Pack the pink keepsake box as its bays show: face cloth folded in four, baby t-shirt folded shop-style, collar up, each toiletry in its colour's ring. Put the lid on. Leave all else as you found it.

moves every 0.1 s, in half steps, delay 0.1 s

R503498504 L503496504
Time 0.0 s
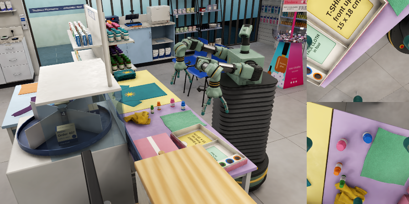C526 R538669694500600500508500400142t500418647i571541647m429541647e567616758 L576676585500600500492500600142t500582647i571459647m429459647e573626655

B502504505
B508514517
L502500496 B516528533
B522540547
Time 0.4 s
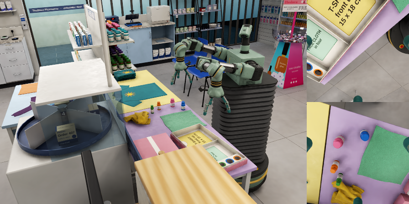C526 R537669688500600499512499401142t500418647i571541647m429541647e565616754 L579675581500600499489501599142t500582647i571459647m429459647e573626651

B525548556
B526551559
B525548555
B521539546
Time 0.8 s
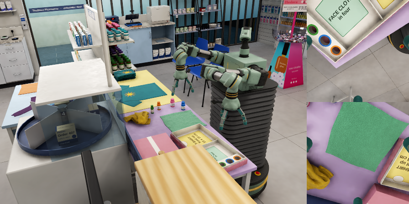C526 R534670643500600501528501404142t500418647i571541647m429541647e553617718 L593677544501600501473499596142t500582647i571459647m429459647e576626617

B515527533
B507513517
hold
L499492511
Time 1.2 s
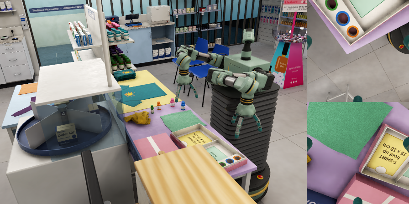C526 R537669623500600501535501406142t500418647i571541647m429541647e547616695 L603677529500600501465499594142t500582647i571459647m429459647e581626597

R503498504
hold
hold
hold
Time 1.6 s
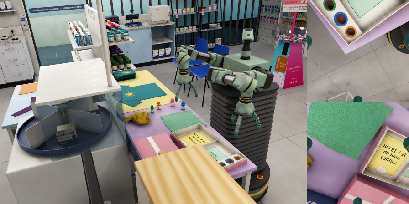C526 R537669625500600500535500406142t500418647i571541647m429541647e548616694 L603676531500600500466500594142t500582647i571459647m429459647e581626596

hold
hold
hold
hold
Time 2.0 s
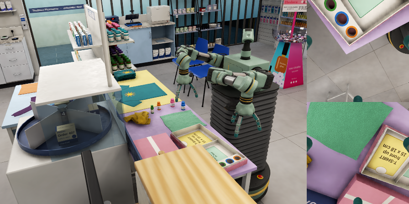C526 R537669625500600500535500406142t500418647i571541647m429541647e548616694 L603676530500600500465500594142t500582647i571459647m429459647e581626596

hold
R497504507500498500500t500502500i498499500m502499500
R488510516500494500500t500511500i491495500m509495500
R476518531500488500500t500512500i490494500m510494500
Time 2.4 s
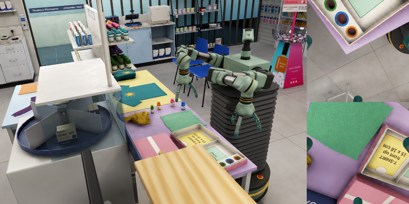C526 R536670625500600501536501407142t500419647i570540647m430540647e548616694 L603676530500600500465500594142t500582647i571459647m429459647e581626596

R467526540500484500500t500511500i491495500m509495500
R460534547500480500500t500507499i491495499m509495499
R453540551500478500500t500506500i491495500m509495500
R452542553500476500500t500505500i491495500m509495500
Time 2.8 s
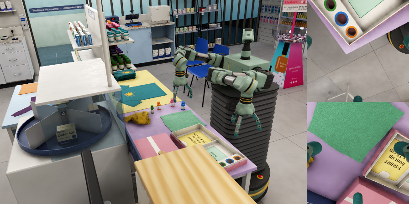C526 R531674631500600501544501410116t500433647i557533647m443533647e545619699 L603676530500600500465500594142t500582647i571459647m429459647e581626596

R450542553499474502500t500506500i490494500m510494500
R451542556500474500500t500507500i490494500m510494500
R451542556500474500500t500508500i490494500m510494500
R452540554498476499500t500508500i490494500m510494500
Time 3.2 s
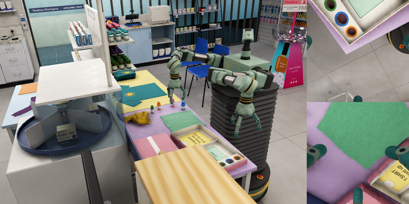C526 R522682639500600501557501418093t500441647i545526647m454526647e541623706 L603676530500600500465500594142t500582647i571459647m429459647e581626596

R450542553499476502500t500508500i490494500m510494500
R450542553500476500500t500508500i490494500m510494500
R450542553500476500500t500508500i489494500m511494500
R455540552500476500500t500511500i494497500m506497500
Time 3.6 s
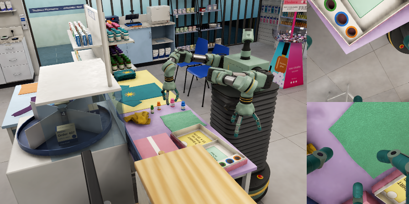C526 R513689647500600500568500426069t500451647i534520647m466520647e539627713 L603676530500600500465500594142t500582647i571459647m429459647e581626596

R460536547499478502500t500512500i495497500m505497500
R468526538499484502500t500512500i497498500m503498500
R477518529500488500500t500502499i496497499m504497499
R488510516t500510497i484491494m516491494
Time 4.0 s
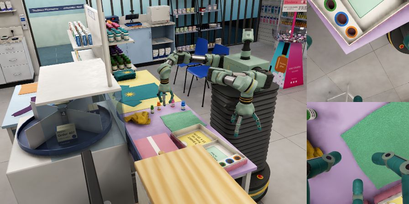C526 R507695654500600500576500435051t500464647i528516647m472516647e538631718 L603676530500600500465500594142t500582647i571459647m429459647e581626596

R494504508500496500500t500502499i497499499m503499499
Rt500511498i490495497m510495497
Rt500500502i508504503m492504503
hold
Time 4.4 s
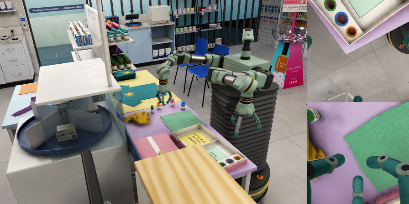C526 R505696656500600500577500436033t500471645i519511644m481511644e537632719 L603676530500600500465500594142t500582647i571459647m429459647e581626596

hold
hold
R504496502i501501500m499501500
R505494503
hold
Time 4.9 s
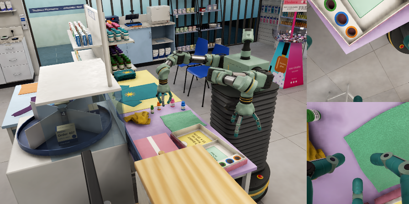C526 R505696656500600500577500436045t500469647i527515647m473515647e537632719 L603676530500600500465500594142t500582647i571459647m429459647e581626596

hold
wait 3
L504496502
L507496499499500497500
L511496496497500496500
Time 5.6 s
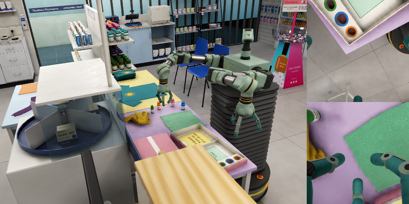C526 R505696656500600500577500436046t500469647i527515647m473515647e537632719 L603676530500600500466500594142t500582647i571459647m429459647e581626596

L515494492495500493500
L520494487494500490500
L525492485493500488500
L529492481491500487500
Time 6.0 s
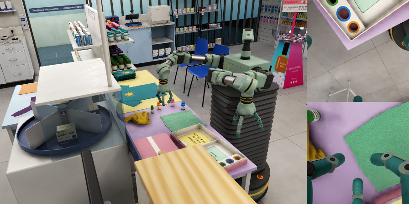C526 R505696656500600500577500436046t500469647i527515647m473515647e537632719 L605676528504600498466504594142t500582647i571459647m429459647e581627596

L534488481490502484500
L537486478487502480500e496536489
L541482475486502478500e496546485
L542480473485502475500
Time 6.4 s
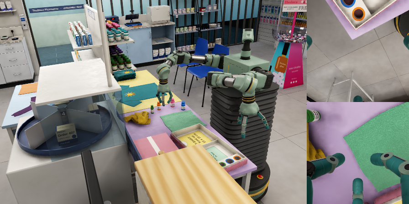C526 R505696656500600500577500436046t500469647i527515647m473515647e537632719 L611674525514599492467512594142t500582647i571459647m429459647e580631594

L544476473484502472500
L547472472483502470500
L547466472483502467500
L546460473482504463500e502564483
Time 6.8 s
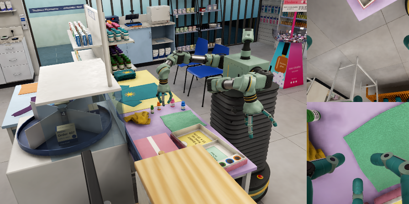C526 R505696656500600500577500436046t500469647i527515647m473515646e537632719 L618670520529594483471525592142t500582647i571459647m429459647e580639591

L543456474480506459500
L541450475479506456500
L536446480480508455500
L531440482480508450500e510574483
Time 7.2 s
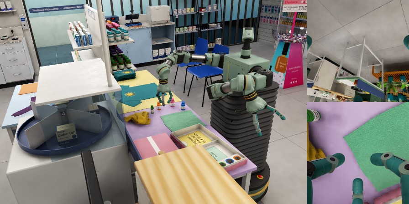C526 R505696656500600500577500436046t500469647i527515647m473515647e537631719 L626663515549583473481540590142t500582647i571459647m429459647e581648589

L522434486480508446500e513584486
L513432491479508443500e517586484
L502426496480510439500e520584487
L490426502479510437500e524586487
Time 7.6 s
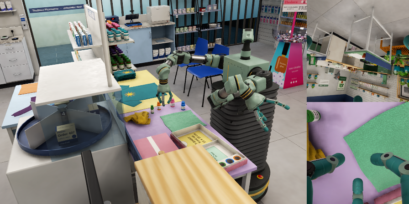C526 R505696656500600500577500436046t500469647i527515647m473515646e537632719 L630652512569561462500553585142t500582647i571459647m429459647e583661586

L476428508479512432500e528588489
L462430515480512431500e533592491
L445436522479512428500e539594492
L432442531479512423500e545594490
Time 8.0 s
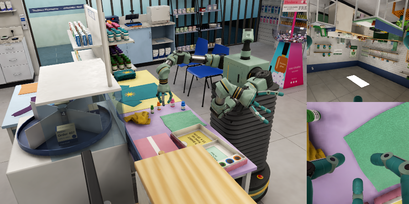C526 R505696656500600500577500436046t500469647i527515647m473515646e537632719 L626640512583527452527557578142t500582647i571459647m429459647e587675584

L419450539480510422500e552594489
L410460548480506417500e561592485
L409470556477498414500e570586474
L412480562472488411500e586580459
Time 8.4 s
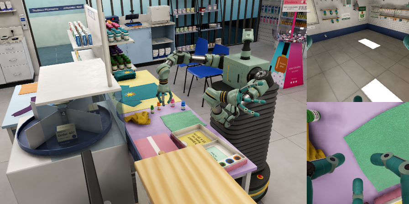C526 R505696656500600500577500436046t500469647i527515647m473515646e537632719 L612630518583484447554546570142t500582647i571459647m429459647e595691583

L424488565467474408500e601566438
L438494563459462409500e612548419
L448500557456454412500e620526407
L451508550454450416500e622506403
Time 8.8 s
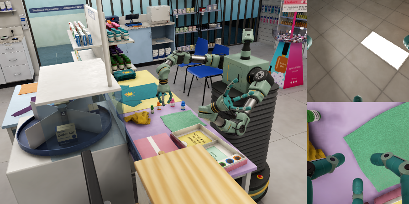C526 R505696656500600500577500436046t500469647i527515647m473515646e537632719 L599627529568436465563528572142t500582647i571459647m429459647e611703574

L444518546453448413500e624490404
L426530547452448410500e622478412
L403542553454454407500e609466422
L381550567458464407500e585460434
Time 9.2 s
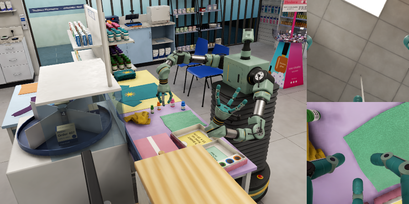C526 R506696656500600500577500436046t500469647i527515647m473515646e537632719 L587630537532405500553518583142t500582647i571459647m429459647e632703559

L361550582465480412500e555456451
L352544595471498417500
L349530605479516423500
L353518611486530427500
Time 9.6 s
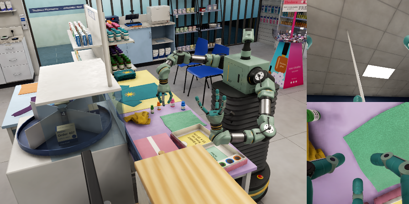C526 R506696656500600500577500436046t500469647i527515647m473515647e537632719 L563638550482403519551508586142t500582647i571459647m429459647e643697550

L358508614494538430500
L367506615498540430500e453468497
L374508614503542430500e448468502
L382516616503540428500e447468503
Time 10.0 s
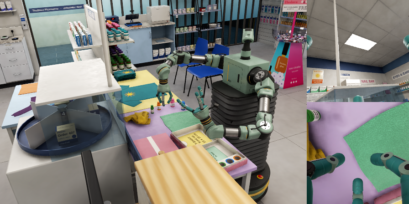C526 R505696656500600500577500436046t500469647i527515647m473515646e537632719 L538642568452417529566487574142t500582647i571459647m429459647e638691548

L392522614503538428500e447464503
L401532612503534426500e449462504
L411540610503530426500e449458504
L422548607500526427500e450458507
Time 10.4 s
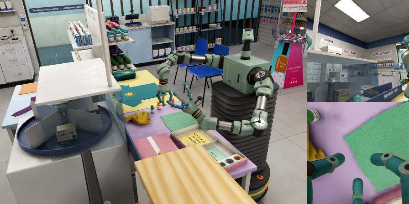C526 R505696656500600500577500436046t500469647i527515647m473515647e537632719 L519649586430441540569457558142t500582647i571459647m429459647e631687549

L434554604498520426500
L447560596497516428500
L459566589495510429500
L470572576492506429500
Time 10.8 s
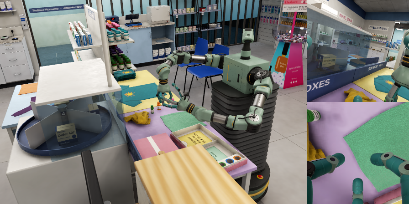C526 R505696656500600500577500436046t500469647i527515647m473515646e537632719 L507660602417473549552432551142t500582647i571459647m429459647e624680549

L480576568489500430500e458452509
L491576556488496432500e461450508
L499578544487490436500e463450509
L508576530485486439500e462448510
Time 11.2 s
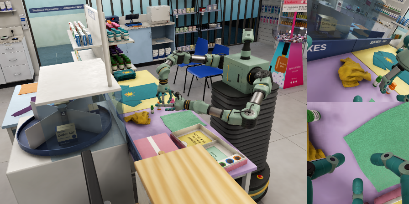C526 R505696656500600500577500436046t500469647i527515647m473515646e537632719 L503674612413508549523419554142t500582647i571459647m429459647e618674551

L513572520484482441500e467446509
L519568507485478444500e465446512
L522564495487474445500e467448513
L527560486489468446500e469448514
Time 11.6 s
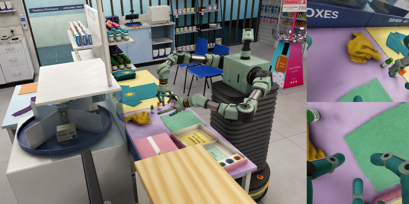C526 R505696656500600500577500436046t500469647i527515647m473515646e537632719 L505687615417540539491421561142t500582647i571459647m429459647e613666552

L527554477490462446500
L526546468494454448500
L526540464500446449500e463456526
L524534460509436449500e461456530
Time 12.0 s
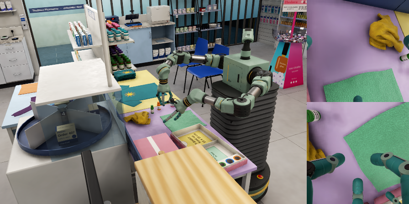C526 R505696656500600500577500436046t500469647i527515647m473515646e537632719 L509697610426565520455432558142t500582647i571459647m429459647e608658554

L523526458515424450500e459452534
L521518461523414451500e455454538
L519510469528410456500e457458544
L515502478530408461500e459460544
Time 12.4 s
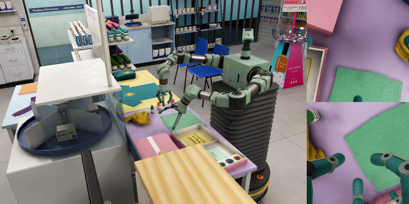C526 R505696656500600500577500436046t500469647i527515647m473515646e537632719 L513703603444583499420446524142t500582647i571459647m429459647e602650558

L512494488529410467500e460464545
R504498502 L513492495527414471500e463472544
L512486503526418475500e465472545
L512484508525422476500e468478542
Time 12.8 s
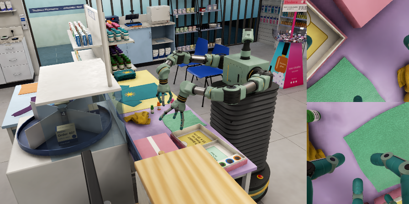C526 R505696656500600500577500436046t500469647i527515647m473515647e537632719 L516703600463592491412462472142t500582647i571459647m429459647e596644565

L512482512521426479500e471480542
L513478515520430481500e472482540
L512478517518434482500e475484539
L511478519517438484500e478482536
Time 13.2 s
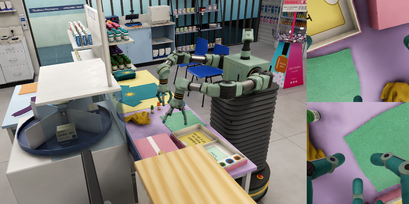C526 R505696656500600500577500436046t500469647i527515647m473515646e537632719 L518700602479597491429478433142t500582647i571459647m429459647e592640571

L510478520514444485500e481482535
L511478519513448486500
L510478520511454487500
L509478518510458489500
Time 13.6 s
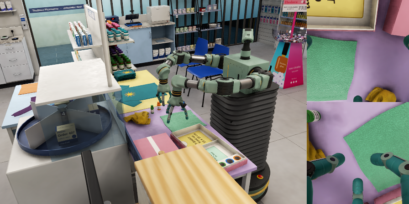C526 R505696656500600500577500436046t500469647i527515647m473515646e537632719 L519697605490599494452490413142t500582647i571459647m429459647e589637575

L509480518510462489500
L507482517509466491500
L508484515506472492500
L507484512505478494500e490490520
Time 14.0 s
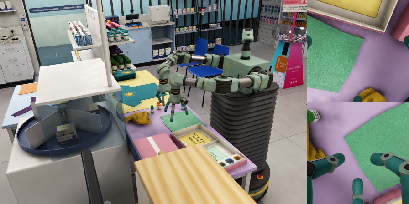C526 R505696656500600500577500436046t500469647i527515647m473515647e537632719 L521694608496600498472497404142t500582647i571459647m429459647e587635578

L506488510503482495500
L505490507502486496500
L505492507502490496500
hold
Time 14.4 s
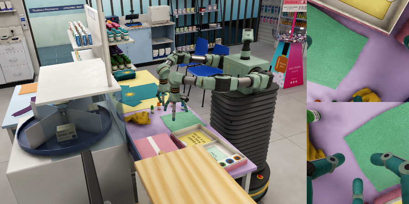C526 R505696656500600500577500436046t500469647i527515647m473515647e537632719 L521693610500600499482499402142t500582647i571459647m429459647e586634581

L504496502
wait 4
L504496500
L506496501
hold
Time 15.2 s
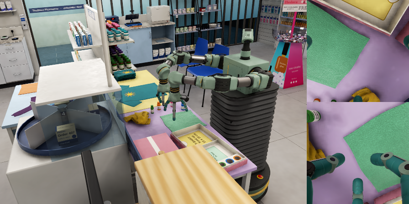C526 R505696656500600500577500436046t500469647i527515647m473515646e537632719 L521693610500600500483500401142t500582647i571459647m429459647e586633581

hold
hold
R502500501 L502500501t500497500i498501500m502501500
R502502501 L502502501t500489500i490506500m510505500
R502506501 L501506503t500488500i490506500m510506500
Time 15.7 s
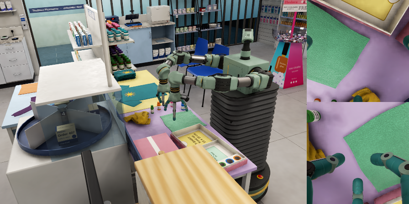C526 R505696656500600500577500436046t500469647i527515647m473515647e537632719 L522692610500600500484500401142t500580647i570460647m430460647e586633581

R502508501 L500508504t500490500i490506500m510506500
R500510500 L498512504t500493500i491505500m509506500
R500514500 L498514504t500494500i490506500m510506500
R500516500 L497518505t500495500i490505500m510505500
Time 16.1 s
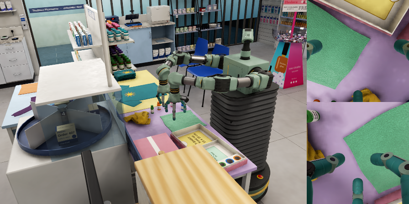C526 R505698656500600500577500436046t500469647i527515647m473515646e537633719 L521694611500600500484500401116t500567647i557467647m443467647e586634581

R501520498 L497520505t500494500i491505500m509505500
R501520498 L497522505t500493500i490506500m510506500
R500522500 L497524505t500492500i490506500m510506500
R500522500 L497524505t500492500i490506500m510506500
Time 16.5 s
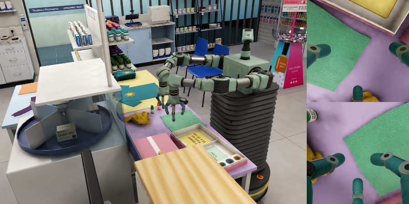C526 R505701656500600500577500436046t500469647i527515647m473515646e537635719 L520698611501600500484500401093t500559647i545474647m455474647e585636582

R500522500 L497524505t500492500i490506500m510506500
R500522500 L498524504t500492500i490506500m510506500
R502522501 L500524504t500492500i489506500m511506500
R502520501 L500522504t500489500i495503500m505503500
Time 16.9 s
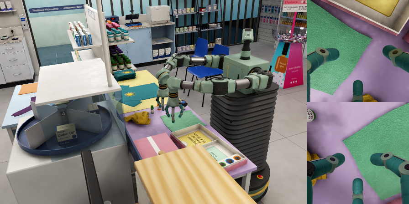C526 R504705655500600500577500436046t500469647i527515647m473515646e536637718 L519702612501600500484500401069t500549647i534481647m466481647e584639583

R502520501 L501522503t500488500i495503500m505503500
R502520501 L501524503t500488500
R503522499 L502524501t500497499i495503499m505503499
R503520499 L502524501t500490497i485509494m515509494
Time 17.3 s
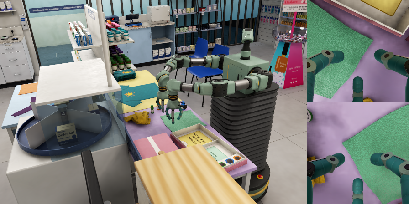C526 R504709656500600500577500436046t500469647i527515647m473515646e536640718 L519707613501600500484500401051t500536647i528484647m472484647e583642583

R503520499 L502524501t500497499i497501499m503501499
R502520501 L504524502t500490498i492505497m508505497
R504520502 L504524502t500500502i508496503m492495503
R504520502 L504524502t500501501
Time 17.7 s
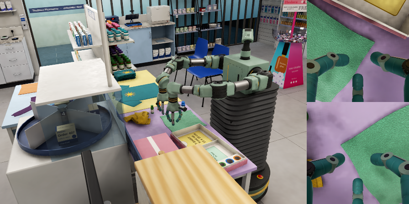C526 R504713655500600500577500436046t500469647i527515647m473515647e536642718 L519711613501600500484500401033t500529645i520489644m480489644e583645584

R504520502 L503524499m493496502
R502520501 L503524499i503498501
R502518501 L503524499499500502500
R503518499 L502524501
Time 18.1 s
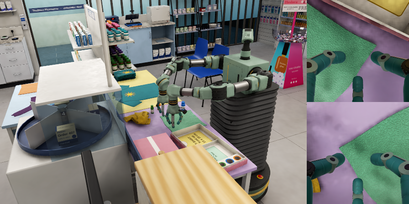C526 R504717655500600500577500436046t500469647i527515647m473515647e536645718 L519716613500600500483500401045t500531646i526485647m474485646e583648584

R503518499 L504522502
R503516499 L504520502
R502514501 L504518500
R504510502 L503516499
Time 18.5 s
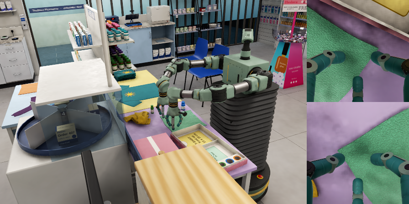C526 R504720655500600500577500436046t500469647i527515647m473515646e536647717 L519720613500600500483500401046t500531646i526485647m474485646e583650584

R504510502 L503512499
R504506502 L502508501
R502504501 L504506502
hold
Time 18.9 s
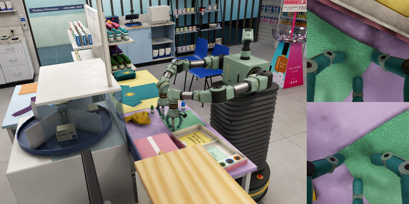C526 R504722655500600500577500436046t500469647i527515647m473515646e536648717 L519722613500600500483500401046t500531646i526485647m474485646e583652584

hold
L503498499
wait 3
R504500502 L504500502
R504502502 L504502502
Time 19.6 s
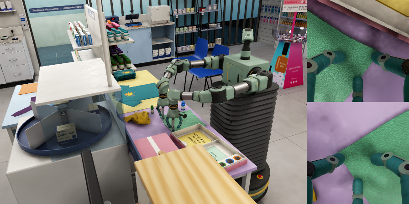C526 R504722655500600500577500436046t500469647i527515647m473515646e536648717 L519723613500600500483500401046t500531646i526485647m474485646e583652584

R504506502 L504504502
R502506501 L503504499
R503506499 L503504499
R503504499 L503504499
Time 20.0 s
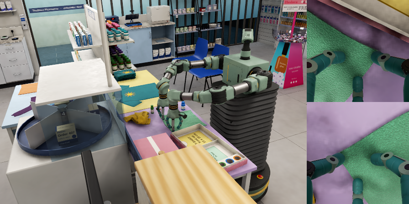C526 R504723655500600500577500436046t500469647i527515647m473515646e536649717 L519724613500600500483500401046t500531646i526485647m474485646e583653584

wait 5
R503500499t500501499m499501500
Ri501501500 Li501499500
Lm499500501
hold
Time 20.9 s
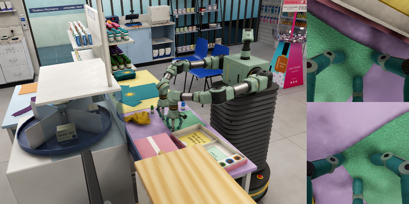C526 R504724655500600500577500436045t500470646i527515646m473515646e536650717 L519724613500600500483500401046t500531646i527485647m473485646e583653584

Rm499501501
Rt500499501
Ri500501501
R504500500t500504500i497498500m504498500 L502500501t500496500i496502500m505503500
R504502500t500505500i496498500m504497500 L503502504
R505502498t500505500i496498500m504497500 Lt500496500i496503500
R505502498t500505500i496498500m504497500 L502502505t500496501i496503500m505503500
R506502496t500505500i496498500m505497500 L502502505t500496500i496503500m505503499
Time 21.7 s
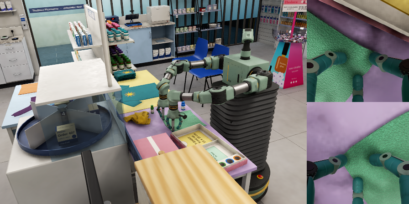C526 R504724655500600500577500436039t500473646i524514646m476514647e536650717 L519724613500600500483500401039t500528646i524486647m476486647e583654584

Rt500505500i496498500 L502502505t500495500i495502500m505503499
R506502496t500505500i496498500m505497500 L505502504t500494500i495502500m505503500
Rt500505500i496498500m505497499 L505500504i495502500m505503500
R506502496t500505500i496498500m506497499 L505500504t500495500i495502500
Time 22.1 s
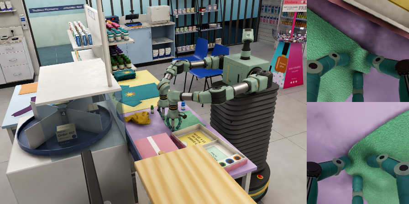C526 R505724654500600500577500436030t500479647i520511646m479512647e536650716 L519724614500600500483500401029t500522647i520489647m480489647e582654585

Rt500505500i496498500 L502502505t500495500i495502500m506503500
R505502498t500505500i496498500m505498500 L502502505t500495500i495502500m506503499
R505502498t500505500i496498500m505498500 L502502505t500495500i495502500m506503499
R505502498t500505500i496498500m505497500 L505502504t500495500i495503500m506503499
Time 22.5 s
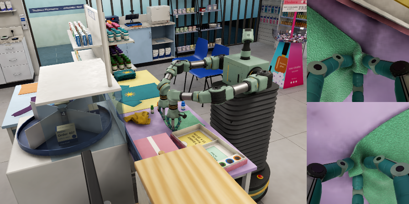C526 R505724653500600500577500436020t500485647i516509646m482510647e536650716 L518724615499600500483500401018t500516647i515492647m484491647e582654585

R506502496t500505500i496498500m505497499 L505502504t500495500i495503500
R506502496t500505500i496498500m503498499 L505502504t500494500i495503500m505503500
R506502496t500506500i496498500m501500499 L504502506t500494499i494503499m502501499
R505502498t500506500i496498500 Lt500497499i496502499
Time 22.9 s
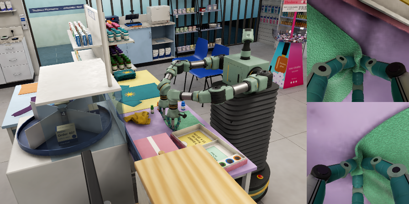C526 R506724653500600500577500436012t500490647i513507647m485508647e536650715 L519724615499600500484500401011t500512648i511494648m487492648e582654586

Rt500502499i495497500 Lt500487493i484509491m515509491
Ri495496499 Lt500477486i473516480m527515482
Rt500509496i492494496m507496497 Lt500470480i465520469m534519472
Rt500520489i480488486m520488488 Li466520470
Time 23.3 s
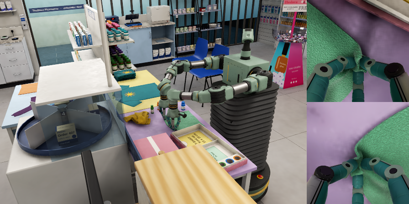C526 R506724652500600500577500436011t500491648i511507648m485509647e536650715 L519724616500600500484499401006t500511647i509494647m490495646e582654586

Rt500529481i470482474m530483477 Lm531517474
Rt500530479i468480471m530482475
Rm529483476
Rt500528480m528483477
Ri469480473
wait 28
R504496502 L504496502
R505492503499500502500 L505490503
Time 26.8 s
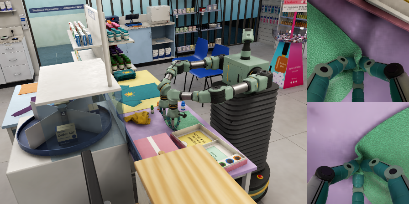C526 R506724652500600500577500436004t500494647i509507646m489507645e536650715 L519724616500600500483499401005t500510647i509494647m491495645e582654586

R508482502 L508482502501500503500
R510474503498500504500 L510474503500500504500
R513466504497500505500 L514466502
R517460506499500506500 L518462504497500505500
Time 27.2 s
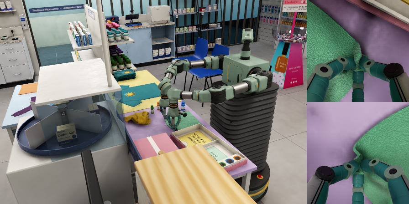C526 R507722653499600499577500436004t500494647i509507646m489507645e536649716 L519722616498600500483499401004t500510647i509494647m491495645e583652585

R522458509498500508500 L525458508497500507500
R529456509497500512500 L529456509497500512500
R537458511494500513500 L535458510496500513500
R540460513494500513500 L541460511496500513500
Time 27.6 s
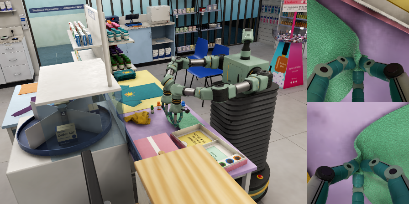C526 R510715654494600498577503436004t500494647i509507646m489507645e536644720 L523715617494600498483497401004t500510647i509494647m491495645e585648581

R544464515495500515500 L545464513495500515500
R546468515495500515500 L547470514495500515500
R550474515494500517500 L549474515494500517500
R552476516494500517500 L550478515494500517500
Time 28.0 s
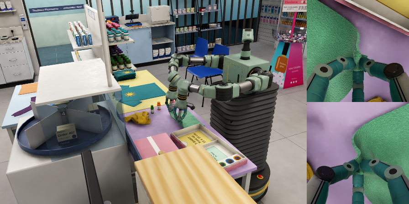C526 R517710656485599494577508436004t500494647i509507646m489507645e536640727 L529710620485599495484492402004t500510647i509494647m491495645e588645575

R554482517494502517500 L552482516494500517500
R554488517493500519500 L553488514494500517500
R554496517493500519500 L555496515493500519500
R554502517493500519500 L555502515493500519500
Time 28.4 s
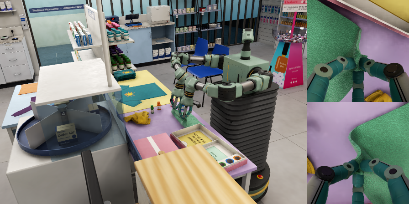C526 R525707659475596491575513436004t500494647i509507646m489507645e536638733 L537708622475596491485487402004t500510647i509494647m491495645e591642570

R554506517493500519500 L554508517493500519500
R554510517493500519500 L552510516493500519500
R552516516494500517500 L550516515494500517500
R549522515495500515500 L547522514495500515500
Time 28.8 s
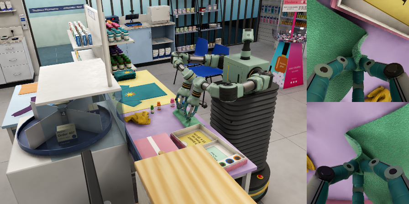C526 R533709661465593487574519435004t500494647i509507646m489507645e536638735 L545709625465593487487481403004t500510647i509494647m491495645e593642569

R544530515496500513500 L543530512496500513500
R540534513496500513500 L539534512497500512500
R534536512 L535536510496500509500
R529534509497500505500 L529534509
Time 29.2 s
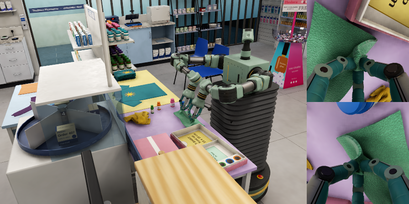C526 R540714664458589484572523435004t500494647i509507646m489507645e536641734 L551714627458589485488478403004t500510647i509494647m491495646e592645569

R523530507 L523530507498500504500
R518528504499500502500 L517526506
R513522504 L513522504
R510516503 L510516503
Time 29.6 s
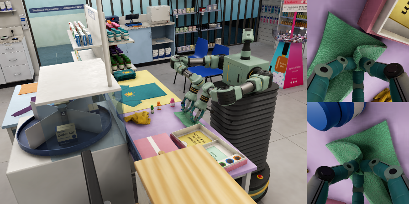C526 R543719665456588484572523434004t500494647i509507646m489507645e536645732 L555719628456588484489477403004t500510647i509494647m491495645e591649570

hold
hold
hold
hold
R502486501t500524483i473483477m525485480 L503488499t500476484i471518475m527515478
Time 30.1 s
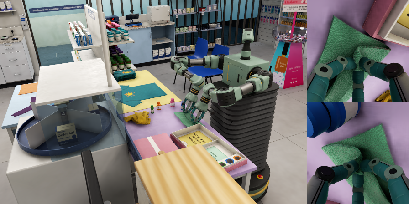C526 R544721665456588484572523434004t500494647i509507646m489507645e535647731 L556721628456588484489477403004t500510647i509494647m491495645e591650571

R501474503t500506493i490492490m510494492e501478507 L503476499t500493493i488508489m511506491
R501464503t500484499i510504499m491504500e501470507 L504464497t500514499i510495499m491494500
R502462505t500477500i518509501m484509502 L504462497t500521500i518491500m483489501
R502464505t500475501i520511502m483510503 L504462495t500522501i520489501m481488502
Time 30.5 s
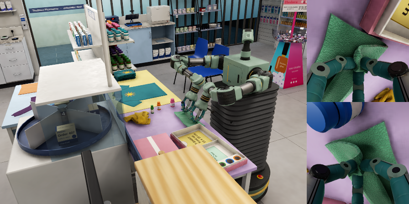C526 R544717665456588484572523434013t500487645i512507644m486508644e536645732 L556718628456588484489477403013t500516645i512493645m488494644e591649570

R503470504t500485501i514508502m488507502 L505470498t500513501i514492501
R504474502501500498500t500496500i505503501m496503501 L504474500501500498500t500503500i505497500m495497500
R504476502502500496500 L504476500502500496500
R504476502503500495500i499499500m501500500 L504476500503500495500
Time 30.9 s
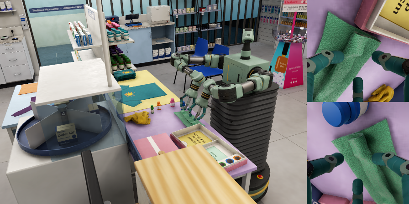C526 R544713666456589484572523434049t500468647i528517647m472516647e536641733 L556713627456588484489477403049t500532647i528484646m472484646e592645570

R504474502503500490500 L503474499503500490500m501501500
R502472501503500488500 L502472501503500488500
R500470500505500485500 L502470501505500485500
R498470499507500481500 L500470500507500481500
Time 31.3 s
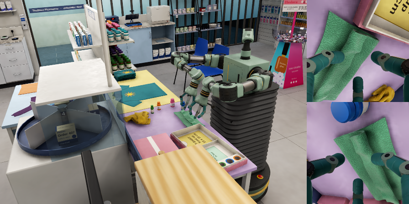C526 R544709666461591485573521435047t500469646i527516647m473516647e536638735 L557709627461591486488479403047t500531647i528484646m473485646e593643569

R499470497508500479500 L498470499508500479500
R497474496508500479500 L496476498508500479500
R497480496507500481500 L496480498506500483500
L498488499504500487500
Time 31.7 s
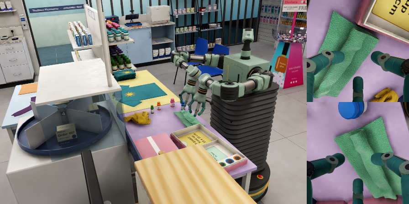C526 R544705666472595490575515435047t500469646i527516647m473516647e537636736 L556705627472595489486485402047t500531647i528484646m473485646e594641567

R500492500
hold
hold
hold
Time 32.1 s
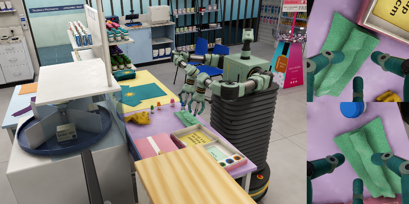C526 R544704666476597491575513436047t500469646i527516647m473516647e537635737 L556704627476597491485487402047t500531647i528484646m473485646e594640567

R496502498501500498500t500504500i496498500m504498500 L496500498501500498500t500496500i497502500m503501500
R489506495501500494500m504497500 L488504497502500496500t500495500i496502500m504502500
R480512490503500490500t500504500i496498500m504497500 L478512494504500491500t500495500
R474516485504500487500t500504500i496497500m504497500 L471518491506500487500t500495500i496502500m504502500
R468522483506500483500t500504500i496498500m504498500 L467522491506500483500t500496500i497502500m504502500
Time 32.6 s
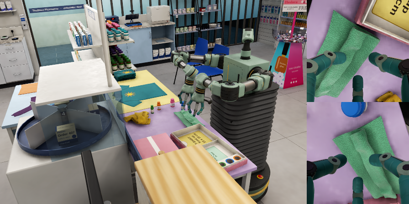C526 R542705665478597492576511436039t500472646i524514647m476514647e537636737 L554705627478597492485488402039t500527647i524486646m476486646e594641567

R468526483507500481500t500506498i492495497m508495497 L466526488506500483500i497502500
R472528484507500481500t500502500i498499500m502499500 L469528490506500483500t500497499i497502499m503502499
R475530488506500483500t500505498i493496497m507496497 L473530491507500481500t500493497i491505496m508505496
R480532490506500483500t500499501i502501501m498502501 L477532493507500481500t500499500i499501500m501501500
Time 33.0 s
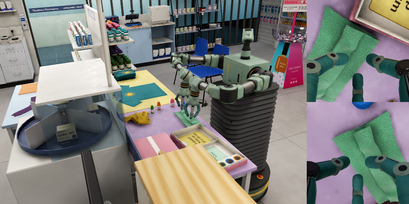C526 R537709662488599496577506436026t500478645i518510645m482510645e536640734 L549710625488599495484493402031t500523646i521488646m480488646e593645568

R484534492506500483500i502501501 L483534494507500481500t500497499i496502499m504503499
R489536495505500485500 L488536497505500485500t500504502i503498503m496498503
R493538497503500488500m498501501 L493536497504500491500
R496536498503500493500 L496536498503500495500
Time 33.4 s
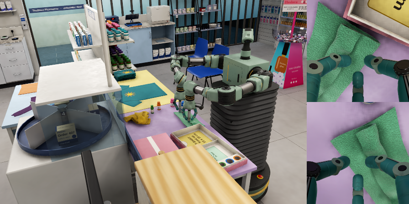C526 R534715661498600499577501436028t500477646i519511646m481511646e536644731 L546715624499600499483499401023t500520645i517490645m483491645e591649570

R498536499 L500534500502500496500m499499500
R500530500501500498500e500516487 L500528500i501500500
R500522500 L502522501501500498500
R502512501
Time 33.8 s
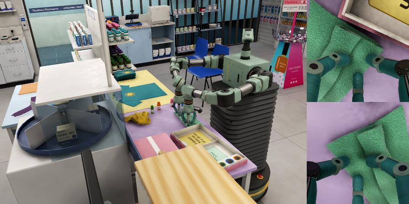C526 R533722661502600501577499436029t500477646i520511646m480512647e535648729 L545721624502600501483501401029t500523647i519489647m480489647e591653571

L502504501
hold
R502500501501500498500
hold
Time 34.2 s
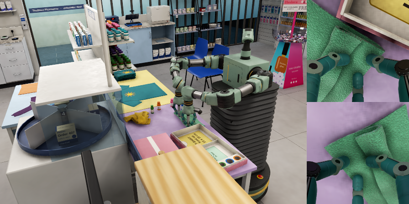C526 R533723661502600501577499436029t500477646i520511646m480511647e535648729 L545723624502600501483501401029t500523647i520489647m480489646e591654572

hold
hold
Ri511506500 Li500499500
Ri513508502
Ri514508502
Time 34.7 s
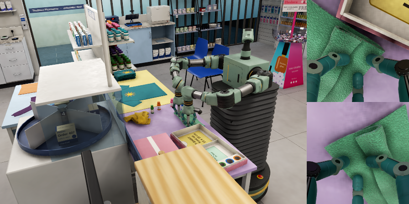C526 R533723661503600501577499436030t500477646i520512646m480511646e535648728 L545723624502600501483501401029t500523647i520489647m481489646e590654572

Ri515509502
Ri514508501 Lm499499501
Ri514508500
Ri514508500 Lt500501500
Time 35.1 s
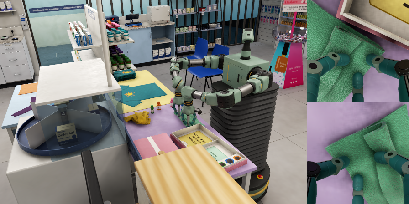C526 R533723661503600501577499436039t500477646i533519647m481512646e535648728 L545723624502600501483501401029t500523647i520489646m480489646e590654572

Ri512507499
hold
hold
hold
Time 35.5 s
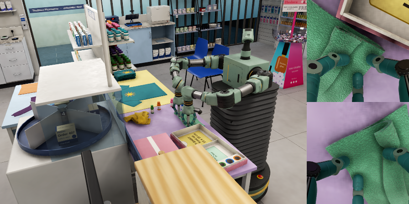C526 R533723661503600501577499436048t500477646i544526647m481512646e535648728 L545723624502600501483501401030t500523647i520488646m480489647e590654572

hold
hold
Li511494501
Li513493502
Li514492502
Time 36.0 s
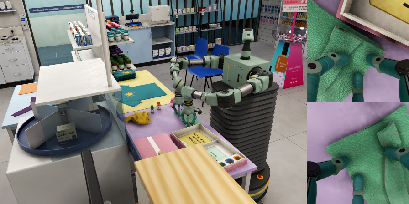C526 R533723661503600501577498436049t500477646i546527646m481511646e535648728 L545723624502600501483501401032t500523647i522487646m480488647e590654572

Li514492502
Li514492501
Li514492501
Li514492500
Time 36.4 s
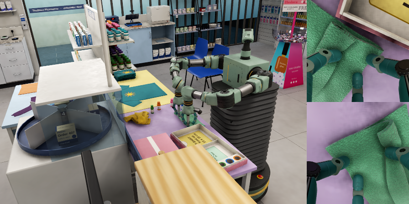C526 R533723661503600501577498436050t500477646i546527646m481512646e535648728 L545723624502600501483501401040t500523646i533481647m480488647e590654572

Li514492499
Lm499500500
hold
hold
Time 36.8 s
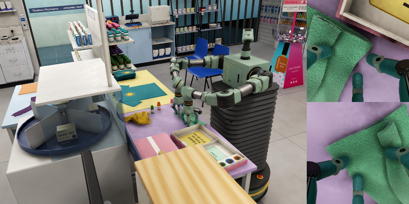C526 R533723661503600501577498436050t500477646i546527646m481512646e535648728 L545723624502600501483501401051t500524647i546473647m480488647e590654572

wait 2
L496498498
L493498497
L486498493
L483498494
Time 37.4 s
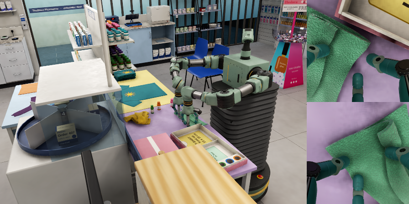C526 R533723661503600501577498436050t500477646i546527646m481512646e535648729 L544723624502600501483501401053t500524647i548472646m479488647e590654572

L479498492
L479498492
L481498493
L485498495
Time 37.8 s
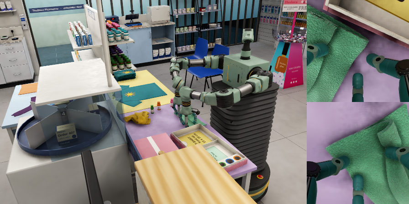C526 R533723661503600501577499436050t500477646i546527646m481512646e535648728 L541723622502600501483501401054t500524647i549471646m479488647e590654573

L491500496
hold
hold
hold
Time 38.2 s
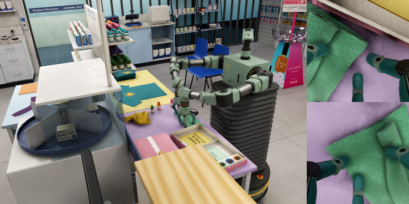C526 R533723661503600501577498436050t500477646i546527646m481512646e535648728 L539723621502600501483501401054t500524647i550471646m479488647e589654574

L502492501
L502486501500500500500
L502478501
L502474501501500498500
L508474502
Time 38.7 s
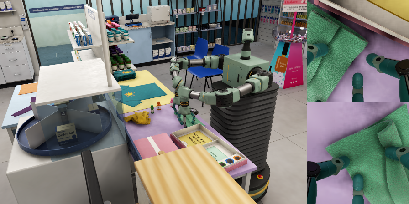C526 R533723661503600501577498436050t500477646i546527646m481512646e535648728 L539722621502600501484501401054t500524647i549471646m479488647e589653574

L515478505501500498500
L523484507502500496500
L529490509
L529498509
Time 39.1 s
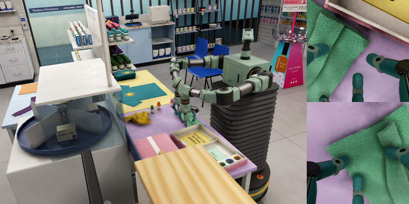C526 R533723661503600501577498436050t500477646i546527646m481512646e535648728 L540719622504600502483502401053t500524647i549471646m479488647e589651573

L526504510
L522508509
L517508506
L512506503
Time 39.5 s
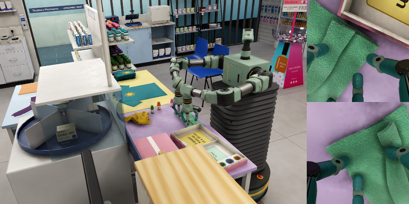C526 R533723661503600501577499436050t500477646i546527646m481512646e535648729 L545719624504600502483503401053t500524647i549471646m479488647e590651572

hold
hold
hold
Lt500499500i496502500m501501499
Li489506500
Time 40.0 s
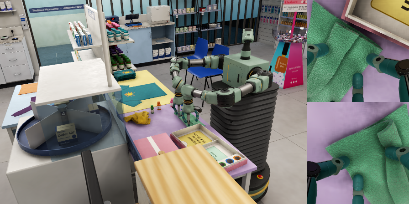C526 R533723661503600501577498436050t500477646i546527646m481512646e535648729 L546720624505600502483503401053t500524647i549471646m479488647e590652571

Li489506500
Li490506500
Li490506500
Li490506500
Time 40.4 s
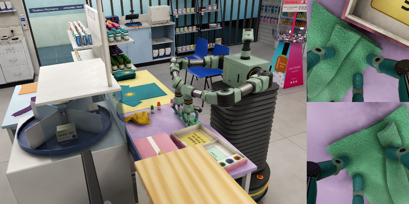C526 R533723661503600501577499436050t500477646i546527646m481512646e535648729 L546720624505600502484503401044t500523647i539477646m480489646e590652571

Li490506500
Li490506500
Li490506500
Lt500497499i498501499m503502499
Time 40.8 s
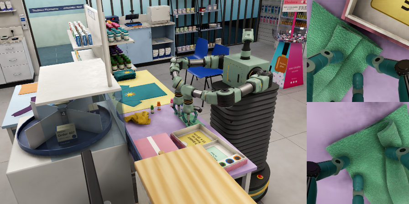C526 R533723661503600501577499436050t500477646i546527646m481512646e535648728 L546720624505600502484503401035t500523647i528484647m480489646e590652571

Lt500493497i495503497m508505497
Lt500500499i499501500m500499500
Lt500503501i497502501m497498501
hold
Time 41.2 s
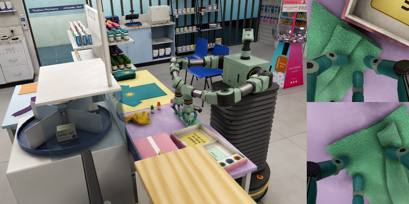C526 R533723661503600501577499436050t500477646i546527646m481512646e535648728 L546720624505600502483503401024t500518645i522487645m485492645e590652571

L504500502
L504504502
L504510502
L504514502
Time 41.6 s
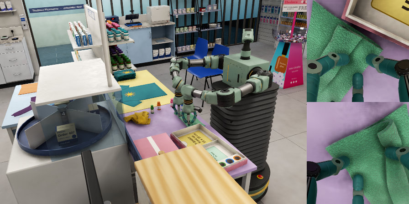C526 R533723661503600501577499436050t500477646i546527646m481512646e535648728 L546720624505600502483503401030t500523647i520488647m480489646e590652571

L504516502501500498500
L504514500
L504510500
hold
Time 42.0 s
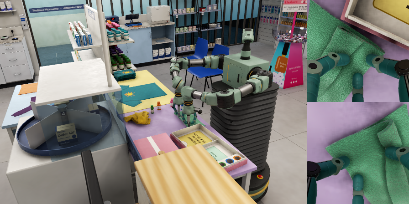C526 R533723661503600501577499436050t500477646i546527646m481512646e535648728 L546723624505600502484503401030t500523647i520489646m480489646e590654572

L502504501
L502504501
Lm500500501
hold
Li510494500
Li512493501
Li513492502
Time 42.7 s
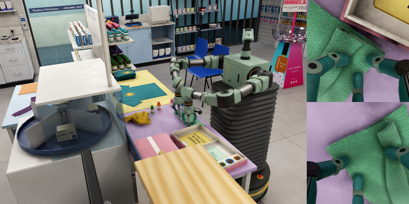C526 R533723661503600501577499436050t500477646i546527646m481512646e535648728 L546723624505600503484503401030t500523646i520488646m480489647e590654572

Li514492502
Li514492501
Li514492500
Li513492500
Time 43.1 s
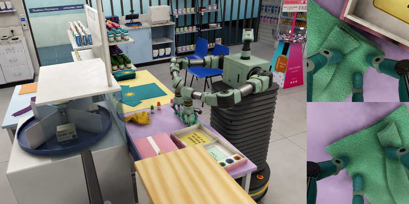C526 R533723661503600501577499436050t500477646i546527646m481512646e535648728 L546723624505600503484503401038t500522646i532482647m481489647e590654572

hold
hold
hold
hold
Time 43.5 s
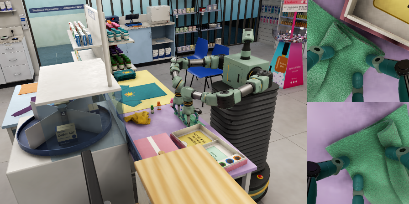C526 R533723661503600501577499436050t500477646i546527646m481512646e535648728 L546723624505600503484503401046t500522646i542475647m481489647e590654572

hold
R503500499499500502500 L504504500498500504500
R503502499 L504504500497500505500
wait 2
R502500501
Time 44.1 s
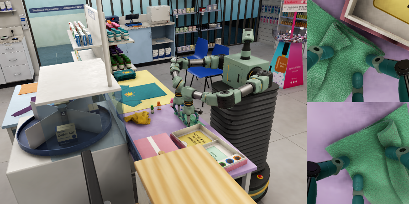C526 R533723661502600501577499436050t500477646i547527646m481511646e535648729 L546723624503600502484502401046t500522646i542475647m481489647e591654571

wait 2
Ri509505500
Ri508505501
hold
Ri507504501
Ri508504500
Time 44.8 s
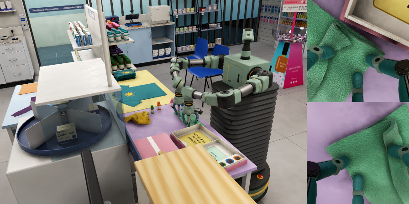C526 R533723661502600501577499436053t500477646i551530647m481511646e535648729 L546724624503600502484502401046t500522646i542475647m481489647e591654571

hold
Ri508505500
Ri507504500
Ri507504500
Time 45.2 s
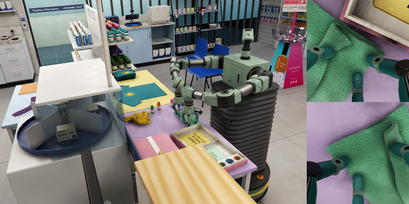C526 R533723661502600501577499436057t500477646i556533648m481511646e535648729 L546724624503600502484502401046t500522646i542475647m481489647e591654571

Ri507504499
Ri507504499
Ri507504499
Ri506504499
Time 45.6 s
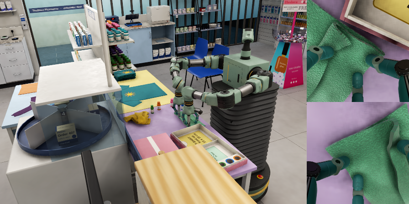C526 R533723661502600501577499436063t500477646i564537647m481511646e535648729 L546724624503600502484502401046t500522646i542475647m481489647e591654571

Ri506503499
Ri506503499
Ri505503498
Li505498500
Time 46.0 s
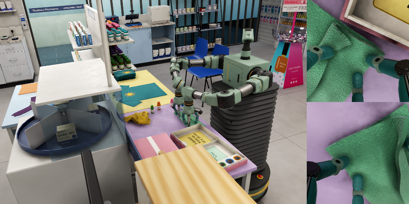C526 R533723661502600501577499436069t500477646i572541646m481511646e535648729 L546724624503600502484502401046t500522646i542475647m481489647e591654571

Ri502501499 Li513493500
Li512494500
hold
Li509495500
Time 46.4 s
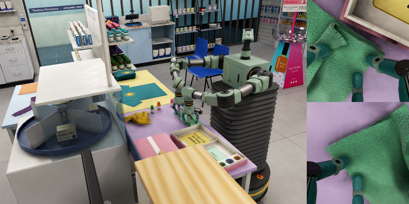C526 R533723661502600501577499436071t500477646i574543645m481511646e535648729 L546724624503600502484502401051t500522646i549472647m481489647e591654571

hold
Li507496500
Li507496500
Li507496500
Li507496500
Li507496500
Li507496500
Li507496499
Li507496499
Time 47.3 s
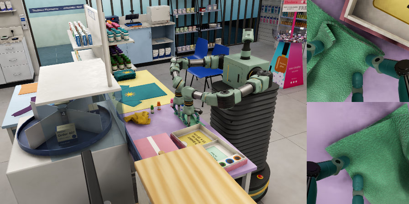C526 R533723661502600501577499436071t500477646i574543645m481511646e535648729 L546724624503600502484502401057t500522646i557467648m481488647e591654571

Li507496499
hold
Li506497499
Li505497499
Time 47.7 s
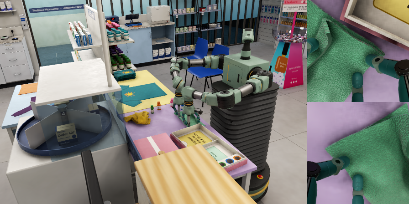C526 R533723661502600501577499436071t500477646i574543645m481511646e535648729 L546724624503600501484502401062t500522646i564463647m481489647e591654571

Li505497499
Li505497499
Li505497499
Li505497499
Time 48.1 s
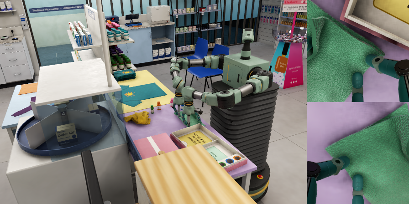C526 R533723661502600501577499436071t500477646i574543645m481511646e535648729 L546724624503600501484502401067t500522646i569460646m481489647e591654571

hold
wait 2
R502492501 L504494500
R505482503501500498500 L508484502
R513470506 L515470505
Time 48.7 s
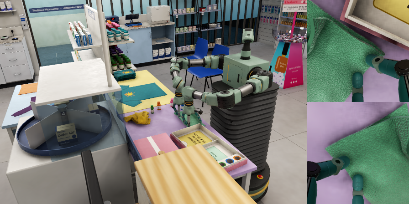C526 R533723661502600501577499436071t500477646i574543645m481511646e535648729 L546723624503600501484502401071t500522646i575457645m481489647e591654571

R522460510 L523458507
R524452514 L527450509
R522450515 L525448508499500502500
R515448514499500502500 L520446505
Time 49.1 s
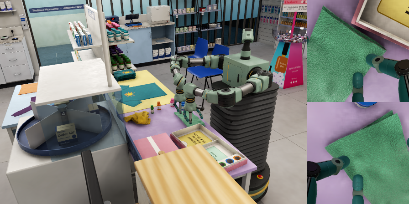C526 R536717662503600501577498436071t500477646i574543645m481511646e536645730 L549717625503600501484502401072t500523647i575457645m480489647e591651570

R510446511 L514444502498500504500e504456495
R506442512498500504500 L513442502e503456499
R506442512 L509442500498500504500
R504448511500500504500 L507450499
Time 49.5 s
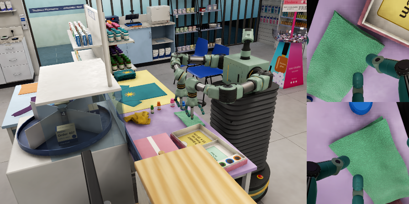C526 R537708664501600500577499436071t500477646i574543645m481511646e536639733 L551708626501600501483501401072t500523647i575457645m480489647e592644569

R501458507 L505460498499500502500
R503474504
R502486501 L503486499
L503494499
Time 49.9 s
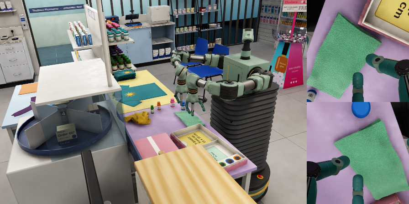C526 R537702665500600500577500436071t500477646i574543645m481511646e537635735 L552703626500600500483500401072t500523647i575457645m480489647e593640569

hold
hold
R506498501t500486500i477487505m486508500 L500498500500504500500t500515500i477513505m486492500
R510498503t500484500i460477502 L496498498500508500500t500516500i460523502
R516498503499500502500 L490498497500512500500
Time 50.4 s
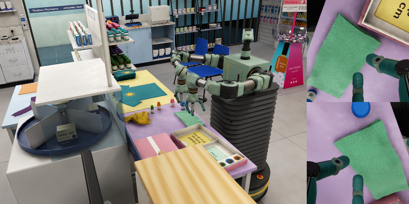C526 R537702665500600500577500436072t500475646i571541646m479513647e537634735 L552702625500600500483500401072t500525647i571459646m478488647e593639569

R520498505t500494500i478487497 L487498496500514500500i478513497
R526498506 L482498496503520499500
R531500504498500504500 L479498497503524499500
R536500504 L475500497504528497500
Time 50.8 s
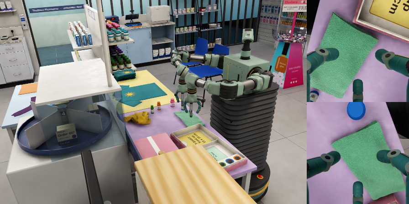C526 R540702666499600500577501436062t500461646i535520647m467519647e537635736 L550702625500600500475500403062t500539647i535480647m467481647e593639569

R539502501498500504500 L473500496502532496500
R539502501498500504500 L472502498502534496500
R540502499 L473502500501534498500
R539502497498500504500 L474504503503534499500
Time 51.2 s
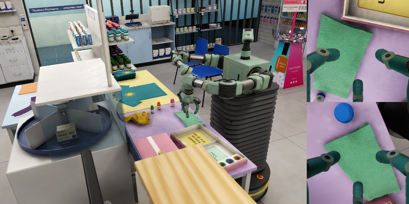C526 R546703666497600499577501436062t500461646i534519646m467519647e537635736 L545703624503600502459503409062t500539647i534480647m466481647e591638571

R537502493498500504500 L478504505503534499500
R536504491498500504500 L480504506502534496500
R532506489498500504500 L481504507502534496500
R530506488 L483504512502534496500
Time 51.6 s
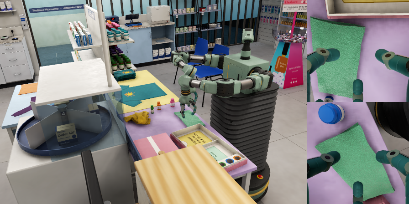C526 R552704666495600498577502436062t500461646i534519646m467519647e537636734 L541704625504600502442504418062t500539647i534480647m466481647e589638575

R529506485499500502500 L485506513503534499500
R527508480 L486508520503534499500
R527510475501500503500 L485510526503532499500
R530514470 L483514534503532499500
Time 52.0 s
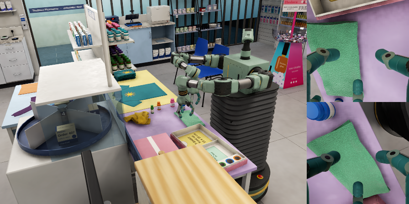C526 R556705663494600497577503436062t500461646i534519646m467519647e536637730 L538705627506600502428506431062t500539647i534480647m466481647e587638578

R530516466499498502500 L483516540502530501500
R528518465499500502500 L482518542504530502500
R525520466 L482518542504530502500
R524522469499500502500 L485520540503532499500
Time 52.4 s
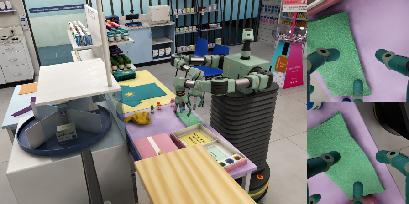C526 R560708658493600497577504436062t500461646i534519646m467519647e536639722 L535708633507600503417508445062t500539647i534480647m466481647e583639585

R519524474 L489524532503530499500
R513526477 L492526525502524501500
R510528483 L495528520502516501500
R506530487 L499530515
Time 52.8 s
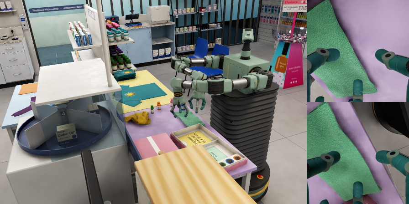C526 R563712653492600497577504436062t500461646i534519646m467519647e536642716 L532712638508600503409509460062t500539647i534480647m466481647e580642591

R504530491 L501530512500506500500
R503528495 L503528508
R502524496 L502524505
R501518498 L504518502
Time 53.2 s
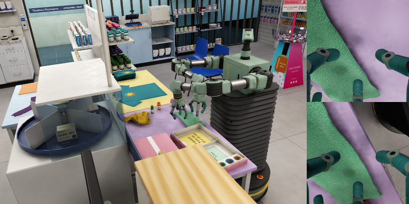C526 R564717651492600497577504436062t500461646i534519646m467519647e536646714 L532717640508600503407509464062t500539647i534480647m466481647e579645593

R501514498 L504514502502502501500
hold
hold
hold
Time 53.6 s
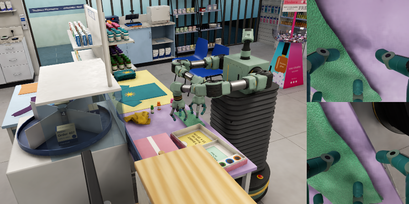C526 R564720651492600497577504436062t500461646i534519646m467519647e536648713 L532720641508600503407509465062t500539647i534480647m466481647e579647593

R502498501
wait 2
R502502501 L503502499499500502500
R500506500501500498500 L504506500498500504500
R500512500502500496500 L504512500497500505500
R500514500503500495500 L506514501497500505500
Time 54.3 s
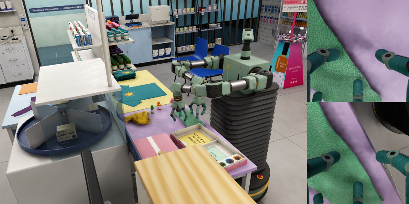C526 R564721651492600497577504436062t500461646i534519646m467519647e536649713 L532721641507600503406508466062t500539647i534480647m466481647e579648593

R500514500503500495500 L504514500497500505500
R500512500 L504512500
R500508500 L504506500498500504500
Lm499499500
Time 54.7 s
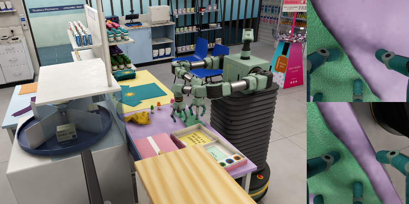C526 R563723651495600498577503436062t500461646i534519646m467519646e536651714 L532723641505600502406505466061t500539647i534480647m467481647e579649592

Rm499500500 L504502502m498499500
hold
hold
R500500500t500505500i496498500m503498500 Lt500495500i496502500m504502500
R498500499 L504500502
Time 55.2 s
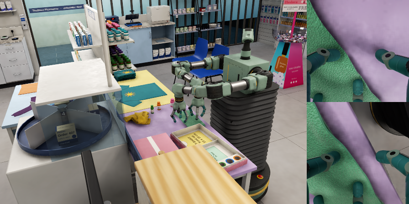C526 R563724651495600498577503436062t500461646i534519646m467519646e536651714 L532724641504600501406504465060t500539647i534481646m468481646e579649592

Ri496498500 L505500503t500495500i496502500
R498500499t500505500i496498500m503498500 L506500501501500498500t500495500i496502500m504502500
R498500499i496498500m503498500 L506500501t500495500i496502500
R498500499499500502500t500505500i496498500 L506500501t500495500i496502500m504502500
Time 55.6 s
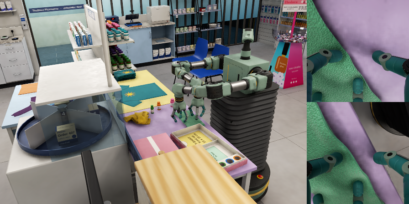C526 R563724651495600498577503436054t500466646i530517646m469518646e536651714 L532724641504600501406504465052t500533647i530483646m471483646e579649592

R498500499t500505500i496498500m503498500 L505500503501500498500t500495500i496502500
R498500499t500505500i496498500m503497500 L507500503t500495500i496502500m503502500
R498500499499500502500t500505500i496498500 L507500503502500496500t500495500i496502500m503502500
R498500499498500504500t500505500i496498500m503498500 Lt500495500i496502500m503502500
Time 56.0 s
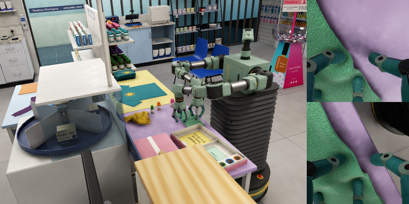C526 R562724651494600498577503436044t500471647i526515646m472517646e536651714 L533724641505600502406505465042t500526647i527485646m474485646e579649592

R498500499t500505500i496498500m503498500 L506500501502500496500t500495500i496502500m503502500
R499500497498500504500t500505500i496498500m503498501 L506500501502500496500t500495500i496502500m503501500
R499500497498500504500t500505500i496498500 L506500501503500495500t500495500i496502500m504501500
R499500497497500505500t500505500i496498500m503498500 L505500503503500495500t500495500i496502500
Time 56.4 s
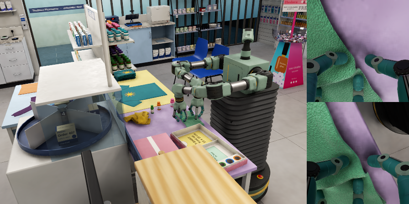C526 R562724650493600497577504436035t500477646i521513646m475515646e536651714 L534724641507600503406508465033t500520647i523487646m477487646e579650592

R498500499499500506500t500505500i496498500m504497500 L505500503501500494500t500495500i496502500m503501500
R498500499499500506500t500505500i496498500 L505500503501500494500t500495500i496502500m503502500
R500500500499500506500t500505500i496497500m503497500e500492496 L505500503501500494500t500495500i496502500m503502501
R500500500497500507500t500505500i496497500m503497500 L506500501503500495500t500495500i496502500m503501501
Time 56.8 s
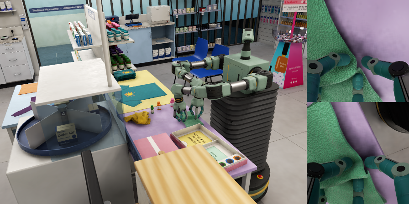C526 R561724650490599496577506436025t500482647i517510646m479513646e536650713 L534724642510599504407511465023t500514647i519489646m480489646e579650593

R500500500497500507500t500505500i496497500m504497500 L506500501503500493500t500495500i496502500m504501500
R501500498497500507500t500505500i496498500 L506500501503500493500t500495500i496502500m505502500
Rt500505500i496498500m504497500 Lt500495500i495502500m505502500
Rt500505500i496498500m504497500 Lt500495500i495502500m505502500
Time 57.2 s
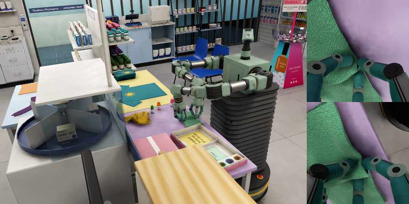C526 R560724650486599495576507436016t500487647i513507647m482511647e536649713 L535724642514599505407515466015t500508647i516492647m482491647e579650593

Rt500506500i496497500m504496500 Lt500494500i495502500m506503500
Rt500501499i495497499m505496499 Lt500494499i494503499m506503499
Ri494497499m506495499 Lt500495499i493503499m506503499
Ri494496499m502497499 Li493503499m507504499
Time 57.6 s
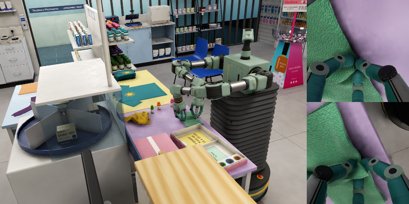C526 R560724650484599494576508436012t500490648i510506648m483511648e536649712 L535724642515599506407516466007t500504648i514493648m486492648e579650594

Ri494496499m502498499 Li498501499
Rt500507497i492495495m509494495 Li496502498m503502498
Rt500517491i479488485m522487487 Lt500487493i483510490m515509490
Rt500526484i469483473m533481476 Lt500478485i471516479m527516479
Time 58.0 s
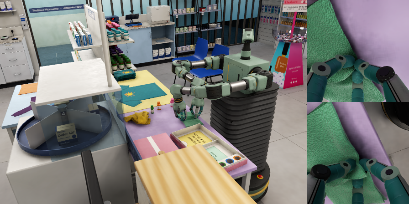C526 R561724650485599494576508436009t500489647i508505648m485509647e536649712 L535724642515599506407516466003t500502647i513493648m489493648e579650594

Rt500528481i467481469m534480472 Lt500473480i466519471m532519472
Rm533481473
Ri468481470
Lt500476481
Rt500526482
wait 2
Lt500487489
Lt500509499
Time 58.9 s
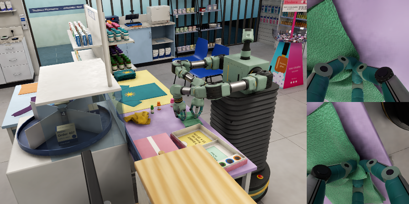C526 R560724650485599494576508436006t500491646i507505647m487508646e536649712 L535724642515599506407516466000t500498645i509496646m491494646e579651594

hold
Lt500511501
Lt500507501
hold
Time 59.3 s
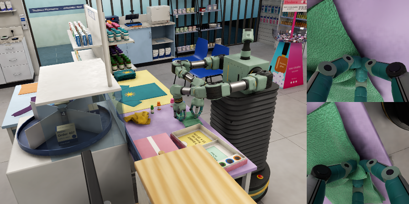C526 R560724650485599494576508436006t500491646i507505647m487508646e536649712 L535724642515599506407516466002t500514647i506505643m496504642e579651594

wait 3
Li490495494m509497494
hold
hold
Li488499492m511501492
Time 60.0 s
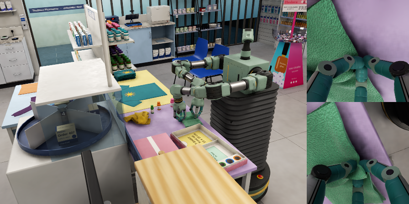C526 R560724650485599494576508436006t500491646i507505647m487508646e536649712 L535724642515599506407516466004t500516647i506505642m496503641e579651594

Li487500492m511502492
Li487500491m511502491
Li487501491m511502492
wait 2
R502494501 L502492501t500499499
R502488501 L502486501t500498498
R502478501 L502476501t500499499
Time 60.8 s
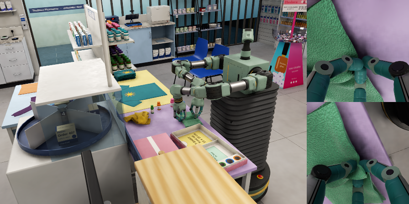C526 R560724650485599494576508436006t500491646i507505647m487508646e536649712 L535724642515599506407516466002t500515647i506504640m496502639e579651594

R503472499 L504470500t500500501
R503466499 L504466500t500500501
R503464499 L503464499
R502464501 L502462501
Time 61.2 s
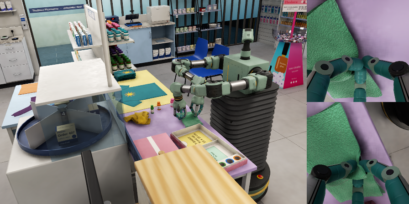C526 R560719650485599494576508436006t500491646i507505647m487508646e536647713 L535720642515599506407516466002t500516647i506504639m496502639e579648593

R502464501 L502464501
R502468501 L502468501
R502474501 L503474499
hold
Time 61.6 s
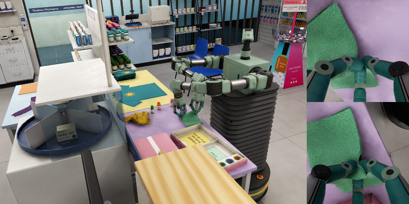C526 R560714650485599494576508436006t500491646i507505647m487508646e537643713 L535714642515599506407516466002t500516647i506504639m496502639e579644593

hold
R503496499
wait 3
Lt500504499i509491506m491491506
Lt500512499i519485507m480485507
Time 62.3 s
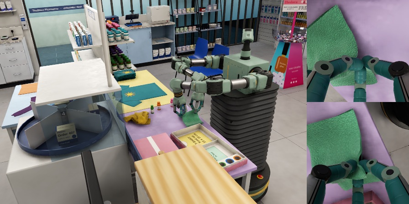C526 R560713650485599494576508436006t500491646i507505647m487508646e537642713 L535713642515599506407516466002t500516647i506504639m496502639e579643593

Lt500517500i523483507m476483507
Li517486503
hold
Lm497497500
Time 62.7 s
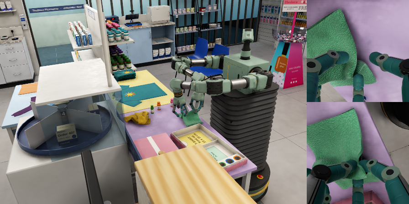C526 R560713650485599494576508436006t500491646i507505647m487508646e537642713 L535713642515599506407516466042t500531647i526488647m475487646e579643593

hold
Lm500499500
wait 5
L504496502500496500500
L504496502498490499500
L505498503496482498500
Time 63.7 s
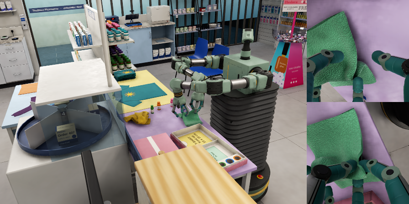C526 R560713650485599494576508436006t500491646i507505647m487508646e537642713 L535713642515599506408516465050t500533647i529484646m472484647e579643593

L506498501496476498500
L506498501496472498500
L506498501496470498500
L508498502495470497500
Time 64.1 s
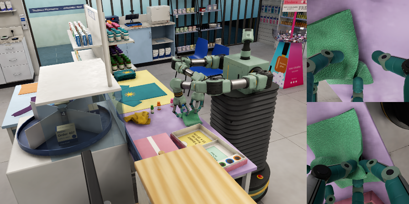C526 R560713650485599494576508436006t500491646i507505647m487508646e537642713 L536713642515599506412516454050t500533647i529484646m472484647e579643593

L508498502495468497500
L508498502495468497500
L506498501495468497500
L506498501495470497500
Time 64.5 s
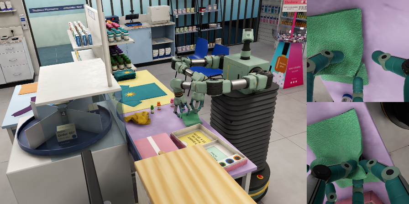C526 R560713650485599494576508436006t500491646i507505647m487508646e537642713 L536713642516599506422516439050t500533647i529484646m472484647e579644592

L506498501496472498500
L505498503496476498500
L505498503498482499500
L504498502498488499500
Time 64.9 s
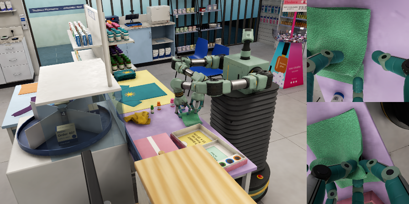C526 R560713650485599494576508436006t500491646i507505647m487508646e537642713 L537713642516598506434515427050t500533647i529484646m472484647e579644592

hold
hold
hold
L505498503t500495500i497502500m504502500
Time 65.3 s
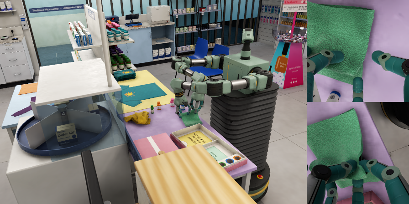C526 R560713650485599494576508436006t500491646i507505647m487508646e537642713 L537713643516598506438515423050t500533647i529484646m472484647e579645592

L509500504501500498500t500494500i496502500
L512500508t500494500i496502500m504502500
L512502508502500496500t500494500i496502500m504502500
L513502511503500495500t500494500i496502500m504502500
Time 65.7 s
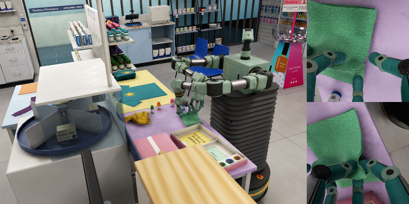C526 R560713650485599494576508436006t500491646i507505647m487508646e537642713 L538714643517598507438516423040t500527647i525485646m475486647e579645592

L513502511t500494500i496502500m504502500
L511502510503500495500t500494500i496502500m504502500
L510500507t500494500i496502500m504502500
Lt500494500i496502500m504503500
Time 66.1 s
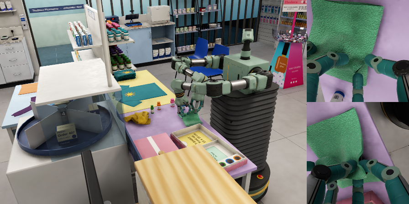C526 R560713650485599494576508436006t500491646i507505647m487508646e537642713 L540714645520598508438519424029t500520647i521488646m480488647e579646593

L505498503t500494500i496503500m505503500
Lt500494500i496503500m505503500
Lt500494500i496503500m505502500
Lt500494500i496502500m505502500
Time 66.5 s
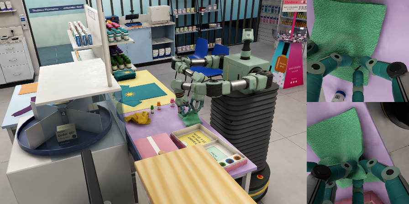C526 R560713650485599494576508436006t500491646i507505647m487508646e537642713 L540714646521598508438519424017t500512647i516491647m484491647e579646593

Lt500494500i496502500m505503500
Lt500494500i496502500m505503500
Lt500494500i496502500m505503500
Lt500494499i495503500m505503499
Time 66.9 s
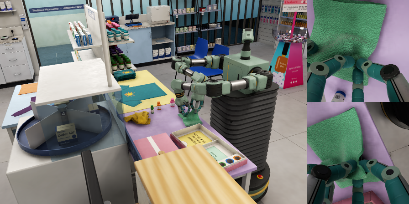C526 R560713650485599494576508436006t500491646i507505647m487508646e537642713 L540714646521598508438519424005t500505647i512493647m490494647e579646593

Li495503500m506503499
Li495503500m506504499
Li494503499m506504499
Li493504499m507505499
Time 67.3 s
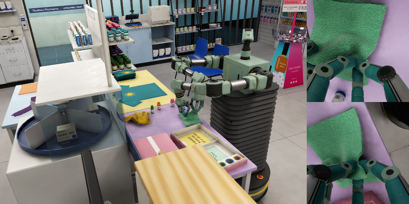C526 R560713650485599494576508436006t500491646i507505647m487508646e537642713 L540714646521598508438519424000t500504648i509495648m492495649e579646593

Li492504499m508505498
Li492505498
Lt500491495i489506493m513507492
Lt500480488i476514482m526515481
Lt500470480i466519469m536520468
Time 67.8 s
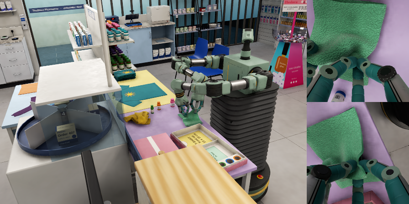C526 R560713650485599494576508436006t500491646i507505647m487508646e537642713 L540714646521598508438519424000t500505648i508496649m493496650e579646593

Lt500469477i464521466m538522464
hold
Lt500470478
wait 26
L503496499m536523465
L503492499t500481485i474516476m527518475
L503488499t500509498i500502493m500502493
L501484498499500502500t500528500i522489499m474487499
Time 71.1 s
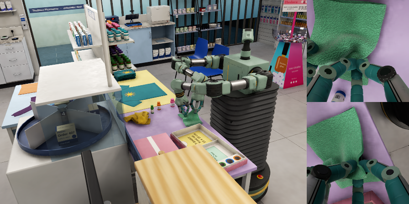C526 R560713650485599494576508436006t500491646i507505647m487508646e537642713 L540714645521598508438519424000t500504647i506496648m495495648e579646593

L499482497t500530501i524487500m477487499
L499480497498500504500t500524500i525485502m475485501
L497480496t500514500
L497480496t500507499
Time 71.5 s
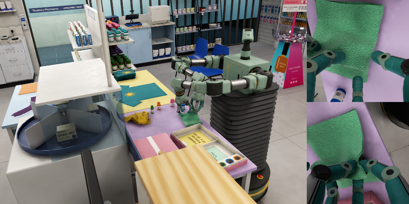C526 R560713650485599494576508436006t500491646i507505647m487508646e537642713 L540711645519598508438518424050t500534647i529484646m472483647e579644593

L495482496499500502500
L495482496498500504500
L495482497
L494482495498500504500
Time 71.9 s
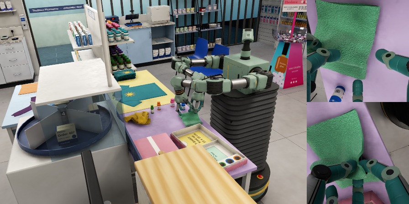C526 R560713650485599494576508436006t500491646i507505647m487508646e537642713 L538709644518598507438517423061t500539646i533481646m467480646e579642593

L494484495498500504500
L492486494497500505500
L490486493
L487486494499500506500
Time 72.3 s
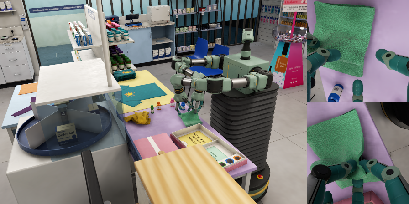C526 R560713650485599494576508436006t500491646i507505647m487508646e537642713 L537707643516599506437515423061t500539646i533481646m467480646e579640593

L489488495
L489490495
L493492497498500504500
L495492497
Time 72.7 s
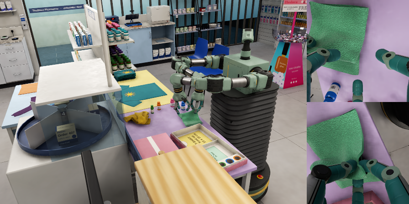C526 R560713650485599494576508436006t500491646i507505647m487508646e537642713 L534705642514599506437513423061t500539646i533481646m467480646e580639593

hold
hold
hold
L504502502502508501500
L507506503503514499500
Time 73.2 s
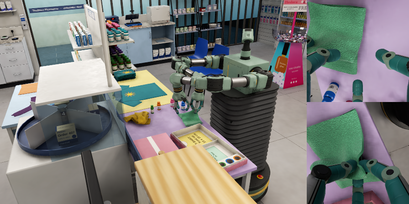C526 R560713650485599494576508436006t500491646i507505647m487508646e537642713 L534705642513599505437512423061t500539646i533481646m467480646e579638593

L511512505505526498500
L512516508505534498500
L513520511507542499500
L513522511509546500500
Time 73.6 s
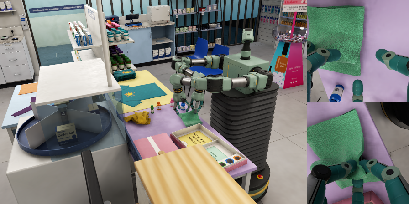C526 R560713650485599494576508436006t500491646i507505647m487508646e537642713 L535706643514599505429514431061t500539646i533481646m467480646e579640593

L513526511509544500500
L512528508507540499500
L512528508504530500500
L510528507504522502500
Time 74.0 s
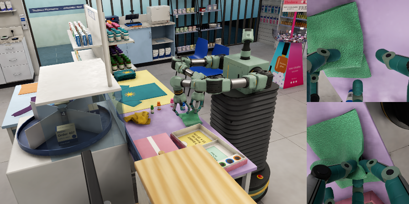C526 R560713650485599494576508436006t500491646i507505647m487508646e537642713 L536711645516599506414517452061t500539646i533481646m467480646e579642594

L510530507504516502500
L508530506502514501500
L507526503502512501500
L505518503
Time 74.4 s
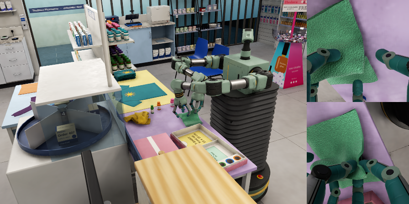C526 R560713650485599494576508436006t500491646i507505647m487508646e537642713 L538716646516598506409517462061t500539646i533481646m467480646e579645594

hold
hold
hold
hold
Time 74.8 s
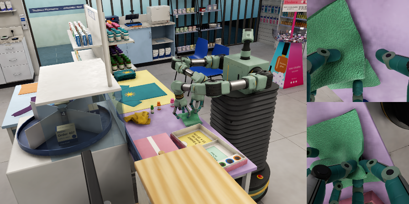C526 R560713650485599494576508436006t500491646i507505647m487508646e537642713 L538719646516599506408517466061t500539646i533481646m467480646e578647594

Lt500487500i493504502m507505502
L502498501i490506500m510506500
Li489506500m511506500
Li488507498m512507498
Li488507498m512507498
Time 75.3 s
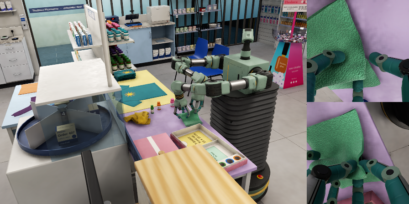C526 R560713650485599494576508436006t500491646i507505647m487508646e537642713 L538719646516599506408517465041t500527646i525485647m475485647e578647594

Li488507497m512507497
Li488507497m512507497
Li488507496m512507496
Li488506495m512506495
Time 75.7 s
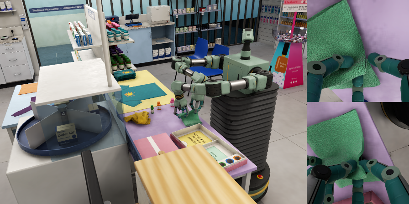C526 R560713650485599494576508436006t500491646i507505647m487508646e537642713 L538719646516598506408517465021t500526646i513493645m487493645e578647594

Li487506494m513506494
Li486505494m513506494
Li486505494
hold
Li486504493
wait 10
R504494502 L503492499
R504490502 L502486496
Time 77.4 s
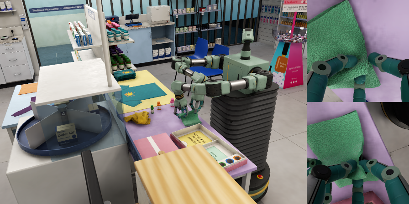C526 R560713650485599494576508436006t500491646i507505647m487507646e537642713 L538719646516598506408517465017t500527647i512497645m489498645e578647594

R502486501 L502474492
R503480499 L501466489
R503474499 L502456487
R501468498 L499450488
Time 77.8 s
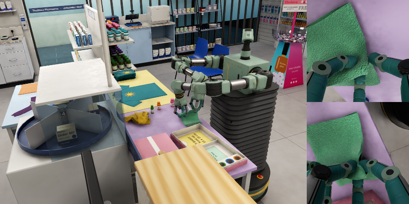C526 R560712650485599494576508436006t500491646i507505647m487508646e537641714 L538716645516599506408517466017t500527647i512497645m489498645e579645594

R498462499 L499446488
R498458499 L498444490
R496452498 L497444492
R496448498 L497444492
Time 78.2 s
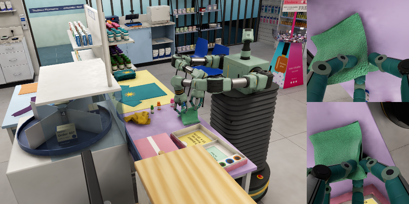C526 R560706650485599494576508436006t500491646i507505647m487508646e537637714 L537708643516599506408517465017t500527647i512497645m489498645e580639592

R495446497 L496444494
R495444497 L496444494
R495444497 L496444494
R496446498 L496444494
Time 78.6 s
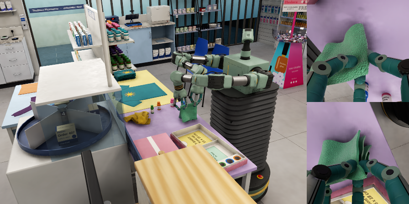C526 R558698649485599494576508436006t500491646i507505647m487508646e538631715 L537699642516599506408517465017t500527647i512498645m489498645e580634593

R498446499 L498444495
R498446499 L499444497
R498450499 L499448497
R498454499 L499454497
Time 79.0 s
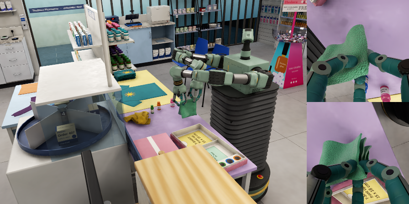C526 R557689649485599494576508436006t500491646i507505647m487508646e539626716 L536691641516599506408517465017t500527647i512498645m489498645e581628593

R500464500 L499464497
R501474498 L501472498
R503484499
hold
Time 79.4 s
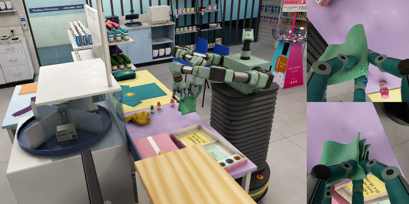C526 R557683649485599494576508436006t500491646i507505647m487508646e540622717 L535684641516599506408517465017t500527647i512498645m489498645e582624594

hold
hold
hold
hold
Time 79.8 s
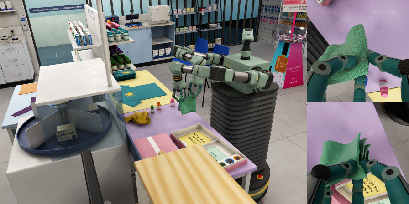C526 R557682649485599494576508436006t500491646i507505647m487508646e540621717 L535683641516598506408517465017t500527647i512498645m489498645e582623595

hold
hold
hold
hold
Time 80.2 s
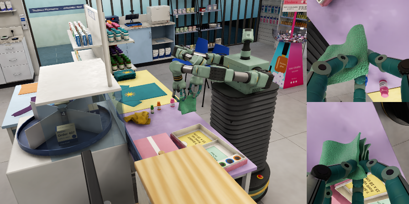C526 R557683649485599494576508436006t500491646i507505647m487508646e540621717 L535683641516599506408517465017t500527647i512498645m489498645e582623595

R502496501
hold
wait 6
B500506500
B500515500
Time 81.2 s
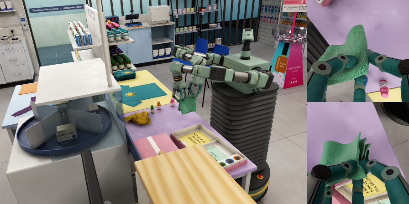C526 R557682649485599494576508436006t500491646i507505647m487508646e540621717 L535683641516599506408517465017t500527647i512498645m489498645e582623595

B501526500
B501537501
B501547501
B501555501
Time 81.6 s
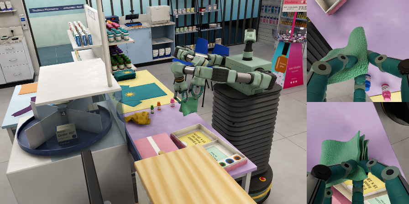C526 R560682640485599494576508436006t500491646i507505647m487508646e544621707 L538683632516599506408517465017t500527647i512498645m489498645e586623585

B502561501
B502565501
B502568500
B502569500
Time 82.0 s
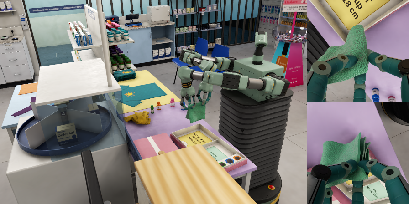C526 R568682615485599494576508436006t500491646i507505647m487508646e551621683 L547683607516599506408517465017t500527647i512498645m489498645e594623561

B502568501
L503496499 B501565502
B501560501
R503498504 B502554500
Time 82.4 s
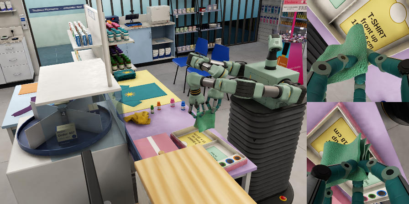C526 R578682588485599494577508436006t500491646i507505647m487508646e561621656 L556684580516598506408517465017t500527647i512498645m489498645e603623534

B502546500
B501537501
B500527501
B500516500
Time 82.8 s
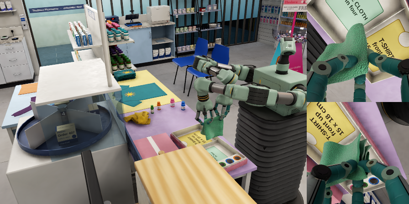C526 R584682568485599494577508436006t500491646i507505647m487507646e567621637 L563683560516598507408517465017t500527647i512498645m489498645e610623515

hold
hold
hold
hold
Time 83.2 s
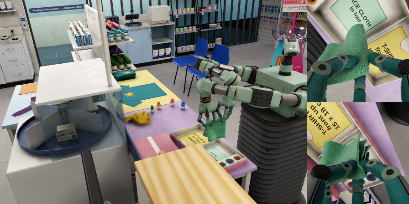C526 R586682565485599494577508436006t500491646i507505647m487507646e569621634 L564683557516599506408517465017t500527647i512498645m489498645e611623512

hold
hold
hold
hold
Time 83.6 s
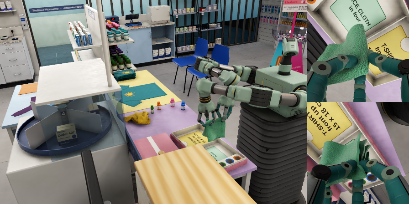C526 R586682565485599494577508436006t500491646i507505647m487508646e569621633 L564683557516598506408517465017t500527647i512498645m489498645e612623512

hold
hold
hold
hold
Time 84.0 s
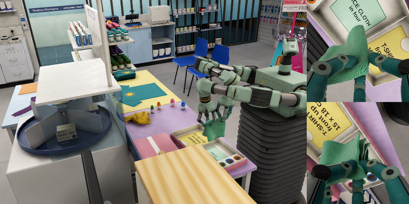C526 R586682565485599494577508436006t500491646i507505647m487507646e569621633 L564683557516599506408517465017t500527647i512498645m489498645e612623512

hold
hold
hold
R497498501 L498498499
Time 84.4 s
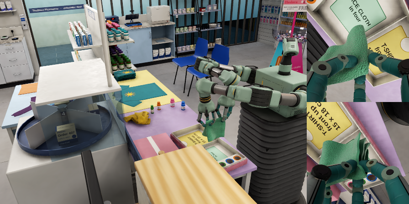C526 R586682565485599494577508436006t500491646i507505647m487507646e569621633 L564683557516599506408517465017t500527647i512498645m489498645e612623512

R492498503 L494498499
R485498504500498500500 L487498500500498500500
R480498504 L482498500
R473500505500496500500 L477500502500496500500
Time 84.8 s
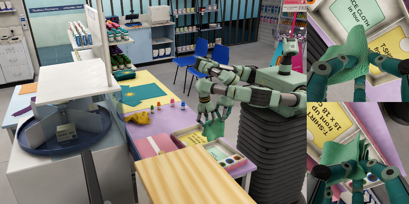C526 R584682566485599494577508437006t500491646i507505647m487508646e569621634 L563683557516598506408517465017t500527647i512498645m489498645e611623512

R471502506500496500500 L473500500
R466504506 L470502501500496500500
R464504505499494502500 L468504502500496500500
R463506507499494502500 L466508501500494500500
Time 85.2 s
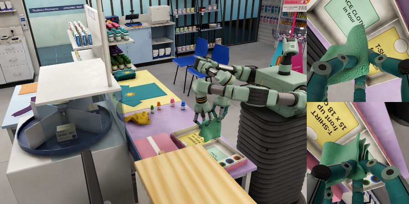C526 R579683566485599494578508438006t500491646i507505647m487507646e568622637 L558684557516598507409518463017t500527647i511498645m489498645e609624517

R463510509499494502500 L465512503499494502500
R463512509500494500500 L465514503499494502500
R465516508500492500500 L467514504499494502500
R471516508500492500500 L473516505499494502500
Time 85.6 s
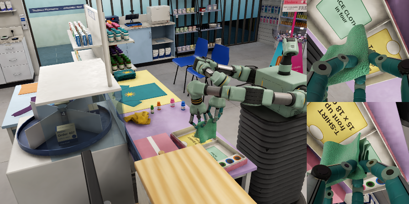C526 R573685567485599493580508441006t500491646i507505647m487507646e567623640 L552686558516598507410518460017t500527647i511498645m489498645e607627523

R477518511 L480518506500494500500
R484522510500494500500 L488522507500494500500
R490526511 L492526507
R495532511 L497532507499496502500
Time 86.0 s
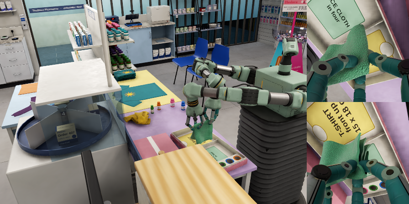C526 R568688569486599493582508444006t500491646i507505647m487507646e567626642 L547689559516598508411518457017t500527647i511498645m489498645e605630530

R497538510 L498540508
R499540506501498503500 L501540507
R502538501 L504538502504500502500
R508530493505500503500 L509530491505500503500
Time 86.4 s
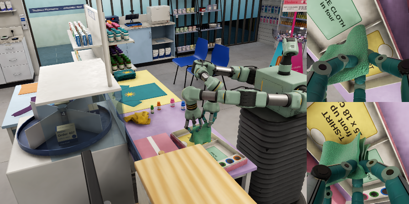C526 R567694571486599492583508445006t500491646i507505647m487507646e566630644 L546695560515599507412517455017t500527647i511498645m489498645e604635531

R513524482509500504500 L514524480509500504500
R520520468511500505500 L520520468509500504500
R522516459511500505500 L524516459511500505500
R524516456511500505500 L526514455511500505500
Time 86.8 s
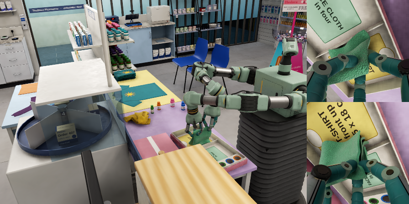C526 R568699569484599496583512446006t500491646i507505647m487507646e565632639 L547700558514598511412517456017t500527647i511498645m489498645e605637524

R524516456511500505500 L525514457511500505500
R524516459511500505500 L524516459511500505500
R523518462510500507500 L523518462513500506500
R522518464510500507500 L523518462513500506500
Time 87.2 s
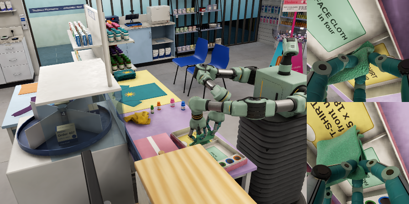C526 R571702561481598502583517446005t500491646i507505647m487507646e567632627 L551703551511598517411517457017t500527647i511498645m489498645e608639511

R521518466512500508500 L522518464513500506500
R520518463513500506500 L520520463513500506500
R519520465513500506500 L519520465513500506500
R519520465513500506500 L519520465513500506500
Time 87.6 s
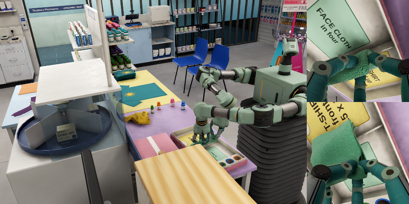C526 R574706556477597509582524448005t500491646i507505647m487507646e570632616 L554707545507597524411517459017t500527647i511499645m489498645e613643500

R521520466513500506500 L521520466513500506500
R520520468514500507500 L521520466514500507500
R520520468514500507500 L521520466514500507500
R519520469514500507500 L518520467514500507500
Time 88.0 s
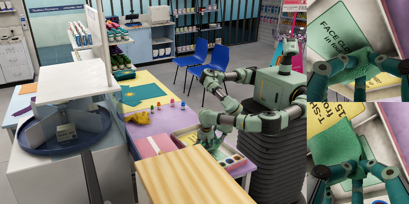C526 R577709550474595516581531450005t500491646i507505647m487507646e574633605 L557710540504595531410517460017t500527647i511499645m489499645e618647491

R519520469513500506500 L517520470513500506500
R518520473510500507500 L516520472513500506500
R516518477510500507500 L514516476511500505500
R512516479508498506500 L512514479509500504500
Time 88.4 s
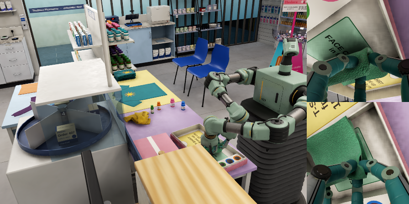C526 R580713545470593523579538452005t500491646i507505647m487506646e579635595 L559714534500592538409516461017t500527647i511499645m489499645e624652484

R511512481509498504500 L511512481508500506500
R511510486507500503500 L511512486
R510508489505500503500m532483475 L511510487505500503500
R508508493504500502500 L508506493505500503500
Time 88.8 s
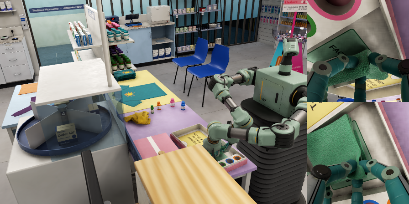C526 R582716541467590528579542455005t500491646i507505647m487506646e583637588 L561717531498590543409516462017t500527647i510499645m489499645e628656479

R505506494504500502500 L505504494
L504502497
hold
hold
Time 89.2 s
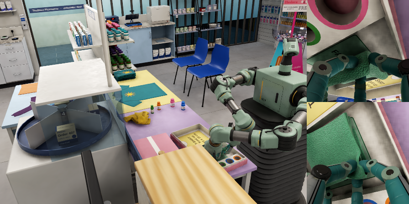C526 R582717540467589530578544455005t500491646i507505647m487506646e586638585 L562718529497589545409515462017t500527647i510499644m488499645e630657478

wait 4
R502496505 L500496504
hold
hold
hold
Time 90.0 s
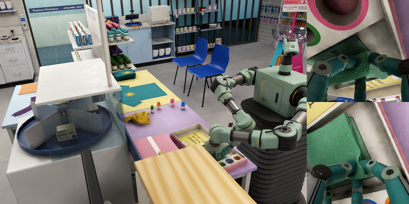C526 R582717540466589530578544455005t500491646i507505647m487506646e586638585 L562718529497589545409516462017t500527647i510499644m488499645e630657478

hold
R504498502 L504498500502500501500
R507500499502500501500 L507500499
R510502498504500502500 L511502496504500502500
R511502496 L511502496504500502500
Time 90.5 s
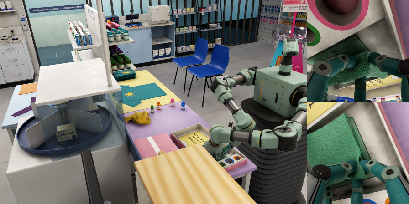C526 R583717540466589530578544455005t500491646i507505647m487506646e586638585 L562718529496589545409516462017t500527647i510499644m488499645e630657477

R510502498504500502500 L511502496504500502500
R510502498504500502500 L510502498504500502500
L507500499
hold
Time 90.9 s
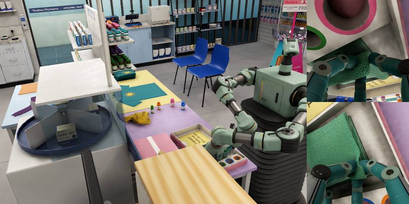C526 R584718539466588532577546456005t500491646i507505647m487506646e588638583 L564719528495588547409515463017t500527647i510499644m488499645e632659476

hold
hold
R503496504i469481471 Lt500497500i505492501m496492500
Rt500515489i480487482m522489484 L501496503t500506500i522481502m480481501
R504492502t500493498i503501496m501501497 L502494501498500499500t500509500i526479501m476479500
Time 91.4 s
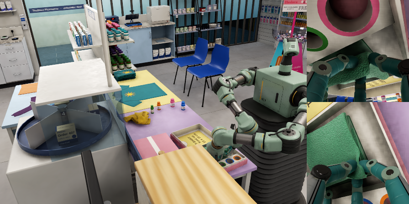C526 R584718539465588532577546457005t500491646i507505647m487506646e588639582 L564719528495588548408515463017t500527647i511498645m488498646e632659475

R504492502498500499500t500478501i520511500m486510501 L502492501t500508500i522484500
R504490502496500498500t500475502i524513501m483512502 L503492499496500498500i514493500m493497500
R504492502t500477501i523513502m482512502 L503494499496500498500m502503501
R504492500496500498500t500492500i511506501m492505501 L501494498496500498500
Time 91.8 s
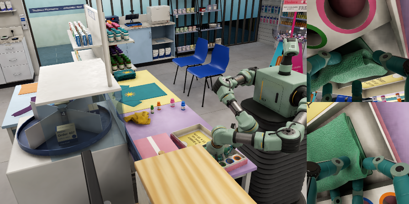C526 R585718539466588532577546456034t500473647i520511646m478513646e588638583 L564718528496588547409515463058t500534647i530479645m466478646e632658475

R506492501496500498500m498501500 L501494498496500498500i506501502
R508492502t500503500i503503501 L499492497496500498500i505502502
R507490503496500500500m501499500 L501492498495500497500i503503502
R505492503496500500500 L499492497i502504501
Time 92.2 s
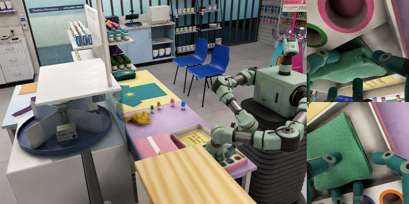C526 R585717538467589530578544455053t500465647i529516647m470518647e587637583 L564718527497589546409516462056t500534647i533479646m470482647e631657476

R504492502495500497500i501502500 L499492497495500497500i501504501
R504492502495500497500 L499492497i500503500
R506492501i500501500 L499490497496500500500i499502500
R506492501496500498500i499499500 L501490498496500500500i498501500
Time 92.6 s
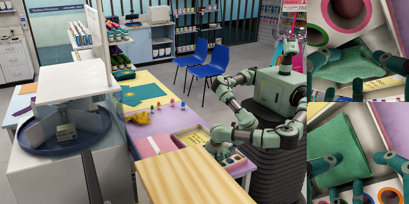C526 R586716538468590528578542454053t500466646i531518647m470517647e586637585 L563717526498590543409516462055t500534647i534483647m470483647e630655477

R508490502495500497500 L501488498495500497500i496500500
R510480503491500496500 L499480497491500496500
R513468502486500493500 L496470494486500493500i497500499
R514450502480500490500 L491452491480500490500
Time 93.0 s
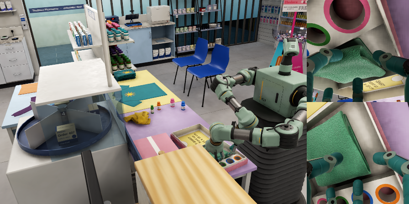C526 R587714538469592525579540453053t500466646i530517647m470517647e585636586 L563715525499591541409516461053t500534647i531483647m470483647e630654477

R518436504477500489500 L488438492477500489500
R518428509477500489500 L487428494477500489500
R516426512478500490500 L485424499478500490500
R513424515480500490500 L486424502478500490500
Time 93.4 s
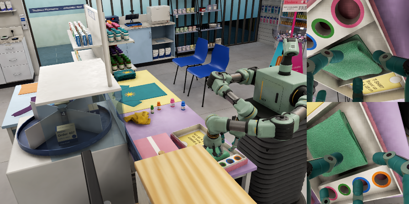C526 R590706538474596514581529449052t500466646i530517647m470517647e581632593 L561707523504595530410517459052t500534647i529484646m470483647e625644482

R509426518480500490500 L485424504480500490500
R507436519484500492500 L488434507482500491500
R505448518487500494500 L489446508487500494500
R503466512 L494466508491500496500
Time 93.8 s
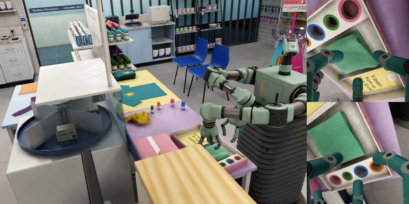C526 R592694540479598503582519447052t500466646i530517647m470517647e577627602 L559696523510598519411517457052t500534647i529484646m470483647e620634490

R501482507496500498500
R501492503
hold
hold
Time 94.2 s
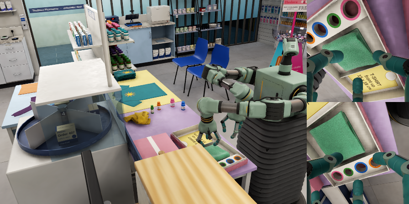C526 R592690541481598500583516446052t500466646i530517647m470517647e576625605 L558692524512598516412518457052t500534647i529484646m470483647e619631494

hold
B500499500
B500496500
B500491500
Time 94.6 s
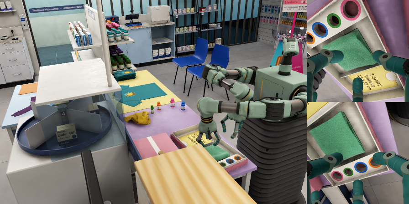C526 R592690541481598500583516446052t500466646i530517647m470517647e576625605 L558692524512598516412518457052t500534647i529484646m470483647e618631494

B501486500
B501481500
B501476500
B501471500
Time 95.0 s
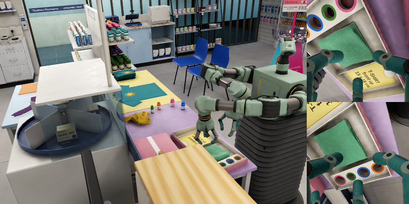C526 R589690547481598500583516446052t500466646i530517647m470517647e573625610 L555692530512598516412518457052t500534647i529484646m470483647e616631499

B501467500
B501463500
B501458501
B501454501
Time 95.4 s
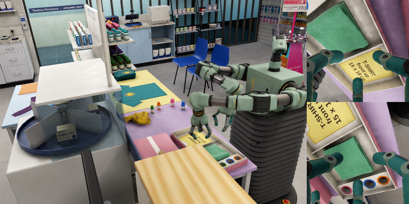C526 R584690560481598500583516446052t500466646i530517647m470517647e568625623 L550692543512598516412518457052t500534647i529484646m470483647e611631511

B501450500
B502446500
B502443500
B502440500
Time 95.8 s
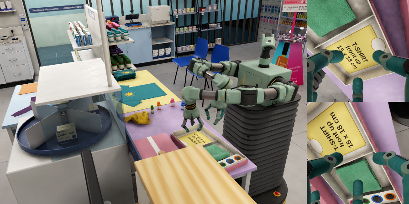C526 R576690580481598500583516446052t500466646i530517647m470517647e560625642 L542692563512598516412517456052t500534647i529484646m470483647e603631530

B502437500
B502434500
B502431500
B502429500
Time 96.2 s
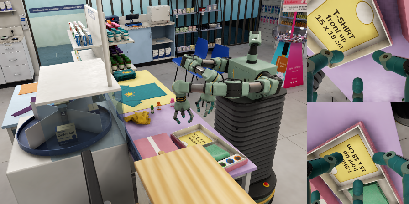C526 R565690605481598500583516446052t500466646i530517647m470517647e550625666 L531692588512598516412518456052t500534647i529484646m470483647e593631555

B503427501
B503426500
B502424500
B502423500
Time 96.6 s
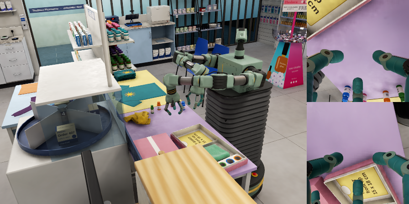C526 R553690634481598500583516446052t500466646i530517647m470517647e538625694 L519692616512598516412518456052t500534647i529484646m470483647e581631583

B503423501
B503423500
B502422500
B502422500
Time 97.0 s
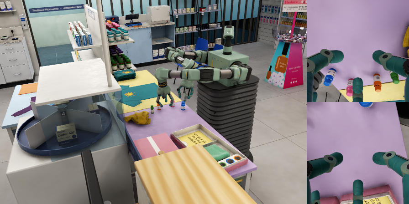C526 R540690664481598500583516446052t500466646i530517647m470517647e526625724 L506692646512598516412517456052t500534647i529484646m470483647e569631613

B502423501
B502424500
B503425500
B503427500
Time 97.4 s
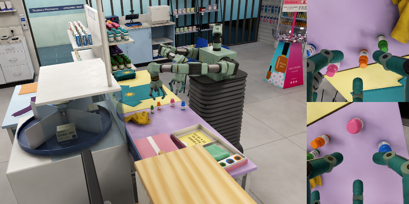C526 R528690694481598500583516446052t500466646i530517647m470517647e513625754 L494692676512598516412517456052t500534647i529484646m470483647e557631643

B502429501
B502431500
B502433500
B502436500
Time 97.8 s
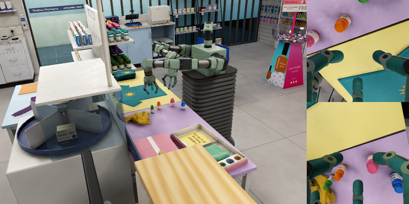C526 R516690721481598500583516446052t500466646i530517647m470517647e501625782 L482692704512598516412518456052t500534647i529484646m470483647e545631670

B502439501
B502442500
B502445500
B502449500
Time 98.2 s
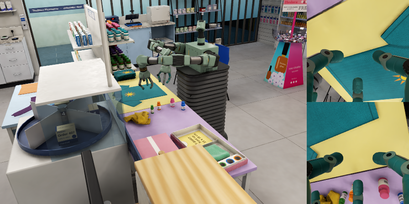C526 R506690745481598500583516447052t500466646i530517647m470517647e491625806 L472692727512598516412518456052t500534647i529484646m470483647e535631694

B501453500
B501457500
B501462500
B501466501
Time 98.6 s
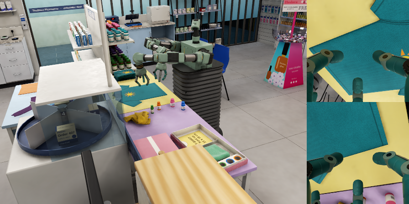C526 R499690763481598500583516447052t500466646i530517647m470517647e483625824 L465692745512598515412517456052t500534647i529484646m470483647e527631713

B501470500
B501475500
B501480500
B501484500
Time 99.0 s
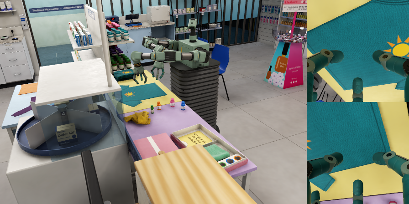C526 R494690774481598500583516447052t500466646i530517647m470517647e478625836 L460692756512598515412518456052t500534647i529484646m470483647e522631725

B500489500
B500494500
hold
hold
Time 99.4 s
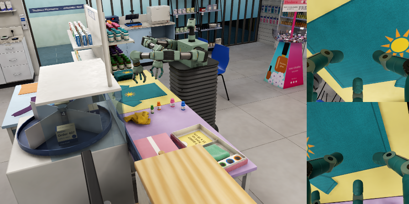C526 R492690777481598500583516447052t500466646i530517647m470517647e476625841 L459692760512598515412517456052t500534647i529484646m470483647e520631730

hold
hold
hold
hold
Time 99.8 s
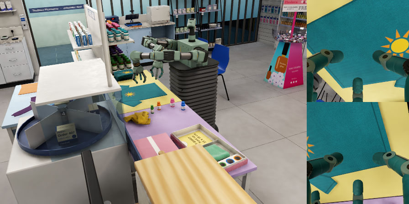C526 R493690777481598500583516447052t500466646i530517647m470517647e476625841 L459692759512598516412518456052t500534647i529484646m470483647e520631730

B500502500
B500507500
B500514500
B500521499
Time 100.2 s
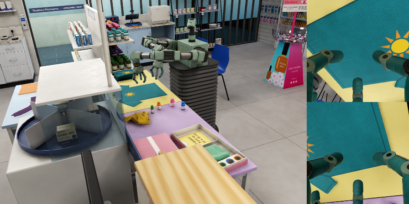C526 R493690776481598500583516447052t500466646i530517647m470517647e476625840 L459692758512598515412517456052t500534647i529484646m470483647e520631729

B500529499
B501536499
B501543499
B500549499
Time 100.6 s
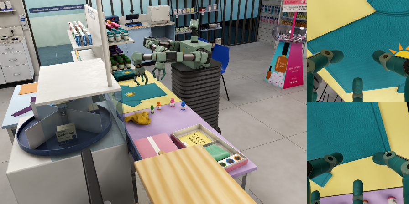C526 R497690764481598500583516446052t500466646i530517647m470517647e480625829 L464691746512598515412517456052t500534647i529484646m470483647e524631718

B500554499
B501558499
B501562499
B500566499
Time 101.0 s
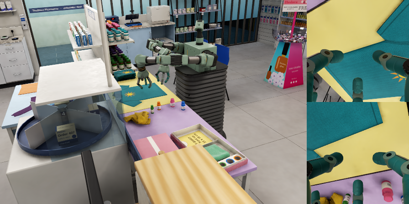C526 R506690742481598500583516446052t500466646i530517647m470517647e488625809 L472691725512598515412517457052t500534647i529484646m470483647e531631697

B500568498
B501569498
B501570499
B501570499
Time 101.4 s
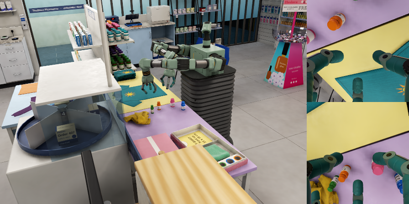C526 R515690715481598500582516446052t500466646i530517647m470517647e498625783 L481692698512598516411517457052t500534647i529484646m470483647e541631671

B501568498
B501566498
B500564499
B500560499
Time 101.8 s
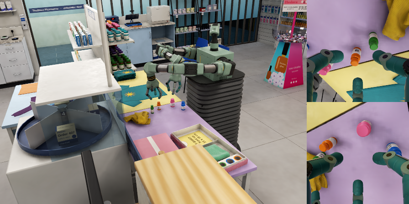C526 R525690689481598501582516445052t500466646i530517647m470517647e508625756 L490692672512598516411518457052t500534647i529484646m470483647e550631644

B501555499
B501550499
B500545499
B500539499
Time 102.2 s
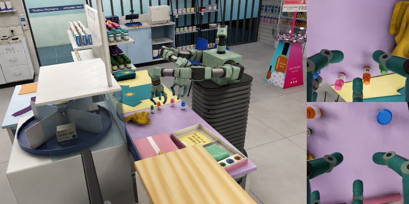C526 R532690667481598501582516445052t500466646i530517647m470517647e516625734 L498692651512598516411518458052t500534647i529484646m470483647e557631622

B501532499
B501525499
B500517500
B500510500
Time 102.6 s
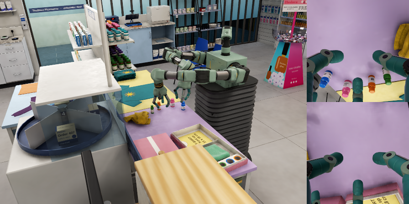C526 R536690656481598501582516445052t500466646i530517647m470517647e521625721 L502692639512598516411518458052t500534647i529484646m470483647e562631609

hold
hold
hold
hold
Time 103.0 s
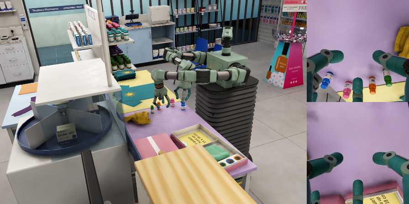C526 R537690655481598500582516445052t500466646i530517647m470517647e521625719 L502692638512598515411517458052t500534647i529484646m470483647e563631607

hold
hold
hold
hold
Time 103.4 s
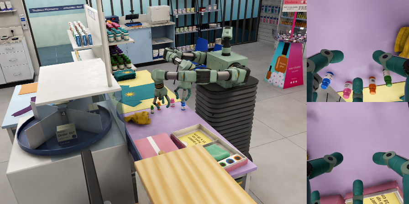C526 R537690654481598501582516445052t500466646i530517647m470517647e522625719 L503692637512598515411518458052t500534647i529484646m470483647e563631607

R494496513t500496500i503502500m497501500 L504494502499494502500t500503500i503498500m497499500
R485494522t500488500i510506500m490506500 L507492499498488504500t500511500i511494500m490495500
R473490538498502499500t500482500i516509500m484509500 L512488494496478505500t500518500i516490500m484491500
R462486551496504498500 L515486492495470506500
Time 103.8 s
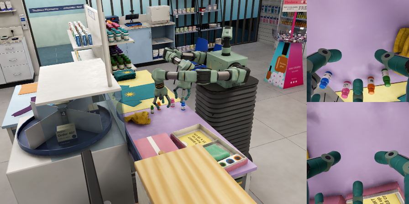C526 R535690656481598501582516445065t500459647i535520647m465520647e521625720 L503691637510598515413516454064t500540647i534480646m465480647e563630606

R452484563 L516482490494462508500
R446482571496504500500 L519480489493458510500i504498500
R442482574496504500500 L520480487490456511500
R441482576496506498500 L520480487490454511500
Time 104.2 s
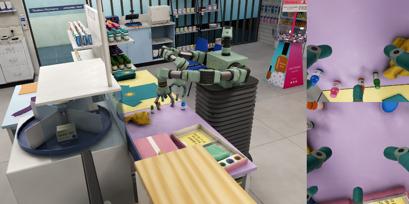C526 R527688666482598499581514443089t500448646i545526647m455526647e517624731 L505689635503599513424511436089t500552647i545474646m454474647e568629600

R441482576496506498500 L520480487490454511500
R441484576496506498500 L520480487493454510500
R441484576496504498500 L520480487493454510500
R439482575496504498500 L520478487492454512500
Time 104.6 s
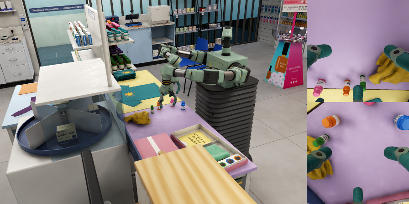C526 R517685678483598497579512440089t500448646i545526647m454526647e514624746 L508686633494600508442503418089t500553647i546474647m454474647e573627595

R439482575496504500500 L520478487490454511500
R441482576496506500500 L520480487490454511500
R446482571 L519482489491458509500
R451484565496504498500 L516484490494462508500
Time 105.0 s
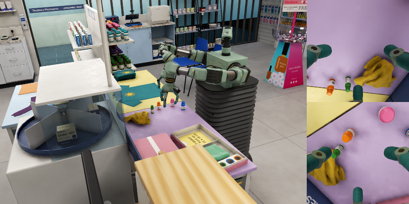C526 R507683690483598495578510438089t500448646i545526647m454526647e514624761 L510683630487599500465495406089t500553647i546474647m454474647e577625592

R460486550 L513486491495468506500
R471490537498502499500 L511490492496476505500
R483494521 L508492497
L505494498499494502500
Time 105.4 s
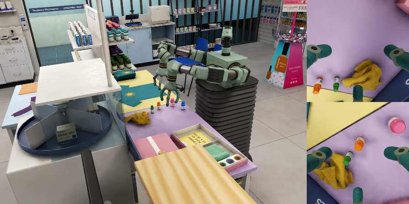C526 R500681698484599494577508436089t500448646i545526647m454526647e515624771 L512681629484599494482491402089t500553647i546474647m454474647e579623590

hold
hold
hold
hold
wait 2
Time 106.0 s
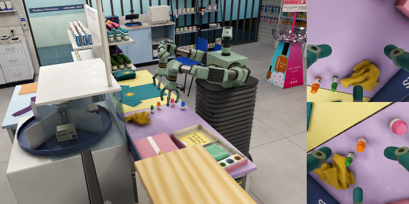C526 R499681698484599494577509436089t500448646i545526647m454526647e515624772 L512681628484598494484491402089t500553647i546474647m454474647e579623590

hold
R503496499
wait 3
R494498495500498500500t500505500i497498500m504498500
R483500490501492498500t500512500i490494500m510494500
R469502481504486497500t500512500i490494500m510494500
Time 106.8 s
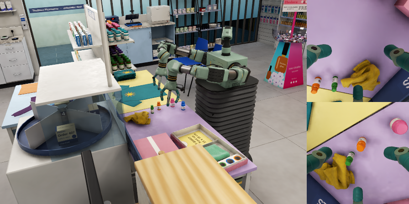C526 R499681698484599494577509437086t500450646i544526647m456526647e515624772 L512681628484598494484491402089t500553647i546474647m454474647e579623590

R458504473504480497500t500512500i490494500m510494500
R446508465504472495500t500512500i489494500m510494500
R440514460504468495500t500507500i493496500
R436520458507464495500t500507498i490494497m510494497
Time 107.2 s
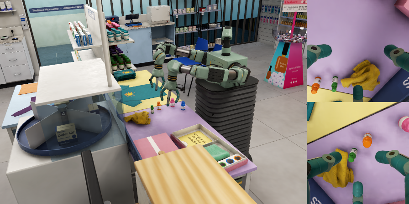C526 R492682693487599494584508447056t500466647i532518647m468518647e514624767 L512681628484598494484491402089t500553647i546474647m454474647e579623590

R436524458507464495500t500503500i497498500m503499500
R439528461507464495500t500506499i493496498m507496498
R444532464504464495500t500514496i483490494m516491494
R449536469504462495500t500502500i497498500m503498500
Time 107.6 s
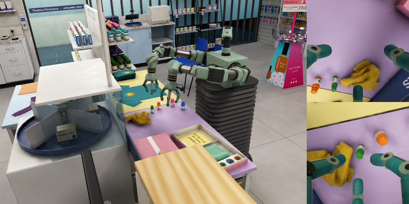C526 R481687686492600496594506465041t500472646i525514645m475514645e513626755 L512681628484598494484491402089t500553647i546474647m454474647e579623590

R452538470504464495500t500496502i504502502m496502502
R454546471505468494500t500492503
R456554472505472494500
R463564475503474493500
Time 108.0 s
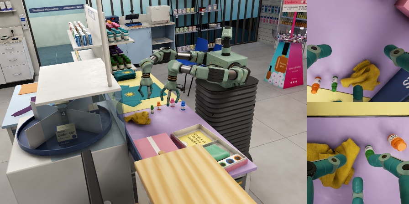C526 R473694681497600498599503485041t500471647i524514646m476514646e513631743 L512681628484598494484491402089t500553647i546474647m454474647e579623590

R473568482503476495500
R485572490
R494572495
R498566499
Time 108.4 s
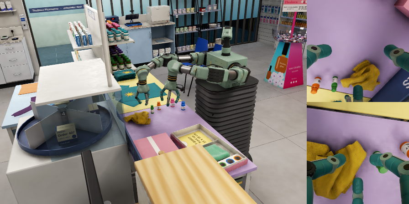C526 R468705677500600500600500496043t500470647i525514646m474515646e514639732 L512681628484598494484491402089t500553647i546474647m454474647e579623590

R502558501
R504546502
R504534502
hold
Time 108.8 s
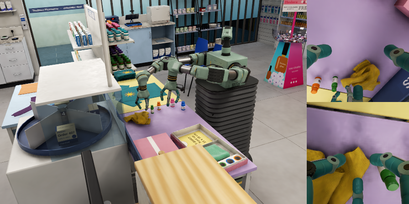C526 R468715677500600500600500497043t500470647i526515646m474515646e514646731 L512681628484598494484491402089t500553647i546474647m454474647e579623590

hold
hold
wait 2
R505498504
hold
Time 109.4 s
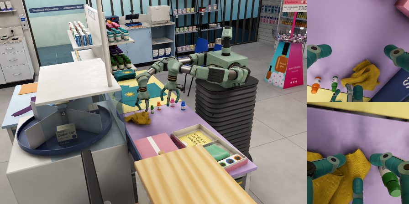C526 R468717677500600500600500497043t500470647i526515646m474515646e514647730 L512681628484598494484491402089t500553647i546474647m454474647e579623590

R505498504
R505498504
hold
hold
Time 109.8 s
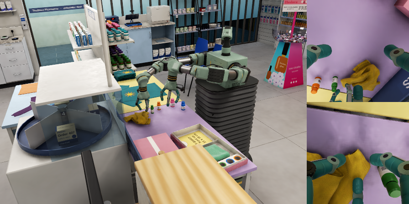C526 R468717677500600500600500497043t500470647i526515646m474515646e514647731 L512681628484598494484491402089t500553647i546474647m454474647e579623590

hold
R504502502
R504508500
R505518498
R504522497
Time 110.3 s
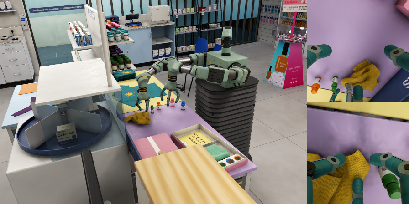C526 R468718677500600500600500497043t500470647i526515646m474515646e514648731 L512681628484598494484491402089t500553647i546474647m454474647e579623590

R504526497
R504524497
R505522498
R505518498
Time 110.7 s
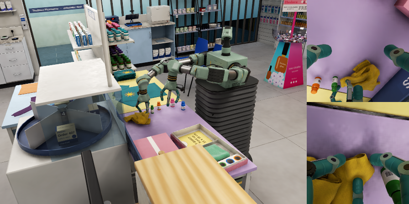C526 R468723676500600500600500497043t500470647i526515646m474515646e514651729 L512681628484598494484491402089t500553647i546474647m454474647e579623590

R504510500
R504504502
hold
Rm499501501
hold
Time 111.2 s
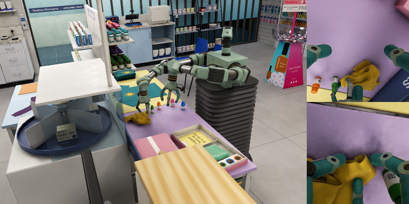C526 R468724676500600499600500497042t500470647i526515646m475514646e514652728 L512681628484598494484491402089t500553647i546474647m454474647e579623590

hold
Rt500505500i496498500m503499501
Rm503498501
Rt500505500i496498500
R503502504t500505500i496498500m504498500
Rt500505500i496498500m504498500 L501498503
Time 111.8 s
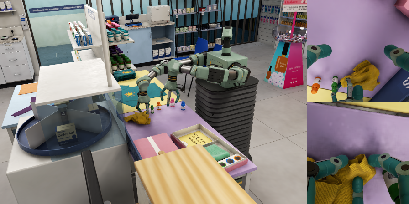C526 R468724675500600499600500497035t500475647i522513646m477513646e514652728 L512681628484598494484491402089t500553647i546474647m454474647e579623590

Rt500505500i496498500m504498500
Rt500505500i496498500
Rt500505500i496498500m503498501
Rt500505500i496497500m503498501
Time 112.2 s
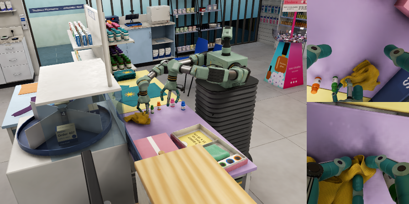C526 R468724675500600499600500497025t500481647i518511647m481511646e515652728 L512681628484598494484491402089t500553647i546474647m454474647e579623590

Rt500505500i496497500m503498501
Rt500505500i496497500m504498500
Rt500505500i495498500m504498500
Rt500505500i495498500m504498500
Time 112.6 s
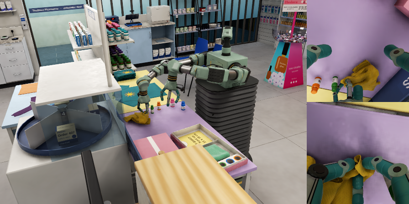C526 R468724675500600499600500497015t500487647i514508647m484509646e515652728 L512681628484598494484491402089t500553647i546474647m454474647e579623590

Rt500505500i495498500
Rt500506500i495497500m503498501
Rt500506499i495496499m504498500
Rt500507499i494496499m502499500
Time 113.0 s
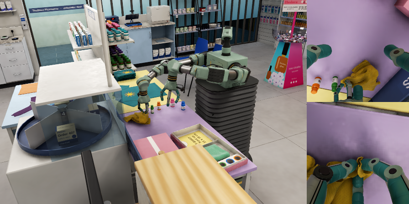C526 R468724675500600499600500497008t500491648i510507648m487508646e515652728 L512681628484598494484491402089t500553647i546474647m454474647e579623590

Rt500503499i493495499m499500500
Rt500508496i491493495m507496497
Rt500519489i478486484m520488488
Rt500528481i468480471m531482477
Rt500531478i465478467m532481473
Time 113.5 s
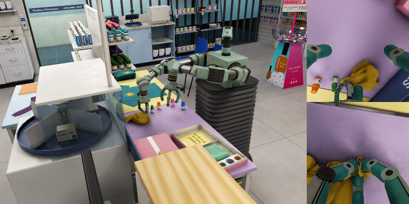C526 R468724675500600500600500497004t500493648i508506649m489507646e515652728 L512681628484598494484491402089t500553647i546474647m454474647e579623590

R505502504
R505502503i466478468
hold
hold
R505502503
R506502501
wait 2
R504502500
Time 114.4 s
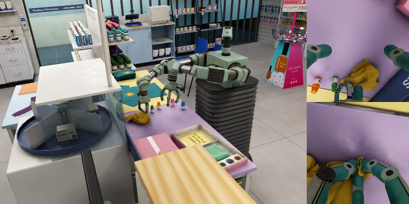C526 R468724675500600500600500497002t500493648i507507648m490506646e515652728 L512681628484598494484491402089t500553647i546474647m454474647e579623590

hold
R504502500
R506502501
R506502501
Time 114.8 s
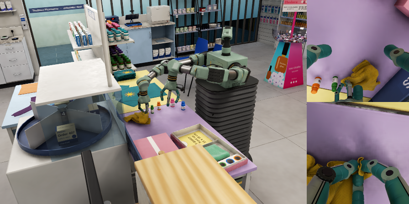C526 R468724675500600500600500497002t500493648i507507648m490506646e515652727 L512681628484598494484491402089t500553647i546474647m454474647e579623590

hold
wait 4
R504494502 L502498501
R504486502 L504498500
R504474500499500502500 L508496497
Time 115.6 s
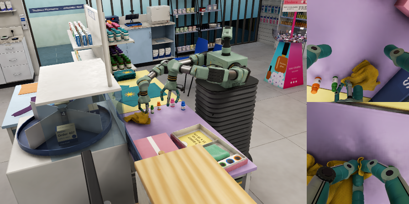C526 R469724675500600500600500497002t500493648i507507648m490506646e515652727 L512681628484598494484491402089t500553647i546474647m454474647e579623590

R504462500498502504500 L510496494
R504448500497504505500 L513494491
R505440498497504505500 L517494488
R506430496497504505500 L520494485
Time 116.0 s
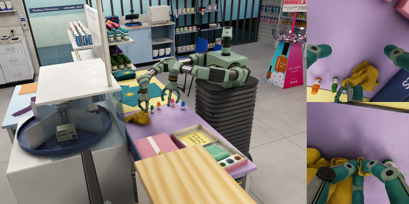C526 R469718674498600499600502496002t500493648i507507648m490506646e514649729 L514681627484598494484491402089t500553647i546474647m454474647e580623589

R508428493497506505500 L522496482
R509424491497508507500 L526496479501500503500
R512426488496512509500 L530496475502500505500
R514426485495514511500 L534496470505500507500
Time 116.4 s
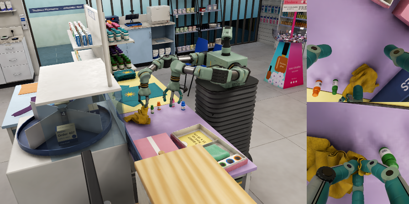C526 R469707672494600497600505492002t500493648i507507648m490506646e514642731 L517680624483598494484491402089t500553647i546474647m454474647e584623586

R518426482495516511500 L538496467505502507500
R519428480495516511500 L541496466505502507500
R519428478493516510500 L541496466505500509500
R520428476492514512500 L538494467505500509500
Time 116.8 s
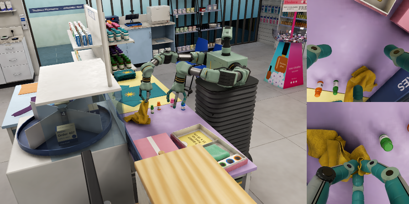C526 R471695669488599495598511483002t500493648i507507648m490506646e514634733 L523680618479598497484494402089t500553647i546474647m454474647e592625580

R520428476492514512500 L536494471505500509500
R521428479492514512500 L533494474504500506500
R520428481493514510500 L530496479504500506500
R522428482492514512500 L527496482504502506500
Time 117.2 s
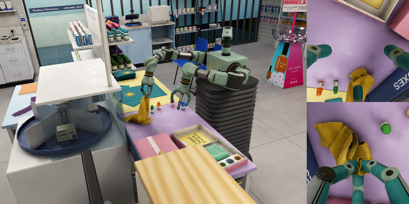C526 R474684665481598492595517475002t500493648i507507648m491506645e516627734 L529680613474597500484495401089t500553647i546474647m454474647e601627574

R522428482492514512500 L526494484505502507500
R523430480492514512500 L526494484505502507500
R523430480492514512500 L525494485505500507500
R522432482492512512500 L521494488
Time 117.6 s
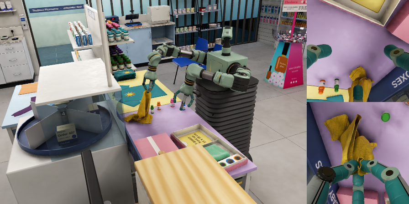C526 R477672661474596490592521466002t500493648i507507648m491506645e518620734 L532679610470595503483497401089t500553647i546474647m454474647e608629570

R523436484493512510500 L518494491505500504500
R520444487494510508500 L514494494503500504500
R518454491495508506500 L511494496503500504500
R512464493495506506500 L510496498503500504500
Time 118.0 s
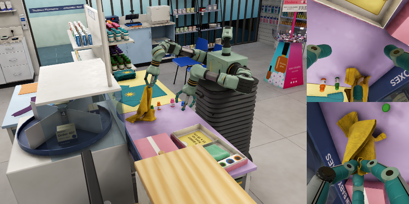C526 R480662658468594488588525459002t500493648i507507648m491506645e520614733 L535679608468595505483499401089t500553647i546474647m454474647e613631568

R511474496496504505500 L507496499
R507482499
hold
hold
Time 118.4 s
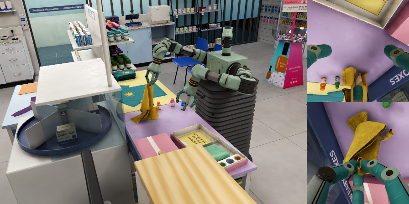C526 R482659657465593487586526457002t500493648i507507648m491506645e522611733 L536679608466594506483500401089t500553647i546474647m454474647e615632568

hold
hold
hold
hold
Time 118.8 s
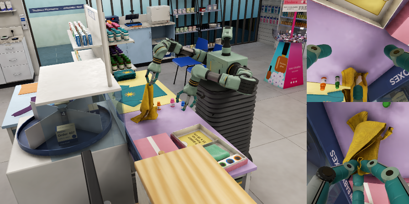C526 R482658657465593487586526457002t500493648i507507648m491506645e522611732 L536679608467594506483500401089t500553647i546474647m454474647e615632568

hold
hold
hold
hold
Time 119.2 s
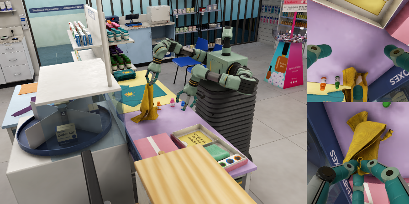C526 R482658657465593487586526457002t500493648i507506648m491506645e522611732 L536679608467594506483500401089t500553647i546474647m454474647e615632568

hold
hold
hold
hold
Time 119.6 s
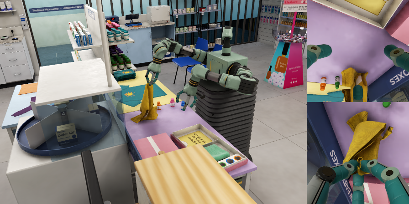C526 R482658657465593487586526457002t500493648i507506648m491506645e522611732 L536679608466594506483500401089t500553647i546474647m454474647e615632568

hold
hold
hold
hold
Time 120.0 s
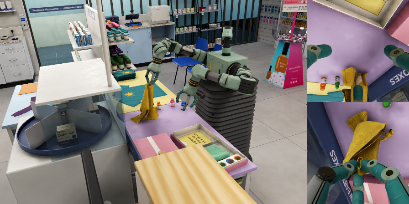C526 R482658657465593487586526457002t500493648i507506648m491506645e522611732 L536679608466594506483500401089t500553647i546474647m454474647e615632568

hold
hold
hold
hold
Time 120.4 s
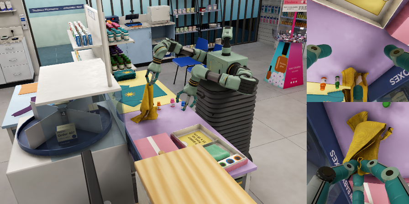C526 R482658657465593487586526457002t500493648i507506648m491506645e522611732 L536679608466594506483500401089t500553647i546474647m454474647e615632568

hold
hold
hold
R501492503 L501492503
R501482503e499492493 L501482503e497484501
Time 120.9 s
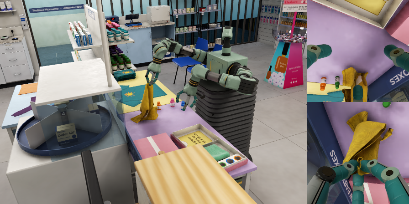C526 R482658657465593487586526457002t500493648i507506648m491506645e522611732 L536679608467594506483500401089t500553647i546474647m454474647e615632568

R501468503e499478493 L501468503e497468501
R503452504e498462495 L503452504e497454501
R503440504e501450494 L503438504e497446501
R503434504e502446492 L503432504e495444502
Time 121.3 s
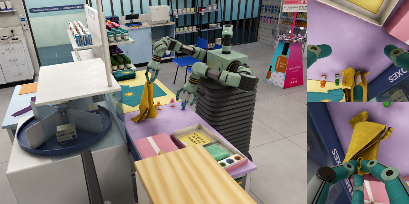C526 R482653657465593487586526457002t500493648i507506648m491506645e522608732 L536673607466594506483500401089t500553647i546474647m454474647e615628568

R503434504e502444492 L501432503e495442502
R503438504e502446492 L501438503e495444502
R503444504e499450493 L501444503e496448500
R503442504e499450493 L503444504e496446500
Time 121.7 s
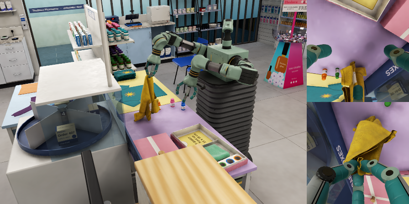C526 R482643657465593487586526457002t500493648i507506648m491506645e522598732 L536663607466594506483500401089t500553647i546474647m454474647e615618568

R503442504e499450493 L503442504e496446500
R501444503e499450493 L503444504e497446501
R503446504e499450493 L503444504e496448500
R503444504e499450493 L501444503e496446500
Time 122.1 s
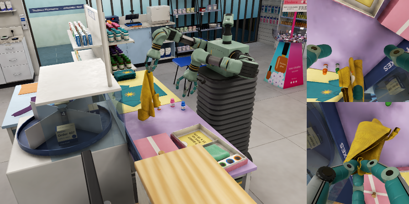C526 R482634657465593487586526457002t500493648i507506648m491506645e522589732 L536654608466594506483500401089t500553647i546474647m454474647e615609568

R503442504e499448493 L501440503e496446500
R501440503e499446493 L501440503e496444500
R501438503e501444494 L503438504e496442500
R503442504e499446493 L503442504e496444500
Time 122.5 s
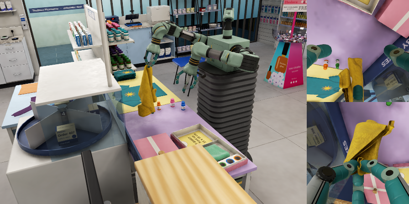C526 R482625657465593487586526457002t500493648i507506648m491506645e522580732 L536645607466594506483500401089t500553647i546474647m454474647e615600568

R503450504e495452496 L503452504e496448500
R503466504e495468496 L501466503e496462500
hold
hold
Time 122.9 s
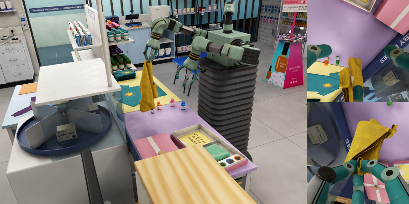C526 R482617657465593487586526457002t500493648i507506648m491506645e522571732 L536637608467594506483500401089t500553647i546474647m454474647e615591568

hold
hold
hold
hold
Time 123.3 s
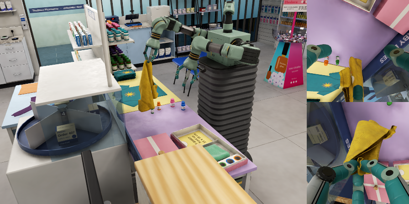C526 R482617657465593487586526457002t500493648i507506648m491506645e522570732 L536638607467594506483500401089t500553647i546474647m454474647e615590568

hold
hold
hold
hold
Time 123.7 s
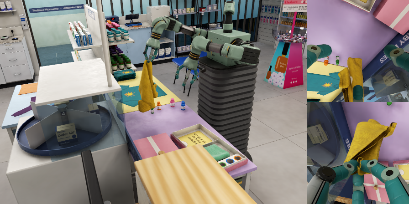C526 R482617657465593487586526457002t500493648i507506648m491506645e522570732 L536637607466594506483500401089t500553647i546474647m454474647e615590568

hold
hold
hold
hold
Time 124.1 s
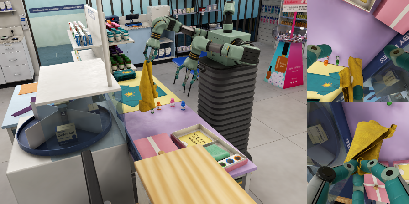C526 R482617657465593487586526457002t500493648i507506648m491506645e522570732 L536637607466594506483500401089t500553647i546474647m454474647e615590568

hold
hold
hold
hold
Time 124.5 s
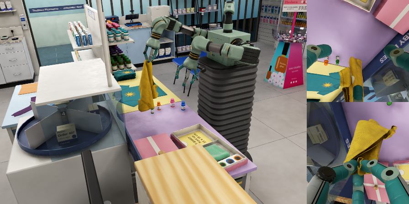C526 R482617657465593487586526457002t500493648i507506648m491506645e522570732 L536637607466594506483500401089t500553647i546474647m454474647e615590568

hold
hold
hold
hold
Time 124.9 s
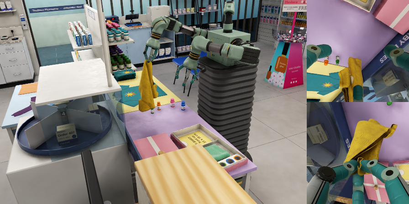C526 R482617657465593487586526457002t500493648i507506648m491506645e522570732 L536637607466594506483500401089t500553647i546474647m454474647e615590568

hold
hold
hold
hold
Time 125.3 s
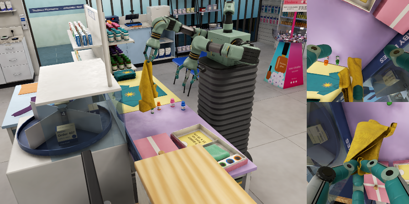C526 R482617657465593487586526457002t500493648i507506648m491506645e522570732 L536637607466594506483500401089t500553647i546474647m454474647e615590568

hold
hold
hold
hold
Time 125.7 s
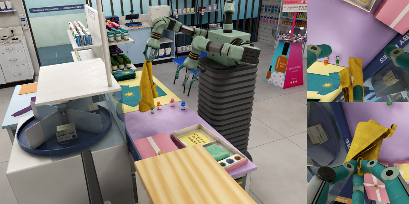C526 R482617657465593487586526457002t500493648i507506648m491506645e522570732 L536637607466594506483500401089t500553647i546474647m454474647e615590568

hold
hold
hold
hold
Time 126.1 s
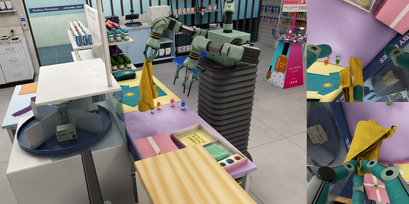C526 R482617657465593487586526457002t500493648i507506648m491506645e522570732 L536637607466594506483500401089t500553647i546474647m454474647e615590568

hold
hold
hold
hold
hold
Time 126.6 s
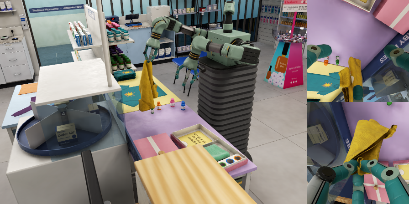C526 R482617657465593487586526457002t500493648i507506648m491506645e522570732 L536637607466594506483500401089t500553647i546474647m454474647e615590568

hold
hold
hold
hold
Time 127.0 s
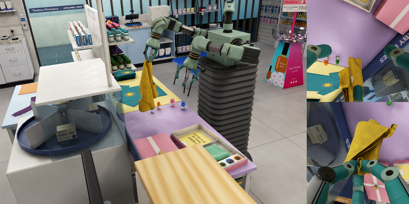C526 R482617657465593487586526457002t500493648i507506648m491506645e522570732 L536637607466594506483500401089t500553647i546474647m454474647e615590568

hold
hold
hold
hold
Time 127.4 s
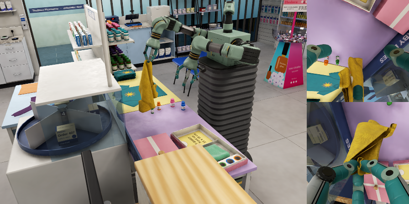C526 R482617657465593487586526457002t500493648i507506648m491506645e522570732 L536637607466594506483500401089t500553647i546474647m454474647e615590568

hold
R503496504500498500500
R505496504502494501500 L504496502500502500500
R505496503504490500500 L504496500
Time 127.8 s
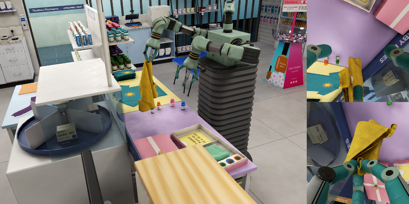C526 R482617657465593487586526457002t500493648i507506648m491506645e522570732 L536637607466594506483500401089t500553647i546474647m454474647e615590568

R505496503504486500500 L504498497502502501500
R506498501504482500500 L504498497502504501500
R509498500506480501500 L504498497504504502500
R509498500507476499500 L504498495504504502500
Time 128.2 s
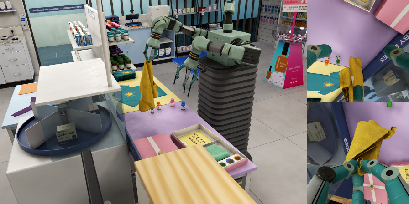C526 R482617656466593487589527464002t500493648i507507648m491506645e522570732 L536637607466594507482501402089t500553647i546474647m454474647e616590567

R511496501509474500500 L504498495504504502500
R511496501510470498500 L505500494504506502500
R512496499510466498500 L505500494504506500500
R512498499512464499500 L506502492504506500500
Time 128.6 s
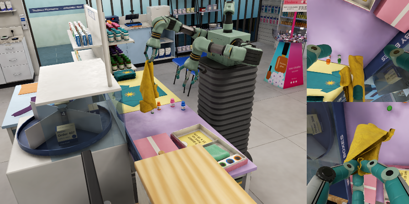C526 R484617656469594487594528478002t500493648i507507648m490506645e522569732 L537637606466593510480503402089t500553647i546474647m454474647e618592567

R512498497512462499500 L507502490504506500500
R514498498513458500500 L505502489504508500500
R514496498514456498500 L507500490506508501500
R514496498514454498500 L505500489506508501500
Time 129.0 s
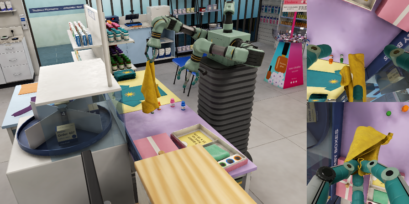C526 R485617655472595487596528501002t500493648i506507648m490506645e523569730 L537638604466593514476505403089t500553647i546474647m454474647e621593566

R514496498514452498500 L507502490505508503500
R517496497514452498500 L505502489505508503500
R515496496514452498500 L507504490506508501500
R515498496514452498500 L507502490506508501500
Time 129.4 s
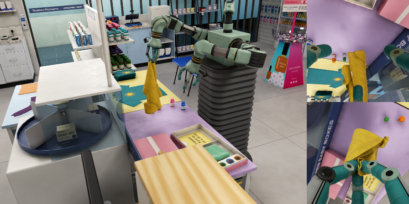C526 R488617654477597488592526529002t500493648i506507648m490505646e524568728 L538639602466592518471508405089t500553647i546474647m454474647e623595565

R514498498516452499500 L505502489506508501500
R515498496516452499500 L505502489506508501500
R517496497514452498500 L504504491506508501500
R516496499512452497500 L506504492506508501500
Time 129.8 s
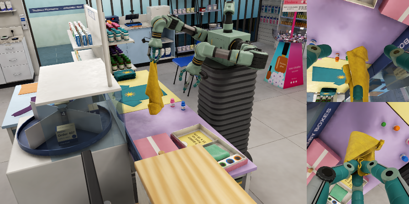C526 R490617653481598491581521555002t500493648i505507648m490505646e526567725 L539640600467591523467512406089t500553647i546474647m454474647e625596565

R516498499512450497500 L507504490505508503500
R516498499510450498500 L507504490507508503500
R516498499508450497500 L507506490507508503500
R517498497507450499500 L505506489508508502500
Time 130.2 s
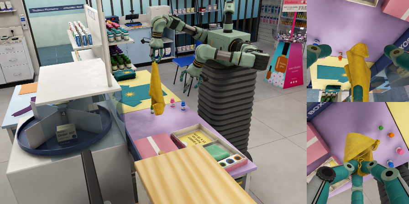C526 R492617652484599494563515576002t500493648i505507648m489505646e527567722 L540641598467590528462515409089t500553647i546474647m454474647e627598564

R517498497507450499500 L505506489506508501500
R517498497507450499500 L505506489508508502500
R516496499505450498500 L508508488508508502500
R516496499506450496500 L507508490508508502500
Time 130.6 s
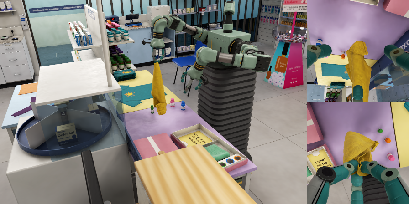C526 R495617651487599494539511591002t500493648i505507647m489505646e528566721 L540642595468588534458519411089t500553647i546474647m454474647e629599564

R516496499505454498500 L507508490506508501500
R512498499505466498500 L504504495504506502500
hold
hold
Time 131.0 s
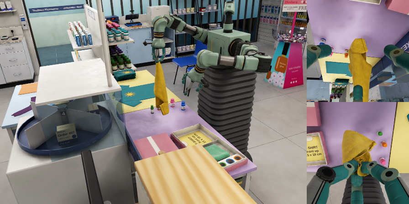C526 R497617650490599494514507599002t500493648i504508647m489504646e529566720 L541644593469587539454522414089t500553647i546474647m454474647e630601564

hold
hold
hold
hold
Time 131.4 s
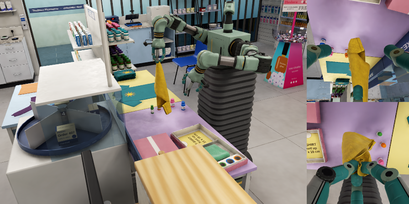C526 R497617650490599495511506599002t500493648i504508647m489504646e529566719 L541644593468586539454522414089t500553647i546474647m454474647e630601564

hold
hold
hold
hold
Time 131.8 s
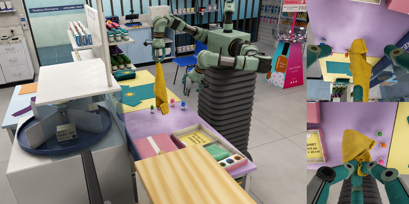C526 R497617650490599495511506599002t500493648i504508647m489504646e529566719 L541644593468586539454522414089t500553647i546474647m454474647e630601564

hold
R507498503500484500500 L504500502502502501500
R512498503503468499500 L504504497506506501500
R515496501505454498500 L505508494508508502500
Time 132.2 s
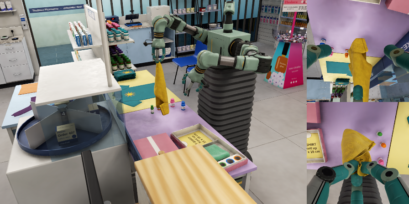C526 R497617650490599495510506599002t500493648i504508647m489504646e529566719 L541644593468586539453522414089t500553647i546474647m454474647e630601564

R515496501507450499500i469477469 L506510492508508502500
R514498498507450499500 L505510494508508502500
R513498500507450499500 L504510495508508502500
R513498502506450496500 L503508499508508502500
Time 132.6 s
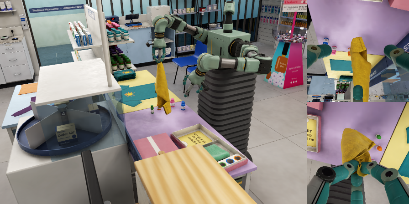C526 R499617649492600496483503599002t500493648i504508647m489504646e530566718 L542646592470584545449525418089t500553647i546474647m454474647e631603563

R512498503506450496500 L500508500505508503500
R511498505505450498500 L500508500505508503500
R511498505503450499500 L500510500505508503500
R509498504503450499500 L499512502507508503500
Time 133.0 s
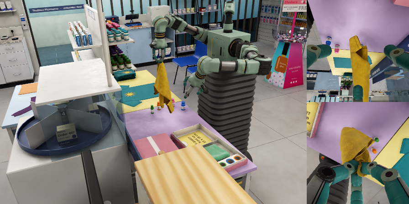C526 R501617649495600498457500590002t500493648i504508647m489504646e531566716 L542648591471582549445528421089t500553647i546474647m454474647e630604563

R510498503501450498500 L499510502507506503500
R510498503503450499500 L497512501507506503500
R511498505503450499500 L497512501507506503500
R511498505503450499500 L496512500507508503500
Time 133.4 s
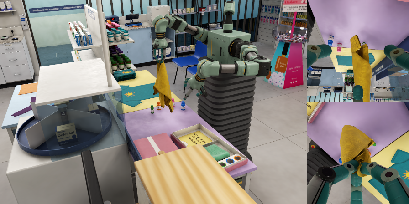C526 R502617649496600498433499574002t500493648i503508647m489504646e531566716 L542650591471579554442530425089t500553647i546474647m454474647e629605563

R509498504501450498500 L495512502507508503500
R509498504501450498500 L493512501505508503500
R507498503501452498500 L493512501505508503500
R508498506501454498500 L494510499505506503500
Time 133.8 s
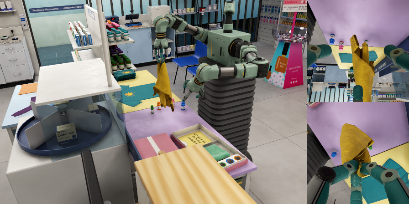C526 R503617649497600498415499552002t500493648i503508647m488503646e531566716 L541653591473576558438532429089t500553647i546474647m454474647e627607564

R506496505501456498500 L496510500505506503500
R506496505503458499500 L496510500505506503500
R506498505502462501500 L496508500505506503500
R507498503502466501500 L496508500
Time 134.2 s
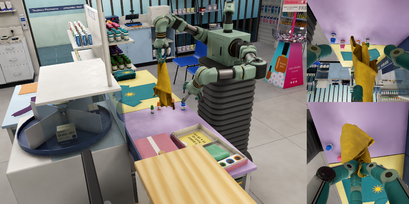C526 R504617649499600499404499529002t500493648i502508647m488503646e531565716 L539655590474574562435534432089t500553647i546474647m454474647e625608564

R506498505500470500500 L496508500504504502500
R505498504501472498500 L495506502504504502500
R504498506501476498500 L496506503
R505498504501478498500 L496504503501504503500
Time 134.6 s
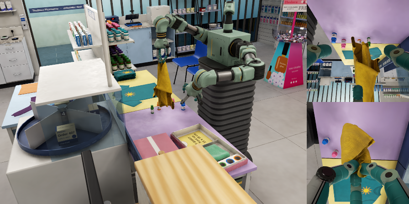C526 R504617649499600499401499511002t500493648i502508647m488503646e532565715 L538657590475572564433535435089t500553647i546474647m454474647e623610564

R505498504500482500500 L499502502502504501500
R505498504500486500500 L499502502
R504498506500488500500 L499500502502502501500
L501500503
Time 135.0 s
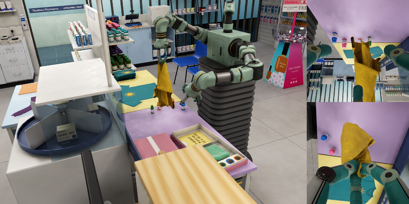C526 R504617649500600500400500499002t500493648i502508647m488503646e532565715 L538658590476571566431535436089t500553647i546474647m454474647e622610565

hold
hold
hold
hold
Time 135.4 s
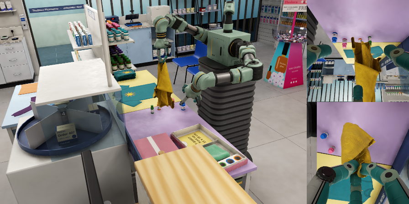C526 R504617649500600500400500496002t500493648i502508647m488503646e532565715 L537658590476571566431535437089t500553647i546474647m454474647e622611565

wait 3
R505498507500498500500 L498496508501498498500t500492500i493504500m507504500
R508498506500496500500 L494494513500498496500t500488500i490506500m510506500
R512498508500492500500 L487492518502498492500t500488500i490506500m510506500
R515498510500490500500 L482490524502498487500t500489500i490506500m511506500
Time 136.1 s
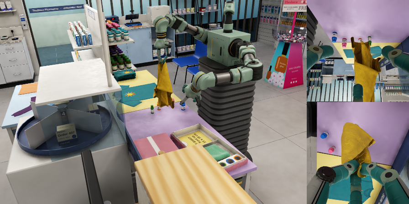C526 R505617649500600500400500496002t500493648i502508647m488503646e532565715 L537658590476571566431536437078t500546647i541476647m459476647e621611565

R517498510500486500500 L474490530503496484500t500496499i495503499m506503499
R521498512500484500500 L472488535502494481500t500486497i483510496m517510495
R523498511500482500500 L467486540503494479500t500499500i499501500m502501500
R527498513500480500500 L467486542504494478500t500490498i489506497m511507497
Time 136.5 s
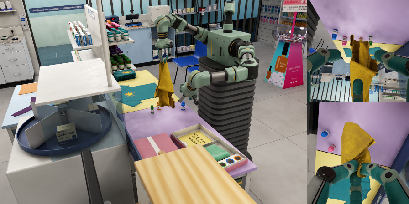C526 R507617650500600500401500489002t500493648i502508647m488503646e531564717 L533657594480571567436542436054t500536646i531482646m470483646e615610566

R527496513500478500500 L467486546505494476500t500504502i504497502m495497502
R529496514500478500500 L467488546503494475500t500503501i503498501
R530498512500478500500 L469490550503492475500
R530498512500478500500 L472490549503492475500
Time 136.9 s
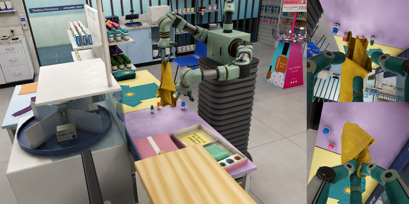C526 R511617652500600500403500477002t500493648i502508647m488503646e530563720 L528655600488572568444552435048t500533646i527484646m473485646e606608569

R527498513498480499500 L473492551505492476500e440492527
R527498513498480499500 L476494550505494476500
R527498513500480500500 L479496552502494477500
R527498513500478500500 L481496553499494479500
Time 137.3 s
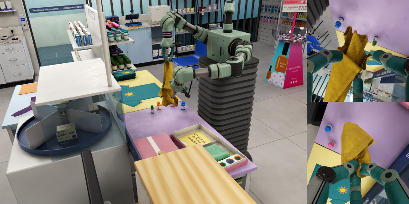C526 R515617653500600500406500466002t500493648i501508646m488502646e530561723 L523654608495571570455561435053t500535647i530483646m470483646e597607573

R527498513500478500500 L485496555499492479500
R527496513500478500500 L485496555498492481500
R530498512500478500500 L484496557498492481500
R530496512500478500500 L482496556498494481500
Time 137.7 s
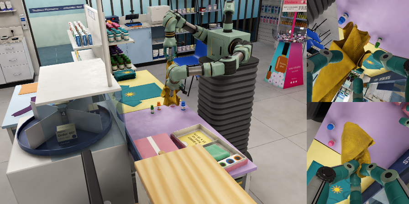C526 R519617655500600500411500455003t500493648i501509646m488502646e529560725 L520654616501571570466566433053t500535647i530483646m470483646e590606577

R527498513500478500500 L482498556499494479500
R527498513500478500500 L482498556499492479500
R525498512500480500500 L485498555498492481500
R525498512500480500500 L486496551499494484500
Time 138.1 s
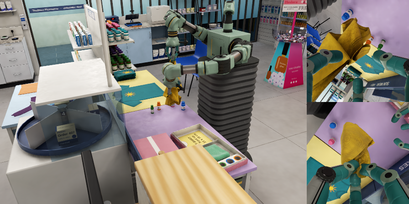C526 R523617656500600500417500444003t500493648i501509646m487502646e529559727 L516654625506572570476569431053t500535647i530483646m470483646e584606581

R522496510500482500500 L488496543498494486500
R520498510500486500500 L491496538499496488500
R516498508500488500500 L492498530500496491500
R513498506 L496498522499498493500
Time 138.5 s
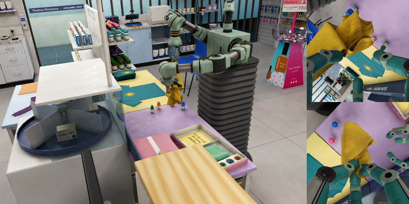C526 R527617658500600500424500436003t500493648i501509646m487502646e529559728 L514654632510571569485570430053t500535647i530483646m470483646e579606586

L498498514500498496500
R505498504500498500500
hold
hold
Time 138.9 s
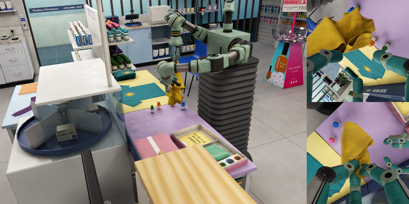C526 R528617658500600500426500433003t500493648i501509646m487502646e529559729 L513654634512571570488571430053t500535647i530483646m470483646e577606587

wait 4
L505500509
R503496504 L507502517
L512506526
L516508532
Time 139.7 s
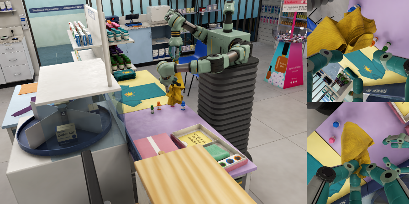C526 R528617658500600500426500433003t500493648i501509646m487502646e529559729 L513655636512571570488571430053t500535647i530483646m470483646e577606587

L521508535
L524508534
L527506531
L531506528
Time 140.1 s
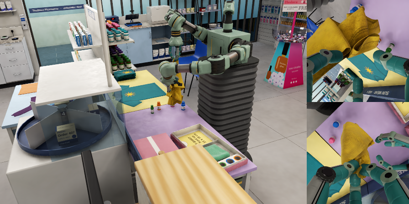C526 R528617658500600500426500433003t500493648i501509646m487502646e529559729 L516657640512571570488571430053t500535647i530483646m470483646e578607586

L536504526
L539504525
L540502524
L541500522
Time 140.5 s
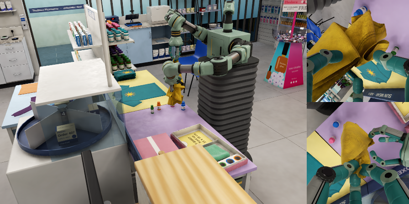C526 R528617658500600500426500433003t500493648i501509646m487502646e529559729 L521658644512571570488570430053t500535647i530483646m470483646e581609583

L535498519
L527498513
L517498510
hold
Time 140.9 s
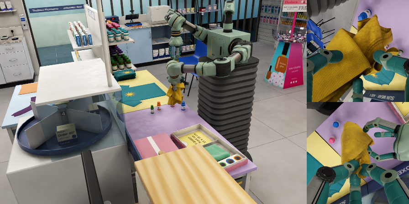C526 R528617658500600500426500433003t500493648i501509646m487502646e529559729 L526658647511571570488571430053t500535647i530483646m470483646e585609580

L505498504
hold
hold
hold
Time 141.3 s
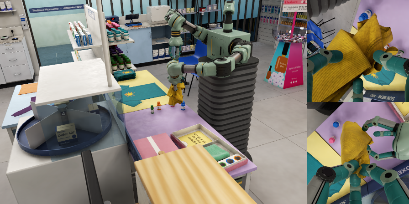C526 R528617658500600500426500433003t500493648i501509646m487502646e529559729 L527658647512571570488571430053t500535647i530483646m470483646e586610580

hold
hold
hold
hold
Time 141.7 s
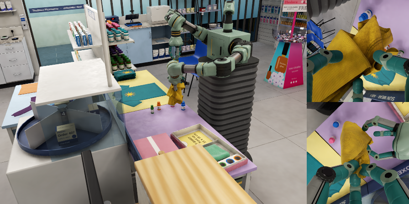C526 R528617658500600500426500433003t500493648i501509646m487502646e529559729 L527658647512571570488571430053t500535647i530483646m470483646e586610580

hold
hold
hold
hold
hold
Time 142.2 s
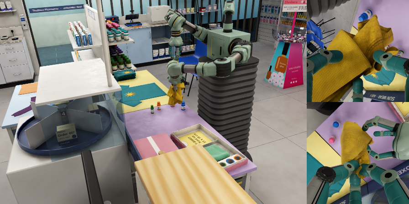C526 R528617658500600500426500433003t500493648i501509646m487502646e529559729 L527658647512571570488571430053t500535647i530483646m470483646e586610580

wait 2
Lt500499500m501500500
Lt500495500i496502500m504502500
L504498506
Lt500495500m504502500
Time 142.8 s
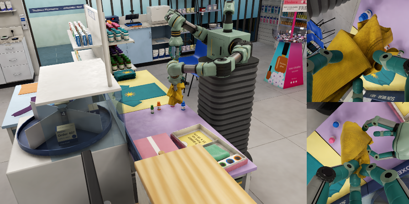C526 R528617658500600500426500433003t500493648i501509646m487502646e529559729 L527658647512571570488571430051t500534647i529483646m471483646e586610580

L505498509t500495500i496502500m504502500
Lt500495500i497502500m504502500
L505498507t500495500i497502500m504503500
L504498506t500495500i497502500m504503500
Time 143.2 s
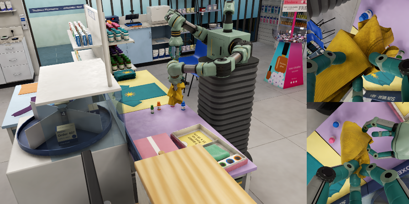C526 R528617658500600500426500433003t500493648i501509646m487502646e529559729 L527658648512571570488571430040t500527647i525486646m476486646e586610580

L504498506t500495500i497502500m504503500
L504498506t500495500i497502500m504502500
L505498509t500495500i496502500m504502500
Lt500495500m504502500
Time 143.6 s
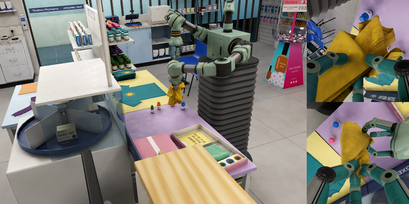C526 R528617658500600500426500433003t500493648i501509646m487502646e529559729 L527658648512571570488571430030t500521647i521488646m480489647e586610580

L503496508t500495500i496502500m504502500
L504496506t500495500i496502500m504502500
L504498506t500495500i496502500m504502500
L504498506t500495500i496502500m504503500
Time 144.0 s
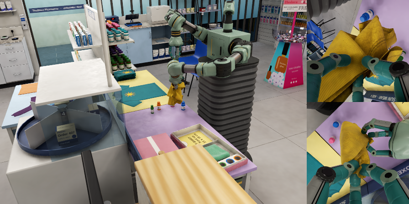C526 R528617658500600500426500433003t500493648i501509646m487502646e529559729 L528658649512571570488571430019t500515647i517490646m484491647e586610580

Lt500495500i496502500m504503500
Lt500495500i496503500m504503500
Lt500495500i496503500m505502500
Lt500495500i496503500m505502500
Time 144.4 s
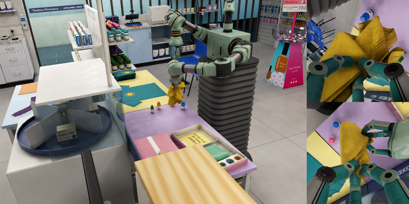C526 R528617658500600500426500433003t500493648i501509646m487502646e529559729 L528658649512571570488571430008t500509647i513492646m489494647e586610580

Lt500494500i496502500m505503500
Lt500494499i496502500m506504499
Lt500494499i496502500m507505499
Lt500496498i495503500m503503498
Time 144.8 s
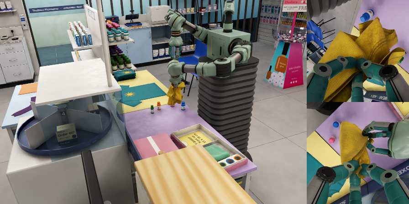C526 R528617658500600500426500433003t500493648i501509646m487502646e529559729 L528658649512571570488571430002t500506648i509495647m491494649e586610580

Li494503499
Li493504499
Li493504498
Lt500496498i496503498m506504497
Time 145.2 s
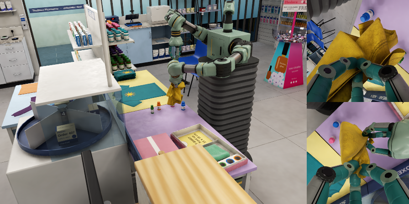C526 R528617658500600500426500433003t500493648i501509646m487502646e529559729 L528658649512571570488571430001t500505648i507496649m490493649e586610580

Lt500485492i483510488m520512488
Lt500475484i472516476m531519476
Lt500470478i465520466m537522466
hold
Li466520467
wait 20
R501498503500504500500 L502496501
R501498503500508500500 L503496499498498499500
R501498503500514500500 L504494497498496499500
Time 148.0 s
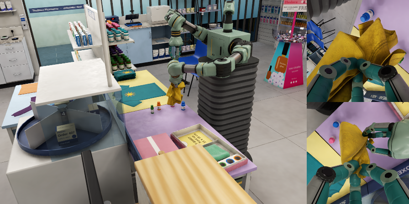C526 R528617658500600500426500433003t500493648i501509646m487502646e529559729 L528658649512571570488571430000t500504647i506496648m491494648e586610580

R502498505500518500500 L504494497496494498500
R502498505500522500500 L504492495496494500500
R500498504500526500500 L504492495496494500500e504486495
R500498504500530500500 L506490492496492500500
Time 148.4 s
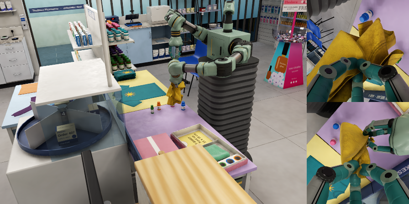C526 R528617658500600500420500440003t500493648i501509646m487502646e529559729 L528658648510572569490570429000t500504647i506496648m491494648e587609579

R500498504500536500500 L506488492495490497500
R500496504497540501500 L507486490495488497500
R498496504497544501500 L506486487495488497500
R497498505500548500500 L507486486492488498500
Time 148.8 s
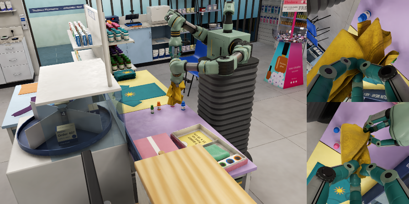C526 R527617658500600500410500457003t500493648i501509646m487502646e529559729 L529657647507574567494568427000t500504647i506496648m491494648e589607578

R497500505500550500500 L507484486492488498500
R497500507500552500500 L507484486493486497500
R496498505500552500500 L505482485493486497500
R496498505500552500500 L505482485493486497500
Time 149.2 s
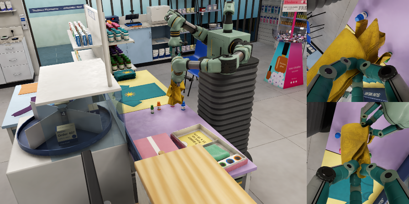C526 R527617658500600500401500483002t500493648i501508646m488502646e529559729 L529655644504576565501565424000t500504647i506496648m491494648e592604576

R496498505500550500500 L508482484492488498500
R497500505500550500500 L506482483490486497500
R495500506500550500500e492512498 L506480483488486497500
R495500506500552500500 L505480485487486496500
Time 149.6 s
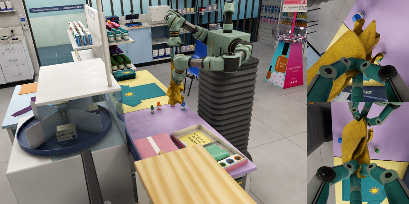C526 R526618659500600500401500512002t500493648i501508646m488503646e529559729 L530652640500579562508561422000t500504647i506496648m491494648e594602575

R495500506498552499500 L506480483486486498500
R495502506500552500500 L506480483486486498500
R495502506499552502500 L506478483484486497500
R495504506499552502500 L506478483484486497500
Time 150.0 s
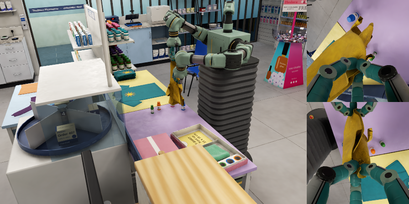C526 R524618659500600500409500541002t500493648i501508646m488503646e527561730 L531650637497583555515555418000t500504647i506496648m491494648e596597574

R495504506500550500500 L506476483484486497500
R493504505500550500500 L506478483484486497500
R493504505500550500500 L503476484485486495500
R493506505500552500500 L503476484485486495500
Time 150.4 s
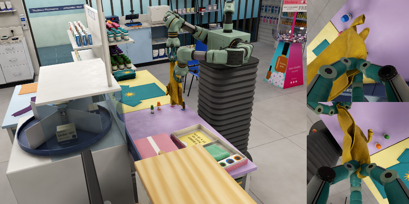C526 R523619659500600500424500565002t500493648i501508646m488503646e527561730 L531647633494588548523547415000t500504647i506496648m491494648e598593574

R493506505500552500500 L503474484484486497500
R493506505500552500500 L502474486484488497500
R495506506500552500500 L502474486484486497500
R495508506500550500500 L503474488485486495500
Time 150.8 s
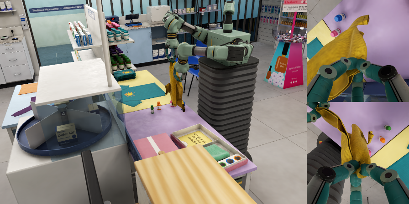C526 R522620660500600500446500584002t500493648i501508646m488503646e526562730 L532643630493592539531539413000t500504647i506497648m491494648e599588575

R493508505500550500500 L503474488483486494500
R494508504499550502500 L503472488483486494500
R492510503497552501500 L501470489482486496500
R494512504497552501500 L501470489482484496500
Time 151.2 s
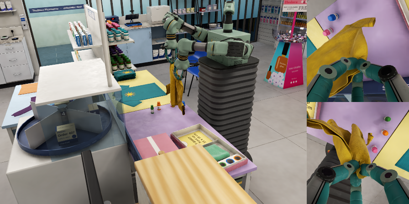C526 R520622660500600500473499596002t500493648i501508646m488503646e526564731 L532639627493595530539530413000t500504647i506497648m491494648e598583576

R493512505500552500500 L500470491482486496500
R493512505500550500500 L501470489483486494500
R491512505500548500500 L500470491483486494500m536522467
R494512504500544500500 L501472494485488495500
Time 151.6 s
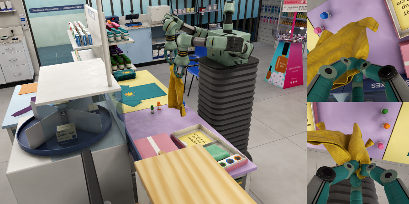C526 R519624660499600500502500600002t500493648i501508646m488503646e524565731 L532635624494598520547521414000t500504647i506497648m491494648e597577579

R494510504500540500500 L501476494487488496500
R496510503500536500500 L502476496488490497500
R496508503500532500500 L502480496488490497500
R496508503500526500500 L502482496490492497500
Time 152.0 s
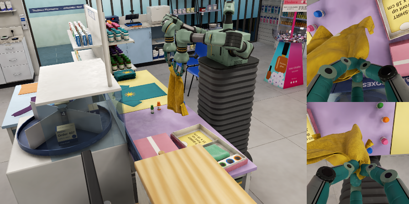C526 R517627660499600500525500597002t500493648i500508646m488503646e524567731 L532631623496599512553513416000t500504647i506497648m491494648e596573581

R496506503500522500500 L499484497492494498500
R498504504498518499500 L500486500495496497500
R498502504498514499500 L502488501496496498500
L501492503
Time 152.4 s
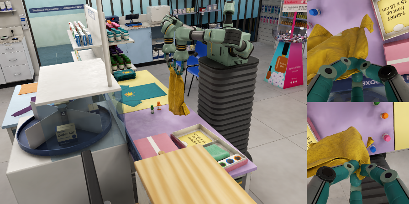C526 R517628660500600500539500592002t500493648i500508646m488503646e523568730 L531629621497600507557508418000t500504647i506497648m491494648e595570583

R503498504500504500500
hold
hold
hold
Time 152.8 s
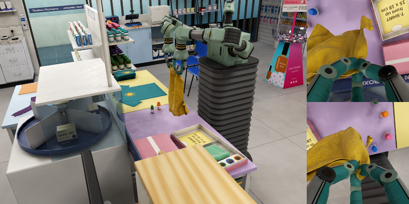C526 R517628660500600500542500591002t500493648i500508646m488503646e523568731 L531628621497600507558507419000t500504647i506497648m491494648e595569584

hold
hold
hold
Ri474477471
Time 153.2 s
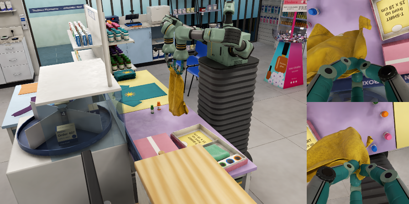C526 R517628660500600500542500591002t500493648i500508646m488503646e523568731 L531628621497600507558507419000t500504647i506497648m491494648e595569584

hold
hold
hold
R501498503
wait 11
R502498505
R500498509 L501496507 B500502500
R498498514 L498496513 B500504500
R497498516 L496496518 B500507501
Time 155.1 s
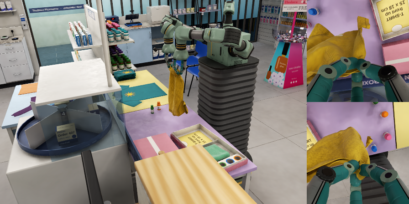C526 R516628660500600500542500591002t500493648i500508646m488503646e523568731 L531628621497600506558507419000t500504647i506497648m491493648e595569583

R497498521 L494498522 B500509501
R494496526 L494498526 B500510501
R491496531 L492498530 B500512501
R489496537 L490498535 B500513501
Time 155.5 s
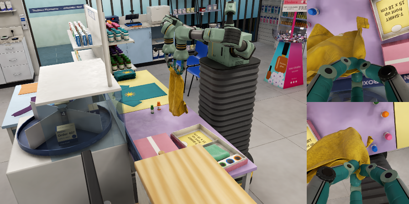C526 R517628659500600500542500591002t500493648i500508646m488503646e523568730 L531628621497600507558507419000t500504647i506497648m491493648e594569582

R490498539 L488498539 B499515501
R489498541500502500500 L486498542 B499515501
R488498543 L487496545 B500516501
R487496545 L487496545500502500500 B500516501
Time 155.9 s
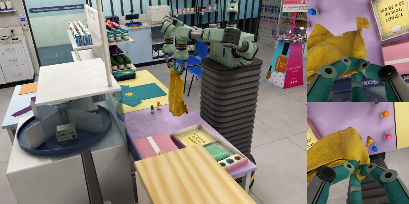C526 R517628659500600500542500591002t500493648i500508646m488503646e524568730 L532628621497600506558507419000t500504647i506497648m491493648e593569579

R485498546 L485498544 B500517501
R485498544 L486498542 B500516501
R488498543 L486498542 B500515501
R489498541 L487498540 B499514501
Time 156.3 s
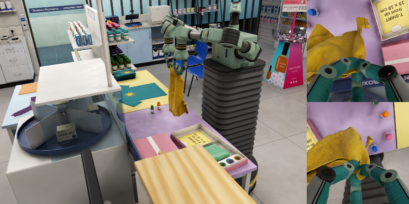C526 R516628659500600500542500591002t500493648i500508646m488503646e525568730 L532628621497600506558507419000t500504647i506497648m491493648e591568576

R490498539 L488496539 B500513501
R492498536 L492496536 B500512501
R492498530 L492498530 B500510501
R492498525 L492500525 B500508501
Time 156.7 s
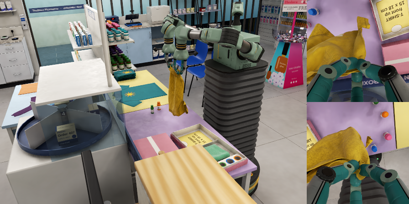C526 R517629660500600500542500591002t500493648i500508646m488503646e527568730 L531628621497600506558507419000t500504647i507497648m491493648e590568575

R497496521 L495498520 B500506501
R497496516 L497496516 B500504500
hold
hold
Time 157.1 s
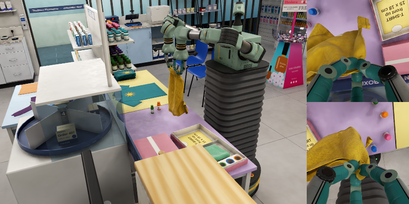C526 R516628660500600500542500591002t500493648i500508646m488503646e527568730 L531628622497600507558507419000t500504647i507497648m491493648e589568574

hold
hold
hold
hold
hold
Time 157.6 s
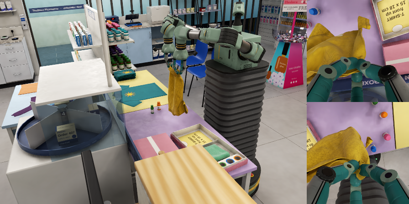C526 R516628661500600500542500591002t500493648i500508646m488503646e527568731 L531628622497600506558507419000t500504647i507497648m491493648e588568575

hold
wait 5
R496498500499500502500 L496498498499500502500
R488498497498500504500 L489498495498500504500
R477498493497500505500 L478498491496502505500
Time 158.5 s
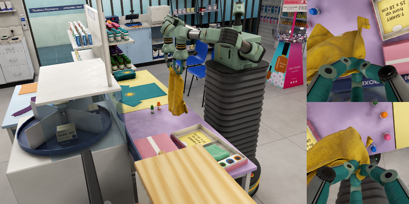C526 R516628661500600500541500591002t500493648i500508646m488503646e527568731 L531628622497600506558507419000t500504647i507497648m491493648e588568575

R468498489498500508500 L467498486494502508500
R456498485497500512500 L455498483493502510500
R448498484496500513500 L448498479492502512500
R442498481495500515500 L442498477489502513500
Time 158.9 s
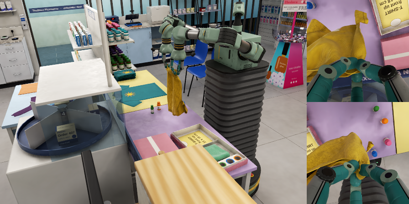C526 R511628659496600499541503591002t500493648i500508646m488503646e527568729 L526628620494600504557507418000t500504647i507497648m491493648e587568576

R439498479494500517500 L440498478489504514500
R438498481494500517500 L438498477489504514500
R438498481494500517500 L438498477489504514500
R438498481494502517500 L438498477489502514500
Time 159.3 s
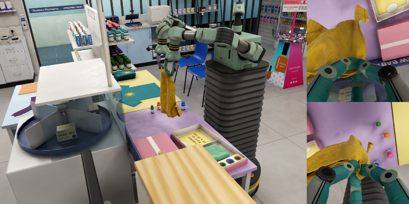C526 R500628655488599496541509591002t500493648i500508646m488503646e527569726 L515628615486599498555506417000t500503647i507497648m491493648e584568580

R439498479494500517500 L438500477489502514500
R439498479494500517500 L438502477490502515500
R438500481494500517500 L438504477492502516500
R438506481494500517500 L439506479494500517500
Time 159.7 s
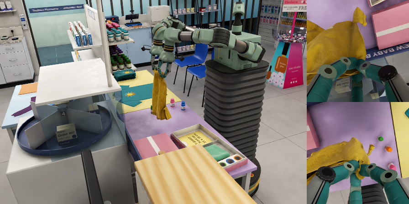C526 R489628651479597492540516590002t500493648i500508646m488503646e527571723 L504629611479597492553505416000t500503647i507497648m492493648e580570583

R437510483494500517500 L439508479494500517500
R438514481494500517500 L439514479494500517500
R437516483494500517500 L439516479493500519500
R439520484494500517500 L441520480494500517500
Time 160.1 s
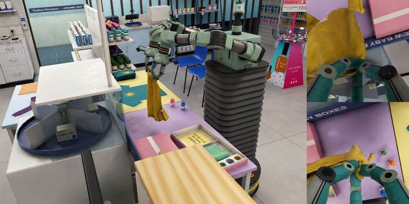C526 R478630648470595489538522590002t500493648i500508646m488502645e526574719 L493630607470595489553507415000t500503647i507497648m492493648e577573586

R443520484494500517500 L444520482494500517500
R449520486493500514500 L450518485495500515500
R457516488494500513500 L458516486496500513500
R468512493495500511500 L469512490496500509500
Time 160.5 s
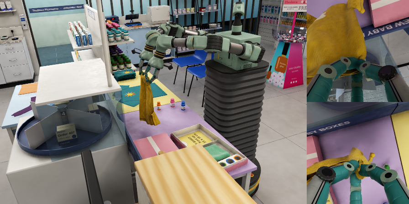C526 R468634645462591486536528589002t500493648i500508645m488502645e525579716 L483634604462591486552509415000t500503647i507497648m492493648e573578588

R478508494 L478508494497500507500
R488504497 L488504497
hold
R502498501499500502500
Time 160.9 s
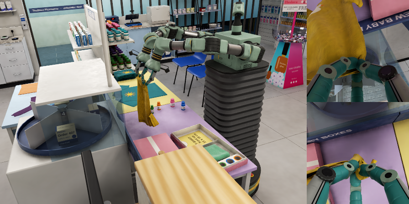C526 R463636643458589484534532588002t500493648i500508645m488502645e524582714 L478636602458589484552509415000t500503647i507497648m492493648e571581590

hold
hold
hold
hold
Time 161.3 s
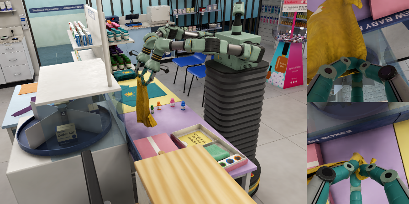C526 R463636643458589484534532588002t500493648i500508645m488502645e524582714 L478636602458589484552509415000t500503647i507497648m492493648e571581590

hold
R503496499 L504496500
hold
hold
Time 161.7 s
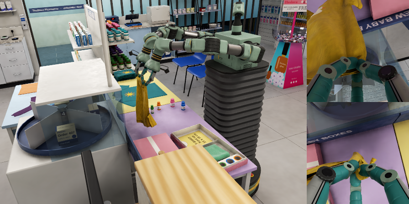C526 R463636643458589484534532588002t500493648i500508645m488502645e524582714 L478636602458589484552509415000t500503647i507497648m492493648e571581590

hold
L506498501
hold
hold
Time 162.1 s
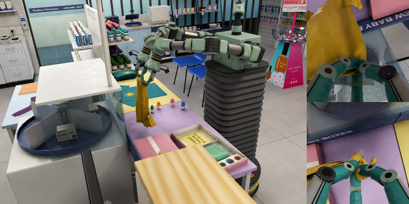C526 R463636643458589484534532588002t500493648i500508645m488502645e524582714 L478636602458589484552509415000t500503647i507497648m492493648e571581590

hold
hold
hold
Lt500472480
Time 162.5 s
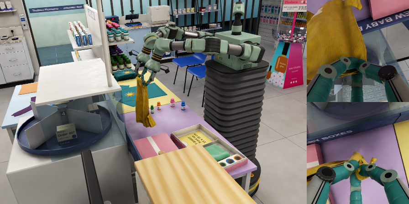C526 R463636643458589484534532588002t500493648i500508645m488502645e524582714 L478636602458589484552509415000t500503647i507497648m492493648e571581589

hold
hold
hold
hold
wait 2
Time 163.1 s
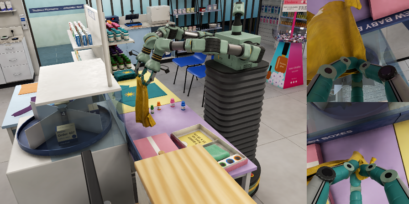C526 R463636643458589484534532588002t500493648i500508645m488502645e524582714 L478636602458589484552509415000t500503647i507497648m492494648e571581589

hold
hold
hold
hold
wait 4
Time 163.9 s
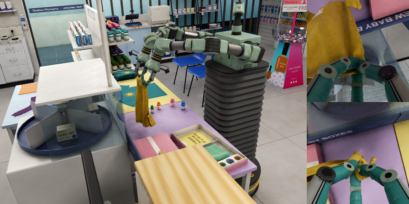C526 R463636643458589484534532588002t500493648i500508645m488502645e524582714 L478636602458589484552509415000t500503647i507497648m492494648e571581589

hold
R502504501 L500502500
R500512500 L498510499
R498522499 L496522498
R496530500 L496530498
R496538500 L497538496
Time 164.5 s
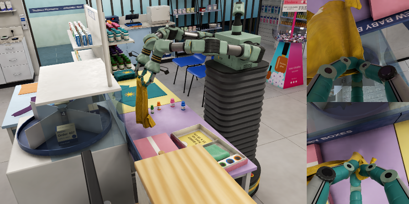C526 R462638643458589484534532588002t500493648i500508645m488502645e524583713 L477639601458589484552509415000t500503647i507497648m492493648e571582590

R497546501 L499546497
R502552501 L503554499
R507558503 L508558502
R518562509 L519560507
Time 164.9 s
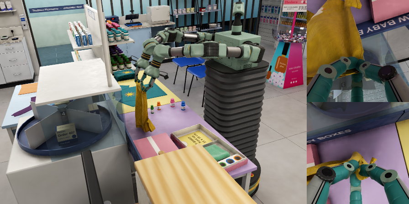C526 R461646642458589484534532588002t500493648i500508645m488502645e523588713 L477647601458589484552509415000t500503647i507497648m492493648e570587589

R530562512 L531560510
R540560515 L540560515
R545556517 L546558515
R548556516502498501500 L548556516500502500500
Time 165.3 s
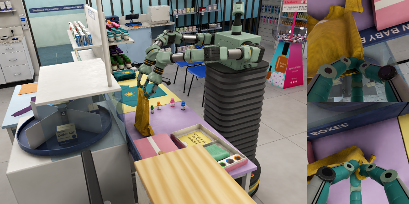C526 R465657644457589484534532588002t500493648i500508645m488502645e521592716 L481657602457589484552509415000t500503647i507497648m492494648e571591586

R549554517504494502500 L549554517
R549552517504492502500 L549554517
R551552518504492502500 L551550518500502500500
R553552519504492500500 L554550517498502499500e508520484
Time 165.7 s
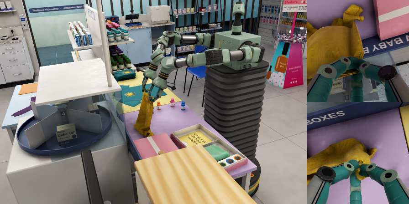C526 R473666647457589484531531590002t500493648i500508645m488502645e520595721 L488666605457589484551509414000t500503647i507497648m492493648e573595581

R556550518504492500500 L556550518498504499500e507518486
R556546518504492500500 L556548518e506518487
R556546518504492502500 L556546518
R556548518504492502500 L556546518498502499500
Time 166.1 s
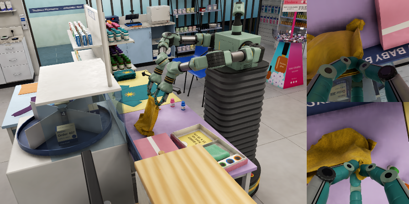C526 R481675650458589484527529592002t500493648i500508645m488502645e519598724 L497675608457589484549508413000t500503647i507497648m492494648e575597578

R556548518504492502500 L556548518498504499500e507536486
R555546520504492502500 L557548516498504499500e511542481
R556544518505490503500 L557546516498504499500e511548481
R556544518505490503500 L558544517497504501500e510550483
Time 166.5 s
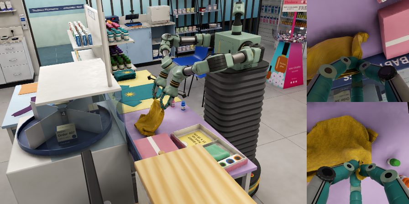C526 R490683653457589484522528594002t500493648i500508645m488502645e519602727 L505683611457589484548507412000t500503647i507497648m492494648e577602575

R558544517505490503500e499516497 L558542519497504501500e512552484
R557544516504492502500e497528501 L558542519497504501500e511550487
R557542516504492502500 L556542518497504501500e513550486
R552538516504492502500 L550536515497504501500e511548490
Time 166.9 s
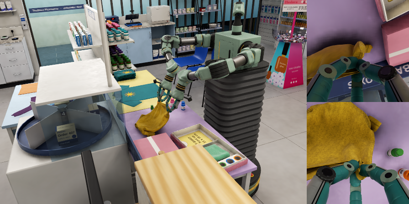C526 R499690655457589484517525595002t500493648i500508645m488502645e519605727 L515690614457589484546506411000t500503647i507497648m492493648e579609572

R547532514i474477472 L547534514e511542492
R540526513503494504500 L539526512498504499500e510536494
R535520510 L535520510e505524498
R527516509501496503500 L527516509e505522498
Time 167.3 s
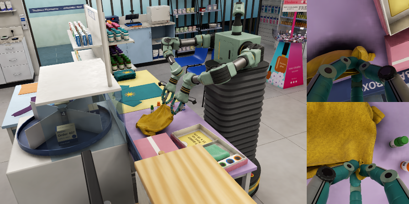C526 R506696658456588484513524596002t500493648i500508645m488502645e519609727 L522696616456589484544505410000t500502646i508497648m492493648e581616570

R521512508 L522512506e505520498
L513506504
R507502503500498500500
L504498502
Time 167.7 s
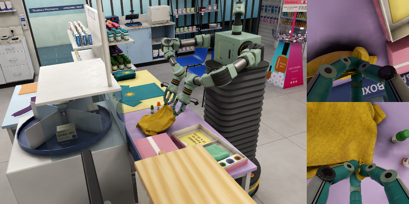C526 R509698659456588484512524596002t500493648i500508645m488502645e519610726 L525698617457589484544505410000t500502646i508497648m492493648e582619570

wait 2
R502496501
L502498501499500502500
hold
R500496500
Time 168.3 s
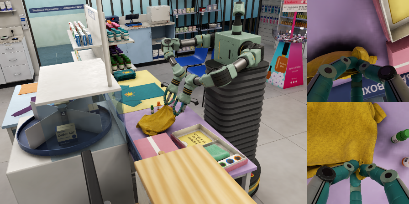C526 R509698659456588483511524597002t500493648i500508645m488502645e519610727 L525699617456588484544505410000t500502646i508497648m492493648e582619570

hold
hold
hold
hold
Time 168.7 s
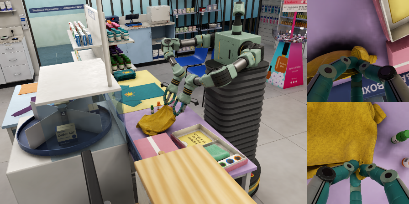C526 R509698658456588483511524597002t500493648i500508645m488502645e519610726 L525699617456588484544505410000t500502646i508497648m493493648e582619570

hold
hold
L504500502
Lm534523468
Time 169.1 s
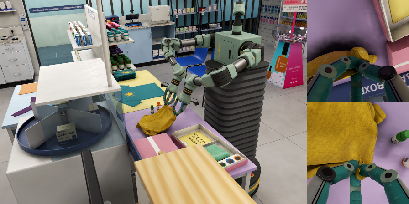C526 R509698658456588483511524597002t500493648i500508645m488502645e519610726 L525699617456588483544505410000t500502646i508498648m493492648e582619570

hold
hold
hold
hold
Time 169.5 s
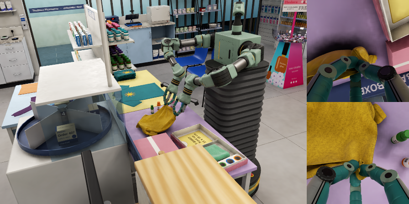C526 R509698658456588483511524597002t500493648i500508645m488502645e519610726 L525699617456588484544505410000t500502646i508498648m494492648e582619570

hold
hold
hold
hold
hold
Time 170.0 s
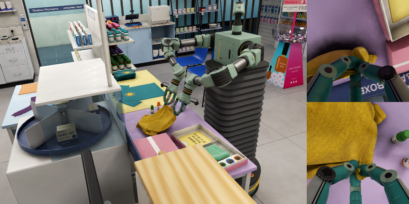C526 R509698658456588483511524597002t500493648i500508645m488502645e519610726 L525698617456588484543505410000t500502646i508498648m494492648e582619570

hold
hold
hold
hold
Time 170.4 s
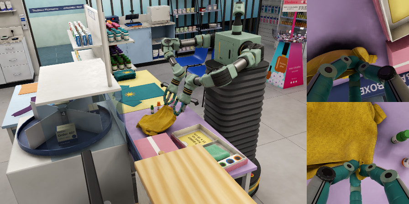C526 R509698658456588483511524597002t500493648i500508645m488502645e519610726 L525698617456588483544505410000t500501646i509499648m496491647e582619570

Lm529526470
Lm524526472
Lm523526473
hold
hold
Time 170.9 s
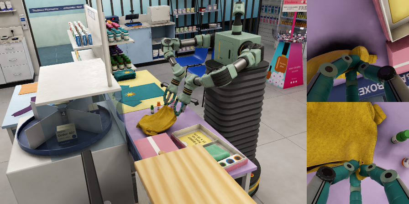C526 R509698658456588483511524597002t500493648i500508645m488502645e519610726 L525699617456588484543505410000t500501646i509501648m503489644e582619570

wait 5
Lt500475481
hold
hold
hold
hold
L502496501
Re499502497 Le500504500
Re501504498 Le501506498
Re500506500 Le498506499
R502494501e499508502 Le499508497
Re501510503 L502496501e499510497
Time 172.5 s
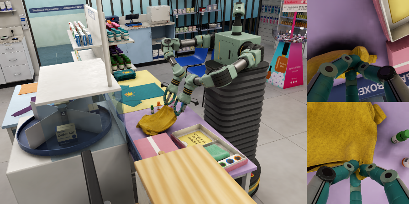C526 R509698658456588484511524597002t500493648i500508645m488502645e519610726 L525698617456588484543505410000t500501646i509501648m504489644e582620569

Re498512504 Le500512496
Re500512504 Le500512496
Re500514504 Le501516494
Re502516505 Le502518496
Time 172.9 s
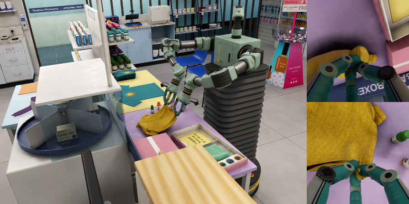C526 R509698658456588483511524597002t500493648i500508645m488502645e519612727 L525698617456588484544505410000t500500645i509502648m505489644e582621569

Re502514505 Le501518494
Re505514504 Le502516496
Re504516506 Le504518497
Re504518506 Le504518497
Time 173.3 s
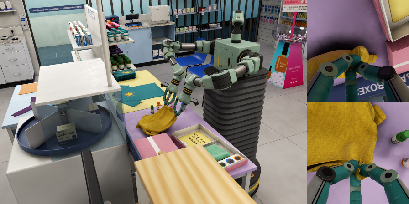C526 R509698658456588483511524597002t500493648i500508645m488502645e519613728 L525698617456588484543505410000t500500645i510502647m505489644e582624568

Re504518506 Le504516497
Re505516504 Le503516499
Re505516504 Le504514500
Re506518505 Le504518500
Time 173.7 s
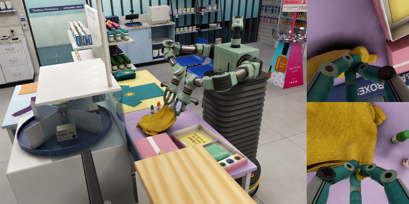C526 R509698658456588483511524597002t500493648i500508645m488502645e520616730 L525698617456588484543505410000t500500645i510503647m505489644e583626567

Re506520505 Le505518498
Re506520505 Le505520498
Re506518505 Le504518500
Re506518505 Le504518500
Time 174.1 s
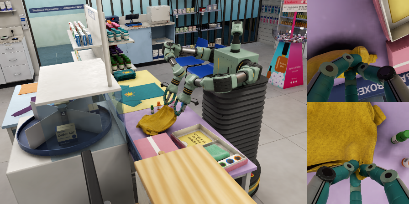C526 R509698658456588484511524597002t500493648i500508645m488502645e521618731 L525698617456588484543505410000t500499645i510504647m506489644e584629567

R504500502e506520505 L504498502t500477483e504518500
Re507520503 Le506518501
Re509520504 Le506518501
L502498501i463510470
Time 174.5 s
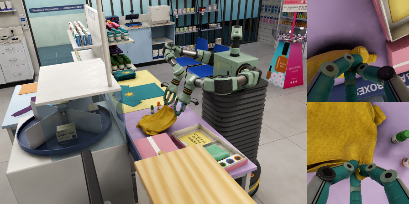C526 R509698658456588484511524597002t500493648i500508645m488502645e522621732 L525698617456588484544505410001t500499644i509506646m506488643e585631567

Re505514503 Li468506474m517527476e504514502
Lt500485488i472503478m510526482
L502500501i472503479m509525484
Lt500488490i470503476
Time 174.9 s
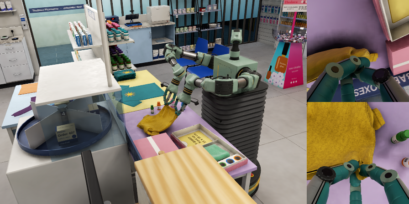C526 R509698658456588484511524597002t500493648i500508645m488502645e523622733 L525698617456588484544505410014t500488639i502513641m517489636e586633567

Lm508526485
Li469503475
R502500501 Li469504475
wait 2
R505500503 L504498502499504497500t500491492i472506477m508522486
R508504502503498499500 L506498501500506496500t500504499i487499490m495514497
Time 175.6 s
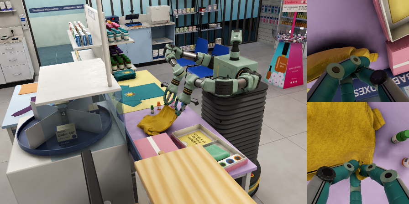C526 R509698658456588484511524597002t500493648i500508645m488502645e523622733 L525698617456588484544505410015t500487639i502513642m518489636e586633567

R513508504504498497500 L508498502499510493500t500527506i511485502m473500508
R518514504504496495500 L511496501498512490500t500541508i524477504m459492510
R522518506504496495500 L513498500497516488500t500539508i525474505m456491511
R525520508504494495500 L518496500496518485500t500531503i521476502m457490506
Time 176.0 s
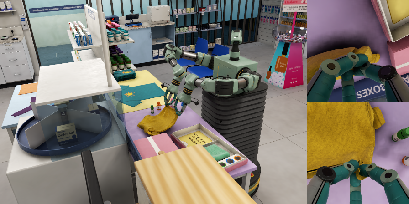C526 R510699659457589484511522597002t500493648i500508645m488502645e523623733 L526699617458590485539503408006t500505642i513508643m505489639e586633567

R527522509505494494500 L520498501497520483500t500511500i508487501m482498502
R527524509505494494500 L521498503497522483500t500502500i501494501m495502501
R527526509505494494500 L521498503498522481500t500497500m504503501
R527528509505494494500 L521498503498522481500
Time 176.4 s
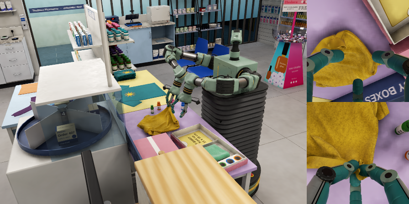C526 R514703660460591486508519598002t500493648i500508645m488502645e522624732 L528699617465593488529498404052t500533646i529484646m469483646e587631566

R525528508505494494500 L521498501498522481500t500499500
R525526508505494494500 L523498502497524483500
R525526508504494491500 L525500503500524482500
R524528505504492491500 L527502504500526482500
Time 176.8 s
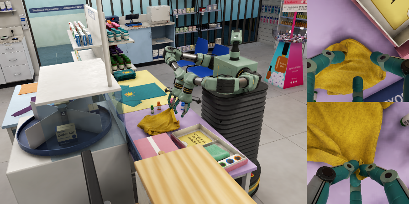C526 R518708661464592487506516599002t500493648i500508645m487502645e522627731 L532699617473596491516495401046t500530646i527484647m473484647e588630566

R523528507504492491500 L526504506502524481500
R522528506506492492500 L526506506502526481500
R522528506506494492500 L528508507502524481500
R522530506506494492500 L529510505502524481500
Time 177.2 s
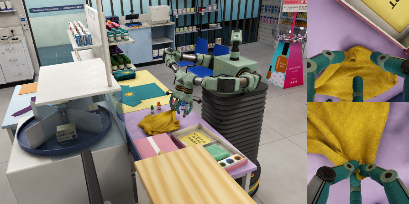C526 R522713662469594489502513599002t500493648i500508645m487502645e521630731 L536700618482598495502495400046t500530646i527484647m473484647e588630566

R520526505504494491500 L529510505502522483500
R515524505503494493500 L524508505501520485500
R512518503503496495500 L520506505501516489500
R509512504 L513504504502512492500
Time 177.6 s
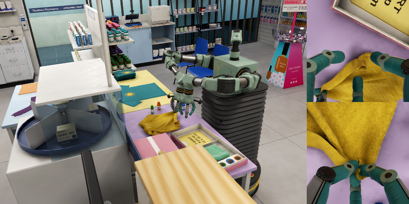C526 R525718663474596491499510600002t500493648i500508645m487502645e520633730 L541702619492600497488496401046t500530646i527484647m473484647e588630566

R505506503501498498500 L510502503500506496500
hold
hold
R502498501
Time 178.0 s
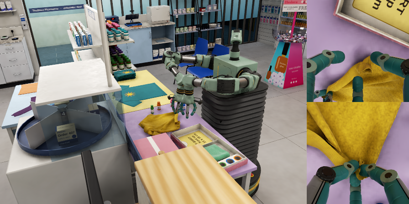C526 R526720663476597491498509600002t500493648i500508645m487502645e520634729 L542702619495600498483497401046t500530646i527484647m473484647e588630566

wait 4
L499498502
hold
hold
hold
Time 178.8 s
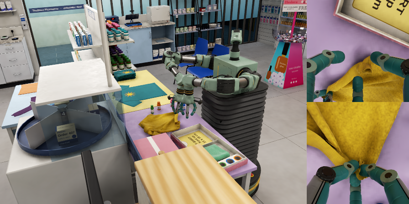C526 R526720663476597491498509600002t500493648i500508645m487502645e520634729 L542702619495600498483497401046t500530646i527484647m473484647e588630566

L495500502
L485500504501500498500
L470504508
L460508509502500496500
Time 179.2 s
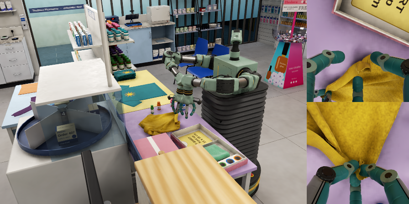C526 R526720663476597491498509600002t500493648i500508645m487502645e520634729 L541703619496600498483497401046t500530646i527484647m473484647e587631567

L455514511
L455520511502500496500
L459524511502500496500
L464526509502500496500
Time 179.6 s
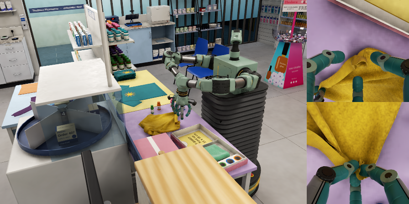C526 R526720663476597491498509600002t500493648i500508645m487502645e520634729 L533706621498600499483499401046t500530646i527484647m473484647e583633571

L471528508502500496500
L479530507
L485534508
L490540506
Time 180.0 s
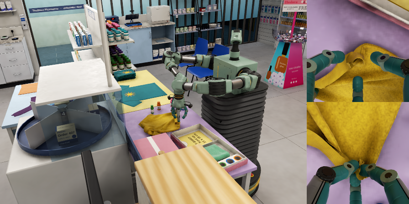C526 R526720663476597491498509600002t500493648i500508645m487502645e520634729 L528711622500600500483500401046t500530646i527484647m473484647e578636574

L493544505
L496544505
L498538504
L501528503
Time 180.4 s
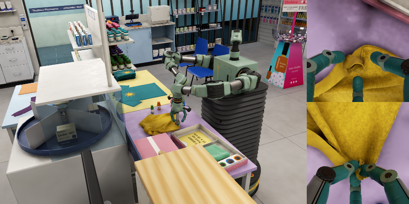C526 R526720663476597491498509600002t500493648i500508645m487502645e520634729 L527718623500600500483500401046t500530646i527484647m473484647e576641576

hold
hold
L502500501
hold
hold
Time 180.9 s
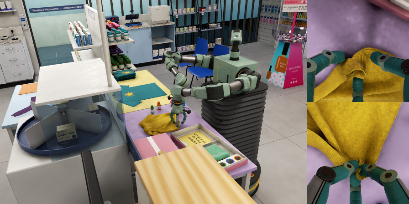C526 R526720663476597491498509600002t500493648i500508645m487502645e520634729 L527721623500600500483500401046t500530646i527484647m473484647e576644576

hold
Lt500496501i495503500m505503500
hold
Lt500495500m505503500
Lt500494500i495503500m505503500
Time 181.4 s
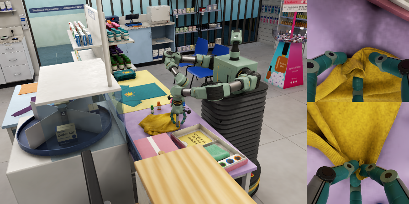C526 R526720663476597491498509600002t500493648i500508645m487502645e520634729 L527721623500600500483500401038t500527647i524487647m477487647e576644576

Lt500494500i495503500m505503500
Lt500494500i495503500m505503500
Lt500494500i495503500m505503500
Lt500494500i495503500m505503500
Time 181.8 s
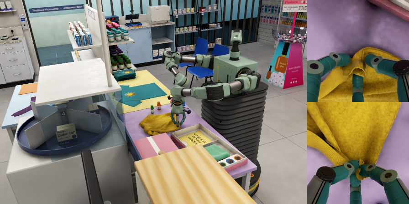C526 R526720663476597491498509600002t500493648i500508645m487502645e520634729 L527721623500600500483500401025t500520647i518489647m482490647e576644576

Lt500494500i495503500m505503500
Lt500494500i495503500m505503500
Lt500494500i495503500m505503500
Lt500494499i495503499m506503499
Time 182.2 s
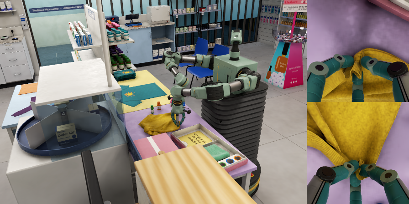C526 R526720663476597491498509600002t500493648i500508645m487502645e520634729 L527721623500600500483500401012t500513647i513493647m488493647e576644576

Lt500494499i495503499m506503499
Lt500494499i495503499m506503499
Li495503500m505503500
Lt500494499i494504499m506504499
Lt500498499i493504499m503502499
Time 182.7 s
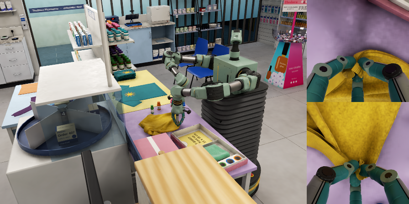C526 R526720663476597491498509600002t500493648i500508645m487502645e520634729 L527721623500600500483500401005t500509648i510494648m491494648e576644576

Lt500494497i493504496m508505496
Lt500489494i487507492m513508492
Lt500485493i483510489m517510489
Lm517510489
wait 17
Rt500526483i479480478m529488480 L507494499
R504496502t500523486i482482483m525491484 L514492498498498504500
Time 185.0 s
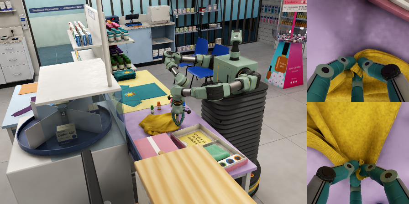C526 R526720663476597491498509600002t500493648i500508645m487502645e520634729 L527721623500600500483500401003t500508648i509494649m492494649e576644576

R504496502501498498500t500520488i485483486m523492487 L524488496497498505500
R506494501t500519489i487484488m521493489 L532488493497498507500
R506494501503496499500t500517490i488485489m519494490 L541486493497498510500e524482474
R508494502t500516491i489486490m518495491 L547486494497496512500e524486474
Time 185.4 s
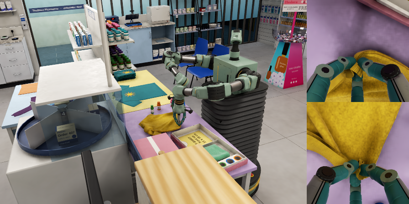C526 R526720663476597491497508600003t500493648i500508646m487502646e520634729 L529720623498600499484499401003t500508648i509494649m492494649e578643574

R510494503503496499500i490486491m517495492 L553488497497496512500e527486471
R513494502503494499500t500515492i491487491 L555492500497494512500
R519496502501494498500m516496492 L556496503497494510500
R525494503501492498500i491487492 L556498505498494508500
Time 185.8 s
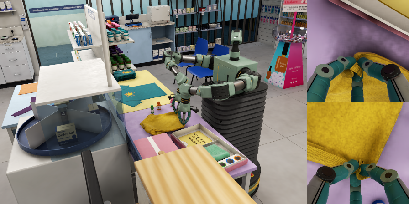C526 R527719664477597492495507600003t500493648i500508646m487503646e520634729 L537718622491600497486496401003t500508648i509494649m492494649e582640569

R533496505503492499500i492487492m516496493 L555498506497494507500
R537496507503492499500t500514492 L556500509497494507500
R541496507503492499500 L557500510497494505500
R543498507503492499500 L557500510499496506500
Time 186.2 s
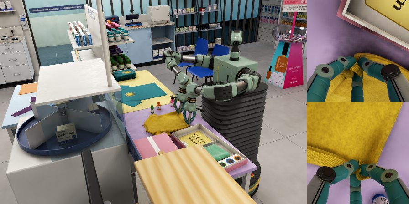C526 R532719664478597492491506599003t500493648i501508646m487503646e520633728 L546718623486599495490493401003t500508648i509494649m492494649e585640566

R547500509503492499500t500514493 L555502511
R548504512503494499500 L554506513500498504500
R548506512501494498500 L552508512498500504500
R549510515501494498500 L551510514498500504500
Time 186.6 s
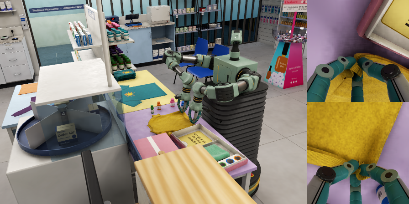C526 R539719665479597493487505599003t500493648i501508646m486503646e521633726 L554719624483598494492493401003t500508648i509494649m492494649e587641565

R547510514503492499500m516496493 L545510513498500504500
R542510514503494499500 L540510513
R533508509 L531508509499500502500
R525508508501498498500 L523506507
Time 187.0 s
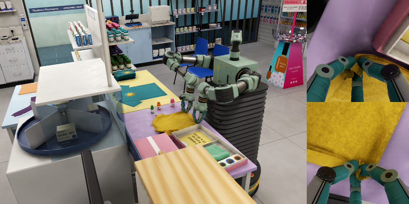C526 R546721668480598493483504598003t500493648i501508646m486503646e521634723 L562721626481598493492492401003t500508648i509494649m492494649e586643565

R515504505 L513504504e497498501
Le497496505
L504498502
L504498502
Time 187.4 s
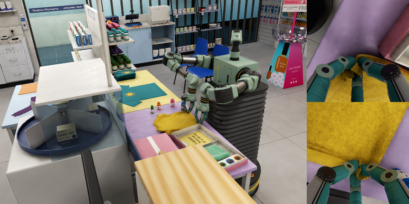C526 R549722668480598493482503598003t500493648i501508646m486503646e521635722 L564722627481598493492491401003t500508648i509494649m492494649e586643565

hold
hold
L502494501
L500490500501500498500
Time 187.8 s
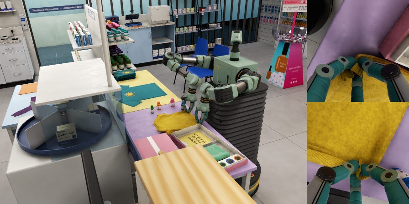C526 R549722668481598493482503598003t500493648i501508646m486503646e521635722 L565722627481598493492491401003t500508648i509494649m492494649e586643565

L499484502502500496500
L499480502504500495500
L500476504505500494500
L500474504506500492500
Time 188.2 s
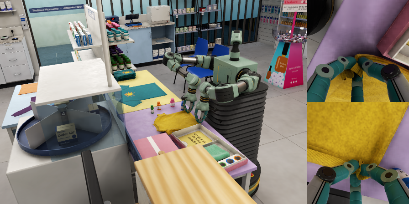C526 R549722668481598493482503598003t500493648i501508646m486503646e521635722 L564720627483598495492493401003t500508648i509494649m492494649e586642565

L497472507506500492500
L495474511508500493500
L493476514510500494500
L492478521510500494500
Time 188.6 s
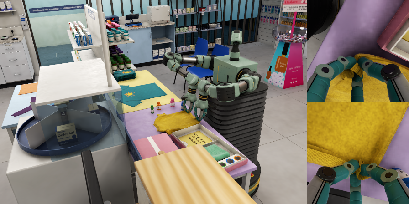C526 R549722668481598493482503598003t500493648i501508646m486503646e521635722 L564716628487599498492497400003t500508648i509494649m492494649e588640564

L490484524509502495500
L491490527509502495500
L492500525508500493500
L492506525508500493500
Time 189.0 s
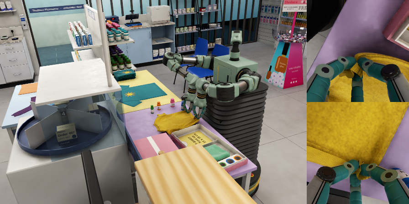C526 R549722668481598493482503598003t500493648i501508646m486503646e521635722 L562714632490599504491503400003t500508648i509494649m492494649e588640564

L493512523508500493500
L493516523507500495500
L495518520507500495500
L497520516507500495500
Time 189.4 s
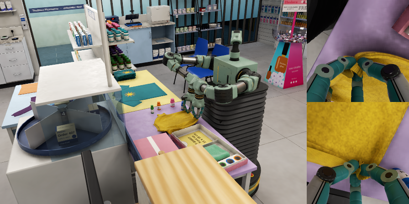C526 R549722668481598493482503598003t500493648i501508646m486503646e521635722 L561716636494600508492508401003t500508648i509494649m492494649e585643565

L497520512
L497518510504502495500
L498514508
L500510504
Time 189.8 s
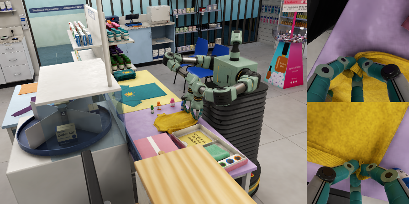C526 R549722668481598493482503598003t500493648i501508646m486503646e521635722 L560720637497599511491511401003t500508648i509494649m492494649e584647566

L503506504501500498500
hold
hold
hold
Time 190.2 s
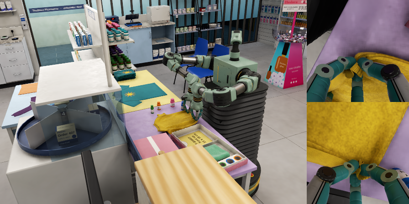C526 R549722668481598493482503598003t500493648i501508646m486503646e521635722 L560721638498599512491512401003t500508648i509494649m492494649e584648566

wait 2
L506494492497500505500
L510488483496500509500
L518486473490498515500
L521488466488498516500
L522496464483498516500e513474486
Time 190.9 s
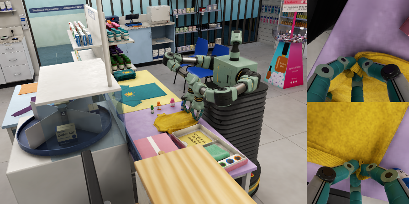C526 R549722668481598493482503598003t500493648i501508646m486503646e521635722 L561720636494599510491509401003t500508648i509494649m492494649e586647565

L522502464480498515500
L520510468480498510500
L517512475480500508500
L510510483
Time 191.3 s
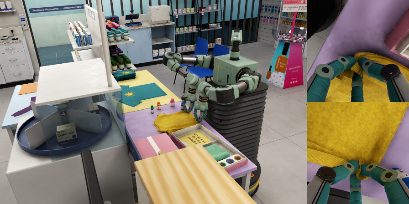C526 R549722668481598493482503598003t500493648i501508646m486503646e521635722 L564720629486599499492498400003t500508648i509494649m492494649e587643564

L505504494
hold
hold
hold
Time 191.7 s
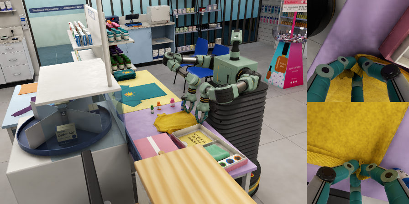C526 R549722668481598493482503598003t500493648i501508646m486503646e521635721 L565722627484599494492493401003t500508648i509494649m492494649e586643565

R502496501501498498500t500513493i493488493m515496493 L502496501499500502500t500487493i484510490
R502494501t500505495i500492496m509500496 L504494502498500504500t500495495i491506493m509506493
R502492501501500498500t500490498i514500500m498507499 L504492502t500510498i505498497m494498497
R502490501501500498500t500483499i523505501m489511501 L504490500t500518498i515492498m484492498
R502488501t500478499i523508501m487512501 L503488499500500500500t500521500i517490499m482490499
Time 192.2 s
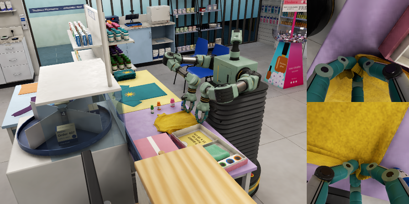C526 R549722668481598494482503598005t500491647i504508645m487503646e521635722 L566721627483598493492492401004t500510647i510495647m492495647e586642565

R504486502500500496500t500484500i516507501 L503486499502500496500
R505482503501500494500t500493500i507504500m495503500 L504482500t500506501i506496501m493496501
R505478503501500494500 L506478501503500495500t500501500
R505472503503500495500 L508472502503500495500t500499500
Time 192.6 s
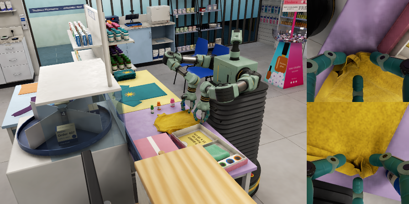C526 R550720669483598494482503598043t500470646i525514646m475515647e521634723 L566719627484598494492493401043t500530647i525485646m475486646e587641564

R505466503503500495500 L508466502501500494500
R505460503503500495500 L506460501501500494500m501500500
R505454503501502494500 L502452501501500494500
R501448503501514494500 L481442498502506492500
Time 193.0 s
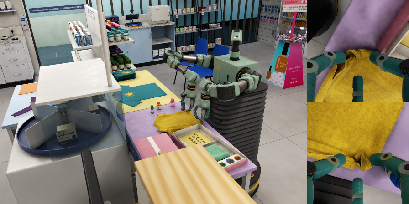C526 R550715669487599495482502598043t500471647i526515646m475515646e521631725 L567715627487599495492494401043t500529647i525485647m474485647e588638564

R496442503500528491500 L461434492502512492500
R493444505500540491500e507472528 L443432490502518492500
R488448506498544490500 L436436489502520492500e506452510
R488456506500546491500 L434446490502520492500
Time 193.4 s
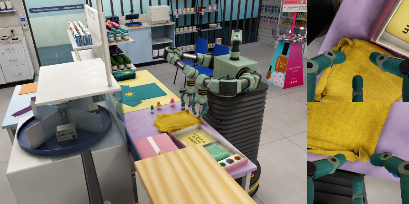C526 R550707669491600497494503600043t500471647i526515646m475515646e522626728 L562705625491600496486495401042t500529647i525485647m475485647e590632563

R488464506500548491500 L433452492501520494500
R490470506501550494500 L431460496501520494500
R490474506501550494500 L428464497501518494500
R488476507500550496500 L428468498500518496500
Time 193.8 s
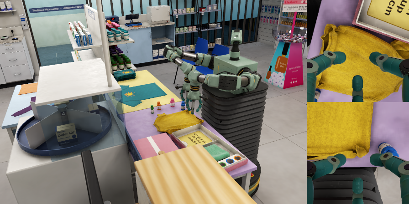C526 R548700670495600499521502598043t500471647i526515646m475515646e523624732 L551697624495600498475497403042t500529647i525485647m475485647e590625566

R488478507500550496500 L427470500502518496500
R488482507500548496500 L428476503502518496500
R488486507500546496500 L431482505502516496500
R490492506500538496500 L442488505500514496500
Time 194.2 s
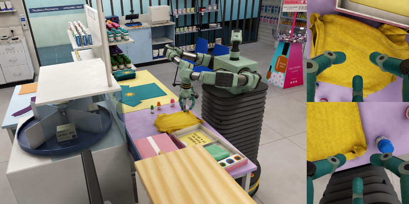C526 R546697671497600500548501588043t500471647i526515646m475515646e523624735 L539693623498600500465499406042t500529647i525485647m475485647e585623571

R495494506500528496500 L457492506501510498500
R498496504501516498500 L476496504
L490496502500504500500
hold
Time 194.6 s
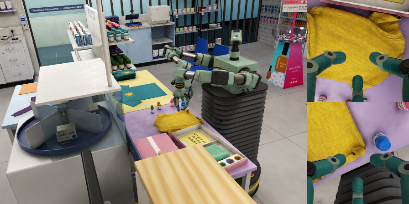C526 R544696672500600500563500578043t500471647i526515646m475515646e522625737 L530691624500600500459500409042t500529647i525485647m475485647e581623576

hold
R502498501500500500500
hold
L502498501
hold
R502500501
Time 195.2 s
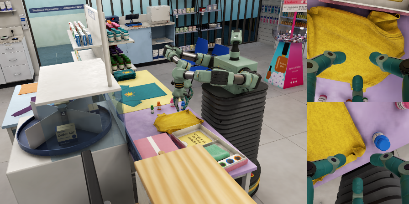C526 R544696672500600500564500577043t500471647i526515646m475515646e523624737 L530691624500600500458500409042t500529647i525485647m475485647e581623577

hold
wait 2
R504500495500498500500t500495500i504502500m496502500 L498502504500498500500
R506502492501494498500t500487500i511506500m489507500 L495506506501496498500
R510504485499488497500t500484500i514508500m486508500 L490514511502492496500
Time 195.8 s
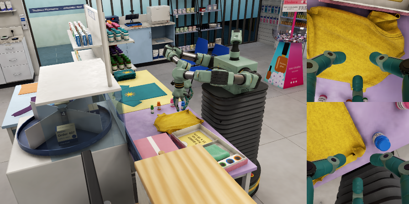C526 R544697672500600500564500577044t500470647i526515646m474515646e522625737 L530691624500600500458500409042t500529647i525485647m475485647e581623577

R510508478500482496500 L487520514501488494500
R513512473500478496500 L482528518501486494500
R515516469500474496500 L479532521502484492500
R517520470500472496500 L478536523502484492500
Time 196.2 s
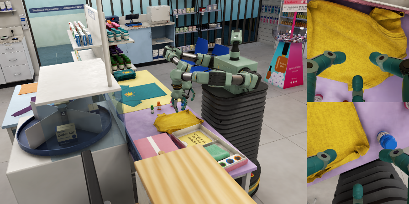C526 R545698669502600501557498582074t500455647i539522646m461522647e522626733 L527695626503600501463502407042t500529647i525485647m475485647e578625579

R516524472501470494500 L479538521502482492500
R515526474501470494500 L481540520502482492500
R513528477501470494500 L483540521502482492500
R513530482501470494500 L486540520502482492500
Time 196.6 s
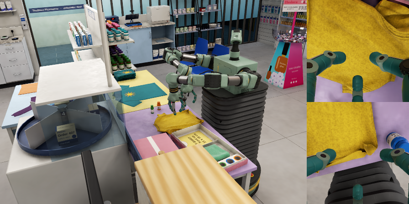C526 R548702664505600502542496591075t500454647i540523646m460523646e521628727 L524701629508600502472504404042t500529647i525485647m475485647e573630584

R509530486500472496500 L489542519502484492500
R509534491500476496500 L493542519502488492500
R507536495500484496500 L495542520
R506538496500488496500 L495544520502496496500
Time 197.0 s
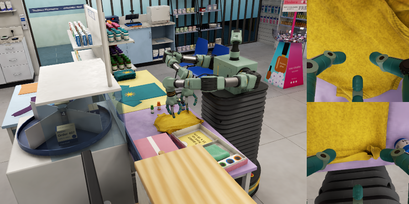C526 R549707661508600503527495596075t500454647i540523646m460523646e521632723 L521708632513599504482507402042t500529647i525485647m475485647e569636588

R505542498499492497500 L496544518
R505546498499492497500 L497546516501498498500
R507548499499492497500 L498544514501500498500
R506546501 L498540513501500498500
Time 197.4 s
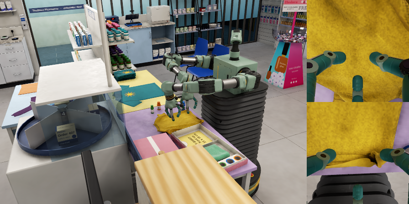C526 R550714661510599504521494598075t500454647i540523646m460523646e520637721 L520716636515599505484508402042t500529647i525485647m475485647e567641591

R504540500501494498500 L499534511501500498500
R504532502 L503528508
R504522500500496500500 L502520505
hold
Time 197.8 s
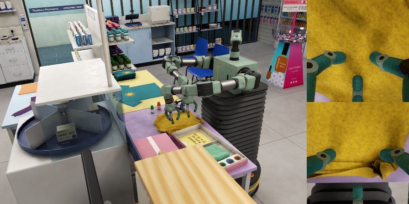C526 R551722661511599505517494598075t500454647i540523646m460523646e520642720 L520722637516598506484508402042t500529647i525485647m475485647e565646593

R502504501
L504500502
Lm499500500
hold
hold
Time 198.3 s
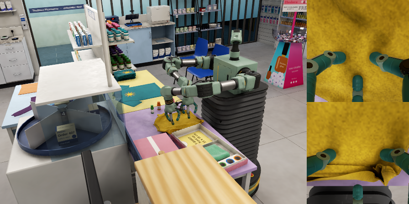C526 R551724661511599504516494598075t500454647i540523646m460523646e520643720 L520724638516599506484508402042t500529647i525485647m475486647e565647594

L503502499
hold
L503504499
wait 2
R506498501
R510498503 Lm498500500
R517498506
R522498509 Lt500501501
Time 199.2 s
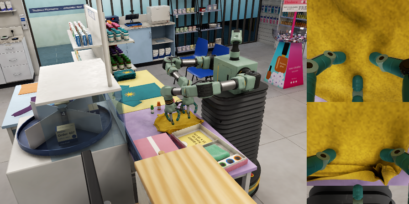C526 R551724661511599504517494598075t500454647i540523646m460523646e520643720 L520724638516599506484508402042t500528646i525485647m475485646e565647594

R527498509 L504502502m498500501
R531498510
R532498511
R532498511
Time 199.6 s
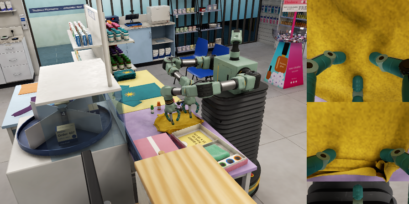C526 R555724662511599504517494598075t500454647i540523646m460523646e520644719 L520724638516599506484508402042t500529647i525485647m475485646e565647594

R532498511
R534498512 Lt500502500
R534498512
R534498512
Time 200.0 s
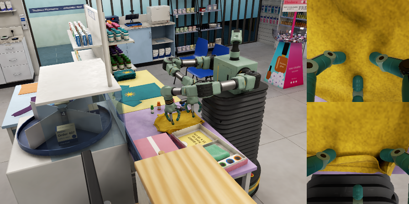C526 R560724664511599504517494598075t500454647i540523646m460523646e520644719 L520724638516599505484508402042t500529647i525485647m475486646e565647594

R532498511
R532498511
R530498512 Lm498499501
R528500511
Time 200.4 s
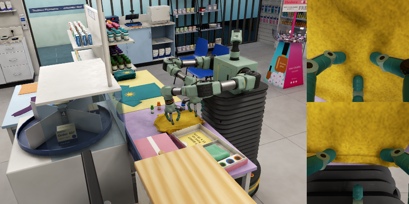C526 R565723666511599504517494598076t500454647i540523646m460523646e520645718 L520724638516599506484508402042t500529646i525485647m475486646e565647594

R522500509 Lt500501501
R519500507
hold
hold
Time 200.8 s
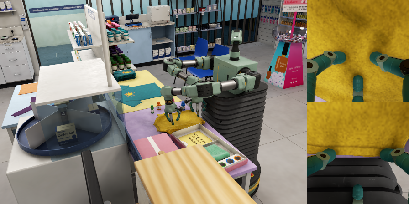C526 R569724667511599504516494598076t500454647i540523646m460523646e520646717 L520724638516599506484508402042t500529647i525485647m475486646e565647594

hold
Lm498499501
Ri500500501
hold
Ri499500501
hold
R502496501t500508500i492496500m507496500 L502500501
R502490501500502500500t500512500i489494499m510494500 L502494501500502500500t500501500m497498501
R499482502500504500500t500512500i489494499m510494500 L499484502500504500500
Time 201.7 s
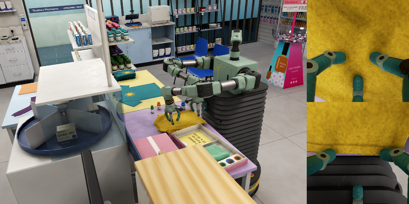C526 R569724668511599504517494598074t500455647i539522647m461522647e520646716 L520724638516599506484508402042t500529647i525485647m475486647e565647594

R497476501499508502500t500505500i496498500m504498500 L498474504501506503500
R496468503500510504500t500505499i494497499m506497499 L494462508500508504500m499500501
R496464503499512506500t500508498i489494497m511494497 L492456512500510504500t500499500m502501500
R494460504499516506500t500501500i499500500m501500500 L490454517499512506500m502501499
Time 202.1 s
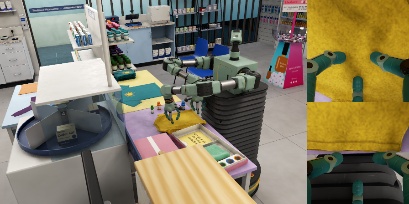C526 R569721668510599504520494598052t500466647i530517647m470517646e520644717 L519721638515599505481508402045t500530647i525485647m472484648e565645594

R488460506500520504500t500504499i496498499m504498499 L487456523501516507500m502501499
R486460506500524504500t500499501i503501502m498501502 L482458529501518507500
R482460509500524504500t500502500i497498500m503498500e500470527 L478462536501520507500
R479460512502524505500t500505499i492495498m507495498e502466528 L474464541501520507500
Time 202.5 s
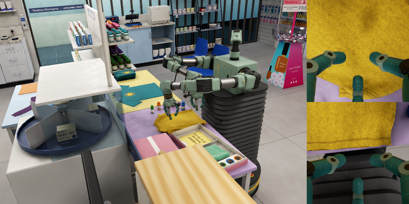C526 R567714668507600503530495595041t500471646i525514646m475515646e520639720 L516714641512599504473508404042t500529647i525485647m475485647e564641597

R478462514503524504500t500499500i501501500m499500500 L473466547503520508500
R476464517503526504500t500498501i503502501 L471468550503520508500
R473468518501526503500 L470472552503520508500
R473472520500526504500 L469476556501520507500
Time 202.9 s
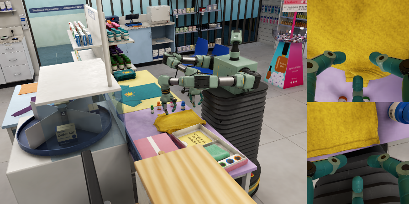C526 R563708670505600503543495590039t500471646i523513646m477513646e520634724 L511709648509600504462507408042t500529647i525485647m475485647e562638604

R474476521500524504500 L469480556500518509500
R474482521502526505500 L470484557500520509500
R476490522502528505500 L469490554502520510500
R477500524504532506500 L471498555502522510500
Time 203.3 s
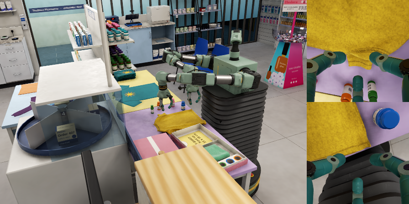C526 R558705674504600502556496583043t500470647i526515647m474514646e521631731 L506706658505600504451506413042t500529647i525485647m475485647e560637614

R477512529505534507500 L471506555502524510500
R480522528505532507500 L474514550502522510500
R485530522505528507500 L483520536501518507500
R491536514 L492530521500512504500
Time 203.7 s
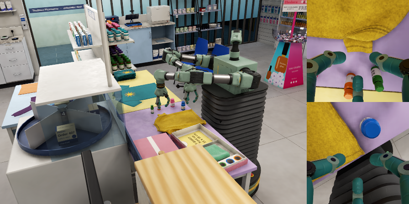C526 R554706678501600504570497571043t500470647i526515647m474514646e521632735 L500706667500600504440504420042t500529647i525485647m475485647e558639624

R496540505501510503500 L497538510
R500544500 L501542503
R500542500 L502542501
R502536501 L503538499
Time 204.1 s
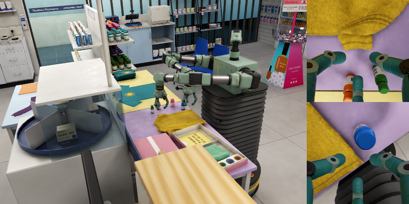C526 R552713680499600505576497565043t500470647i526515647m474514646e520637736 L498712670499600504436503423042t500529647i525485647m475485647e557643628

R503530499 L504530500
R503520499 L504520500
hold
R503502499
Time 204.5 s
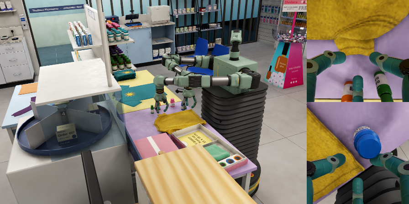C526 R552718680499600505576497565043t500470647i526515647m474514646e519641735 L498718670499600504436503423042t500529647i525485647m475485647e557647628

hold
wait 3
R504496497 L506498496
hold
hold
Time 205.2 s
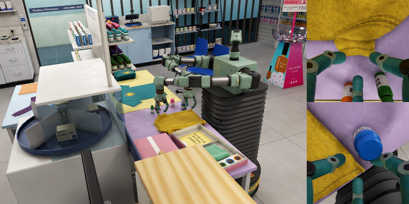C526 R552719680499600505576497565043t500470647i526515647m474514646e519641735 L498719670499600504436503423042t500529647i525485647m475485647e557647628

hold
R503498499
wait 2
R504504497 L505504498
R502512496 L505510498
R503520495 L507518499
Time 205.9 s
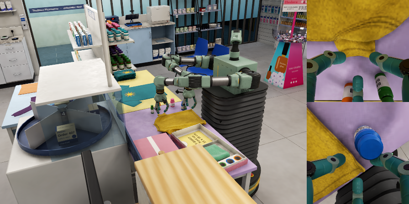C526 R552719680499600505576497565043t500470647i526515647m474514646e519642735 L499719669499600504436503423042t500529647i525485647m475485647e557647627

R501522494 L508522497
R503522495 L508522497
R503518495 L506518496
R502512496 L505512498
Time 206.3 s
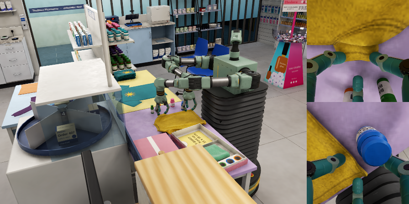C526 R552723679499600505576497565043t500470647i526515647m474514646e519644734 L499723669499600504436503423042t500529647i525485647m475485647e557650627

hold
hold
hold
L504500497t500495500i495503500m505503500
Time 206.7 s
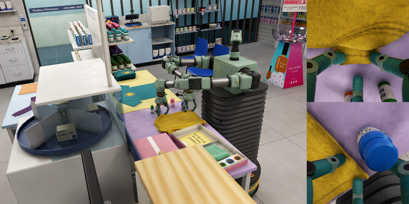C526 R552724679499600505576497565043t500470647i526515647m474515646e519645733 L499724669499600504436502423042t500529647i525485647m475485647e557651627

Rm499501501 L504500495
L505500494t500495500i495503500m505503500
Lt500495500i495503500m505503500
L505500494t500495500i495503500m505503500
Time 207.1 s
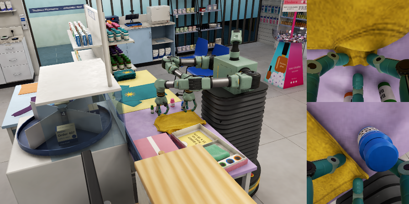C526 R552724679499600505576497565043t500470647i526515647m474515647e519646733 L500724669499600504436502423031t500523646i521488647m479488647e557651626

Lt500496500i495503500m505503500
L505500494t500496501i495503500m505503500
Lt500496501i495503500m505503500
L505500494t500496500i495503499m505503499
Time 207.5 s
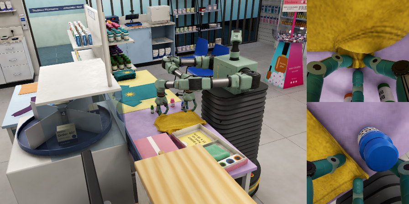C526 R552724679499600505576497565043t500470647i526515647m474515647e519646733 L500724668499600504436502423019t500518647i515491647m485491647e557650625

Lt500495500i495503500m505503500
L507500495t500495500i495503500m505503500
Rt500499500 Lt500495500i496503500m504503500
L504500495t500495500i495504500m505503500
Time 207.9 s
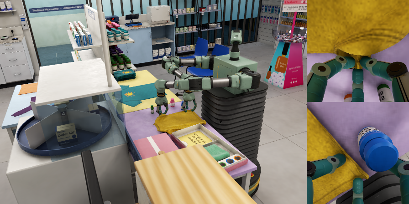C526 R552724679499600505576497565043t500470647i526515647m474515647e519646733 L500724667499600504436502423008t500512647i510493647m490494647e557650625

L504500497t500495500i495504499m506503499
Lt500498500i494505499m507504499
Lt500499499i498502498m508505498
Lt500495498i495504497m506504497
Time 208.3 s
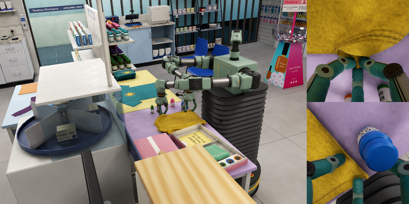C526 R552724679499600505576497565043t500470647i526515647m474515647e519646733 L500724667499600504436502423005t500511648i509494649m492495649e557650624

Lt500490496i490507494m510506493
Lt500487494i485509491m514508490
Lt500486493i484511490m516509489
Rm498501501
hold
Rt500503501m503498501
Rt500505501
R503500499
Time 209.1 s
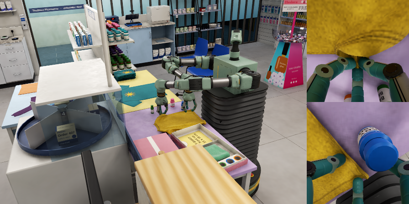C526 R552724679499600505576497565042t500471647i526515647m475514647e519646733 L500724667499600504436502423003t500510647i508493648m493495648e557650624

R503500499502500501500t500505501m503498501
Rt500505500m503498500
Rt500505500m504498500
Rt500505500m504497499
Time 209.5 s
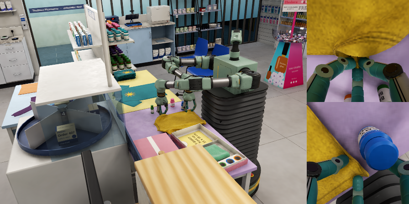C526 R552724679499600505576497565036t500476648i526515647m479512648e519645733 L500724667499600504436502423003t500510647i508493648m493495648e557650624

Rt500505500m504497499
Rt500506499m504497499
Rt500507499m504498499
Rt500507498m504498499
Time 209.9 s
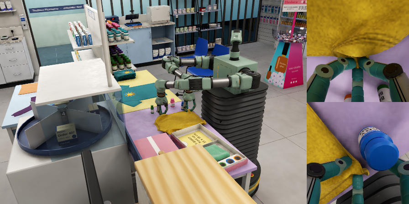C526 R552724679499600505576498565029t500481648i526515647m483510647e519645733 L500724667499600504436502423003t500510647i508493648m493495648e557650624

Rt500507498m504498499
Rt500507498m504498499
Rt500507498m504498499
Rt500507498m504498499
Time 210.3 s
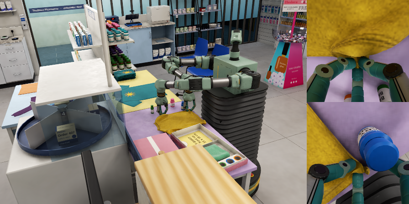C526 R552724679499600505576497565021t500489646i526515647m487507646e519645733 L500724667499600504436502423003t500510647i508493648m493495648e557650624

Rt500507498m504498499
Rt500507497m504497499
Rt500507497m504497498
Rm504497498
Rm505497498
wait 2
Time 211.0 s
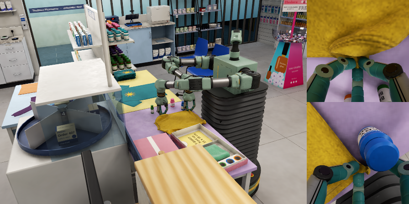C526 R552724679499600505576497565016t500494645i526515647m490508646e519645733 L500724667499600504436502423003t500510647i508493648m493495648e557650624

hold
hold
Rm505496498
hold
hold
Rm505495497
hold
hold
hold
hold
R503496499
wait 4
R503494499 L504496500
R503488499 L504492502
R501482498500498500500 L503482504
R501476498 L502474505
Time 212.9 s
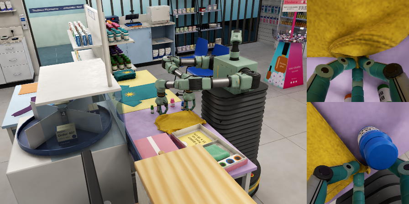C526 R552724679499600505576497565016t500494645i526515647m490508646e519645733 L500724667499600504436503423003t500510647i508493648m493495648e557650624

R502472496500496500500 L502464505
R502468496 L503460504
R503464495502496501500 L505456503502500501500
R503464493504494502500 L507454499
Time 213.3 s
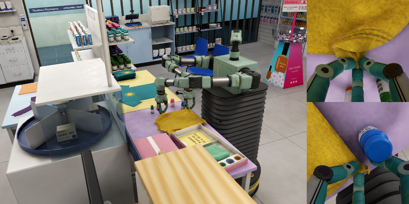C526 R552720678499600505575497566016t500494645i526515647m490508646e519642733 L500719668499600504436502423003t500510647i508493648m493495648e557647625

R504464491505494503500 L507452495
R506464487507494503500 L508452488504500502500
R507464486512494503500 L511454481
R508466484512492503500 L514456476504500502500
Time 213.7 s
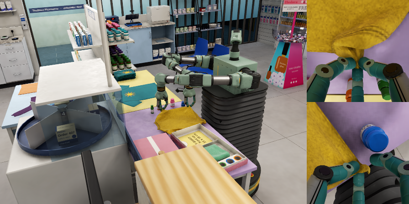C526 R552714677498600508573497568016t500494645i526515647m490508646e520637731 L500712668498600505436503423003t500510647i508493648m493495648e558642623

R509470482512492503500 L516458472
R509474482512492503500 L515460469504500502500
R510480480513494504500 L516466468506500501500
R510486480515494505500 L516470468508500502500
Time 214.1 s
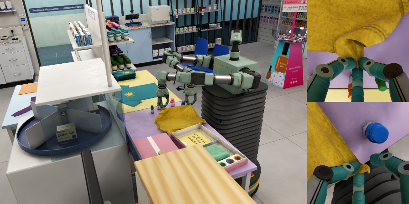C526 R553709675495599514570493571016t500494645i526515647m490508646e521632724 L502706664497600507436504423003t500510647i508493648m493495648e559637616

R510490478515494505500 L517474466508500502500
R510492478515494505500 L517476464507500503500
R510492478515496505500 L518478462507500503500
R510494478515496505500 L519478460510500503500
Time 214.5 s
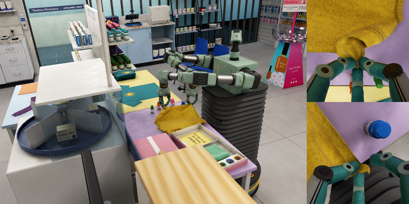C526 R554708672492597522568489573016t500494645i526515647m490508646e523629715 L504702658496599511436506423003t500510647i508493648m493495648e561635608

R511494477514496502500 L517480460510500503500
R511496477514494502500 L517482460508500502500
R510496480512496503500 L517488464507500503500
R508498484510496503500 L516490468
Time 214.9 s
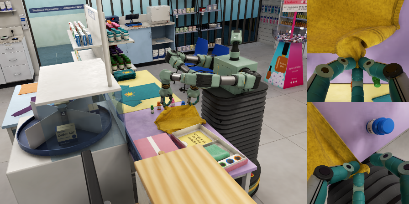C526 R555707668489595530566484573016t500494645i526515647m490508646e526627706 L507699652494599516436509424003t500510647i508493648m493495648e565634598

R506498487507498503500 L512494475504500502500
R506498492505498503500 L509494482
R504498495 L507496490
L504498495502500501500
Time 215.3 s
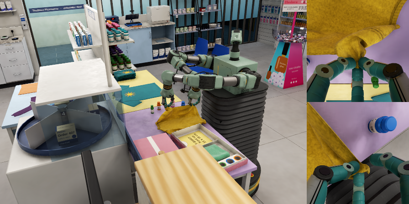C526 R556707666487593535565482573016t500494645i526515647m490508646e528626700 L509698647493598519436510424003t500510647i508493648m493495648e568634592

hold
L502498501
hold
hold
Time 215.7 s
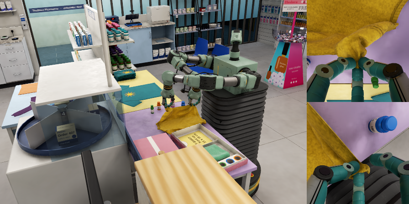C526 R556707665487593535565482574016t500494645i526515647m490508646e529626699 L509698647493598520436511424003t500510647i508493648m493495648e568634591

hold
hold
R501498503 L501498503
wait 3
R503498499503500499500 L504498497502500501500
R504498495504500500500 L507498490504500502500
R508500488508500502500 L511500481507500503500
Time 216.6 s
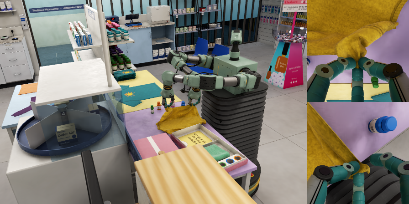C526 R556707666487593535565481574016t500494645i526515647m490508646e529626699 L509698647493598520436511424003t500510647i508493648m493495648e568634591

R509502482511500505500 L516502472510500503500
R510504478513500506500 L517504464513500504500
R511506477514500507500 L520506459513500504500
R511508477515500505500 L520508459515500505500
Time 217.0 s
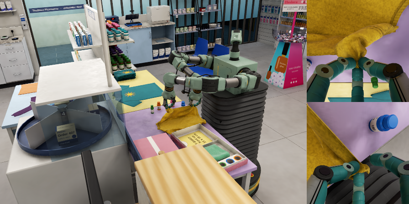C526 R557707663485590540566479572016t500494645i526515647m490508646e531626693 L511698643491597524436513425003t500510647i508493648m493495648e571636585

R511508477515500505500 L521510461515500505500
R511508477513500504500 L521512461515500505500
R511508477513500504500 L520512463515500505500
R510510478513500506500 L520516463515500505500
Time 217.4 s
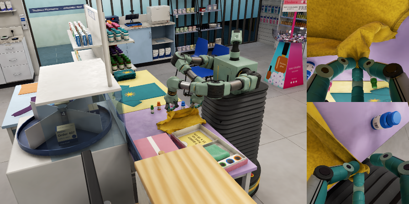C526 R558709659482586548566474570016t500494645i526515647m490508646e536627685 L514700636488594533435518426003t500510647i508493648m493495648e577641575

R510512478513500506500 L519518465517500506500
R510514480513500506500 L519522465517500506500
R510514480513500504500 L518522467517500506500
R509514482512500503500 L517524468515500505500
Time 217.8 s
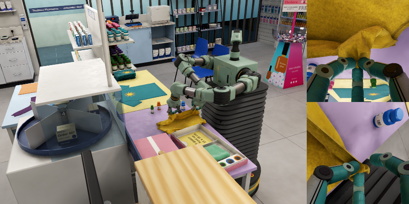C526 R560711655480582554567471568016t500494645i526515647m490508646e541628677 L517703630485590541434522428003t500509647i508493648m493495648e584647567

R508512484509500504500 L514522471513500506500
R506510487507498503500 L512518479509500504500
R504508491505498503500 L509512486507500503500
L505506494
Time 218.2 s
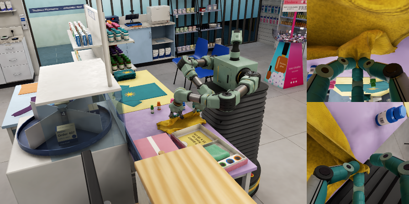C526 R561713652478578559568469566016t500494645i526515647m490508646e546631671 L519707625482586548434526430003t500509647i508493648m493495648e590653561

hold
hold
hold
hold
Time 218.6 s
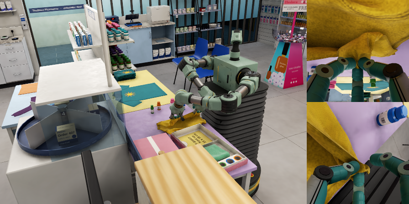C526 R561714652477577560568468566016t500494645i526515647m490508646e547631669 L519708624482585550433527430003t500509647i508493648m493495648e591654560

hold
R503500504 L501502503
R502504505 L499506506
R500508509 L497512510
R498512513 L498516514
R497514516 L497520516
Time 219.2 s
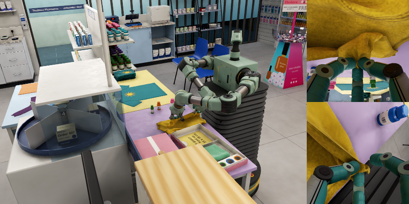C526 R561715652477577560568468566016t500494645i526515647m490508646e547632669 L519709624482585550434527430003t500509647i508493648m493495648e591655560

R496514518e488518507 L496522518
R494514517e483520512 L494522517
R494512517e486516511 L493520519
R496512518498502499500 L493518519
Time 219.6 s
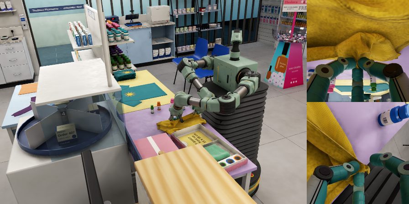C526 R560717654477577560568468566016t500494645i526515647m490508646e545634670 L518713627482585550433527430003t500509647i508493648m493495648e589657562

R496510518496502498500 L492518521
R496510518 L492518521
R496508518496500498500 L494516522
R497506516 L496512518
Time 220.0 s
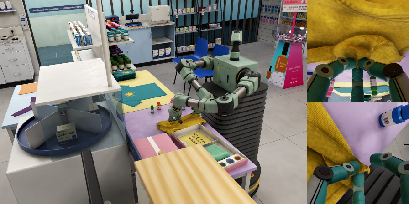C526 R559720657478578559568468566016t500494645i526515647m490508646e542636673 L517717630482585550433527430003t500509647i508493648m493495648e587659564

R498504513497500501500 L498508514
R500502509497500501500 L497502510
hold
hold
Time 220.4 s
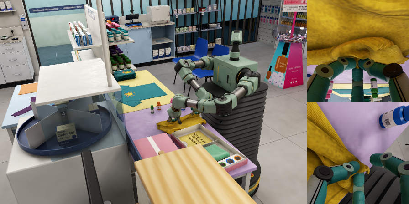C526 R559721658478578558568469567016t500494645i526515647m490508646e541637674 L516719632482585550434527430003t500509647i508493648m493495648e586661565

hold
R501494503 L501494503
R501492503498500499500 L501488503498500499500
R501488503496500498500 L500482504496500498500
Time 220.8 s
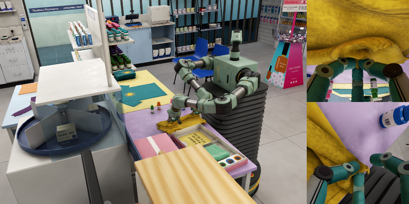C526 R559721659478579558568469567016t500494645i526515647m490508646e541637675 L516719632482585550434527430003t500509647i508493648m493495648e586661565

R501486503 L501476507495500497500
R500482504495500497500 L500472509492500498500
R500480504495500497500 L499468511490500497500
R499476506492500498500 L498464514490500497500
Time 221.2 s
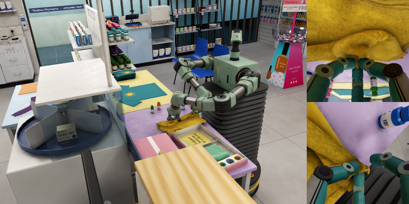C526 R559719659479580556567470568016t500494645i526515647m490508646e540635676 L515715633483587547434525429003t500509647i508493648m493495648e584658566

R499476506492500498500 L497464516489500495500
R499476506490500497500 L495464520488500497500
R500478509491500496500 L495468520487500496500
R499482511491500496500 L493472523487500496500
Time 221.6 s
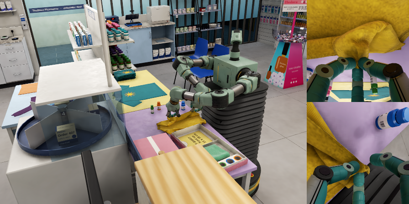C526 R558715659480583552567472569016t500494645i526515647m490508646e538632680 L515710635485590542434522428003t500510647i508493648m493495648e581652569

R499484511488502497500 L492478525487500496500
R498488514488502497500 L490480531487500496500
R496488518486502498500 L488484534487500496500
R494490522486502498500 L486484538485500495500
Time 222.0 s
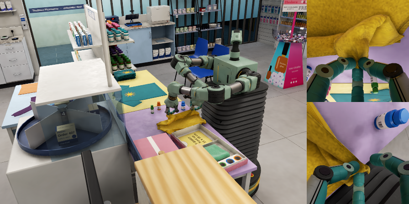C526 R558713661483586547567475570016t500494645i526515647m490508646e535631685 L513707638487593535435519426003t500510647i508493648m493495648e577647574

R493490523484502497500 L487486540485500495500
R492492525485504495500 L486488542485500495500
R494492526485504495500 L486490542487500496500
R494494526487504496500 L487494540487500496500
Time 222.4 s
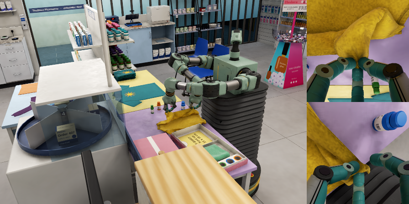C526 R557712664485591540567480571016t500494645i526515647m490508646e531630692 L510705644490596527435515425003t500510647i508493648m493495648e571642583

R495496524487502496500 L488496539487500496500
R494500522487502496500 L489504537487500496500
R495504520486504498500 L487510536487500496500
R495508520486504498500 L488514534487500496500
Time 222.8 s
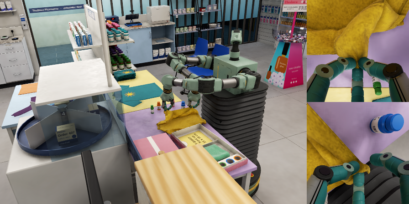C526 R555712667488594533568484572016t500494645i526515647m490508646e527630701 L508705650493598520436511424003t500510647i508493648m493495648e566640592

R495512520486504498500 L488518534487500496500
R495512520487504496500 L489520532487500496500
R496512518488502497500 L490522531487500496500
R497512516490502497500 L492522530488500497500
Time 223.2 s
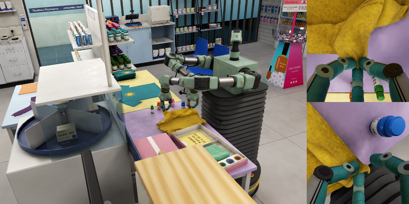C526 R554714670491596525569488571016t500494645i526515647m490508646e524633708 L506709656496599513436507424003t500510647i508493648m493495648e562640602

R498512514 L493522528490500497500
R498510513496502500500 L495520524
R499508511496502498500 L495518520494500499500
R498506508496502498500 L495516515
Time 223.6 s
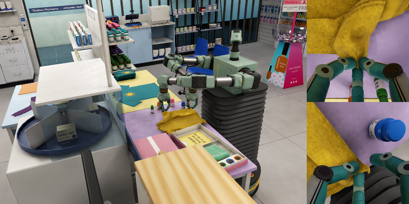C526 R554717672492597522570490571016t500494645i526515647m490508646e522635714 L504713660498600507436504423003t500510647i508493648m493495648e560641611

R499506506 L496514513496500500500
R500504504497502501500 L497510510
R501504503 L501508507498500499500
hold
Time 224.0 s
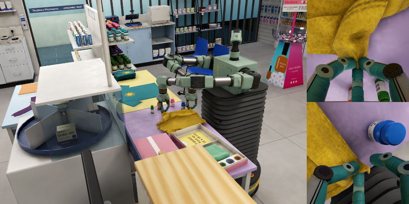C526 R553718673493598520571491570016t500494645i526515647m490508646e521637716 L503715662498600505436503423003t500510647i508493648m493495648e559643615

L502500501
hold
hold
hold
hold
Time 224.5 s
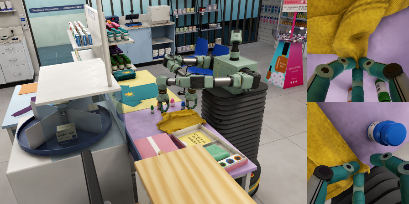C526 R553718674492598520571491570016t500494645i526515647m490508646e521637716 L503716662499600505436503423003t500510647i508493648m493495648e558644616

hold
R504496497 L504498497
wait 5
R501500503498500499500 L503498504
R502502505496502498500 L501500507498500499500
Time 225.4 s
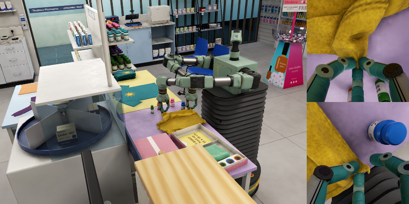C526 R553718673492598520571491570016t500494645i526515647m490508646e521637716 L503716662499600505436503423003t500510647i508493648m493495648e558644616

R500506509495504497500 L498502514
R498506513492506498500 L495504520496500498500
R498508514490506497500 L491506522496500500500
R497508516488506497500 L491508522
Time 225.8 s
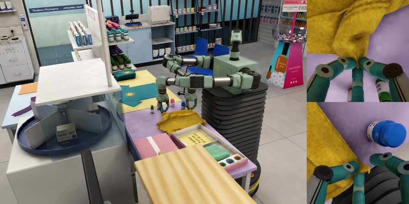C526 R553719674494598517572492569016t500494645i526515647m490508646e520638719 L502717664499600504436503423003t500510647i508493648m493495648e558644619

R497510516488506497500 L492508525496500500500
R498510514488506497500 L493508523
R498510514490506497500 L493506523496500498500
R498508514491506496500 L492506521
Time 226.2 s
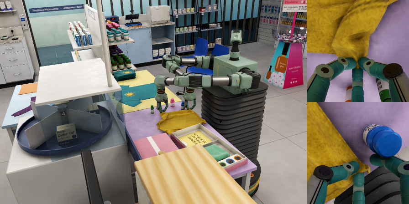C526 R552721677496599511574495567016t500494645i526515647m490508646e519641727 L500718668500600502436501423003t500510647i508493648m493495648e557646626

R498506513493504497500 L493504519497500501500
R500504509495504497500 L496504513497500501500
R502502505
hold
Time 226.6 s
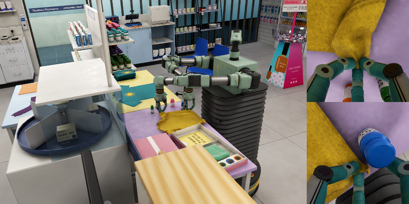C526 R551723679499600506576497565016t500494645i526515647m490508646e519644733 L499720671500600500436500423003t500510647i508493648m493495648e557648633

hold
hold
L504496495
L506496492
L509496486502502501500
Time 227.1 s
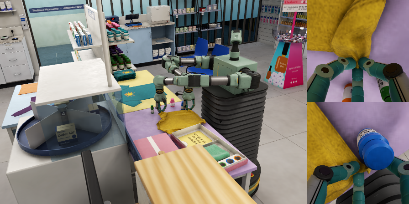C526 R551723679499600506576497565016t500494645i526515647m490508646e519644733 L498720671500600500436500423003t500510647i508493648m493495648e557648634

L510496480
L511496477
L512496475
L514496471502502501500
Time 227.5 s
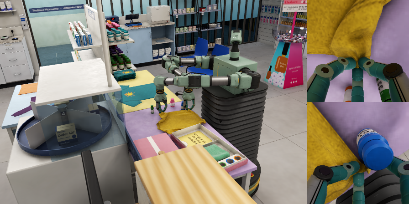C526 R551723679499600506576497565016t500494645i526515647m490508646e519644733 L499720669500600500435500424003t500510647i508493648m493495648e557647629

L516496468
L516496463502502501500
L516496461502502501500
L516496459504502502500
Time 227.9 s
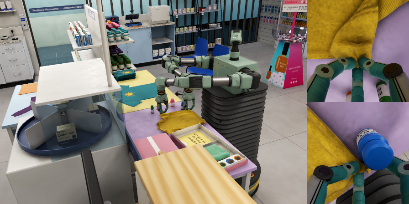C526 R551723679499600506576497565016t500494645i526515647m490508646e519644733 L501720664500600501435501424003t500510647i508493648m493495648e557646622

L517496460504502502500
L518498458504502502500
L518498458
L518498458504502502500
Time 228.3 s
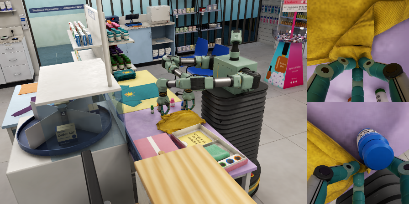C526 R551723679499600506576497565016t500494645i526515647m490508646e519644733 L503720658499600503434501425003t500510647i508493648m493495648e559645614

L517496460504504502500
L516496461
L516496463504504502500
L517496466
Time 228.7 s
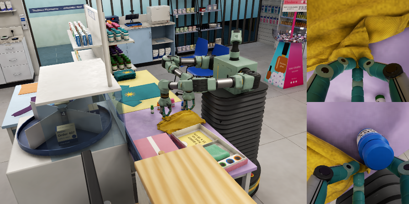C526 R551723679499600506576497565016t500494645i526515647m490508646e519644734 L506720651498600505433502426003t500510647i508493648m493495648e561644605

L516496468504502502500
L515496469
L512498470504504502500
L512498470
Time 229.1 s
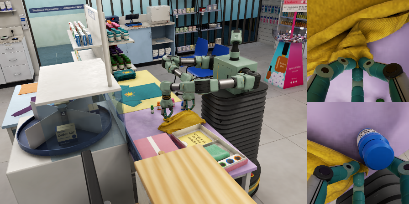C526 R551723679499600506576497565016t500494645i526515647m490508646e519644734 L508719646497600507432503427003t500510647i508493648m493495648e563644599

L511498472504504502500
L512496475
L511496477504502502500
L511496477504502502500
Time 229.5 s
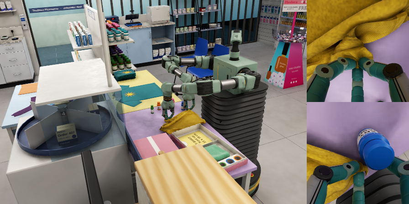C526 R551723679499600506576497565016t500494645i526515647m490508646e519644734 L510719642497600508430504428003t500509647i508493648m493495648e565644593

L510498478504504502500
L510498480
L509498482502504501500
L509498482502504501500
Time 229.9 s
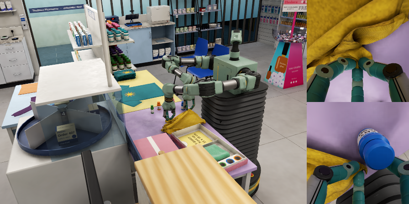C526 R551723679499600506576497565016t500494645i526515647m490507646e519644733 L511719638496599510429504430003t500509647i508493648m493495648e567644589

L508498484504502502500
L508498484504502502500
L507498486504502502500
L508498488502504501500
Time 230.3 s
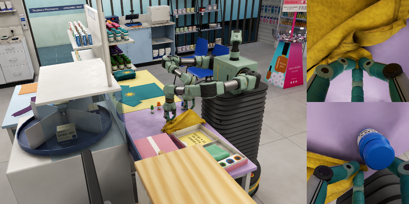C526 R551723679499600506576497565016t500494645i526515647m490507646e519644733 L512719636495599512428505431003t500509647i508493648m493495648e569644586

L507498490502504501500
L507498490504504502500
L505498489
L504498491504502502500
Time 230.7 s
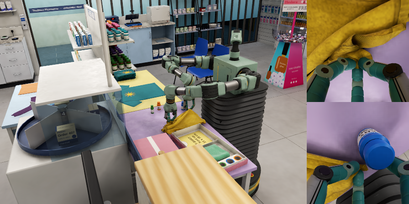C526 R551723679499600506576497565015t500494645i526515647m490507646e519644733 L513719634495599514427506432003t500509647i508493648m493495648e571645584

L505496494504502502500
L507496495504504502500
hold
L504498495501504503500
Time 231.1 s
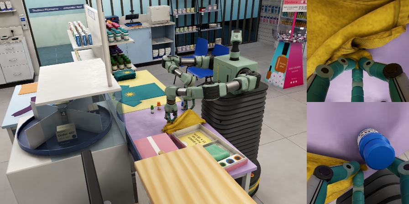C526 R551723679499600506576497565015t500494645i526515647m490507646e519644733 L514719633495599516426507433003t500509647i508493648m493495648e572645581

L504498495501502503500
L504498495503502504500
L504496497504502502500
L503496499504504502500
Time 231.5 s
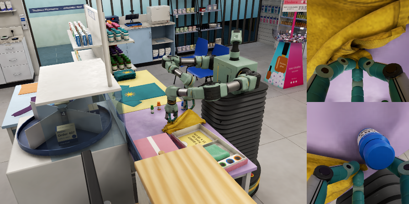C526 R551723679499600506576497565015t500494645i526515647m490507646e519644733 L515719632494598517425507435003t500509647i508493648m493495648e573646580

L503498499504504502500
L503500499505506504500
L504500502508508506500
L505502504510512507500
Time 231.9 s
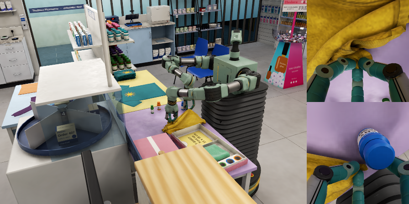C526 R551723679499600506576497565015t500494645i526515647m490507646e519644733 L515719632493598520423508436003t500509647i508493648m492495648e574647579

L504504506512512508500
L503506508510512507500
L502508510510512507500
L502506510508510506500
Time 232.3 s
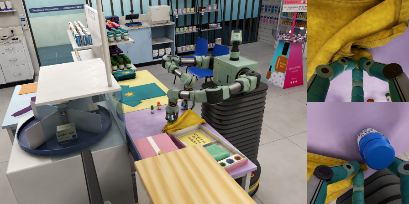C526 R551723679499600506576497565015t500494645i526515647m490507646e519644733 L515720633491596526419508442003t500509647i507493648m492495648e576649576

L502506510508510506500
L503502508
L504502506505506504500
hold
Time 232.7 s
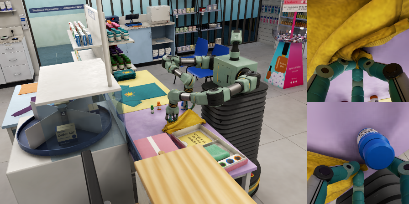C526 R551723679499600506576497565015t500494645i526515647m490507646e519644733 L515721635489594531416508447003t500509647i507493648m492495648e576652575

hold
hold
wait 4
L500494504498500499500
L497488510495500497500
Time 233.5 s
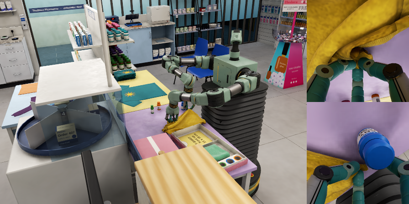C526 R551723679499600506576497565015t500494645i526515647m490507646e519644733 L515722635489594532415508448003t500509647i507493648m492495648e577653574

L495480520490498497500
Rm505496497 L491472527488498497500
L489466537485498495500
L487462545483498494500
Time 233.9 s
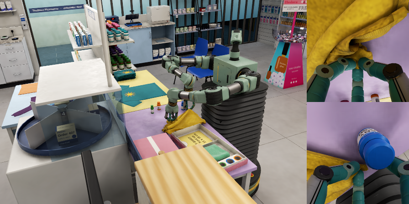C526 R551723679499600506576497565015t500495645i526515647m490507646e519644733 L514720638490595528415507447003t500509647i507493648m492495648e574650578

L485462550479496492500
L484464552479496492500
L483466554481496493500
L484470557483498494500
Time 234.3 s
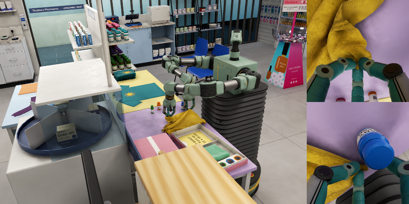C526 R551723679499600506576497565015t500495645i526515647m490507646e519644733 L511714645494598518417505445003t500509647i507493648m492495648e568643589

L484472557485498495500
L485474559485498495500
L484476561487498496500
L483478563488498497500
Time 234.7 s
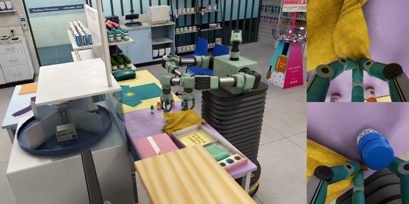C526 R551723679499600506576497565015t500495645i526515647m490507646e519644733 L508710654497600509418503443003t500509647i507493648m492495648e562638603

L484484561488498497500
L482488560488498497500
L484492561
L484494561496500500500
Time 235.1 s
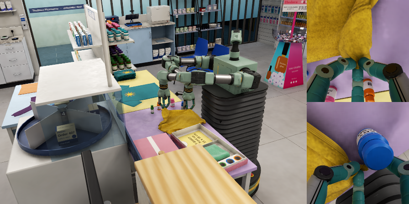C526 R551723679499600506576497565015t500495645i526515647m490507646e519644733 L505707664500600502418501442003t500509647i507493648m492495648e559636618

L487496560
L488498557
L489498550
L491498542
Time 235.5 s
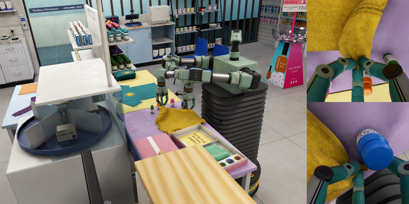C526 R551723679499600506576497565015t500495645i526515647m490507646e519644733 L502707674500600500418500442003t500509647i507493648m492495648e558638631

L493496532
L498496523
L500496513
hold
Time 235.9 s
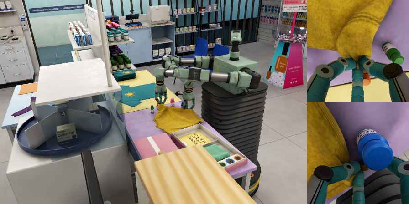C526 R551723679499600506576497565015t500495645i526515647m490507646e519644733 L500707680500600500418500442003t500509647i507493648m492495648e558640640

hold
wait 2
R504490500
R506482501 L504498497
R508470502 L505500494
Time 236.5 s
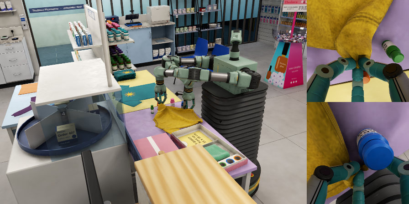C526 R551723679499600506576497565015t500495645i526515647m490507646e519644733 L500707681500600500418500442003t500509647i507493648m492495648e558640641

R508462502 L504500491
R509456504 L504500491
R509454504 L504500491
R507454508 L506500492
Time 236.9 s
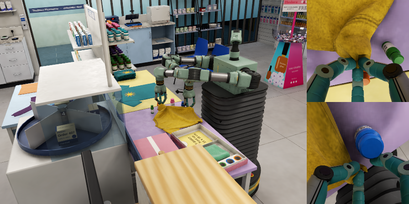C526 R552718680499600506576497564015t500495645i526515647m490507646e519640734 L500707680500600500418500442003t500509647i507493648m492495648e558640640

R508456511 L506500492
R506462512 L505500494
R506468510
L504498495
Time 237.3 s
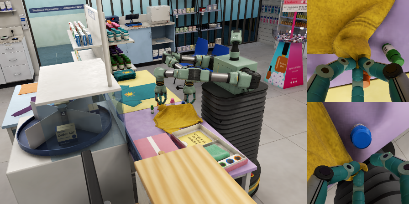C526 R553711681499600506576497564015t500495645i526515647m490507646e520636736 L500708679500600500418500443003t500509647i507493648m492495648e558640639

hold
R503496499500500500500
hold
hold
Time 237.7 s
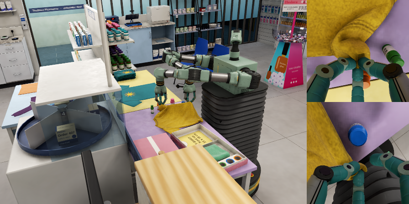C526 R553708682499600506576497565015t500495645i526515647m490507646e520634737 L500708679500600500418500442003t500509647i507493648m492495648e558640638

hold
hold
L505498498
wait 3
R503504499 L506498492502500501500
R502514501 L505498485504500502500
R502524501502500501500 L506500474506500501500
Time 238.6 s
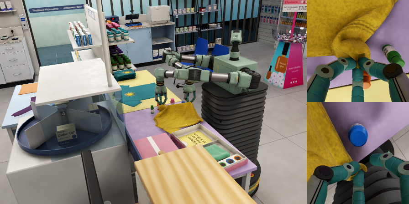C526 R553709682499600506576497565015t500495645i526515647m490507646e520634737 L500708678500600501418500442003t500509647i507493648m492495648e558640638

R503528499504500502500 L507500468510500503500
R504522497507500503500 L510500461512500503500
R504516495509500504500 L513498460515500505500
R505508494513500506500 L514496458515500505500
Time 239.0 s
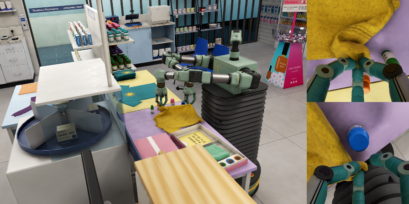C526 R553713682498600508576496564015t500495645i526515647m490507646e520637736 L501708673498600506418502442003t500509647i507493648m492495648e558640629

R507506490513500506500 L514494458515500505500
R507502486513500506500 L514492458515500505500
R507502486513500506500 L513492460515500505500
R507500486511500505500 L512492466513500504500
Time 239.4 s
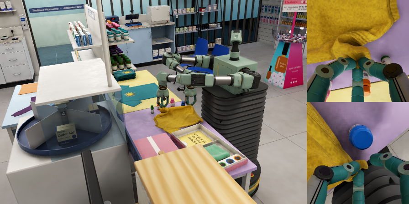C526 R553715681495599515577494564015t500495645i526515647m490507646e520637729 L502708667495599514418504443003t500509647i507493648m492495648e559640615

R506500487509500504500 L511494472509500504500
L508494484505500503500
L504496491
hold
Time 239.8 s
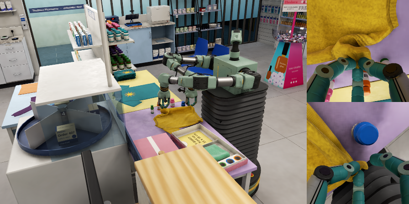C526 R554715679493598520577493564015t500495645i526515647m490507646e520636722 L504707663493598519418505443003t500509647i507493648m492495648e561640606

hold
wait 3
L502498501
hold
hold
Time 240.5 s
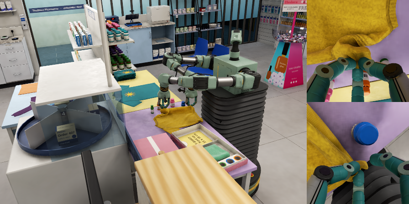C526 R554715679493598520577493564015t500495645i526515647m490507646e520636722 L503707663493598520418506443003t500509647i507493648m492495648e561640606

hold
R504498497502500501500 L504496495502500501500
R504498495504500502500 L506496487504500502500
R505498489505500503500 L508494479505500503500
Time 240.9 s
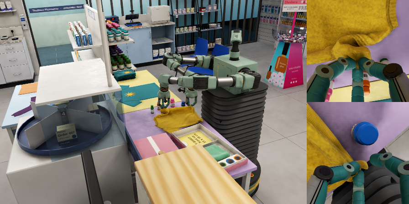C526 R554715679492598520577493564015t500495645i526515647m490507646e520636722 L503707663493598520418506443003t500509647i507493648m492495648e561640606

R507500486507500503500 L510494469507500503500
R506502483510500503500 L513492464510500503500
R509502482512498503500 L516494459512500503500
R507504481513500504500 L514494458513500504500
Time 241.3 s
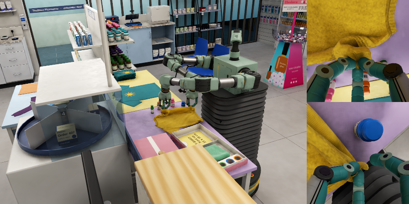C526 R555715677491597524577491563015t500495645i526515647m490507646e521635717 L505707658492597524418507443003t500509647i507493648m492495648e563641600

R507504481513500506500 L514496458513500504500
R507504481513500506500 L513498460515500505500
R507504481513500504500 L513502460515500505500
R507506481513500504500 L513508460515500505500
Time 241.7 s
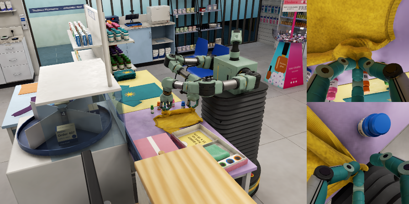C526 R555716674488594531577489563015t500495645i526515647m490507646e523635709 L507707651489594532418509444003t500509647i507493648m492495648e567643590

R508508484515500505500 L512514461514500507500
R507508486515500505500 L512522461514500507500
R505510485514500507500 L512528466517500506500
R505510485513500506500 L511528468517500506500
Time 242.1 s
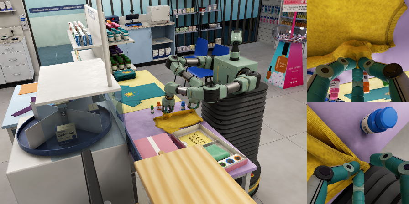C526 R556718671486591539577486562015t500495645i526515647m490507646e526635700 L508709645486591539417511445003t500509647i507493648m492495648e572648581

R506512487511500505500 L511530472515500505500
R505510489510500503500 L510528476511500505500
R503510493508500502500 L506526483509500504500
R503508495 L506522487507500503500
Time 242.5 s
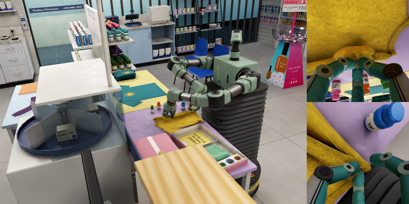C526 R557720669483588545578484561015t500495645i526515647m490507646e529636693 L510714640483587547417513446003t500509647i507493648m492495648e577655574

R504506497504500502500 L503516493505500503500
hold
L503502499502500501500
hold
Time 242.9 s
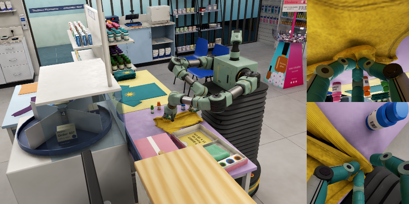C526 R557721668483586547578483560015t500495645i526515647m490507646e530637690 L510717639482585549417514446003t500509647i507493648m492495648e579659572

R501498503
L501498503
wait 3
R500498504 L500498504
L499498506
hold
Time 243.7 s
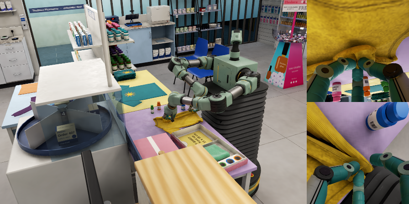C526 R557721668483586547578483560015t500495645i526515647m490507646e530637690 L510717639482585550417514446003t500509647i507493648m492495648e580659571

hold
hold
L504496502
hold
R503496504 L500492504
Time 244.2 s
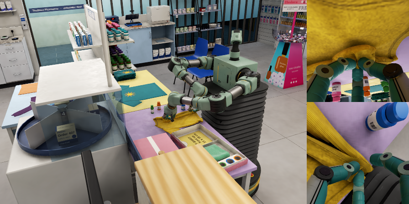C526 R556721668483586547578483560015t500495645i526515647m490507646e530637690 L510718639482585550417514446003t500509647i507493648m492495648e579659572

R502494505498500499500 L498488508496500498500
R500490509495500497500 L495478515495500497500
R497486512492500498500 L492468525490500497500
R495484515490500497500 L489460532487500496500
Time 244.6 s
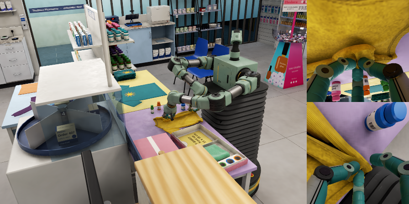C526 R556720669483587546578483560015t500495645i526515647m490507646e530637691 L509716640483586548417514446003t500509647i507493648m492495648e578658573

R496480518488500497500 L486456542483500494500
R495480520487500496500 L483456545483500494500
R494478522485500495500 L482460551481500493500
R491480522485500495500 L481466553480500495500
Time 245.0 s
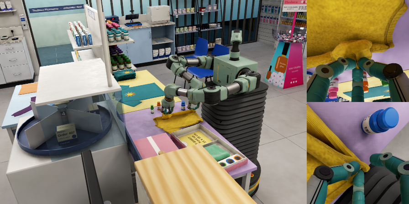C526 R555718671485590540578486561015t500495645i526515647m490507646e527635698 L507709646486590541417512445003t500509647i507493648m492495648e573651580

R492480525485500495500 L480472555480500495500
R492482525485500495500 L478478558480500495500
R491482527485500495500 L478482560481500493500
R491484527485500495500 L479484563479500492500
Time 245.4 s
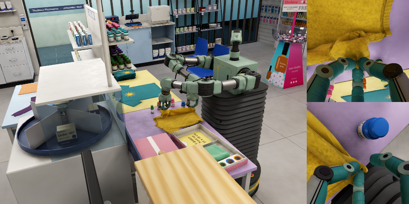C526 R554715675488594532577489563015t500495645i526515647m490507646e524633708 L503705655489595531418509444003t500509647i507493648m492495648e566644592

R491486527483500494500 L479488563478500494500
R491490527485500495500 L479494563478500494500
R491494527487500494500 L481500562480500495500
R493498523489500495500 L483506558482500496500
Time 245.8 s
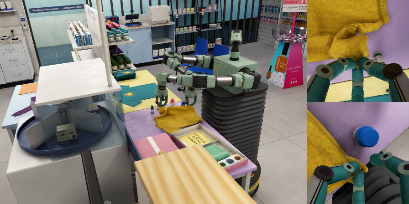C526 R552713679491597523577492563015t500495645i526515647m490507646e521633719 L499704665493598520418506443003t500509647i507493648m492495648e560640609

R495500520491500496500 L486510551482500496500
R495502515492500498500 L489514541486500498500
R497502512494500499500 L493512532488500497500
L498508519
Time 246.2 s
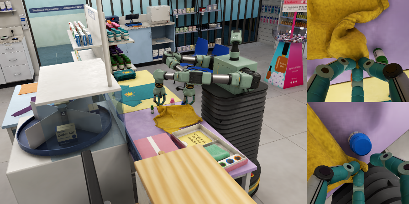C526 R551714682493598518577494564015t500495645i526515647m490507646e520634727 L496706673496599510418503443003t500509647i507493648m492495648e558640627

hold
L504498502
R503498499
hold
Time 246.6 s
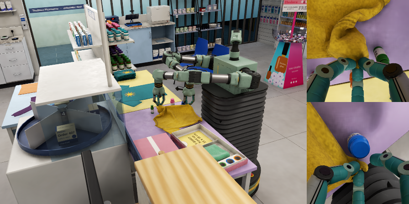C526 R550714683494598517577494564015t500495645i526515647m490507646e520635730 L496707675497600508418503442003t500509647i507493648m492495648e557641633

hold
hold
hold
R504498495 L504498495
L505498494
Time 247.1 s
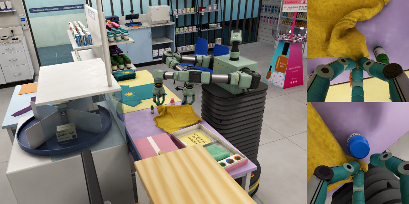C526 R550714683494598517577494564015t500495645i526515647m490507646e520635730 L496707675497600508418502442003t500509647i507493648m492495648e557641633

hold
hold
hold
R504498500505500503500 L505496503505500503500
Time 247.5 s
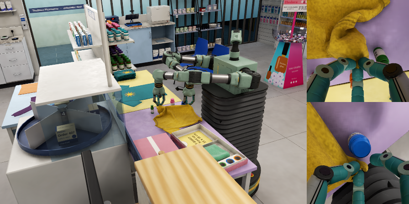C526 R550714682494598517577494564015t500495645i526515647m490507646e520635729 L496707674497600508418502442003t500509647i507493648m492495648e557641632

R505498498513500504500 L507496508513500504500
R506498496527500509500 L511496514526500510500
R507498495536498513500 L514494518536500513500
R508500493541498516500 L516494517543500516500
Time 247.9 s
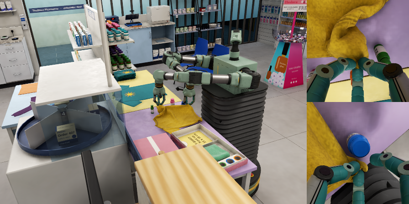C526 R551714683492597523577492563015t500495645i526515647m490507646e521634724 L496707676495599514418504443003t500509647i507493648m492495648e557641628

R510500494545500517500 L516494517548500516500
R509502495546500515500 L515494514549500517500
R509502495546500515500 L514496511549500517500
R508502497545500517500 L512498508549500517500
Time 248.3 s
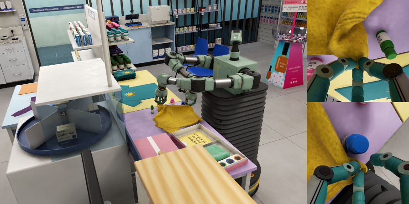C526 R551714682483588545578483561015t500495645i526515647m490507646e525631706 L498707680486592538417510444003t500509647i507493648m492495648e559647611

R508502497545500517500 L512500508548500516500
R508502497543500516500 L511502505548500516500
R508504497540500515500 L509502504543500516500
R507504499534500512500 L508502502538500514500
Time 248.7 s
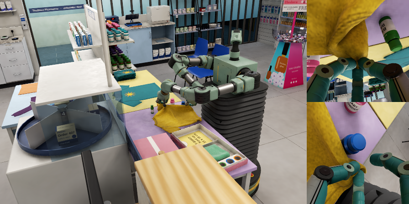C526 R552714682476571566580476555015t500495645i526515647m490507646e532631689 L499707682478576561416517448003t500509647i507493648m492495648e564660598

R504502500524500510500 L506500501528500511500
R504500502515500505500 L504500502517500506500
hold
hold
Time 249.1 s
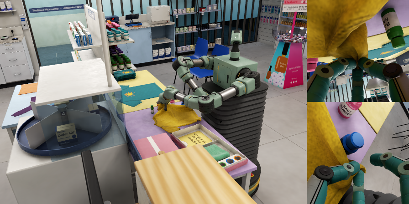C526 R553715682472558576581472551015t500495645i526515647m490507646e538633679 L500707682473563573415520451003t500509647i507493648m492495648e568670592

hold
hold
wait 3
R500498504 L503498504
hold
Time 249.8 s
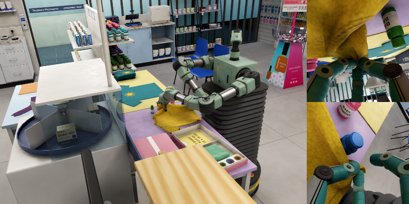C526 R553715682472557577581472551015t500495645i526515647m490507646e539634678 L500707682473562574415520452003t500509647i507493648m492495648e568671592

L502496505
hold
L501496503
hold
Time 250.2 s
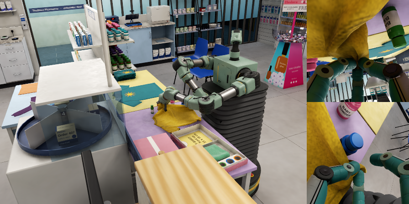C526 R552715683472557577581472551015t500495645i526515647m490507646e538634679 L500707682473562574415520452003t500509647i507493648m492495648e568671592

L502498501
hold
R502500501502500501500 L502500501502500501500
R502502501505500503500e501512494 L502504496504500502500
R502504501509500504500e503522488 L502510492508500502500
R501506498513500506500e510526480 L500516487512500503500
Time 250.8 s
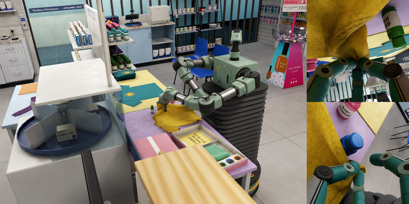C526 R552715683471556578582472550015t500495645i526515647m490507646e539634678 L500707682473561574415520452003t500509647i507493648m492495648e568672592

R501506498517500506500 L502518483513500504500
R500506496519500507500e519528469 L502514477513500504500
R503504495519500507500 L503508470511500505500
R503502493515500505500e516524477 L505500467509500504500
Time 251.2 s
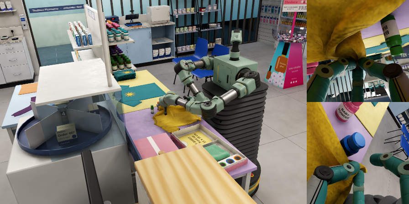C526 R552716682470547583583470548015t500495645i526515647m490507646e541638674 L500710679472555579414522454003t500509647i507493648m492495648e571677589

R504502491512498503500e514522480 L506498465507500503500
R503500493510500503500e513522482 L508496461
R504500491509500504500e512520484 L508496461504500502500
R503500490509500504500e516516481 L509496462
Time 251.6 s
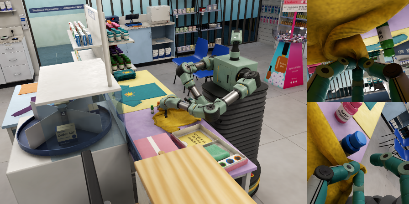C526 R552717681468540586583468545015t500495645i526515647m490507646e543642671 L500710673471551581414522454003t500509647i507493648m492495648e575681585

R503500488507500503500e515512483 L509496462502500501500
R503500488505500503500e515512483 L508498461
R505498489505500503500 L508502461
R503500488 L507506463
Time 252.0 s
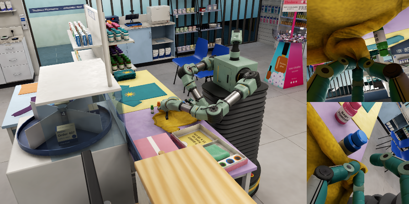C526 R553717678468536588584468544015t500495645i526515647m490507646e546644668 L501710666470550581414522455003t500509647i507493648m492495648e578681581

R506500487 L506508465
R504500487502500501500e509510491 L507508468
R505500489e505514494 L506510470
R504500491e502518496 L504510473
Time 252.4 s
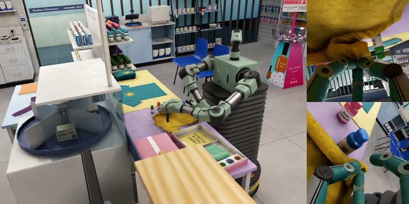C526 R553717676467534588584468544015t500495645i526515647m490507646e548645666 L502712660470550581414523455003t500509647i507493648m492495648e581682578

R503500493e501512498 L503510479
R503500495e501512498 L503508484
L503506490
R503498499
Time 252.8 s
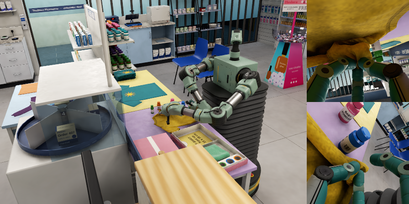C526 R554717674467534588584468543015t500495645i526515647m490507646e548647665 L503714656470550581414523455003t500509647i507493648m492495648e583683576

hold
hold
hold
R504496502502500501500e501508498 L504494497
R505494498504500502500e500510500 L504492491
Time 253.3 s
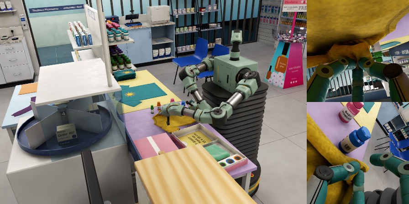C526 R554717674467534588584468543015t500495645i526515647m490507646e548648665 L503714655470550581414523455003t500509647i507493648m492495648e583683576

R506492496506500501500e501518498 L506490483
R507494495506500501500e501522498 L509492478
R509496495e502522496 L510496476
R509498495504500502500e501520498 L510498476e506504492
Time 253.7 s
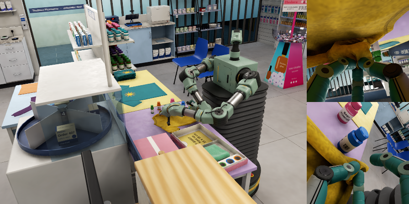C526 R554717673467531589584467543015t500495645i526515647m490507646e548650665 L504713652470550581414523455003t500509647i507493648m492495648e584683574

L509502478e511502490
R504500500 L508504484
L505502489
hold
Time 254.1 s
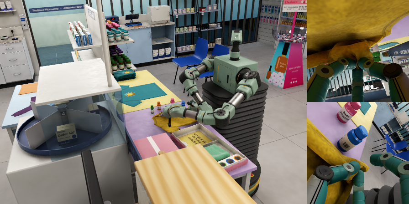C526 R555717672467530590585467542015t500495645i526515647m490507646e548652665 L505714648470550581414523455003t500509647i507493648m492495648e586683572

L503498499
hold
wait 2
R501498503498500499500t500479502i495497500m488505501 Lt500490495i488510492m513508491
R501498503496500498500t500472501i497498500m483508500 Lt500500497i498504496m503502495
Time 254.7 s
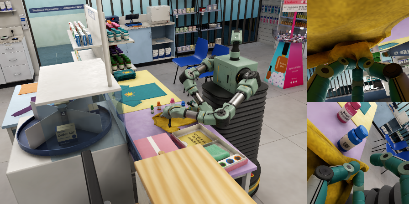C526 R555717672467530590585467542015t500495645i526515647m490507646e548653665 L505714648470550581414523455003t500509647i507493648m492495648e587683571

R501498503492500498500t500471501m482509501 L501498503498500499500t500512499i510497499m490495498
R501498503490500497500t500491500m493504500 L502498501t500515499i514494499m486492499
R501498503490500497500t500501500i499500500m501500500e489492508 L502498501496500498500t500515500i515492500m485491500
R501500503490500497500t500509499i495497498m509495498 Lt500507500i509495500m491494500
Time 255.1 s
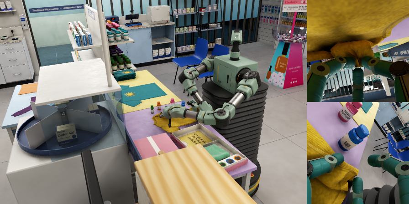C526 R555717672467533589584468543043t500466646i523513647m474514646e547653666 L505714648470551581414523454017t500518646i513492646m486493646e587683571

R501500503490500497500t500502500i499500500m502499500 L504496502496500498500i504498500m497498500
R501498503490500497500t500501500i498499499m501499500
R501498503491500496500t500503499i494496498m504498498e491492509 Le496496503
Rt500508498i489494496m509495496e495490506 L501498503497500501500
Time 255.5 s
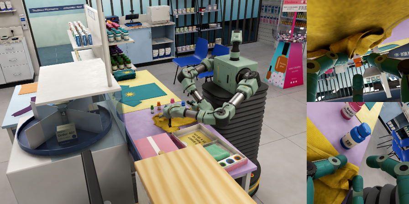C526 R555717672468538587584469545034t500472646i520512646m479512646e545652668 L505714647471552580414523454035t500526646i522487646m478487646e586682571

R501498503496500498500i490494496m510495496
Ri494497498m506497498
Rt500501500i499499501m501499501
Rt500499501i502501502m498501502
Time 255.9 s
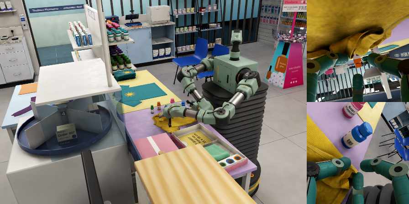C526 R555717672468541586583469546015t500480644i510506642m488507642e544651669 L505714647471553580414522454035t500526646i522487646m478487646e586681571

Ri503502502m497502502
Rt500498501i503502502m497502502
Rt500499501
Rt500499501i502501501m498501501
Rt500499501m498501501
R505496498495500497500 L504496497498500499500
R508492493488500497500i501500501 L506494492495500497500
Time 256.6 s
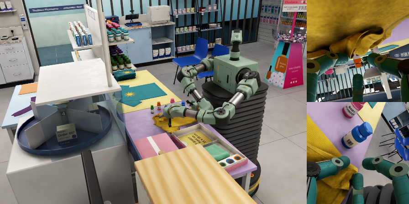C526 R555717672468541585583469546023t500477646i514508645m484510645e544651669 L505714647471553580414522454035t500526646i522487646m478487646e586681571

R512486484478500491500e486482515 L509490482491500496500e497490496
R514480476468500489500e479476525 L510486474485500495500e499470488
R515474474460500485500t500497501i507504501m494503501e468470538 L511482472483500494500e495458487
R512470479456500485500t500497500e460470550 L509478471478500494500e494448486
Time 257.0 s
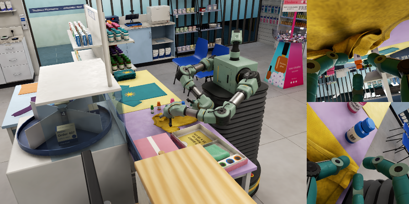C526 R557716669470553579582471550024t500477646i515509646m483510646e542648671 L506713644472558577415522453035t500526646i522487646m478487646e587679570

R511466487454500485500 L509476473478500491500
R509464491452500484500i503502500m498501500 L510474476476500490500
R507462495452502484500 L507470477476500490500
R504458495452502484500 L507468481475500492500
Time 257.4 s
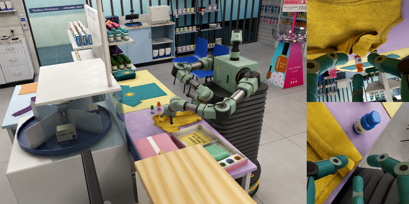C526 R559711665476574563579477557035t500474646i522512647m477513647e535644680 L508710639475568569416519450035t500526646i522487646m478487646e586671567

R504458497454502485500 L505464485475500492500
R502456501457500484500 L503462488475500492500
R501460503462500486500 L503466490479500492500
R500468504469500490500 L501472494483500494500
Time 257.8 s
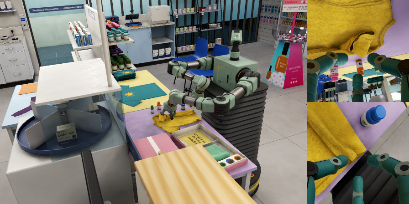C526 R560705664484590541578485561035t500474646i522513647m478513647e528644693 L508705636478578559416516448035t500526646i522487646m478487646e584661567

R501478503481500493500 L502482496
hold
L502494501496500498500
hold
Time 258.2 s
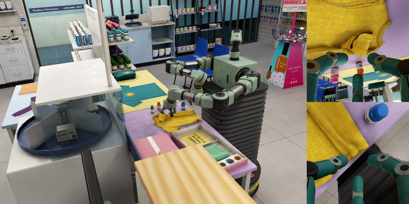C526 R560702664488594531577489563035t500474646i522513647m478513647e524644701 L508703635480582554417515447035t500526646i522487646m478487646e582655569

hold
hold
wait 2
R504498502 L504498502
R504498497 L504498497 B500498500
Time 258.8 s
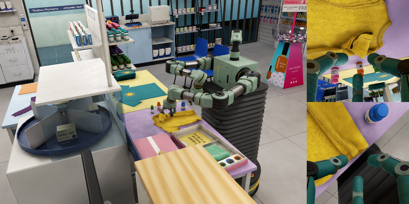C526 R560702664488594532577488563035t500474646i522513647m478513647e524644701 L508703635481582554417515447035t500526646i522487646m478487646e581655569

R505498494 L505498494 B500496500
R505498489 L505498489 B500494500
R506498487 L509496486 B500492500
R509498482 L510496480 B500490500
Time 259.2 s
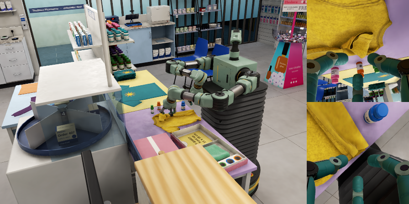C526 R560702664488594532577488563035t500474646i522513647m478513647e524644701 L508703635481582554417515447035t500526646i522487646m478487646e582655570

R510498478 L511496477 B500489500
R513498473 L510498474 B499488500
R513498469 L512498470 B499486500
R514496467 L516498468 B500485500
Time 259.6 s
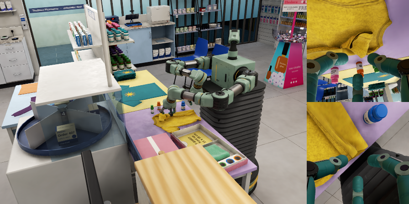C526 R560702664488594532577488563035t500474646i522513647m478513647e524644701 L508703635480582554417515447035t500526646i522487646m478487646e582655571

R514496467 L515496465 B500484501
R513498464 L515498465 B500484501
R514498462 L516498463 B499484500
R516498461 L516498463 B499483500
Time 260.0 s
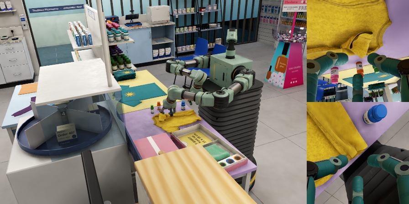C526 R559702665488594532577488563035t500474646i522513647m478513647e525644702 L508703635480582554417515446035t500526646i522487646m478487646e584655574

R516498461 L516498461 B500483500
R516498463e517508468 L516496463 B500484500
R513498464 L513498464 B500485500
R515498465 L513498464 B499485500
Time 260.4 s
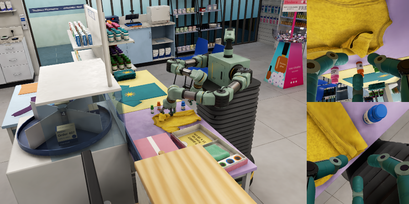C526 R559702664488594532577488563035t500474646i522513647m478513647e526643703 L508703635480582554417515446035t500526646i522487646m478487646e585655578

R516498468 L514498467 B500486500
R514498471 L514496471 B500487500
R510498474 L512496475 B500488501
R509498478 L511498477 B499490501
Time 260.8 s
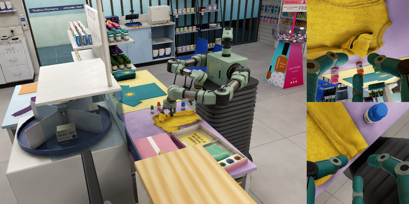C526 R560702664488594532577488563035t500474646i522513647m478513647e527644703 L508703635480582554417515446035t500526646i522487646m478487646e587654581

R509496482 L510496480 B500492500
R508496484 L508496484 B500494500
R506498487 L505498489 B500495500
L503498495
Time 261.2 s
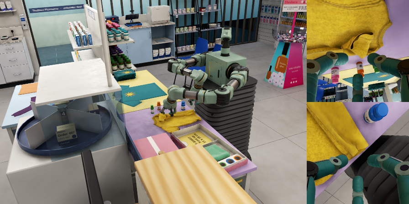C526 R560702664488594532577488563035t500474646i522513647m478513647e528643703 L509703634480582554417515446035t500526646i522487646m478487646e588654583

R503498499
hold
hold
hold
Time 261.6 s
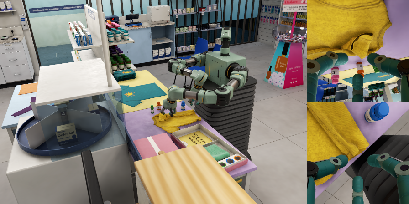C526 R560702663488594532577488563035t500474646i522513647m478513647e529643703 L509703634480582554417515446035t500526646i522487646m478487646e588654583

hold
R503498499498496499500 L503496499496498498500t500503500i503498500m497498500
R503498495497490496500 L505496494495496497500t500504500i504498500m496498500
R504498487496480494500 L509498486490492493500
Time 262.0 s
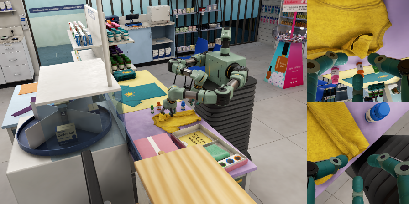C526 R560702663488594531576488564035t500474646i522513647m478513647e529643703 L509703634481583553417515446037t500527646i523487646m477487646e588654583

R502498481495474491500 L511498481486490491500
R504498478494466488500 L514498476484486488500
R504500473491460487500 L514500471480484486500
R505502471491456487500 L516500468478482485500
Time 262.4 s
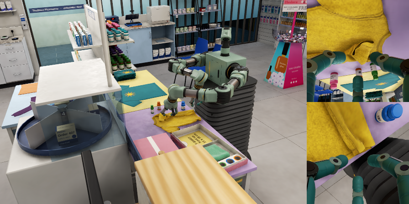C526 R560702659489596527565486575035t500474646i522513647m478513647e529643703 L510703630482587546422515440043t500529646i526485646m474485646e588651583

R503502470489454486500 L516502468477482484500
R502504472490454484500 L515502469477482484500
R502504472490454484500 L515504469477482482500
R501506474492454485500 L512504470477482482500
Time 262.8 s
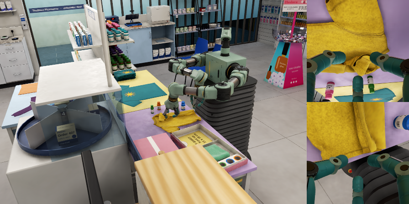C526 R561703654491598519542486590035t500474646i522513647m478513647e530643702 L513704624486593533430514430043t500529646i526485646m474485646e588647583

R501506476491454487500 L512506470477482484500
R500508478491454487500 L511508472476482486500
R500512478490452489500 L513510473479484488500
R499516479489452490500e496520503 L512512475480486490500
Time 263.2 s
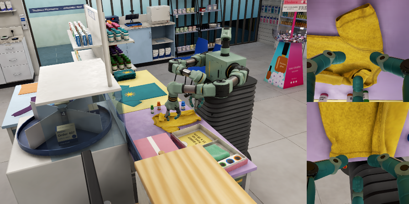C526 R561705649495599513516488598035t500474646i522513647m478513647e530644702 L515706618492598520439511422043t500529646i526485646m474485646e587643584

R499520479488452492500e493526505 L514516476482486491500
R500524482487454494500 L513520477482488491500
R499526484487454494500 L511518477482488491500
R499530488489458495500 L510522480483490494500
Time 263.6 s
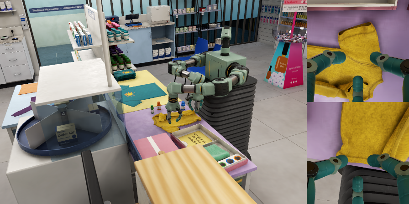C526 R561708645497600506489494599035t500474646i522513647m478513647e529647703 L517709613496600509445506417043t500529646i526485646m474485646e586641585

R498526490492464494500 L510520485485490495500
R497520492494472495500 L508514488488492497500
R498514495495480497500 L506510492493494497500
R501508498496488498500
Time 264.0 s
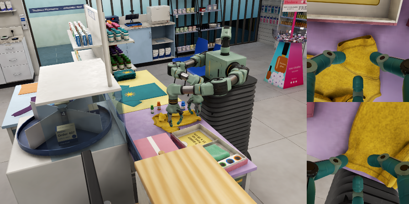C526 R560713643499600501469499595035t500474646i522513647m478513647e528650704 L518712610499600501450501414043t500529646i526485646m474485646e584641586

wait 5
R501496503
hold
hold
R500496504t500494501i497498501m503498501
hold
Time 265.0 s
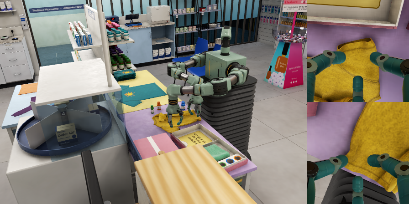C526 R560714643500600500465500594035t500474646i522513647m478513647e527651705 L518713610500600500451500413043t500529646i526485646m474485646e584641586

Rt500494501
Rt500494500i497499501m503499501
Rt500494500i497499501m503499501
Rt500494499i497498500m503498500
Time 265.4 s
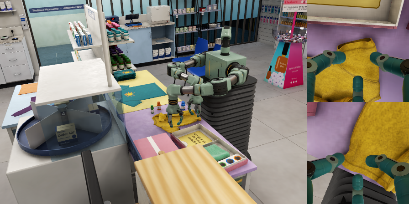C526 R560714643500600500465500594036t500467647i519511648m480511648e527651705 L518713610500600500451500413043t500529646i526485646m474485646e584641586

Rt500494500i496497500m503498500
Rt500494500i495497499m504497500
Rt500494500i495497499m504498500
Ri495497498m505497499
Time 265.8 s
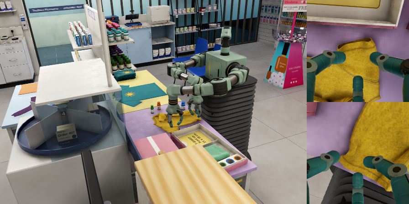C526 R560714643500600500465500594035t500460647i515509648m484509648e527651705 L518713610500600500451500413043t500529646i526485646m474485646e584641586

Rm505497498
hold
Rm502499499
hold
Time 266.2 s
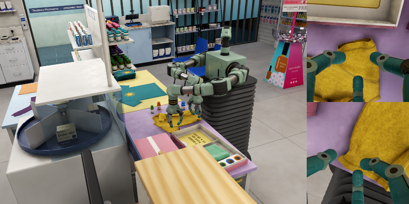C526 R560714643500600500465500594030t500456647i511506647m489506647e527651705 L518713610500600500451500413043t500529646i526485646m474485646e584641586

R502500501 L501500503
R502506501 L502506505
R502512501 L502514505
R502520501 L502522505
R504524500 L503526504
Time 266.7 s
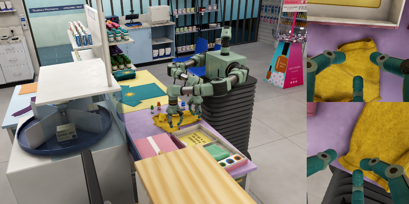C526 R560715643500600500465500594030t500456647i511506647m490506647e527652705 L518714610500600500451500413043t500529646i526485646m474485646e584642586

R504528500 L503530504
R503528499 L503530504
R502528501 L502532505
R502524501 L502528505
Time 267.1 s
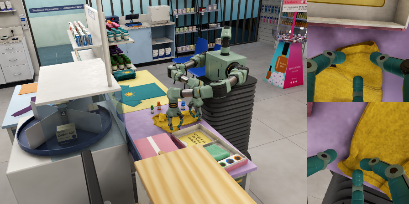C526 R561720642500600500465500594030t500456647i511506647m490506647e528655704 L519719610500600500451500413043t500529646i526485646m474485646e583645586

R504520502 L502522505
R502514501 L503514504
R502506501 L501506503
hold
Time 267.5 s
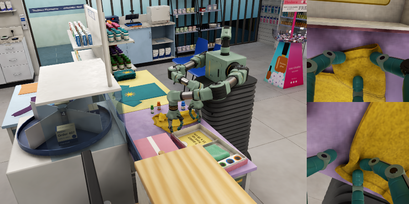C526 R561724642500600500465500594030t500456647i511506647m490506647e528657704 L519724611500600500451500413043t500529646i526485646m474485646e583648587

hold
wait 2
Lt500496500i496502500m504502500
hold
Lt500496500
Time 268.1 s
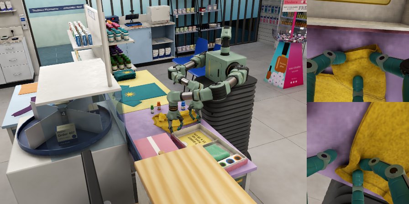C526 R561724642500600500465500594030t500456647i511506647m490506647e528658704 L518724611500600500451500413040t500528646i525486646m476486646e583648587

Lt500496500i496502500m504502500
Lt500496500m504502500
Lt500496500i496502500
Lt500496500i496502500m504502500
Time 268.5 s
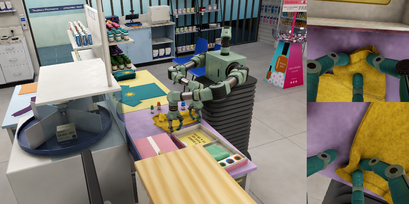C526 R561724642500600500465500594030t500456647i511506647m490506647e528658704 L518724611500600500451500413030t500523646i521488646m480488646e583648587

Lt500496500i496502500m504502500
Lt500496500i496502500m504502500
Lt500496500i496502500m504502500
Lt500496500i496502500m504503500
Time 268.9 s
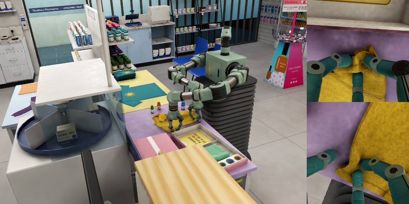C526 R561724642500600500465500594030t500456647i511506647m490506647e528658704 L518724611500600500451500413021t500518646i516490646m484490647e583648587

Lt500496500i496502500m504503500
Lt500496500i496502500m504503500
Lt500496500i496503500m505503500
Lt500496500i496503500m505503500
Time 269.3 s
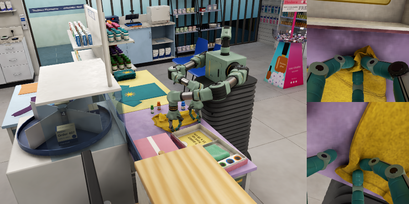C526 R561724642500600500465500594030t500456647i511506647m490506647e528658704 L518724611500600500451500413012t500513646i512493647m488493647e583648587

Lt500496500i496503500m505503499
Lt500496500i495503500m506503499
Lt500495500m505503499
Lt500495500i494503499m506503499
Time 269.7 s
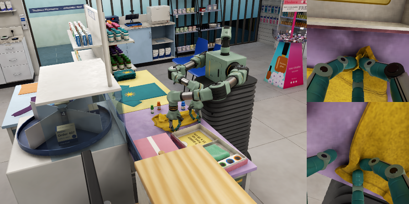C526 R561724642500600500465500594030t500456647i511506647m490506647e528658704 L518724611500600500451500413004t500510647i509495648m491495647e583648587

Lt500494500i497502499m507504499
Lt500497498i496502498m504502498
Lt500492496i490506495m510506495
Lt500488493i484509491m515509490
Lt500485493i482511489m518510489
Lm517510489
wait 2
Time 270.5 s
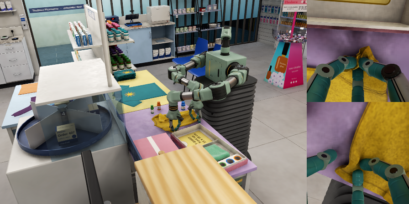C526 R561724642500600500465500594030t500456647i511506647m490506647e528658704 L518724611500600500451500413002t500509648i509495648m493496648e583648587

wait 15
Rt500505501
Rt500503502
Rt500503502
Rt500503502
hold
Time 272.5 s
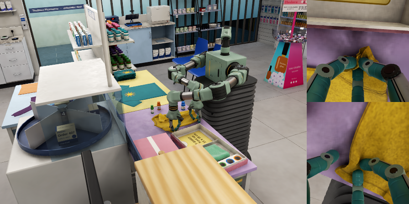C526 R561724642500600500465500594027t500459649i511506647m490506647e528658704 L518724611500600500451500413002t500508648i509495648m493496648e583648587

Rt500503501
Rt500504501
Rt500505501
Rt500505501
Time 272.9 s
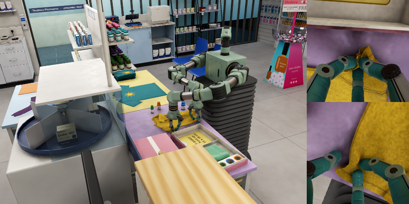C526 R561724642500600500465500594025t500463650i511506647m490506647e528658704 L518724611500600500451500413002t500508648i509495648m493496648e583648587

Rt500506500
Rt500507499
Rt500508499
Rt500507499
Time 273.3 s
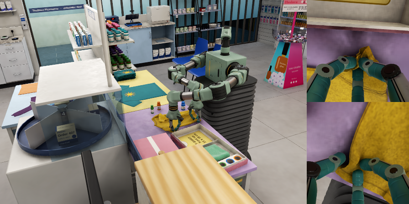C526 R561724642500600500465500594019t500471650i511506647m490506647e528658704 L518724611500600500451500413002t500508648i509495648m493496648e583648587

Rt500507499
Rt500507499
Rt500507499
R501496503t500507499
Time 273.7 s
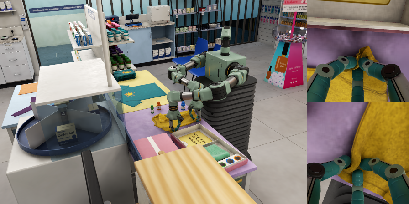C526 R561724642500600500465500594014t500479649i511506647m490506647e528658704 L518724611500600500451500413002t500508648i509495648m493496648e583648587

Rt500507498
R501494503t500507498
hold
Rt500503499
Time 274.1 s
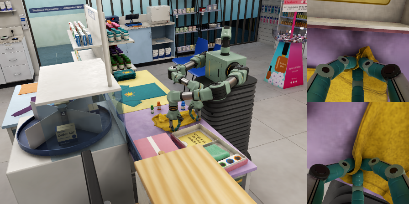C526 R561724642500600500465500594008t500488647i511506647m490506647e528657704 L518724611500600500451500413002t500508648i509495648m493496648e583648587

R501496503
hold
R501496503
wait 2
Rt500505500i496498500m504497500
hold
Rt500506500i496497500m505497500
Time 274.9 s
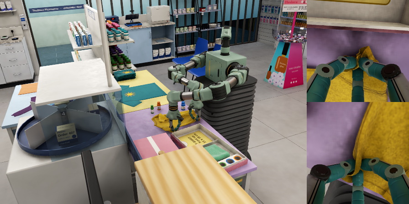C526 R561723642500600500465500594006t500490647i510506647m490506647e528657704 L518724611500600500451500413002t500508648i509495648m493496648e583648587

Rt500502499i495496499m506496499
Ri494496499m507495498
Ri493496499m507494498
Ri493496498m507495498
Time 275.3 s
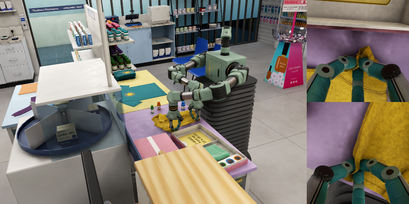C526 R561723642500600500465500594003t500490648i508505648m493505648e528657704 L518724611500600500451500413002t500508648i509495648m493496648e583648587

Rt500506498i495497497m506496497
Rt500511495i490494493m511493493
Rt500515493i486491490m515491489
Rt500515492i485490489m516489488
Rm516489489
R502496501
Rt500514493
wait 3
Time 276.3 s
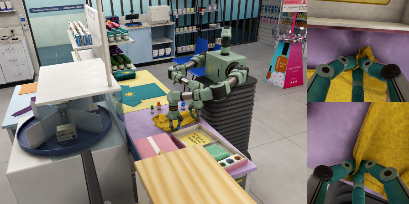C526 R561723642500600500465500594000t500490648i505505648m494505648e528657704 L518724611500600500451500413002t500508648i509495648m493496648e583648587

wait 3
L503498504498500499500
R501496503496500498500 L503494504496500498500
R500494504493500497500 L503488504493500497500
R499492506487500496500 L500480504487500494500
R499492506483500494500 L498472508484500492500
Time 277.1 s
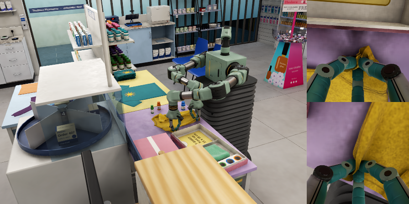C526 R561723642501600498465502594000t500490648i505505648m494505648e528657705 L519723611501600498451499413002t500508648i509495648m493496648e582647587

R498490508478500491500 L498466513478500490500
R500488509476500490500 L498464517477500489500
R499488511474500490500 L498466519475500488500
R499488511476500490500 L496466522475500488500
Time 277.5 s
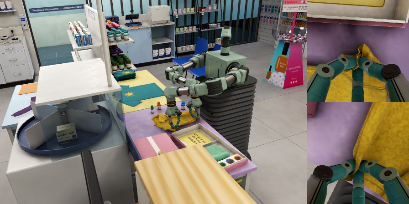C526 R560721642506599486466515593000t500490648i505505648m494505648e524661711 L518719612507599487450492414002t500508648i509495648m493496648e577642592

R497490512476500490500 L493468528475500488500
R497488512476500490500 L492470534477500489500
R497490512476500490500 L492476536477500489500
R498490514476500490500 L491480538477500489500
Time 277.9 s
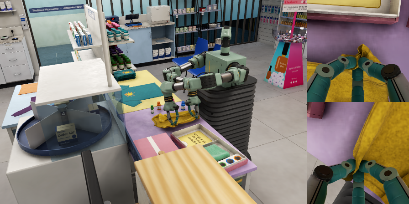C526 R560720643511596473467530590000t500490648i505505648m494505648e520666720 L517714616514595474449484415002t500508648i509495648m493496648e570636600

R498492514478500491500 L491484538478500490500
R497492516479500492500 L491486538480500490500
R497494516479500492500 L492488539480500490500
R497494516481500493500 L492490539480500490500
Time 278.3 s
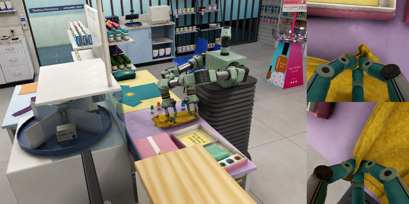C526 R560719645516591461469542585000t500490648i505505648m494505648e517671728 L515712621519591463448477418002t500508648i509495648m493496648e563634610

R496496513481500493500 L492492539482500491500
R496496513486500493500 L492494534486500493500
R498498513487500494500 L496496527489500495500
R500498509491500496500 L497496521491500496500
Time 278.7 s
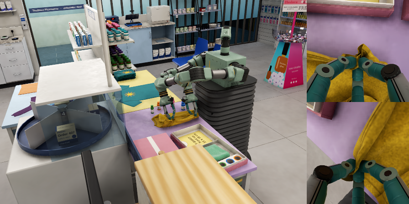C526 R559718647520586452471552580000t500490648i505505648m494505648e516677736 L514710627524586454447472420002t500508648i509494648m493495648e557633620

hold
hold
R502498501
hold
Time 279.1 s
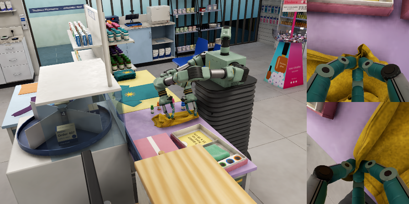C526 R559718648521584450471555579000t500490648i505505648m494505648e516679739 L513710629525584451447470421002t500508648i509494649m493495648e555633625

hold
hold
hold
R503498499 L503498499
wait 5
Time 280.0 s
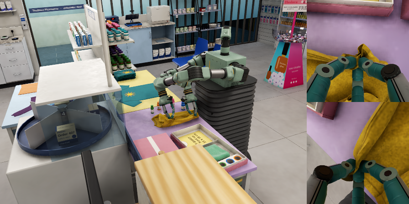C526 R559718647521584450471554579000t500490648i505505648m494505648e516679739 L513710628525584451447470421002t500508648i509494649m493495648e555633625

R499498506496500500500 L500498509496500498500
R499498511490500497500 L498500517493500497500
R496500518483500494500 L495502529487500494500
R494500522479500492500 L493504537484500492500
R493500523478500491500 L492506540484500492500
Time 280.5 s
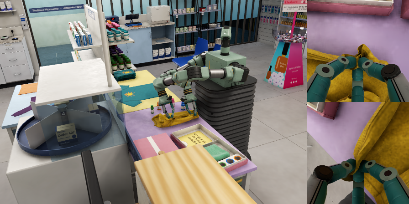C526 R558718648522581446472558577000t500490648i505505648m494505648e516681743 L513711630527582449446469422002t500508648i509494649m493495648e554634629

R493502523478500491500 L491506542482500491500
R494504522479500492500 L491510538484500492500e479542576
R495504520481500493500 L493512537484500492500e484548570
R498504519485500495500 L494514530486500493500e490550557
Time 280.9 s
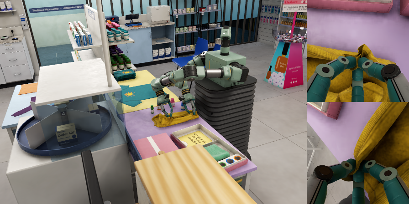C526 R557719652526573437475568569000t500490648i505505648m494505648e517689753 L511712636531575441444464425002t500508648i509494649m493495648e550637641

R498502513489500495500 L495510524488500497500e491542547
R501502507493500497500 L499506515
hold
hold
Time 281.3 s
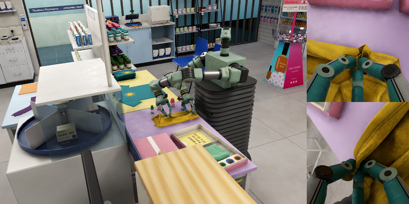C526 R556719654528567432478574563000t500490648i505505648m494505648e519694759 L510714641533570437443461427002t500508648i509494649m493495648e548644648

L503498499
R502498501
hold
L502500501
R502498501 L503502504
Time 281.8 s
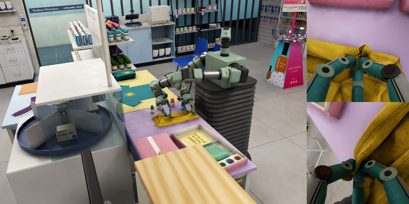C526 R556720654528567431478575563000t500490648i505505648m494505648e519694760 L510714641533570436443461428002t500508648i509494649m493495648e548644649

R501498503 L501506507
R502500505 L502508510
R501500507 L501510512
R501500507 L502508510e496524513
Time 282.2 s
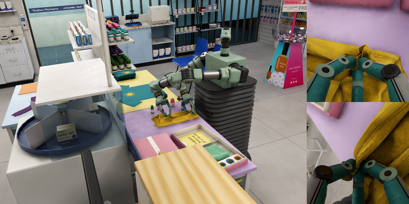C526 R556720655528567431478574563000t500490648i505505648m494505648e519694761 L509715642533570436443461428002t500508648i509494649m493495648e548645650

L501506507e496526509
hold
hold
hold
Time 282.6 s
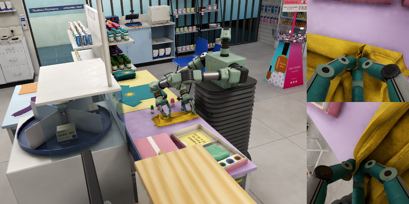C526 R556720656528567431478575563000t500490648i505505648m494505648e519694762 L509717644533570436443460428002t500508648i509494649m493495648e547648651

hold
L503496499500500500500
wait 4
R503498499 L505498498
R504498497
hold
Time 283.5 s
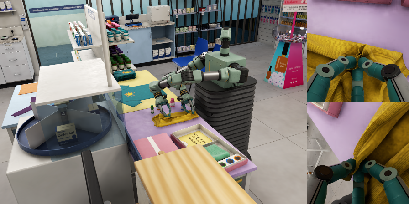C526 R556720656528567431478574563000t500490648i505505648m494505648e519694762 L509717644533570436443461428002t500508648i509494649m493495648e547648651

L504496497
hold
hold
Rt500512494i488491492m513491491 Lt500489494i484509491m514509491
R503496499502500501500t500502497i498497496m503497495 L504496500t500499497i495503495m504502495
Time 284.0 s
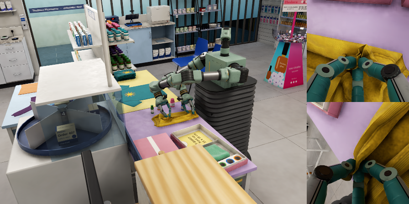C526 R556720655528567431478574563000t500490648i505505648m494505648e519694761 L509717643533570436443461428002t500508648i509494649m493495648e547648651

R502492501t500491498i510504498m490504497 L504494500t500511499i506497498m492496498
R502490501t500487499i515507499m486507499 L504492500502500501500t500514499i511494498m488493498
R502490501502500501500t500486500i516508500m484508500 L504492500t500515499i512493499m486492499
R502490501t500493500i509505501m491505501 L503492499504500502500t500508499i508495500m491495500
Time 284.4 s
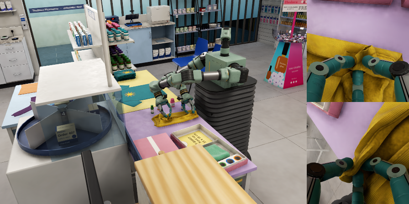C526 R556719656528567432478574563019t500481646i514508646m486508646e519693761 L509716644533570436443461428019t500519647i515491646m486492646e548647651

R502490501504500502500 L502492501t500502500m496498501
R503490499t500501500 L502490501i501500501m500500501
R503490499 L504490502502500501500
R504492502502500501500 L504490502
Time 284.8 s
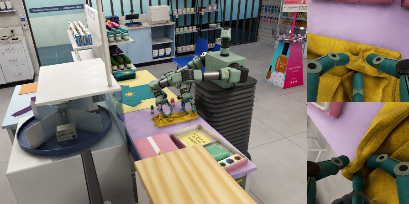C526 R556718656528568433477573564031t500477646i520512646m480512646e518692760 L509715644533571437444461427031t500523646i520488647m480488647e548646650

R504492502502500501500 L503492499502500501500
L503494499
R503494499502500501500 L503494499502500501500
hold
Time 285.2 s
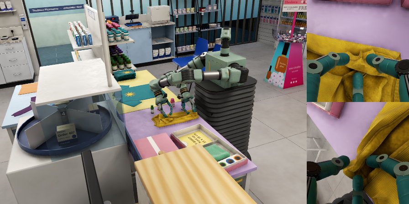C526 R556717656528569433477572565031t500477647i520512646m480512646e517691760 L509715644532571438444462427030t500523647i520489647m480489647e548645649

hold
hold
R499494506505502503500 L502494505504500502500
R498488514510502503500 L501488512509500504500
R496478522520504505500 L498480519514500507500
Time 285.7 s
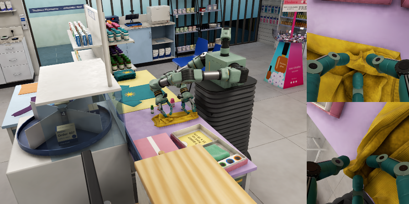C526 R556717656527570434477572566031t500477647i520512646m480512646e517690759 L509714644532572439444462426030t500523647i520489647m480489647e548645649

R496472527526504506500 L496474522520500510500
R501468521533506509500 L498472517527500513500
R503470512539506510500 L500470509532500516500
R507470503543508512500 L503468499537500520500
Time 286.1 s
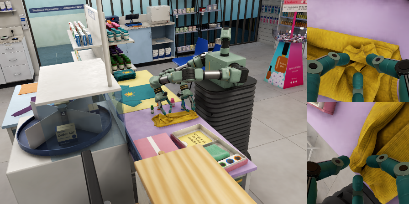C526 R555714660523578442476562575031t500477647i520512646m480512646e514682757 L508711648529579446445467423030t500523647i520489647m480489647e549642645

R510472498545510513500 L501468494541500522500
R512472497547512514500 L500470491542500523500
R512474499547512514500 L498470490543500521500
R513474500546512515500 L499472488541500520500
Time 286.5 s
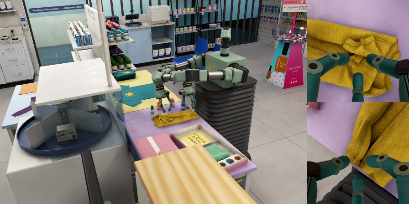C526 R555710661515591462477540589031t500477647i520512646m480512646e511666743 L507707648518592464449478417030t500523647i520489647m480489647e553638629

R513478502542510514500 L497472488540500519500
R511482501534508512500 L497478488532500517500
R508486502527506509500 L498482490524500514500
R506490501515504505500
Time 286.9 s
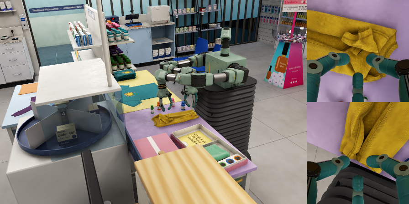C526 R557707662506599485480516597031t500477647i520512646m480512646e514653728 L506703646508599486450491414030t500523647i520489647m480489647e560640615

L501494498507500503500
hold
hold
R501498503
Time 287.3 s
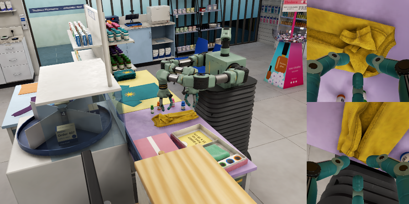C526 R557706662503600492482509598031t500477647i520512646m480512646e516649724 L506702645504600492450495413030t500523647i520489647m480489647e562641611

hold
hold
hold
R500498504 L500496504
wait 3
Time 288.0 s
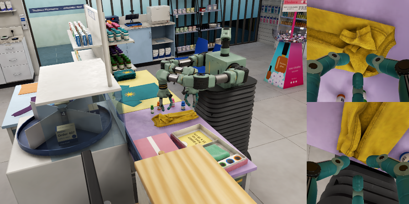C526 R557706662503600491482509598031t500477647i520512646m480512646e516649725 L506702646504600492450495413030t500523647i520489647m480489647e562641611

hold
hold
R500498504 B500501500
R499498506 B500502500
R497498510 B500504500
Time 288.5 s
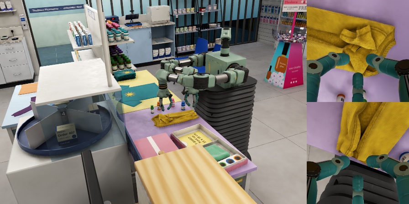C526 R557706662503600491482509598031t500477647i520512646m480512646e516649725 L506702646504600492450495413030t500523647i520489647m480489647e562641611

R498498514 B500506500
R496498518 B500508500
R496498522 B500509500
R494498526 B500511500
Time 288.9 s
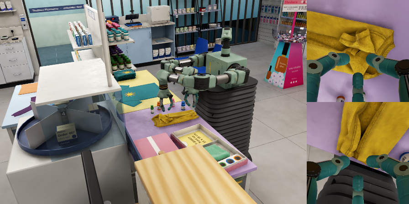C526 R557706662503600491482509598031t500477647i520512646m480512646e516649724 L507702643504600492450495413030t500523647i520489647m480489647e562641609

R492498530 B500512500
R491498531 B500513500
R491498533 B500514500
R489498537 B500515500
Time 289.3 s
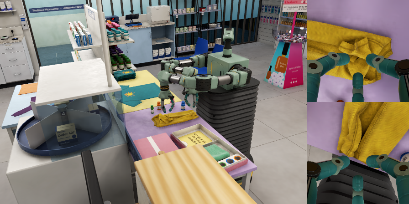C526 R557706662503600491482509598031t500477647i520512646m480512646e516649724 L508702638504600492450495413030t500523647i520489647m480489647e564641604

R488498539 B501516500
R487498540 B501517500
R486498542 B500517500
R486498542 B500517500
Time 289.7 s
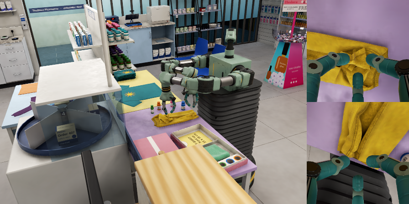C526 R557706661503600491482509598031t500477647i520512646m480512646e516649724 L511702632504600492450495413030t500523647i520489647m480489647e566641598

R488496543 B500517500
R488498543 B500517500
R487498540 B500516500
R487498540e494510544 B500516500
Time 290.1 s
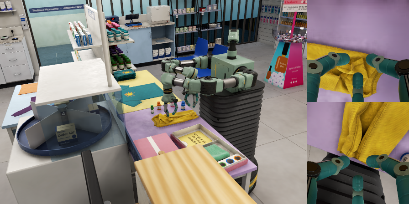C526 R557706662503600491482509598031t500477647i520512646m480512646e517649725 L513702625504600492450495413030t500523647i520489647m480489647e569641591

R488498539e495510542 B500515500
R491498538e496508540 B500514500
R490498535 L504498502 B500513500
R491498531 B500512500
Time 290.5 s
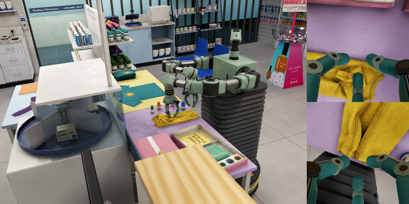C526 R557706662503600491482509598031t500477647i520512646m480512646e518650726 L515702619504600492450495413030t500523647i520489647m480489647e571641585

R491498527 B500510500
R495498524 B500509500
R494498522 B500508500
R496498518 B501506500
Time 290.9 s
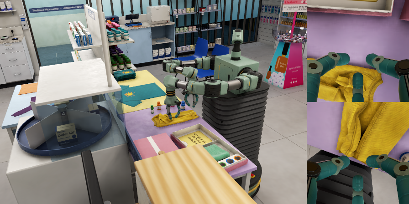C526 R557706662503600491482509598031t500477647i520512646m480512646e520650727 L517702616504600492450495413030t500523647i520489647m480489647e573641581

R498498513 B501504500
R497498510
hold
hold
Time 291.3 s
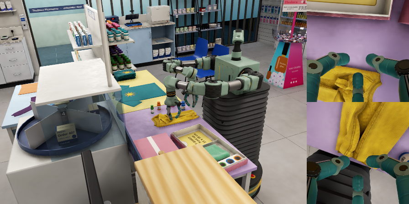C526 R556706662503600491482509598031t500477647i520512646m480512646e520650728 L517702614504600492450495413030t500523647i520489647m480489647e573641579

hold
hold
hold
R503502499502492501500t500493500i506503500m494503500 L511494492504500502500
R503504499502484501500t500492500m493504500 L519488483505500503500
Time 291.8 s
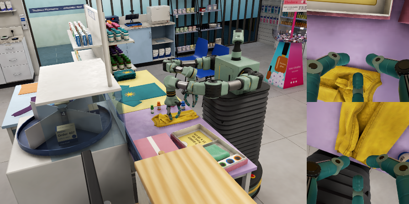C526 R556706663503600491482509598031t500477647i520512646m480512646e520650728 L517702614504600492450495413030t500523647i520489647m480489647e573641579

R506510496503470504500i506503500 L531480468511500505500
R507514495503462504500m497502500 L538474458513500506500
R508518493505454504500 L543472452517500506500
R508518493505452504500 L548470447517500506500
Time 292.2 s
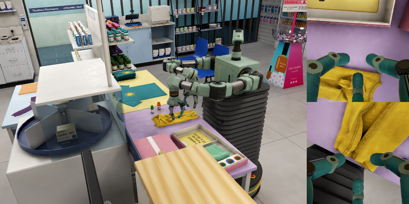C526 R557708662503600494466507594045t500469647i527515647m473515646e520649727 L522700609501600498451498413030t500523647i520489647m480489647e578641572

R507518495505450504500 L548470447517500506500
R509518495505450504500 L549470448517500506500
R509520495505450504500 L547470449517500506500
R509518495505452504500 L546472451517500506500
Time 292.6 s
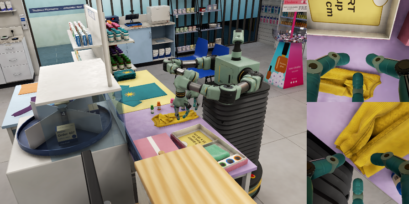C526 R558711661502600497441503581046t500469647i527515647m473516646e520648723 L529695601497600507450505413030t500523647i520489647m480489647e589641560

R506516496505460504500 L540476459515500505500
R504510497503470504500 L531480468511500505500
R502506501502482501500 L519488483507500503500
hold
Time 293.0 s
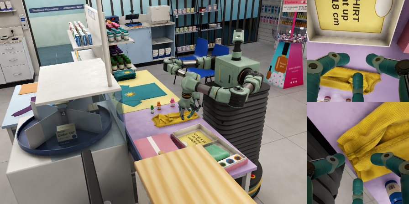C526 R559714660500600500425500566046t500469647i527515647m473516646e521646719 L535691594494599515450510414030t500523647i520489647m480489647e599642552

hold
R501498503
hold
hold
hold
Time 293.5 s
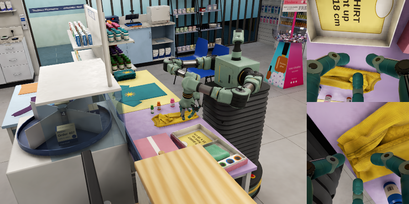C526 R559715661500600500423500564046t500469647i527515647m473516646e521646719 L536691594494598517450511414030t500523647i520489647m480489647e601642551

R502502501
R499508502
R499516502 L501496503
R497520501
R496524500
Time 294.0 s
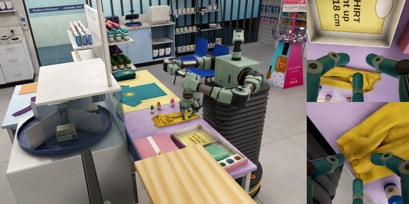C526 R558716660500600500423500564046t500469647i527515647m473516646e521647719 L536691594494598517450511414030t500523647i520489647m480489647e601642551

R496524500
R496524500
R496524500
R496520500
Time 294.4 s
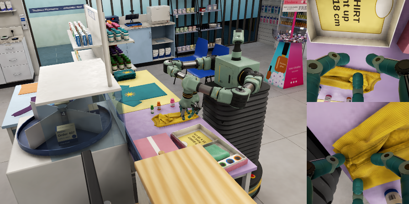C526 R558720660501600500423500564046t500469647i527515647m473516646e521650718 L536691594494598517450511414030t500523647i520489647m480489647e601642551

R497516501
hold
R501504503
hold
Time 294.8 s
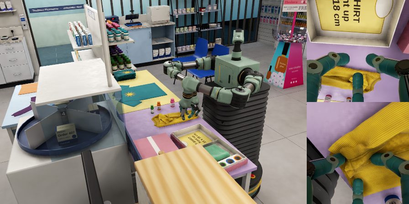C526 R557723660501600500423500564046t500469647i527515647m473516646e521652719 L536691594494598517450511414030t500523647i520489647m480489647e601642551

hold
hold
R502500501
R502502501
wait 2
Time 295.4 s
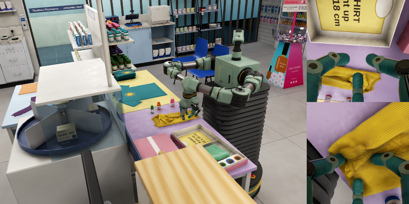C526 R557724660501600500423500564046t500469647i527515647m473516646e521652718 L536691594494598517450511414030t500523647i520489647m480489647e601642551

R501500503
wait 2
Rt500505500i496498500m504498500
hold
Rt500505500i496498500
Rt500505500i496498500m504498500
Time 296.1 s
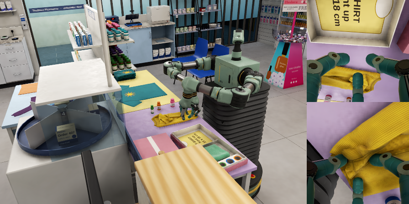C526 R557724660501600500423500564039t500473647i524514647m476514646e521652718 L536691594494598517450511414030t500523647i520489647m480489647e601642551

Rt500505500i496498500m504498500
Rt500505500i496498500m504498500
Rt500505500i496498500m504498500
Rt500505500i496497500m504498500
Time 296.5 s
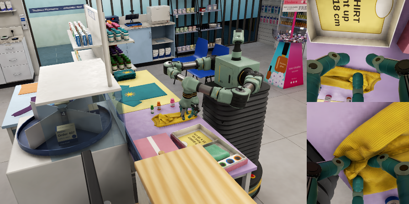C526 R557724660500600500423500564030t500478647i521512647m479512646e521652718 L536691594494598517450511414030t500523647i520489647m480489647e601642551

Rt500505500i495497500m504498500
Rt500505500i495497500m504497500
Rt500505500i495497500m504497500
Rt500505500i495497500m504497500
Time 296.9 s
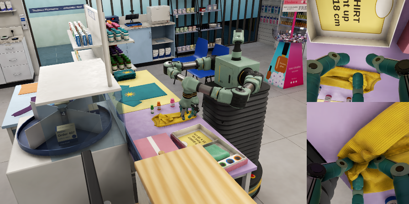C526 R557724660500600500423500564021t500484647i517510647m483510647e521652718 L536691594494598517450511414030t500523647i520489647m480489647e601642551

Rt500505500i494497499m505497500
Rt500505500i494497499m505497500
Rt500506500i494497499m505497500
Rt500506499i495497499m505497499
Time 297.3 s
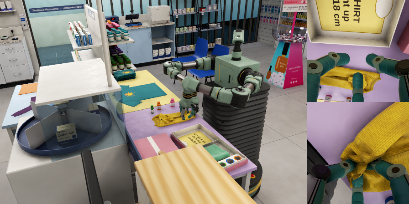C526 R557724660500600500423500564011t500489647i513508647m487507647e521652718 L536691594494598517450511414030t500523647i520489647m480489647e601642551

Rt500507499i494496499m506497499
Rt500502499i494496499m506496499
Rt500503498i496497498m503498498
Rt500509496i491494495m509494495
Rt500513494i486491491m514492492
Rt500515492i483490489m517490490
Rt500514493i484490490
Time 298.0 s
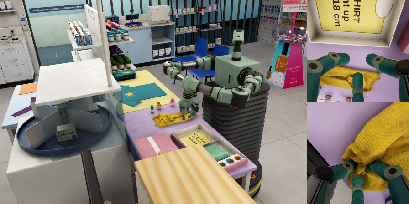C526 R557724660500600500423500564005t500492647i510507647m490506647e521652719 L536691594494598517450511414030t500523647i520489647m480489647e601642551

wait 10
R501500503
hold
hold
hold
hold
hold
hold
R501494503
R501484503
R499472502
R499460502
R496450500
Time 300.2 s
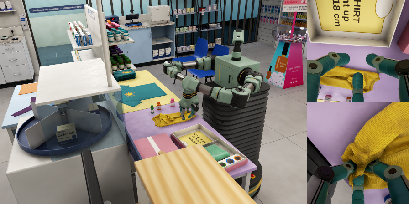C526 R557722660500600500423500564004t500492647i509507647m490506647e521651719 L536691594494598517450511414030t500523647i520489647m480489647e601642551

R492442498
R486440498
R480440495500502500500
R472442493
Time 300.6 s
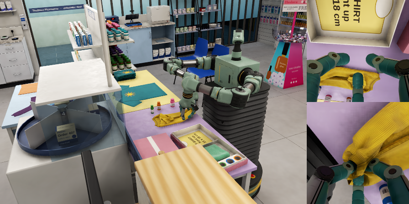C526 R555714659500600500423500564004t500492647i509507647m490506647e521645719 L536691594494598517450511414030t500523647i520489647m480489647e601642551

R466444492
R463450493500502500500
R461456492501504498500
R458460491502504496500
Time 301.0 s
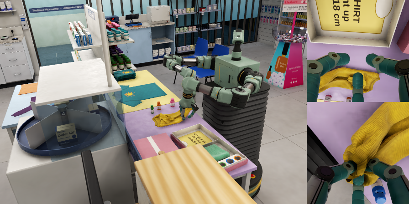C526 R550705658500600500424500565004t500492647i509507647m490506647e521638721 L536691594494598517450511414030t500523647i520489647m480489647e601642551

R454464489
R450466489501502494500
R448470488501504494500
R450476489501504494500
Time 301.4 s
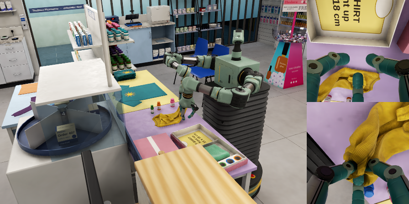C526 R543699656503600501425501566004t500492647i509507647m490506647e522634722 L536691594494598517450511414030t500523647i520489647m480489647e601642551

R454480489
R462486491501502498500
R472490493501502498500
R484494497
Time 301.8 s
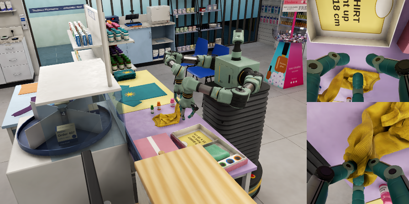C526 R535696654506600502426503567004t500492647i509507647m490507647e522632722 L536691594494598517450511414030t500523647i520489647m480489647e601642551

hold
hold
hold
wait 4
R496498500501500498500
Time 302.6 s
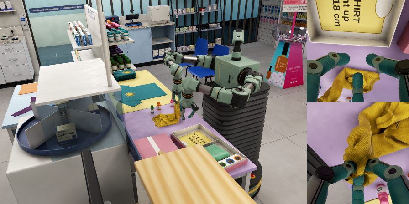C526 R532695653506600502427503568004t500492647i509507647m490507647e522632722 L536691594494598517450511414030t500523647i520489647m480489647e601642551

R487498498500500496500
R474500494501500494500
R464500492502502492500
R454502489503502488500
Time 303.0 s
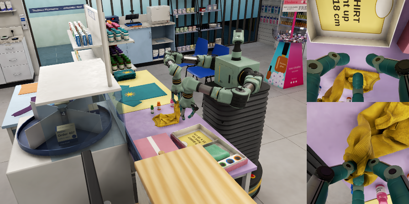C526 R531695652508600502427505568004t500492647i509507647m490507647e522632721 L536691594494598517450511414030t500523647i520489647m480489647e601642551

R448504488504502487500
R443508488503502488500
R443510488503502488500
R443514488503502490500
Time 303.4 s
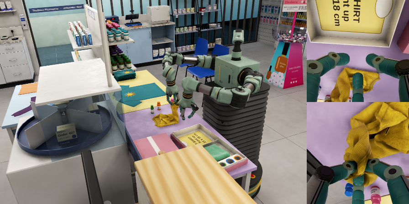C526 R522696650515599504428508569004t500492647i509507647m490507647e522633717 L536691594494598517450511414030t500523647i520489647m480489647e601642551

R446520487503502490500
R448524488503502490500
R450530489503502490500
R452532490502502492500
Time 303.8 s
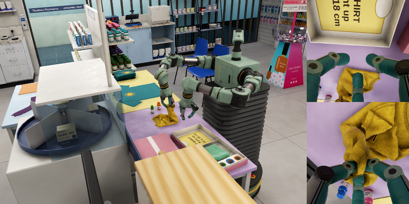C526 R513700648522597506429511570004t500492647i509507647m490507647e523635711 L536691594494598516450511414030t500523647i520489647m480489647e601642551

R453536491503504495500
R457538493
R461542492501504498500
R467540495
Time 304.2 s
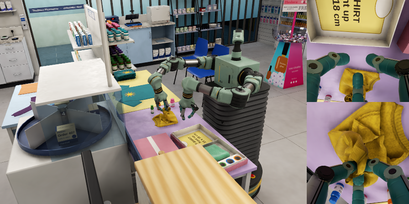C526 R505706645526596507431513571004t500492647i509507647m490507647e524640703 L536691594494598517450511414030t500523647i520489647m480489647e601642551

R475538497
R483530498
R491522500
R496512503
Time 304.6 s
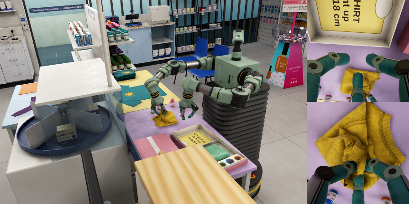C526 R500712644527596507432514572004t500492647i509507647m490507647e526645697 L536691594494598517450511414030t500523647i520489647m480489647e601642551

hold
hold
hold
R503498504
hold
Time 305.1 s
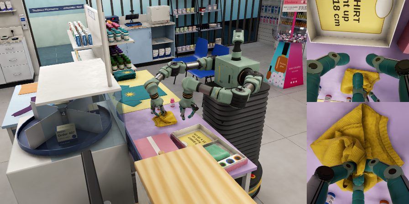C526 R499714644526596507432513572004t500492647i509507647m490507647e526646696 L536691594494598517450511414030t500523647i520489647m480489647e601642551

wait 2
Rt500510494i488492492m512492492
Rt500495498i501500497m499500497
R503496504t500478500i516508500m484508500
Rt500473500i521512500m479512500
R503494504499500502500t500476500i521512501m479512501
Rt500489499i512507500m488507500
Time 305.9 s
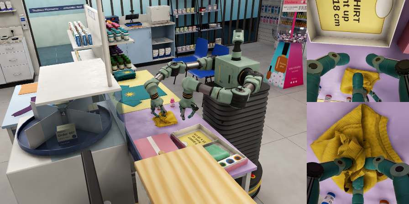C526 R499714644526596507432513572031t500475647i520512646m480512646e526646696 L536691594494598517450511414030t500523647i520489647m480489647e601642551

R501494503498500504500m495502500
Ri501500500m499500500
hold
R503496504501500503500
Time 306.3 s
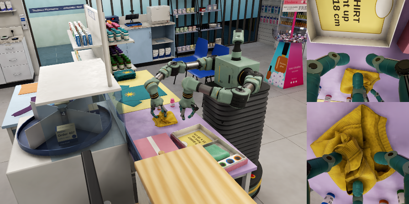C526 R499713644525597507432513572056t500464646i531518646m469518647e526646697 L536691594494598517450511414030t500523647i520489647m480489647e601642551

R503496504
R501496503
R501496503499500502500
hold
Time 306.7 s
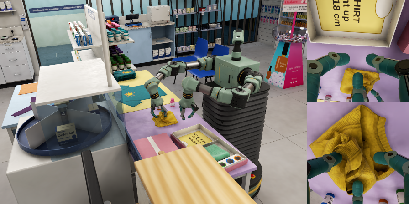C526 R499713644524597507432512572056t500464646i531518646m469518647e526646697 L536691594494598517450511414030t500523647i520489647m480489647e601642551

R503496504
hold
hold
hold
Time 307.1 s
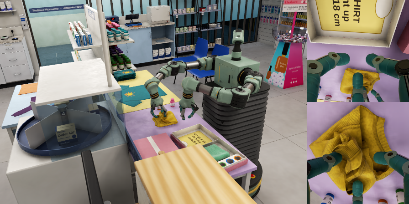C526 R499713644524597507432512572056t500464646i531518646m469518647e526645697 L536691594494598517450511414030t500523647i520489647m480489647e601642551

hold
R505496504
R506496505
hold
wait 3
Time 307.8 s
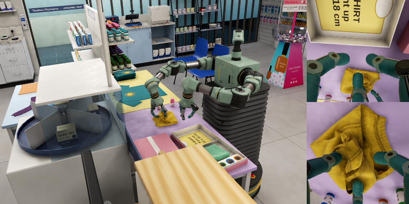C526 R499713644524597507432512572056t500464646i531518646m469518647e526645698 L536691594494598517450511414030t500523647i520489647m480489647e601642551

R503490504498500504500 L506492496502500501500
R503482504497500507500 L510488489504500502500
R505470504497500512500 L514482480508500502500
R507466503497500516500 L519478474510500503500
R509466504496500518500 L521476470510500503500
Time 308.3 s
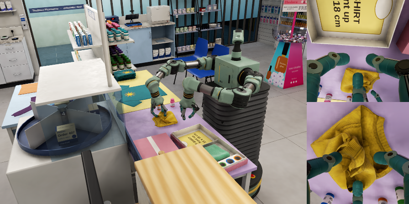C526 R499711644521598505431510572056t500464646i531518646m469518647e525643700 L537690592493598518450512414030t500523647i520489647m480489647e603642549

R513468506495500520500 L522478468511500505500
R524470510495500520500 L521480470511500505500
R536474513494500522500e491484551 L521482470511500505500
R540478513493500519500e492490549 L518486476508500502500
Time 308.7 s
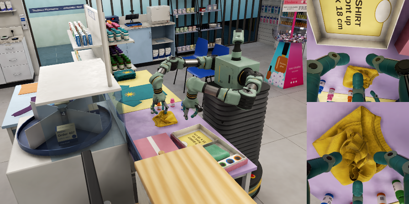C526 R500706644510599503430505572056t500464646i531518646m469518647e523638707 L540687587491596524450517415030t500523647i520489647m480489647e610643546

R536484513495500515500 L514488480506500501500
R524490510 L509492491
R513494506498500504500 L504494495502500501500
hold
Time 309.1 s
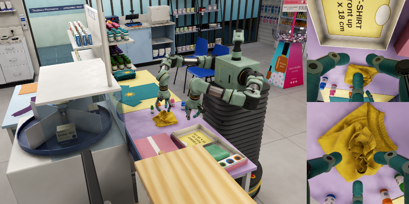C526 R506703646500600500430500572056t500464646i531518646m469518647e522636714 L542685583489595528449520416030t500523647i520489647m480489647e614643544

hold
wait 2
L503498504
R501500503
R499500502
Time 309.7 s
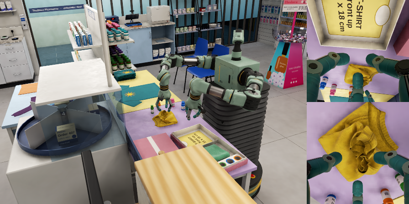C526 R506703646500600500430500572056t500464646i531518646m469518647e522636715 L542685583489595529449520416030t500523647i520489647m480489647e614643544

hold
hold
hold
R505498504500504500500
R506498505500508500500
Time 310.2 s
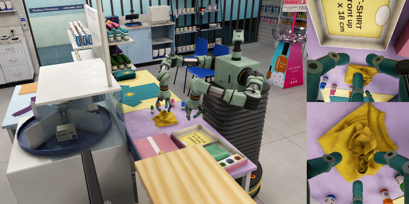C526 R506704646500600500430500572056t500464646i531518646m469518647e522636715 L543685583489595529449520416030t500523647i520489647m480489647e614643544

R511498505500512500500
R513498506500516500500
R514500507500520500500
R516500508500526500500
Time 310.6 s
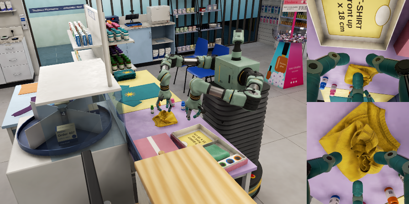C526 R507704646500600500435500576056t500464646i531518646m469518647e522637715 L543685583489595529449520416030t500523647i520489647m480489647e614643544

R521502508500530500500
R522504509500534500500
R524506510500538500500
R524508510500542500500
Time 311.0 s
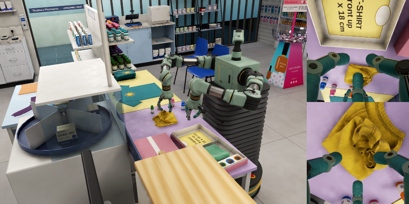C526 R510704647500600500449500586056t500464646i531518646m469518647e522637716 L543685583489595529449520416030t500523647i520489647m480489647e614643544

R523508507500544500500
R523510507500544500500
R521512508500544500500
R521514508500546500500
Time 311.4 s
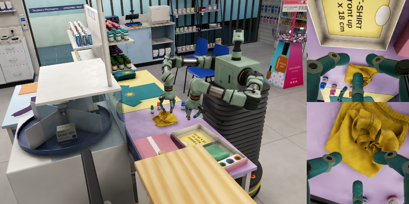C526 R514706648500600500472500596056t500464646i531518646m469518647e521639718 L543685583489595529449520416030t500523647i520489647m480489647e614643544

R519520507500546500500
R517524506500546500500
R517528506500544500500
R515528505500544500500
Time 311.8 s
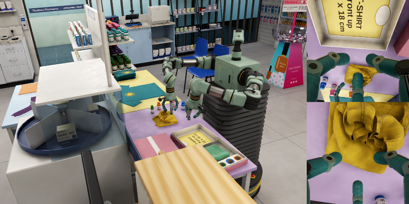C526 R517710649500600500498500600056t500464646i531518646m469518647e521643719 L543685583489595529449520416030t500523647i520489647m480489647e614643544

R511524505500542500500
R507518503500540500500
R499512502500528500500
R490506497500516500500
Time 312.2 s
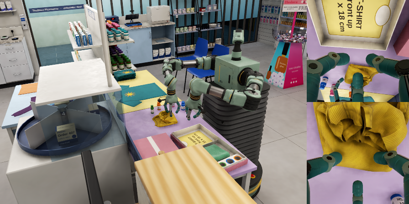C526 R518714649500600500522500598056t500464646i531518646m469518647e521647719 L543685583489595529449520416030t500523647i520489647m480489647e614643544

R478502496
R468502493
R460500492500502500500
R458500491
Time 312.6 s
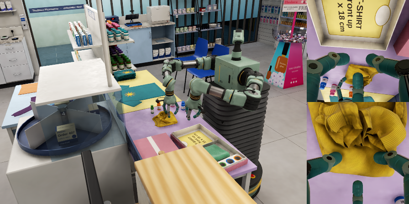C526 R514715648500600500526500597056t500464646i531518646m469518647e521648718 L543685583489595529449520416030t500523647i520489647m480489647e614643544

R460500492
R464502492
R466502492
R465502494
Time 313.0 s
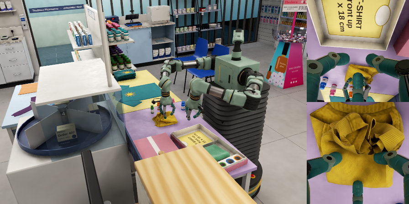C526 R508716646500600501527499596056t500464646i531518646m469518647e521648715 L542685583489595529449520416030t500523647i520489647m480489647e614643544

R465502494
R465504494
R468504493
R470504494
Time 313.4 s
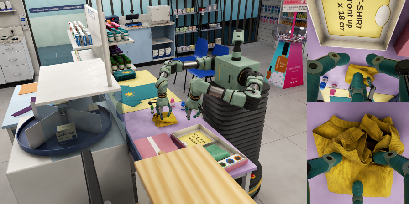C526 R502716645500600501527499596056t500464646i531518646m469518647e522648712 L543685583489595529449520416030t500523647i520489647m480489647e614643544

R471502495
R473502496
R475502497
R478502496
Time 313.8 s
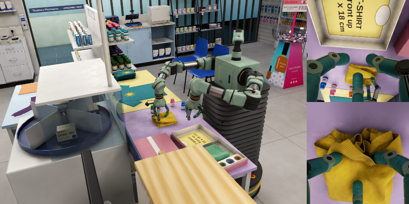C526 R496717643500600501527499596056t500464646i531518646m469518647e522649709 L543685583489595529449520416030t500523647i520489647m480489647e614643544

R481502498
R485500499
R488500501
R493498501
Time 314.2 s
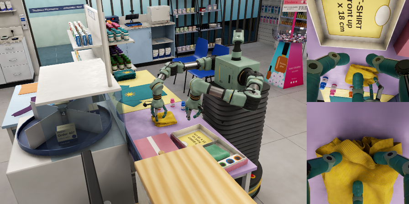C526 R493718642500600501527499596056t500464646i531518646m469518647e523650706 L543685583489595529449520416030t500523647i520489647m480489647e614643544

hold
hold
R501498503
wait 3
R507498503
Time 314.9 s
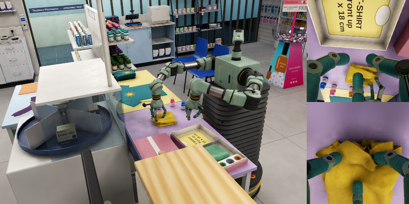C526 R492718642500600501527499596056t500464646i531518646m469518647e523650705 L543685583489595529449520416030t500523647i520489647m480489647e614643544

R513498504
R522498506
R527498509
R529498509e495510515
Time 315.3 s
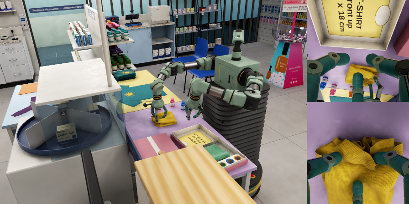C526 R494718643500600501527499596056t500464646i531518646m469518647e523650706 L542685583489595529449520416030t500523647i520489647m480489647e614643544

R529498509
R525500508
R522498506
hold
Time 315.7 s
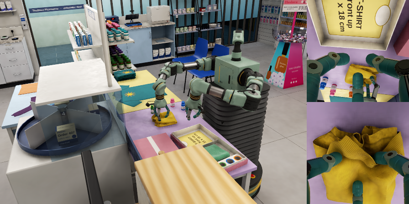C526 R498719644500600500527500596056t500464646i531518646m469518647e522651709 L543685583489595529449520416030t500523647i520489647m480489647e614644544

R509498504
hold
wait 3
R501502503
R501508503
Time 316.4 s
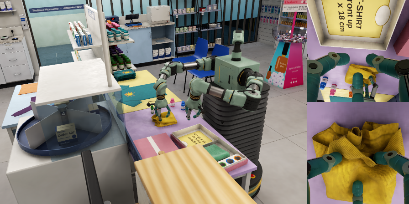C526 R500719644500600501527499596056t500464646i531518646m469518647e522651710 L542685583489595529449520416030t500523647i520489647m480489647e614643544

R501512503
R503516504
R503516504
R503514504
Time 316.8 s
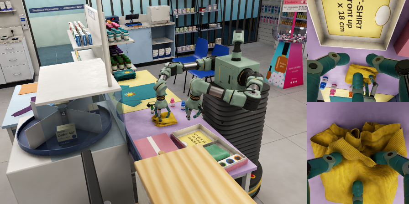C526 R499721644500600500527499596056t500464646i531518646m469518647e522652710 L543685583489595529449520416030t500523647i520489647m480489647e614643544

hold
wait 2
R502500501t500500501
hold
R502500501500502500500
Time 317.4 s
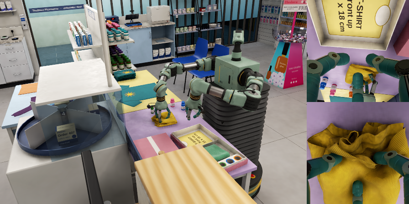C526 R500722644500600500527499596056t500464647i531518646m469518647e522653710 L543685583489595529449520416030t500523647i520489647m480489647e614643544

R503500504500506500500m501501500
R505500503500512500500t500499500i500501500
R507498503499522502500
R510498503499530502500
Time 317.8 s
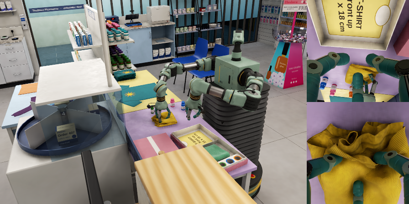C526 R500723644500600501530499595055t500464647i531518646m470519646e522653710 L543685583489595529449520416030t500523647i520489647m480489647e614643544

R512498503500538500500
R514500502498542499500m499499501
R514500502500546500500i500500501m498499501
R513500502500546500500
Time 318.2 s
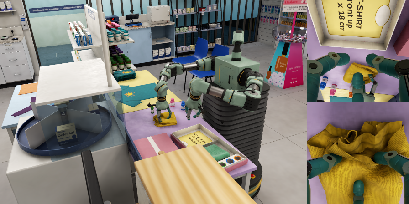C526 R501722644500600500550500587055t500464647i531518646m470519647e522654711 L543685583489595529449520416030t500523647i520489647m480489647e614643544

R513500502500546500500
R514500502500546500500
R514500502500546500500m498499500
R514500502500546500500i500501500
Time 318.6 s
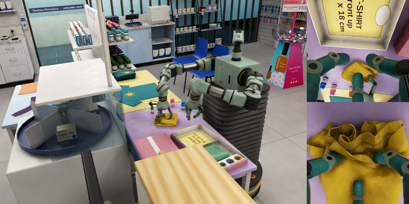C526 R503723644500600500570500571055t500464647i531517647m470518647e522655712 L543685583489595529449520416030t500523647i520489647m480489647e614643544

R514500502500546500500
R514498502500546500500i500501499m497500500
R513500502500544500500
R512500503500540500500
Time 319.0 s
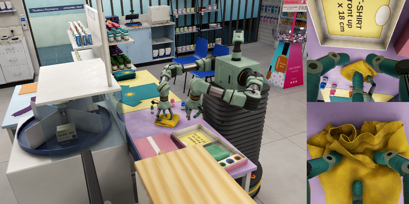C526 R505722644500600500586500551055t500464647i531517647m469517646e522656712 L543685583489595529449520416030t500523647i520489647m480489647e614643544

R510500503500532500500i500502500m498501500
R507498503500524500500t500500499
hold
Rm499501501
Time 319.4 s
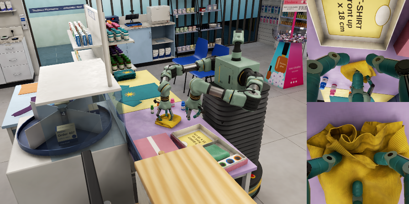C526 R506723644500600500594500535056t500464646i530518646m468518646e522657713 L543685583489595529449520416030t500523647i520489647m480489647e614643544

hold
Rt500502500i498498500m503499500
Rt500505499i493495498m507496498
Rt500507499i491494498m510495497
Rm507496498
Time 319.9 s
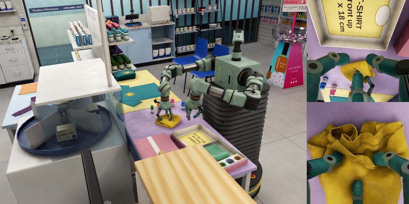C526 R507723644500600500594500533049t500467645i527516645m472516646e522658713 L543685583489595529449520416030t500523647i520489647m480489647e614643544

Rt500503500i497498500m503498500
hold
Rt500500501i501501501m499500501
hold
Ri502501501m499501501
R502498501500504500500
R504498502500508500500m499501501
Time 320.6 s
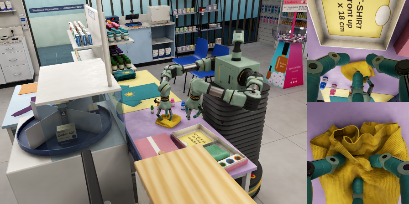C526 R507723644500600500594500533041t500470646i524514646m476514646e522658713 L543685583489595529449520416030t500523647i520489647m480489647e614643544

R505498503500512500500
R508498502500516500500
R508498502500522500500
R510498503500528500500
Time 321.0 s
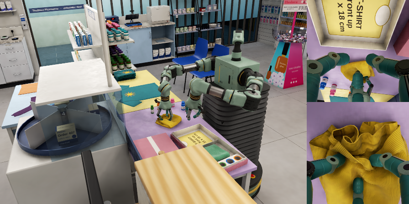C526 R507722644500600500596500526042t500470646i524514646m475515646e522658713 L543685583489595529449520416030t500523647i520489647m480489647e614643544

R513498502498534499500m499500500e503522499
R513498502498538499500e503522499
R514498502500542500500
R514498502500544500500
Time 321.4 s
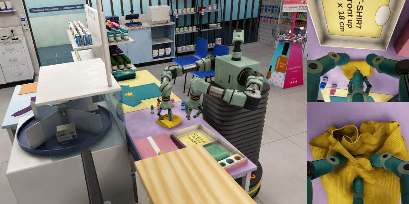C526 R509722644500600500600500508042t500470646i525514646m475515646e522660713 L542685583489595529449520416030t500523647i520489647m480489647e614643544

R517498502500546500500
R517498502500546500500
R514498502500548500500
R514498502500548500500
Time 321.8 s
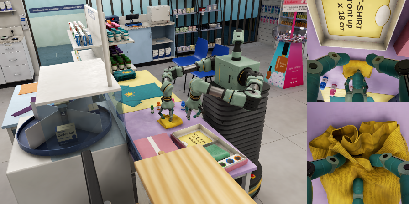C526 R511722644500600500598500482042t500470646i525514646m475515646e522662714 L543685583489595529449520416030t500523647i520489647m480489647e614643544

R516498503500548500500
R517498502500546500500
R516498503500546500500
R517498502500546500500
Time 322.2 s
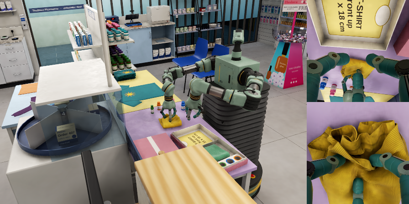C526 R513722644500600500590500456042t500470646i525514646m475515646e522664714 L543685583489595529449520416030t500523647i520489647m480489647e614643544

R516498503500546500500
R516498503500546500500
R516498503500546500500
R516498503500548500500
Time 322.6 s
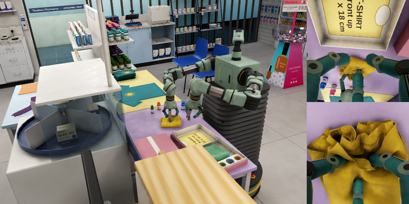C526 R516722644500600500575500434042t500470646i525514646m475515646e523666714 L543685583489595529449520416030t500523647i520489647m480489647e614643544

R514498502500548500500
R517498502500546500500
R517498502500546500500
R516498503500546500500
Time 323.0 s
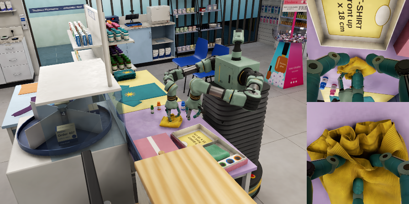C526 R518722644500600500555500417042t500470646i525514646m475515646e523668714 L543685583489595529449520416030t500523647i520489647m480489647e614643544

R516498503500546500500e502508501
R516498503500546500500e501504498
R516498503500546500500
R516498503500544500500
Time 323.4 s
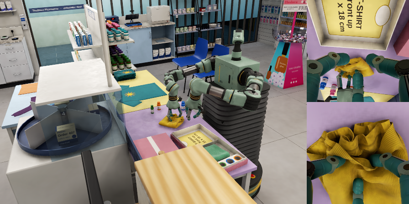C526 R521722644500600500531500405042t500470646i525514646m475515646e523670714 L543685583489595529449520416030t500523647i520489647m480489647e614643544

R514498502500540500500
R512498503500536500500
R512498503500532500500
R509498504500526500500
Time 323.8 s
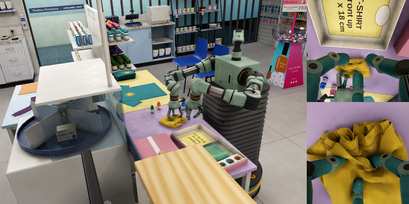C526 R523722644500600500509500400042t500470646i525514646m475515646e524671714 L543685583489595529449520416030t500523647i520489647m480489647e614643544

R507498503500520500500
R505498503498516499500
R505498503
R504498502500506500500
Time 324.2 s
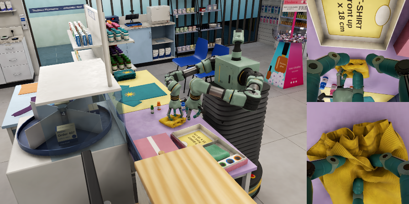C526 R524722644500600500497500400042t500470646i525514646m475515646e524673714 L543685583489595529449520416030t500523647i520489647m480489647e614643544

hold
hold
R501498503
hold
Rt500499501i501501501m499500501
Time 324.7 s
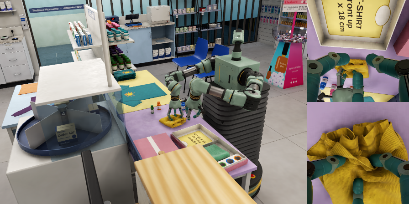C526 R524722644500600500495500400042t500470646i525514646m475515646e524673714 L543685583489595529449520416030t500523647i520489647m480489647e614643544

R501498503500504500500t500496501i504502501m497501501
R501498503500506500500t500493501i508505501m493503501
R503498504500510500500t500491500i509506500m492504500
R503498504498512499500i508505500m492504500
R503498504498516499500t500495500i507504500m493504500
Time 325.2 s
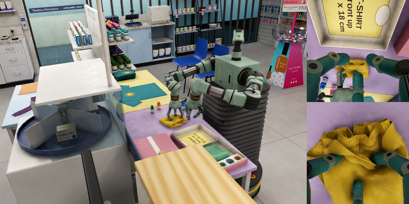C526 R524722644500600500492500400057t500463647i531518647m469518647e524673714 L543685583489595529449520416030t500523647i520489647m480489647e614643544

R503498504500516500500t500498500i505503500m494503500
R504498502500518500500
R504498502500516500500
R502498501500516500500
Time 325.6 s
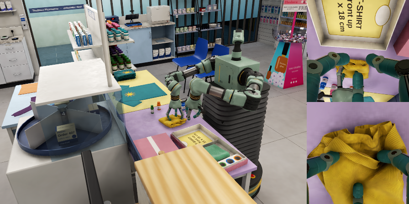C526 R524722645500600500483500402066t500460647i536521646m464521646e524674714 L543685583489595529449520416030t500523647i520489647m480489647e614643544

R501498503500516500500
R501498503500512500500t500502500i499500500m501499500
R503498504500510500500t500506499i494496499m506496499
Rt500508498i491495498m509494498
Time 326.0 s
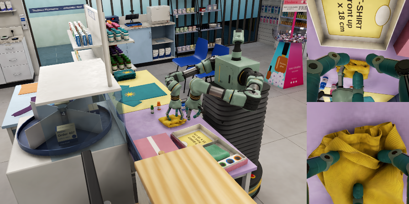C526 R524722644500600500475500403066t500461647i536521646m464521646e525675714 L543685583489595529449520416030t500523647i520489647m480489647e614643544

Rt500506499i492496499m507495499
Ri496498500m504497500
hold
Rm500500501
Ri500500501
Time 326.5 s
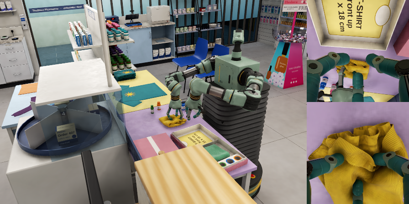C526 R524722645500600500473500404050t500468646i529517646m471517646e525675714 L543685583489595529449520416030t500523647i520489647m480489647e614643544

Rt500500501i501500501
R501492503
R501484503
R501472503500498500500t500501500
R501462503500496500500
R501454503
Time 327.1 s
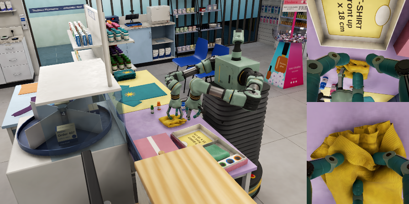C526 R524720645500600500473500404050t500468647i529517646m471517646e524674714 L542685583489595529449520416030t500523647i520489647m480489647e614643544

R501450503500494500500t500498500m499500500
R501452503497486501500t500492500i505503500m494503500
R500458504497472501500
R497464507496460500500
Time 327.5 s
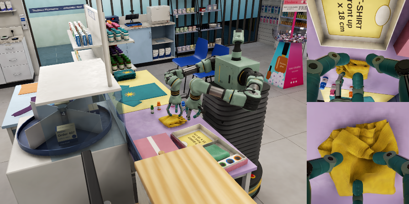C526 R524712645500600500479500402056t500464647i531518647m468518646e523668714 L543685583489595529449520416030t500523647i520489647m480489647e614643544

R494470508496454500500
R490472511496452500500
R487474514495452502500
R483474516495454502500
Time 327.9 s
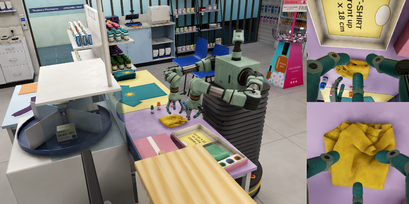C526 R523708646500600498504498400063t500460646i534520647m465520646e522664716 L543685583489595529449520416030t500523647i520489647m480489647e614643544

R481476520495454502500
R479478521496452500500
R475480524496452500500
R473484525496452500500
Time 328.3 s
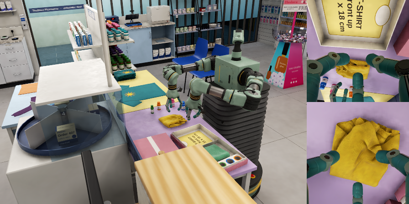C526 R520704648501600495530495405063t500460646i534520647m465520646e521660720 L543685583489595529449520416030t500523647i520489647m480489647e614643544

R471488528496454500500
R472490526496458500500
R474492525496462500500
R479494521496470500500
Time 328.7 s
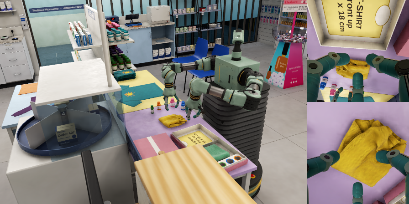C526 R515703652502600493554493416063t500460646i534520647m465520646e520656725 L542685583489595529449520416030t500523647i520489647m480489647e614643544

R485496517497476501500
R490496511
hold
hold
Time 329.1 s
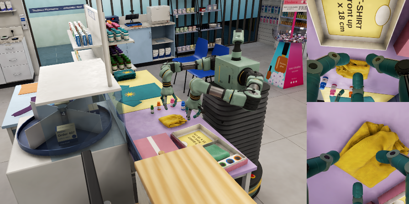C526 R512702654503600492564492424063t500460646i534520647m465520646e520655728 L542685583489595529449520416030t500523647i520489647m480489647e614643544

R501498503
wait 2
R501498503498494499500t500506500i495497500m505498500 L497498510500502500500t500495500i495502500m504502500
R499498502497488501500t500512500i490494500m510494500 L491502518500504500500t500497499i495503498m505503498
R496498500497480501500t500512500i490494500m510494500 L483506530500508500500t500497500i497502500m503502500
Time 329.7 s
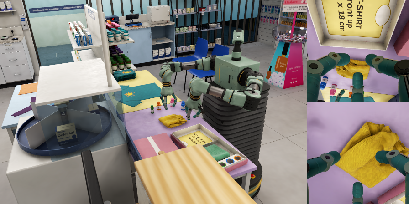C526 R512702654503600492565492425059t500463646i533518647m467519646e520655728 L542685583489595529449520416026t500521647i519489647m482489647e614643544

R495498497496474500500t500512500i489494500m510494500 L477510538497510501500t500498499i496502498m503502498
R491498496496466500500t500512500i489494500m510494500 L470514548497514501500t500494498i493504497m506504497
R492500494494460499500t500502500i495498500m505497500 L464518556496518500500t500499500i499500500m501500500
R490502493493456501500t500504499i494497498m506497498 L461522561496520500500t500497499i496502499m504502499
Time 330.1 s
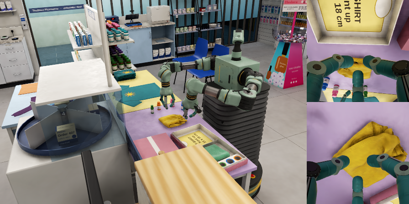C526 R511702654505599491576490436030t500479647i520511647m479512647e520655728 L538687589491595529444519419015t500516645i513493645m487493644e609644546

R489504495493454501500t500503500i497498500m503499500 L461524561496520500500t500502501i502499501m498499501
R489504495493452501500t500503499i497498499m503499499 L461526561497520501500t500497499i496502498m503502498
R489504495493452501500t500505498i493496497m506496498 L464528560497520501500t500502502i503498502m497498502
R490504493493452501500t500501500i499500500m501499500 L465528559497520501500t500502501
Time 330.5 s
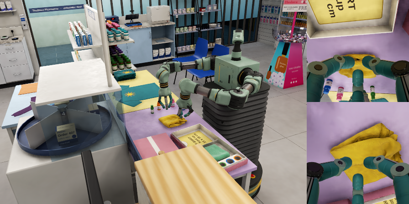C526 R509703652508599488590488459022t500481646i516509646m483510646e520654727 L531692599495596528435518426013t500516645i512493645m488493644e599645552

R490504493493452501500t500502500i498499500m502499500 L466528557496520503500i504498502
R490506493491452500500t500504499i495497498m505497498 L467530555496520503500
R488508492492452498500t500499501i502501501m500500501 L468532553497520501500
R489510490492452498500t500501499i498499499m502499499 L470532552499520502500
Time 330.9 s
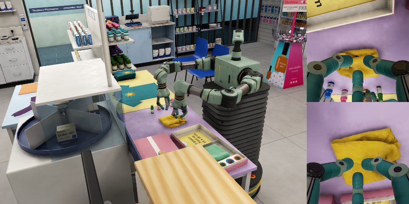C526 R507705651511599487598487485013t500485645i512507644m487507644e520653726 L525697608497596526427516434020t500518646i515491647m485491647e590646558

R489512490492452498500t500497501i504502502m497502502 L469534551499520502500
R489514490491452500500t500499501 L472534549501518503500
R490516493490452497500 L472536549501518503500
R490516493490452497500 L474536545501518503500
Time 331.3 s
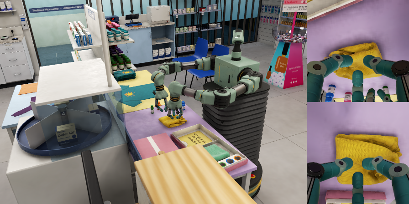C526 R505707649516598486598486513018t500482646i514508646m485509646e520653724 L520703616500596526420515442020t500518646i516491647m485491647e583649565

R491518491492454498500 L475536543500518504500
R493516492492458498500 L480532537499516502500
R495516493494466499500 L485528531499514502500
R495510496494474499500 L489522523499510502500
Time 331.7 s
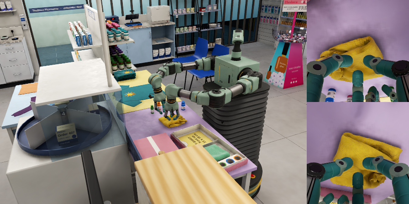C526 R503710647521597486591485538019t500482647i515509646m485509646e520654720 L516709622501596526414515451020t500518646i516491647m485491647e578652572

R497508496496480500500 L492516516
L496508509499504502500
L500502504
hold
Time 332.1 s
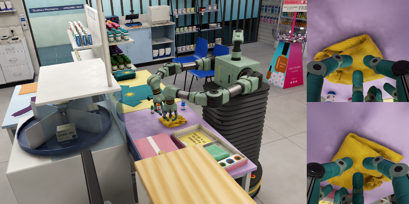C526 R502712647523596487586486548019t500482647i515509646m485509646e521654718 L514712625502597526412514454020t500518646i516491647m485491647e575654575

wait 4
R504498500
hold
hold
hold
Lt500504499i497502500m503502500
Lt500505500
Lt500506500
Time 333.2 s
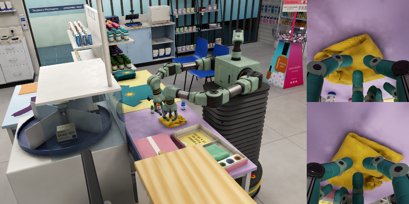C526 R503712647523596486586486548019t500482647i515509646m485509646e521655718 L514712625501597526412514454020t500519646i515491647m485491647e575654575

Lt500507501i497502500m503502500
Lt500507501i497502500
Lt500507501m502501500
Lt500507501
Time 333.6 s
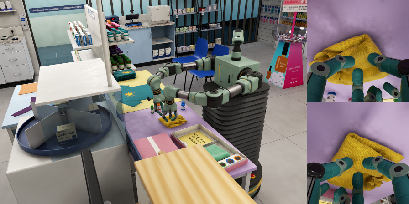C526 R503712647523596487586486548019t500482647i515509646m485509646e521655718 L514712625501597526412514454020t500527647i512494647m488493647e575654575

Lt500507501i499500500
Lt500507500
Lt500507500
Lt500506500
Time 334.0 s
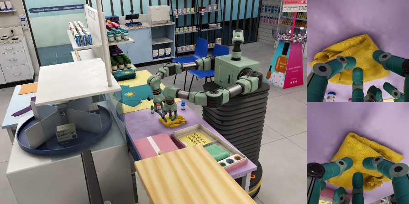C526 R503712647523596487586486548019t500482647i515509646m485509646e521655718 L514712625501597526412514454023t500535648i510494647m489494647e575654575

Lt500507500
Lt500507500
Lt500506499
Rt500496499i497498500m503498500 Lt500506499
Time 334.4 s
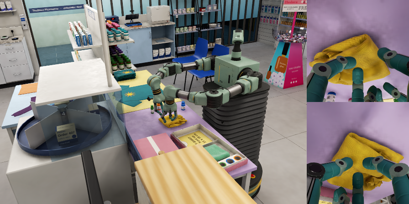C526 R503712647523596487586486548019t500482647i515509646m485509646e521655718 L514712625501597526412514454029t500544648i510494647m489494647e575654575

Rt500495499 Lt500505499
Rt500494500
Rt500492501i497498500m503498500
Rt500492501
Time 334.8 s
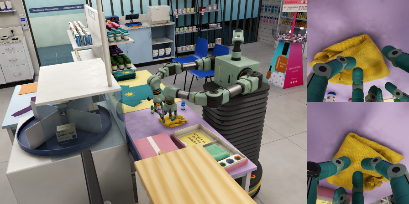C526 R503712647523596487586486548018t500478646i512507646m487507646e521655718 L514712625501597526412514454033t500550647i510494647m489494647e575654575

Rt500492501
Rt500492501
Rt500492500
Rt500492500
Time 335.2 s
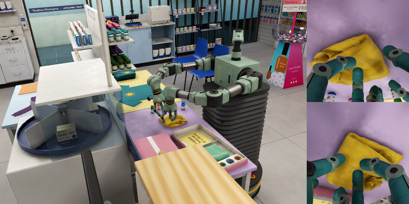C526 R503712647523596487586486548021t500468647i510506646m489506646e521655718 L514712625501597526412514454033t500551646i510494647m489494647e575654575

Rt500492500
Rt500492500
Rt500492500
Rt500492499
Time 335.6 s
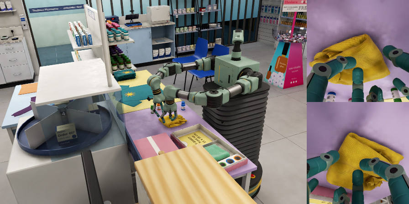C526 R503712647523596487586486548027t500459647i510506646m489506646e521655718 L514712625501597526412514454033t500551646i510494647m489494647e575654575

Rt500493499
L502498501
R502502501t500498500 L502502501
R503508499 L502510501
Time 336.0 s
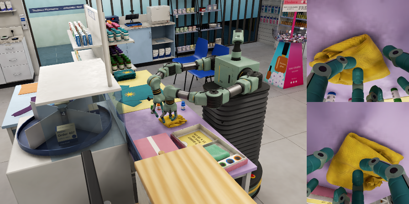C526 R503712647523596487586486548033t500450646i510506646m489506646e521655718 L514712625501597526412514454033t500551646i510494647m489494647e575654575

R503518499 L502518501
R503524499 L502524501
R503528499 L502526501
R503528499 L500528500
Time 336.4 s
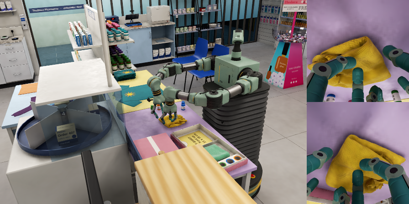C526 R503715646523596487586486548034t500449646i510506646m489506646e521656718 L514715625502597526412514454033t500551646i510494647m489494647e575656576

R501528498 L500528500
R503528499 L500528500
R503524499 L502524501
R503518499 L501518503
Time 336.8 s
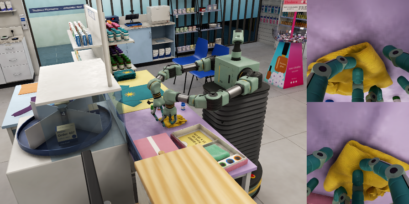C526 R502720646523596487586486548034t500449646i510506646m489506646e521659717 L514720625502597526412514454033t500551646i510494647m489494647e575659576

L502510501
R502504501
hold
hold
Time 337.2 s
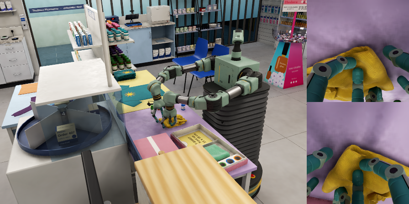C526 R502722646523596486586486548033t500449646i510506646m489506646e521661717 L513722625501597526412514454033t500551646i510494647m490494647e575660576

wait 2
Li501500500
Lt500493500
Lt500497502
Lt500497502
Lt500497502
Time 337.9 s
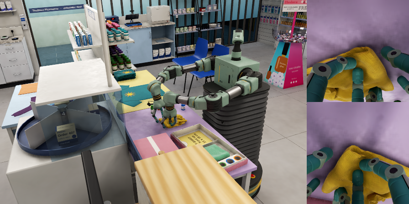C526 R502722646523596487586486548033t500449646i510506646m489506646e521661717 L513722625502597526412514454030t500546647i509494646m490494647e575660576

Lt500495501
Lt500494501
Lt500494501
Lt500494500
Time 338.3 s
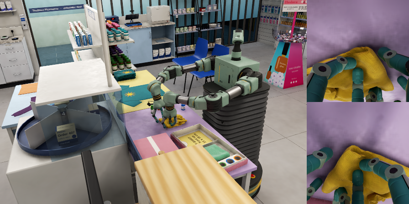C526 R502722646523596487586486548033t500449646i510506646m489506646e521661717 L513722625502597526412514454028t500542649i509494646m490494647e575660576

Lt500493500
Lt500492500
Lt500493500
Lt500493499
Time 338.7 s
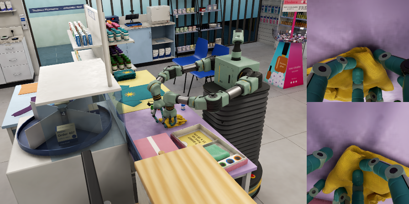C526 R502722646523596487586486548033t500449646i510506646m489506646e521661717 L513722625501597526412514454022t500534649i509494646m490494647e575660576

Lt500492499
Lt500492499
Lt500493499
Lt500493499
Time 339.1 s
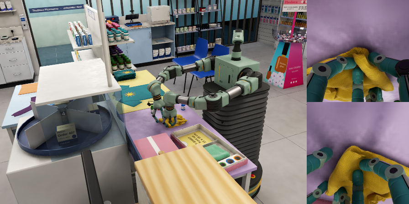C526 R502722646523596487586486548033t500449646i510506646m489506646e521661717 L513722625501597526412514454017t500526649i510494646m490494647e575660576

Lt500493498
Rt500509500 Lt500493498
Rt500503502 Lt500495499
Rt500503502
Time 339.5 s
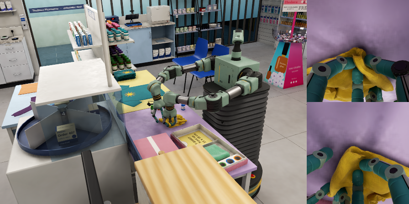C526 R502722646523596487586486548032t500451647i510506646m489506646e521661717 L513722625501597526412514454012t500519647i510494646m490493647e575660576

Rt500503502
Rt500506501
Rt500507501
Rt500507500
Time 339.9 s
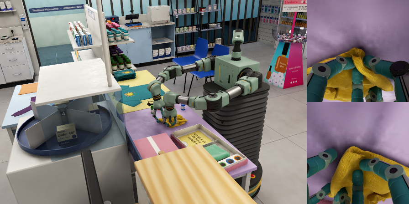C526 R502722646523596487586486548028t500457649i510506646m489506646e521661717 L513722625501597526412514454012t500518648i510493646m490493647e575660576

Rt500507500
Rt500508500
Rt500507500
Rt500507500
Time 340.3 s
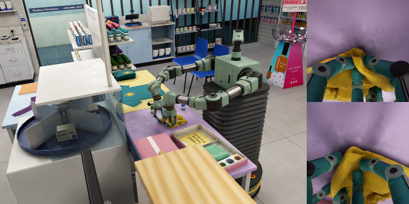C526 R502722646523596487586486548023t500465649i510506646m489506646e521661717 L513722625501597526412514454012t500518648i510493646m490493647e575660576

Rt500508499
Rt500508499
Rt500508499
Rt500508499
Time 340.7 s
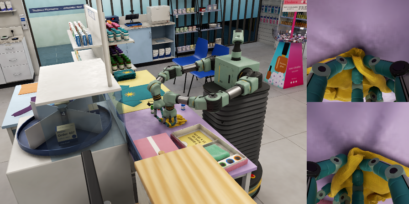C526 R502722646523596487586486548017t500474649i510506646m489506646e521661717 L513722625501597526412514454012t500518648i510493646m490493647e575660576

Rt500508498
hold
hold
hold
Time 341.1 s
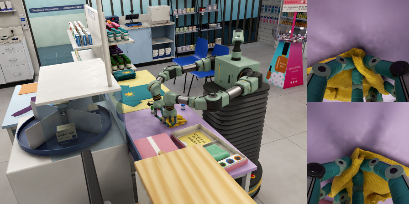C526 R502722646523596487586486548012t500482647i510506646m490506646e521661717 L513722625501597526412514454012t500518648i510493646m490493647e575660576

Rt500506499i498498500m503498500 Lt500494499i497503500m503503500
Rt500507499i497498500m504497500 Lt500493499m504504500
Lt500495499i496503500
Rt500502499i496497500m505496500 Lt500498499i496504500m506505499
Ri496496500m505496499 Li495505499m507505498
Ri496496500m506495499 Lt500498498i494505499m507505498
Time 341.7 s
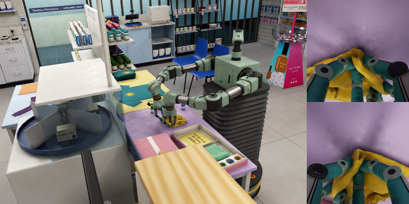C526 R502722646523596486586486548009t500483648i508506647m491506648e521661717 L513722625501597526412514454009t500517648i508494648m492494648e575660576

Ri495496499m507495498 Li494505498m507505498
Ri494495499 Lt500494498i497503498m504503498
Rt500507497i495496497m507495496 Lt500489496i491507494m509507494
Rt500513495i488492492m513492492 Lt500484493i485510489m516510488
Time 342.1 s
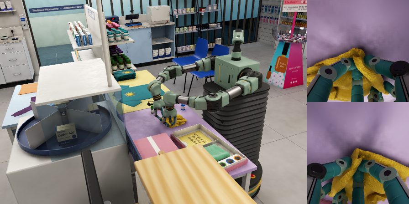C526 R502722646523596487586486548005t500482648i505504649m494504649e521661717 L514722625501597526412514454006t500518648i506495648m494496649e575660576

Rt500518492i483489487m519489487 Lt500482491i481512486m519512485
Rt500518491i481489486m520488485 Lm519512486
hold
Rt500517492i482489487m520488486 Li482511487
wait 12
R504490502 L504490502
R505482503 L505482503503500499500
R505472503501500498500 L507472503
R507464503e499490493 L507464503501500498500
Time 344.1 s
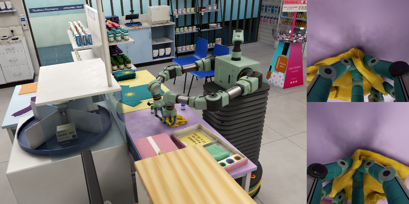C526 R502721646523596487586486548003t500484648i505503647m494503648e521660717 L514722625502597526412514454004t500517648i505496647m495496648e575660576

R507458503 L507458503501500498500
R509456504501498498500 L507458503501500498500
R509458504502498496500 L509458504502500496500
R509458504 L509458504
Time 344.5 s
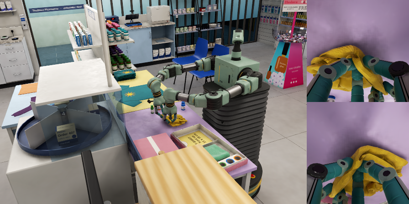C526 R503716646524596487586485548003t500484648i505503647m494503648e521658717 L514716626503596527412515455004t500517648i505496647m495496648e575657576

R507464503502500496500 L507462503
R507470503 L507470503501500498500
R505480503
hold
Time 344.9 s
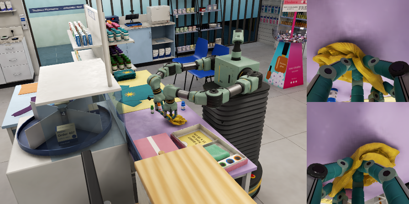C526 R504710647526596488586483549003t500484648i505503647m494503648e521654717 L515710626504596528412517455004t500517648i505496647m495496648e575653575

hold
hold
hold
R504492502 L504490502
R507484503499500502500 L507484503
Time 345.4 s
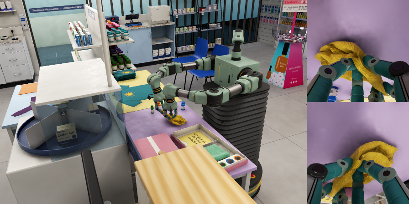C526 R504709647526596488586483549003t500484648i505503647m494503648e521653717 L516709626504596528413517455004t500517648i505496647m495496648e575652575

R511472505498500504500 L509472504499500502500
R513462506 L513464506498500504500
R514454509497500505500 L514454507497500505500
R514450507497502505500 L515448505497500505500
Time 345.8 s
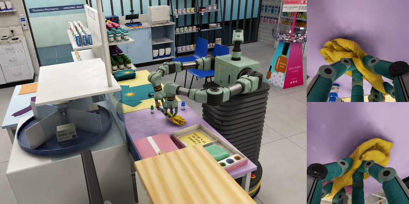C526 R505705648525596487586484549003t500484648i505503647m494503648e521652719 L517705627503596527412516455004t500517648i505496647m495496648e575651575

R513446506497502505500 L513446504497500505500
R511446505497502505500 L511444505497500505500
R509446504497500505500 L509444504497500505500
R507444503497500505500 L507446503497498507500
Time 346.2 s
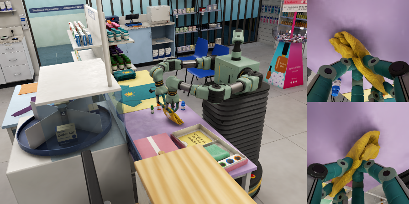C526 R507696648521597486587488548003t500484648i505503647m494503648e520647722 L518697628500597526412512454004t500517648i505496647m495496648e577645573

R505444503497500507500 L505444503497498507500
R504444502496500509500 L504444502496498509500
R504444502496502509500 L504444502496500509500
R504444502496502509500 L502446501494498508500
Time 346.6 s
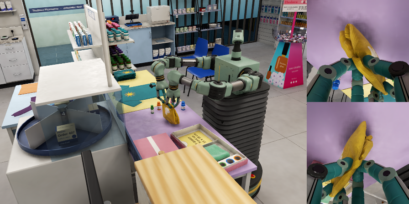C526 R507688648517597484587493548003t500484648i505503647m494503648e521642724 L519688628496597524412507453004t500517648i505496647m495496648e578640573

R502448501496502509500 L502448501494500508500
R502452501496500509500 L502452501496500509500
R502462501 L503460499497500507500
R502470501498500504500 L503470499
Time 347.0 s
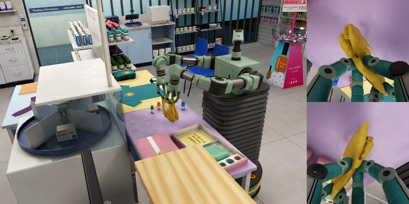C526 R507680649512597481588498548003t500484648i505503647m494503648e521637725 L518680628491597521412502453004t500517648i505496647m495496648e579634573

hold
R503490499499500502500 L502490501
hold
hold
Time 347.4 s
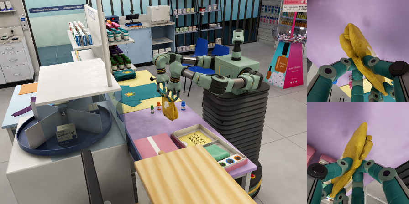C526 R507677648511597481588500548003t500484648i505503647m494503648e521635726 L518677628490597520412500453004t500517648i505496647m495496648e579632573

hold
hold
hold
R502498501
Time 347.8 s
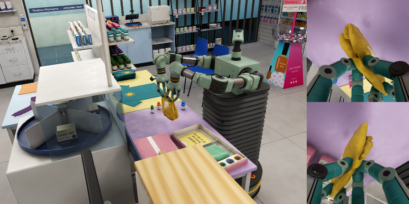C526 R507677648511597480588500548003t500484648i505503647m494503648e521635726 L518677628490597520412500453004t500517648i505496647m495496648e579632573

hold
hold
hold
hold
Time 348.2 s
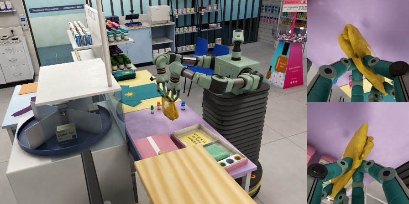C526 R507677648511597480588500548003t500484648i505503647m494503648e521635726 L518677628490597520412500453004t500517648i505496647m495496648e579632573

hold
hold
hold
hold
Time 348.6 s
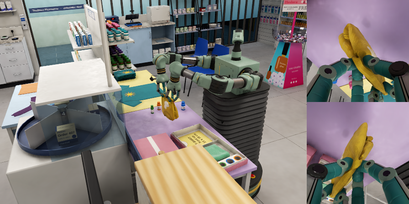C526 R507677648511597480588500548003t500484648i505503647m494503648e521635726 L518677628490597520412500453004t500517648i505496647m495496648e579632573

hold
R500494496499502502500 L499496493499500502500
R494492488498502504500 L495494487498500504500
R491488478497502505500 L490490475497500507500
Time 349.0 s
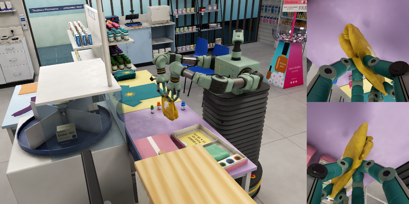C526 R507677648510597480588500547003t500484648i505503647m494503648e521635726 L518677627489597520412500453004t500517648i505496647m495496648e579632573

R488486470497502507500 L486486469497500507500
R485486466497504507500 L483484465496500509500
R484486464496504509500 L482484464496502509500
R483484465496504509500 L482484464496502509500
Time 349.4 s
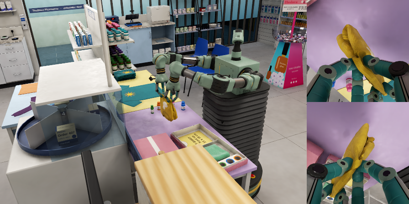C526 R504675643507597478589504546003t500484648i505503647m494503648e522634722 L515675622486597518412496453004t500517648i505496647m495496648e580631572

R483484465496504509500 L482486464497502507500
R487486472497502507500 L486486469497500507500
R489490477497502507500 L490490475
R495494487 L494492484
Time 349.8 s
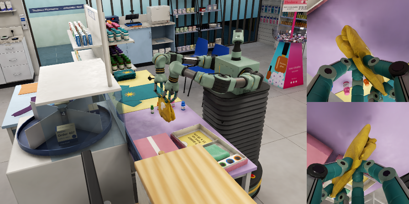C526 R501673637502597476589509544003t500484648i505503647m494503648e523632717 L512674616482597516412491454004t500517648i505497647m495497648e582629570

hold
L500496500499500502500
hold
hold
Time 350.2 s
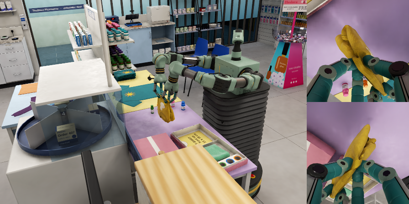C526 R501673636500597475589511544003t500484648i504503647m494503648e523632715 L511673615481597516412490454004t500517648i505497647m495497648e582629570

hold
hold
hold
hold
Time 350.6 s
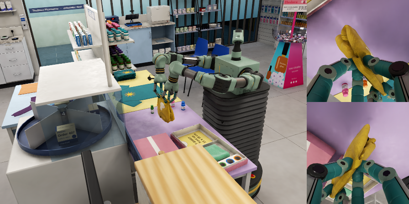C526 R501673636500597475589511544003t500484648i504503647m494503648e523632715 L511673615480597515412490454004t500517648i505497647m495497648e582629570

B500504500
B500514500
R504496497 B500528500
B500540499
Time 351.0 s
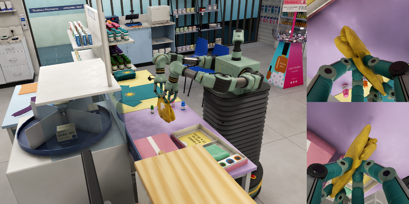C526 R501673634501597475589511544003t500484648i504503647m494503648e524632713 L512673613481597515412489454004t500517648i505497647m495497648e583629568

B500550499
B500557500
B501562500
B501563499
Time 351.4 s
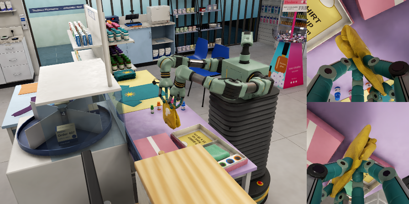C526 R510673612500597476589511544003t500484648i504503647m494503648e531632694 L520673591480597516412490454004t500517648i505497647m495497648e590629549

B500560499
B500555500
B500548500
R501496507498500499500 B500538500
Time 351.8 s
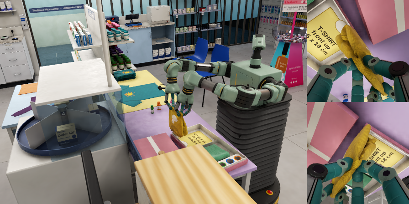C526 R518673589500597476589511544003t500484648i504503647m494503648e540632671 L529673568480597516412490454004t500517648i505497647m495497648e599629526

B500525500
R499498511 L500496509 B500512500
hold
hold
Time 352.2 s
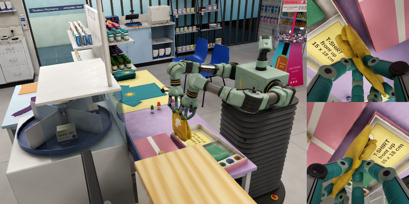C526 R521673580501597475589510544003t500484648i504503647m494503648e544632661 L532673559480597516412490454004t500517648i505497647m495497648e602629515

hold
L504498495500500500500
L505498494
hold
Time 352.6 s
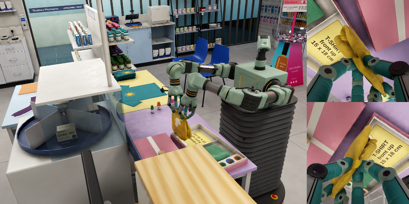C526 R521673581501597475589510544003t500484648i504503647m494503648e544632661 L532673560481597515412490454004t500517648i505497647m495497648e603629515

hold
hold
hold
hold
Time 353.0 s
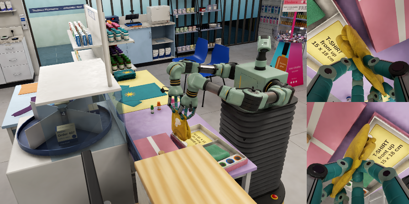C526 R521673581501597475589510544003t500484648i504503647m494503648e544632661 L532673560481597515412490454004t500517648i505497647m495497648e603629515

hold
hold
hold
hold
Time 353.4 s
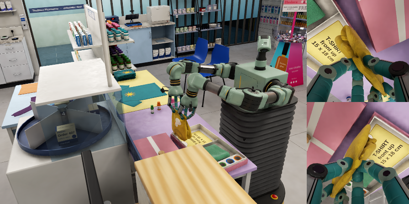C526 R521673581501597475589510544003t500484648i504503647m494503648e544632661 L532673560481597515412490454004t500517648i505497647m495497648e603629515

hold
hold
hold
hold
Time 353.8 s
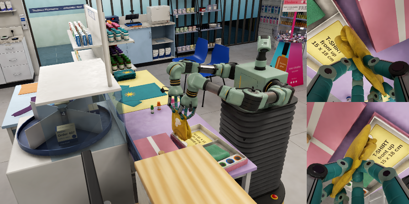C526 R521673581501597475589510544003t500484648i504503647m494503648e544632661 L532673560481597515412490454004t500517648i505497647m495497648e603629515

hold
hold
hold
hold
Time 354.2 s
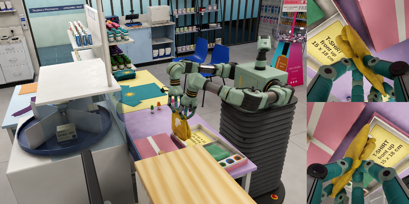C526 R521673581501597475589510544003t500484648i504503647m494503648e544632661 L532673560481597515412490454004t500517648i505497647m495497648e603629515

hold
hold
hold
R498498499499500502500 L498498499499500502500
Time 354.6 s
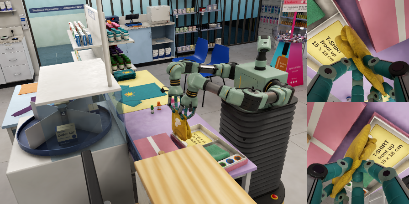C526 R521673581501597475589510544003t500484648i504503647m494503648e544632661 L532673560481597515412490454004t500517648i505497647m495497648e603629515

R493498497498500504500 L493498497498500504500
R486498493497500505500 L486498493497500505500
R480500490497502507500 L481500489497498507500
R476502486496502509500 L476502486496498509500
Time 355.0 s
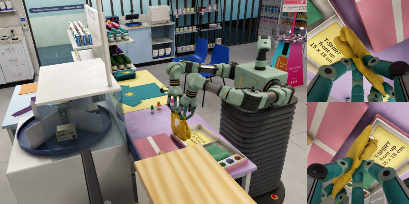C526 R519673580499597474589513544003t500484648i504503647m494503648e544632660 L530673559479597515412488454004t500517648i505497647m495497648e602629515

R474506485495502511500 L472504484495498511500
R474508485494502513500 L474506485494498513500
R477510489493502514500 L477510487493498514500
R484516492493502514500 L485516490493498514500
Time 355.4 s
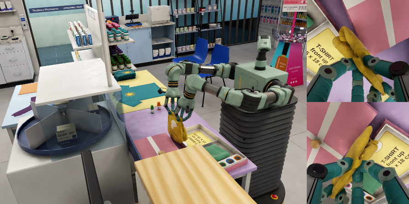C526 R515674578493596471589519542003t500484648i504503647m494503648e544634659 L525674556473596512413481454003t500517648i505497647m495497648e602630516

R491522496493502514500 L491524496493498514500
R496532498493502514500 L496532498493498514500
R500536500494502513500 L500536500494498513500
R505534504495502511500 L505534503495498511500
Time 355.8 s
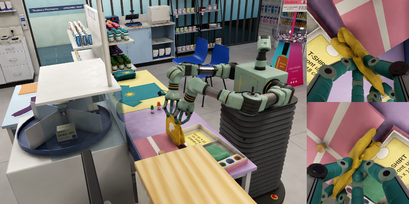C526 R512679576485594468587528540003t500484648i504503647m494503648e543637661 L523679555466594507416473454003t500517648i505497647m495497648e602633514

R510528507496500509500 L513528506496500509500
R522522510497500507500 L522522510496500509500
R531520515497500507500 L531518515497500507500
R538516518495502506500 L538518518497498507500
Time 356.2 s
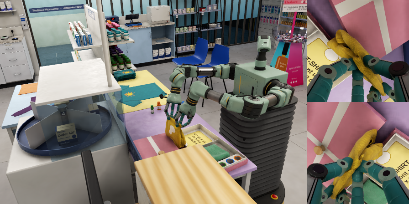C526 R514684577481592466586533539003t500484648i504503647m494503648e542642664 L525684556461592505417467454003t500517648i505497647m495497648e604636512

R541516520495500506500 L541516520497498507500
R541516522497500505500 L541516522
R539518521497500505500 L538516518497500505500
R535518519497502505500 L536518517497500505500
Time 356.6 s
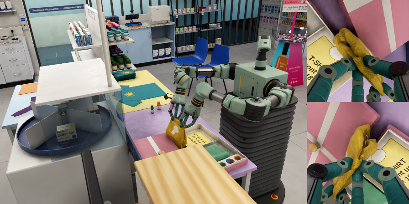C526 R520687580477590464585537538003t500484648i504502647m494503648e541645670 L531687559457590503419463454003t500517648i505497647m495497648e606638509

R534518517 L534518517497500505500
R532516516498500504500 L532516516
R531514515498500504500 L531514515498500504500
R527512513498500504500 L527512513498500504500
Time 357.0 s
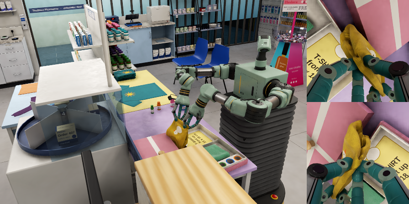C526 R525690583475589463584539537003t500484648i504502647m494503648e541647674 L536690562455589502420460455003t500517648i505497647m495497648e607640507

R523510511498500504500 L523510511
R518508509 L518508509498500504500
R514506507499500502500 L514504507
L509502504
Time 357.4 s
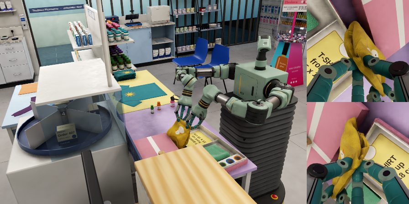C526 R528692584473588462583541537003t500484648i504502647m494503648e541649677 L539692563453588501421459455003t500517648i505497647m495497648e608641506

hold
hold
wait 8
R507500503 L505500503
R511502505 L511502505
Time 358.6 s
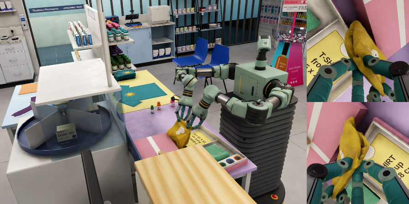C526 R529692585473588462583542537003t500484648i504502647m494503648e541649677 L540692564453588501421458455003t500517648i505497647m495497648e608641506

R517508510499500502500 L518508509
R521510512 L523510511499498502500
R529516514 L529516514
R532518516 L532518516
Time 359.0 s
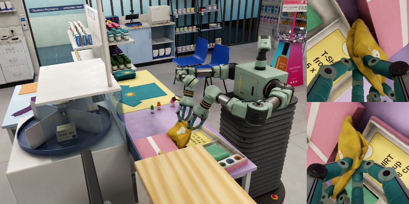C526 R531694586472588461583542537003t500484648i504502647m494503648e541650678 L542694565453588500421458455003t500517648i505497647m495497648e608642506

R536522517499500502500 L536522517499500502500
R538522518 L538522518
R540524519 L540524519
R540524519 L540524519
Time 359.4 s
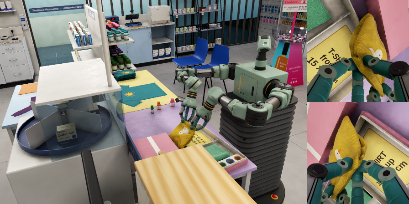C526 R536697588472588461583543536003t500484648i504502647m494503648e541653680 L547697567452588500422457455003t500517648i505497647m495497648e608644506

R538526518499502502500 L538526518499500502500
R538526518 L538526518
R538526518 L538524518
R538524518499500502500 L538524518499500502500
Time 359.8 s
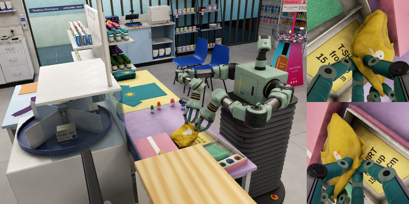C526 R542702591471587461583544536003t500484648i504502647m494503648e541656682 L553702570451587500422456455003t500517648i505497647m495497648e608646506

R538526518 L538526518
R538526518 L538526518
R537526520499500502500 L538526518
R537526520 L538526518
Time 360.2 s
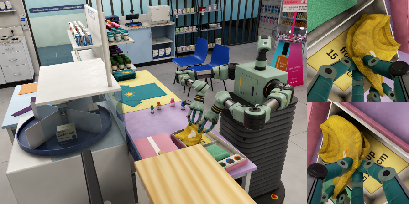C526 R548706594470587460582544536003t500484648i504502647m494503648e542659683 L559706573451587499422456455003t500517648i505497647m495497648e607649507

R535526519 L536526517499500502500
R534526517 L536526517
R531522515 L531522515
R527520513 L527520513
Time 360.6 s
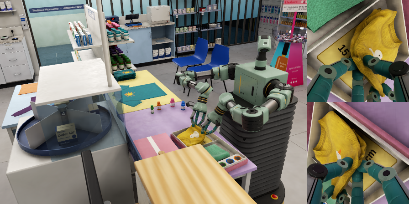C526 R554711597470587460582545536003t500483648i504502647m494503648e542662684 L564711576450587499423455455003t500517648i505497647m495497648e605652508

R522514510 L520514510
R516510508 L516510508
hold
hold
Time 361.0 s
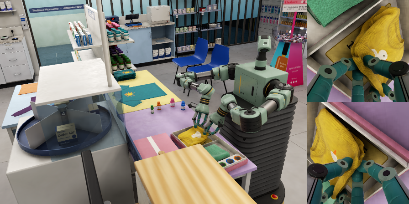C526 R557714599470587460582545535003t500483648i504502647m494503648e543664684 L568714578450587499423455455003t500517648i505497647m495497648e604654510

L504498502
hold
hold
L502498501
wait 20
R506502501501500498500 L505502503501500498500
R508508502502500496500 L507508503502500496500
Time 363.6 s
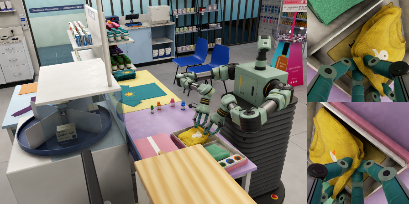C526 R558715599470587460582545536003t500483648i504502647m494503648e543664685 L568715578450587499423455455003t500517648i505497647m495497648e604654510

R511512505504500495500 L511512505503500493500
R511514505505498494500 L512514503503500493500
R513514506503498493500 L513514504503500493500
R511514505503500493500 L511514505503500493500
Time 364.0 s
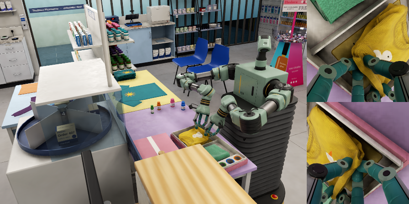C526 R559717600473588462583542537003t500484648i504502647m494503648e543665684 L570717579453588500421459455003t500517648i505497647m495497648e604656510

R509508504503500495500
hold
hold
R502498501 L504498500
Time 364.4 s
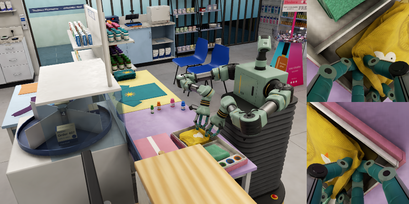C526 R560719601475590463584539538003t500484648i504502647m494503648e543667684 L571719579456590502420461454003t500517648i505497647m495497648e605658510

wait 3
Lm518511487
Rt500511494i490494492m512494491 Lt500488494i490506492m511506491
R502496501t500501497i504503497m497502496 L502496501t500498497i504498497m497498497
R502494501t500494498i514508499m487508498 L502494501t500505498i514492499m487492499
R502494501501500498500t500493499i516509500m485508499 L502494501501500498500t500506499i516492500m485492500
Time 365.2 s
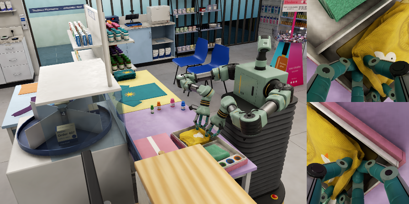C526 R560719601475590463584539538006t500483647i506504645m493505646e543667685 L571719579456590502420461454006t500518647i506495645m494495646e605658510

R504494502t500494500i516508502m485508501 Lt500506500i516492502m484493501
R504494502i513507501m493504501 L504496502i512493502m492497501
Rt500500501i511506501m498501500 L504496502t500501500i509494501m498499500
Rt500501500i509504501m501499500 L504494502t500499500i503497501e501496498
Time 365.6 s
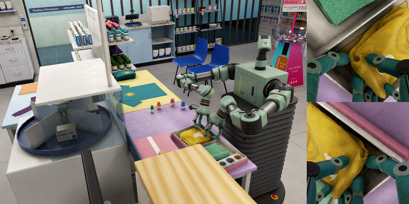C526 R560718601476590464585538538032t500476646i519512646m479512646e543666684 L571718579457590502420462454033t500524646i522488646m478488646e605658509

Lt500495498i493503498m506503498e504494495
Lt500491496i486507495m511506495
Ri503501501 L502496501501500498500t500488495i481510492m515509493
Ri502500501 Lt500492497i488507495m510506495
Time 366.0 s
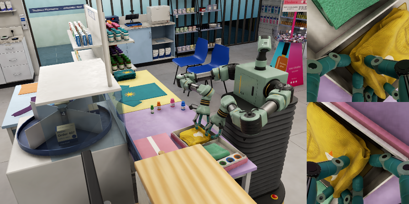C526 R560718601476590464585538538033t500477646i524514646m480512646e543666684 L571718579457590502420462454019t500518644i516491644m486491644e605657509

Ri501500501 Lt500497500i495503499m504502499
Ri500499501 Lt500501501i502500502m499499501
R502498501t500503499i498498499m504498499 Lt500502502i504498503m497498503
Rt500507497i491495496m509495496 Li504498503m496498503
Rt500510496i487493494m513493494 Lt500502502i504498503m496498503
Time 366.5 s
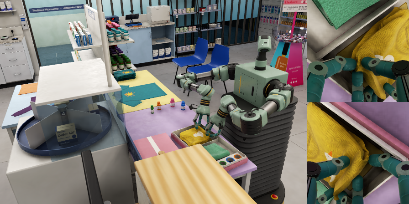C526 R560718601476590464585537538032t500478646i523513647m480511646e543666684 L571718579457590503419463454010t500515644i510494643m490494643e605657509

Rt500505498i493496497m506496497 Lm497499502
R504490502501500498500t500499501i502501501m498501501 L504492502i502499501
R505484503503498495500m496502503 L505486503502502496500
R507472503504498491500 L507474503504502491500
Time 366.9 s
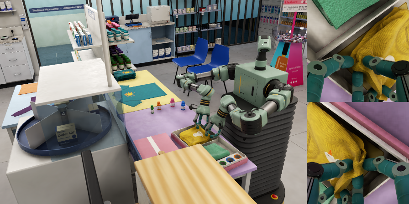C526 R560718601477590464585537538015t500484644i515508643m488507643e543666684 L571717579457590503419463454017t500517646i514492645m486492645e605657509

R507464503506498487500t500499501i502501501 L507466503506502487500m499499500
R505458503509498482500i501501501m499501501 L505460503510502483500
R502456501510498476500t500495502i501501502m495503502 L504456500513504477500t500506501i505497501m494497501
R499456502513496469500t500495501 L500456496518504471500
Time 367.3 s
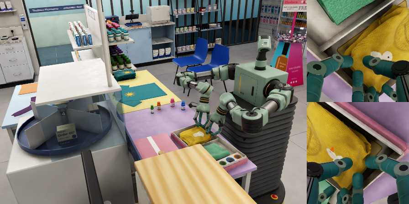C526 R561713601483593467586531540022t500482645i519511645m485509645e542662684 L572713580463593506417470454018t500517646i514492646m485491646e606654508

R495456502514494462500 L499454493521506466500i505497501
R492458503514494462500 L497458492523504467500
R493464501509494467500 L496464494520506472500
R496476500507496477500 L498476495514504480500
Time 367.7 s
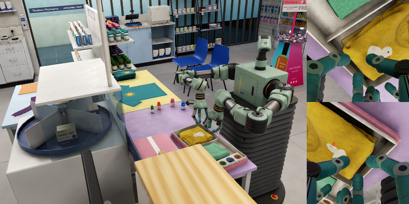C526 R561706602502596474589511544029t500477646i520512647m481511647e542658684 L572706579480596517412490454029t500523647i520489647m480489647e610653504

R497486501 L499486497507502490500
hold
hold
hold
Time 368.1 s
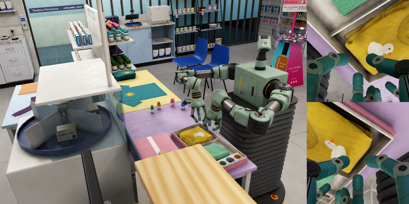C526 R560704602512597477589500546029t500477646i520512647m481511647e542657684 L572704579488597523411500455030t500523647i520488647m480489647e611653503

R502498501 L502498501
hold
L502500501
R502500501
L503500499
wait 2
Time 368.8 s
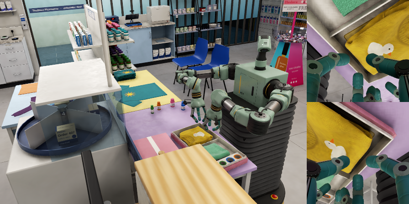C526 R560704602512597477589500545029t500477646i520512647m481511647e542657684 L572704579488597523411500455030t500523647i520488647m480489647e611653503

L502498501
hold
R500496504t500494500i505503500m494503500 L502496501
R498492513501498503500t500487500i512506500m488507500 L504492495
R494488526501494503500i511506500 L508486488498500499500
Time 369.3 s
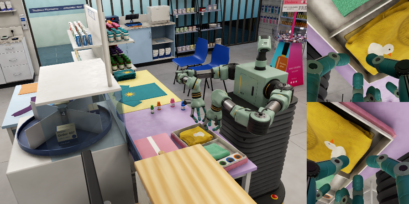C526 R560704602512597477589500545034t500474646i521513647m478512647e542657684 L572704578488597523411500455030t500523647i520488647m480489647e611653503

R489482541503488504500 L511480481496498498500
R485478555503484504500 L518476473
R479472572504480506500 L524470465495498496500
R474470585505476509500 L528466456495498496500
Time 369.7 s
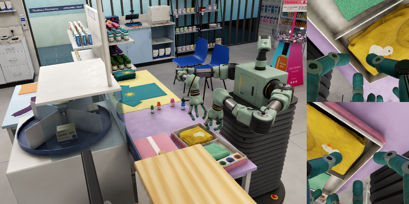C526 R558701609511597479586501551055t500464646i531518647m469518647e542655689 L574701575489597522411500454030t500523647i520488647m480489647e613651501

R469468596505474509500 L531460449494496495500
R468468602506472510500 L535460441494496495500
R467470606506470510500 L539460437494496495500
R467474606506470510500 L541464433494496495500
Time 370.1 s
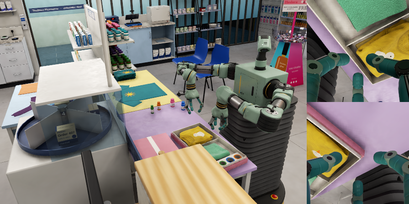C526 R552696624509598483577504563056t500464646i531518647m469518647e545649702 L579695566491598518412501452030t500523647i520488647m480489647e619646497

R464478607506470510500 L543466430494496495500
R464482607506470510500 L544468428494496495500
R464486607506470510500 L546470427494498495500
R466490608506470510500 L547474425494496495500
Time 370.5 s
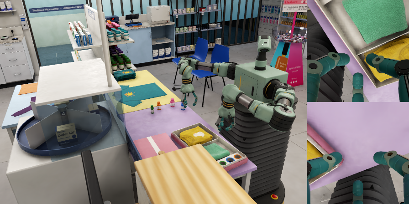C526 R546693642506599487565506576056t500464646i531518647m469518647e552644717 L586690555493599515413502450030t500523647i520488647m480489647e630642491

R466494608507472508500 L550476424494494495500
R466496608508472506500 L552478421493492497500
R462498606506472505500 L555478418491490496500
R462500606506474505500 L558480412491490496500
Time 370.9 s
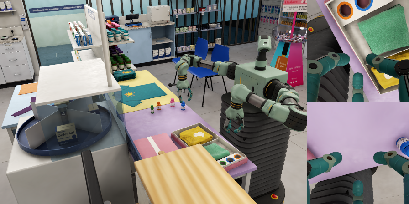C526 R539693660504600492552505585056t500464646i531518647m469518647e560642729 L594686542495599511415502447030t500523647i520488647m480489647e643639486

R462502606506474505500 L560482409491488496500
R464504607507474503500 L562482408491490496500
R464508607507472503500 L566484405493490497500
R463510604505472503500 L567484403493490497500
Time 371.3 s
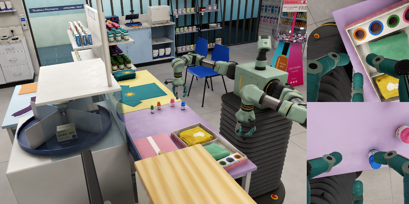C526 R533693677502600495538504592056t500464646i531518647m469518647e568642738 L604683527497600507418501442030t500523647i520488647m480489647e659638482

R465510601505474503500 L566488405493490497500
R466512593505476504500 L560490412493490497500
R472512580505480504500 L554492424493492497500
R477512567505484504500 L547494436493492497500
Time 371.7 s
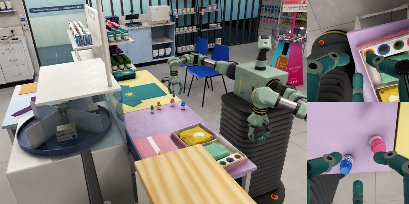C526 R526696693501600498524502597056t500464646i531518647m469518647e574643744 L614682512498600503422501438030t500523647i520488647m480489647e675640482

R483508549504488502500 L537496451
R487506536504492502500 L526496464496496498500
R494502522502494501500 L515496478
hold
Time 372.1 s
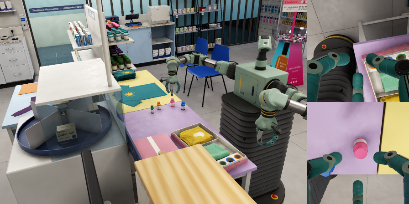C526 R523697701500600500518500598056t500464646i531518647m469518647e577644746 L620681503500600500424500435030t500523647i520488647m480489647e684642482

R501498503
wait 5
R503496499
hold
hold
hold
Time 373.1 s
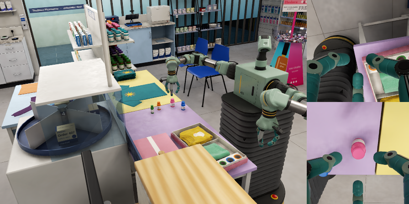C526 R523697702500600500517500599056t500464646i531518647m469518647e577644747 L620681503500600500424500435030t500523647i520488647m480489647e685642482

R502506501t500501500i498499500m502499500
R503514499t500505500i496498500m505497500
R503526499
R503534499t500505500i496498500
R502540501i495497499m505497499
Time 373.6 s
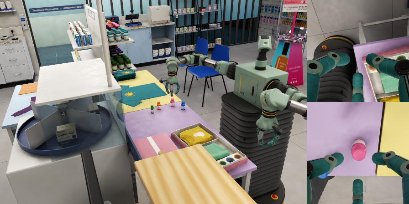C526 R523700702500600500517500599049t500468646i528516647m472516647e577645747 L620681503500600500424500435030t500523647i520488647m480489647e685642482

R502542501t500501500i498499500m501499500
R502542501
R503542499
R503536499
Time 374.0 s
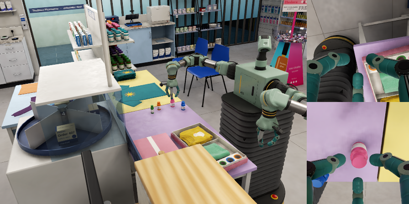C526 R523707702500600500517500599042t500470646i525515646m475514647e577647747 L620681503500600500424500435030t500523647i520488647m480489647e685642482

R503528499
R502516501
R502506501
hold
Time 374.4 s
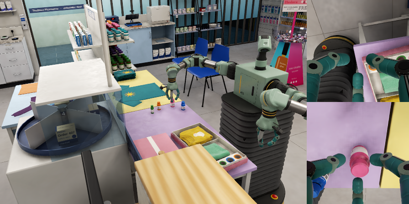C526 R523712702500600500517500599043t500470646i525515646m474514647e577648747 L620681503500600500424500435030t500523647i520488647m480489647e685642482

hold
Rt500504500i497498500m504498500
Ri496498500m505498500
Rt500504500i496498500m505497500
Rt500504500i496498500m505497500
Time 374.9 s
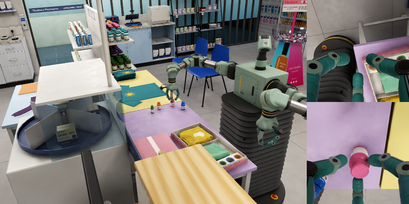C526 R523712702500600500517500599036t500473646i523513647m478513647e577649747 L620681503500600500424500435030t500523647i520488647m480489647e685642482

Rt500504500i496498500m505497500
Rt500504500i496498500m505497500
Rt500504500i496497500m505497500
Rt500504500i500499500m501500499
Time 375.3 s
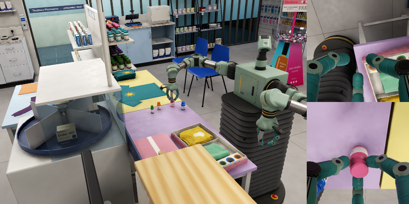C526 R523712702500600500517500599027t500478646i519511647m482510647e577649747 L620681503500600500424500435030t500523647i520488647m480489647e685642482

Rt500504500i500500499
Rt500505500m500501499
Rt500502499i493497498m507496498
Rt500507496i486492494m514491494
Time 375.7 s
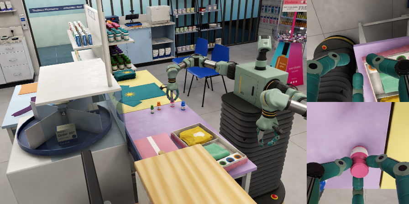C526 R523712702500600500517500599025t500482647i520511646m482511647e577649747 L620681503500600500424500435030t500523647i520488647m480489647e685642482

Rt500512493i479488489m521487488
Rt500514493
Rm520490489
hold
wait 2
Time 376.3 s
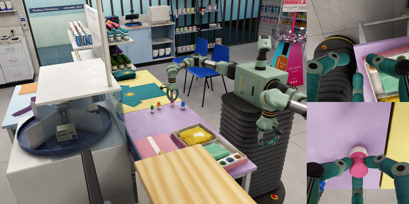C526 R523712702500600500517500599021t500482646i518509646m484508646e577649747 L620681503500600500424500435030t500523647i520488647m480489647e685642482

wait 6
R502486501
R503472499
R503452499e499480497
R502438496
R503434495
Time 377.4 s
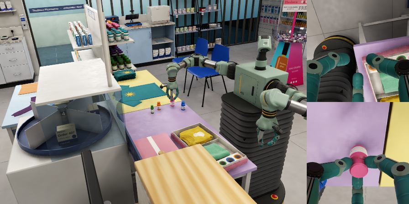C526 R523709702500600500517500599021t500482646i518509646m484508646e577648747 L620681503500600500424500435030t500523647i520488647m480489647e685642482

R504438491
R506448483
R507456472
R509462458
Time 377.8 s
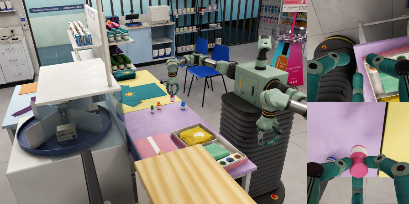C526 R523699700500600500517500599021t500482646i518509646m484508646e577644746 L620681503500600500424500435030t500523647i520488647m480489647e685642482

R513466446500498500500
R515470432
R518474422500498500500
R519480414
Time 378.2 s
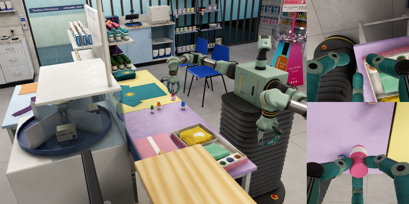C526 R525694692500600500516500599021t500482646i518509646m484508646e573642743 L620681503500600500424500435030t500523647i520488647m480489647e685642482

R519484414
R519490425500498500500
R514494443 L504498502
R510496465 L504498502
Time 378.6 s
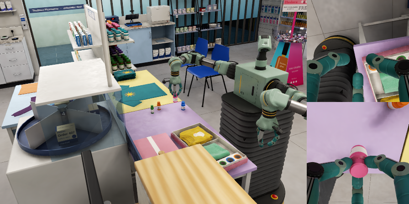C526 R528691678500600500515500599021t500482646i518509646m484508646e567640737 L620681502500600500424500435030t500523647i520488647m480489647e685642482

hold
hold
hold
hold
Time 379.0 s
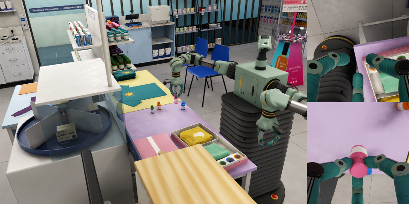C526 R529691674500600500515500599021t500482646i518509646m484508646e565639734 L620681503500600500424500435030t500523647i520488647m480489647e685642482

hold
hold
R501498503
hold
Ri480491490m520491489
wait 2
B500504500
B500515500
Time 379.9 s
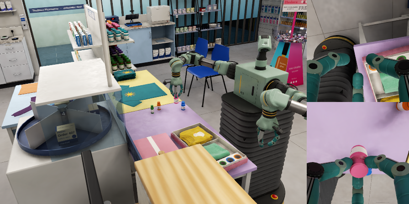C526 R529691674500600500515500599021t500482646i518510646m484509646e565639734 L620681503500600500424500435030t500523647i520488647m480489647e685642482

B501531500
B502545499
B502553499
B501554500
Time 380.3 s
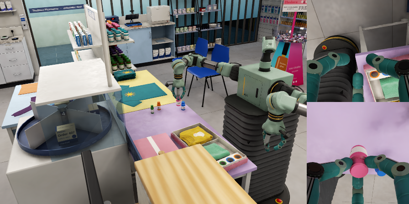C526 R533691661500600500515500599021t500482646i518510646m484509646e568639723 L624681490500600500424500435030t500523647i520488647m480489647e689643472

B501548500
B501536500
B501520500
hold
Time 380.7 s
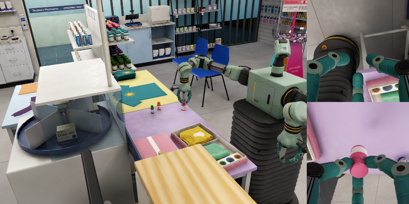C526 R540691642500600501515499599021t500482646i518510646m484509646e575639705 L631682471500600501424500435030t500523647i520488647m480489647e695642453

hold
hold
hold
hold
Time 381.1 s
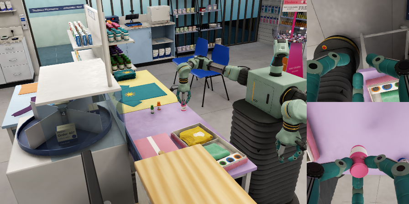C526 R539692644500600500515500599021t500482646i518510646m484509646e576639704 L630681473500600500424500436030t500523647i520488647m480489647e695642451

hold
hold
hold
hold
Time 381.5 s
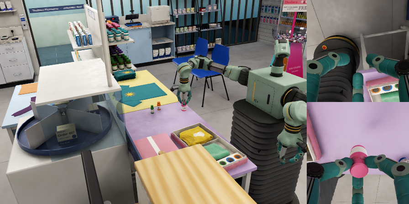C526 R539691643500600500515500599021t500482646i518510646m484509646e575639703 L631681471500600500424500435030t500523647i520488647m480489647e695642451

R503498493
R506496483
R509496469
R508496460500498500500
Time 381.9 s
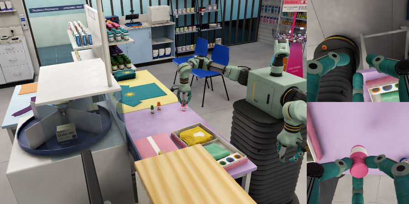C526 R540691642500600500515500599021t500482646i518510646m484509646e575639703 L631681472500600500424500435030t500523647i520488647m480489647e695642451

R509498449
R512498439
R514498429500498500500
R517496419
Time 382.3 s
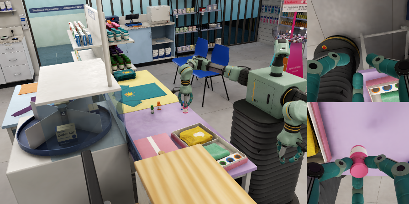C526 R541691633500600500514500599021t500482646i518510646m484509646e571638698 L631681472500600500424500435030t500523647i520488647m480489647e695642451

R518496409
R518496402500498500500
R518496398498496499500
R519496396
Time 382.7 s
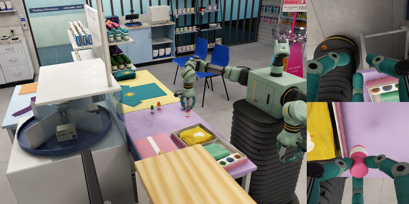C526 R544691618500600501513499599021t500482646i518510646m484509646e564638687 L631681471500600500424500435030t500523647i520488647m480489647e695642451

R521496397497496501500
R521498397
R521498397
R521498397500498500500
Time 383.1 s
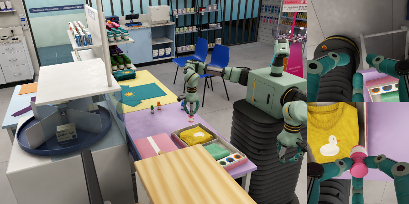C526 R547691601500600500511500599021t500482646i518510646m484509646e557637672 L631681471500600500424500435030t500523647i520488647m480489647e695642451

R521496397500496500500
R521496397
R520496399
R522498400497498501500
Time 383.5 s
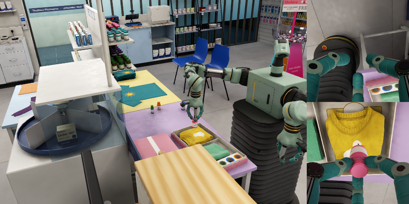C526 R550691583500600500510500600021t500482646i518510646m484509646e554637655 L631681471500600500424500435030t500523647i520488647m480489647e695642451

R522498400497496501500
R522498400
R520498399500496500500
R520498399
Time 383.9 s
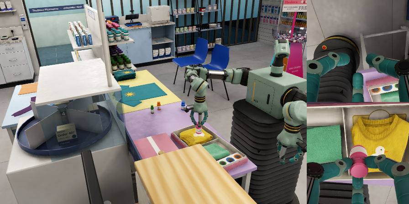C526 R554691566500600500508500600021t500482646i518510646m484509646e553636639 L631681471500600500424500435030t500523647i520488647m480489647e695642451

R522498400
R522496400497498501500
R522496400497496501500
R523496398e532506393
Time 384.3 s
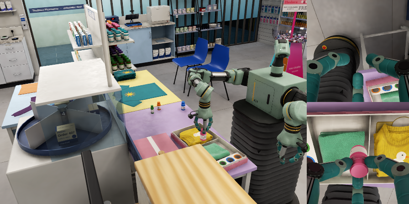C526 R557691549500600500507500600021t500482646i518510646m484509646e555635622 L631681471500600500424500435030t500523647i520488647m480489647e695642451

R523498393e540504384
R525500388e549508379
R526504382
R528508382
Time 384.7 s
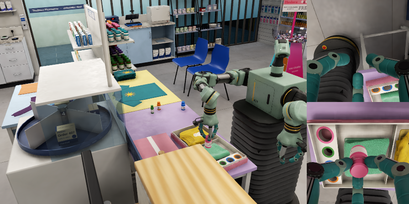C526 R561691531500600500505500600021t500482646i518510646m484509646e561636604 L631681471500600500424500435030t500523647i520488647m480489647e695642451

R526512395
R520516417
R513518446
R508522470
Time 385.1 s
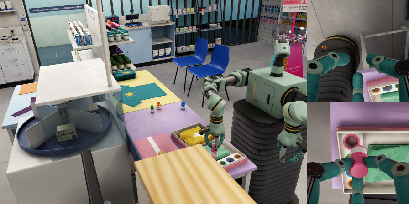C526 R565693514500600500505500600021t500482646i518510646m484509646e573637586 L631681471500600500424500435030t500523647i520488647m480489647e695642451

R503530488
R504536497
R502538501
R503530504t500514493i479492490m520491490
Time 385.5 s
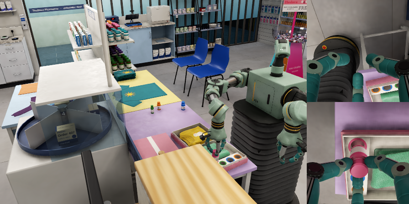C526 R565699511500600500505500600021t500482646i518510646m484509646e576640581 L631681471500600500424500435030t500523647i520488647m480489647e695642451

R503520504
hold
hold
hold
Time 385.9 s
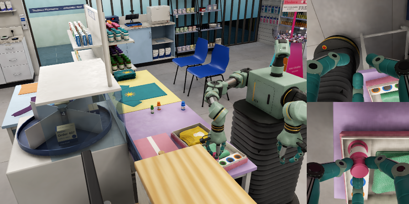C526 R565702511500600499505501600021t500483645i517511646m484509647e575643581 L631681471500600500424500435030t500523647i520488647m480489647e695642451

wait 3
R502496505
hold
Ri480490489m521491488
hold
hold
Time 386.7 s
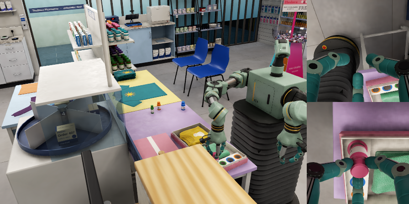C526 R565702511500600499505501600021t500483645i518511646m484509647e575643582 L631681471500600500424500435030t500523647i520488647m480489647e695642451

R505502504
R505508503
R505516503
R505522503
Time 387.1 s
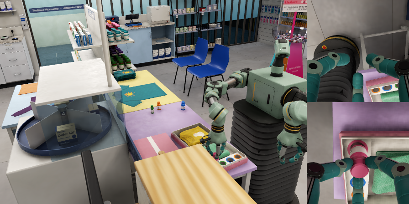C526 R565703511500600499505501600021t500483645i518511646m484510647e575644582 L631681471500600500424500435030t500523647i520488647m480489647e695642451

R505522503
R503520504
hold
R501504503
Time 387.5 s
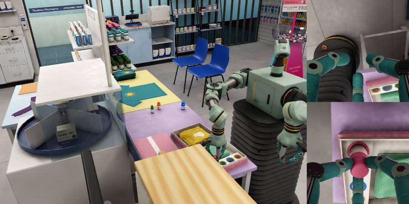C526 R566707511500600500505500600021t500483645i518511646m484510647e575646582 L631681471500600500424500435030t500523647i520488647m480489647e695642451

hold
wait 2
R503502504
R503506504t500512494
R503512504
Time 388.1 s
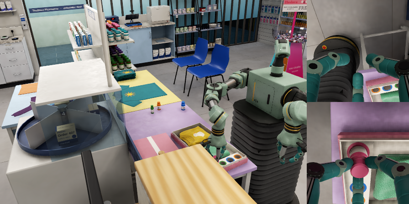C526 R566708511500600499505501600021t500483645i518511646m484510647e575647582 L631681471500600500424500435030t500523647i520488647m480489647e695642451

R503514504
R503514504
R503512504
hold
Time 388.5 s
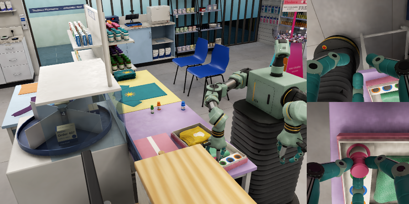C526 R566710511500600499505501600021t500483645i518511646m484509647e575648582 L631681471500600500424500435030t500523647i520488647m480489647e695642451

hold
hold
Rt500509496i485493493m516493492
Rt500503499i495497498m506498498
Rt500499500i501500500m499500500
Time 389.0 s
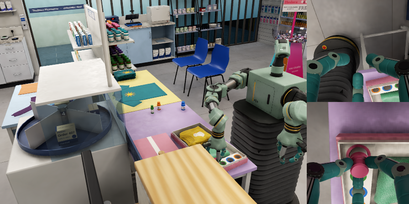C526 R566711511500600499505501600021t500483645i518511646m484509647e575649582 L631681471500600500424500435030t500523647i520488647m480489647e695642451

Rt500498500i502501500m498501500
Rt500497500i502502500m497502500
Rt500496500i503502500m497502500
Rt500492500i505503500m493504500
Ri503502500
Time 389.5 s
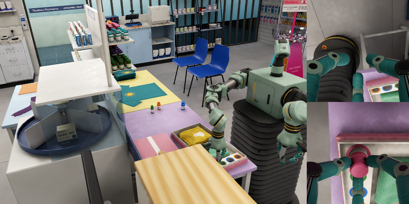C526 R566711511500600499505501600028t500479646i521512647m481511647e575649582 L631681471500600500424500435030t500523647i520488647m480489647e695642451

Rm496502500
Rt500498501
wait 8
R501486503
R503474504
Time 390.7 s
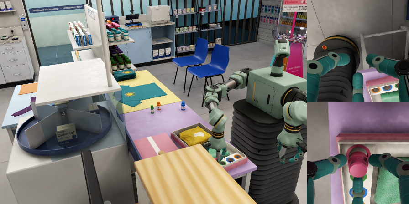C526 R566711511500600499505501600039t500472647i524514647m476514647e575649582 L631681471500600500424500435030t500523647i520488647m480489647e695642451

R503456504
R503446508
R499440515
R497438525
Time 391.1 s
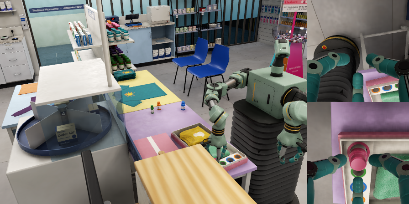C526 R566706511500600499505501600039t500472647i524514647m476514647e575646582 L631681471500600500424500435030t500523647i520488647m480489647e695642451

R488440548e473470533
R479444572
R471454593
R468462602
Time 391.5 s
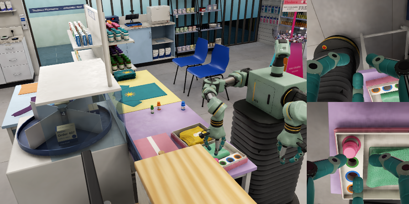C526 R564697517500600499505501600039t500472647i524514647m476514647e570640588 L631681471500600500424500435030t500523647i520488647m480489647e695642451

R468476602
R468486598
R469494592503502499500
R467496591
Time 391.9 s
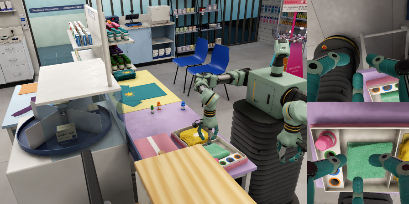C526 R558692533500600499505501600039t500472647i524514647m476514647e561637604 L631681471500600500424500435030t500523647i520488647m480489647e695642451

R465498590
R465498592500502500500
R463498591e478508583
R460498592500504500500
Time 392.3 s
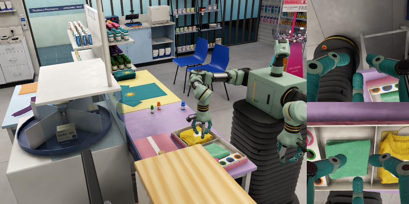C526 R552692547500600500506500600039t500472647i524514647m476514647e556636618 L631681471500600500424500435030t500523647i520488647m480489647e695642451

R458498591
R458498591
R459498589500502500500
R459498585
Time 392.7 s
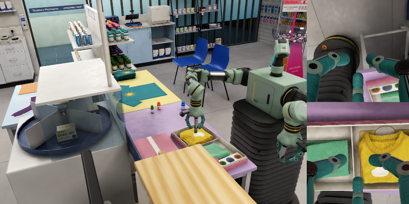C526 R545692562500600500508500600039t500472647i524514647m476514647e553637632 L631681471500600500424500435030t500523647i520488647m480489647e695642451

R463498576500502500500
R469496565
R476496550500502500500
R483498536
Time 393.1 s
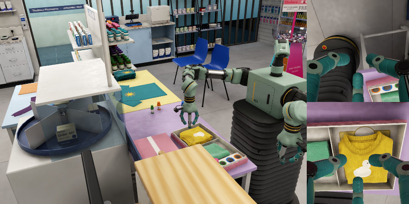C526 R539692574500600499509501600039t500472647i524514647m476514647e553636644 L631681471500600500424500435030t500523647i520488647m480489647e695642451

R489498523
hold
hold
hold
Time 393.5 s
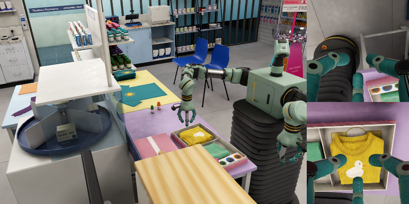C526 R536692579500600499510501600039t500472647i524514647m476514647e553636648 L631681471500600500424500435030t500523647i520488647m480489647e695642451

hold
B500496500
B499485501
R502498505500500500500 B499473502
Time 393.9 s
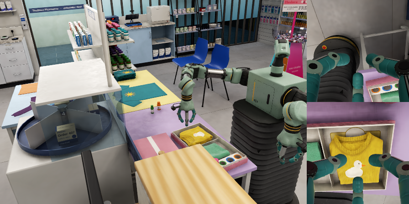C526 R536692579500600500510500600039t500472647i524514647m476514647e553636648 L631682472500600500424500435030t500523647i520488647m480489647e695642452

B499471501
B499480500
hold
hold
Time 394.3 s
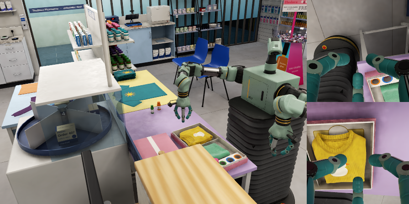C526 R532693591500600499510501600039t500472647i524514647m476514647e549636658 L627680484500600499424499435030t500523647i520488647m480489647e692642461

hold
hold
hold
hold
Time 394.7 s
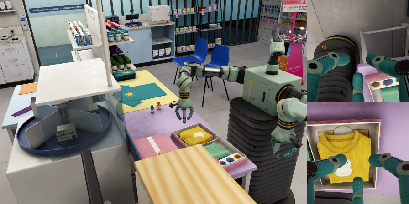C526 R533692587500600500509500600039t500472647i524514647m476514647e549636657 L628682480500600501424500435030t500523647i520488647m480489647e693642461

hold
hold
hold
hold
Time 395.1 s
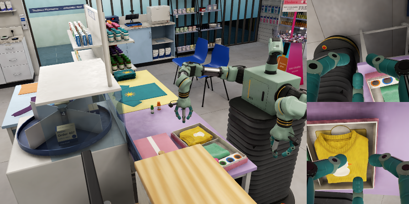C526 R533692589500600500509500600039t500472647i524514647m476514647e549636657 L628681482500600500424500435030t500523647i520488647m480489647e692642461

hold
hold
R499498506
R495498515
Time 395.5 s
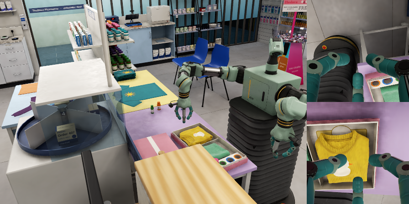C526 R533692588500600500509500600039t500472647i524514647m476514647e549636657 L628681481500600500424500435030t500523647i520488647m480489647e693642461

R489498528
R480498550500502500500
R471498568
R459498589
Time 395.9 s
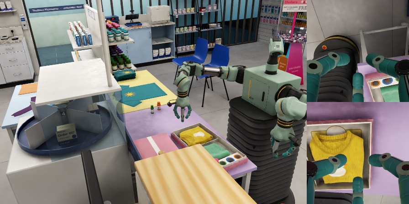C526 R531692593500600500510500600039t500472647i524514647m476514647e550636660 L628681481500600500424500435030t500523647i520488647m480489647e693642461

R452498604500502500500
R445500613500504500500
R443500619
R443502619500504500500
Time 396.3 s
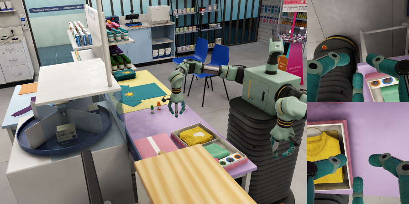C526 R522692609500600500511500599039t500472647i524514647m476514647e551636672 L628681481500600500424500435030t500523647i520488647m480489647e693642461

R441502618
R441502618
R439504617500504500500
R440504615
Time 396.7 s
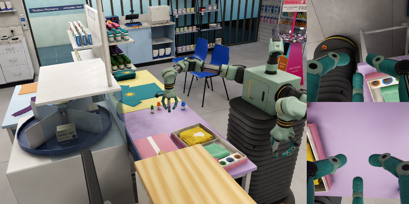C526 R512693628500600500513500599039t500472647i524514647m476514647e555636683 L628681481500600500424500435030t500523647i520488647m480489647e693642461

R441506614
R442506612501502503500
R440506611501504503500
R441506609
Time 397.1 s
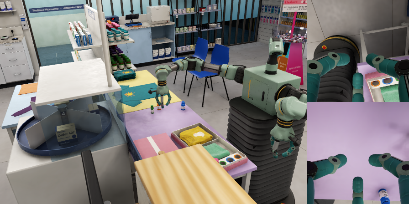C526 R502694647500600499514500599039t500472647i524514647m476514647e557636690 L628681481500600500424500435030t500523647i520488647m480489647e693642461

R441508609500504500500
R442514605
R443518599
R451526587
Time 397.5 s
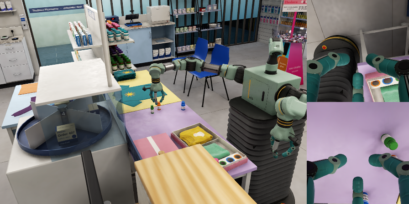C526 R491696664501600499516501599039t500472647i524514647m476514647e557637690 L628681482500600500424500435030t500523647i520488647m480489647e693642461

R457530575
R469528556
R476522540
R488512525
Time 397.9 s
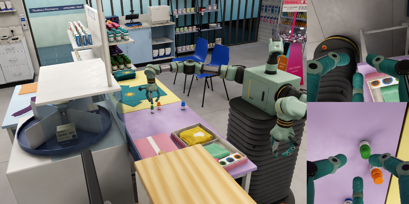C526 R484701676501600499516501599039t500472647i524514647m476514647e554641684 L628681482500600500424500435030t500523647i520488647m480489647e693642461

R497504512501500503500
hold
hold
hold
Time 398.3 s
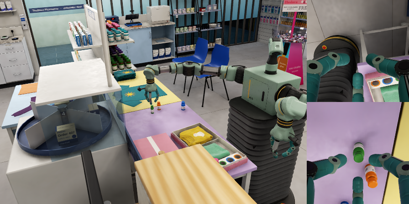C526 R482703678500600500516500599039t500472647i524514647m476514647e553643682 L628681482500600500424500435030t500523647i520488647m480489647e693642461

hold
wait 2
R505498498
hold
hold
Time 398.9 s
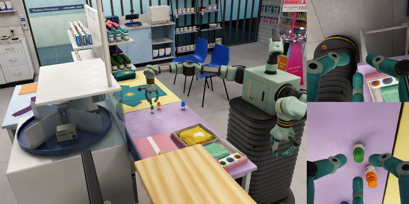C526 R483703678500600500516500599039t500472647i524514647m476514647e553643682 L628681482500600500424500435030t500523647i520488647m480489647e693642461

hold
R503508499
R504520500
R504534500
R504540502
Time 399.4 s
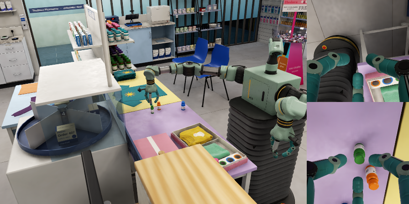C526 R483705677500600500516500599039t500472647i524514647m476514647e553644682 L628681482500600500424500435030t500523647i520488647m480489647e693642461

R504540502
R504536502
R504522500
hold
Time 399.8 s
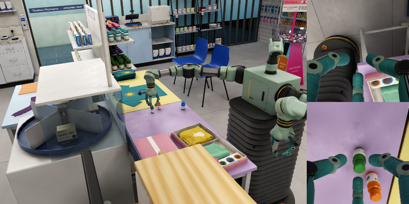C526 R483711677500600500516500599039t500472647i524514647m476514647e553647683 L628681482500600500424500435030t500523647i520488647m480489647e693642461

R504502500
hold
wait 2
Rt500506500i496497500m505497500
hold
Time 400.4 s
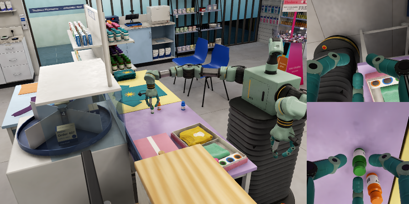C526 R483712677500600500516500599039t500472647i524514647m476514647e553648683 L628681482500600500424500435030t500523647i520488647m480489647e693642461

Rt500506500i495497500m505497500
Rt500506500i495497500m505497500
Rt500506500i495497500m505497500
Rt500506500i495497500m505497500
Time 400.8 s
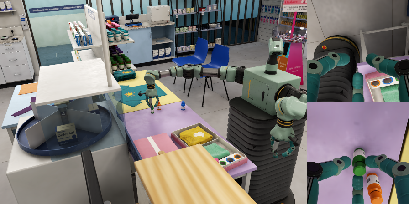C526 R483712677500600500516500599025t500480647i518510647m482510647e553648683 L628681482500600500424500435030t500523647i520488647m480489647e693642461

Rt500506500i495497500m505497500
Rt500506500i495497500m505497500
Rt500506499i499500499m501499499
Rt500505497i492496495m508495495
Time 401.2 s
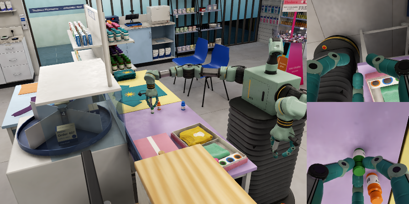C526 R483712677500600500516500599016t500486648i515508648m486508648e553648683 L628681482500600500424500435030t500523647i520488647m480489647e693642461

Rt500510494i485491491m516491491
Rt500514491i479487487m521488486
Rt500514492i480488488m520489487
Ri480489488m520490488
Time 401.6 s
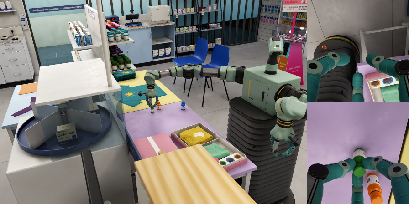C526 R483712677500600500516500599013t500487646i514508646m487507646e553648683 L628681482500600500424500435030t500523647i520488647m480489647e693642461

hold
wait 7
R504488500
R504478500
R504466500
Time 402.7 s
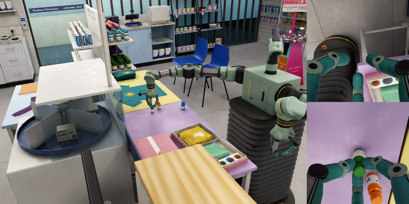C526 R483712677500600500516500599013t500488646i514508646m487507646e553648683 L628681482500600500424500435030t500523647i520488647m480489647e693642461

R506458501m520492489
R507452499
R508448497
R510450494
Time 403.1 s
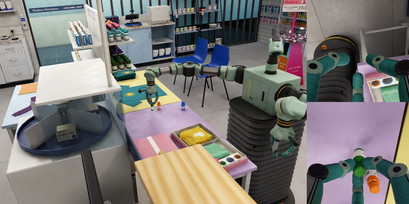C526 R483705677500600500516500599013t500488646i514508646m487507646e554645684 L628681482500600500424500435030t500523647i520488647m480489647e693642461

R511452490
R519458480
R525458467
R535460446
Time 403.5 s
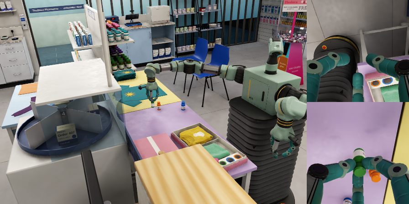C526 R485698675500600500516500599013t500488646i514508646m487507646e555640685 L628681482500600500424500435030t500523647i520488647m480489647e693642461

R542460427
R550464406500498500500
R555470395
R557476392t500513493i480490488m520491488
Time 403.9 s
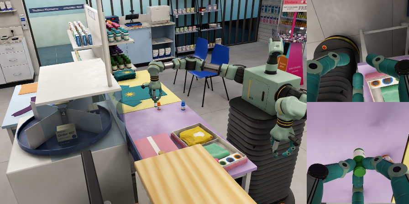C526 R491692663499600500516500599013t500488646i514508646m487508646e557636689 L628681482500600500424500435030t500523647i520488647m480489647e693642461

R558484395499498497500
R557488401e493502483
R557494405498498499500
R557496410500498500500
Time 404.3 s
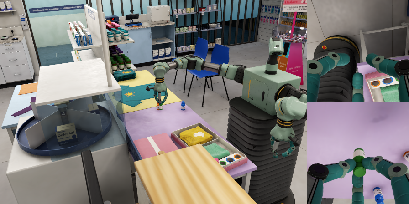C526 R500690646500600500515500599013t500488646i514508646m487507646e557634689 L628681481500600500424500435030t500523647i520488647m480489647e693642461

R558498412500496500500
R558498412
R560498412
R560498412498498499500
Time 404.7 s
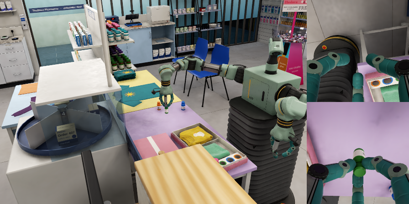C526 R510690631500600500513500599013t500488646i514508646m487507646e556634685 L628681481500600500424500435030t500523647i520488647m480489647e693642461

R562498412
R564496413498498499500
R564498413500498500500
R566498414500496500500
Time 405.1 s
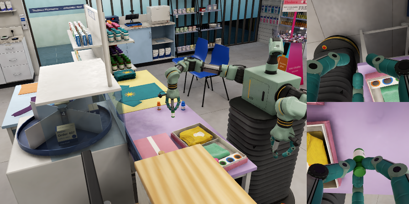C526 R520690616500600500512500599013t500488646i514508646m487507646e554634680 L628681481500600500424500435030t500523647i520488647m480489647e693642461

R566498414i479491488m521492488
R566498414
R564496413498498499500
R564496413
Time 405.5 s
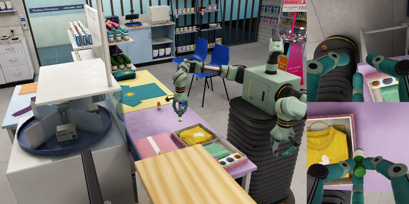C526 R530690602500600500511500599013t500488646i514508646m487508646e551634671 L628681481500600500424500435030t500523647i520488647m480489647e693642461

R564498413498498499500
R564498413498496499500
R564498413
R563498415
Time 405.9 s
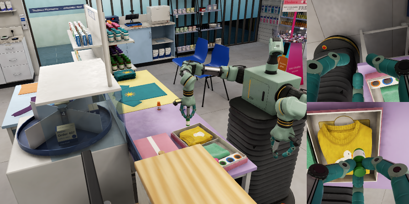C526 R541690587500600500509500600013t500488646i514508646m487508646e550634659 L628681481500600500424500435030t500523647i520488647m480489647e693642461

R561498414500498500500e501508411
R560496413e504508409
R559496411500498500500
R557496410
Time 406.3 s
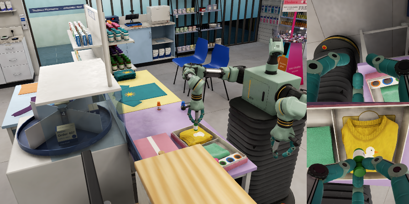C526 R551690573500600500508500600013t500488646i514508646m487508646e550635645 L628681481500600500424500435030t500523647i520488647m480489647e693642461

R554498411498496499500
R552498410
R551498409
R549498408500498500500
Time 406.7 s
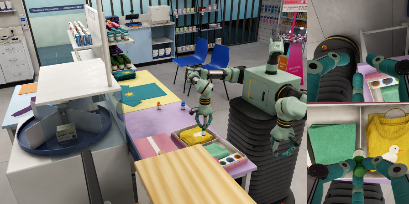C526 R560690557500600500506500600013t500488646i514508646m487508646e552635630 L628681481500600500424500435030t500523647i520488647m480489647e692642461

R547498407
R544498404499498502500
R544500399
R543504397t501512494m521493488
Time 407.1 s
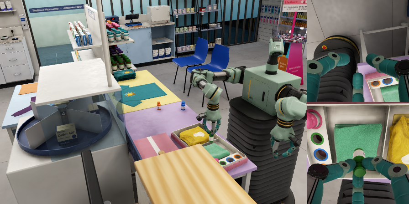C526 R567690541500600500506500600013t500488646i514508646m487508646e558634614 L628681481500600500424500435030t500523647i520488647m480489647e692642461

R542510398e565516394
R540516408e564522404
R534518421
R527520440
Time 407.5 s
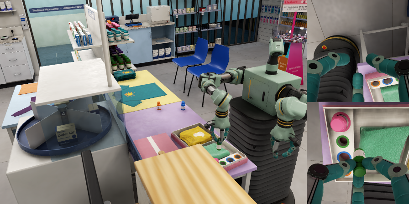C526 R574692525500600500505500600013t500488646i514508646m487508646e568636597 L628681481500600500424500435030t500523647i520488647m480489647e692642461

R519522456
R513524473
R507528486
R505530494
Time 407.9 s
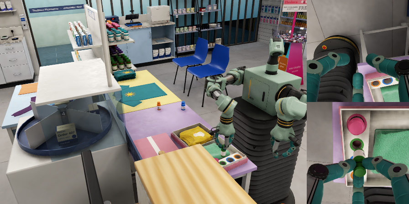C526 R577696517500600500505500600013t500488646i514508646m487508646e575639589 L628681481500600500424500435030t500523647i520488647m480489647e692642461

R504534497
R503530499
R504526502
R503516504
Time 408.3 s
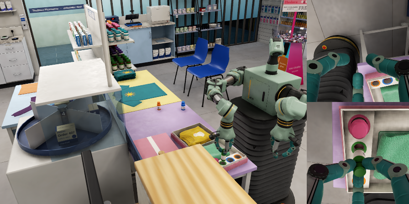C526 R577702516500600500505500600013t500488646i514508646m487508646e576642587 L628681481500600500424500435030t500523647i520488647m480489647e692642461

hold
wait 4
R500496504
R499496506
hold
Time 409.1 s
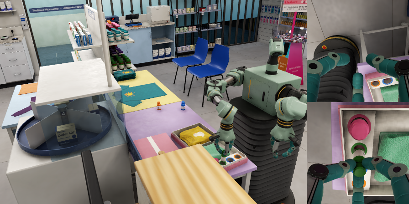C526 R577704516500600500505500600013t500488646i514508646m487508646e576644587 L628681481500600500424500435030t500523647i520488647m480489647e692642461

hold
hold
hold
R501502503t501511494i478491487
R500506500
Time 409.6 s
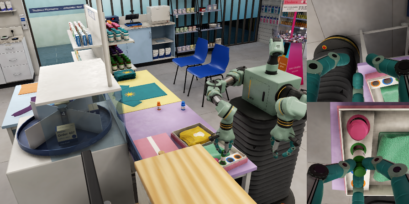C526 R577704516500600500505500600013t500488646i514508646m487508646e576644588 L628681481500600500424500435030t500523647i520488647m480489647e692642461

R500512500
R502516501
R501516503
R501514503
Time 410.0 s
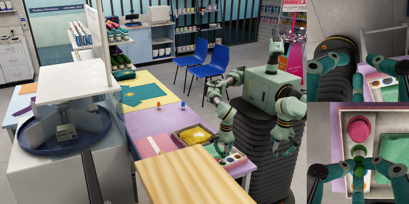C526 R577706516500600500505500600013t500488646i514508646m487508646e576645587 L628681481500600500424500435030t500523647i520488647m480489647e692642461

R501508503
hold
hold
R503498504
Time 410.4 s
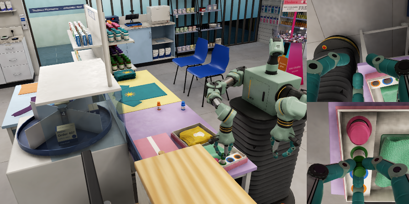C526 R577708516500600500505500600013t500488646i514508646m487508646e576647587 L628681481500600500424500435030t500523647i520488647m480489647e692642461

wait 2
R501502503
R501506503
R501512503t501511495
R503514504
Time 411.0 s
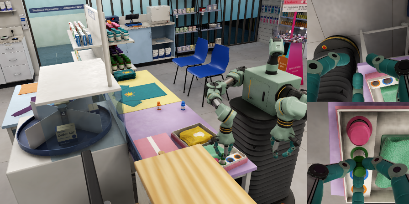C526 R577709516500600500505501600013t500488646i514508646m487508646e576647587 L628681481500600500424500435030t500523647i520488647m480489647e692642461

R503514504
R503512504
hold
hold
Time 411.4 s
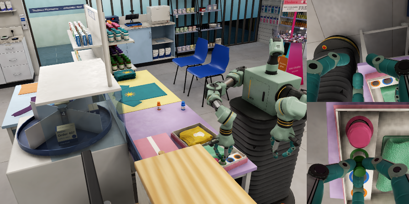C526 R577711516500600500505500600013t500488646i514508646m487508646e576649587 L628681481500600500424500435030t500523647i520488647m480489647e692642461

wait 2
Rt500505498i488496495m511496495
Rt500499500i499500500m501500500
Rt500499500i501501500m499501500
Rt500497500i502501500m498501500
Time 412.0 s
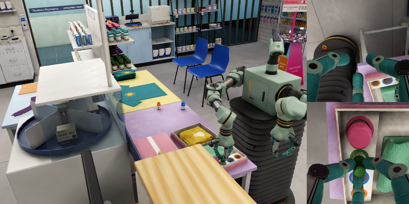C526 R577712516500600500505500600014t500487646i514508647m487508647e576649587 L628681481500600500424500435030t500523647i520488647m480489647e692642461

Rt500497499i503502499m497502499
Rt500491500i506504500m493504500
Rt500489500i509505500m491505500
Ri506503500m493503500
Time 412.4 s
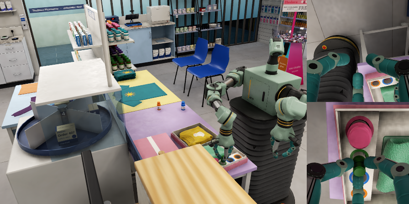C526 R577712516500600500505500600022t500483646i518510646m483510646e576649587 L628681481500600500424500435030t500523647i520488647m480489647e692642461

Rt500495500
hold
hold
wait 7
R501486503
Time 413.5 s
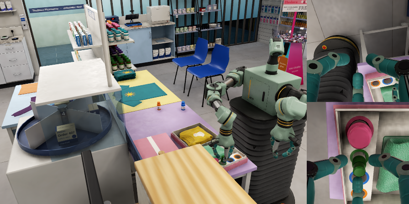C526 R577712516500600500505500600038t500473646i524514646m476513646e576649587 L628681481500600500424500435030t500523647i520488647m480489647e692642461

R500474504
R502460505
R502452505
R501448507
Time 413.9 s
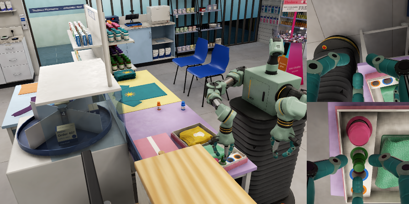C526 R577708516500600499505501600038t500473646i524514646m476513646e576647587 L628681481500600500424500435030t500523647i520488647m480489647e692642461

R498448513
R491450531
R483452554
R473454584e442478570
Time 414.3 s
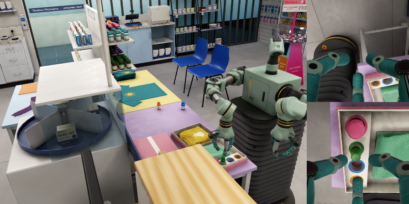C526 R576700518500600499505501600038t500473646i524514646m476513646e575642589 L628681481500600500424500435030t500523647i520488647m480489647e692642461

R464460607e431482593
R460470619e430490604
R461482621
R465490619503502499500
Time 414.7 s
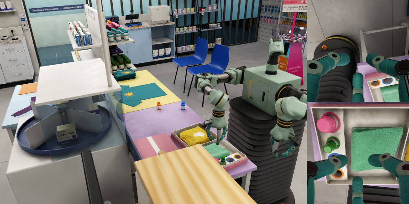C526 R570694535499600499505501600038t500473646i524514646m476513646e564638603 L628681481500600500424500435030t500523647i520488647m480489647e692642461

R468496618
R472498618503504499500
R476498619
R479498621500504500500
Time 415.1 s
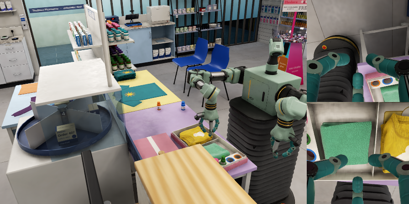C526 R564694553500600500507500600038t500473646i524514646m476513646e555637621 L628681481500600500424500435030t500523647i520488647m480489647e692642461

R481498622
R484498621e481508613
R486498622501502498500e487510614
R489500624501504498500
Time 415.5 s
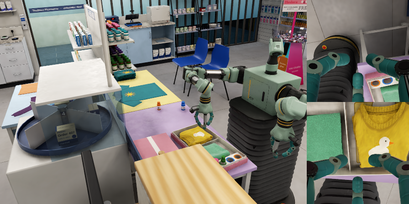C526 R560694573499600499508501600038t500473646i524514646m476513646e550638641 L628681481500600500424500435030t500523647i520488647m480489647e692642461

R488500625
R490500626
R492500627502502501500
R492500627502504501500
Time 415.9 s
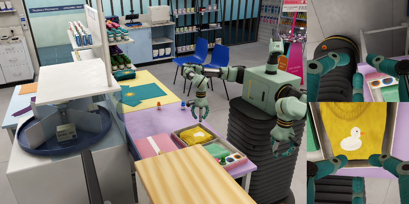C526 R558694593500600499510501600038t500473646i524514646m476513646e549639661 L628681481500600500424500435030t500523647i520488647m480489647e693642461

R492500627
R492500627500504500500
R492500627
R492500627500504500500
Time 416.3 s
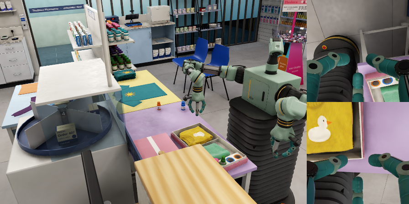C526 R556694614500600499512501599038t500473646i524514646m476513646e554639682 L628681481500600500424500435030t500523647i520488647m480489647e693642461

R493500625
R491500624
R489500624501502498500
R486502622501504498500
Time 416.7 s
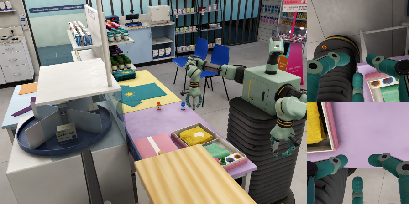C526 R554695634500600499513501599038t500473646i524514646m476513646e563640702 L628681481500600500424500435030t500523647i520488647m480489647e693642461

R484502621
R482502620502504501500
R481502617 L502498501
R480502615502504501500
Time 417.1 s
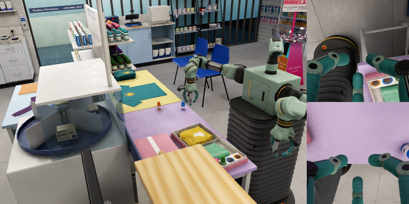C526 R551695654500600499515501599038t500473646i524514646m476513646e576642718 L628681482500600500424500435030t500523647i520488647m480489647e692642461

R477502607
R477508598
R477514589
R479520576
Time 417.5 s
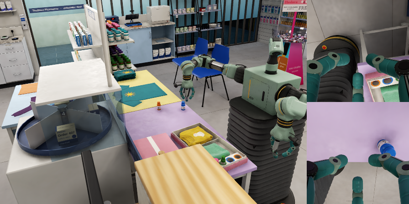C526 R547696671500600499517501599038t500473646i524514646m476513646e587645727 L628681482500600500424500435030t500523647i520488647m480489647e692642461

R480522568
R484524557
R488522548
R491516538
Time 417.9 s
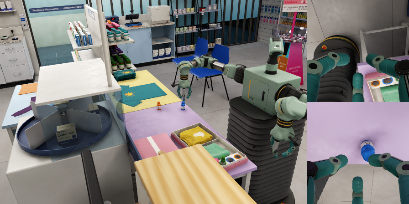C526 R544700682500600500517500599038t500473646i524514646m476513646e593647731 L628681482500600500424500435030t500523647i520488647m480489647e692642461

R493512528
R496506518
hold
hold
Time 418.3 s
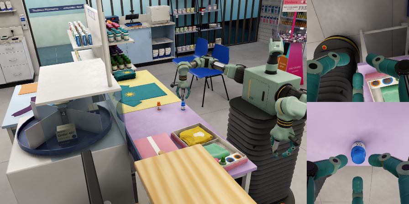C526 R542703686500600500517500599038t500473646i524514646m476513646e595648733 L628681482500600500424500435030t500523647i520488647m480489647e692642461

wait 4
R502498496
hold
hold
hold
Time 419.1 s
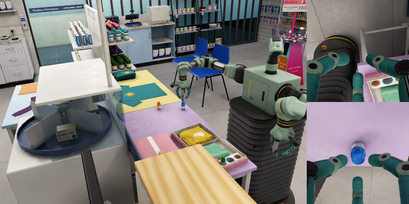C526 R542703686500600500517500599038t500473646i524514646m476513646e595648733 L628681482500600500424500435030t500523647i520488647m480489647e692642461

hold
R504508502
R504520500
R504534500
R504540500
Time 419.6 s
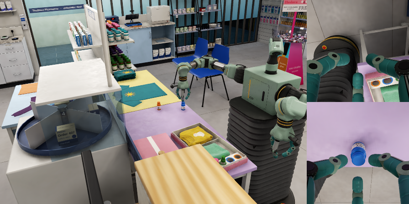C526 R542705686500600500517500599038t500473646i524514646m476513646e595648733 L628681482500600500424500435030t500523647i520488647m480489647e692642461

R504540500
R504534500
R504522500
hold
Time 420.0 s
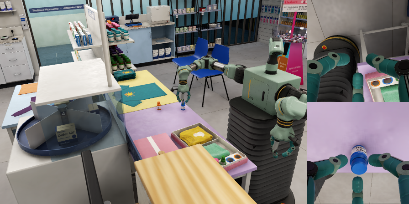C526 R543711686500600500517500599038t500473646i524514646m476513646e595649733 L628681482500600500424500435030t500523647i520488647m480489647e692642461

hold
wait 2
Rt500504500i496498500m504498500
hold
Rt500504500i496498500m504498500
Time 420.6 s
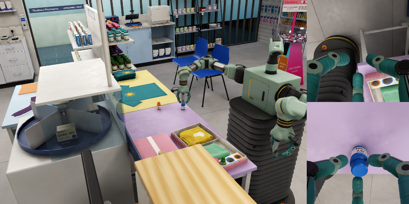C526 R543712686500600500517500599035t500475646i522513647m478512647e595650733 L628681482500600500424500435030t500523647i520488647m480489647e692642461

Rt500504500i496498500m504498500
Rt500504500i496498500m504498500
Rt500504500i496498500m504498500
Rt500504500i496497500m504498500
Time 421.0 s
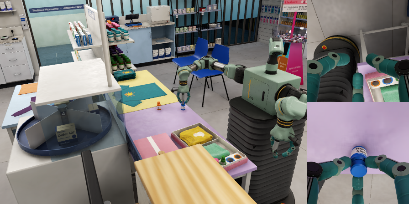C526 R543712686500600500517500599025t500480646i518510647m482510647e595650733 L628681482500600500424500435030t500523647i520488647m480489647e692642461

Rt500504500i500499500m501500500
Rt500502499i495497498m505497498
Rt500508496i488493493m512493493
Rt500513493i481489489m518489489
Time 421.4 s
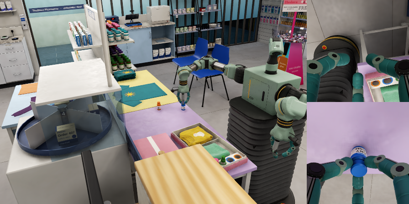C526 R543712686500600500517500599022t500482647i517510647m483510647e595650733 L628681482500600500424500435030t500523647i520488647m480489647e692642461

Rt500514493i481489489m519490489
hold
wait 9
R502488501
R502478501
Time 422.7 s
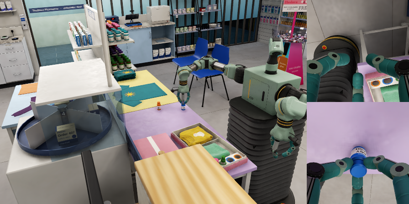C526 R543712686500600500517500599019t500483646i516509646m484508646e595650733 L628681482500600500424500435030t500523647i520488647m480489647e692642461

R504466500
R505456498
R507448499
R506444496
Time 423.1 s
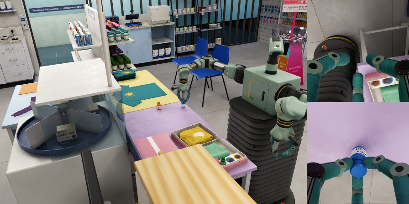C526 R543707686500600500517500599019t500483646i516509646m484508646e596649733 L628681482500600500424500435030t500523647i520488647m480489647e692642461

R508448493
R508452484
R511456468
R514456447500498500500
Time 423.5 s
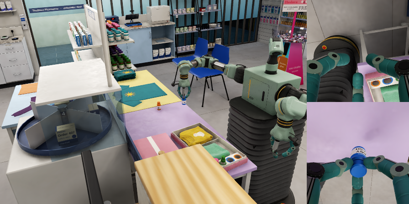C526 R544699684500600500517500599019t500483646i516509646m484508646e595648733 L628681482500600500424500435030t500523647i520488647m480489647e692642461

R522458422m519492490
R527462402e445470462
R532466387e432472452
R533472381500498500500e426470442
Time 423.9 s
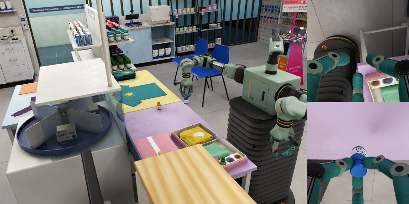C526 R547693671500600500516500599019t500483646i516509646m484509646e589645729 L628681482500600500424500435030t500523647i520488647m480489647e692642461

R533482381e424476437
R531490386
R528494391498498499500
R527496393
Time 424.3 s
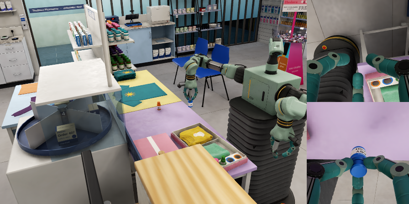C526 R552690652500600501515500599019t500483646i516509646m484509646e577641719 L628681481500600500424500435030t500523647i520488647m480489647e692642461

R526498395498496499500
R526498395
R524498394498496499500
R524498394
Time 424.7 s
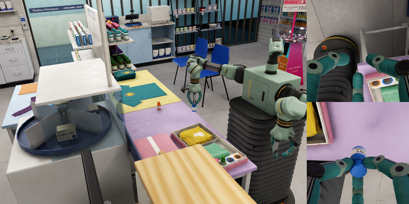C526 R557690635500600500513500599019t500483646i516509646m484509646e566639706 L628681481500600500424500435030t500523647i520488647m480489647e692642461

R524496394500496500500
R524496394
R523496393
R523498393498498499500
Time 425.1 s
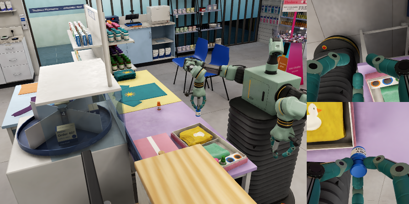C526 R560690617500600501511499599019t500483646i516509646m484509646e556638689 L628681481500600500424500435030t500523647i520488647m480489647e693642461

R524498391498496499500
R525498392
R524498394i481491489
R524498394499498502500
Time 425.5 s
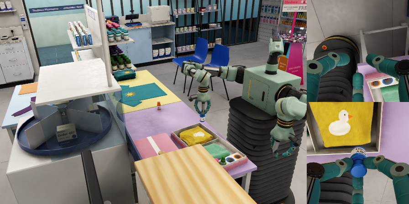C526 R564690599501600501510499600019t500483646i516509646m484509646e551638669 L628681481500600500424500435030t500523647i520488647m480489647e693642461

R524498394499496502500
R526496395
R526496395
R528496396498498499500
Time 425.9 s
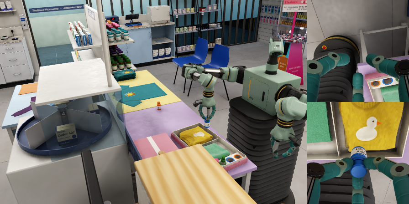C526 R568690581500600501508499600019t500483646i516510646m484509646e549637650 L628682481500600500424500435030t500523647i520488647m480489647e693642461

R528498396
R530498397497496501500
R532498398
R533496398497496501500
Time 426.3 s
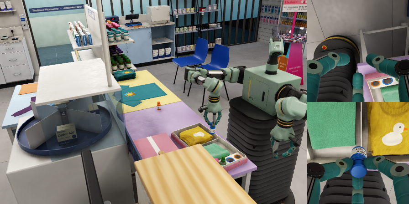C526 R573690563500600500507500600019t500483646i516510646m484509646e552636633 L628681481500600500424500435030t500523647i520488647m480489647e693642461

R535496399
R538498398e541506396
R542504394
R544508390
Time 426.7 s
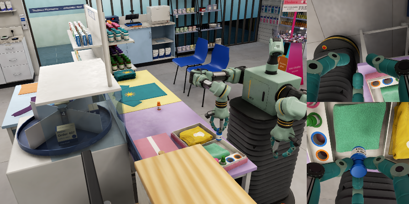C526 R579690546500600500505500600019t500483646i516510646m484509646e557635616 L628681481500600500424500435030t500523647i520488647m480489647e692642461

R544514395
R540516404
R532520424
R525522443
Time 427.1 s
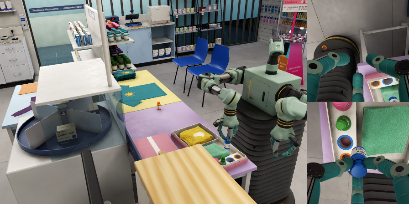C526 R586693529500600500505500600019t500483646i516510646m484509646e567637599 L628682481500600500424500435030t500523647i520488647m480489647e692642461

R517524466
R510528480
R504532491500500500500
R504536495
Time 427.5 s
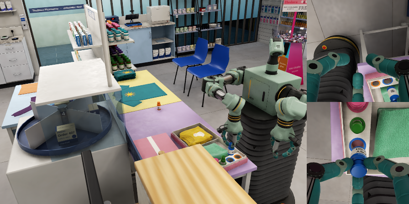C526 R588697522500600500505500600019t500483646i516510646m484509646e572639592 L628681481500600500424500435030t500523647i520488647m480489647e692642461

R503532499
R502528501
hold
hold
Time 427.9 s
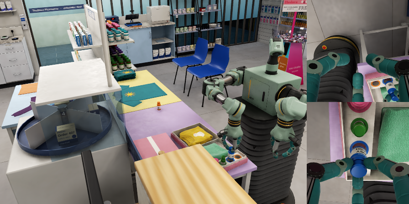C526 R588703522500600500505500600019t500483646i516510646m484509646e573643591 L628681481500600500424500435030t500523647i520488647m480489647e692642461

R501500503
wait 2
Rt500513493i482490490m519492490
hold
R502498505
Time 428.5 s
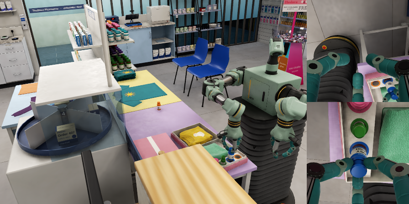C526 R588704522500600500505500600019t500483646i516510646m484509646e573644591 L628681481500600500424500435030t500523647i520488647m480489647e692642461

hold
hold
R502496505
hold
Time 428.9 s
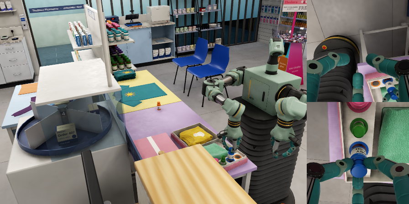C526 R588704522500600500505500600019t500484645i516510646m484509646e573644591 L628681481500600500424500435030t500523647i520488647m480489647e692642461

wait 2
R501502503
R499508502
R499514502
R501516503
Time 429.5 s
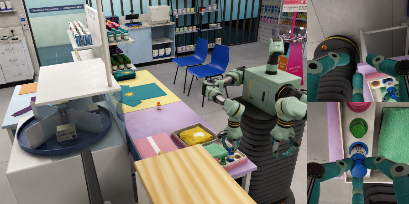C526 R588705522500600500505500600019t500484645i516510646m484509646e572644591 L628681481500600500424500435030t500523647i520488647m480489647e692642461

R503516504
R503512504
R501508503
R501502503
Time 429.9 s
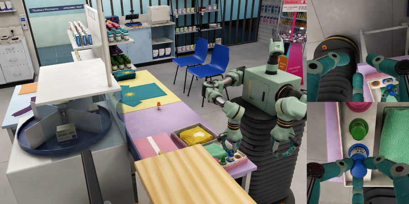C526 R588707522500600500505500600019t500484645i516510646m484509646e572646591 L628681481500600500424500435030t500523647i520488647m480489647e692642461

hold
hold
R501502503
R501506503
R501512503
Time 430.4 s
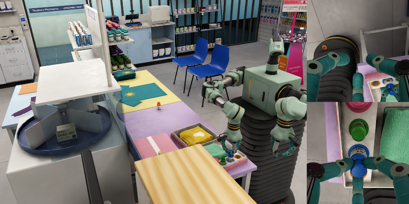C526 R588708522500600500505500600019t500484645i516510646m484509646e572647591 L628681481500600500424500435030t500523647i520488647m480489647e692642461

R501514503e503522495
R501514503
R501512503
hold
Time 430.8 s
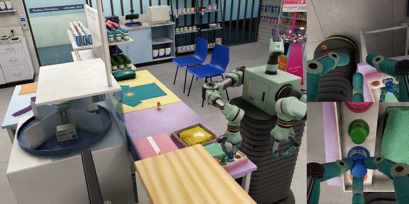C526 R588711522500600500505500600019t500484645i516510646m484509646e572650591 L628682481500600500424500435030t500523647i520488647m480489647e692642461

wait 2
Rt500509495i486492492m515494493
Rt500503499i495497498m505498498
Rt500499500i501500500m499500500
Rt500498500i502501500m498501500
Rt500497500i503502500m497502500
Rt500496500i503502500m497502500
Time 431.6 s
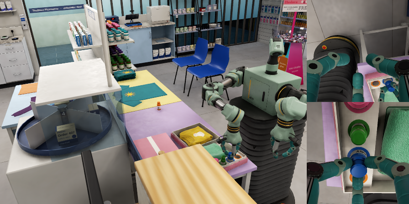C526 R588712522500600500505500600024t500481646i518510646m482510646e572650591 L628681481500600500424500435030t500523647i520488647m480489647e692642461

Rt500493500i505503500m495503500
hold
Rt500496501
Rt500498501
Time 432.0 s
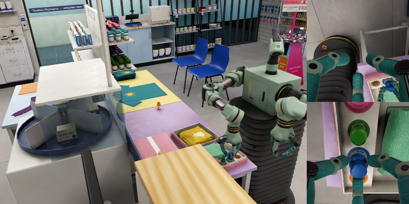C526 R588712522500600500505500600035t500475646i522513646m478513646e572651591 L628681481500600500424500435030t500523647i520488647m480489647e692642461

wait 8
R503486504
R503474504
R503460504
R501454503
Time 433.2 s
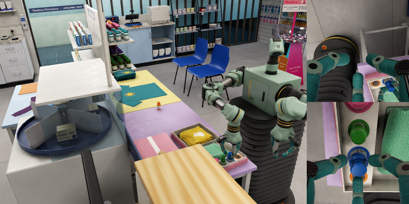C526 R588710522500600500505500600037t500473647i523514646m477513646e572650591 L628681481500600500424500435030t500523647i520488647m480489647e692642461

R499450506
R499450511
R493450528
R486452547
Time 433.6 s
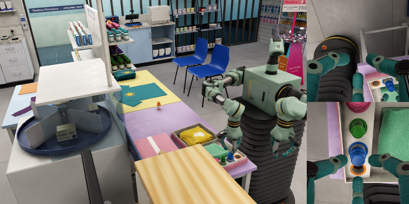C526 R588703522500600500505500600037t500473647i523514646m477513646e572644591 L628681481500600500424500435030t500523647i520488647m480489647e692642461

R474454576
R466460599
R460470614
R458480620e441498603
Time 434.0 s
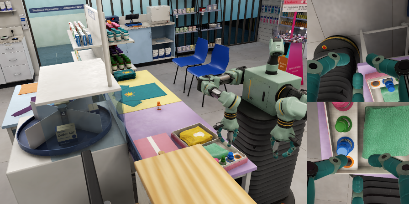C526 R584696532500600500505500600037t500473647i523514646m477513646e565639601 L628681481500600500424500435030t500523647i520488647m480489647e692642461

R459488618e448502604
R456494614500502500500
R452498612
R449498611502504501500
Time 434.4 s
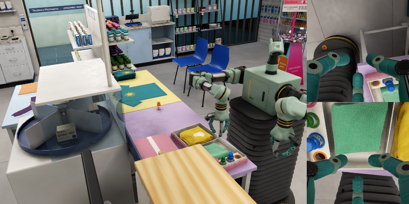C526 R577694551500600499505501600037t500473647i523514646m477513646e556639618 L628681481500600500424500435030t500523647i520488647m480489647e692642461

R447498610
R443498608
R439498608500502500500
R437500607
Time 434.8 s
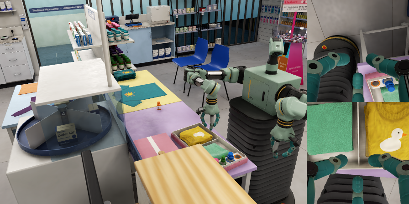C526 R568694569500600500507500600037t500473647i523514646m477513646e550638637 L628681481500600500424500435030t500523647i520488647m480489647e693642461

R434498608500504500500
R434498608e501506607
R433498607e507504605
R431500607500502500500
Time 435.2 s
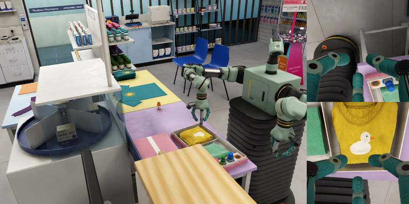C526 R557694586500600499509501600037t500473647i523514646m477513646e549638656 L628681481500600500424500435030t500523647i520488647m480489647e693642461

R429500606
R428498607500504500500
R426498607
R428500607
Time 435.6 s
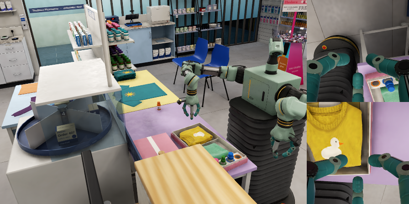C526 R545694603500600499510501600037t500473647i523514646m477513646e551638673 L628681481500600500424500435030t500523647i520488647m480489647e693642461

R429500606502502501500
R429500606502504501500
R429498606
R430500608
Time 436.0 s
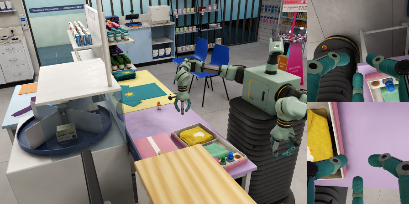C526 R533694620500600500512500599037t500473647i523514646m477513646e556638687 L628681481500600500424500435030t500523647i520488647m480489647e693642461

R433500607500502500500
R433500607
R435500606499504502500
R437502607
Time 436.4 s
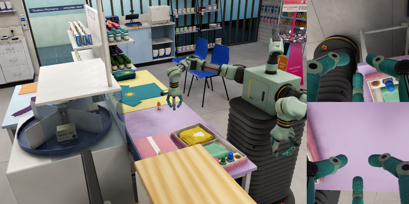C526 R521695637501600500513500599037t500473647i523514646m477513646e560638696 L628681481500600500424500435030t500523647i520488647m480489647e693642461

R441502609
R443502608502502501500
R446500607502504501500
R450500607
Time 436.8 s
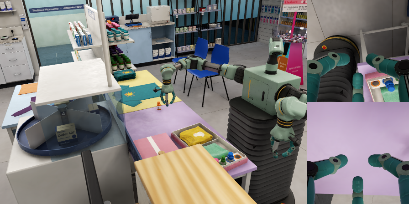C526 R510695654500600499514501599037t500473647i523514646m477513646e563638701 L628681481500600500424500435030t500523647i520488647m480489647e693642461

R457500603
R464502598
R470508590
R474514581
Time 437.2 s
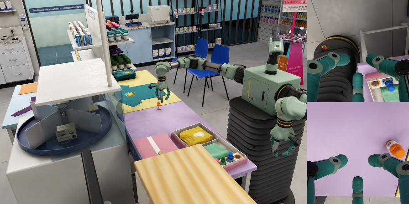C526 R502696671500600500516500599037t500473647i523514646m477513646e565638704 L628681481500600500424500435030t500523647i520488647m480489647e693642461

R479520572
R481522562
R486522553
R489520546
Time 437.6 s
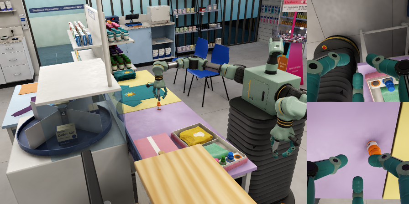C526 R498699683500600500516500599037t500473647i523514646m477513646e565640705 L628681482500600500424500435030t500523647i520488647m480489647e693642461

R492516536
R495510529
R497504516
R500502509
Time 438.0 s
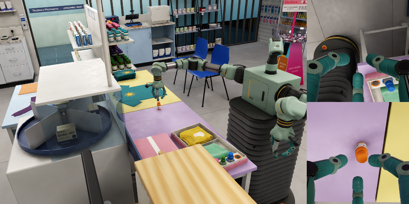C526 R496702690500600500516500599037t500473647i523514646m477513646e565642705 L628681482500600500424500435030t500523647i520488647m480489647e693642461

hold
R502498501500502500500
hold
hold
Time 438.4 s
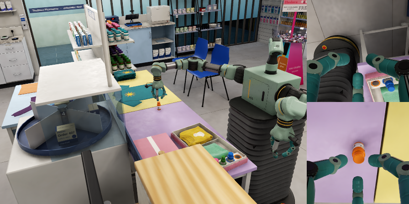C526 R495703691500600500516500599037t500473647i523514646m477513646e565642705 L628681482500600500424500435030t500523647i520488647m480489647e693642461

hold
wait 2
R504496497
hold
hold
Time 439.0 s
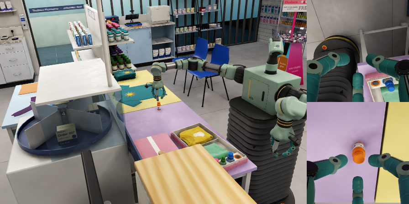C526 R495703691500600500517500599037t500473647i523514646m477513646e565642704 L628681482500600500424500435030t500523647i520488647m480489647e693642461

hold
hold
R502510501
R502522501
R504534502
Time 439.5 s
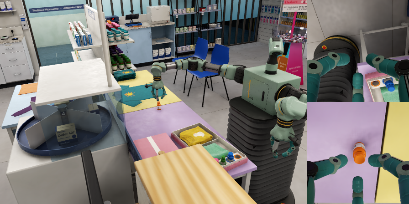C526 R495703691500600500517500599037t500473647i523514646m477513646e565642704 L628681482500600500424500435030t500523647i520488647m480489647e693642461

R504540502
R504540502
R504534502
R502522501
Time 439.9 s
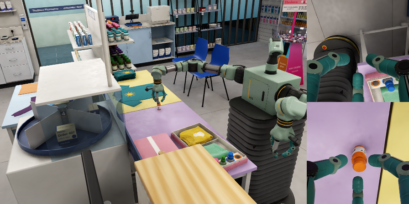C526 R495710691500600500517500599037t500473647i523514646m477513646e564645705 L628681482500600500424500435030t500523647i520488647m480489647e693642461

R503510499
hold
hold
hold
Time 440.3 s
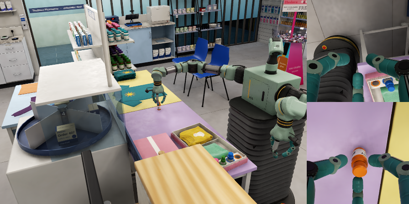C526 R495712691500600500517500599037t500473647i523514646m477513646e564647705 L628681482500600500424500435030t500523647i520488647m480489647e693642461

Rt500504500i497498500m503498500
Rt500505500i496498500
Rt500505500m504498500
Rt500505500i496498500m504498500
Rt500505500i496498500m504498500
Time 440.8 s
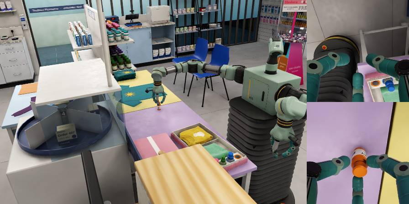C526 R495712691500600500517500599029t500478647i520512646m480511646e564647705 L628681482500600500424500435030t500523647i520488647m480489647e693642461

Rt500505500i496498500m504498500
Rt500505500i496497500m504498500
Rt500505500i496497500m504498500
Rt500505500i501500500m499500500
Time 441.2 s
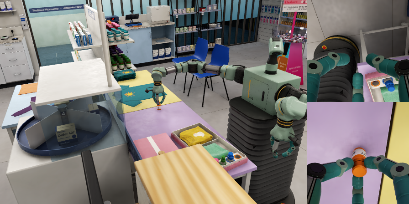C526 R495712691500600500517500599020t500484647i517510647m484509647e564647705 L628681482500600500424500435030t500523647i520488647m480489647e693642461

Rt500503499i496498498m504498498
Rt500508496i488493494m512493494
Rt500512493i481489489m519489490
Rt500513492i480489488m519489489
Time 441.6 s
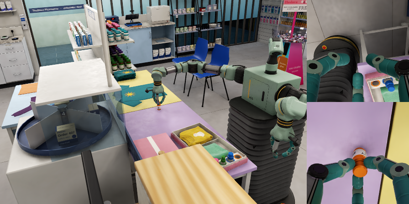C526 R495712691500600500517500599017t500487646i516509647m485508646e564647705 L628681482500600500424500435030t500523647i520488647m480489647e693642461

Rm519491489
hold
hold
hold
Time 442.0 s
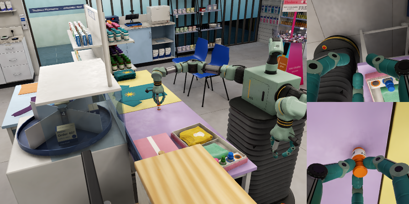C526 R495712691500600500517500599015t500487645i516509646m485508646e564647705 L628681482500600500424500435030t500523647i520488647m480489647e693642461

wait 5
R502488501
R504478502t500512494i480490489m519493490
R504466500
R504458500
R505452498
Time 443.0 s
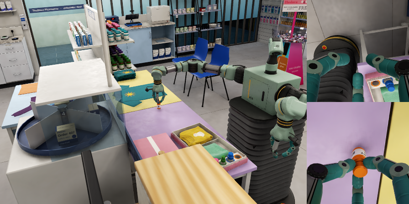C526 R496709691500600500517500599015t500487645i516509646m485508646e565646705 L628681482500600500424500435030t500523647i520488647m480489647e693642461

R506450496
R510450494
R511454492
R518456482
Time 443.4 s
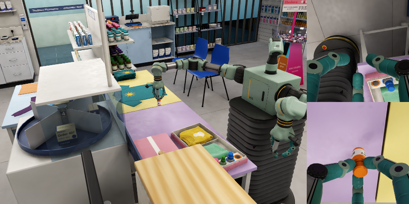C526 R496702690500600500517500599015t500487645i516509646m485508646e565642705 L628681482500600500424500435030t500523647i520488647m480489647e693642461

R524458469500498500500
R533460449
R540460431
R549464413i479491488m520493489
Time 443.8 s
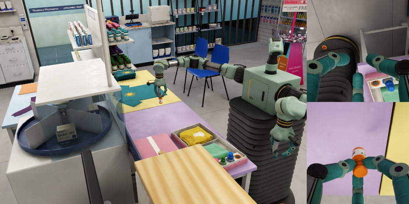C526 R500695685500600500516500599015t500487645i516509646m486508646e567639707 L628681482500600500424500435030t500523647i520488647m480489647e693642461

R558468399
R562476394500498500500
R561482396
R560488403498498499500
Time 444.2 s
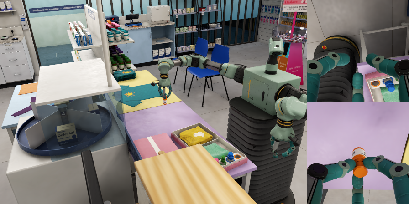C526 R509691669500600500515500599015t500487645i516509646m486508646e568636708 L628681481500600500424500435030t500523647i520488647m480489647e693642461

R560492409498498499500
R560496412
R562496412498498499500
R564498413498496499500
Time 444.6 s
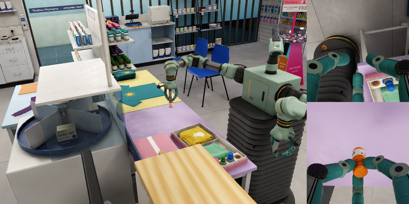C526 R519690653500600500514500599015t500487645i516509646m486508646e566636706 L628681481500600500424500435030t500523647i520488647m480489647e693642461

R564498413
R566498414
R567498417500498500500
R567498417
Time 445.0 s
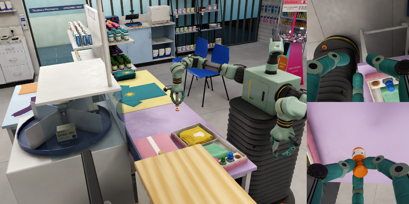C526 R529690639500600500513500599015t500487645i516509646m486508646e564636702 L628681481500600500424500435030t500523647i520488647m480489647e693642461

R569498418500498500500
R570498416t500511495m520494489
R570496416498496499500
R571496417
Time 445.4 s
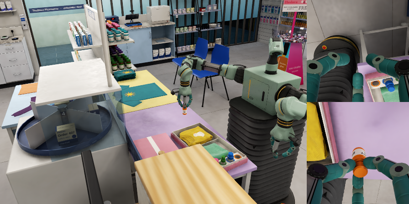C526 R540690625499600500512500599015t500487646i516509646m486509646e559636694 L628681481500600500424500435030t500523647i520488647m480489647e693642461

R571498417
R571498417501498498500
R570498416
R570498416500498500500
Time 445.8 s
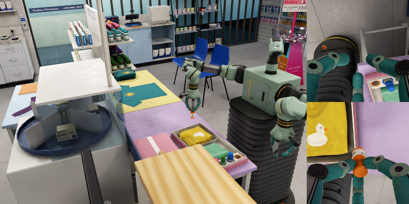C526 R552690611500600500510500599015t500487646i516509646m486509646e555636683 L628681481500600500424500435030t500523647i520488647m480489647e693642461

R570498416498498499500
R569498418498496499500
R567498417
R565496416
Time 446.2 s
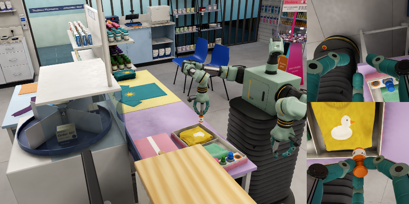C526 R563690597500600500509500600015t500487646i516509646m486509646e551636668 L628682481500600500424500435030t500523647i520488647m480489647e693642461

R563498415500498500500t501510495i478492488
R563498415
R561498414500498500500
R560496413498498499500
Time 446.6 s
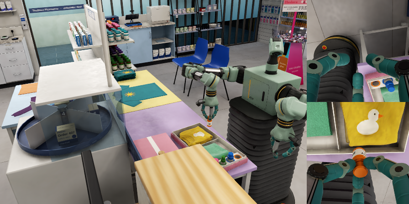C526 R573690583500600500508500600015t500487646i516509646m486509646e549636651 L628682481500600500424500435030t500523647i520488647m480489647e693642461

R556496412
R554498411498498499500e519510392
R552498410
R551498409500496500500
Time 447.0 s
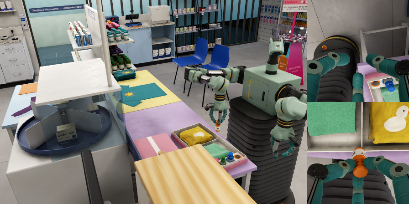C526 R582690568500600500507500600015t500487646i516509646m486509646e551636633 L628681481500600500424500435030t500523647i520488647m480489647e692642461

R546498409
R544498404
R543502401
R542506398
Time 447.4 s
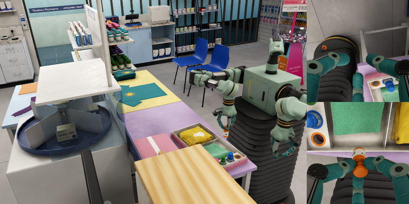C526 R590690552500600501505499600015t500487646i516509646m486509646e557636616 L628682481500600500424500435030t500523647i520488647m480489647e692642461

R542512400
R537514409497500501500
R533518423
R524520441
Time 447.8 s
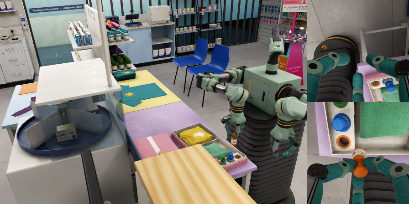C526 R597692536500600501505499600015t500487646i516509646m486509646e566636601 L628682481500600500424500435030t500523647i520488647m480489647e692642461

R518522458
R512524475e518526473
R509526486e510530483
R504530495t501509495m521494489
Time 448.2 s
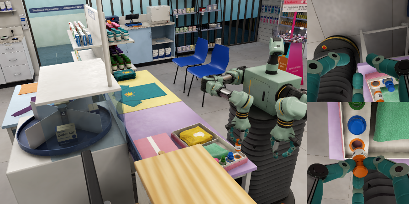C526 R600696528500600500505500600015t500487646i516509646m486509646e571638593 L628681481500600500424500435030t500523647i520488647m480489647e692642461

R503532499
R502530501
R502524501
R502516501
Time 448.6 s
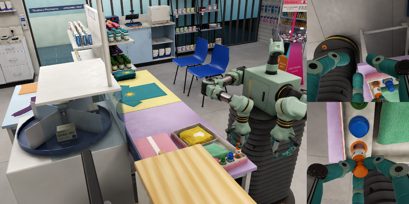C526 R600702528500600500505500600016t500487646i516509646m486509646e571643592 L628681481500600500424500435030t500523647i520488647m480489647e692642461

hold
hold
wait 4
R499496506t501508496
hold
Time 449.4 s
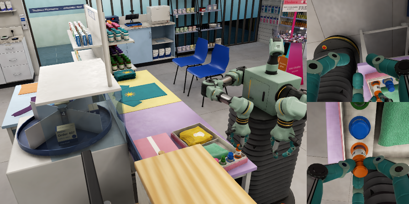C526 R600704527500600500505500600016t500487646i516509646m486509646e571645592 L628681481500600500424500435030t500523647i520488647m480489647e692642461

hold
hold
hold
R501502503
R502508501t501508496i477493487
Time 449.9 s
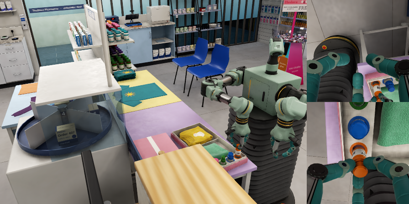C526 R600703528500600500505500600016t500487646i516509646m486509646e571645592 L628681481500600500424500435030t500523647i520488647m480489647e692642461

R502514501
R502516501
R501516503
R501514503
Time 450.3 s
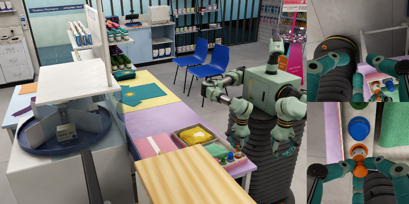C526 R600706528500600500505500600016t500487646i515510646m486509646e571646592 L628681481500600500424500435030t500523647i520488647m480489647e692642461

hold
hold
hold
hold
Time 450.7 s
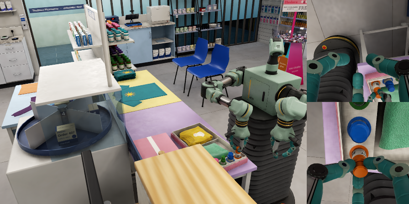C526 R600708528500600500505500600016t500487646i515510646m486509646e571647592 L628681481500600500424500435030t500523647i520488647m480489647e692642461

R501502503
R501506503
R501512503
R502514501
R502514501
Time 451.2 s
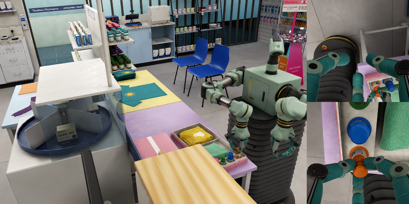C526 R600709528500600500505500600016t500487646i515510646m486509646e571648592 L628681481500600500424500435030t500523647i520488647m480489647e692642461

R502512501t501507496m521495488
hold
R503502504
hold
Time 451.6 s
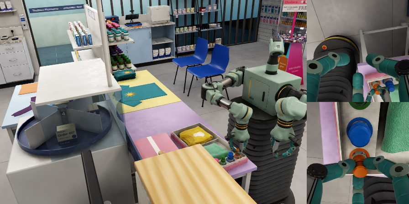C526 R600712527500600500505500600016t500487645i515509646m486509646e571650592 L628681481500600500424500435030t500523647i520488647m480489647e692642461

hold
R501498503
hold
Rt500504498i488496494m511497495
Rt500501500i499500500m501500500
Rt500498500i501501500m499501500
Rt500497500i502501500m498501500
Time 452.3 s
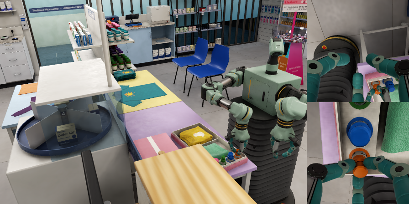C526 R600712527500600500505500600018t500487646i517510647m485509646e571650592 L628681481500600500424500435030t500523647i520488647m480489647e692642461

Rt500496500i503502500m497502500
Rt500490500i507504500m493504500
Rt500490501m493504500
Rt500492501i504502500
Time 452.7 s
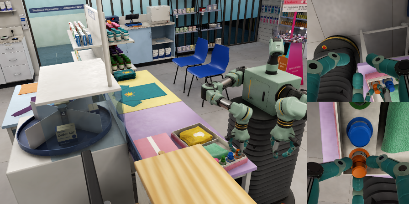C526 R600712527500600500505500600029t500479646i521513647m480512646e571650592 L628681481500600500424500435030t500523647i520488647m480489647e692642461

Rm498501501
Rt500498500
Rt500499500
hold
hold
R501496503
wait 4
R501486503t500491500i507504500m493504500
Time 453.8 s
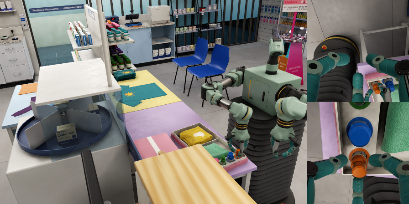C526 R600712527500600500505500600038t500473646i524514647m477514647e571650592 L628681481500600500424500435030t500523647i520488647m480489647e692642461

R501474503t500489500i509505500m490505500
R501458503t500490500
R499446506
R495436511
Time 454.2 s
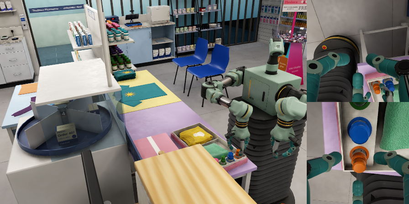C526 R600708527500600500505500600057t500463647i531518647m468518647e571648592 L628681481500600500424500435030t500523647i520488647m480489647e692642461

R488430521
R467426537
R446426556
R432438567e456466568
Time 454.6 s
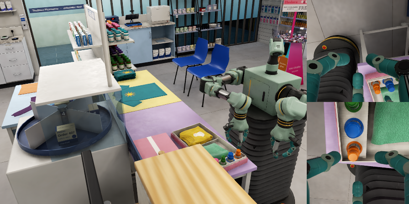C526 R596697531500600500505500600060t500462647i532519647m467519647e570640595 L628682481500600500424500435030t500523647i520488647m480489647e692642461

R426452571
R424468570500498500500
R423478567
R424484565
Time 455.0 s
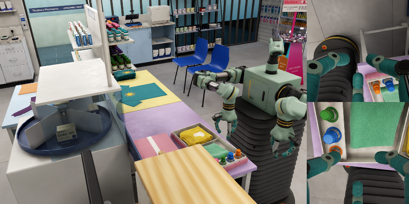C526 R584689542500600499505501600060t500462647i532519647m467519647e562635607 L628681481500600500424500435030t500523647i520488647m480489647e692642461

R422486565502498501500
R420486564
R418486565500498500500
R414488563500498500500
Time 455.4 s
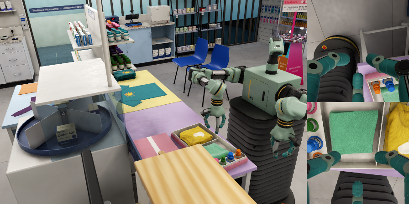C526 R571687552500600500503500600060t500462647i532519647m467519647e556632619 L628682481500600500424500435030t500523647i520488647m480489647e692642461

R412490562500498500500
R410492563500496500500
R410492563
R405492563
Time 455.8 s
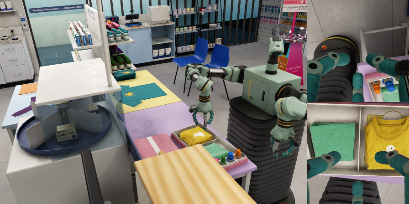C526 R556686561500600500502500600060t500462647i532519647m467519647e553631631 L628681481500600500424500435030t500523647i520488647m480489647e693642461

R403492562
R401492563499498502500
R402494561
R405494559e497502530
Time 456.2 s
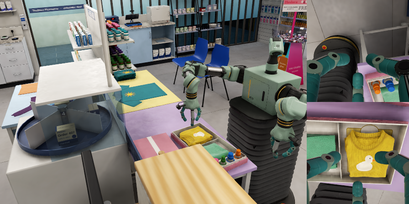C526 R540685571500600500501500600060t500462647i532519647m467519647e551629640 L628681481500600500424500435030t500523647i520488647m480489647e693642461

R411496555502498501500e498508519
R422496547e498508508
R434498539500498500500e500500504
R448498530
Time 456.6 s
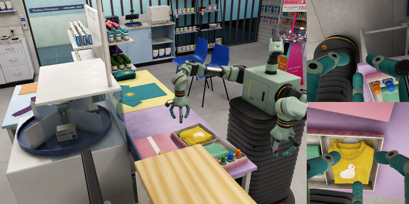C526 R525685579500600500500500600060t500462647i532519647m467519647e551630645 L628681481500600500424500435030t500523647i520488647m480489647e693642461

R462496524
R477496516
hold
hold
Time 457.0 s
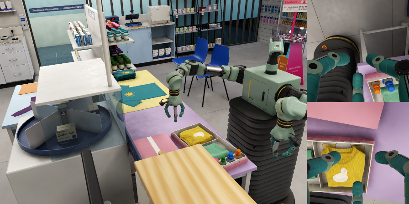C526 R519685582501600500499500600060t500462647i532519647m467519647e551629645 L628681481500600500424500435030t500523647i520488647m480489647e693642461

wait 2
R503498504
R502498505 L498496504 B500500501
R502498510 L496496505 B500500503
R500498513500502500500 L490496506500502500500 B500500505
R500498518 L488498507500504500500 B500500506
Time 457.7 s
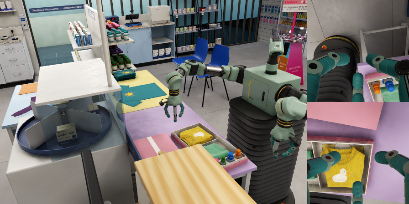C526 R518685582500600500499500600060t500462647i532519647m467519647e551629645 L628681481500600500424500435030t500523647i520488647m480489647e693642461

R499498521500504500500 L485498508 B500500507
R499498526500504500500 L482496509500504500500 B500500509
R499498530500506500500 L480496510500506500500 B500500511
R499498535500506500500 L477496511500506500500 B500500512
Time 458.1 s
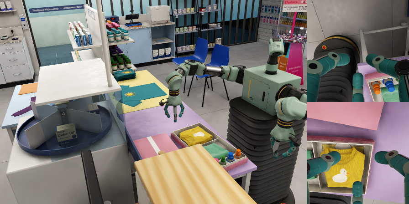C526 R518685582500600500499500600060t500462647i532519647m467519647e550629646 L628681481500600500424500435030t500523647i520488647m480489647e693641462

R497498539500508500500 L474498512499508502500 B500500513
R496498540500508500500 L469498514499508502500 B500500514
R496496545500508500500 L466496515500508500500 B500500516
R497496547500508500500 L464496516500508500500 B500500517
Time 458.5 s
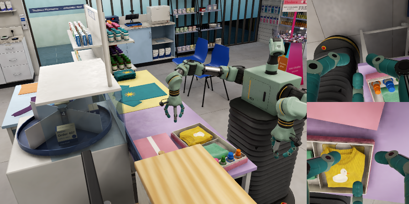C526 R518685582500600500499500600060t500462647i532519647m467519647e548629646 L629682481500600500424500435030t500523647i520488647m480489647e694640462

R495498551500508500500 L463496518500508500500 B500500518
R494498553500510500500 L460498518500510500500 B500500519
R495498557500510500500 L457498519500510500500 B500500520
R495496560500512500500 L456498519499510502500 B500500521
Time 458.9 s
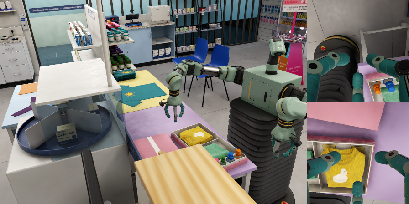C526 R519685581500600500498500600060t500462647i532519647m467519647e545629647 L629681481500600500424500435030t500523647i520488647m480489647e695639463

R495498562500512500500 L453496519499512502500 B500500522
R494498564500512500500 L450496520499512502500 B500500523
R493498565500512500500 L449496522500512500500 B500500523
R494498568500512500500 L448498521500512500500 B500500524
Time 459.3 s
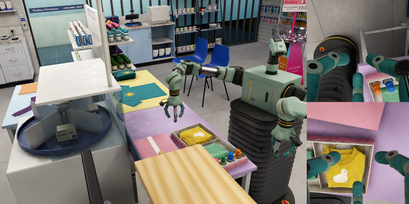C526 R519685581500600500499500600060t500462647i532519647m467519647e543629648 L629681481500600500424500435030t500523647i520488647m480489647e696637464

R493498570500512500500e502512556 L448496521500512500500 B500500525
R493498570500512500500 L447498523500514500500 B500500525
R495498571500512500500 L445496522500514500500 B500500525
R494498573500514500500 L445498522500514500500 B500500525
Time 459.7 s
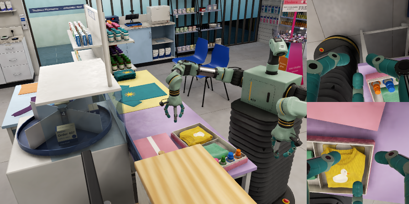C526 R518685581500600500498500600060t500462647i532519647m467519647e540630649 L629681481500600500424500434030t500523647i520488647m480489647e696636465

R494496573500514500500 L445496522499512502500 B500500525
R492498572500514500500 L445498522499512502500 B500500525
R493496570500514500500 L445496522499514502500 B500500526
R493498570500514500500 L445498522500514500500 B500500526
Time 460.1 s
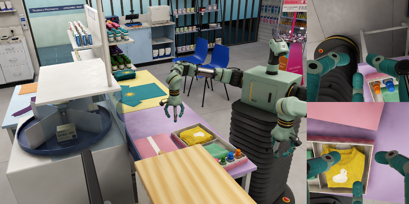C526 R519685582500600499499501600060t500462647i532519647m467519647e537631650 L628681481500600500424500434030t500523647i520488647m480489647e697635467

R495498571500512500500 L445498522500514500500 B500500525
R495498571500512500500 L447498523500512500500 B500500524
R495498571500512500500 L448498521500512500500 B500500524
R494496568500512500500 L449498522499512502500 B500500524
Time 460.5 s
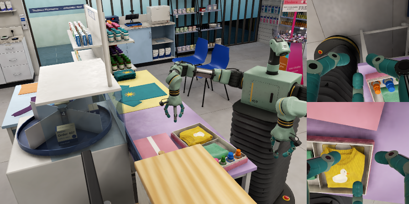C526 R518685582500600499499501600060t500462647i532519647m467519647e535632651 L628681481500600500424500435030t500523647i520488647m480489647e697633470

R494496564502512501500 L450498520499512502500 B500500524
R495496562502512501500 L450498520499512502500 B500500523
R495498560502512501500 L454498518500512500500 B500500522
R495498560500512500500 L456498519500512500500 B500500520
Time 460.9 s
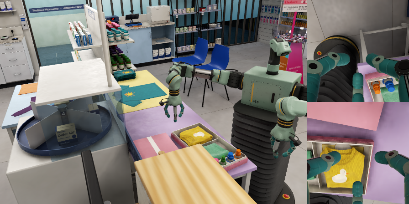C526 R518685582500600500499500600060t500462647i532519647m467519647e533634651 L628681481500600500424500435030t500523647i520488647m480489647e698633472

R496498558501510498500 L458498518500510500500 B500500520
R496498554501510498500 L458496518500510500500 B500500519
R496496549500510500500 L462496515500510500500 B500500518
R496496545500510500500 L464498514500510500500 B500500516
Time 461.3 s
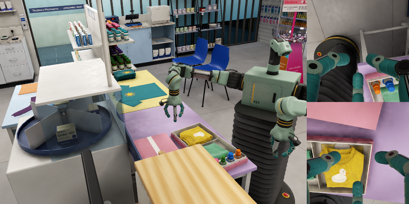C526 R518685583500600500499500600060t500462647i532519647m467519647e532635652 L628681482500600500424500435030t500523647i520488647m480489647e697632474

R497496543500508500500 L467498513499508502500 B500500515
R498498541500508500500 L470498512499508502500 B500500514
R500498538 L472498511 B500500513
R500496533500506500500 L477498511500506500500 B500500512
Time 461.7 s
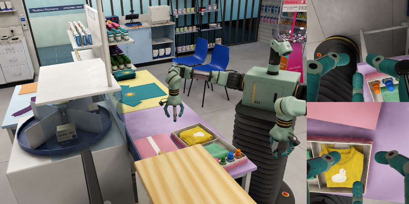C526 R518685583500600500500500600060t500462647i532519647m467519647e531637652 L627681482500600500424500435030t500523647i520488647m480489647e697631476

R500496529500506500500 L480498510500506500500 B500500510
R499496526 L483498507 B500500509
R500498522502504501500 L486498506500504500500 B500500507
R500498518 L490498506 B500500506
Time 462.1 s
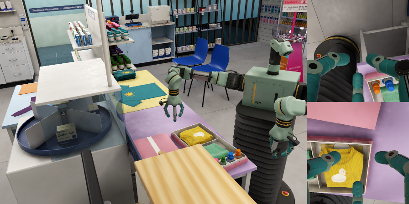C526 R518685583500600499500501600060t500462647i532519647m467519647e531638652 L627681482500600500423500436030t500523647i520488647m480489647e697631478

R502496514500502500500 L494498504 B500500504
R502496510500502500500 L496498503
L499498502499502502500
hold
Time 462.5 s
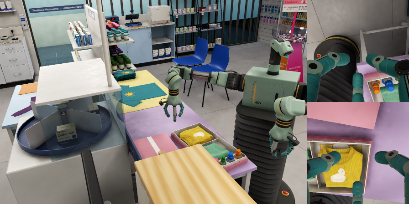C526 R518685584500600500500500600060t500462647i532519647m467519647e530638653 L627681482500600500424500435030t500523647i520488647m480489647e697631478

hold
hold
R499496488t500498500i502501500m499501500
R496498476
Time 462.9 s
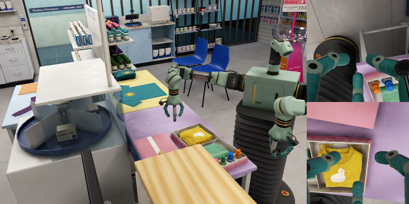C526 R518685584500600500500500600060t500462647i532519647m467519647e531638653 L626681482500600500423499436030t500523647i520488647m480489647e697631478

R489498455
R485498439
R477500422
R475500414
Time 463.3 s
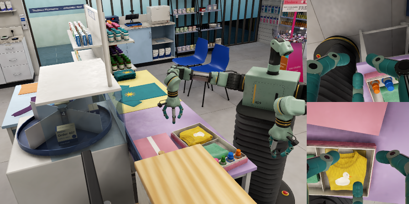C526 R516685577500600500500500600063t500460647i534520647m466519647e529637647 L626681482500600500423499436030t500523647i520488647m480489647e697631478

R473504409
R471504408
R470506410
R471508413499498502500
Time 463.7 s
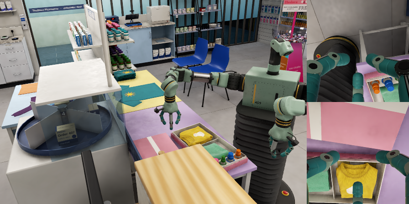C526 R511686562500600500500500600063t500460647i534520647m466519647e528635632 L626681482500600500423499436030t500523647i520488647m480489647e697631478

R469510416
R468512418
R469512421
R469516423
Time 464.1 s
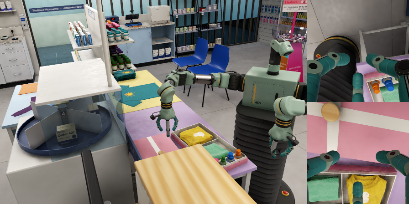C526 R505688548500600500499500600063t500460647i534520647m466519647e528634617 L626681482500600499423499436030t500523647i520488647m480489647e697631478

R469524425
R470534430
R471542437
R475544446
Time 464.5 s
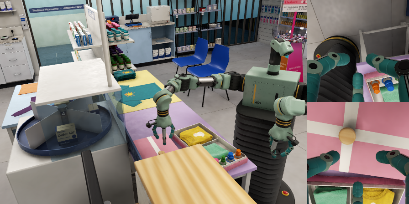C526 R500693535500600500499500600063t500460647i534520647m466519647e531636601 L626681482500600499423499436030t500523647i520488647m480489647e697631478

R480536459
R487526472
R494514486
hold
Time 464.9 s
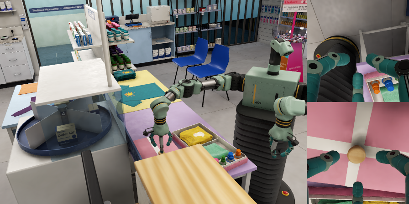C526 R496699528500600500499500600063t500460647i534520647m466519647e536640588 L626681482500600500423499436030t500523647i520488647m480489647e697631478

hold
R504498502
hold
hold
hold
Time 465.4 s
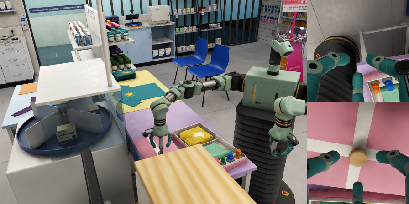C526 R496700527500600500499500600063t500460647i534520647m466519647e537641586 L626681482500600500423499436030t500523647i520488647m480489647e697631478

hold
hold
R507496503
R509496504
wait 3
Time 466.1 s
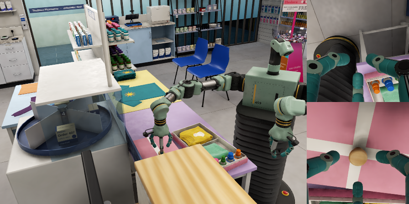C526 R496700528500600500499500600063t500460647i534520647m466519647e536641587 L626681482500600500423499436030t500523647i520488647m480489647e697631478

R504506502t500502500i498499500m503499500
R504516502i497498500m504498499
R504528502t500507499i491494498m510494498
R504536502t500501500i499499500m502499500
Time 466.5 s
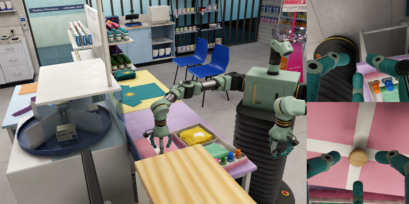C526 R496701528500600500499500600059t500462647i532519647m469518647e536642587 L626681482500600500423499436030t500523647i520488647m480489647e697631478

R504540502t500507499i492495498m508495498
R504540502t500500501i502501501m497502501
R504536502
R504528502
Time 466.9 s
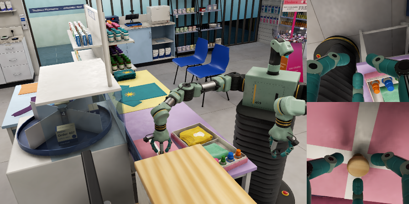C526 R496708528500600500499500600048t500466646i528516646m473516646e536646587 L626681482500600500423499436030t500523647i520488647m480489647e697631478

R505518503
hold
R505500503
hold
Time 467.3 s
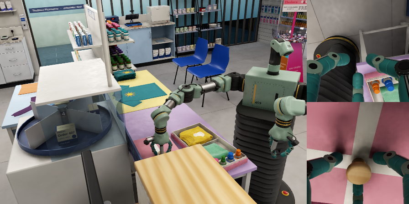C526 R496712527500600500499500600054t500465647i530517647m470518647e536648587 L626681482500600500423499436030t500523647i520488647m480489647e697631478

hold
Rt500506500i495498500m505497500
hold
Rt500506500i495498500
R504496502t500506500i496497500m505497500
Rt500506500i496497500m505497500
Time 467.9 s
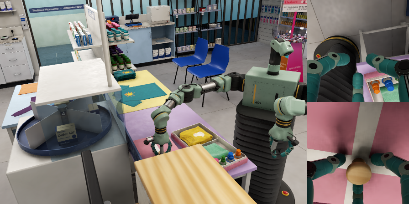C526 R496712527500600500499500600044t500471647i526515647m474515647e536648587 L626681482500600500423499436030t500523647i520488647m480489647e697631478

Rt500506500i496497500m505497500
Rt500506500i495497500m505497500
Rt500506500i495497500m505497500
Rt500506500i495497500m505497500
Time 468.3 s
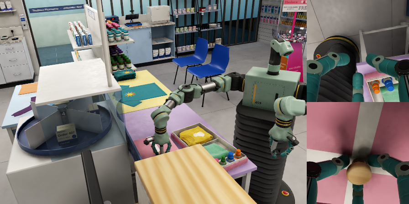C526 R496712527500600500499500600031t500478647i522512647m479512647e536648586 L626681482500600500423499436030t500523647i520488647m480489647e697631478

Rt500506500i495497500m505497500
Rt500501500i495497500m505497500
Ri499500499m505497499
Rt500508497i492495496m508495496
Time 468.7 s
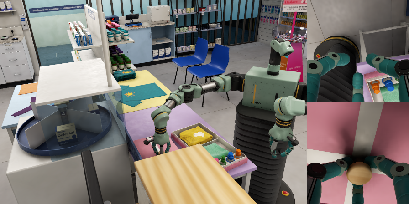C526 R496711527500600500499500600021t500482648i517510648m484509648e536648586 L626681482500600500423499436030t500523647i520488647m480489647e697631478

Rt500519490i479488487m520489487
Rt500523488i474485484m524486483
hold
Rt500520489
hold
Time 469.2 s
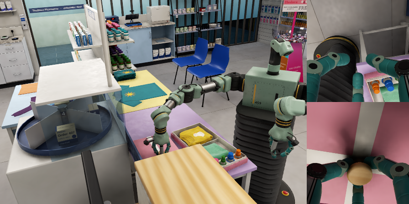C526 R496712527500600500499500600018t500485646i516509646m486509646e536648586 L626681482500600500423499436030t500523647i520488647m480489647e697631478

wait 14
R504494502
hold
hold
hold
R505488503
R507480503t500519490i475485484
R509468504
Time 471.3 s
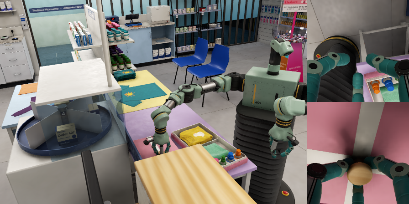C526 R496711527500600500499500600018t500485646i516509646m486509646e536648586 L626681482500600500423499436030t500523647i520488647m480489647e697631478

R509458504
R511450505t500521488i472484481m526485481
R511448505t500524486i470482478m529483478
R511446505t500526484i467481474m532482474
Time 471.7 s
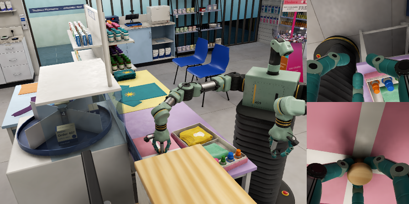C526 R497706527500600500499500600017t500485646i516510646m486508646e536645588 L626681482500600500423499436030t500523647i520488647m480489647e697631478

R511448505
R511446505
R511448505
R511448505
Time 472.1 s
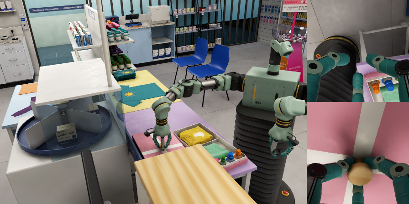C526 R498698528500600500499500600017t500486646i516510646m486508646e535640589 L626681482500600500423499436030t500523647i520488647m480489647e697631478

R511450505
R511458505
R509468504
R507480503
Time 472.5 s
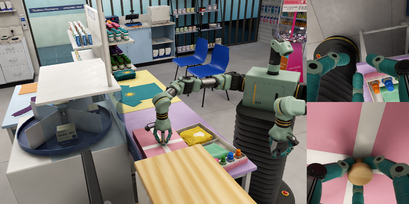C526 R499691528500600500499500600017t500486646i516510646m486508646e536635590 L626681482500600500423499436030t500523647i520488647m480489647e697631478

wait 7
Rt501525485i467480474
hold
hold
R510496507
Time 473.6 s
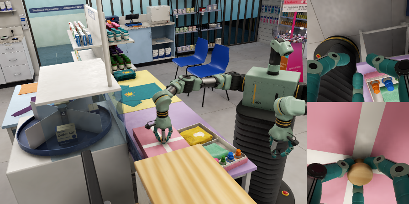C526 R499689529500600500499500600017t500486646i516510646m486508646e536634590 L626681482500600500423499436030t500523647i520488647m480489647e697631478

R519496511
R530494517500498500500
R541492520
R552492525500496500500
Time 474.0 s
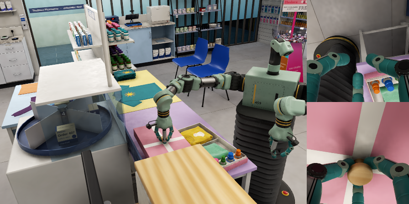C526 R501689530500600500499500600017t500486646i516510646m486508646e535634593 L626681482500600500423499436030t500523647i520488647m480489647e697631478

R561492530500496500500
R568494533500496500500
R574494536501496498500
R577494535501496498500
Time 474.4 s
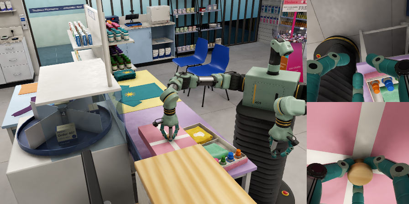C526 R510689534499600500497500600017t500486646i516510646m486508646e531633602 L626681482500600500423499436030t500523647i520488647m480489647e697631478

R577494535501496498500t501524486m532483474
R577494535500494500500
R575496534
R575496534500496500500
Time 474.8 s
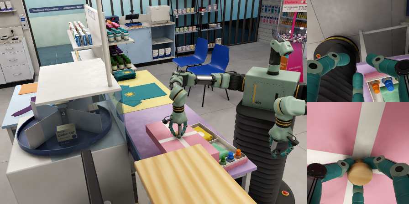C526 R522689540500600500495500600017t500486646i516510646m486508646e529634610 L626681482500600500423499436030t500523647i520488647m480489647e697631478

R575496534500496500500
R577496535501496498500
R577498535501496498500
R577500535501496498500
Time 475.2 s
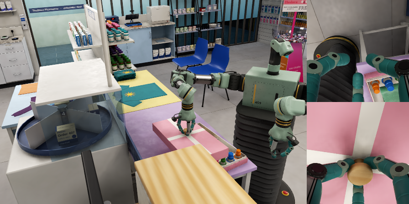C526 R534689545499600500492500600017t500486646i516509646m486509646e528634616 L626681482500600500423499436030t500523647i520488647m480489647e697631478

R576500532500496500500
R576500532500496500500
R576502532500496500500
R573504533
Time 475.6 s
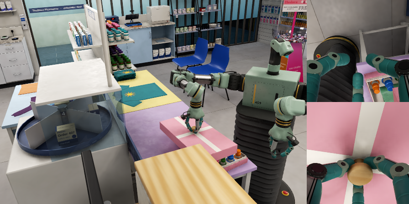C526 R546689551499600500490500599017t500485646i516509646m486509646e528635619 L626681482500600500423499436030t500523647i520488647m480489647e697631478

R569504531501496498500
R560504527
R552502521
R541500516500498500500
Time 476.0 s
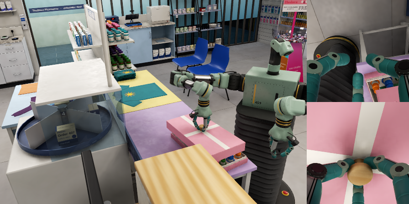C526 R557690556500600500488500599017t500485646i516509646m486509646e528636619 L626681482500600500423499436030t500523647i520488647m480489647e697631478

R531498513
hold
R511496505
hold
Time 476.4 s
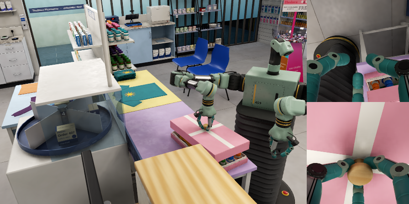C526 R562691558500600500487500599017t500485646i516509646m486509646e528637619 L626681482500600500423499436030t500523647i520488647m480489647e697631478

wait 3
R502496501
R500496500
hold
hold
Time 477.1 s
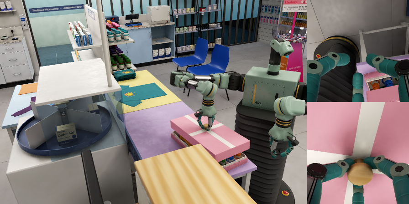C526 R563691558500600500487500599017t500485646i516509646m486509646e528637619 L626681482500600500423499436030t500523647i520488647m480489647e697631478

hold
R502496501t501524486i466480473m532483474
Rt501524487
Rt501524487
R502498501t501524486
R504502500502500501500t501524486
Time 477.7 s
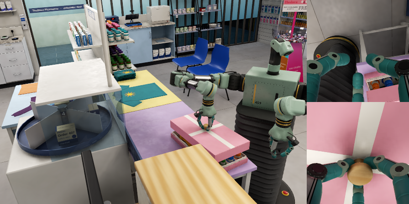C526 R562691558500600500487500599017t500485646i516509646m486509646e528637619 L626681482500600500423499436030t500523647i520488647m480489647e697631478

R504506500504500502500
R504512500505500503500t501524486
R504518500506500501500t501524486i466480472
R504522502t501524486
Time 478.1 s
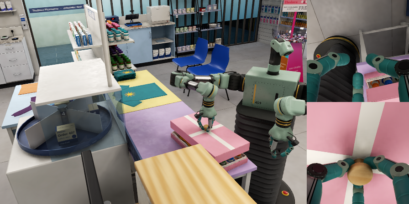C526 R563693558499600502487498599017t500485646i516509646m486509646e528637617 L626681482500600500423499436030t500523647i520488647m480489647e697631478

R504524502t501524486
R502524501t501524486
R502524501t501524486
R501520503t501524486
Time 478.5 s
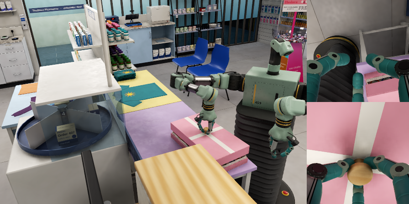C526 R563697558499600504487496599017t500485646i516509646m486509646e528639616 L626681482500600500423499436030t500523647i520488647m480489647e697631478

R503514504t501524486
R504506502t501524486
Rt501524486
R502498501t501524486
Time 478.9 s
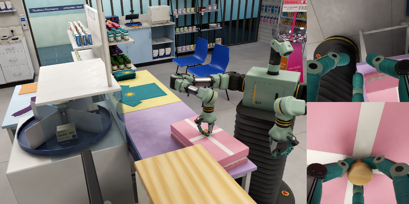C526 R563700558499600504487496599017t500485646i516509646m486509646e527641616 L626681482500600500423499436030t500523647i520488647m480489647e697631478

Rt501524486
Rt501524486
R502496501t501523486
Rt501523486
R502498501t501523486
R502502501499500502500t501523486i466481472
R502504501t501523486
R504506502t502523486
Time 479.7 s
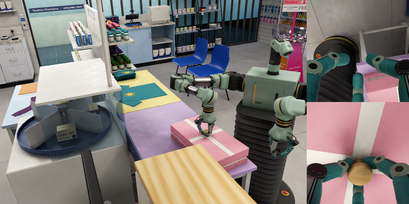C526 R563701558499600504487496599017t500486646i516509646m486509646e527642616 L626681482500600500423499436030t500523647i520488647m480489647e697631478

R504506502t502523487i466481473
R504506502t502523487
R502504501t502523487
R502502501t502523487
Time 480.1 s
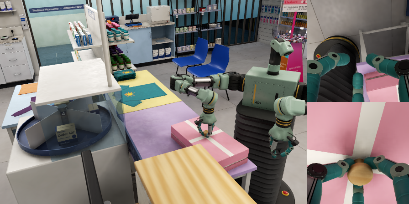C526 R563702558499600503487497599017t500486646i516510646m486509646e527642616 L626681482500600500423499436030t500523647i520488647m480489647e697631478

Rt502523487
Rt502523487
Rt502523487
Rt502523487
Rt502523487
Rt502523487
R502498501t502523487
R502500501t502523487
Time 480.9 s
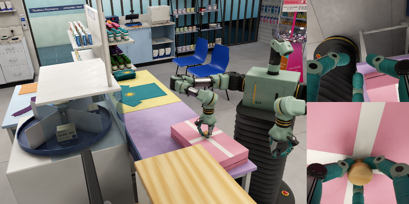C526 R563703558499600503487497599017t500486646i516510646m486509646e527643616 L626681482500600500423499436030t500523647i520488647m480489647e697631478

R502502501t502523487
R502504501t502523487
R502504501t502523487
R502506501t502523487
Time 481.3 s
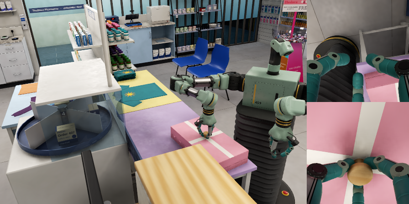C526 R563704558499600503487497599017t500486646i516510646m486509646e527643616 L626681482500600500423499436030t500523647i520488647m480489647e697631478

R502504501t502523487
R502506501t502523487
Rt502523487
Rt502523487m532483475
Rt502523487
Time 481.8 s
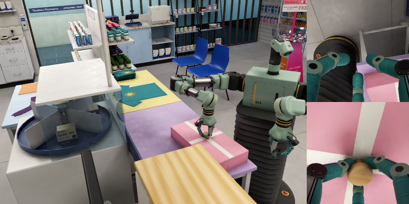C526 R563705558498600503487497599017t500486646i516510646m486509646e527644616 L627681482500600500423499436030t500523647i520488647m480489647e697631478

Rt502522487
Rt502522487
Rt502522487
Rt502522488
R502506501t502522488
R502508501t502522488
R501510503t502522488
R501512503t502522488
R501514503t502522488
R501516503t502522488
R501518503t502522488
Rt500526484i468481476m531481476
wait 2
R501516503
R501512503
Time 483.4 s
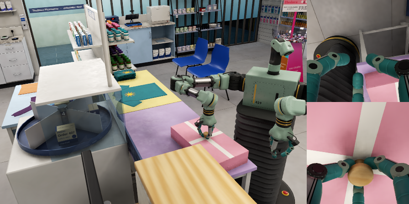C526 R563705557498600503487497599016t500486646i516510646m486509646e527644616 L627681482499600500423499436030t500523647i520488647m480489647e697631478

R501510503
R501506503
R501502503
R503498504
R503496504
R503492504
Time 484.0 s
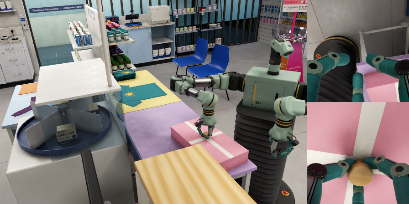C526 R563705558498600503487497599017t500486646i516510646m486509646e527644616 L627682482500600500423499436030t500523647i520488647m480489647e697631478

R503490504
hold
R502490501
hold
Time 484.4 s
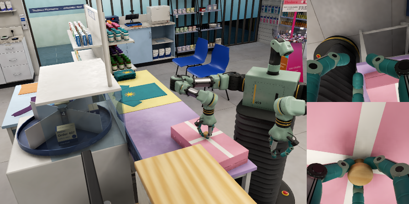C526 R563704558499600503487496599017t500486646i516510646m486509646e527643616 L626681482500600500423499436030t500523647i520488647m480489647e697631478

hold
hold
R502492501
R504490502
R504486502
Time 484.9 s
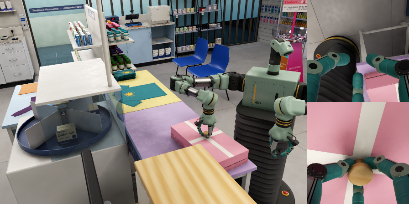C526 R563704558499600503487497599017t500486646i516510646m486509646e527643616 L626681482500600500423499436030t500523647i520488647m480489647e697631478

R504484502
R502482501
R502484501500498500500
hold
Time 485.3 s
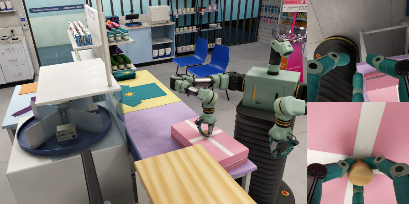C526 R563702558499600503487497599017t500486646i516510646m486509646e527642616 L626681482500600500423499436030t500523647i520488647m480489647e697631478

hold
hold
hold
R504498502
R504500502500498500500
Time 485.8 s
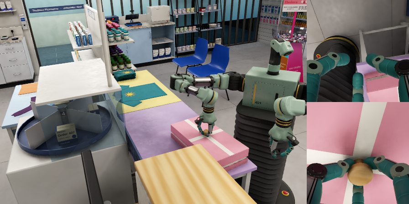C526 R563701558499600503486497599017t500486646i516510646m486509646e527642616 L626681482500600500423499436030t500523647i520488647m480489647e697631478

R504502502
R502504501
R502504501
R502506501
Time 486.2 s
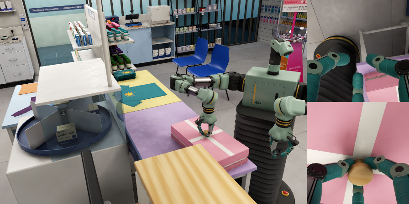C526 R563702558499600503485497599017t500486646i516510646m486509646e527642616 L626681482500600500423499436030t500523647i520488647m480489647e697631478

R502504501
R501504503
hold
hold
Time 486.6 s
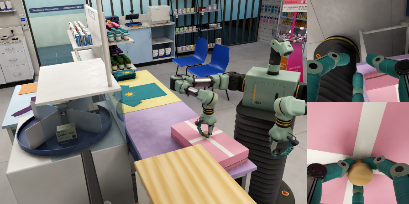C526 R563703558499600503485497599017t500486646i516510646m486509646e527643616 L626681482500600500423499436030t500523647i520488647m480489647e697631478

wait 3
R504498500
R504502502i468480476m532482475
R502504501
R502506501
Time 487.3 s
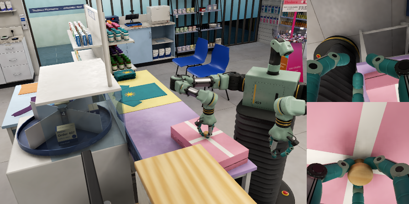C526 R563704558499600503485497599017t500486646i516510646m486509646e527643616 L626681482500600500423499436030t500523647i520488647m480489647e697631478

R502506501
R502506501
R502508501
R502512501
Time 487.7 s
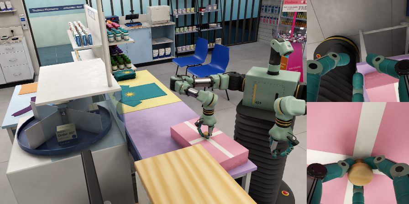C526 R563705558499600503485497599017t500486646i516510646m486509646e527644616 L627681482500600500423499436030t500523647i520488647m480489647e697631478

R502514501
R502516501
R501520503
R501522503
R501524503
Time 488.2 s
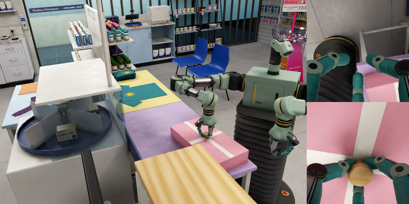C526 R563705558498600503485497599016t500487645i516510646m487509646e527644616 L627681482499600500423499436030t500523647i520488647m480489647e697631478

R501526503
hold
R501528503
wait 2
R500524504
R500522504
R500518504
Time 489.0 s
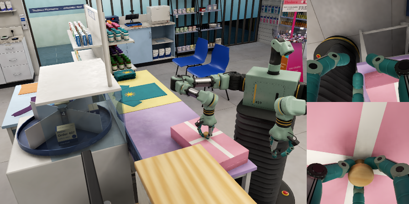C526 R563705558498600502485497599016t500487645i516511646m487509646e527644616 L627681482499600500423499436030t500523647i520488647m480489647e696631478

R500516504
R500510504
R501506503
R501504503
R501500503500500500500
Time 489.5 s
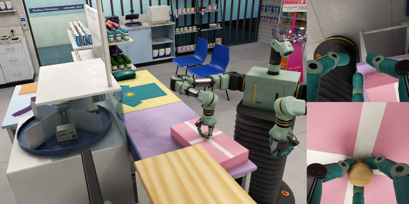C526 R563705558498600503485497599016t500487645i516510646m487509646e527644616 L627681482500600500423499436030t500523647i520488647m480489647e697631478

R501496503
R501492503
R501490503
hold
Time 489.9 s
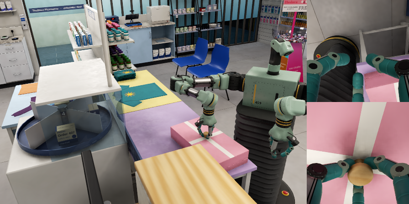C526 R563705558498600503485497599017t500486646i516510646m486509646e527644616 L627681482500600500423499436030t500523647i520488647m480489647e697631478

R504490502
hold
hold
hold
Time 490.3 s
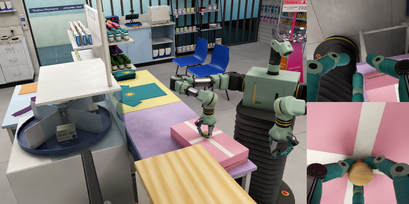C526 R563704558499600503485497599017t500486646i516510646m487509646e527643616 L626681482500600500423499436030t500523647i520488647m480489647e697631478

hold
R502498501
R502500501
R502502501
R502502501
R502502501
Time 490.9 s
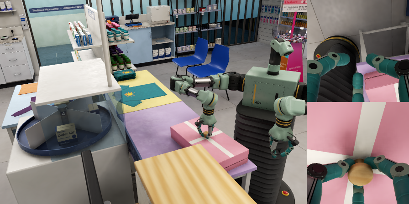C526 R563704558499600503485497599017t500486646i516510646m487509646e527643616 L626681482500600500423499436030t500523647i520488647m480489647e697631478

R502502501
R502502501
R502504501
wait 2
R501504503t500520488i474485483m524485483
Rt500507497i490494496m509495496
Rt500499500i501500500m499500500
Rt500498500i502501500m499501500
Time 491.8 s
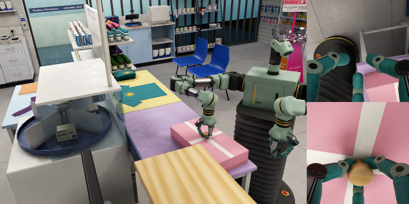C526 R563705558498600503485497599019t500485646i517511647m485509646e527644616 L627681482500600500423499436030t500523647i520488647m480489647e697631478

Rt500497500i503501500m498501500
R501504503500502500500t500496500i503502500m497502500
Rt500485501i511506500m489506500
Rt500474501i520511500m478512500
Rt500470500i522512499m476513500
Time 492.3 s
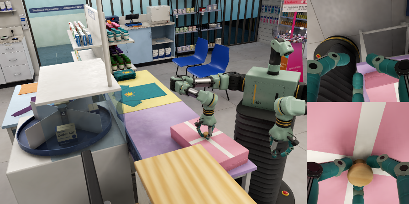C526 R563705558498600503486497599031t500479645i523514646m480512646e527644616 L627681482500600500423499436030t500523647i520488647m480489647e697631478

Rt500473499i518510499m479511499
Rt500481499i502501500m486507499
Rt500494500i496498500m497501499
R504502502t500517499i480489497m519489497
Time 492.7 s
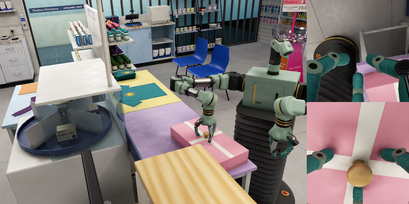C526 R562705558499600502486497599081t500450644i540523646m458524645e527644617 L626681482500600500423499436030t500523647i520488647m480489647e697631478

Rt500531495i469482490m535480490
Rt500535491i467481485m538478485
R503500504t500524493i477486489m525486489
Rt500484506i520512507m481512508
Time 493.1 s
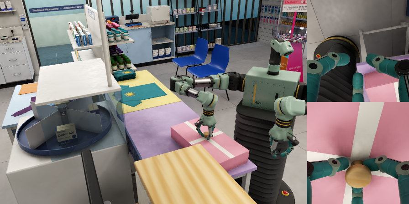C526 R563706558498600503486497599019t500480639i516507639m486506638e527644616 L626681482500600500423499436030t500523647i520488647m480489647e697631478

Rt500477508i524516508m475517509
Rt500476507i526518507m472519508
R502498501t500485503i510507502m488508502
Ri499500500m495503501
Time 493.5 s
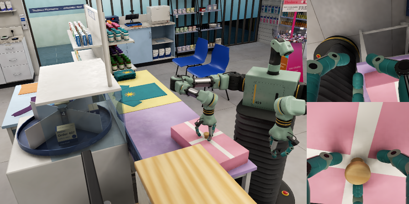C526 R563705558498600502486497599066t500463646i538522647m464521647e527644616 L627681482500600499423499436030t500523647i520488647m480489647e697631478

Ri495497499
R503502499m501499501
R503500499t500494501i498498500m502499500
Rt500495501m503498500
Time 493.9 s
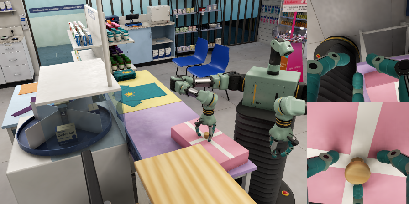C526 R563705558499600503486497599068t500459646i535520646m462522647e527644616 L626681482500600500423499436030t500523647i520488647m480489647e697631478

Rt500497500i499499500m504497499
hold
Rt500499501
R502498501
Rt500500501
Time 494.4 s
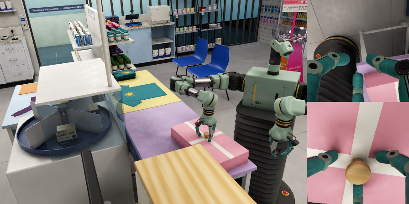C526 R563705558499600502486497599064t500458647i534519647m466520646e527644616 L626681482500600500423499436030t500523647i520488647m480489647e697631478

Rt500501500
Rt500501500
Rt500502500
hold
Rt500502500
R501496503t500492500i508505500m492505500 Lt500508500i507496500m493496500
R501490503t500481499i515509500m485509500 Lt500516500i514492500m486492500
R501478503t500469498i522513500m478512500 Lt500523500i520488500m480488500
R499464502t500473499i524514500m476514500 Lt500526500i524486500m477486500
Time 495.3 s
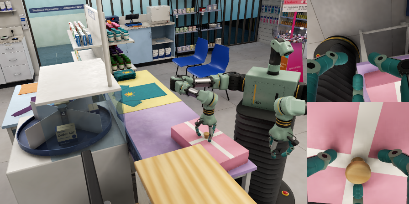C526 R563704558499600503486497599078t500452647i540523647m460523647e527644616 L626681482500600500423499436043t500530647i525485647m475486647e697631478

R501450503t500476499i521512500m479512500 Lt500527500i525486500m475485500
R501440503t500488501i517510500m483510500 Lt500526499i525486499m475485499
R501432503i510506499 Lt500527499i525486499m475486499
R501432503t500498500 Lt500517500m482490499
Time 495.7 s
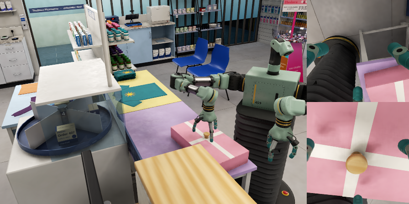C526 R563698558498600503486497599141t500419646i567539647m433539647e527640617 L626681482500600500423499436108t500563647i553469648m447469647e697631478

R502436505t500499500
R504442511 Lt500505500i503498500
R505446518
R505450527 Lt500502499
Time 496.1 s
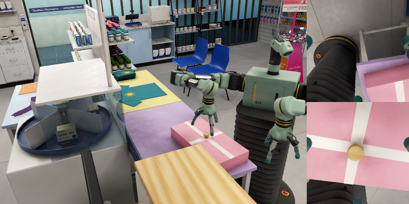C526 R562687559498600503486497599142t500418646i571541646m429541647e528634618 L626681482500600500423499436142t500580647i571459646m429459646e697631478

R505454536
R505456545 Lt500499500
R506458556
R506460565
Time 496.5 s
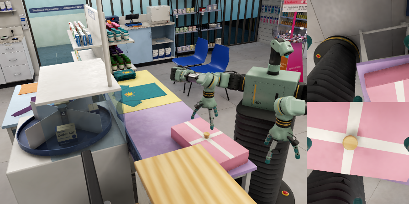C526 R563680564498600503486497599142t500418647i571541646m429541647e529630622 L626681482500600500423499436142t500582646i571459647m429459646e697631478

R509464573
R511468579
R511474579
R508480575
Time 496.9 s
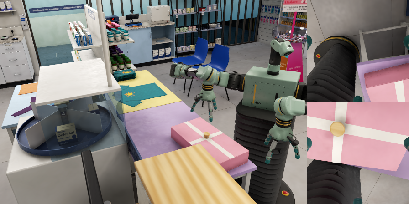C526 R564674575498600502486497599142t500418647i571541646m429541647e529629632 L626681482500600500423499436142t500582647i571459647m429459646e697631478

R508488566
R506492552
R505494536
hold
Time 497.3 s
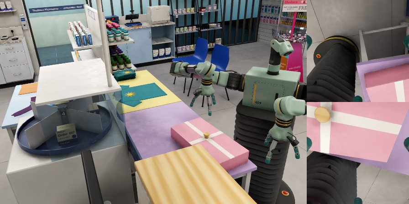C526 R564672586498600502486497599142t500418647i571541646m429541647e530630642 L626681482500600500423499436142t500582647i571459647m429459646e697631478

hold
hold
R504498502
hold
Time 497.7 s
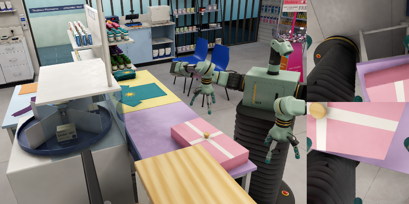C526 R564671588498600503486497599142t500418647i571541646m429541647e530630644 L626681482500600500423499436142t500582647i571459647m429459646e697631478

hold
hold
hold
L504496500
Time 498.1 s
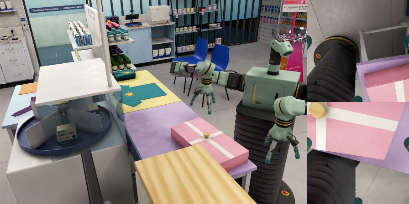C526 R565671588498600503486497599142t500418647i571541646m429541647e530630644 L626681482500600500423499436142t500582647i571459647m429459646e697631478

hold
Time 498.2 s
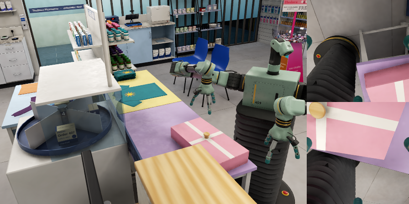C526 R565671588498600503486497599142t500418647i571541646m429541647e530630644 L626681482500600500423499436142t500582647i571459647m429459646e697631478

hold
hold
hold
hold
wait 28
done
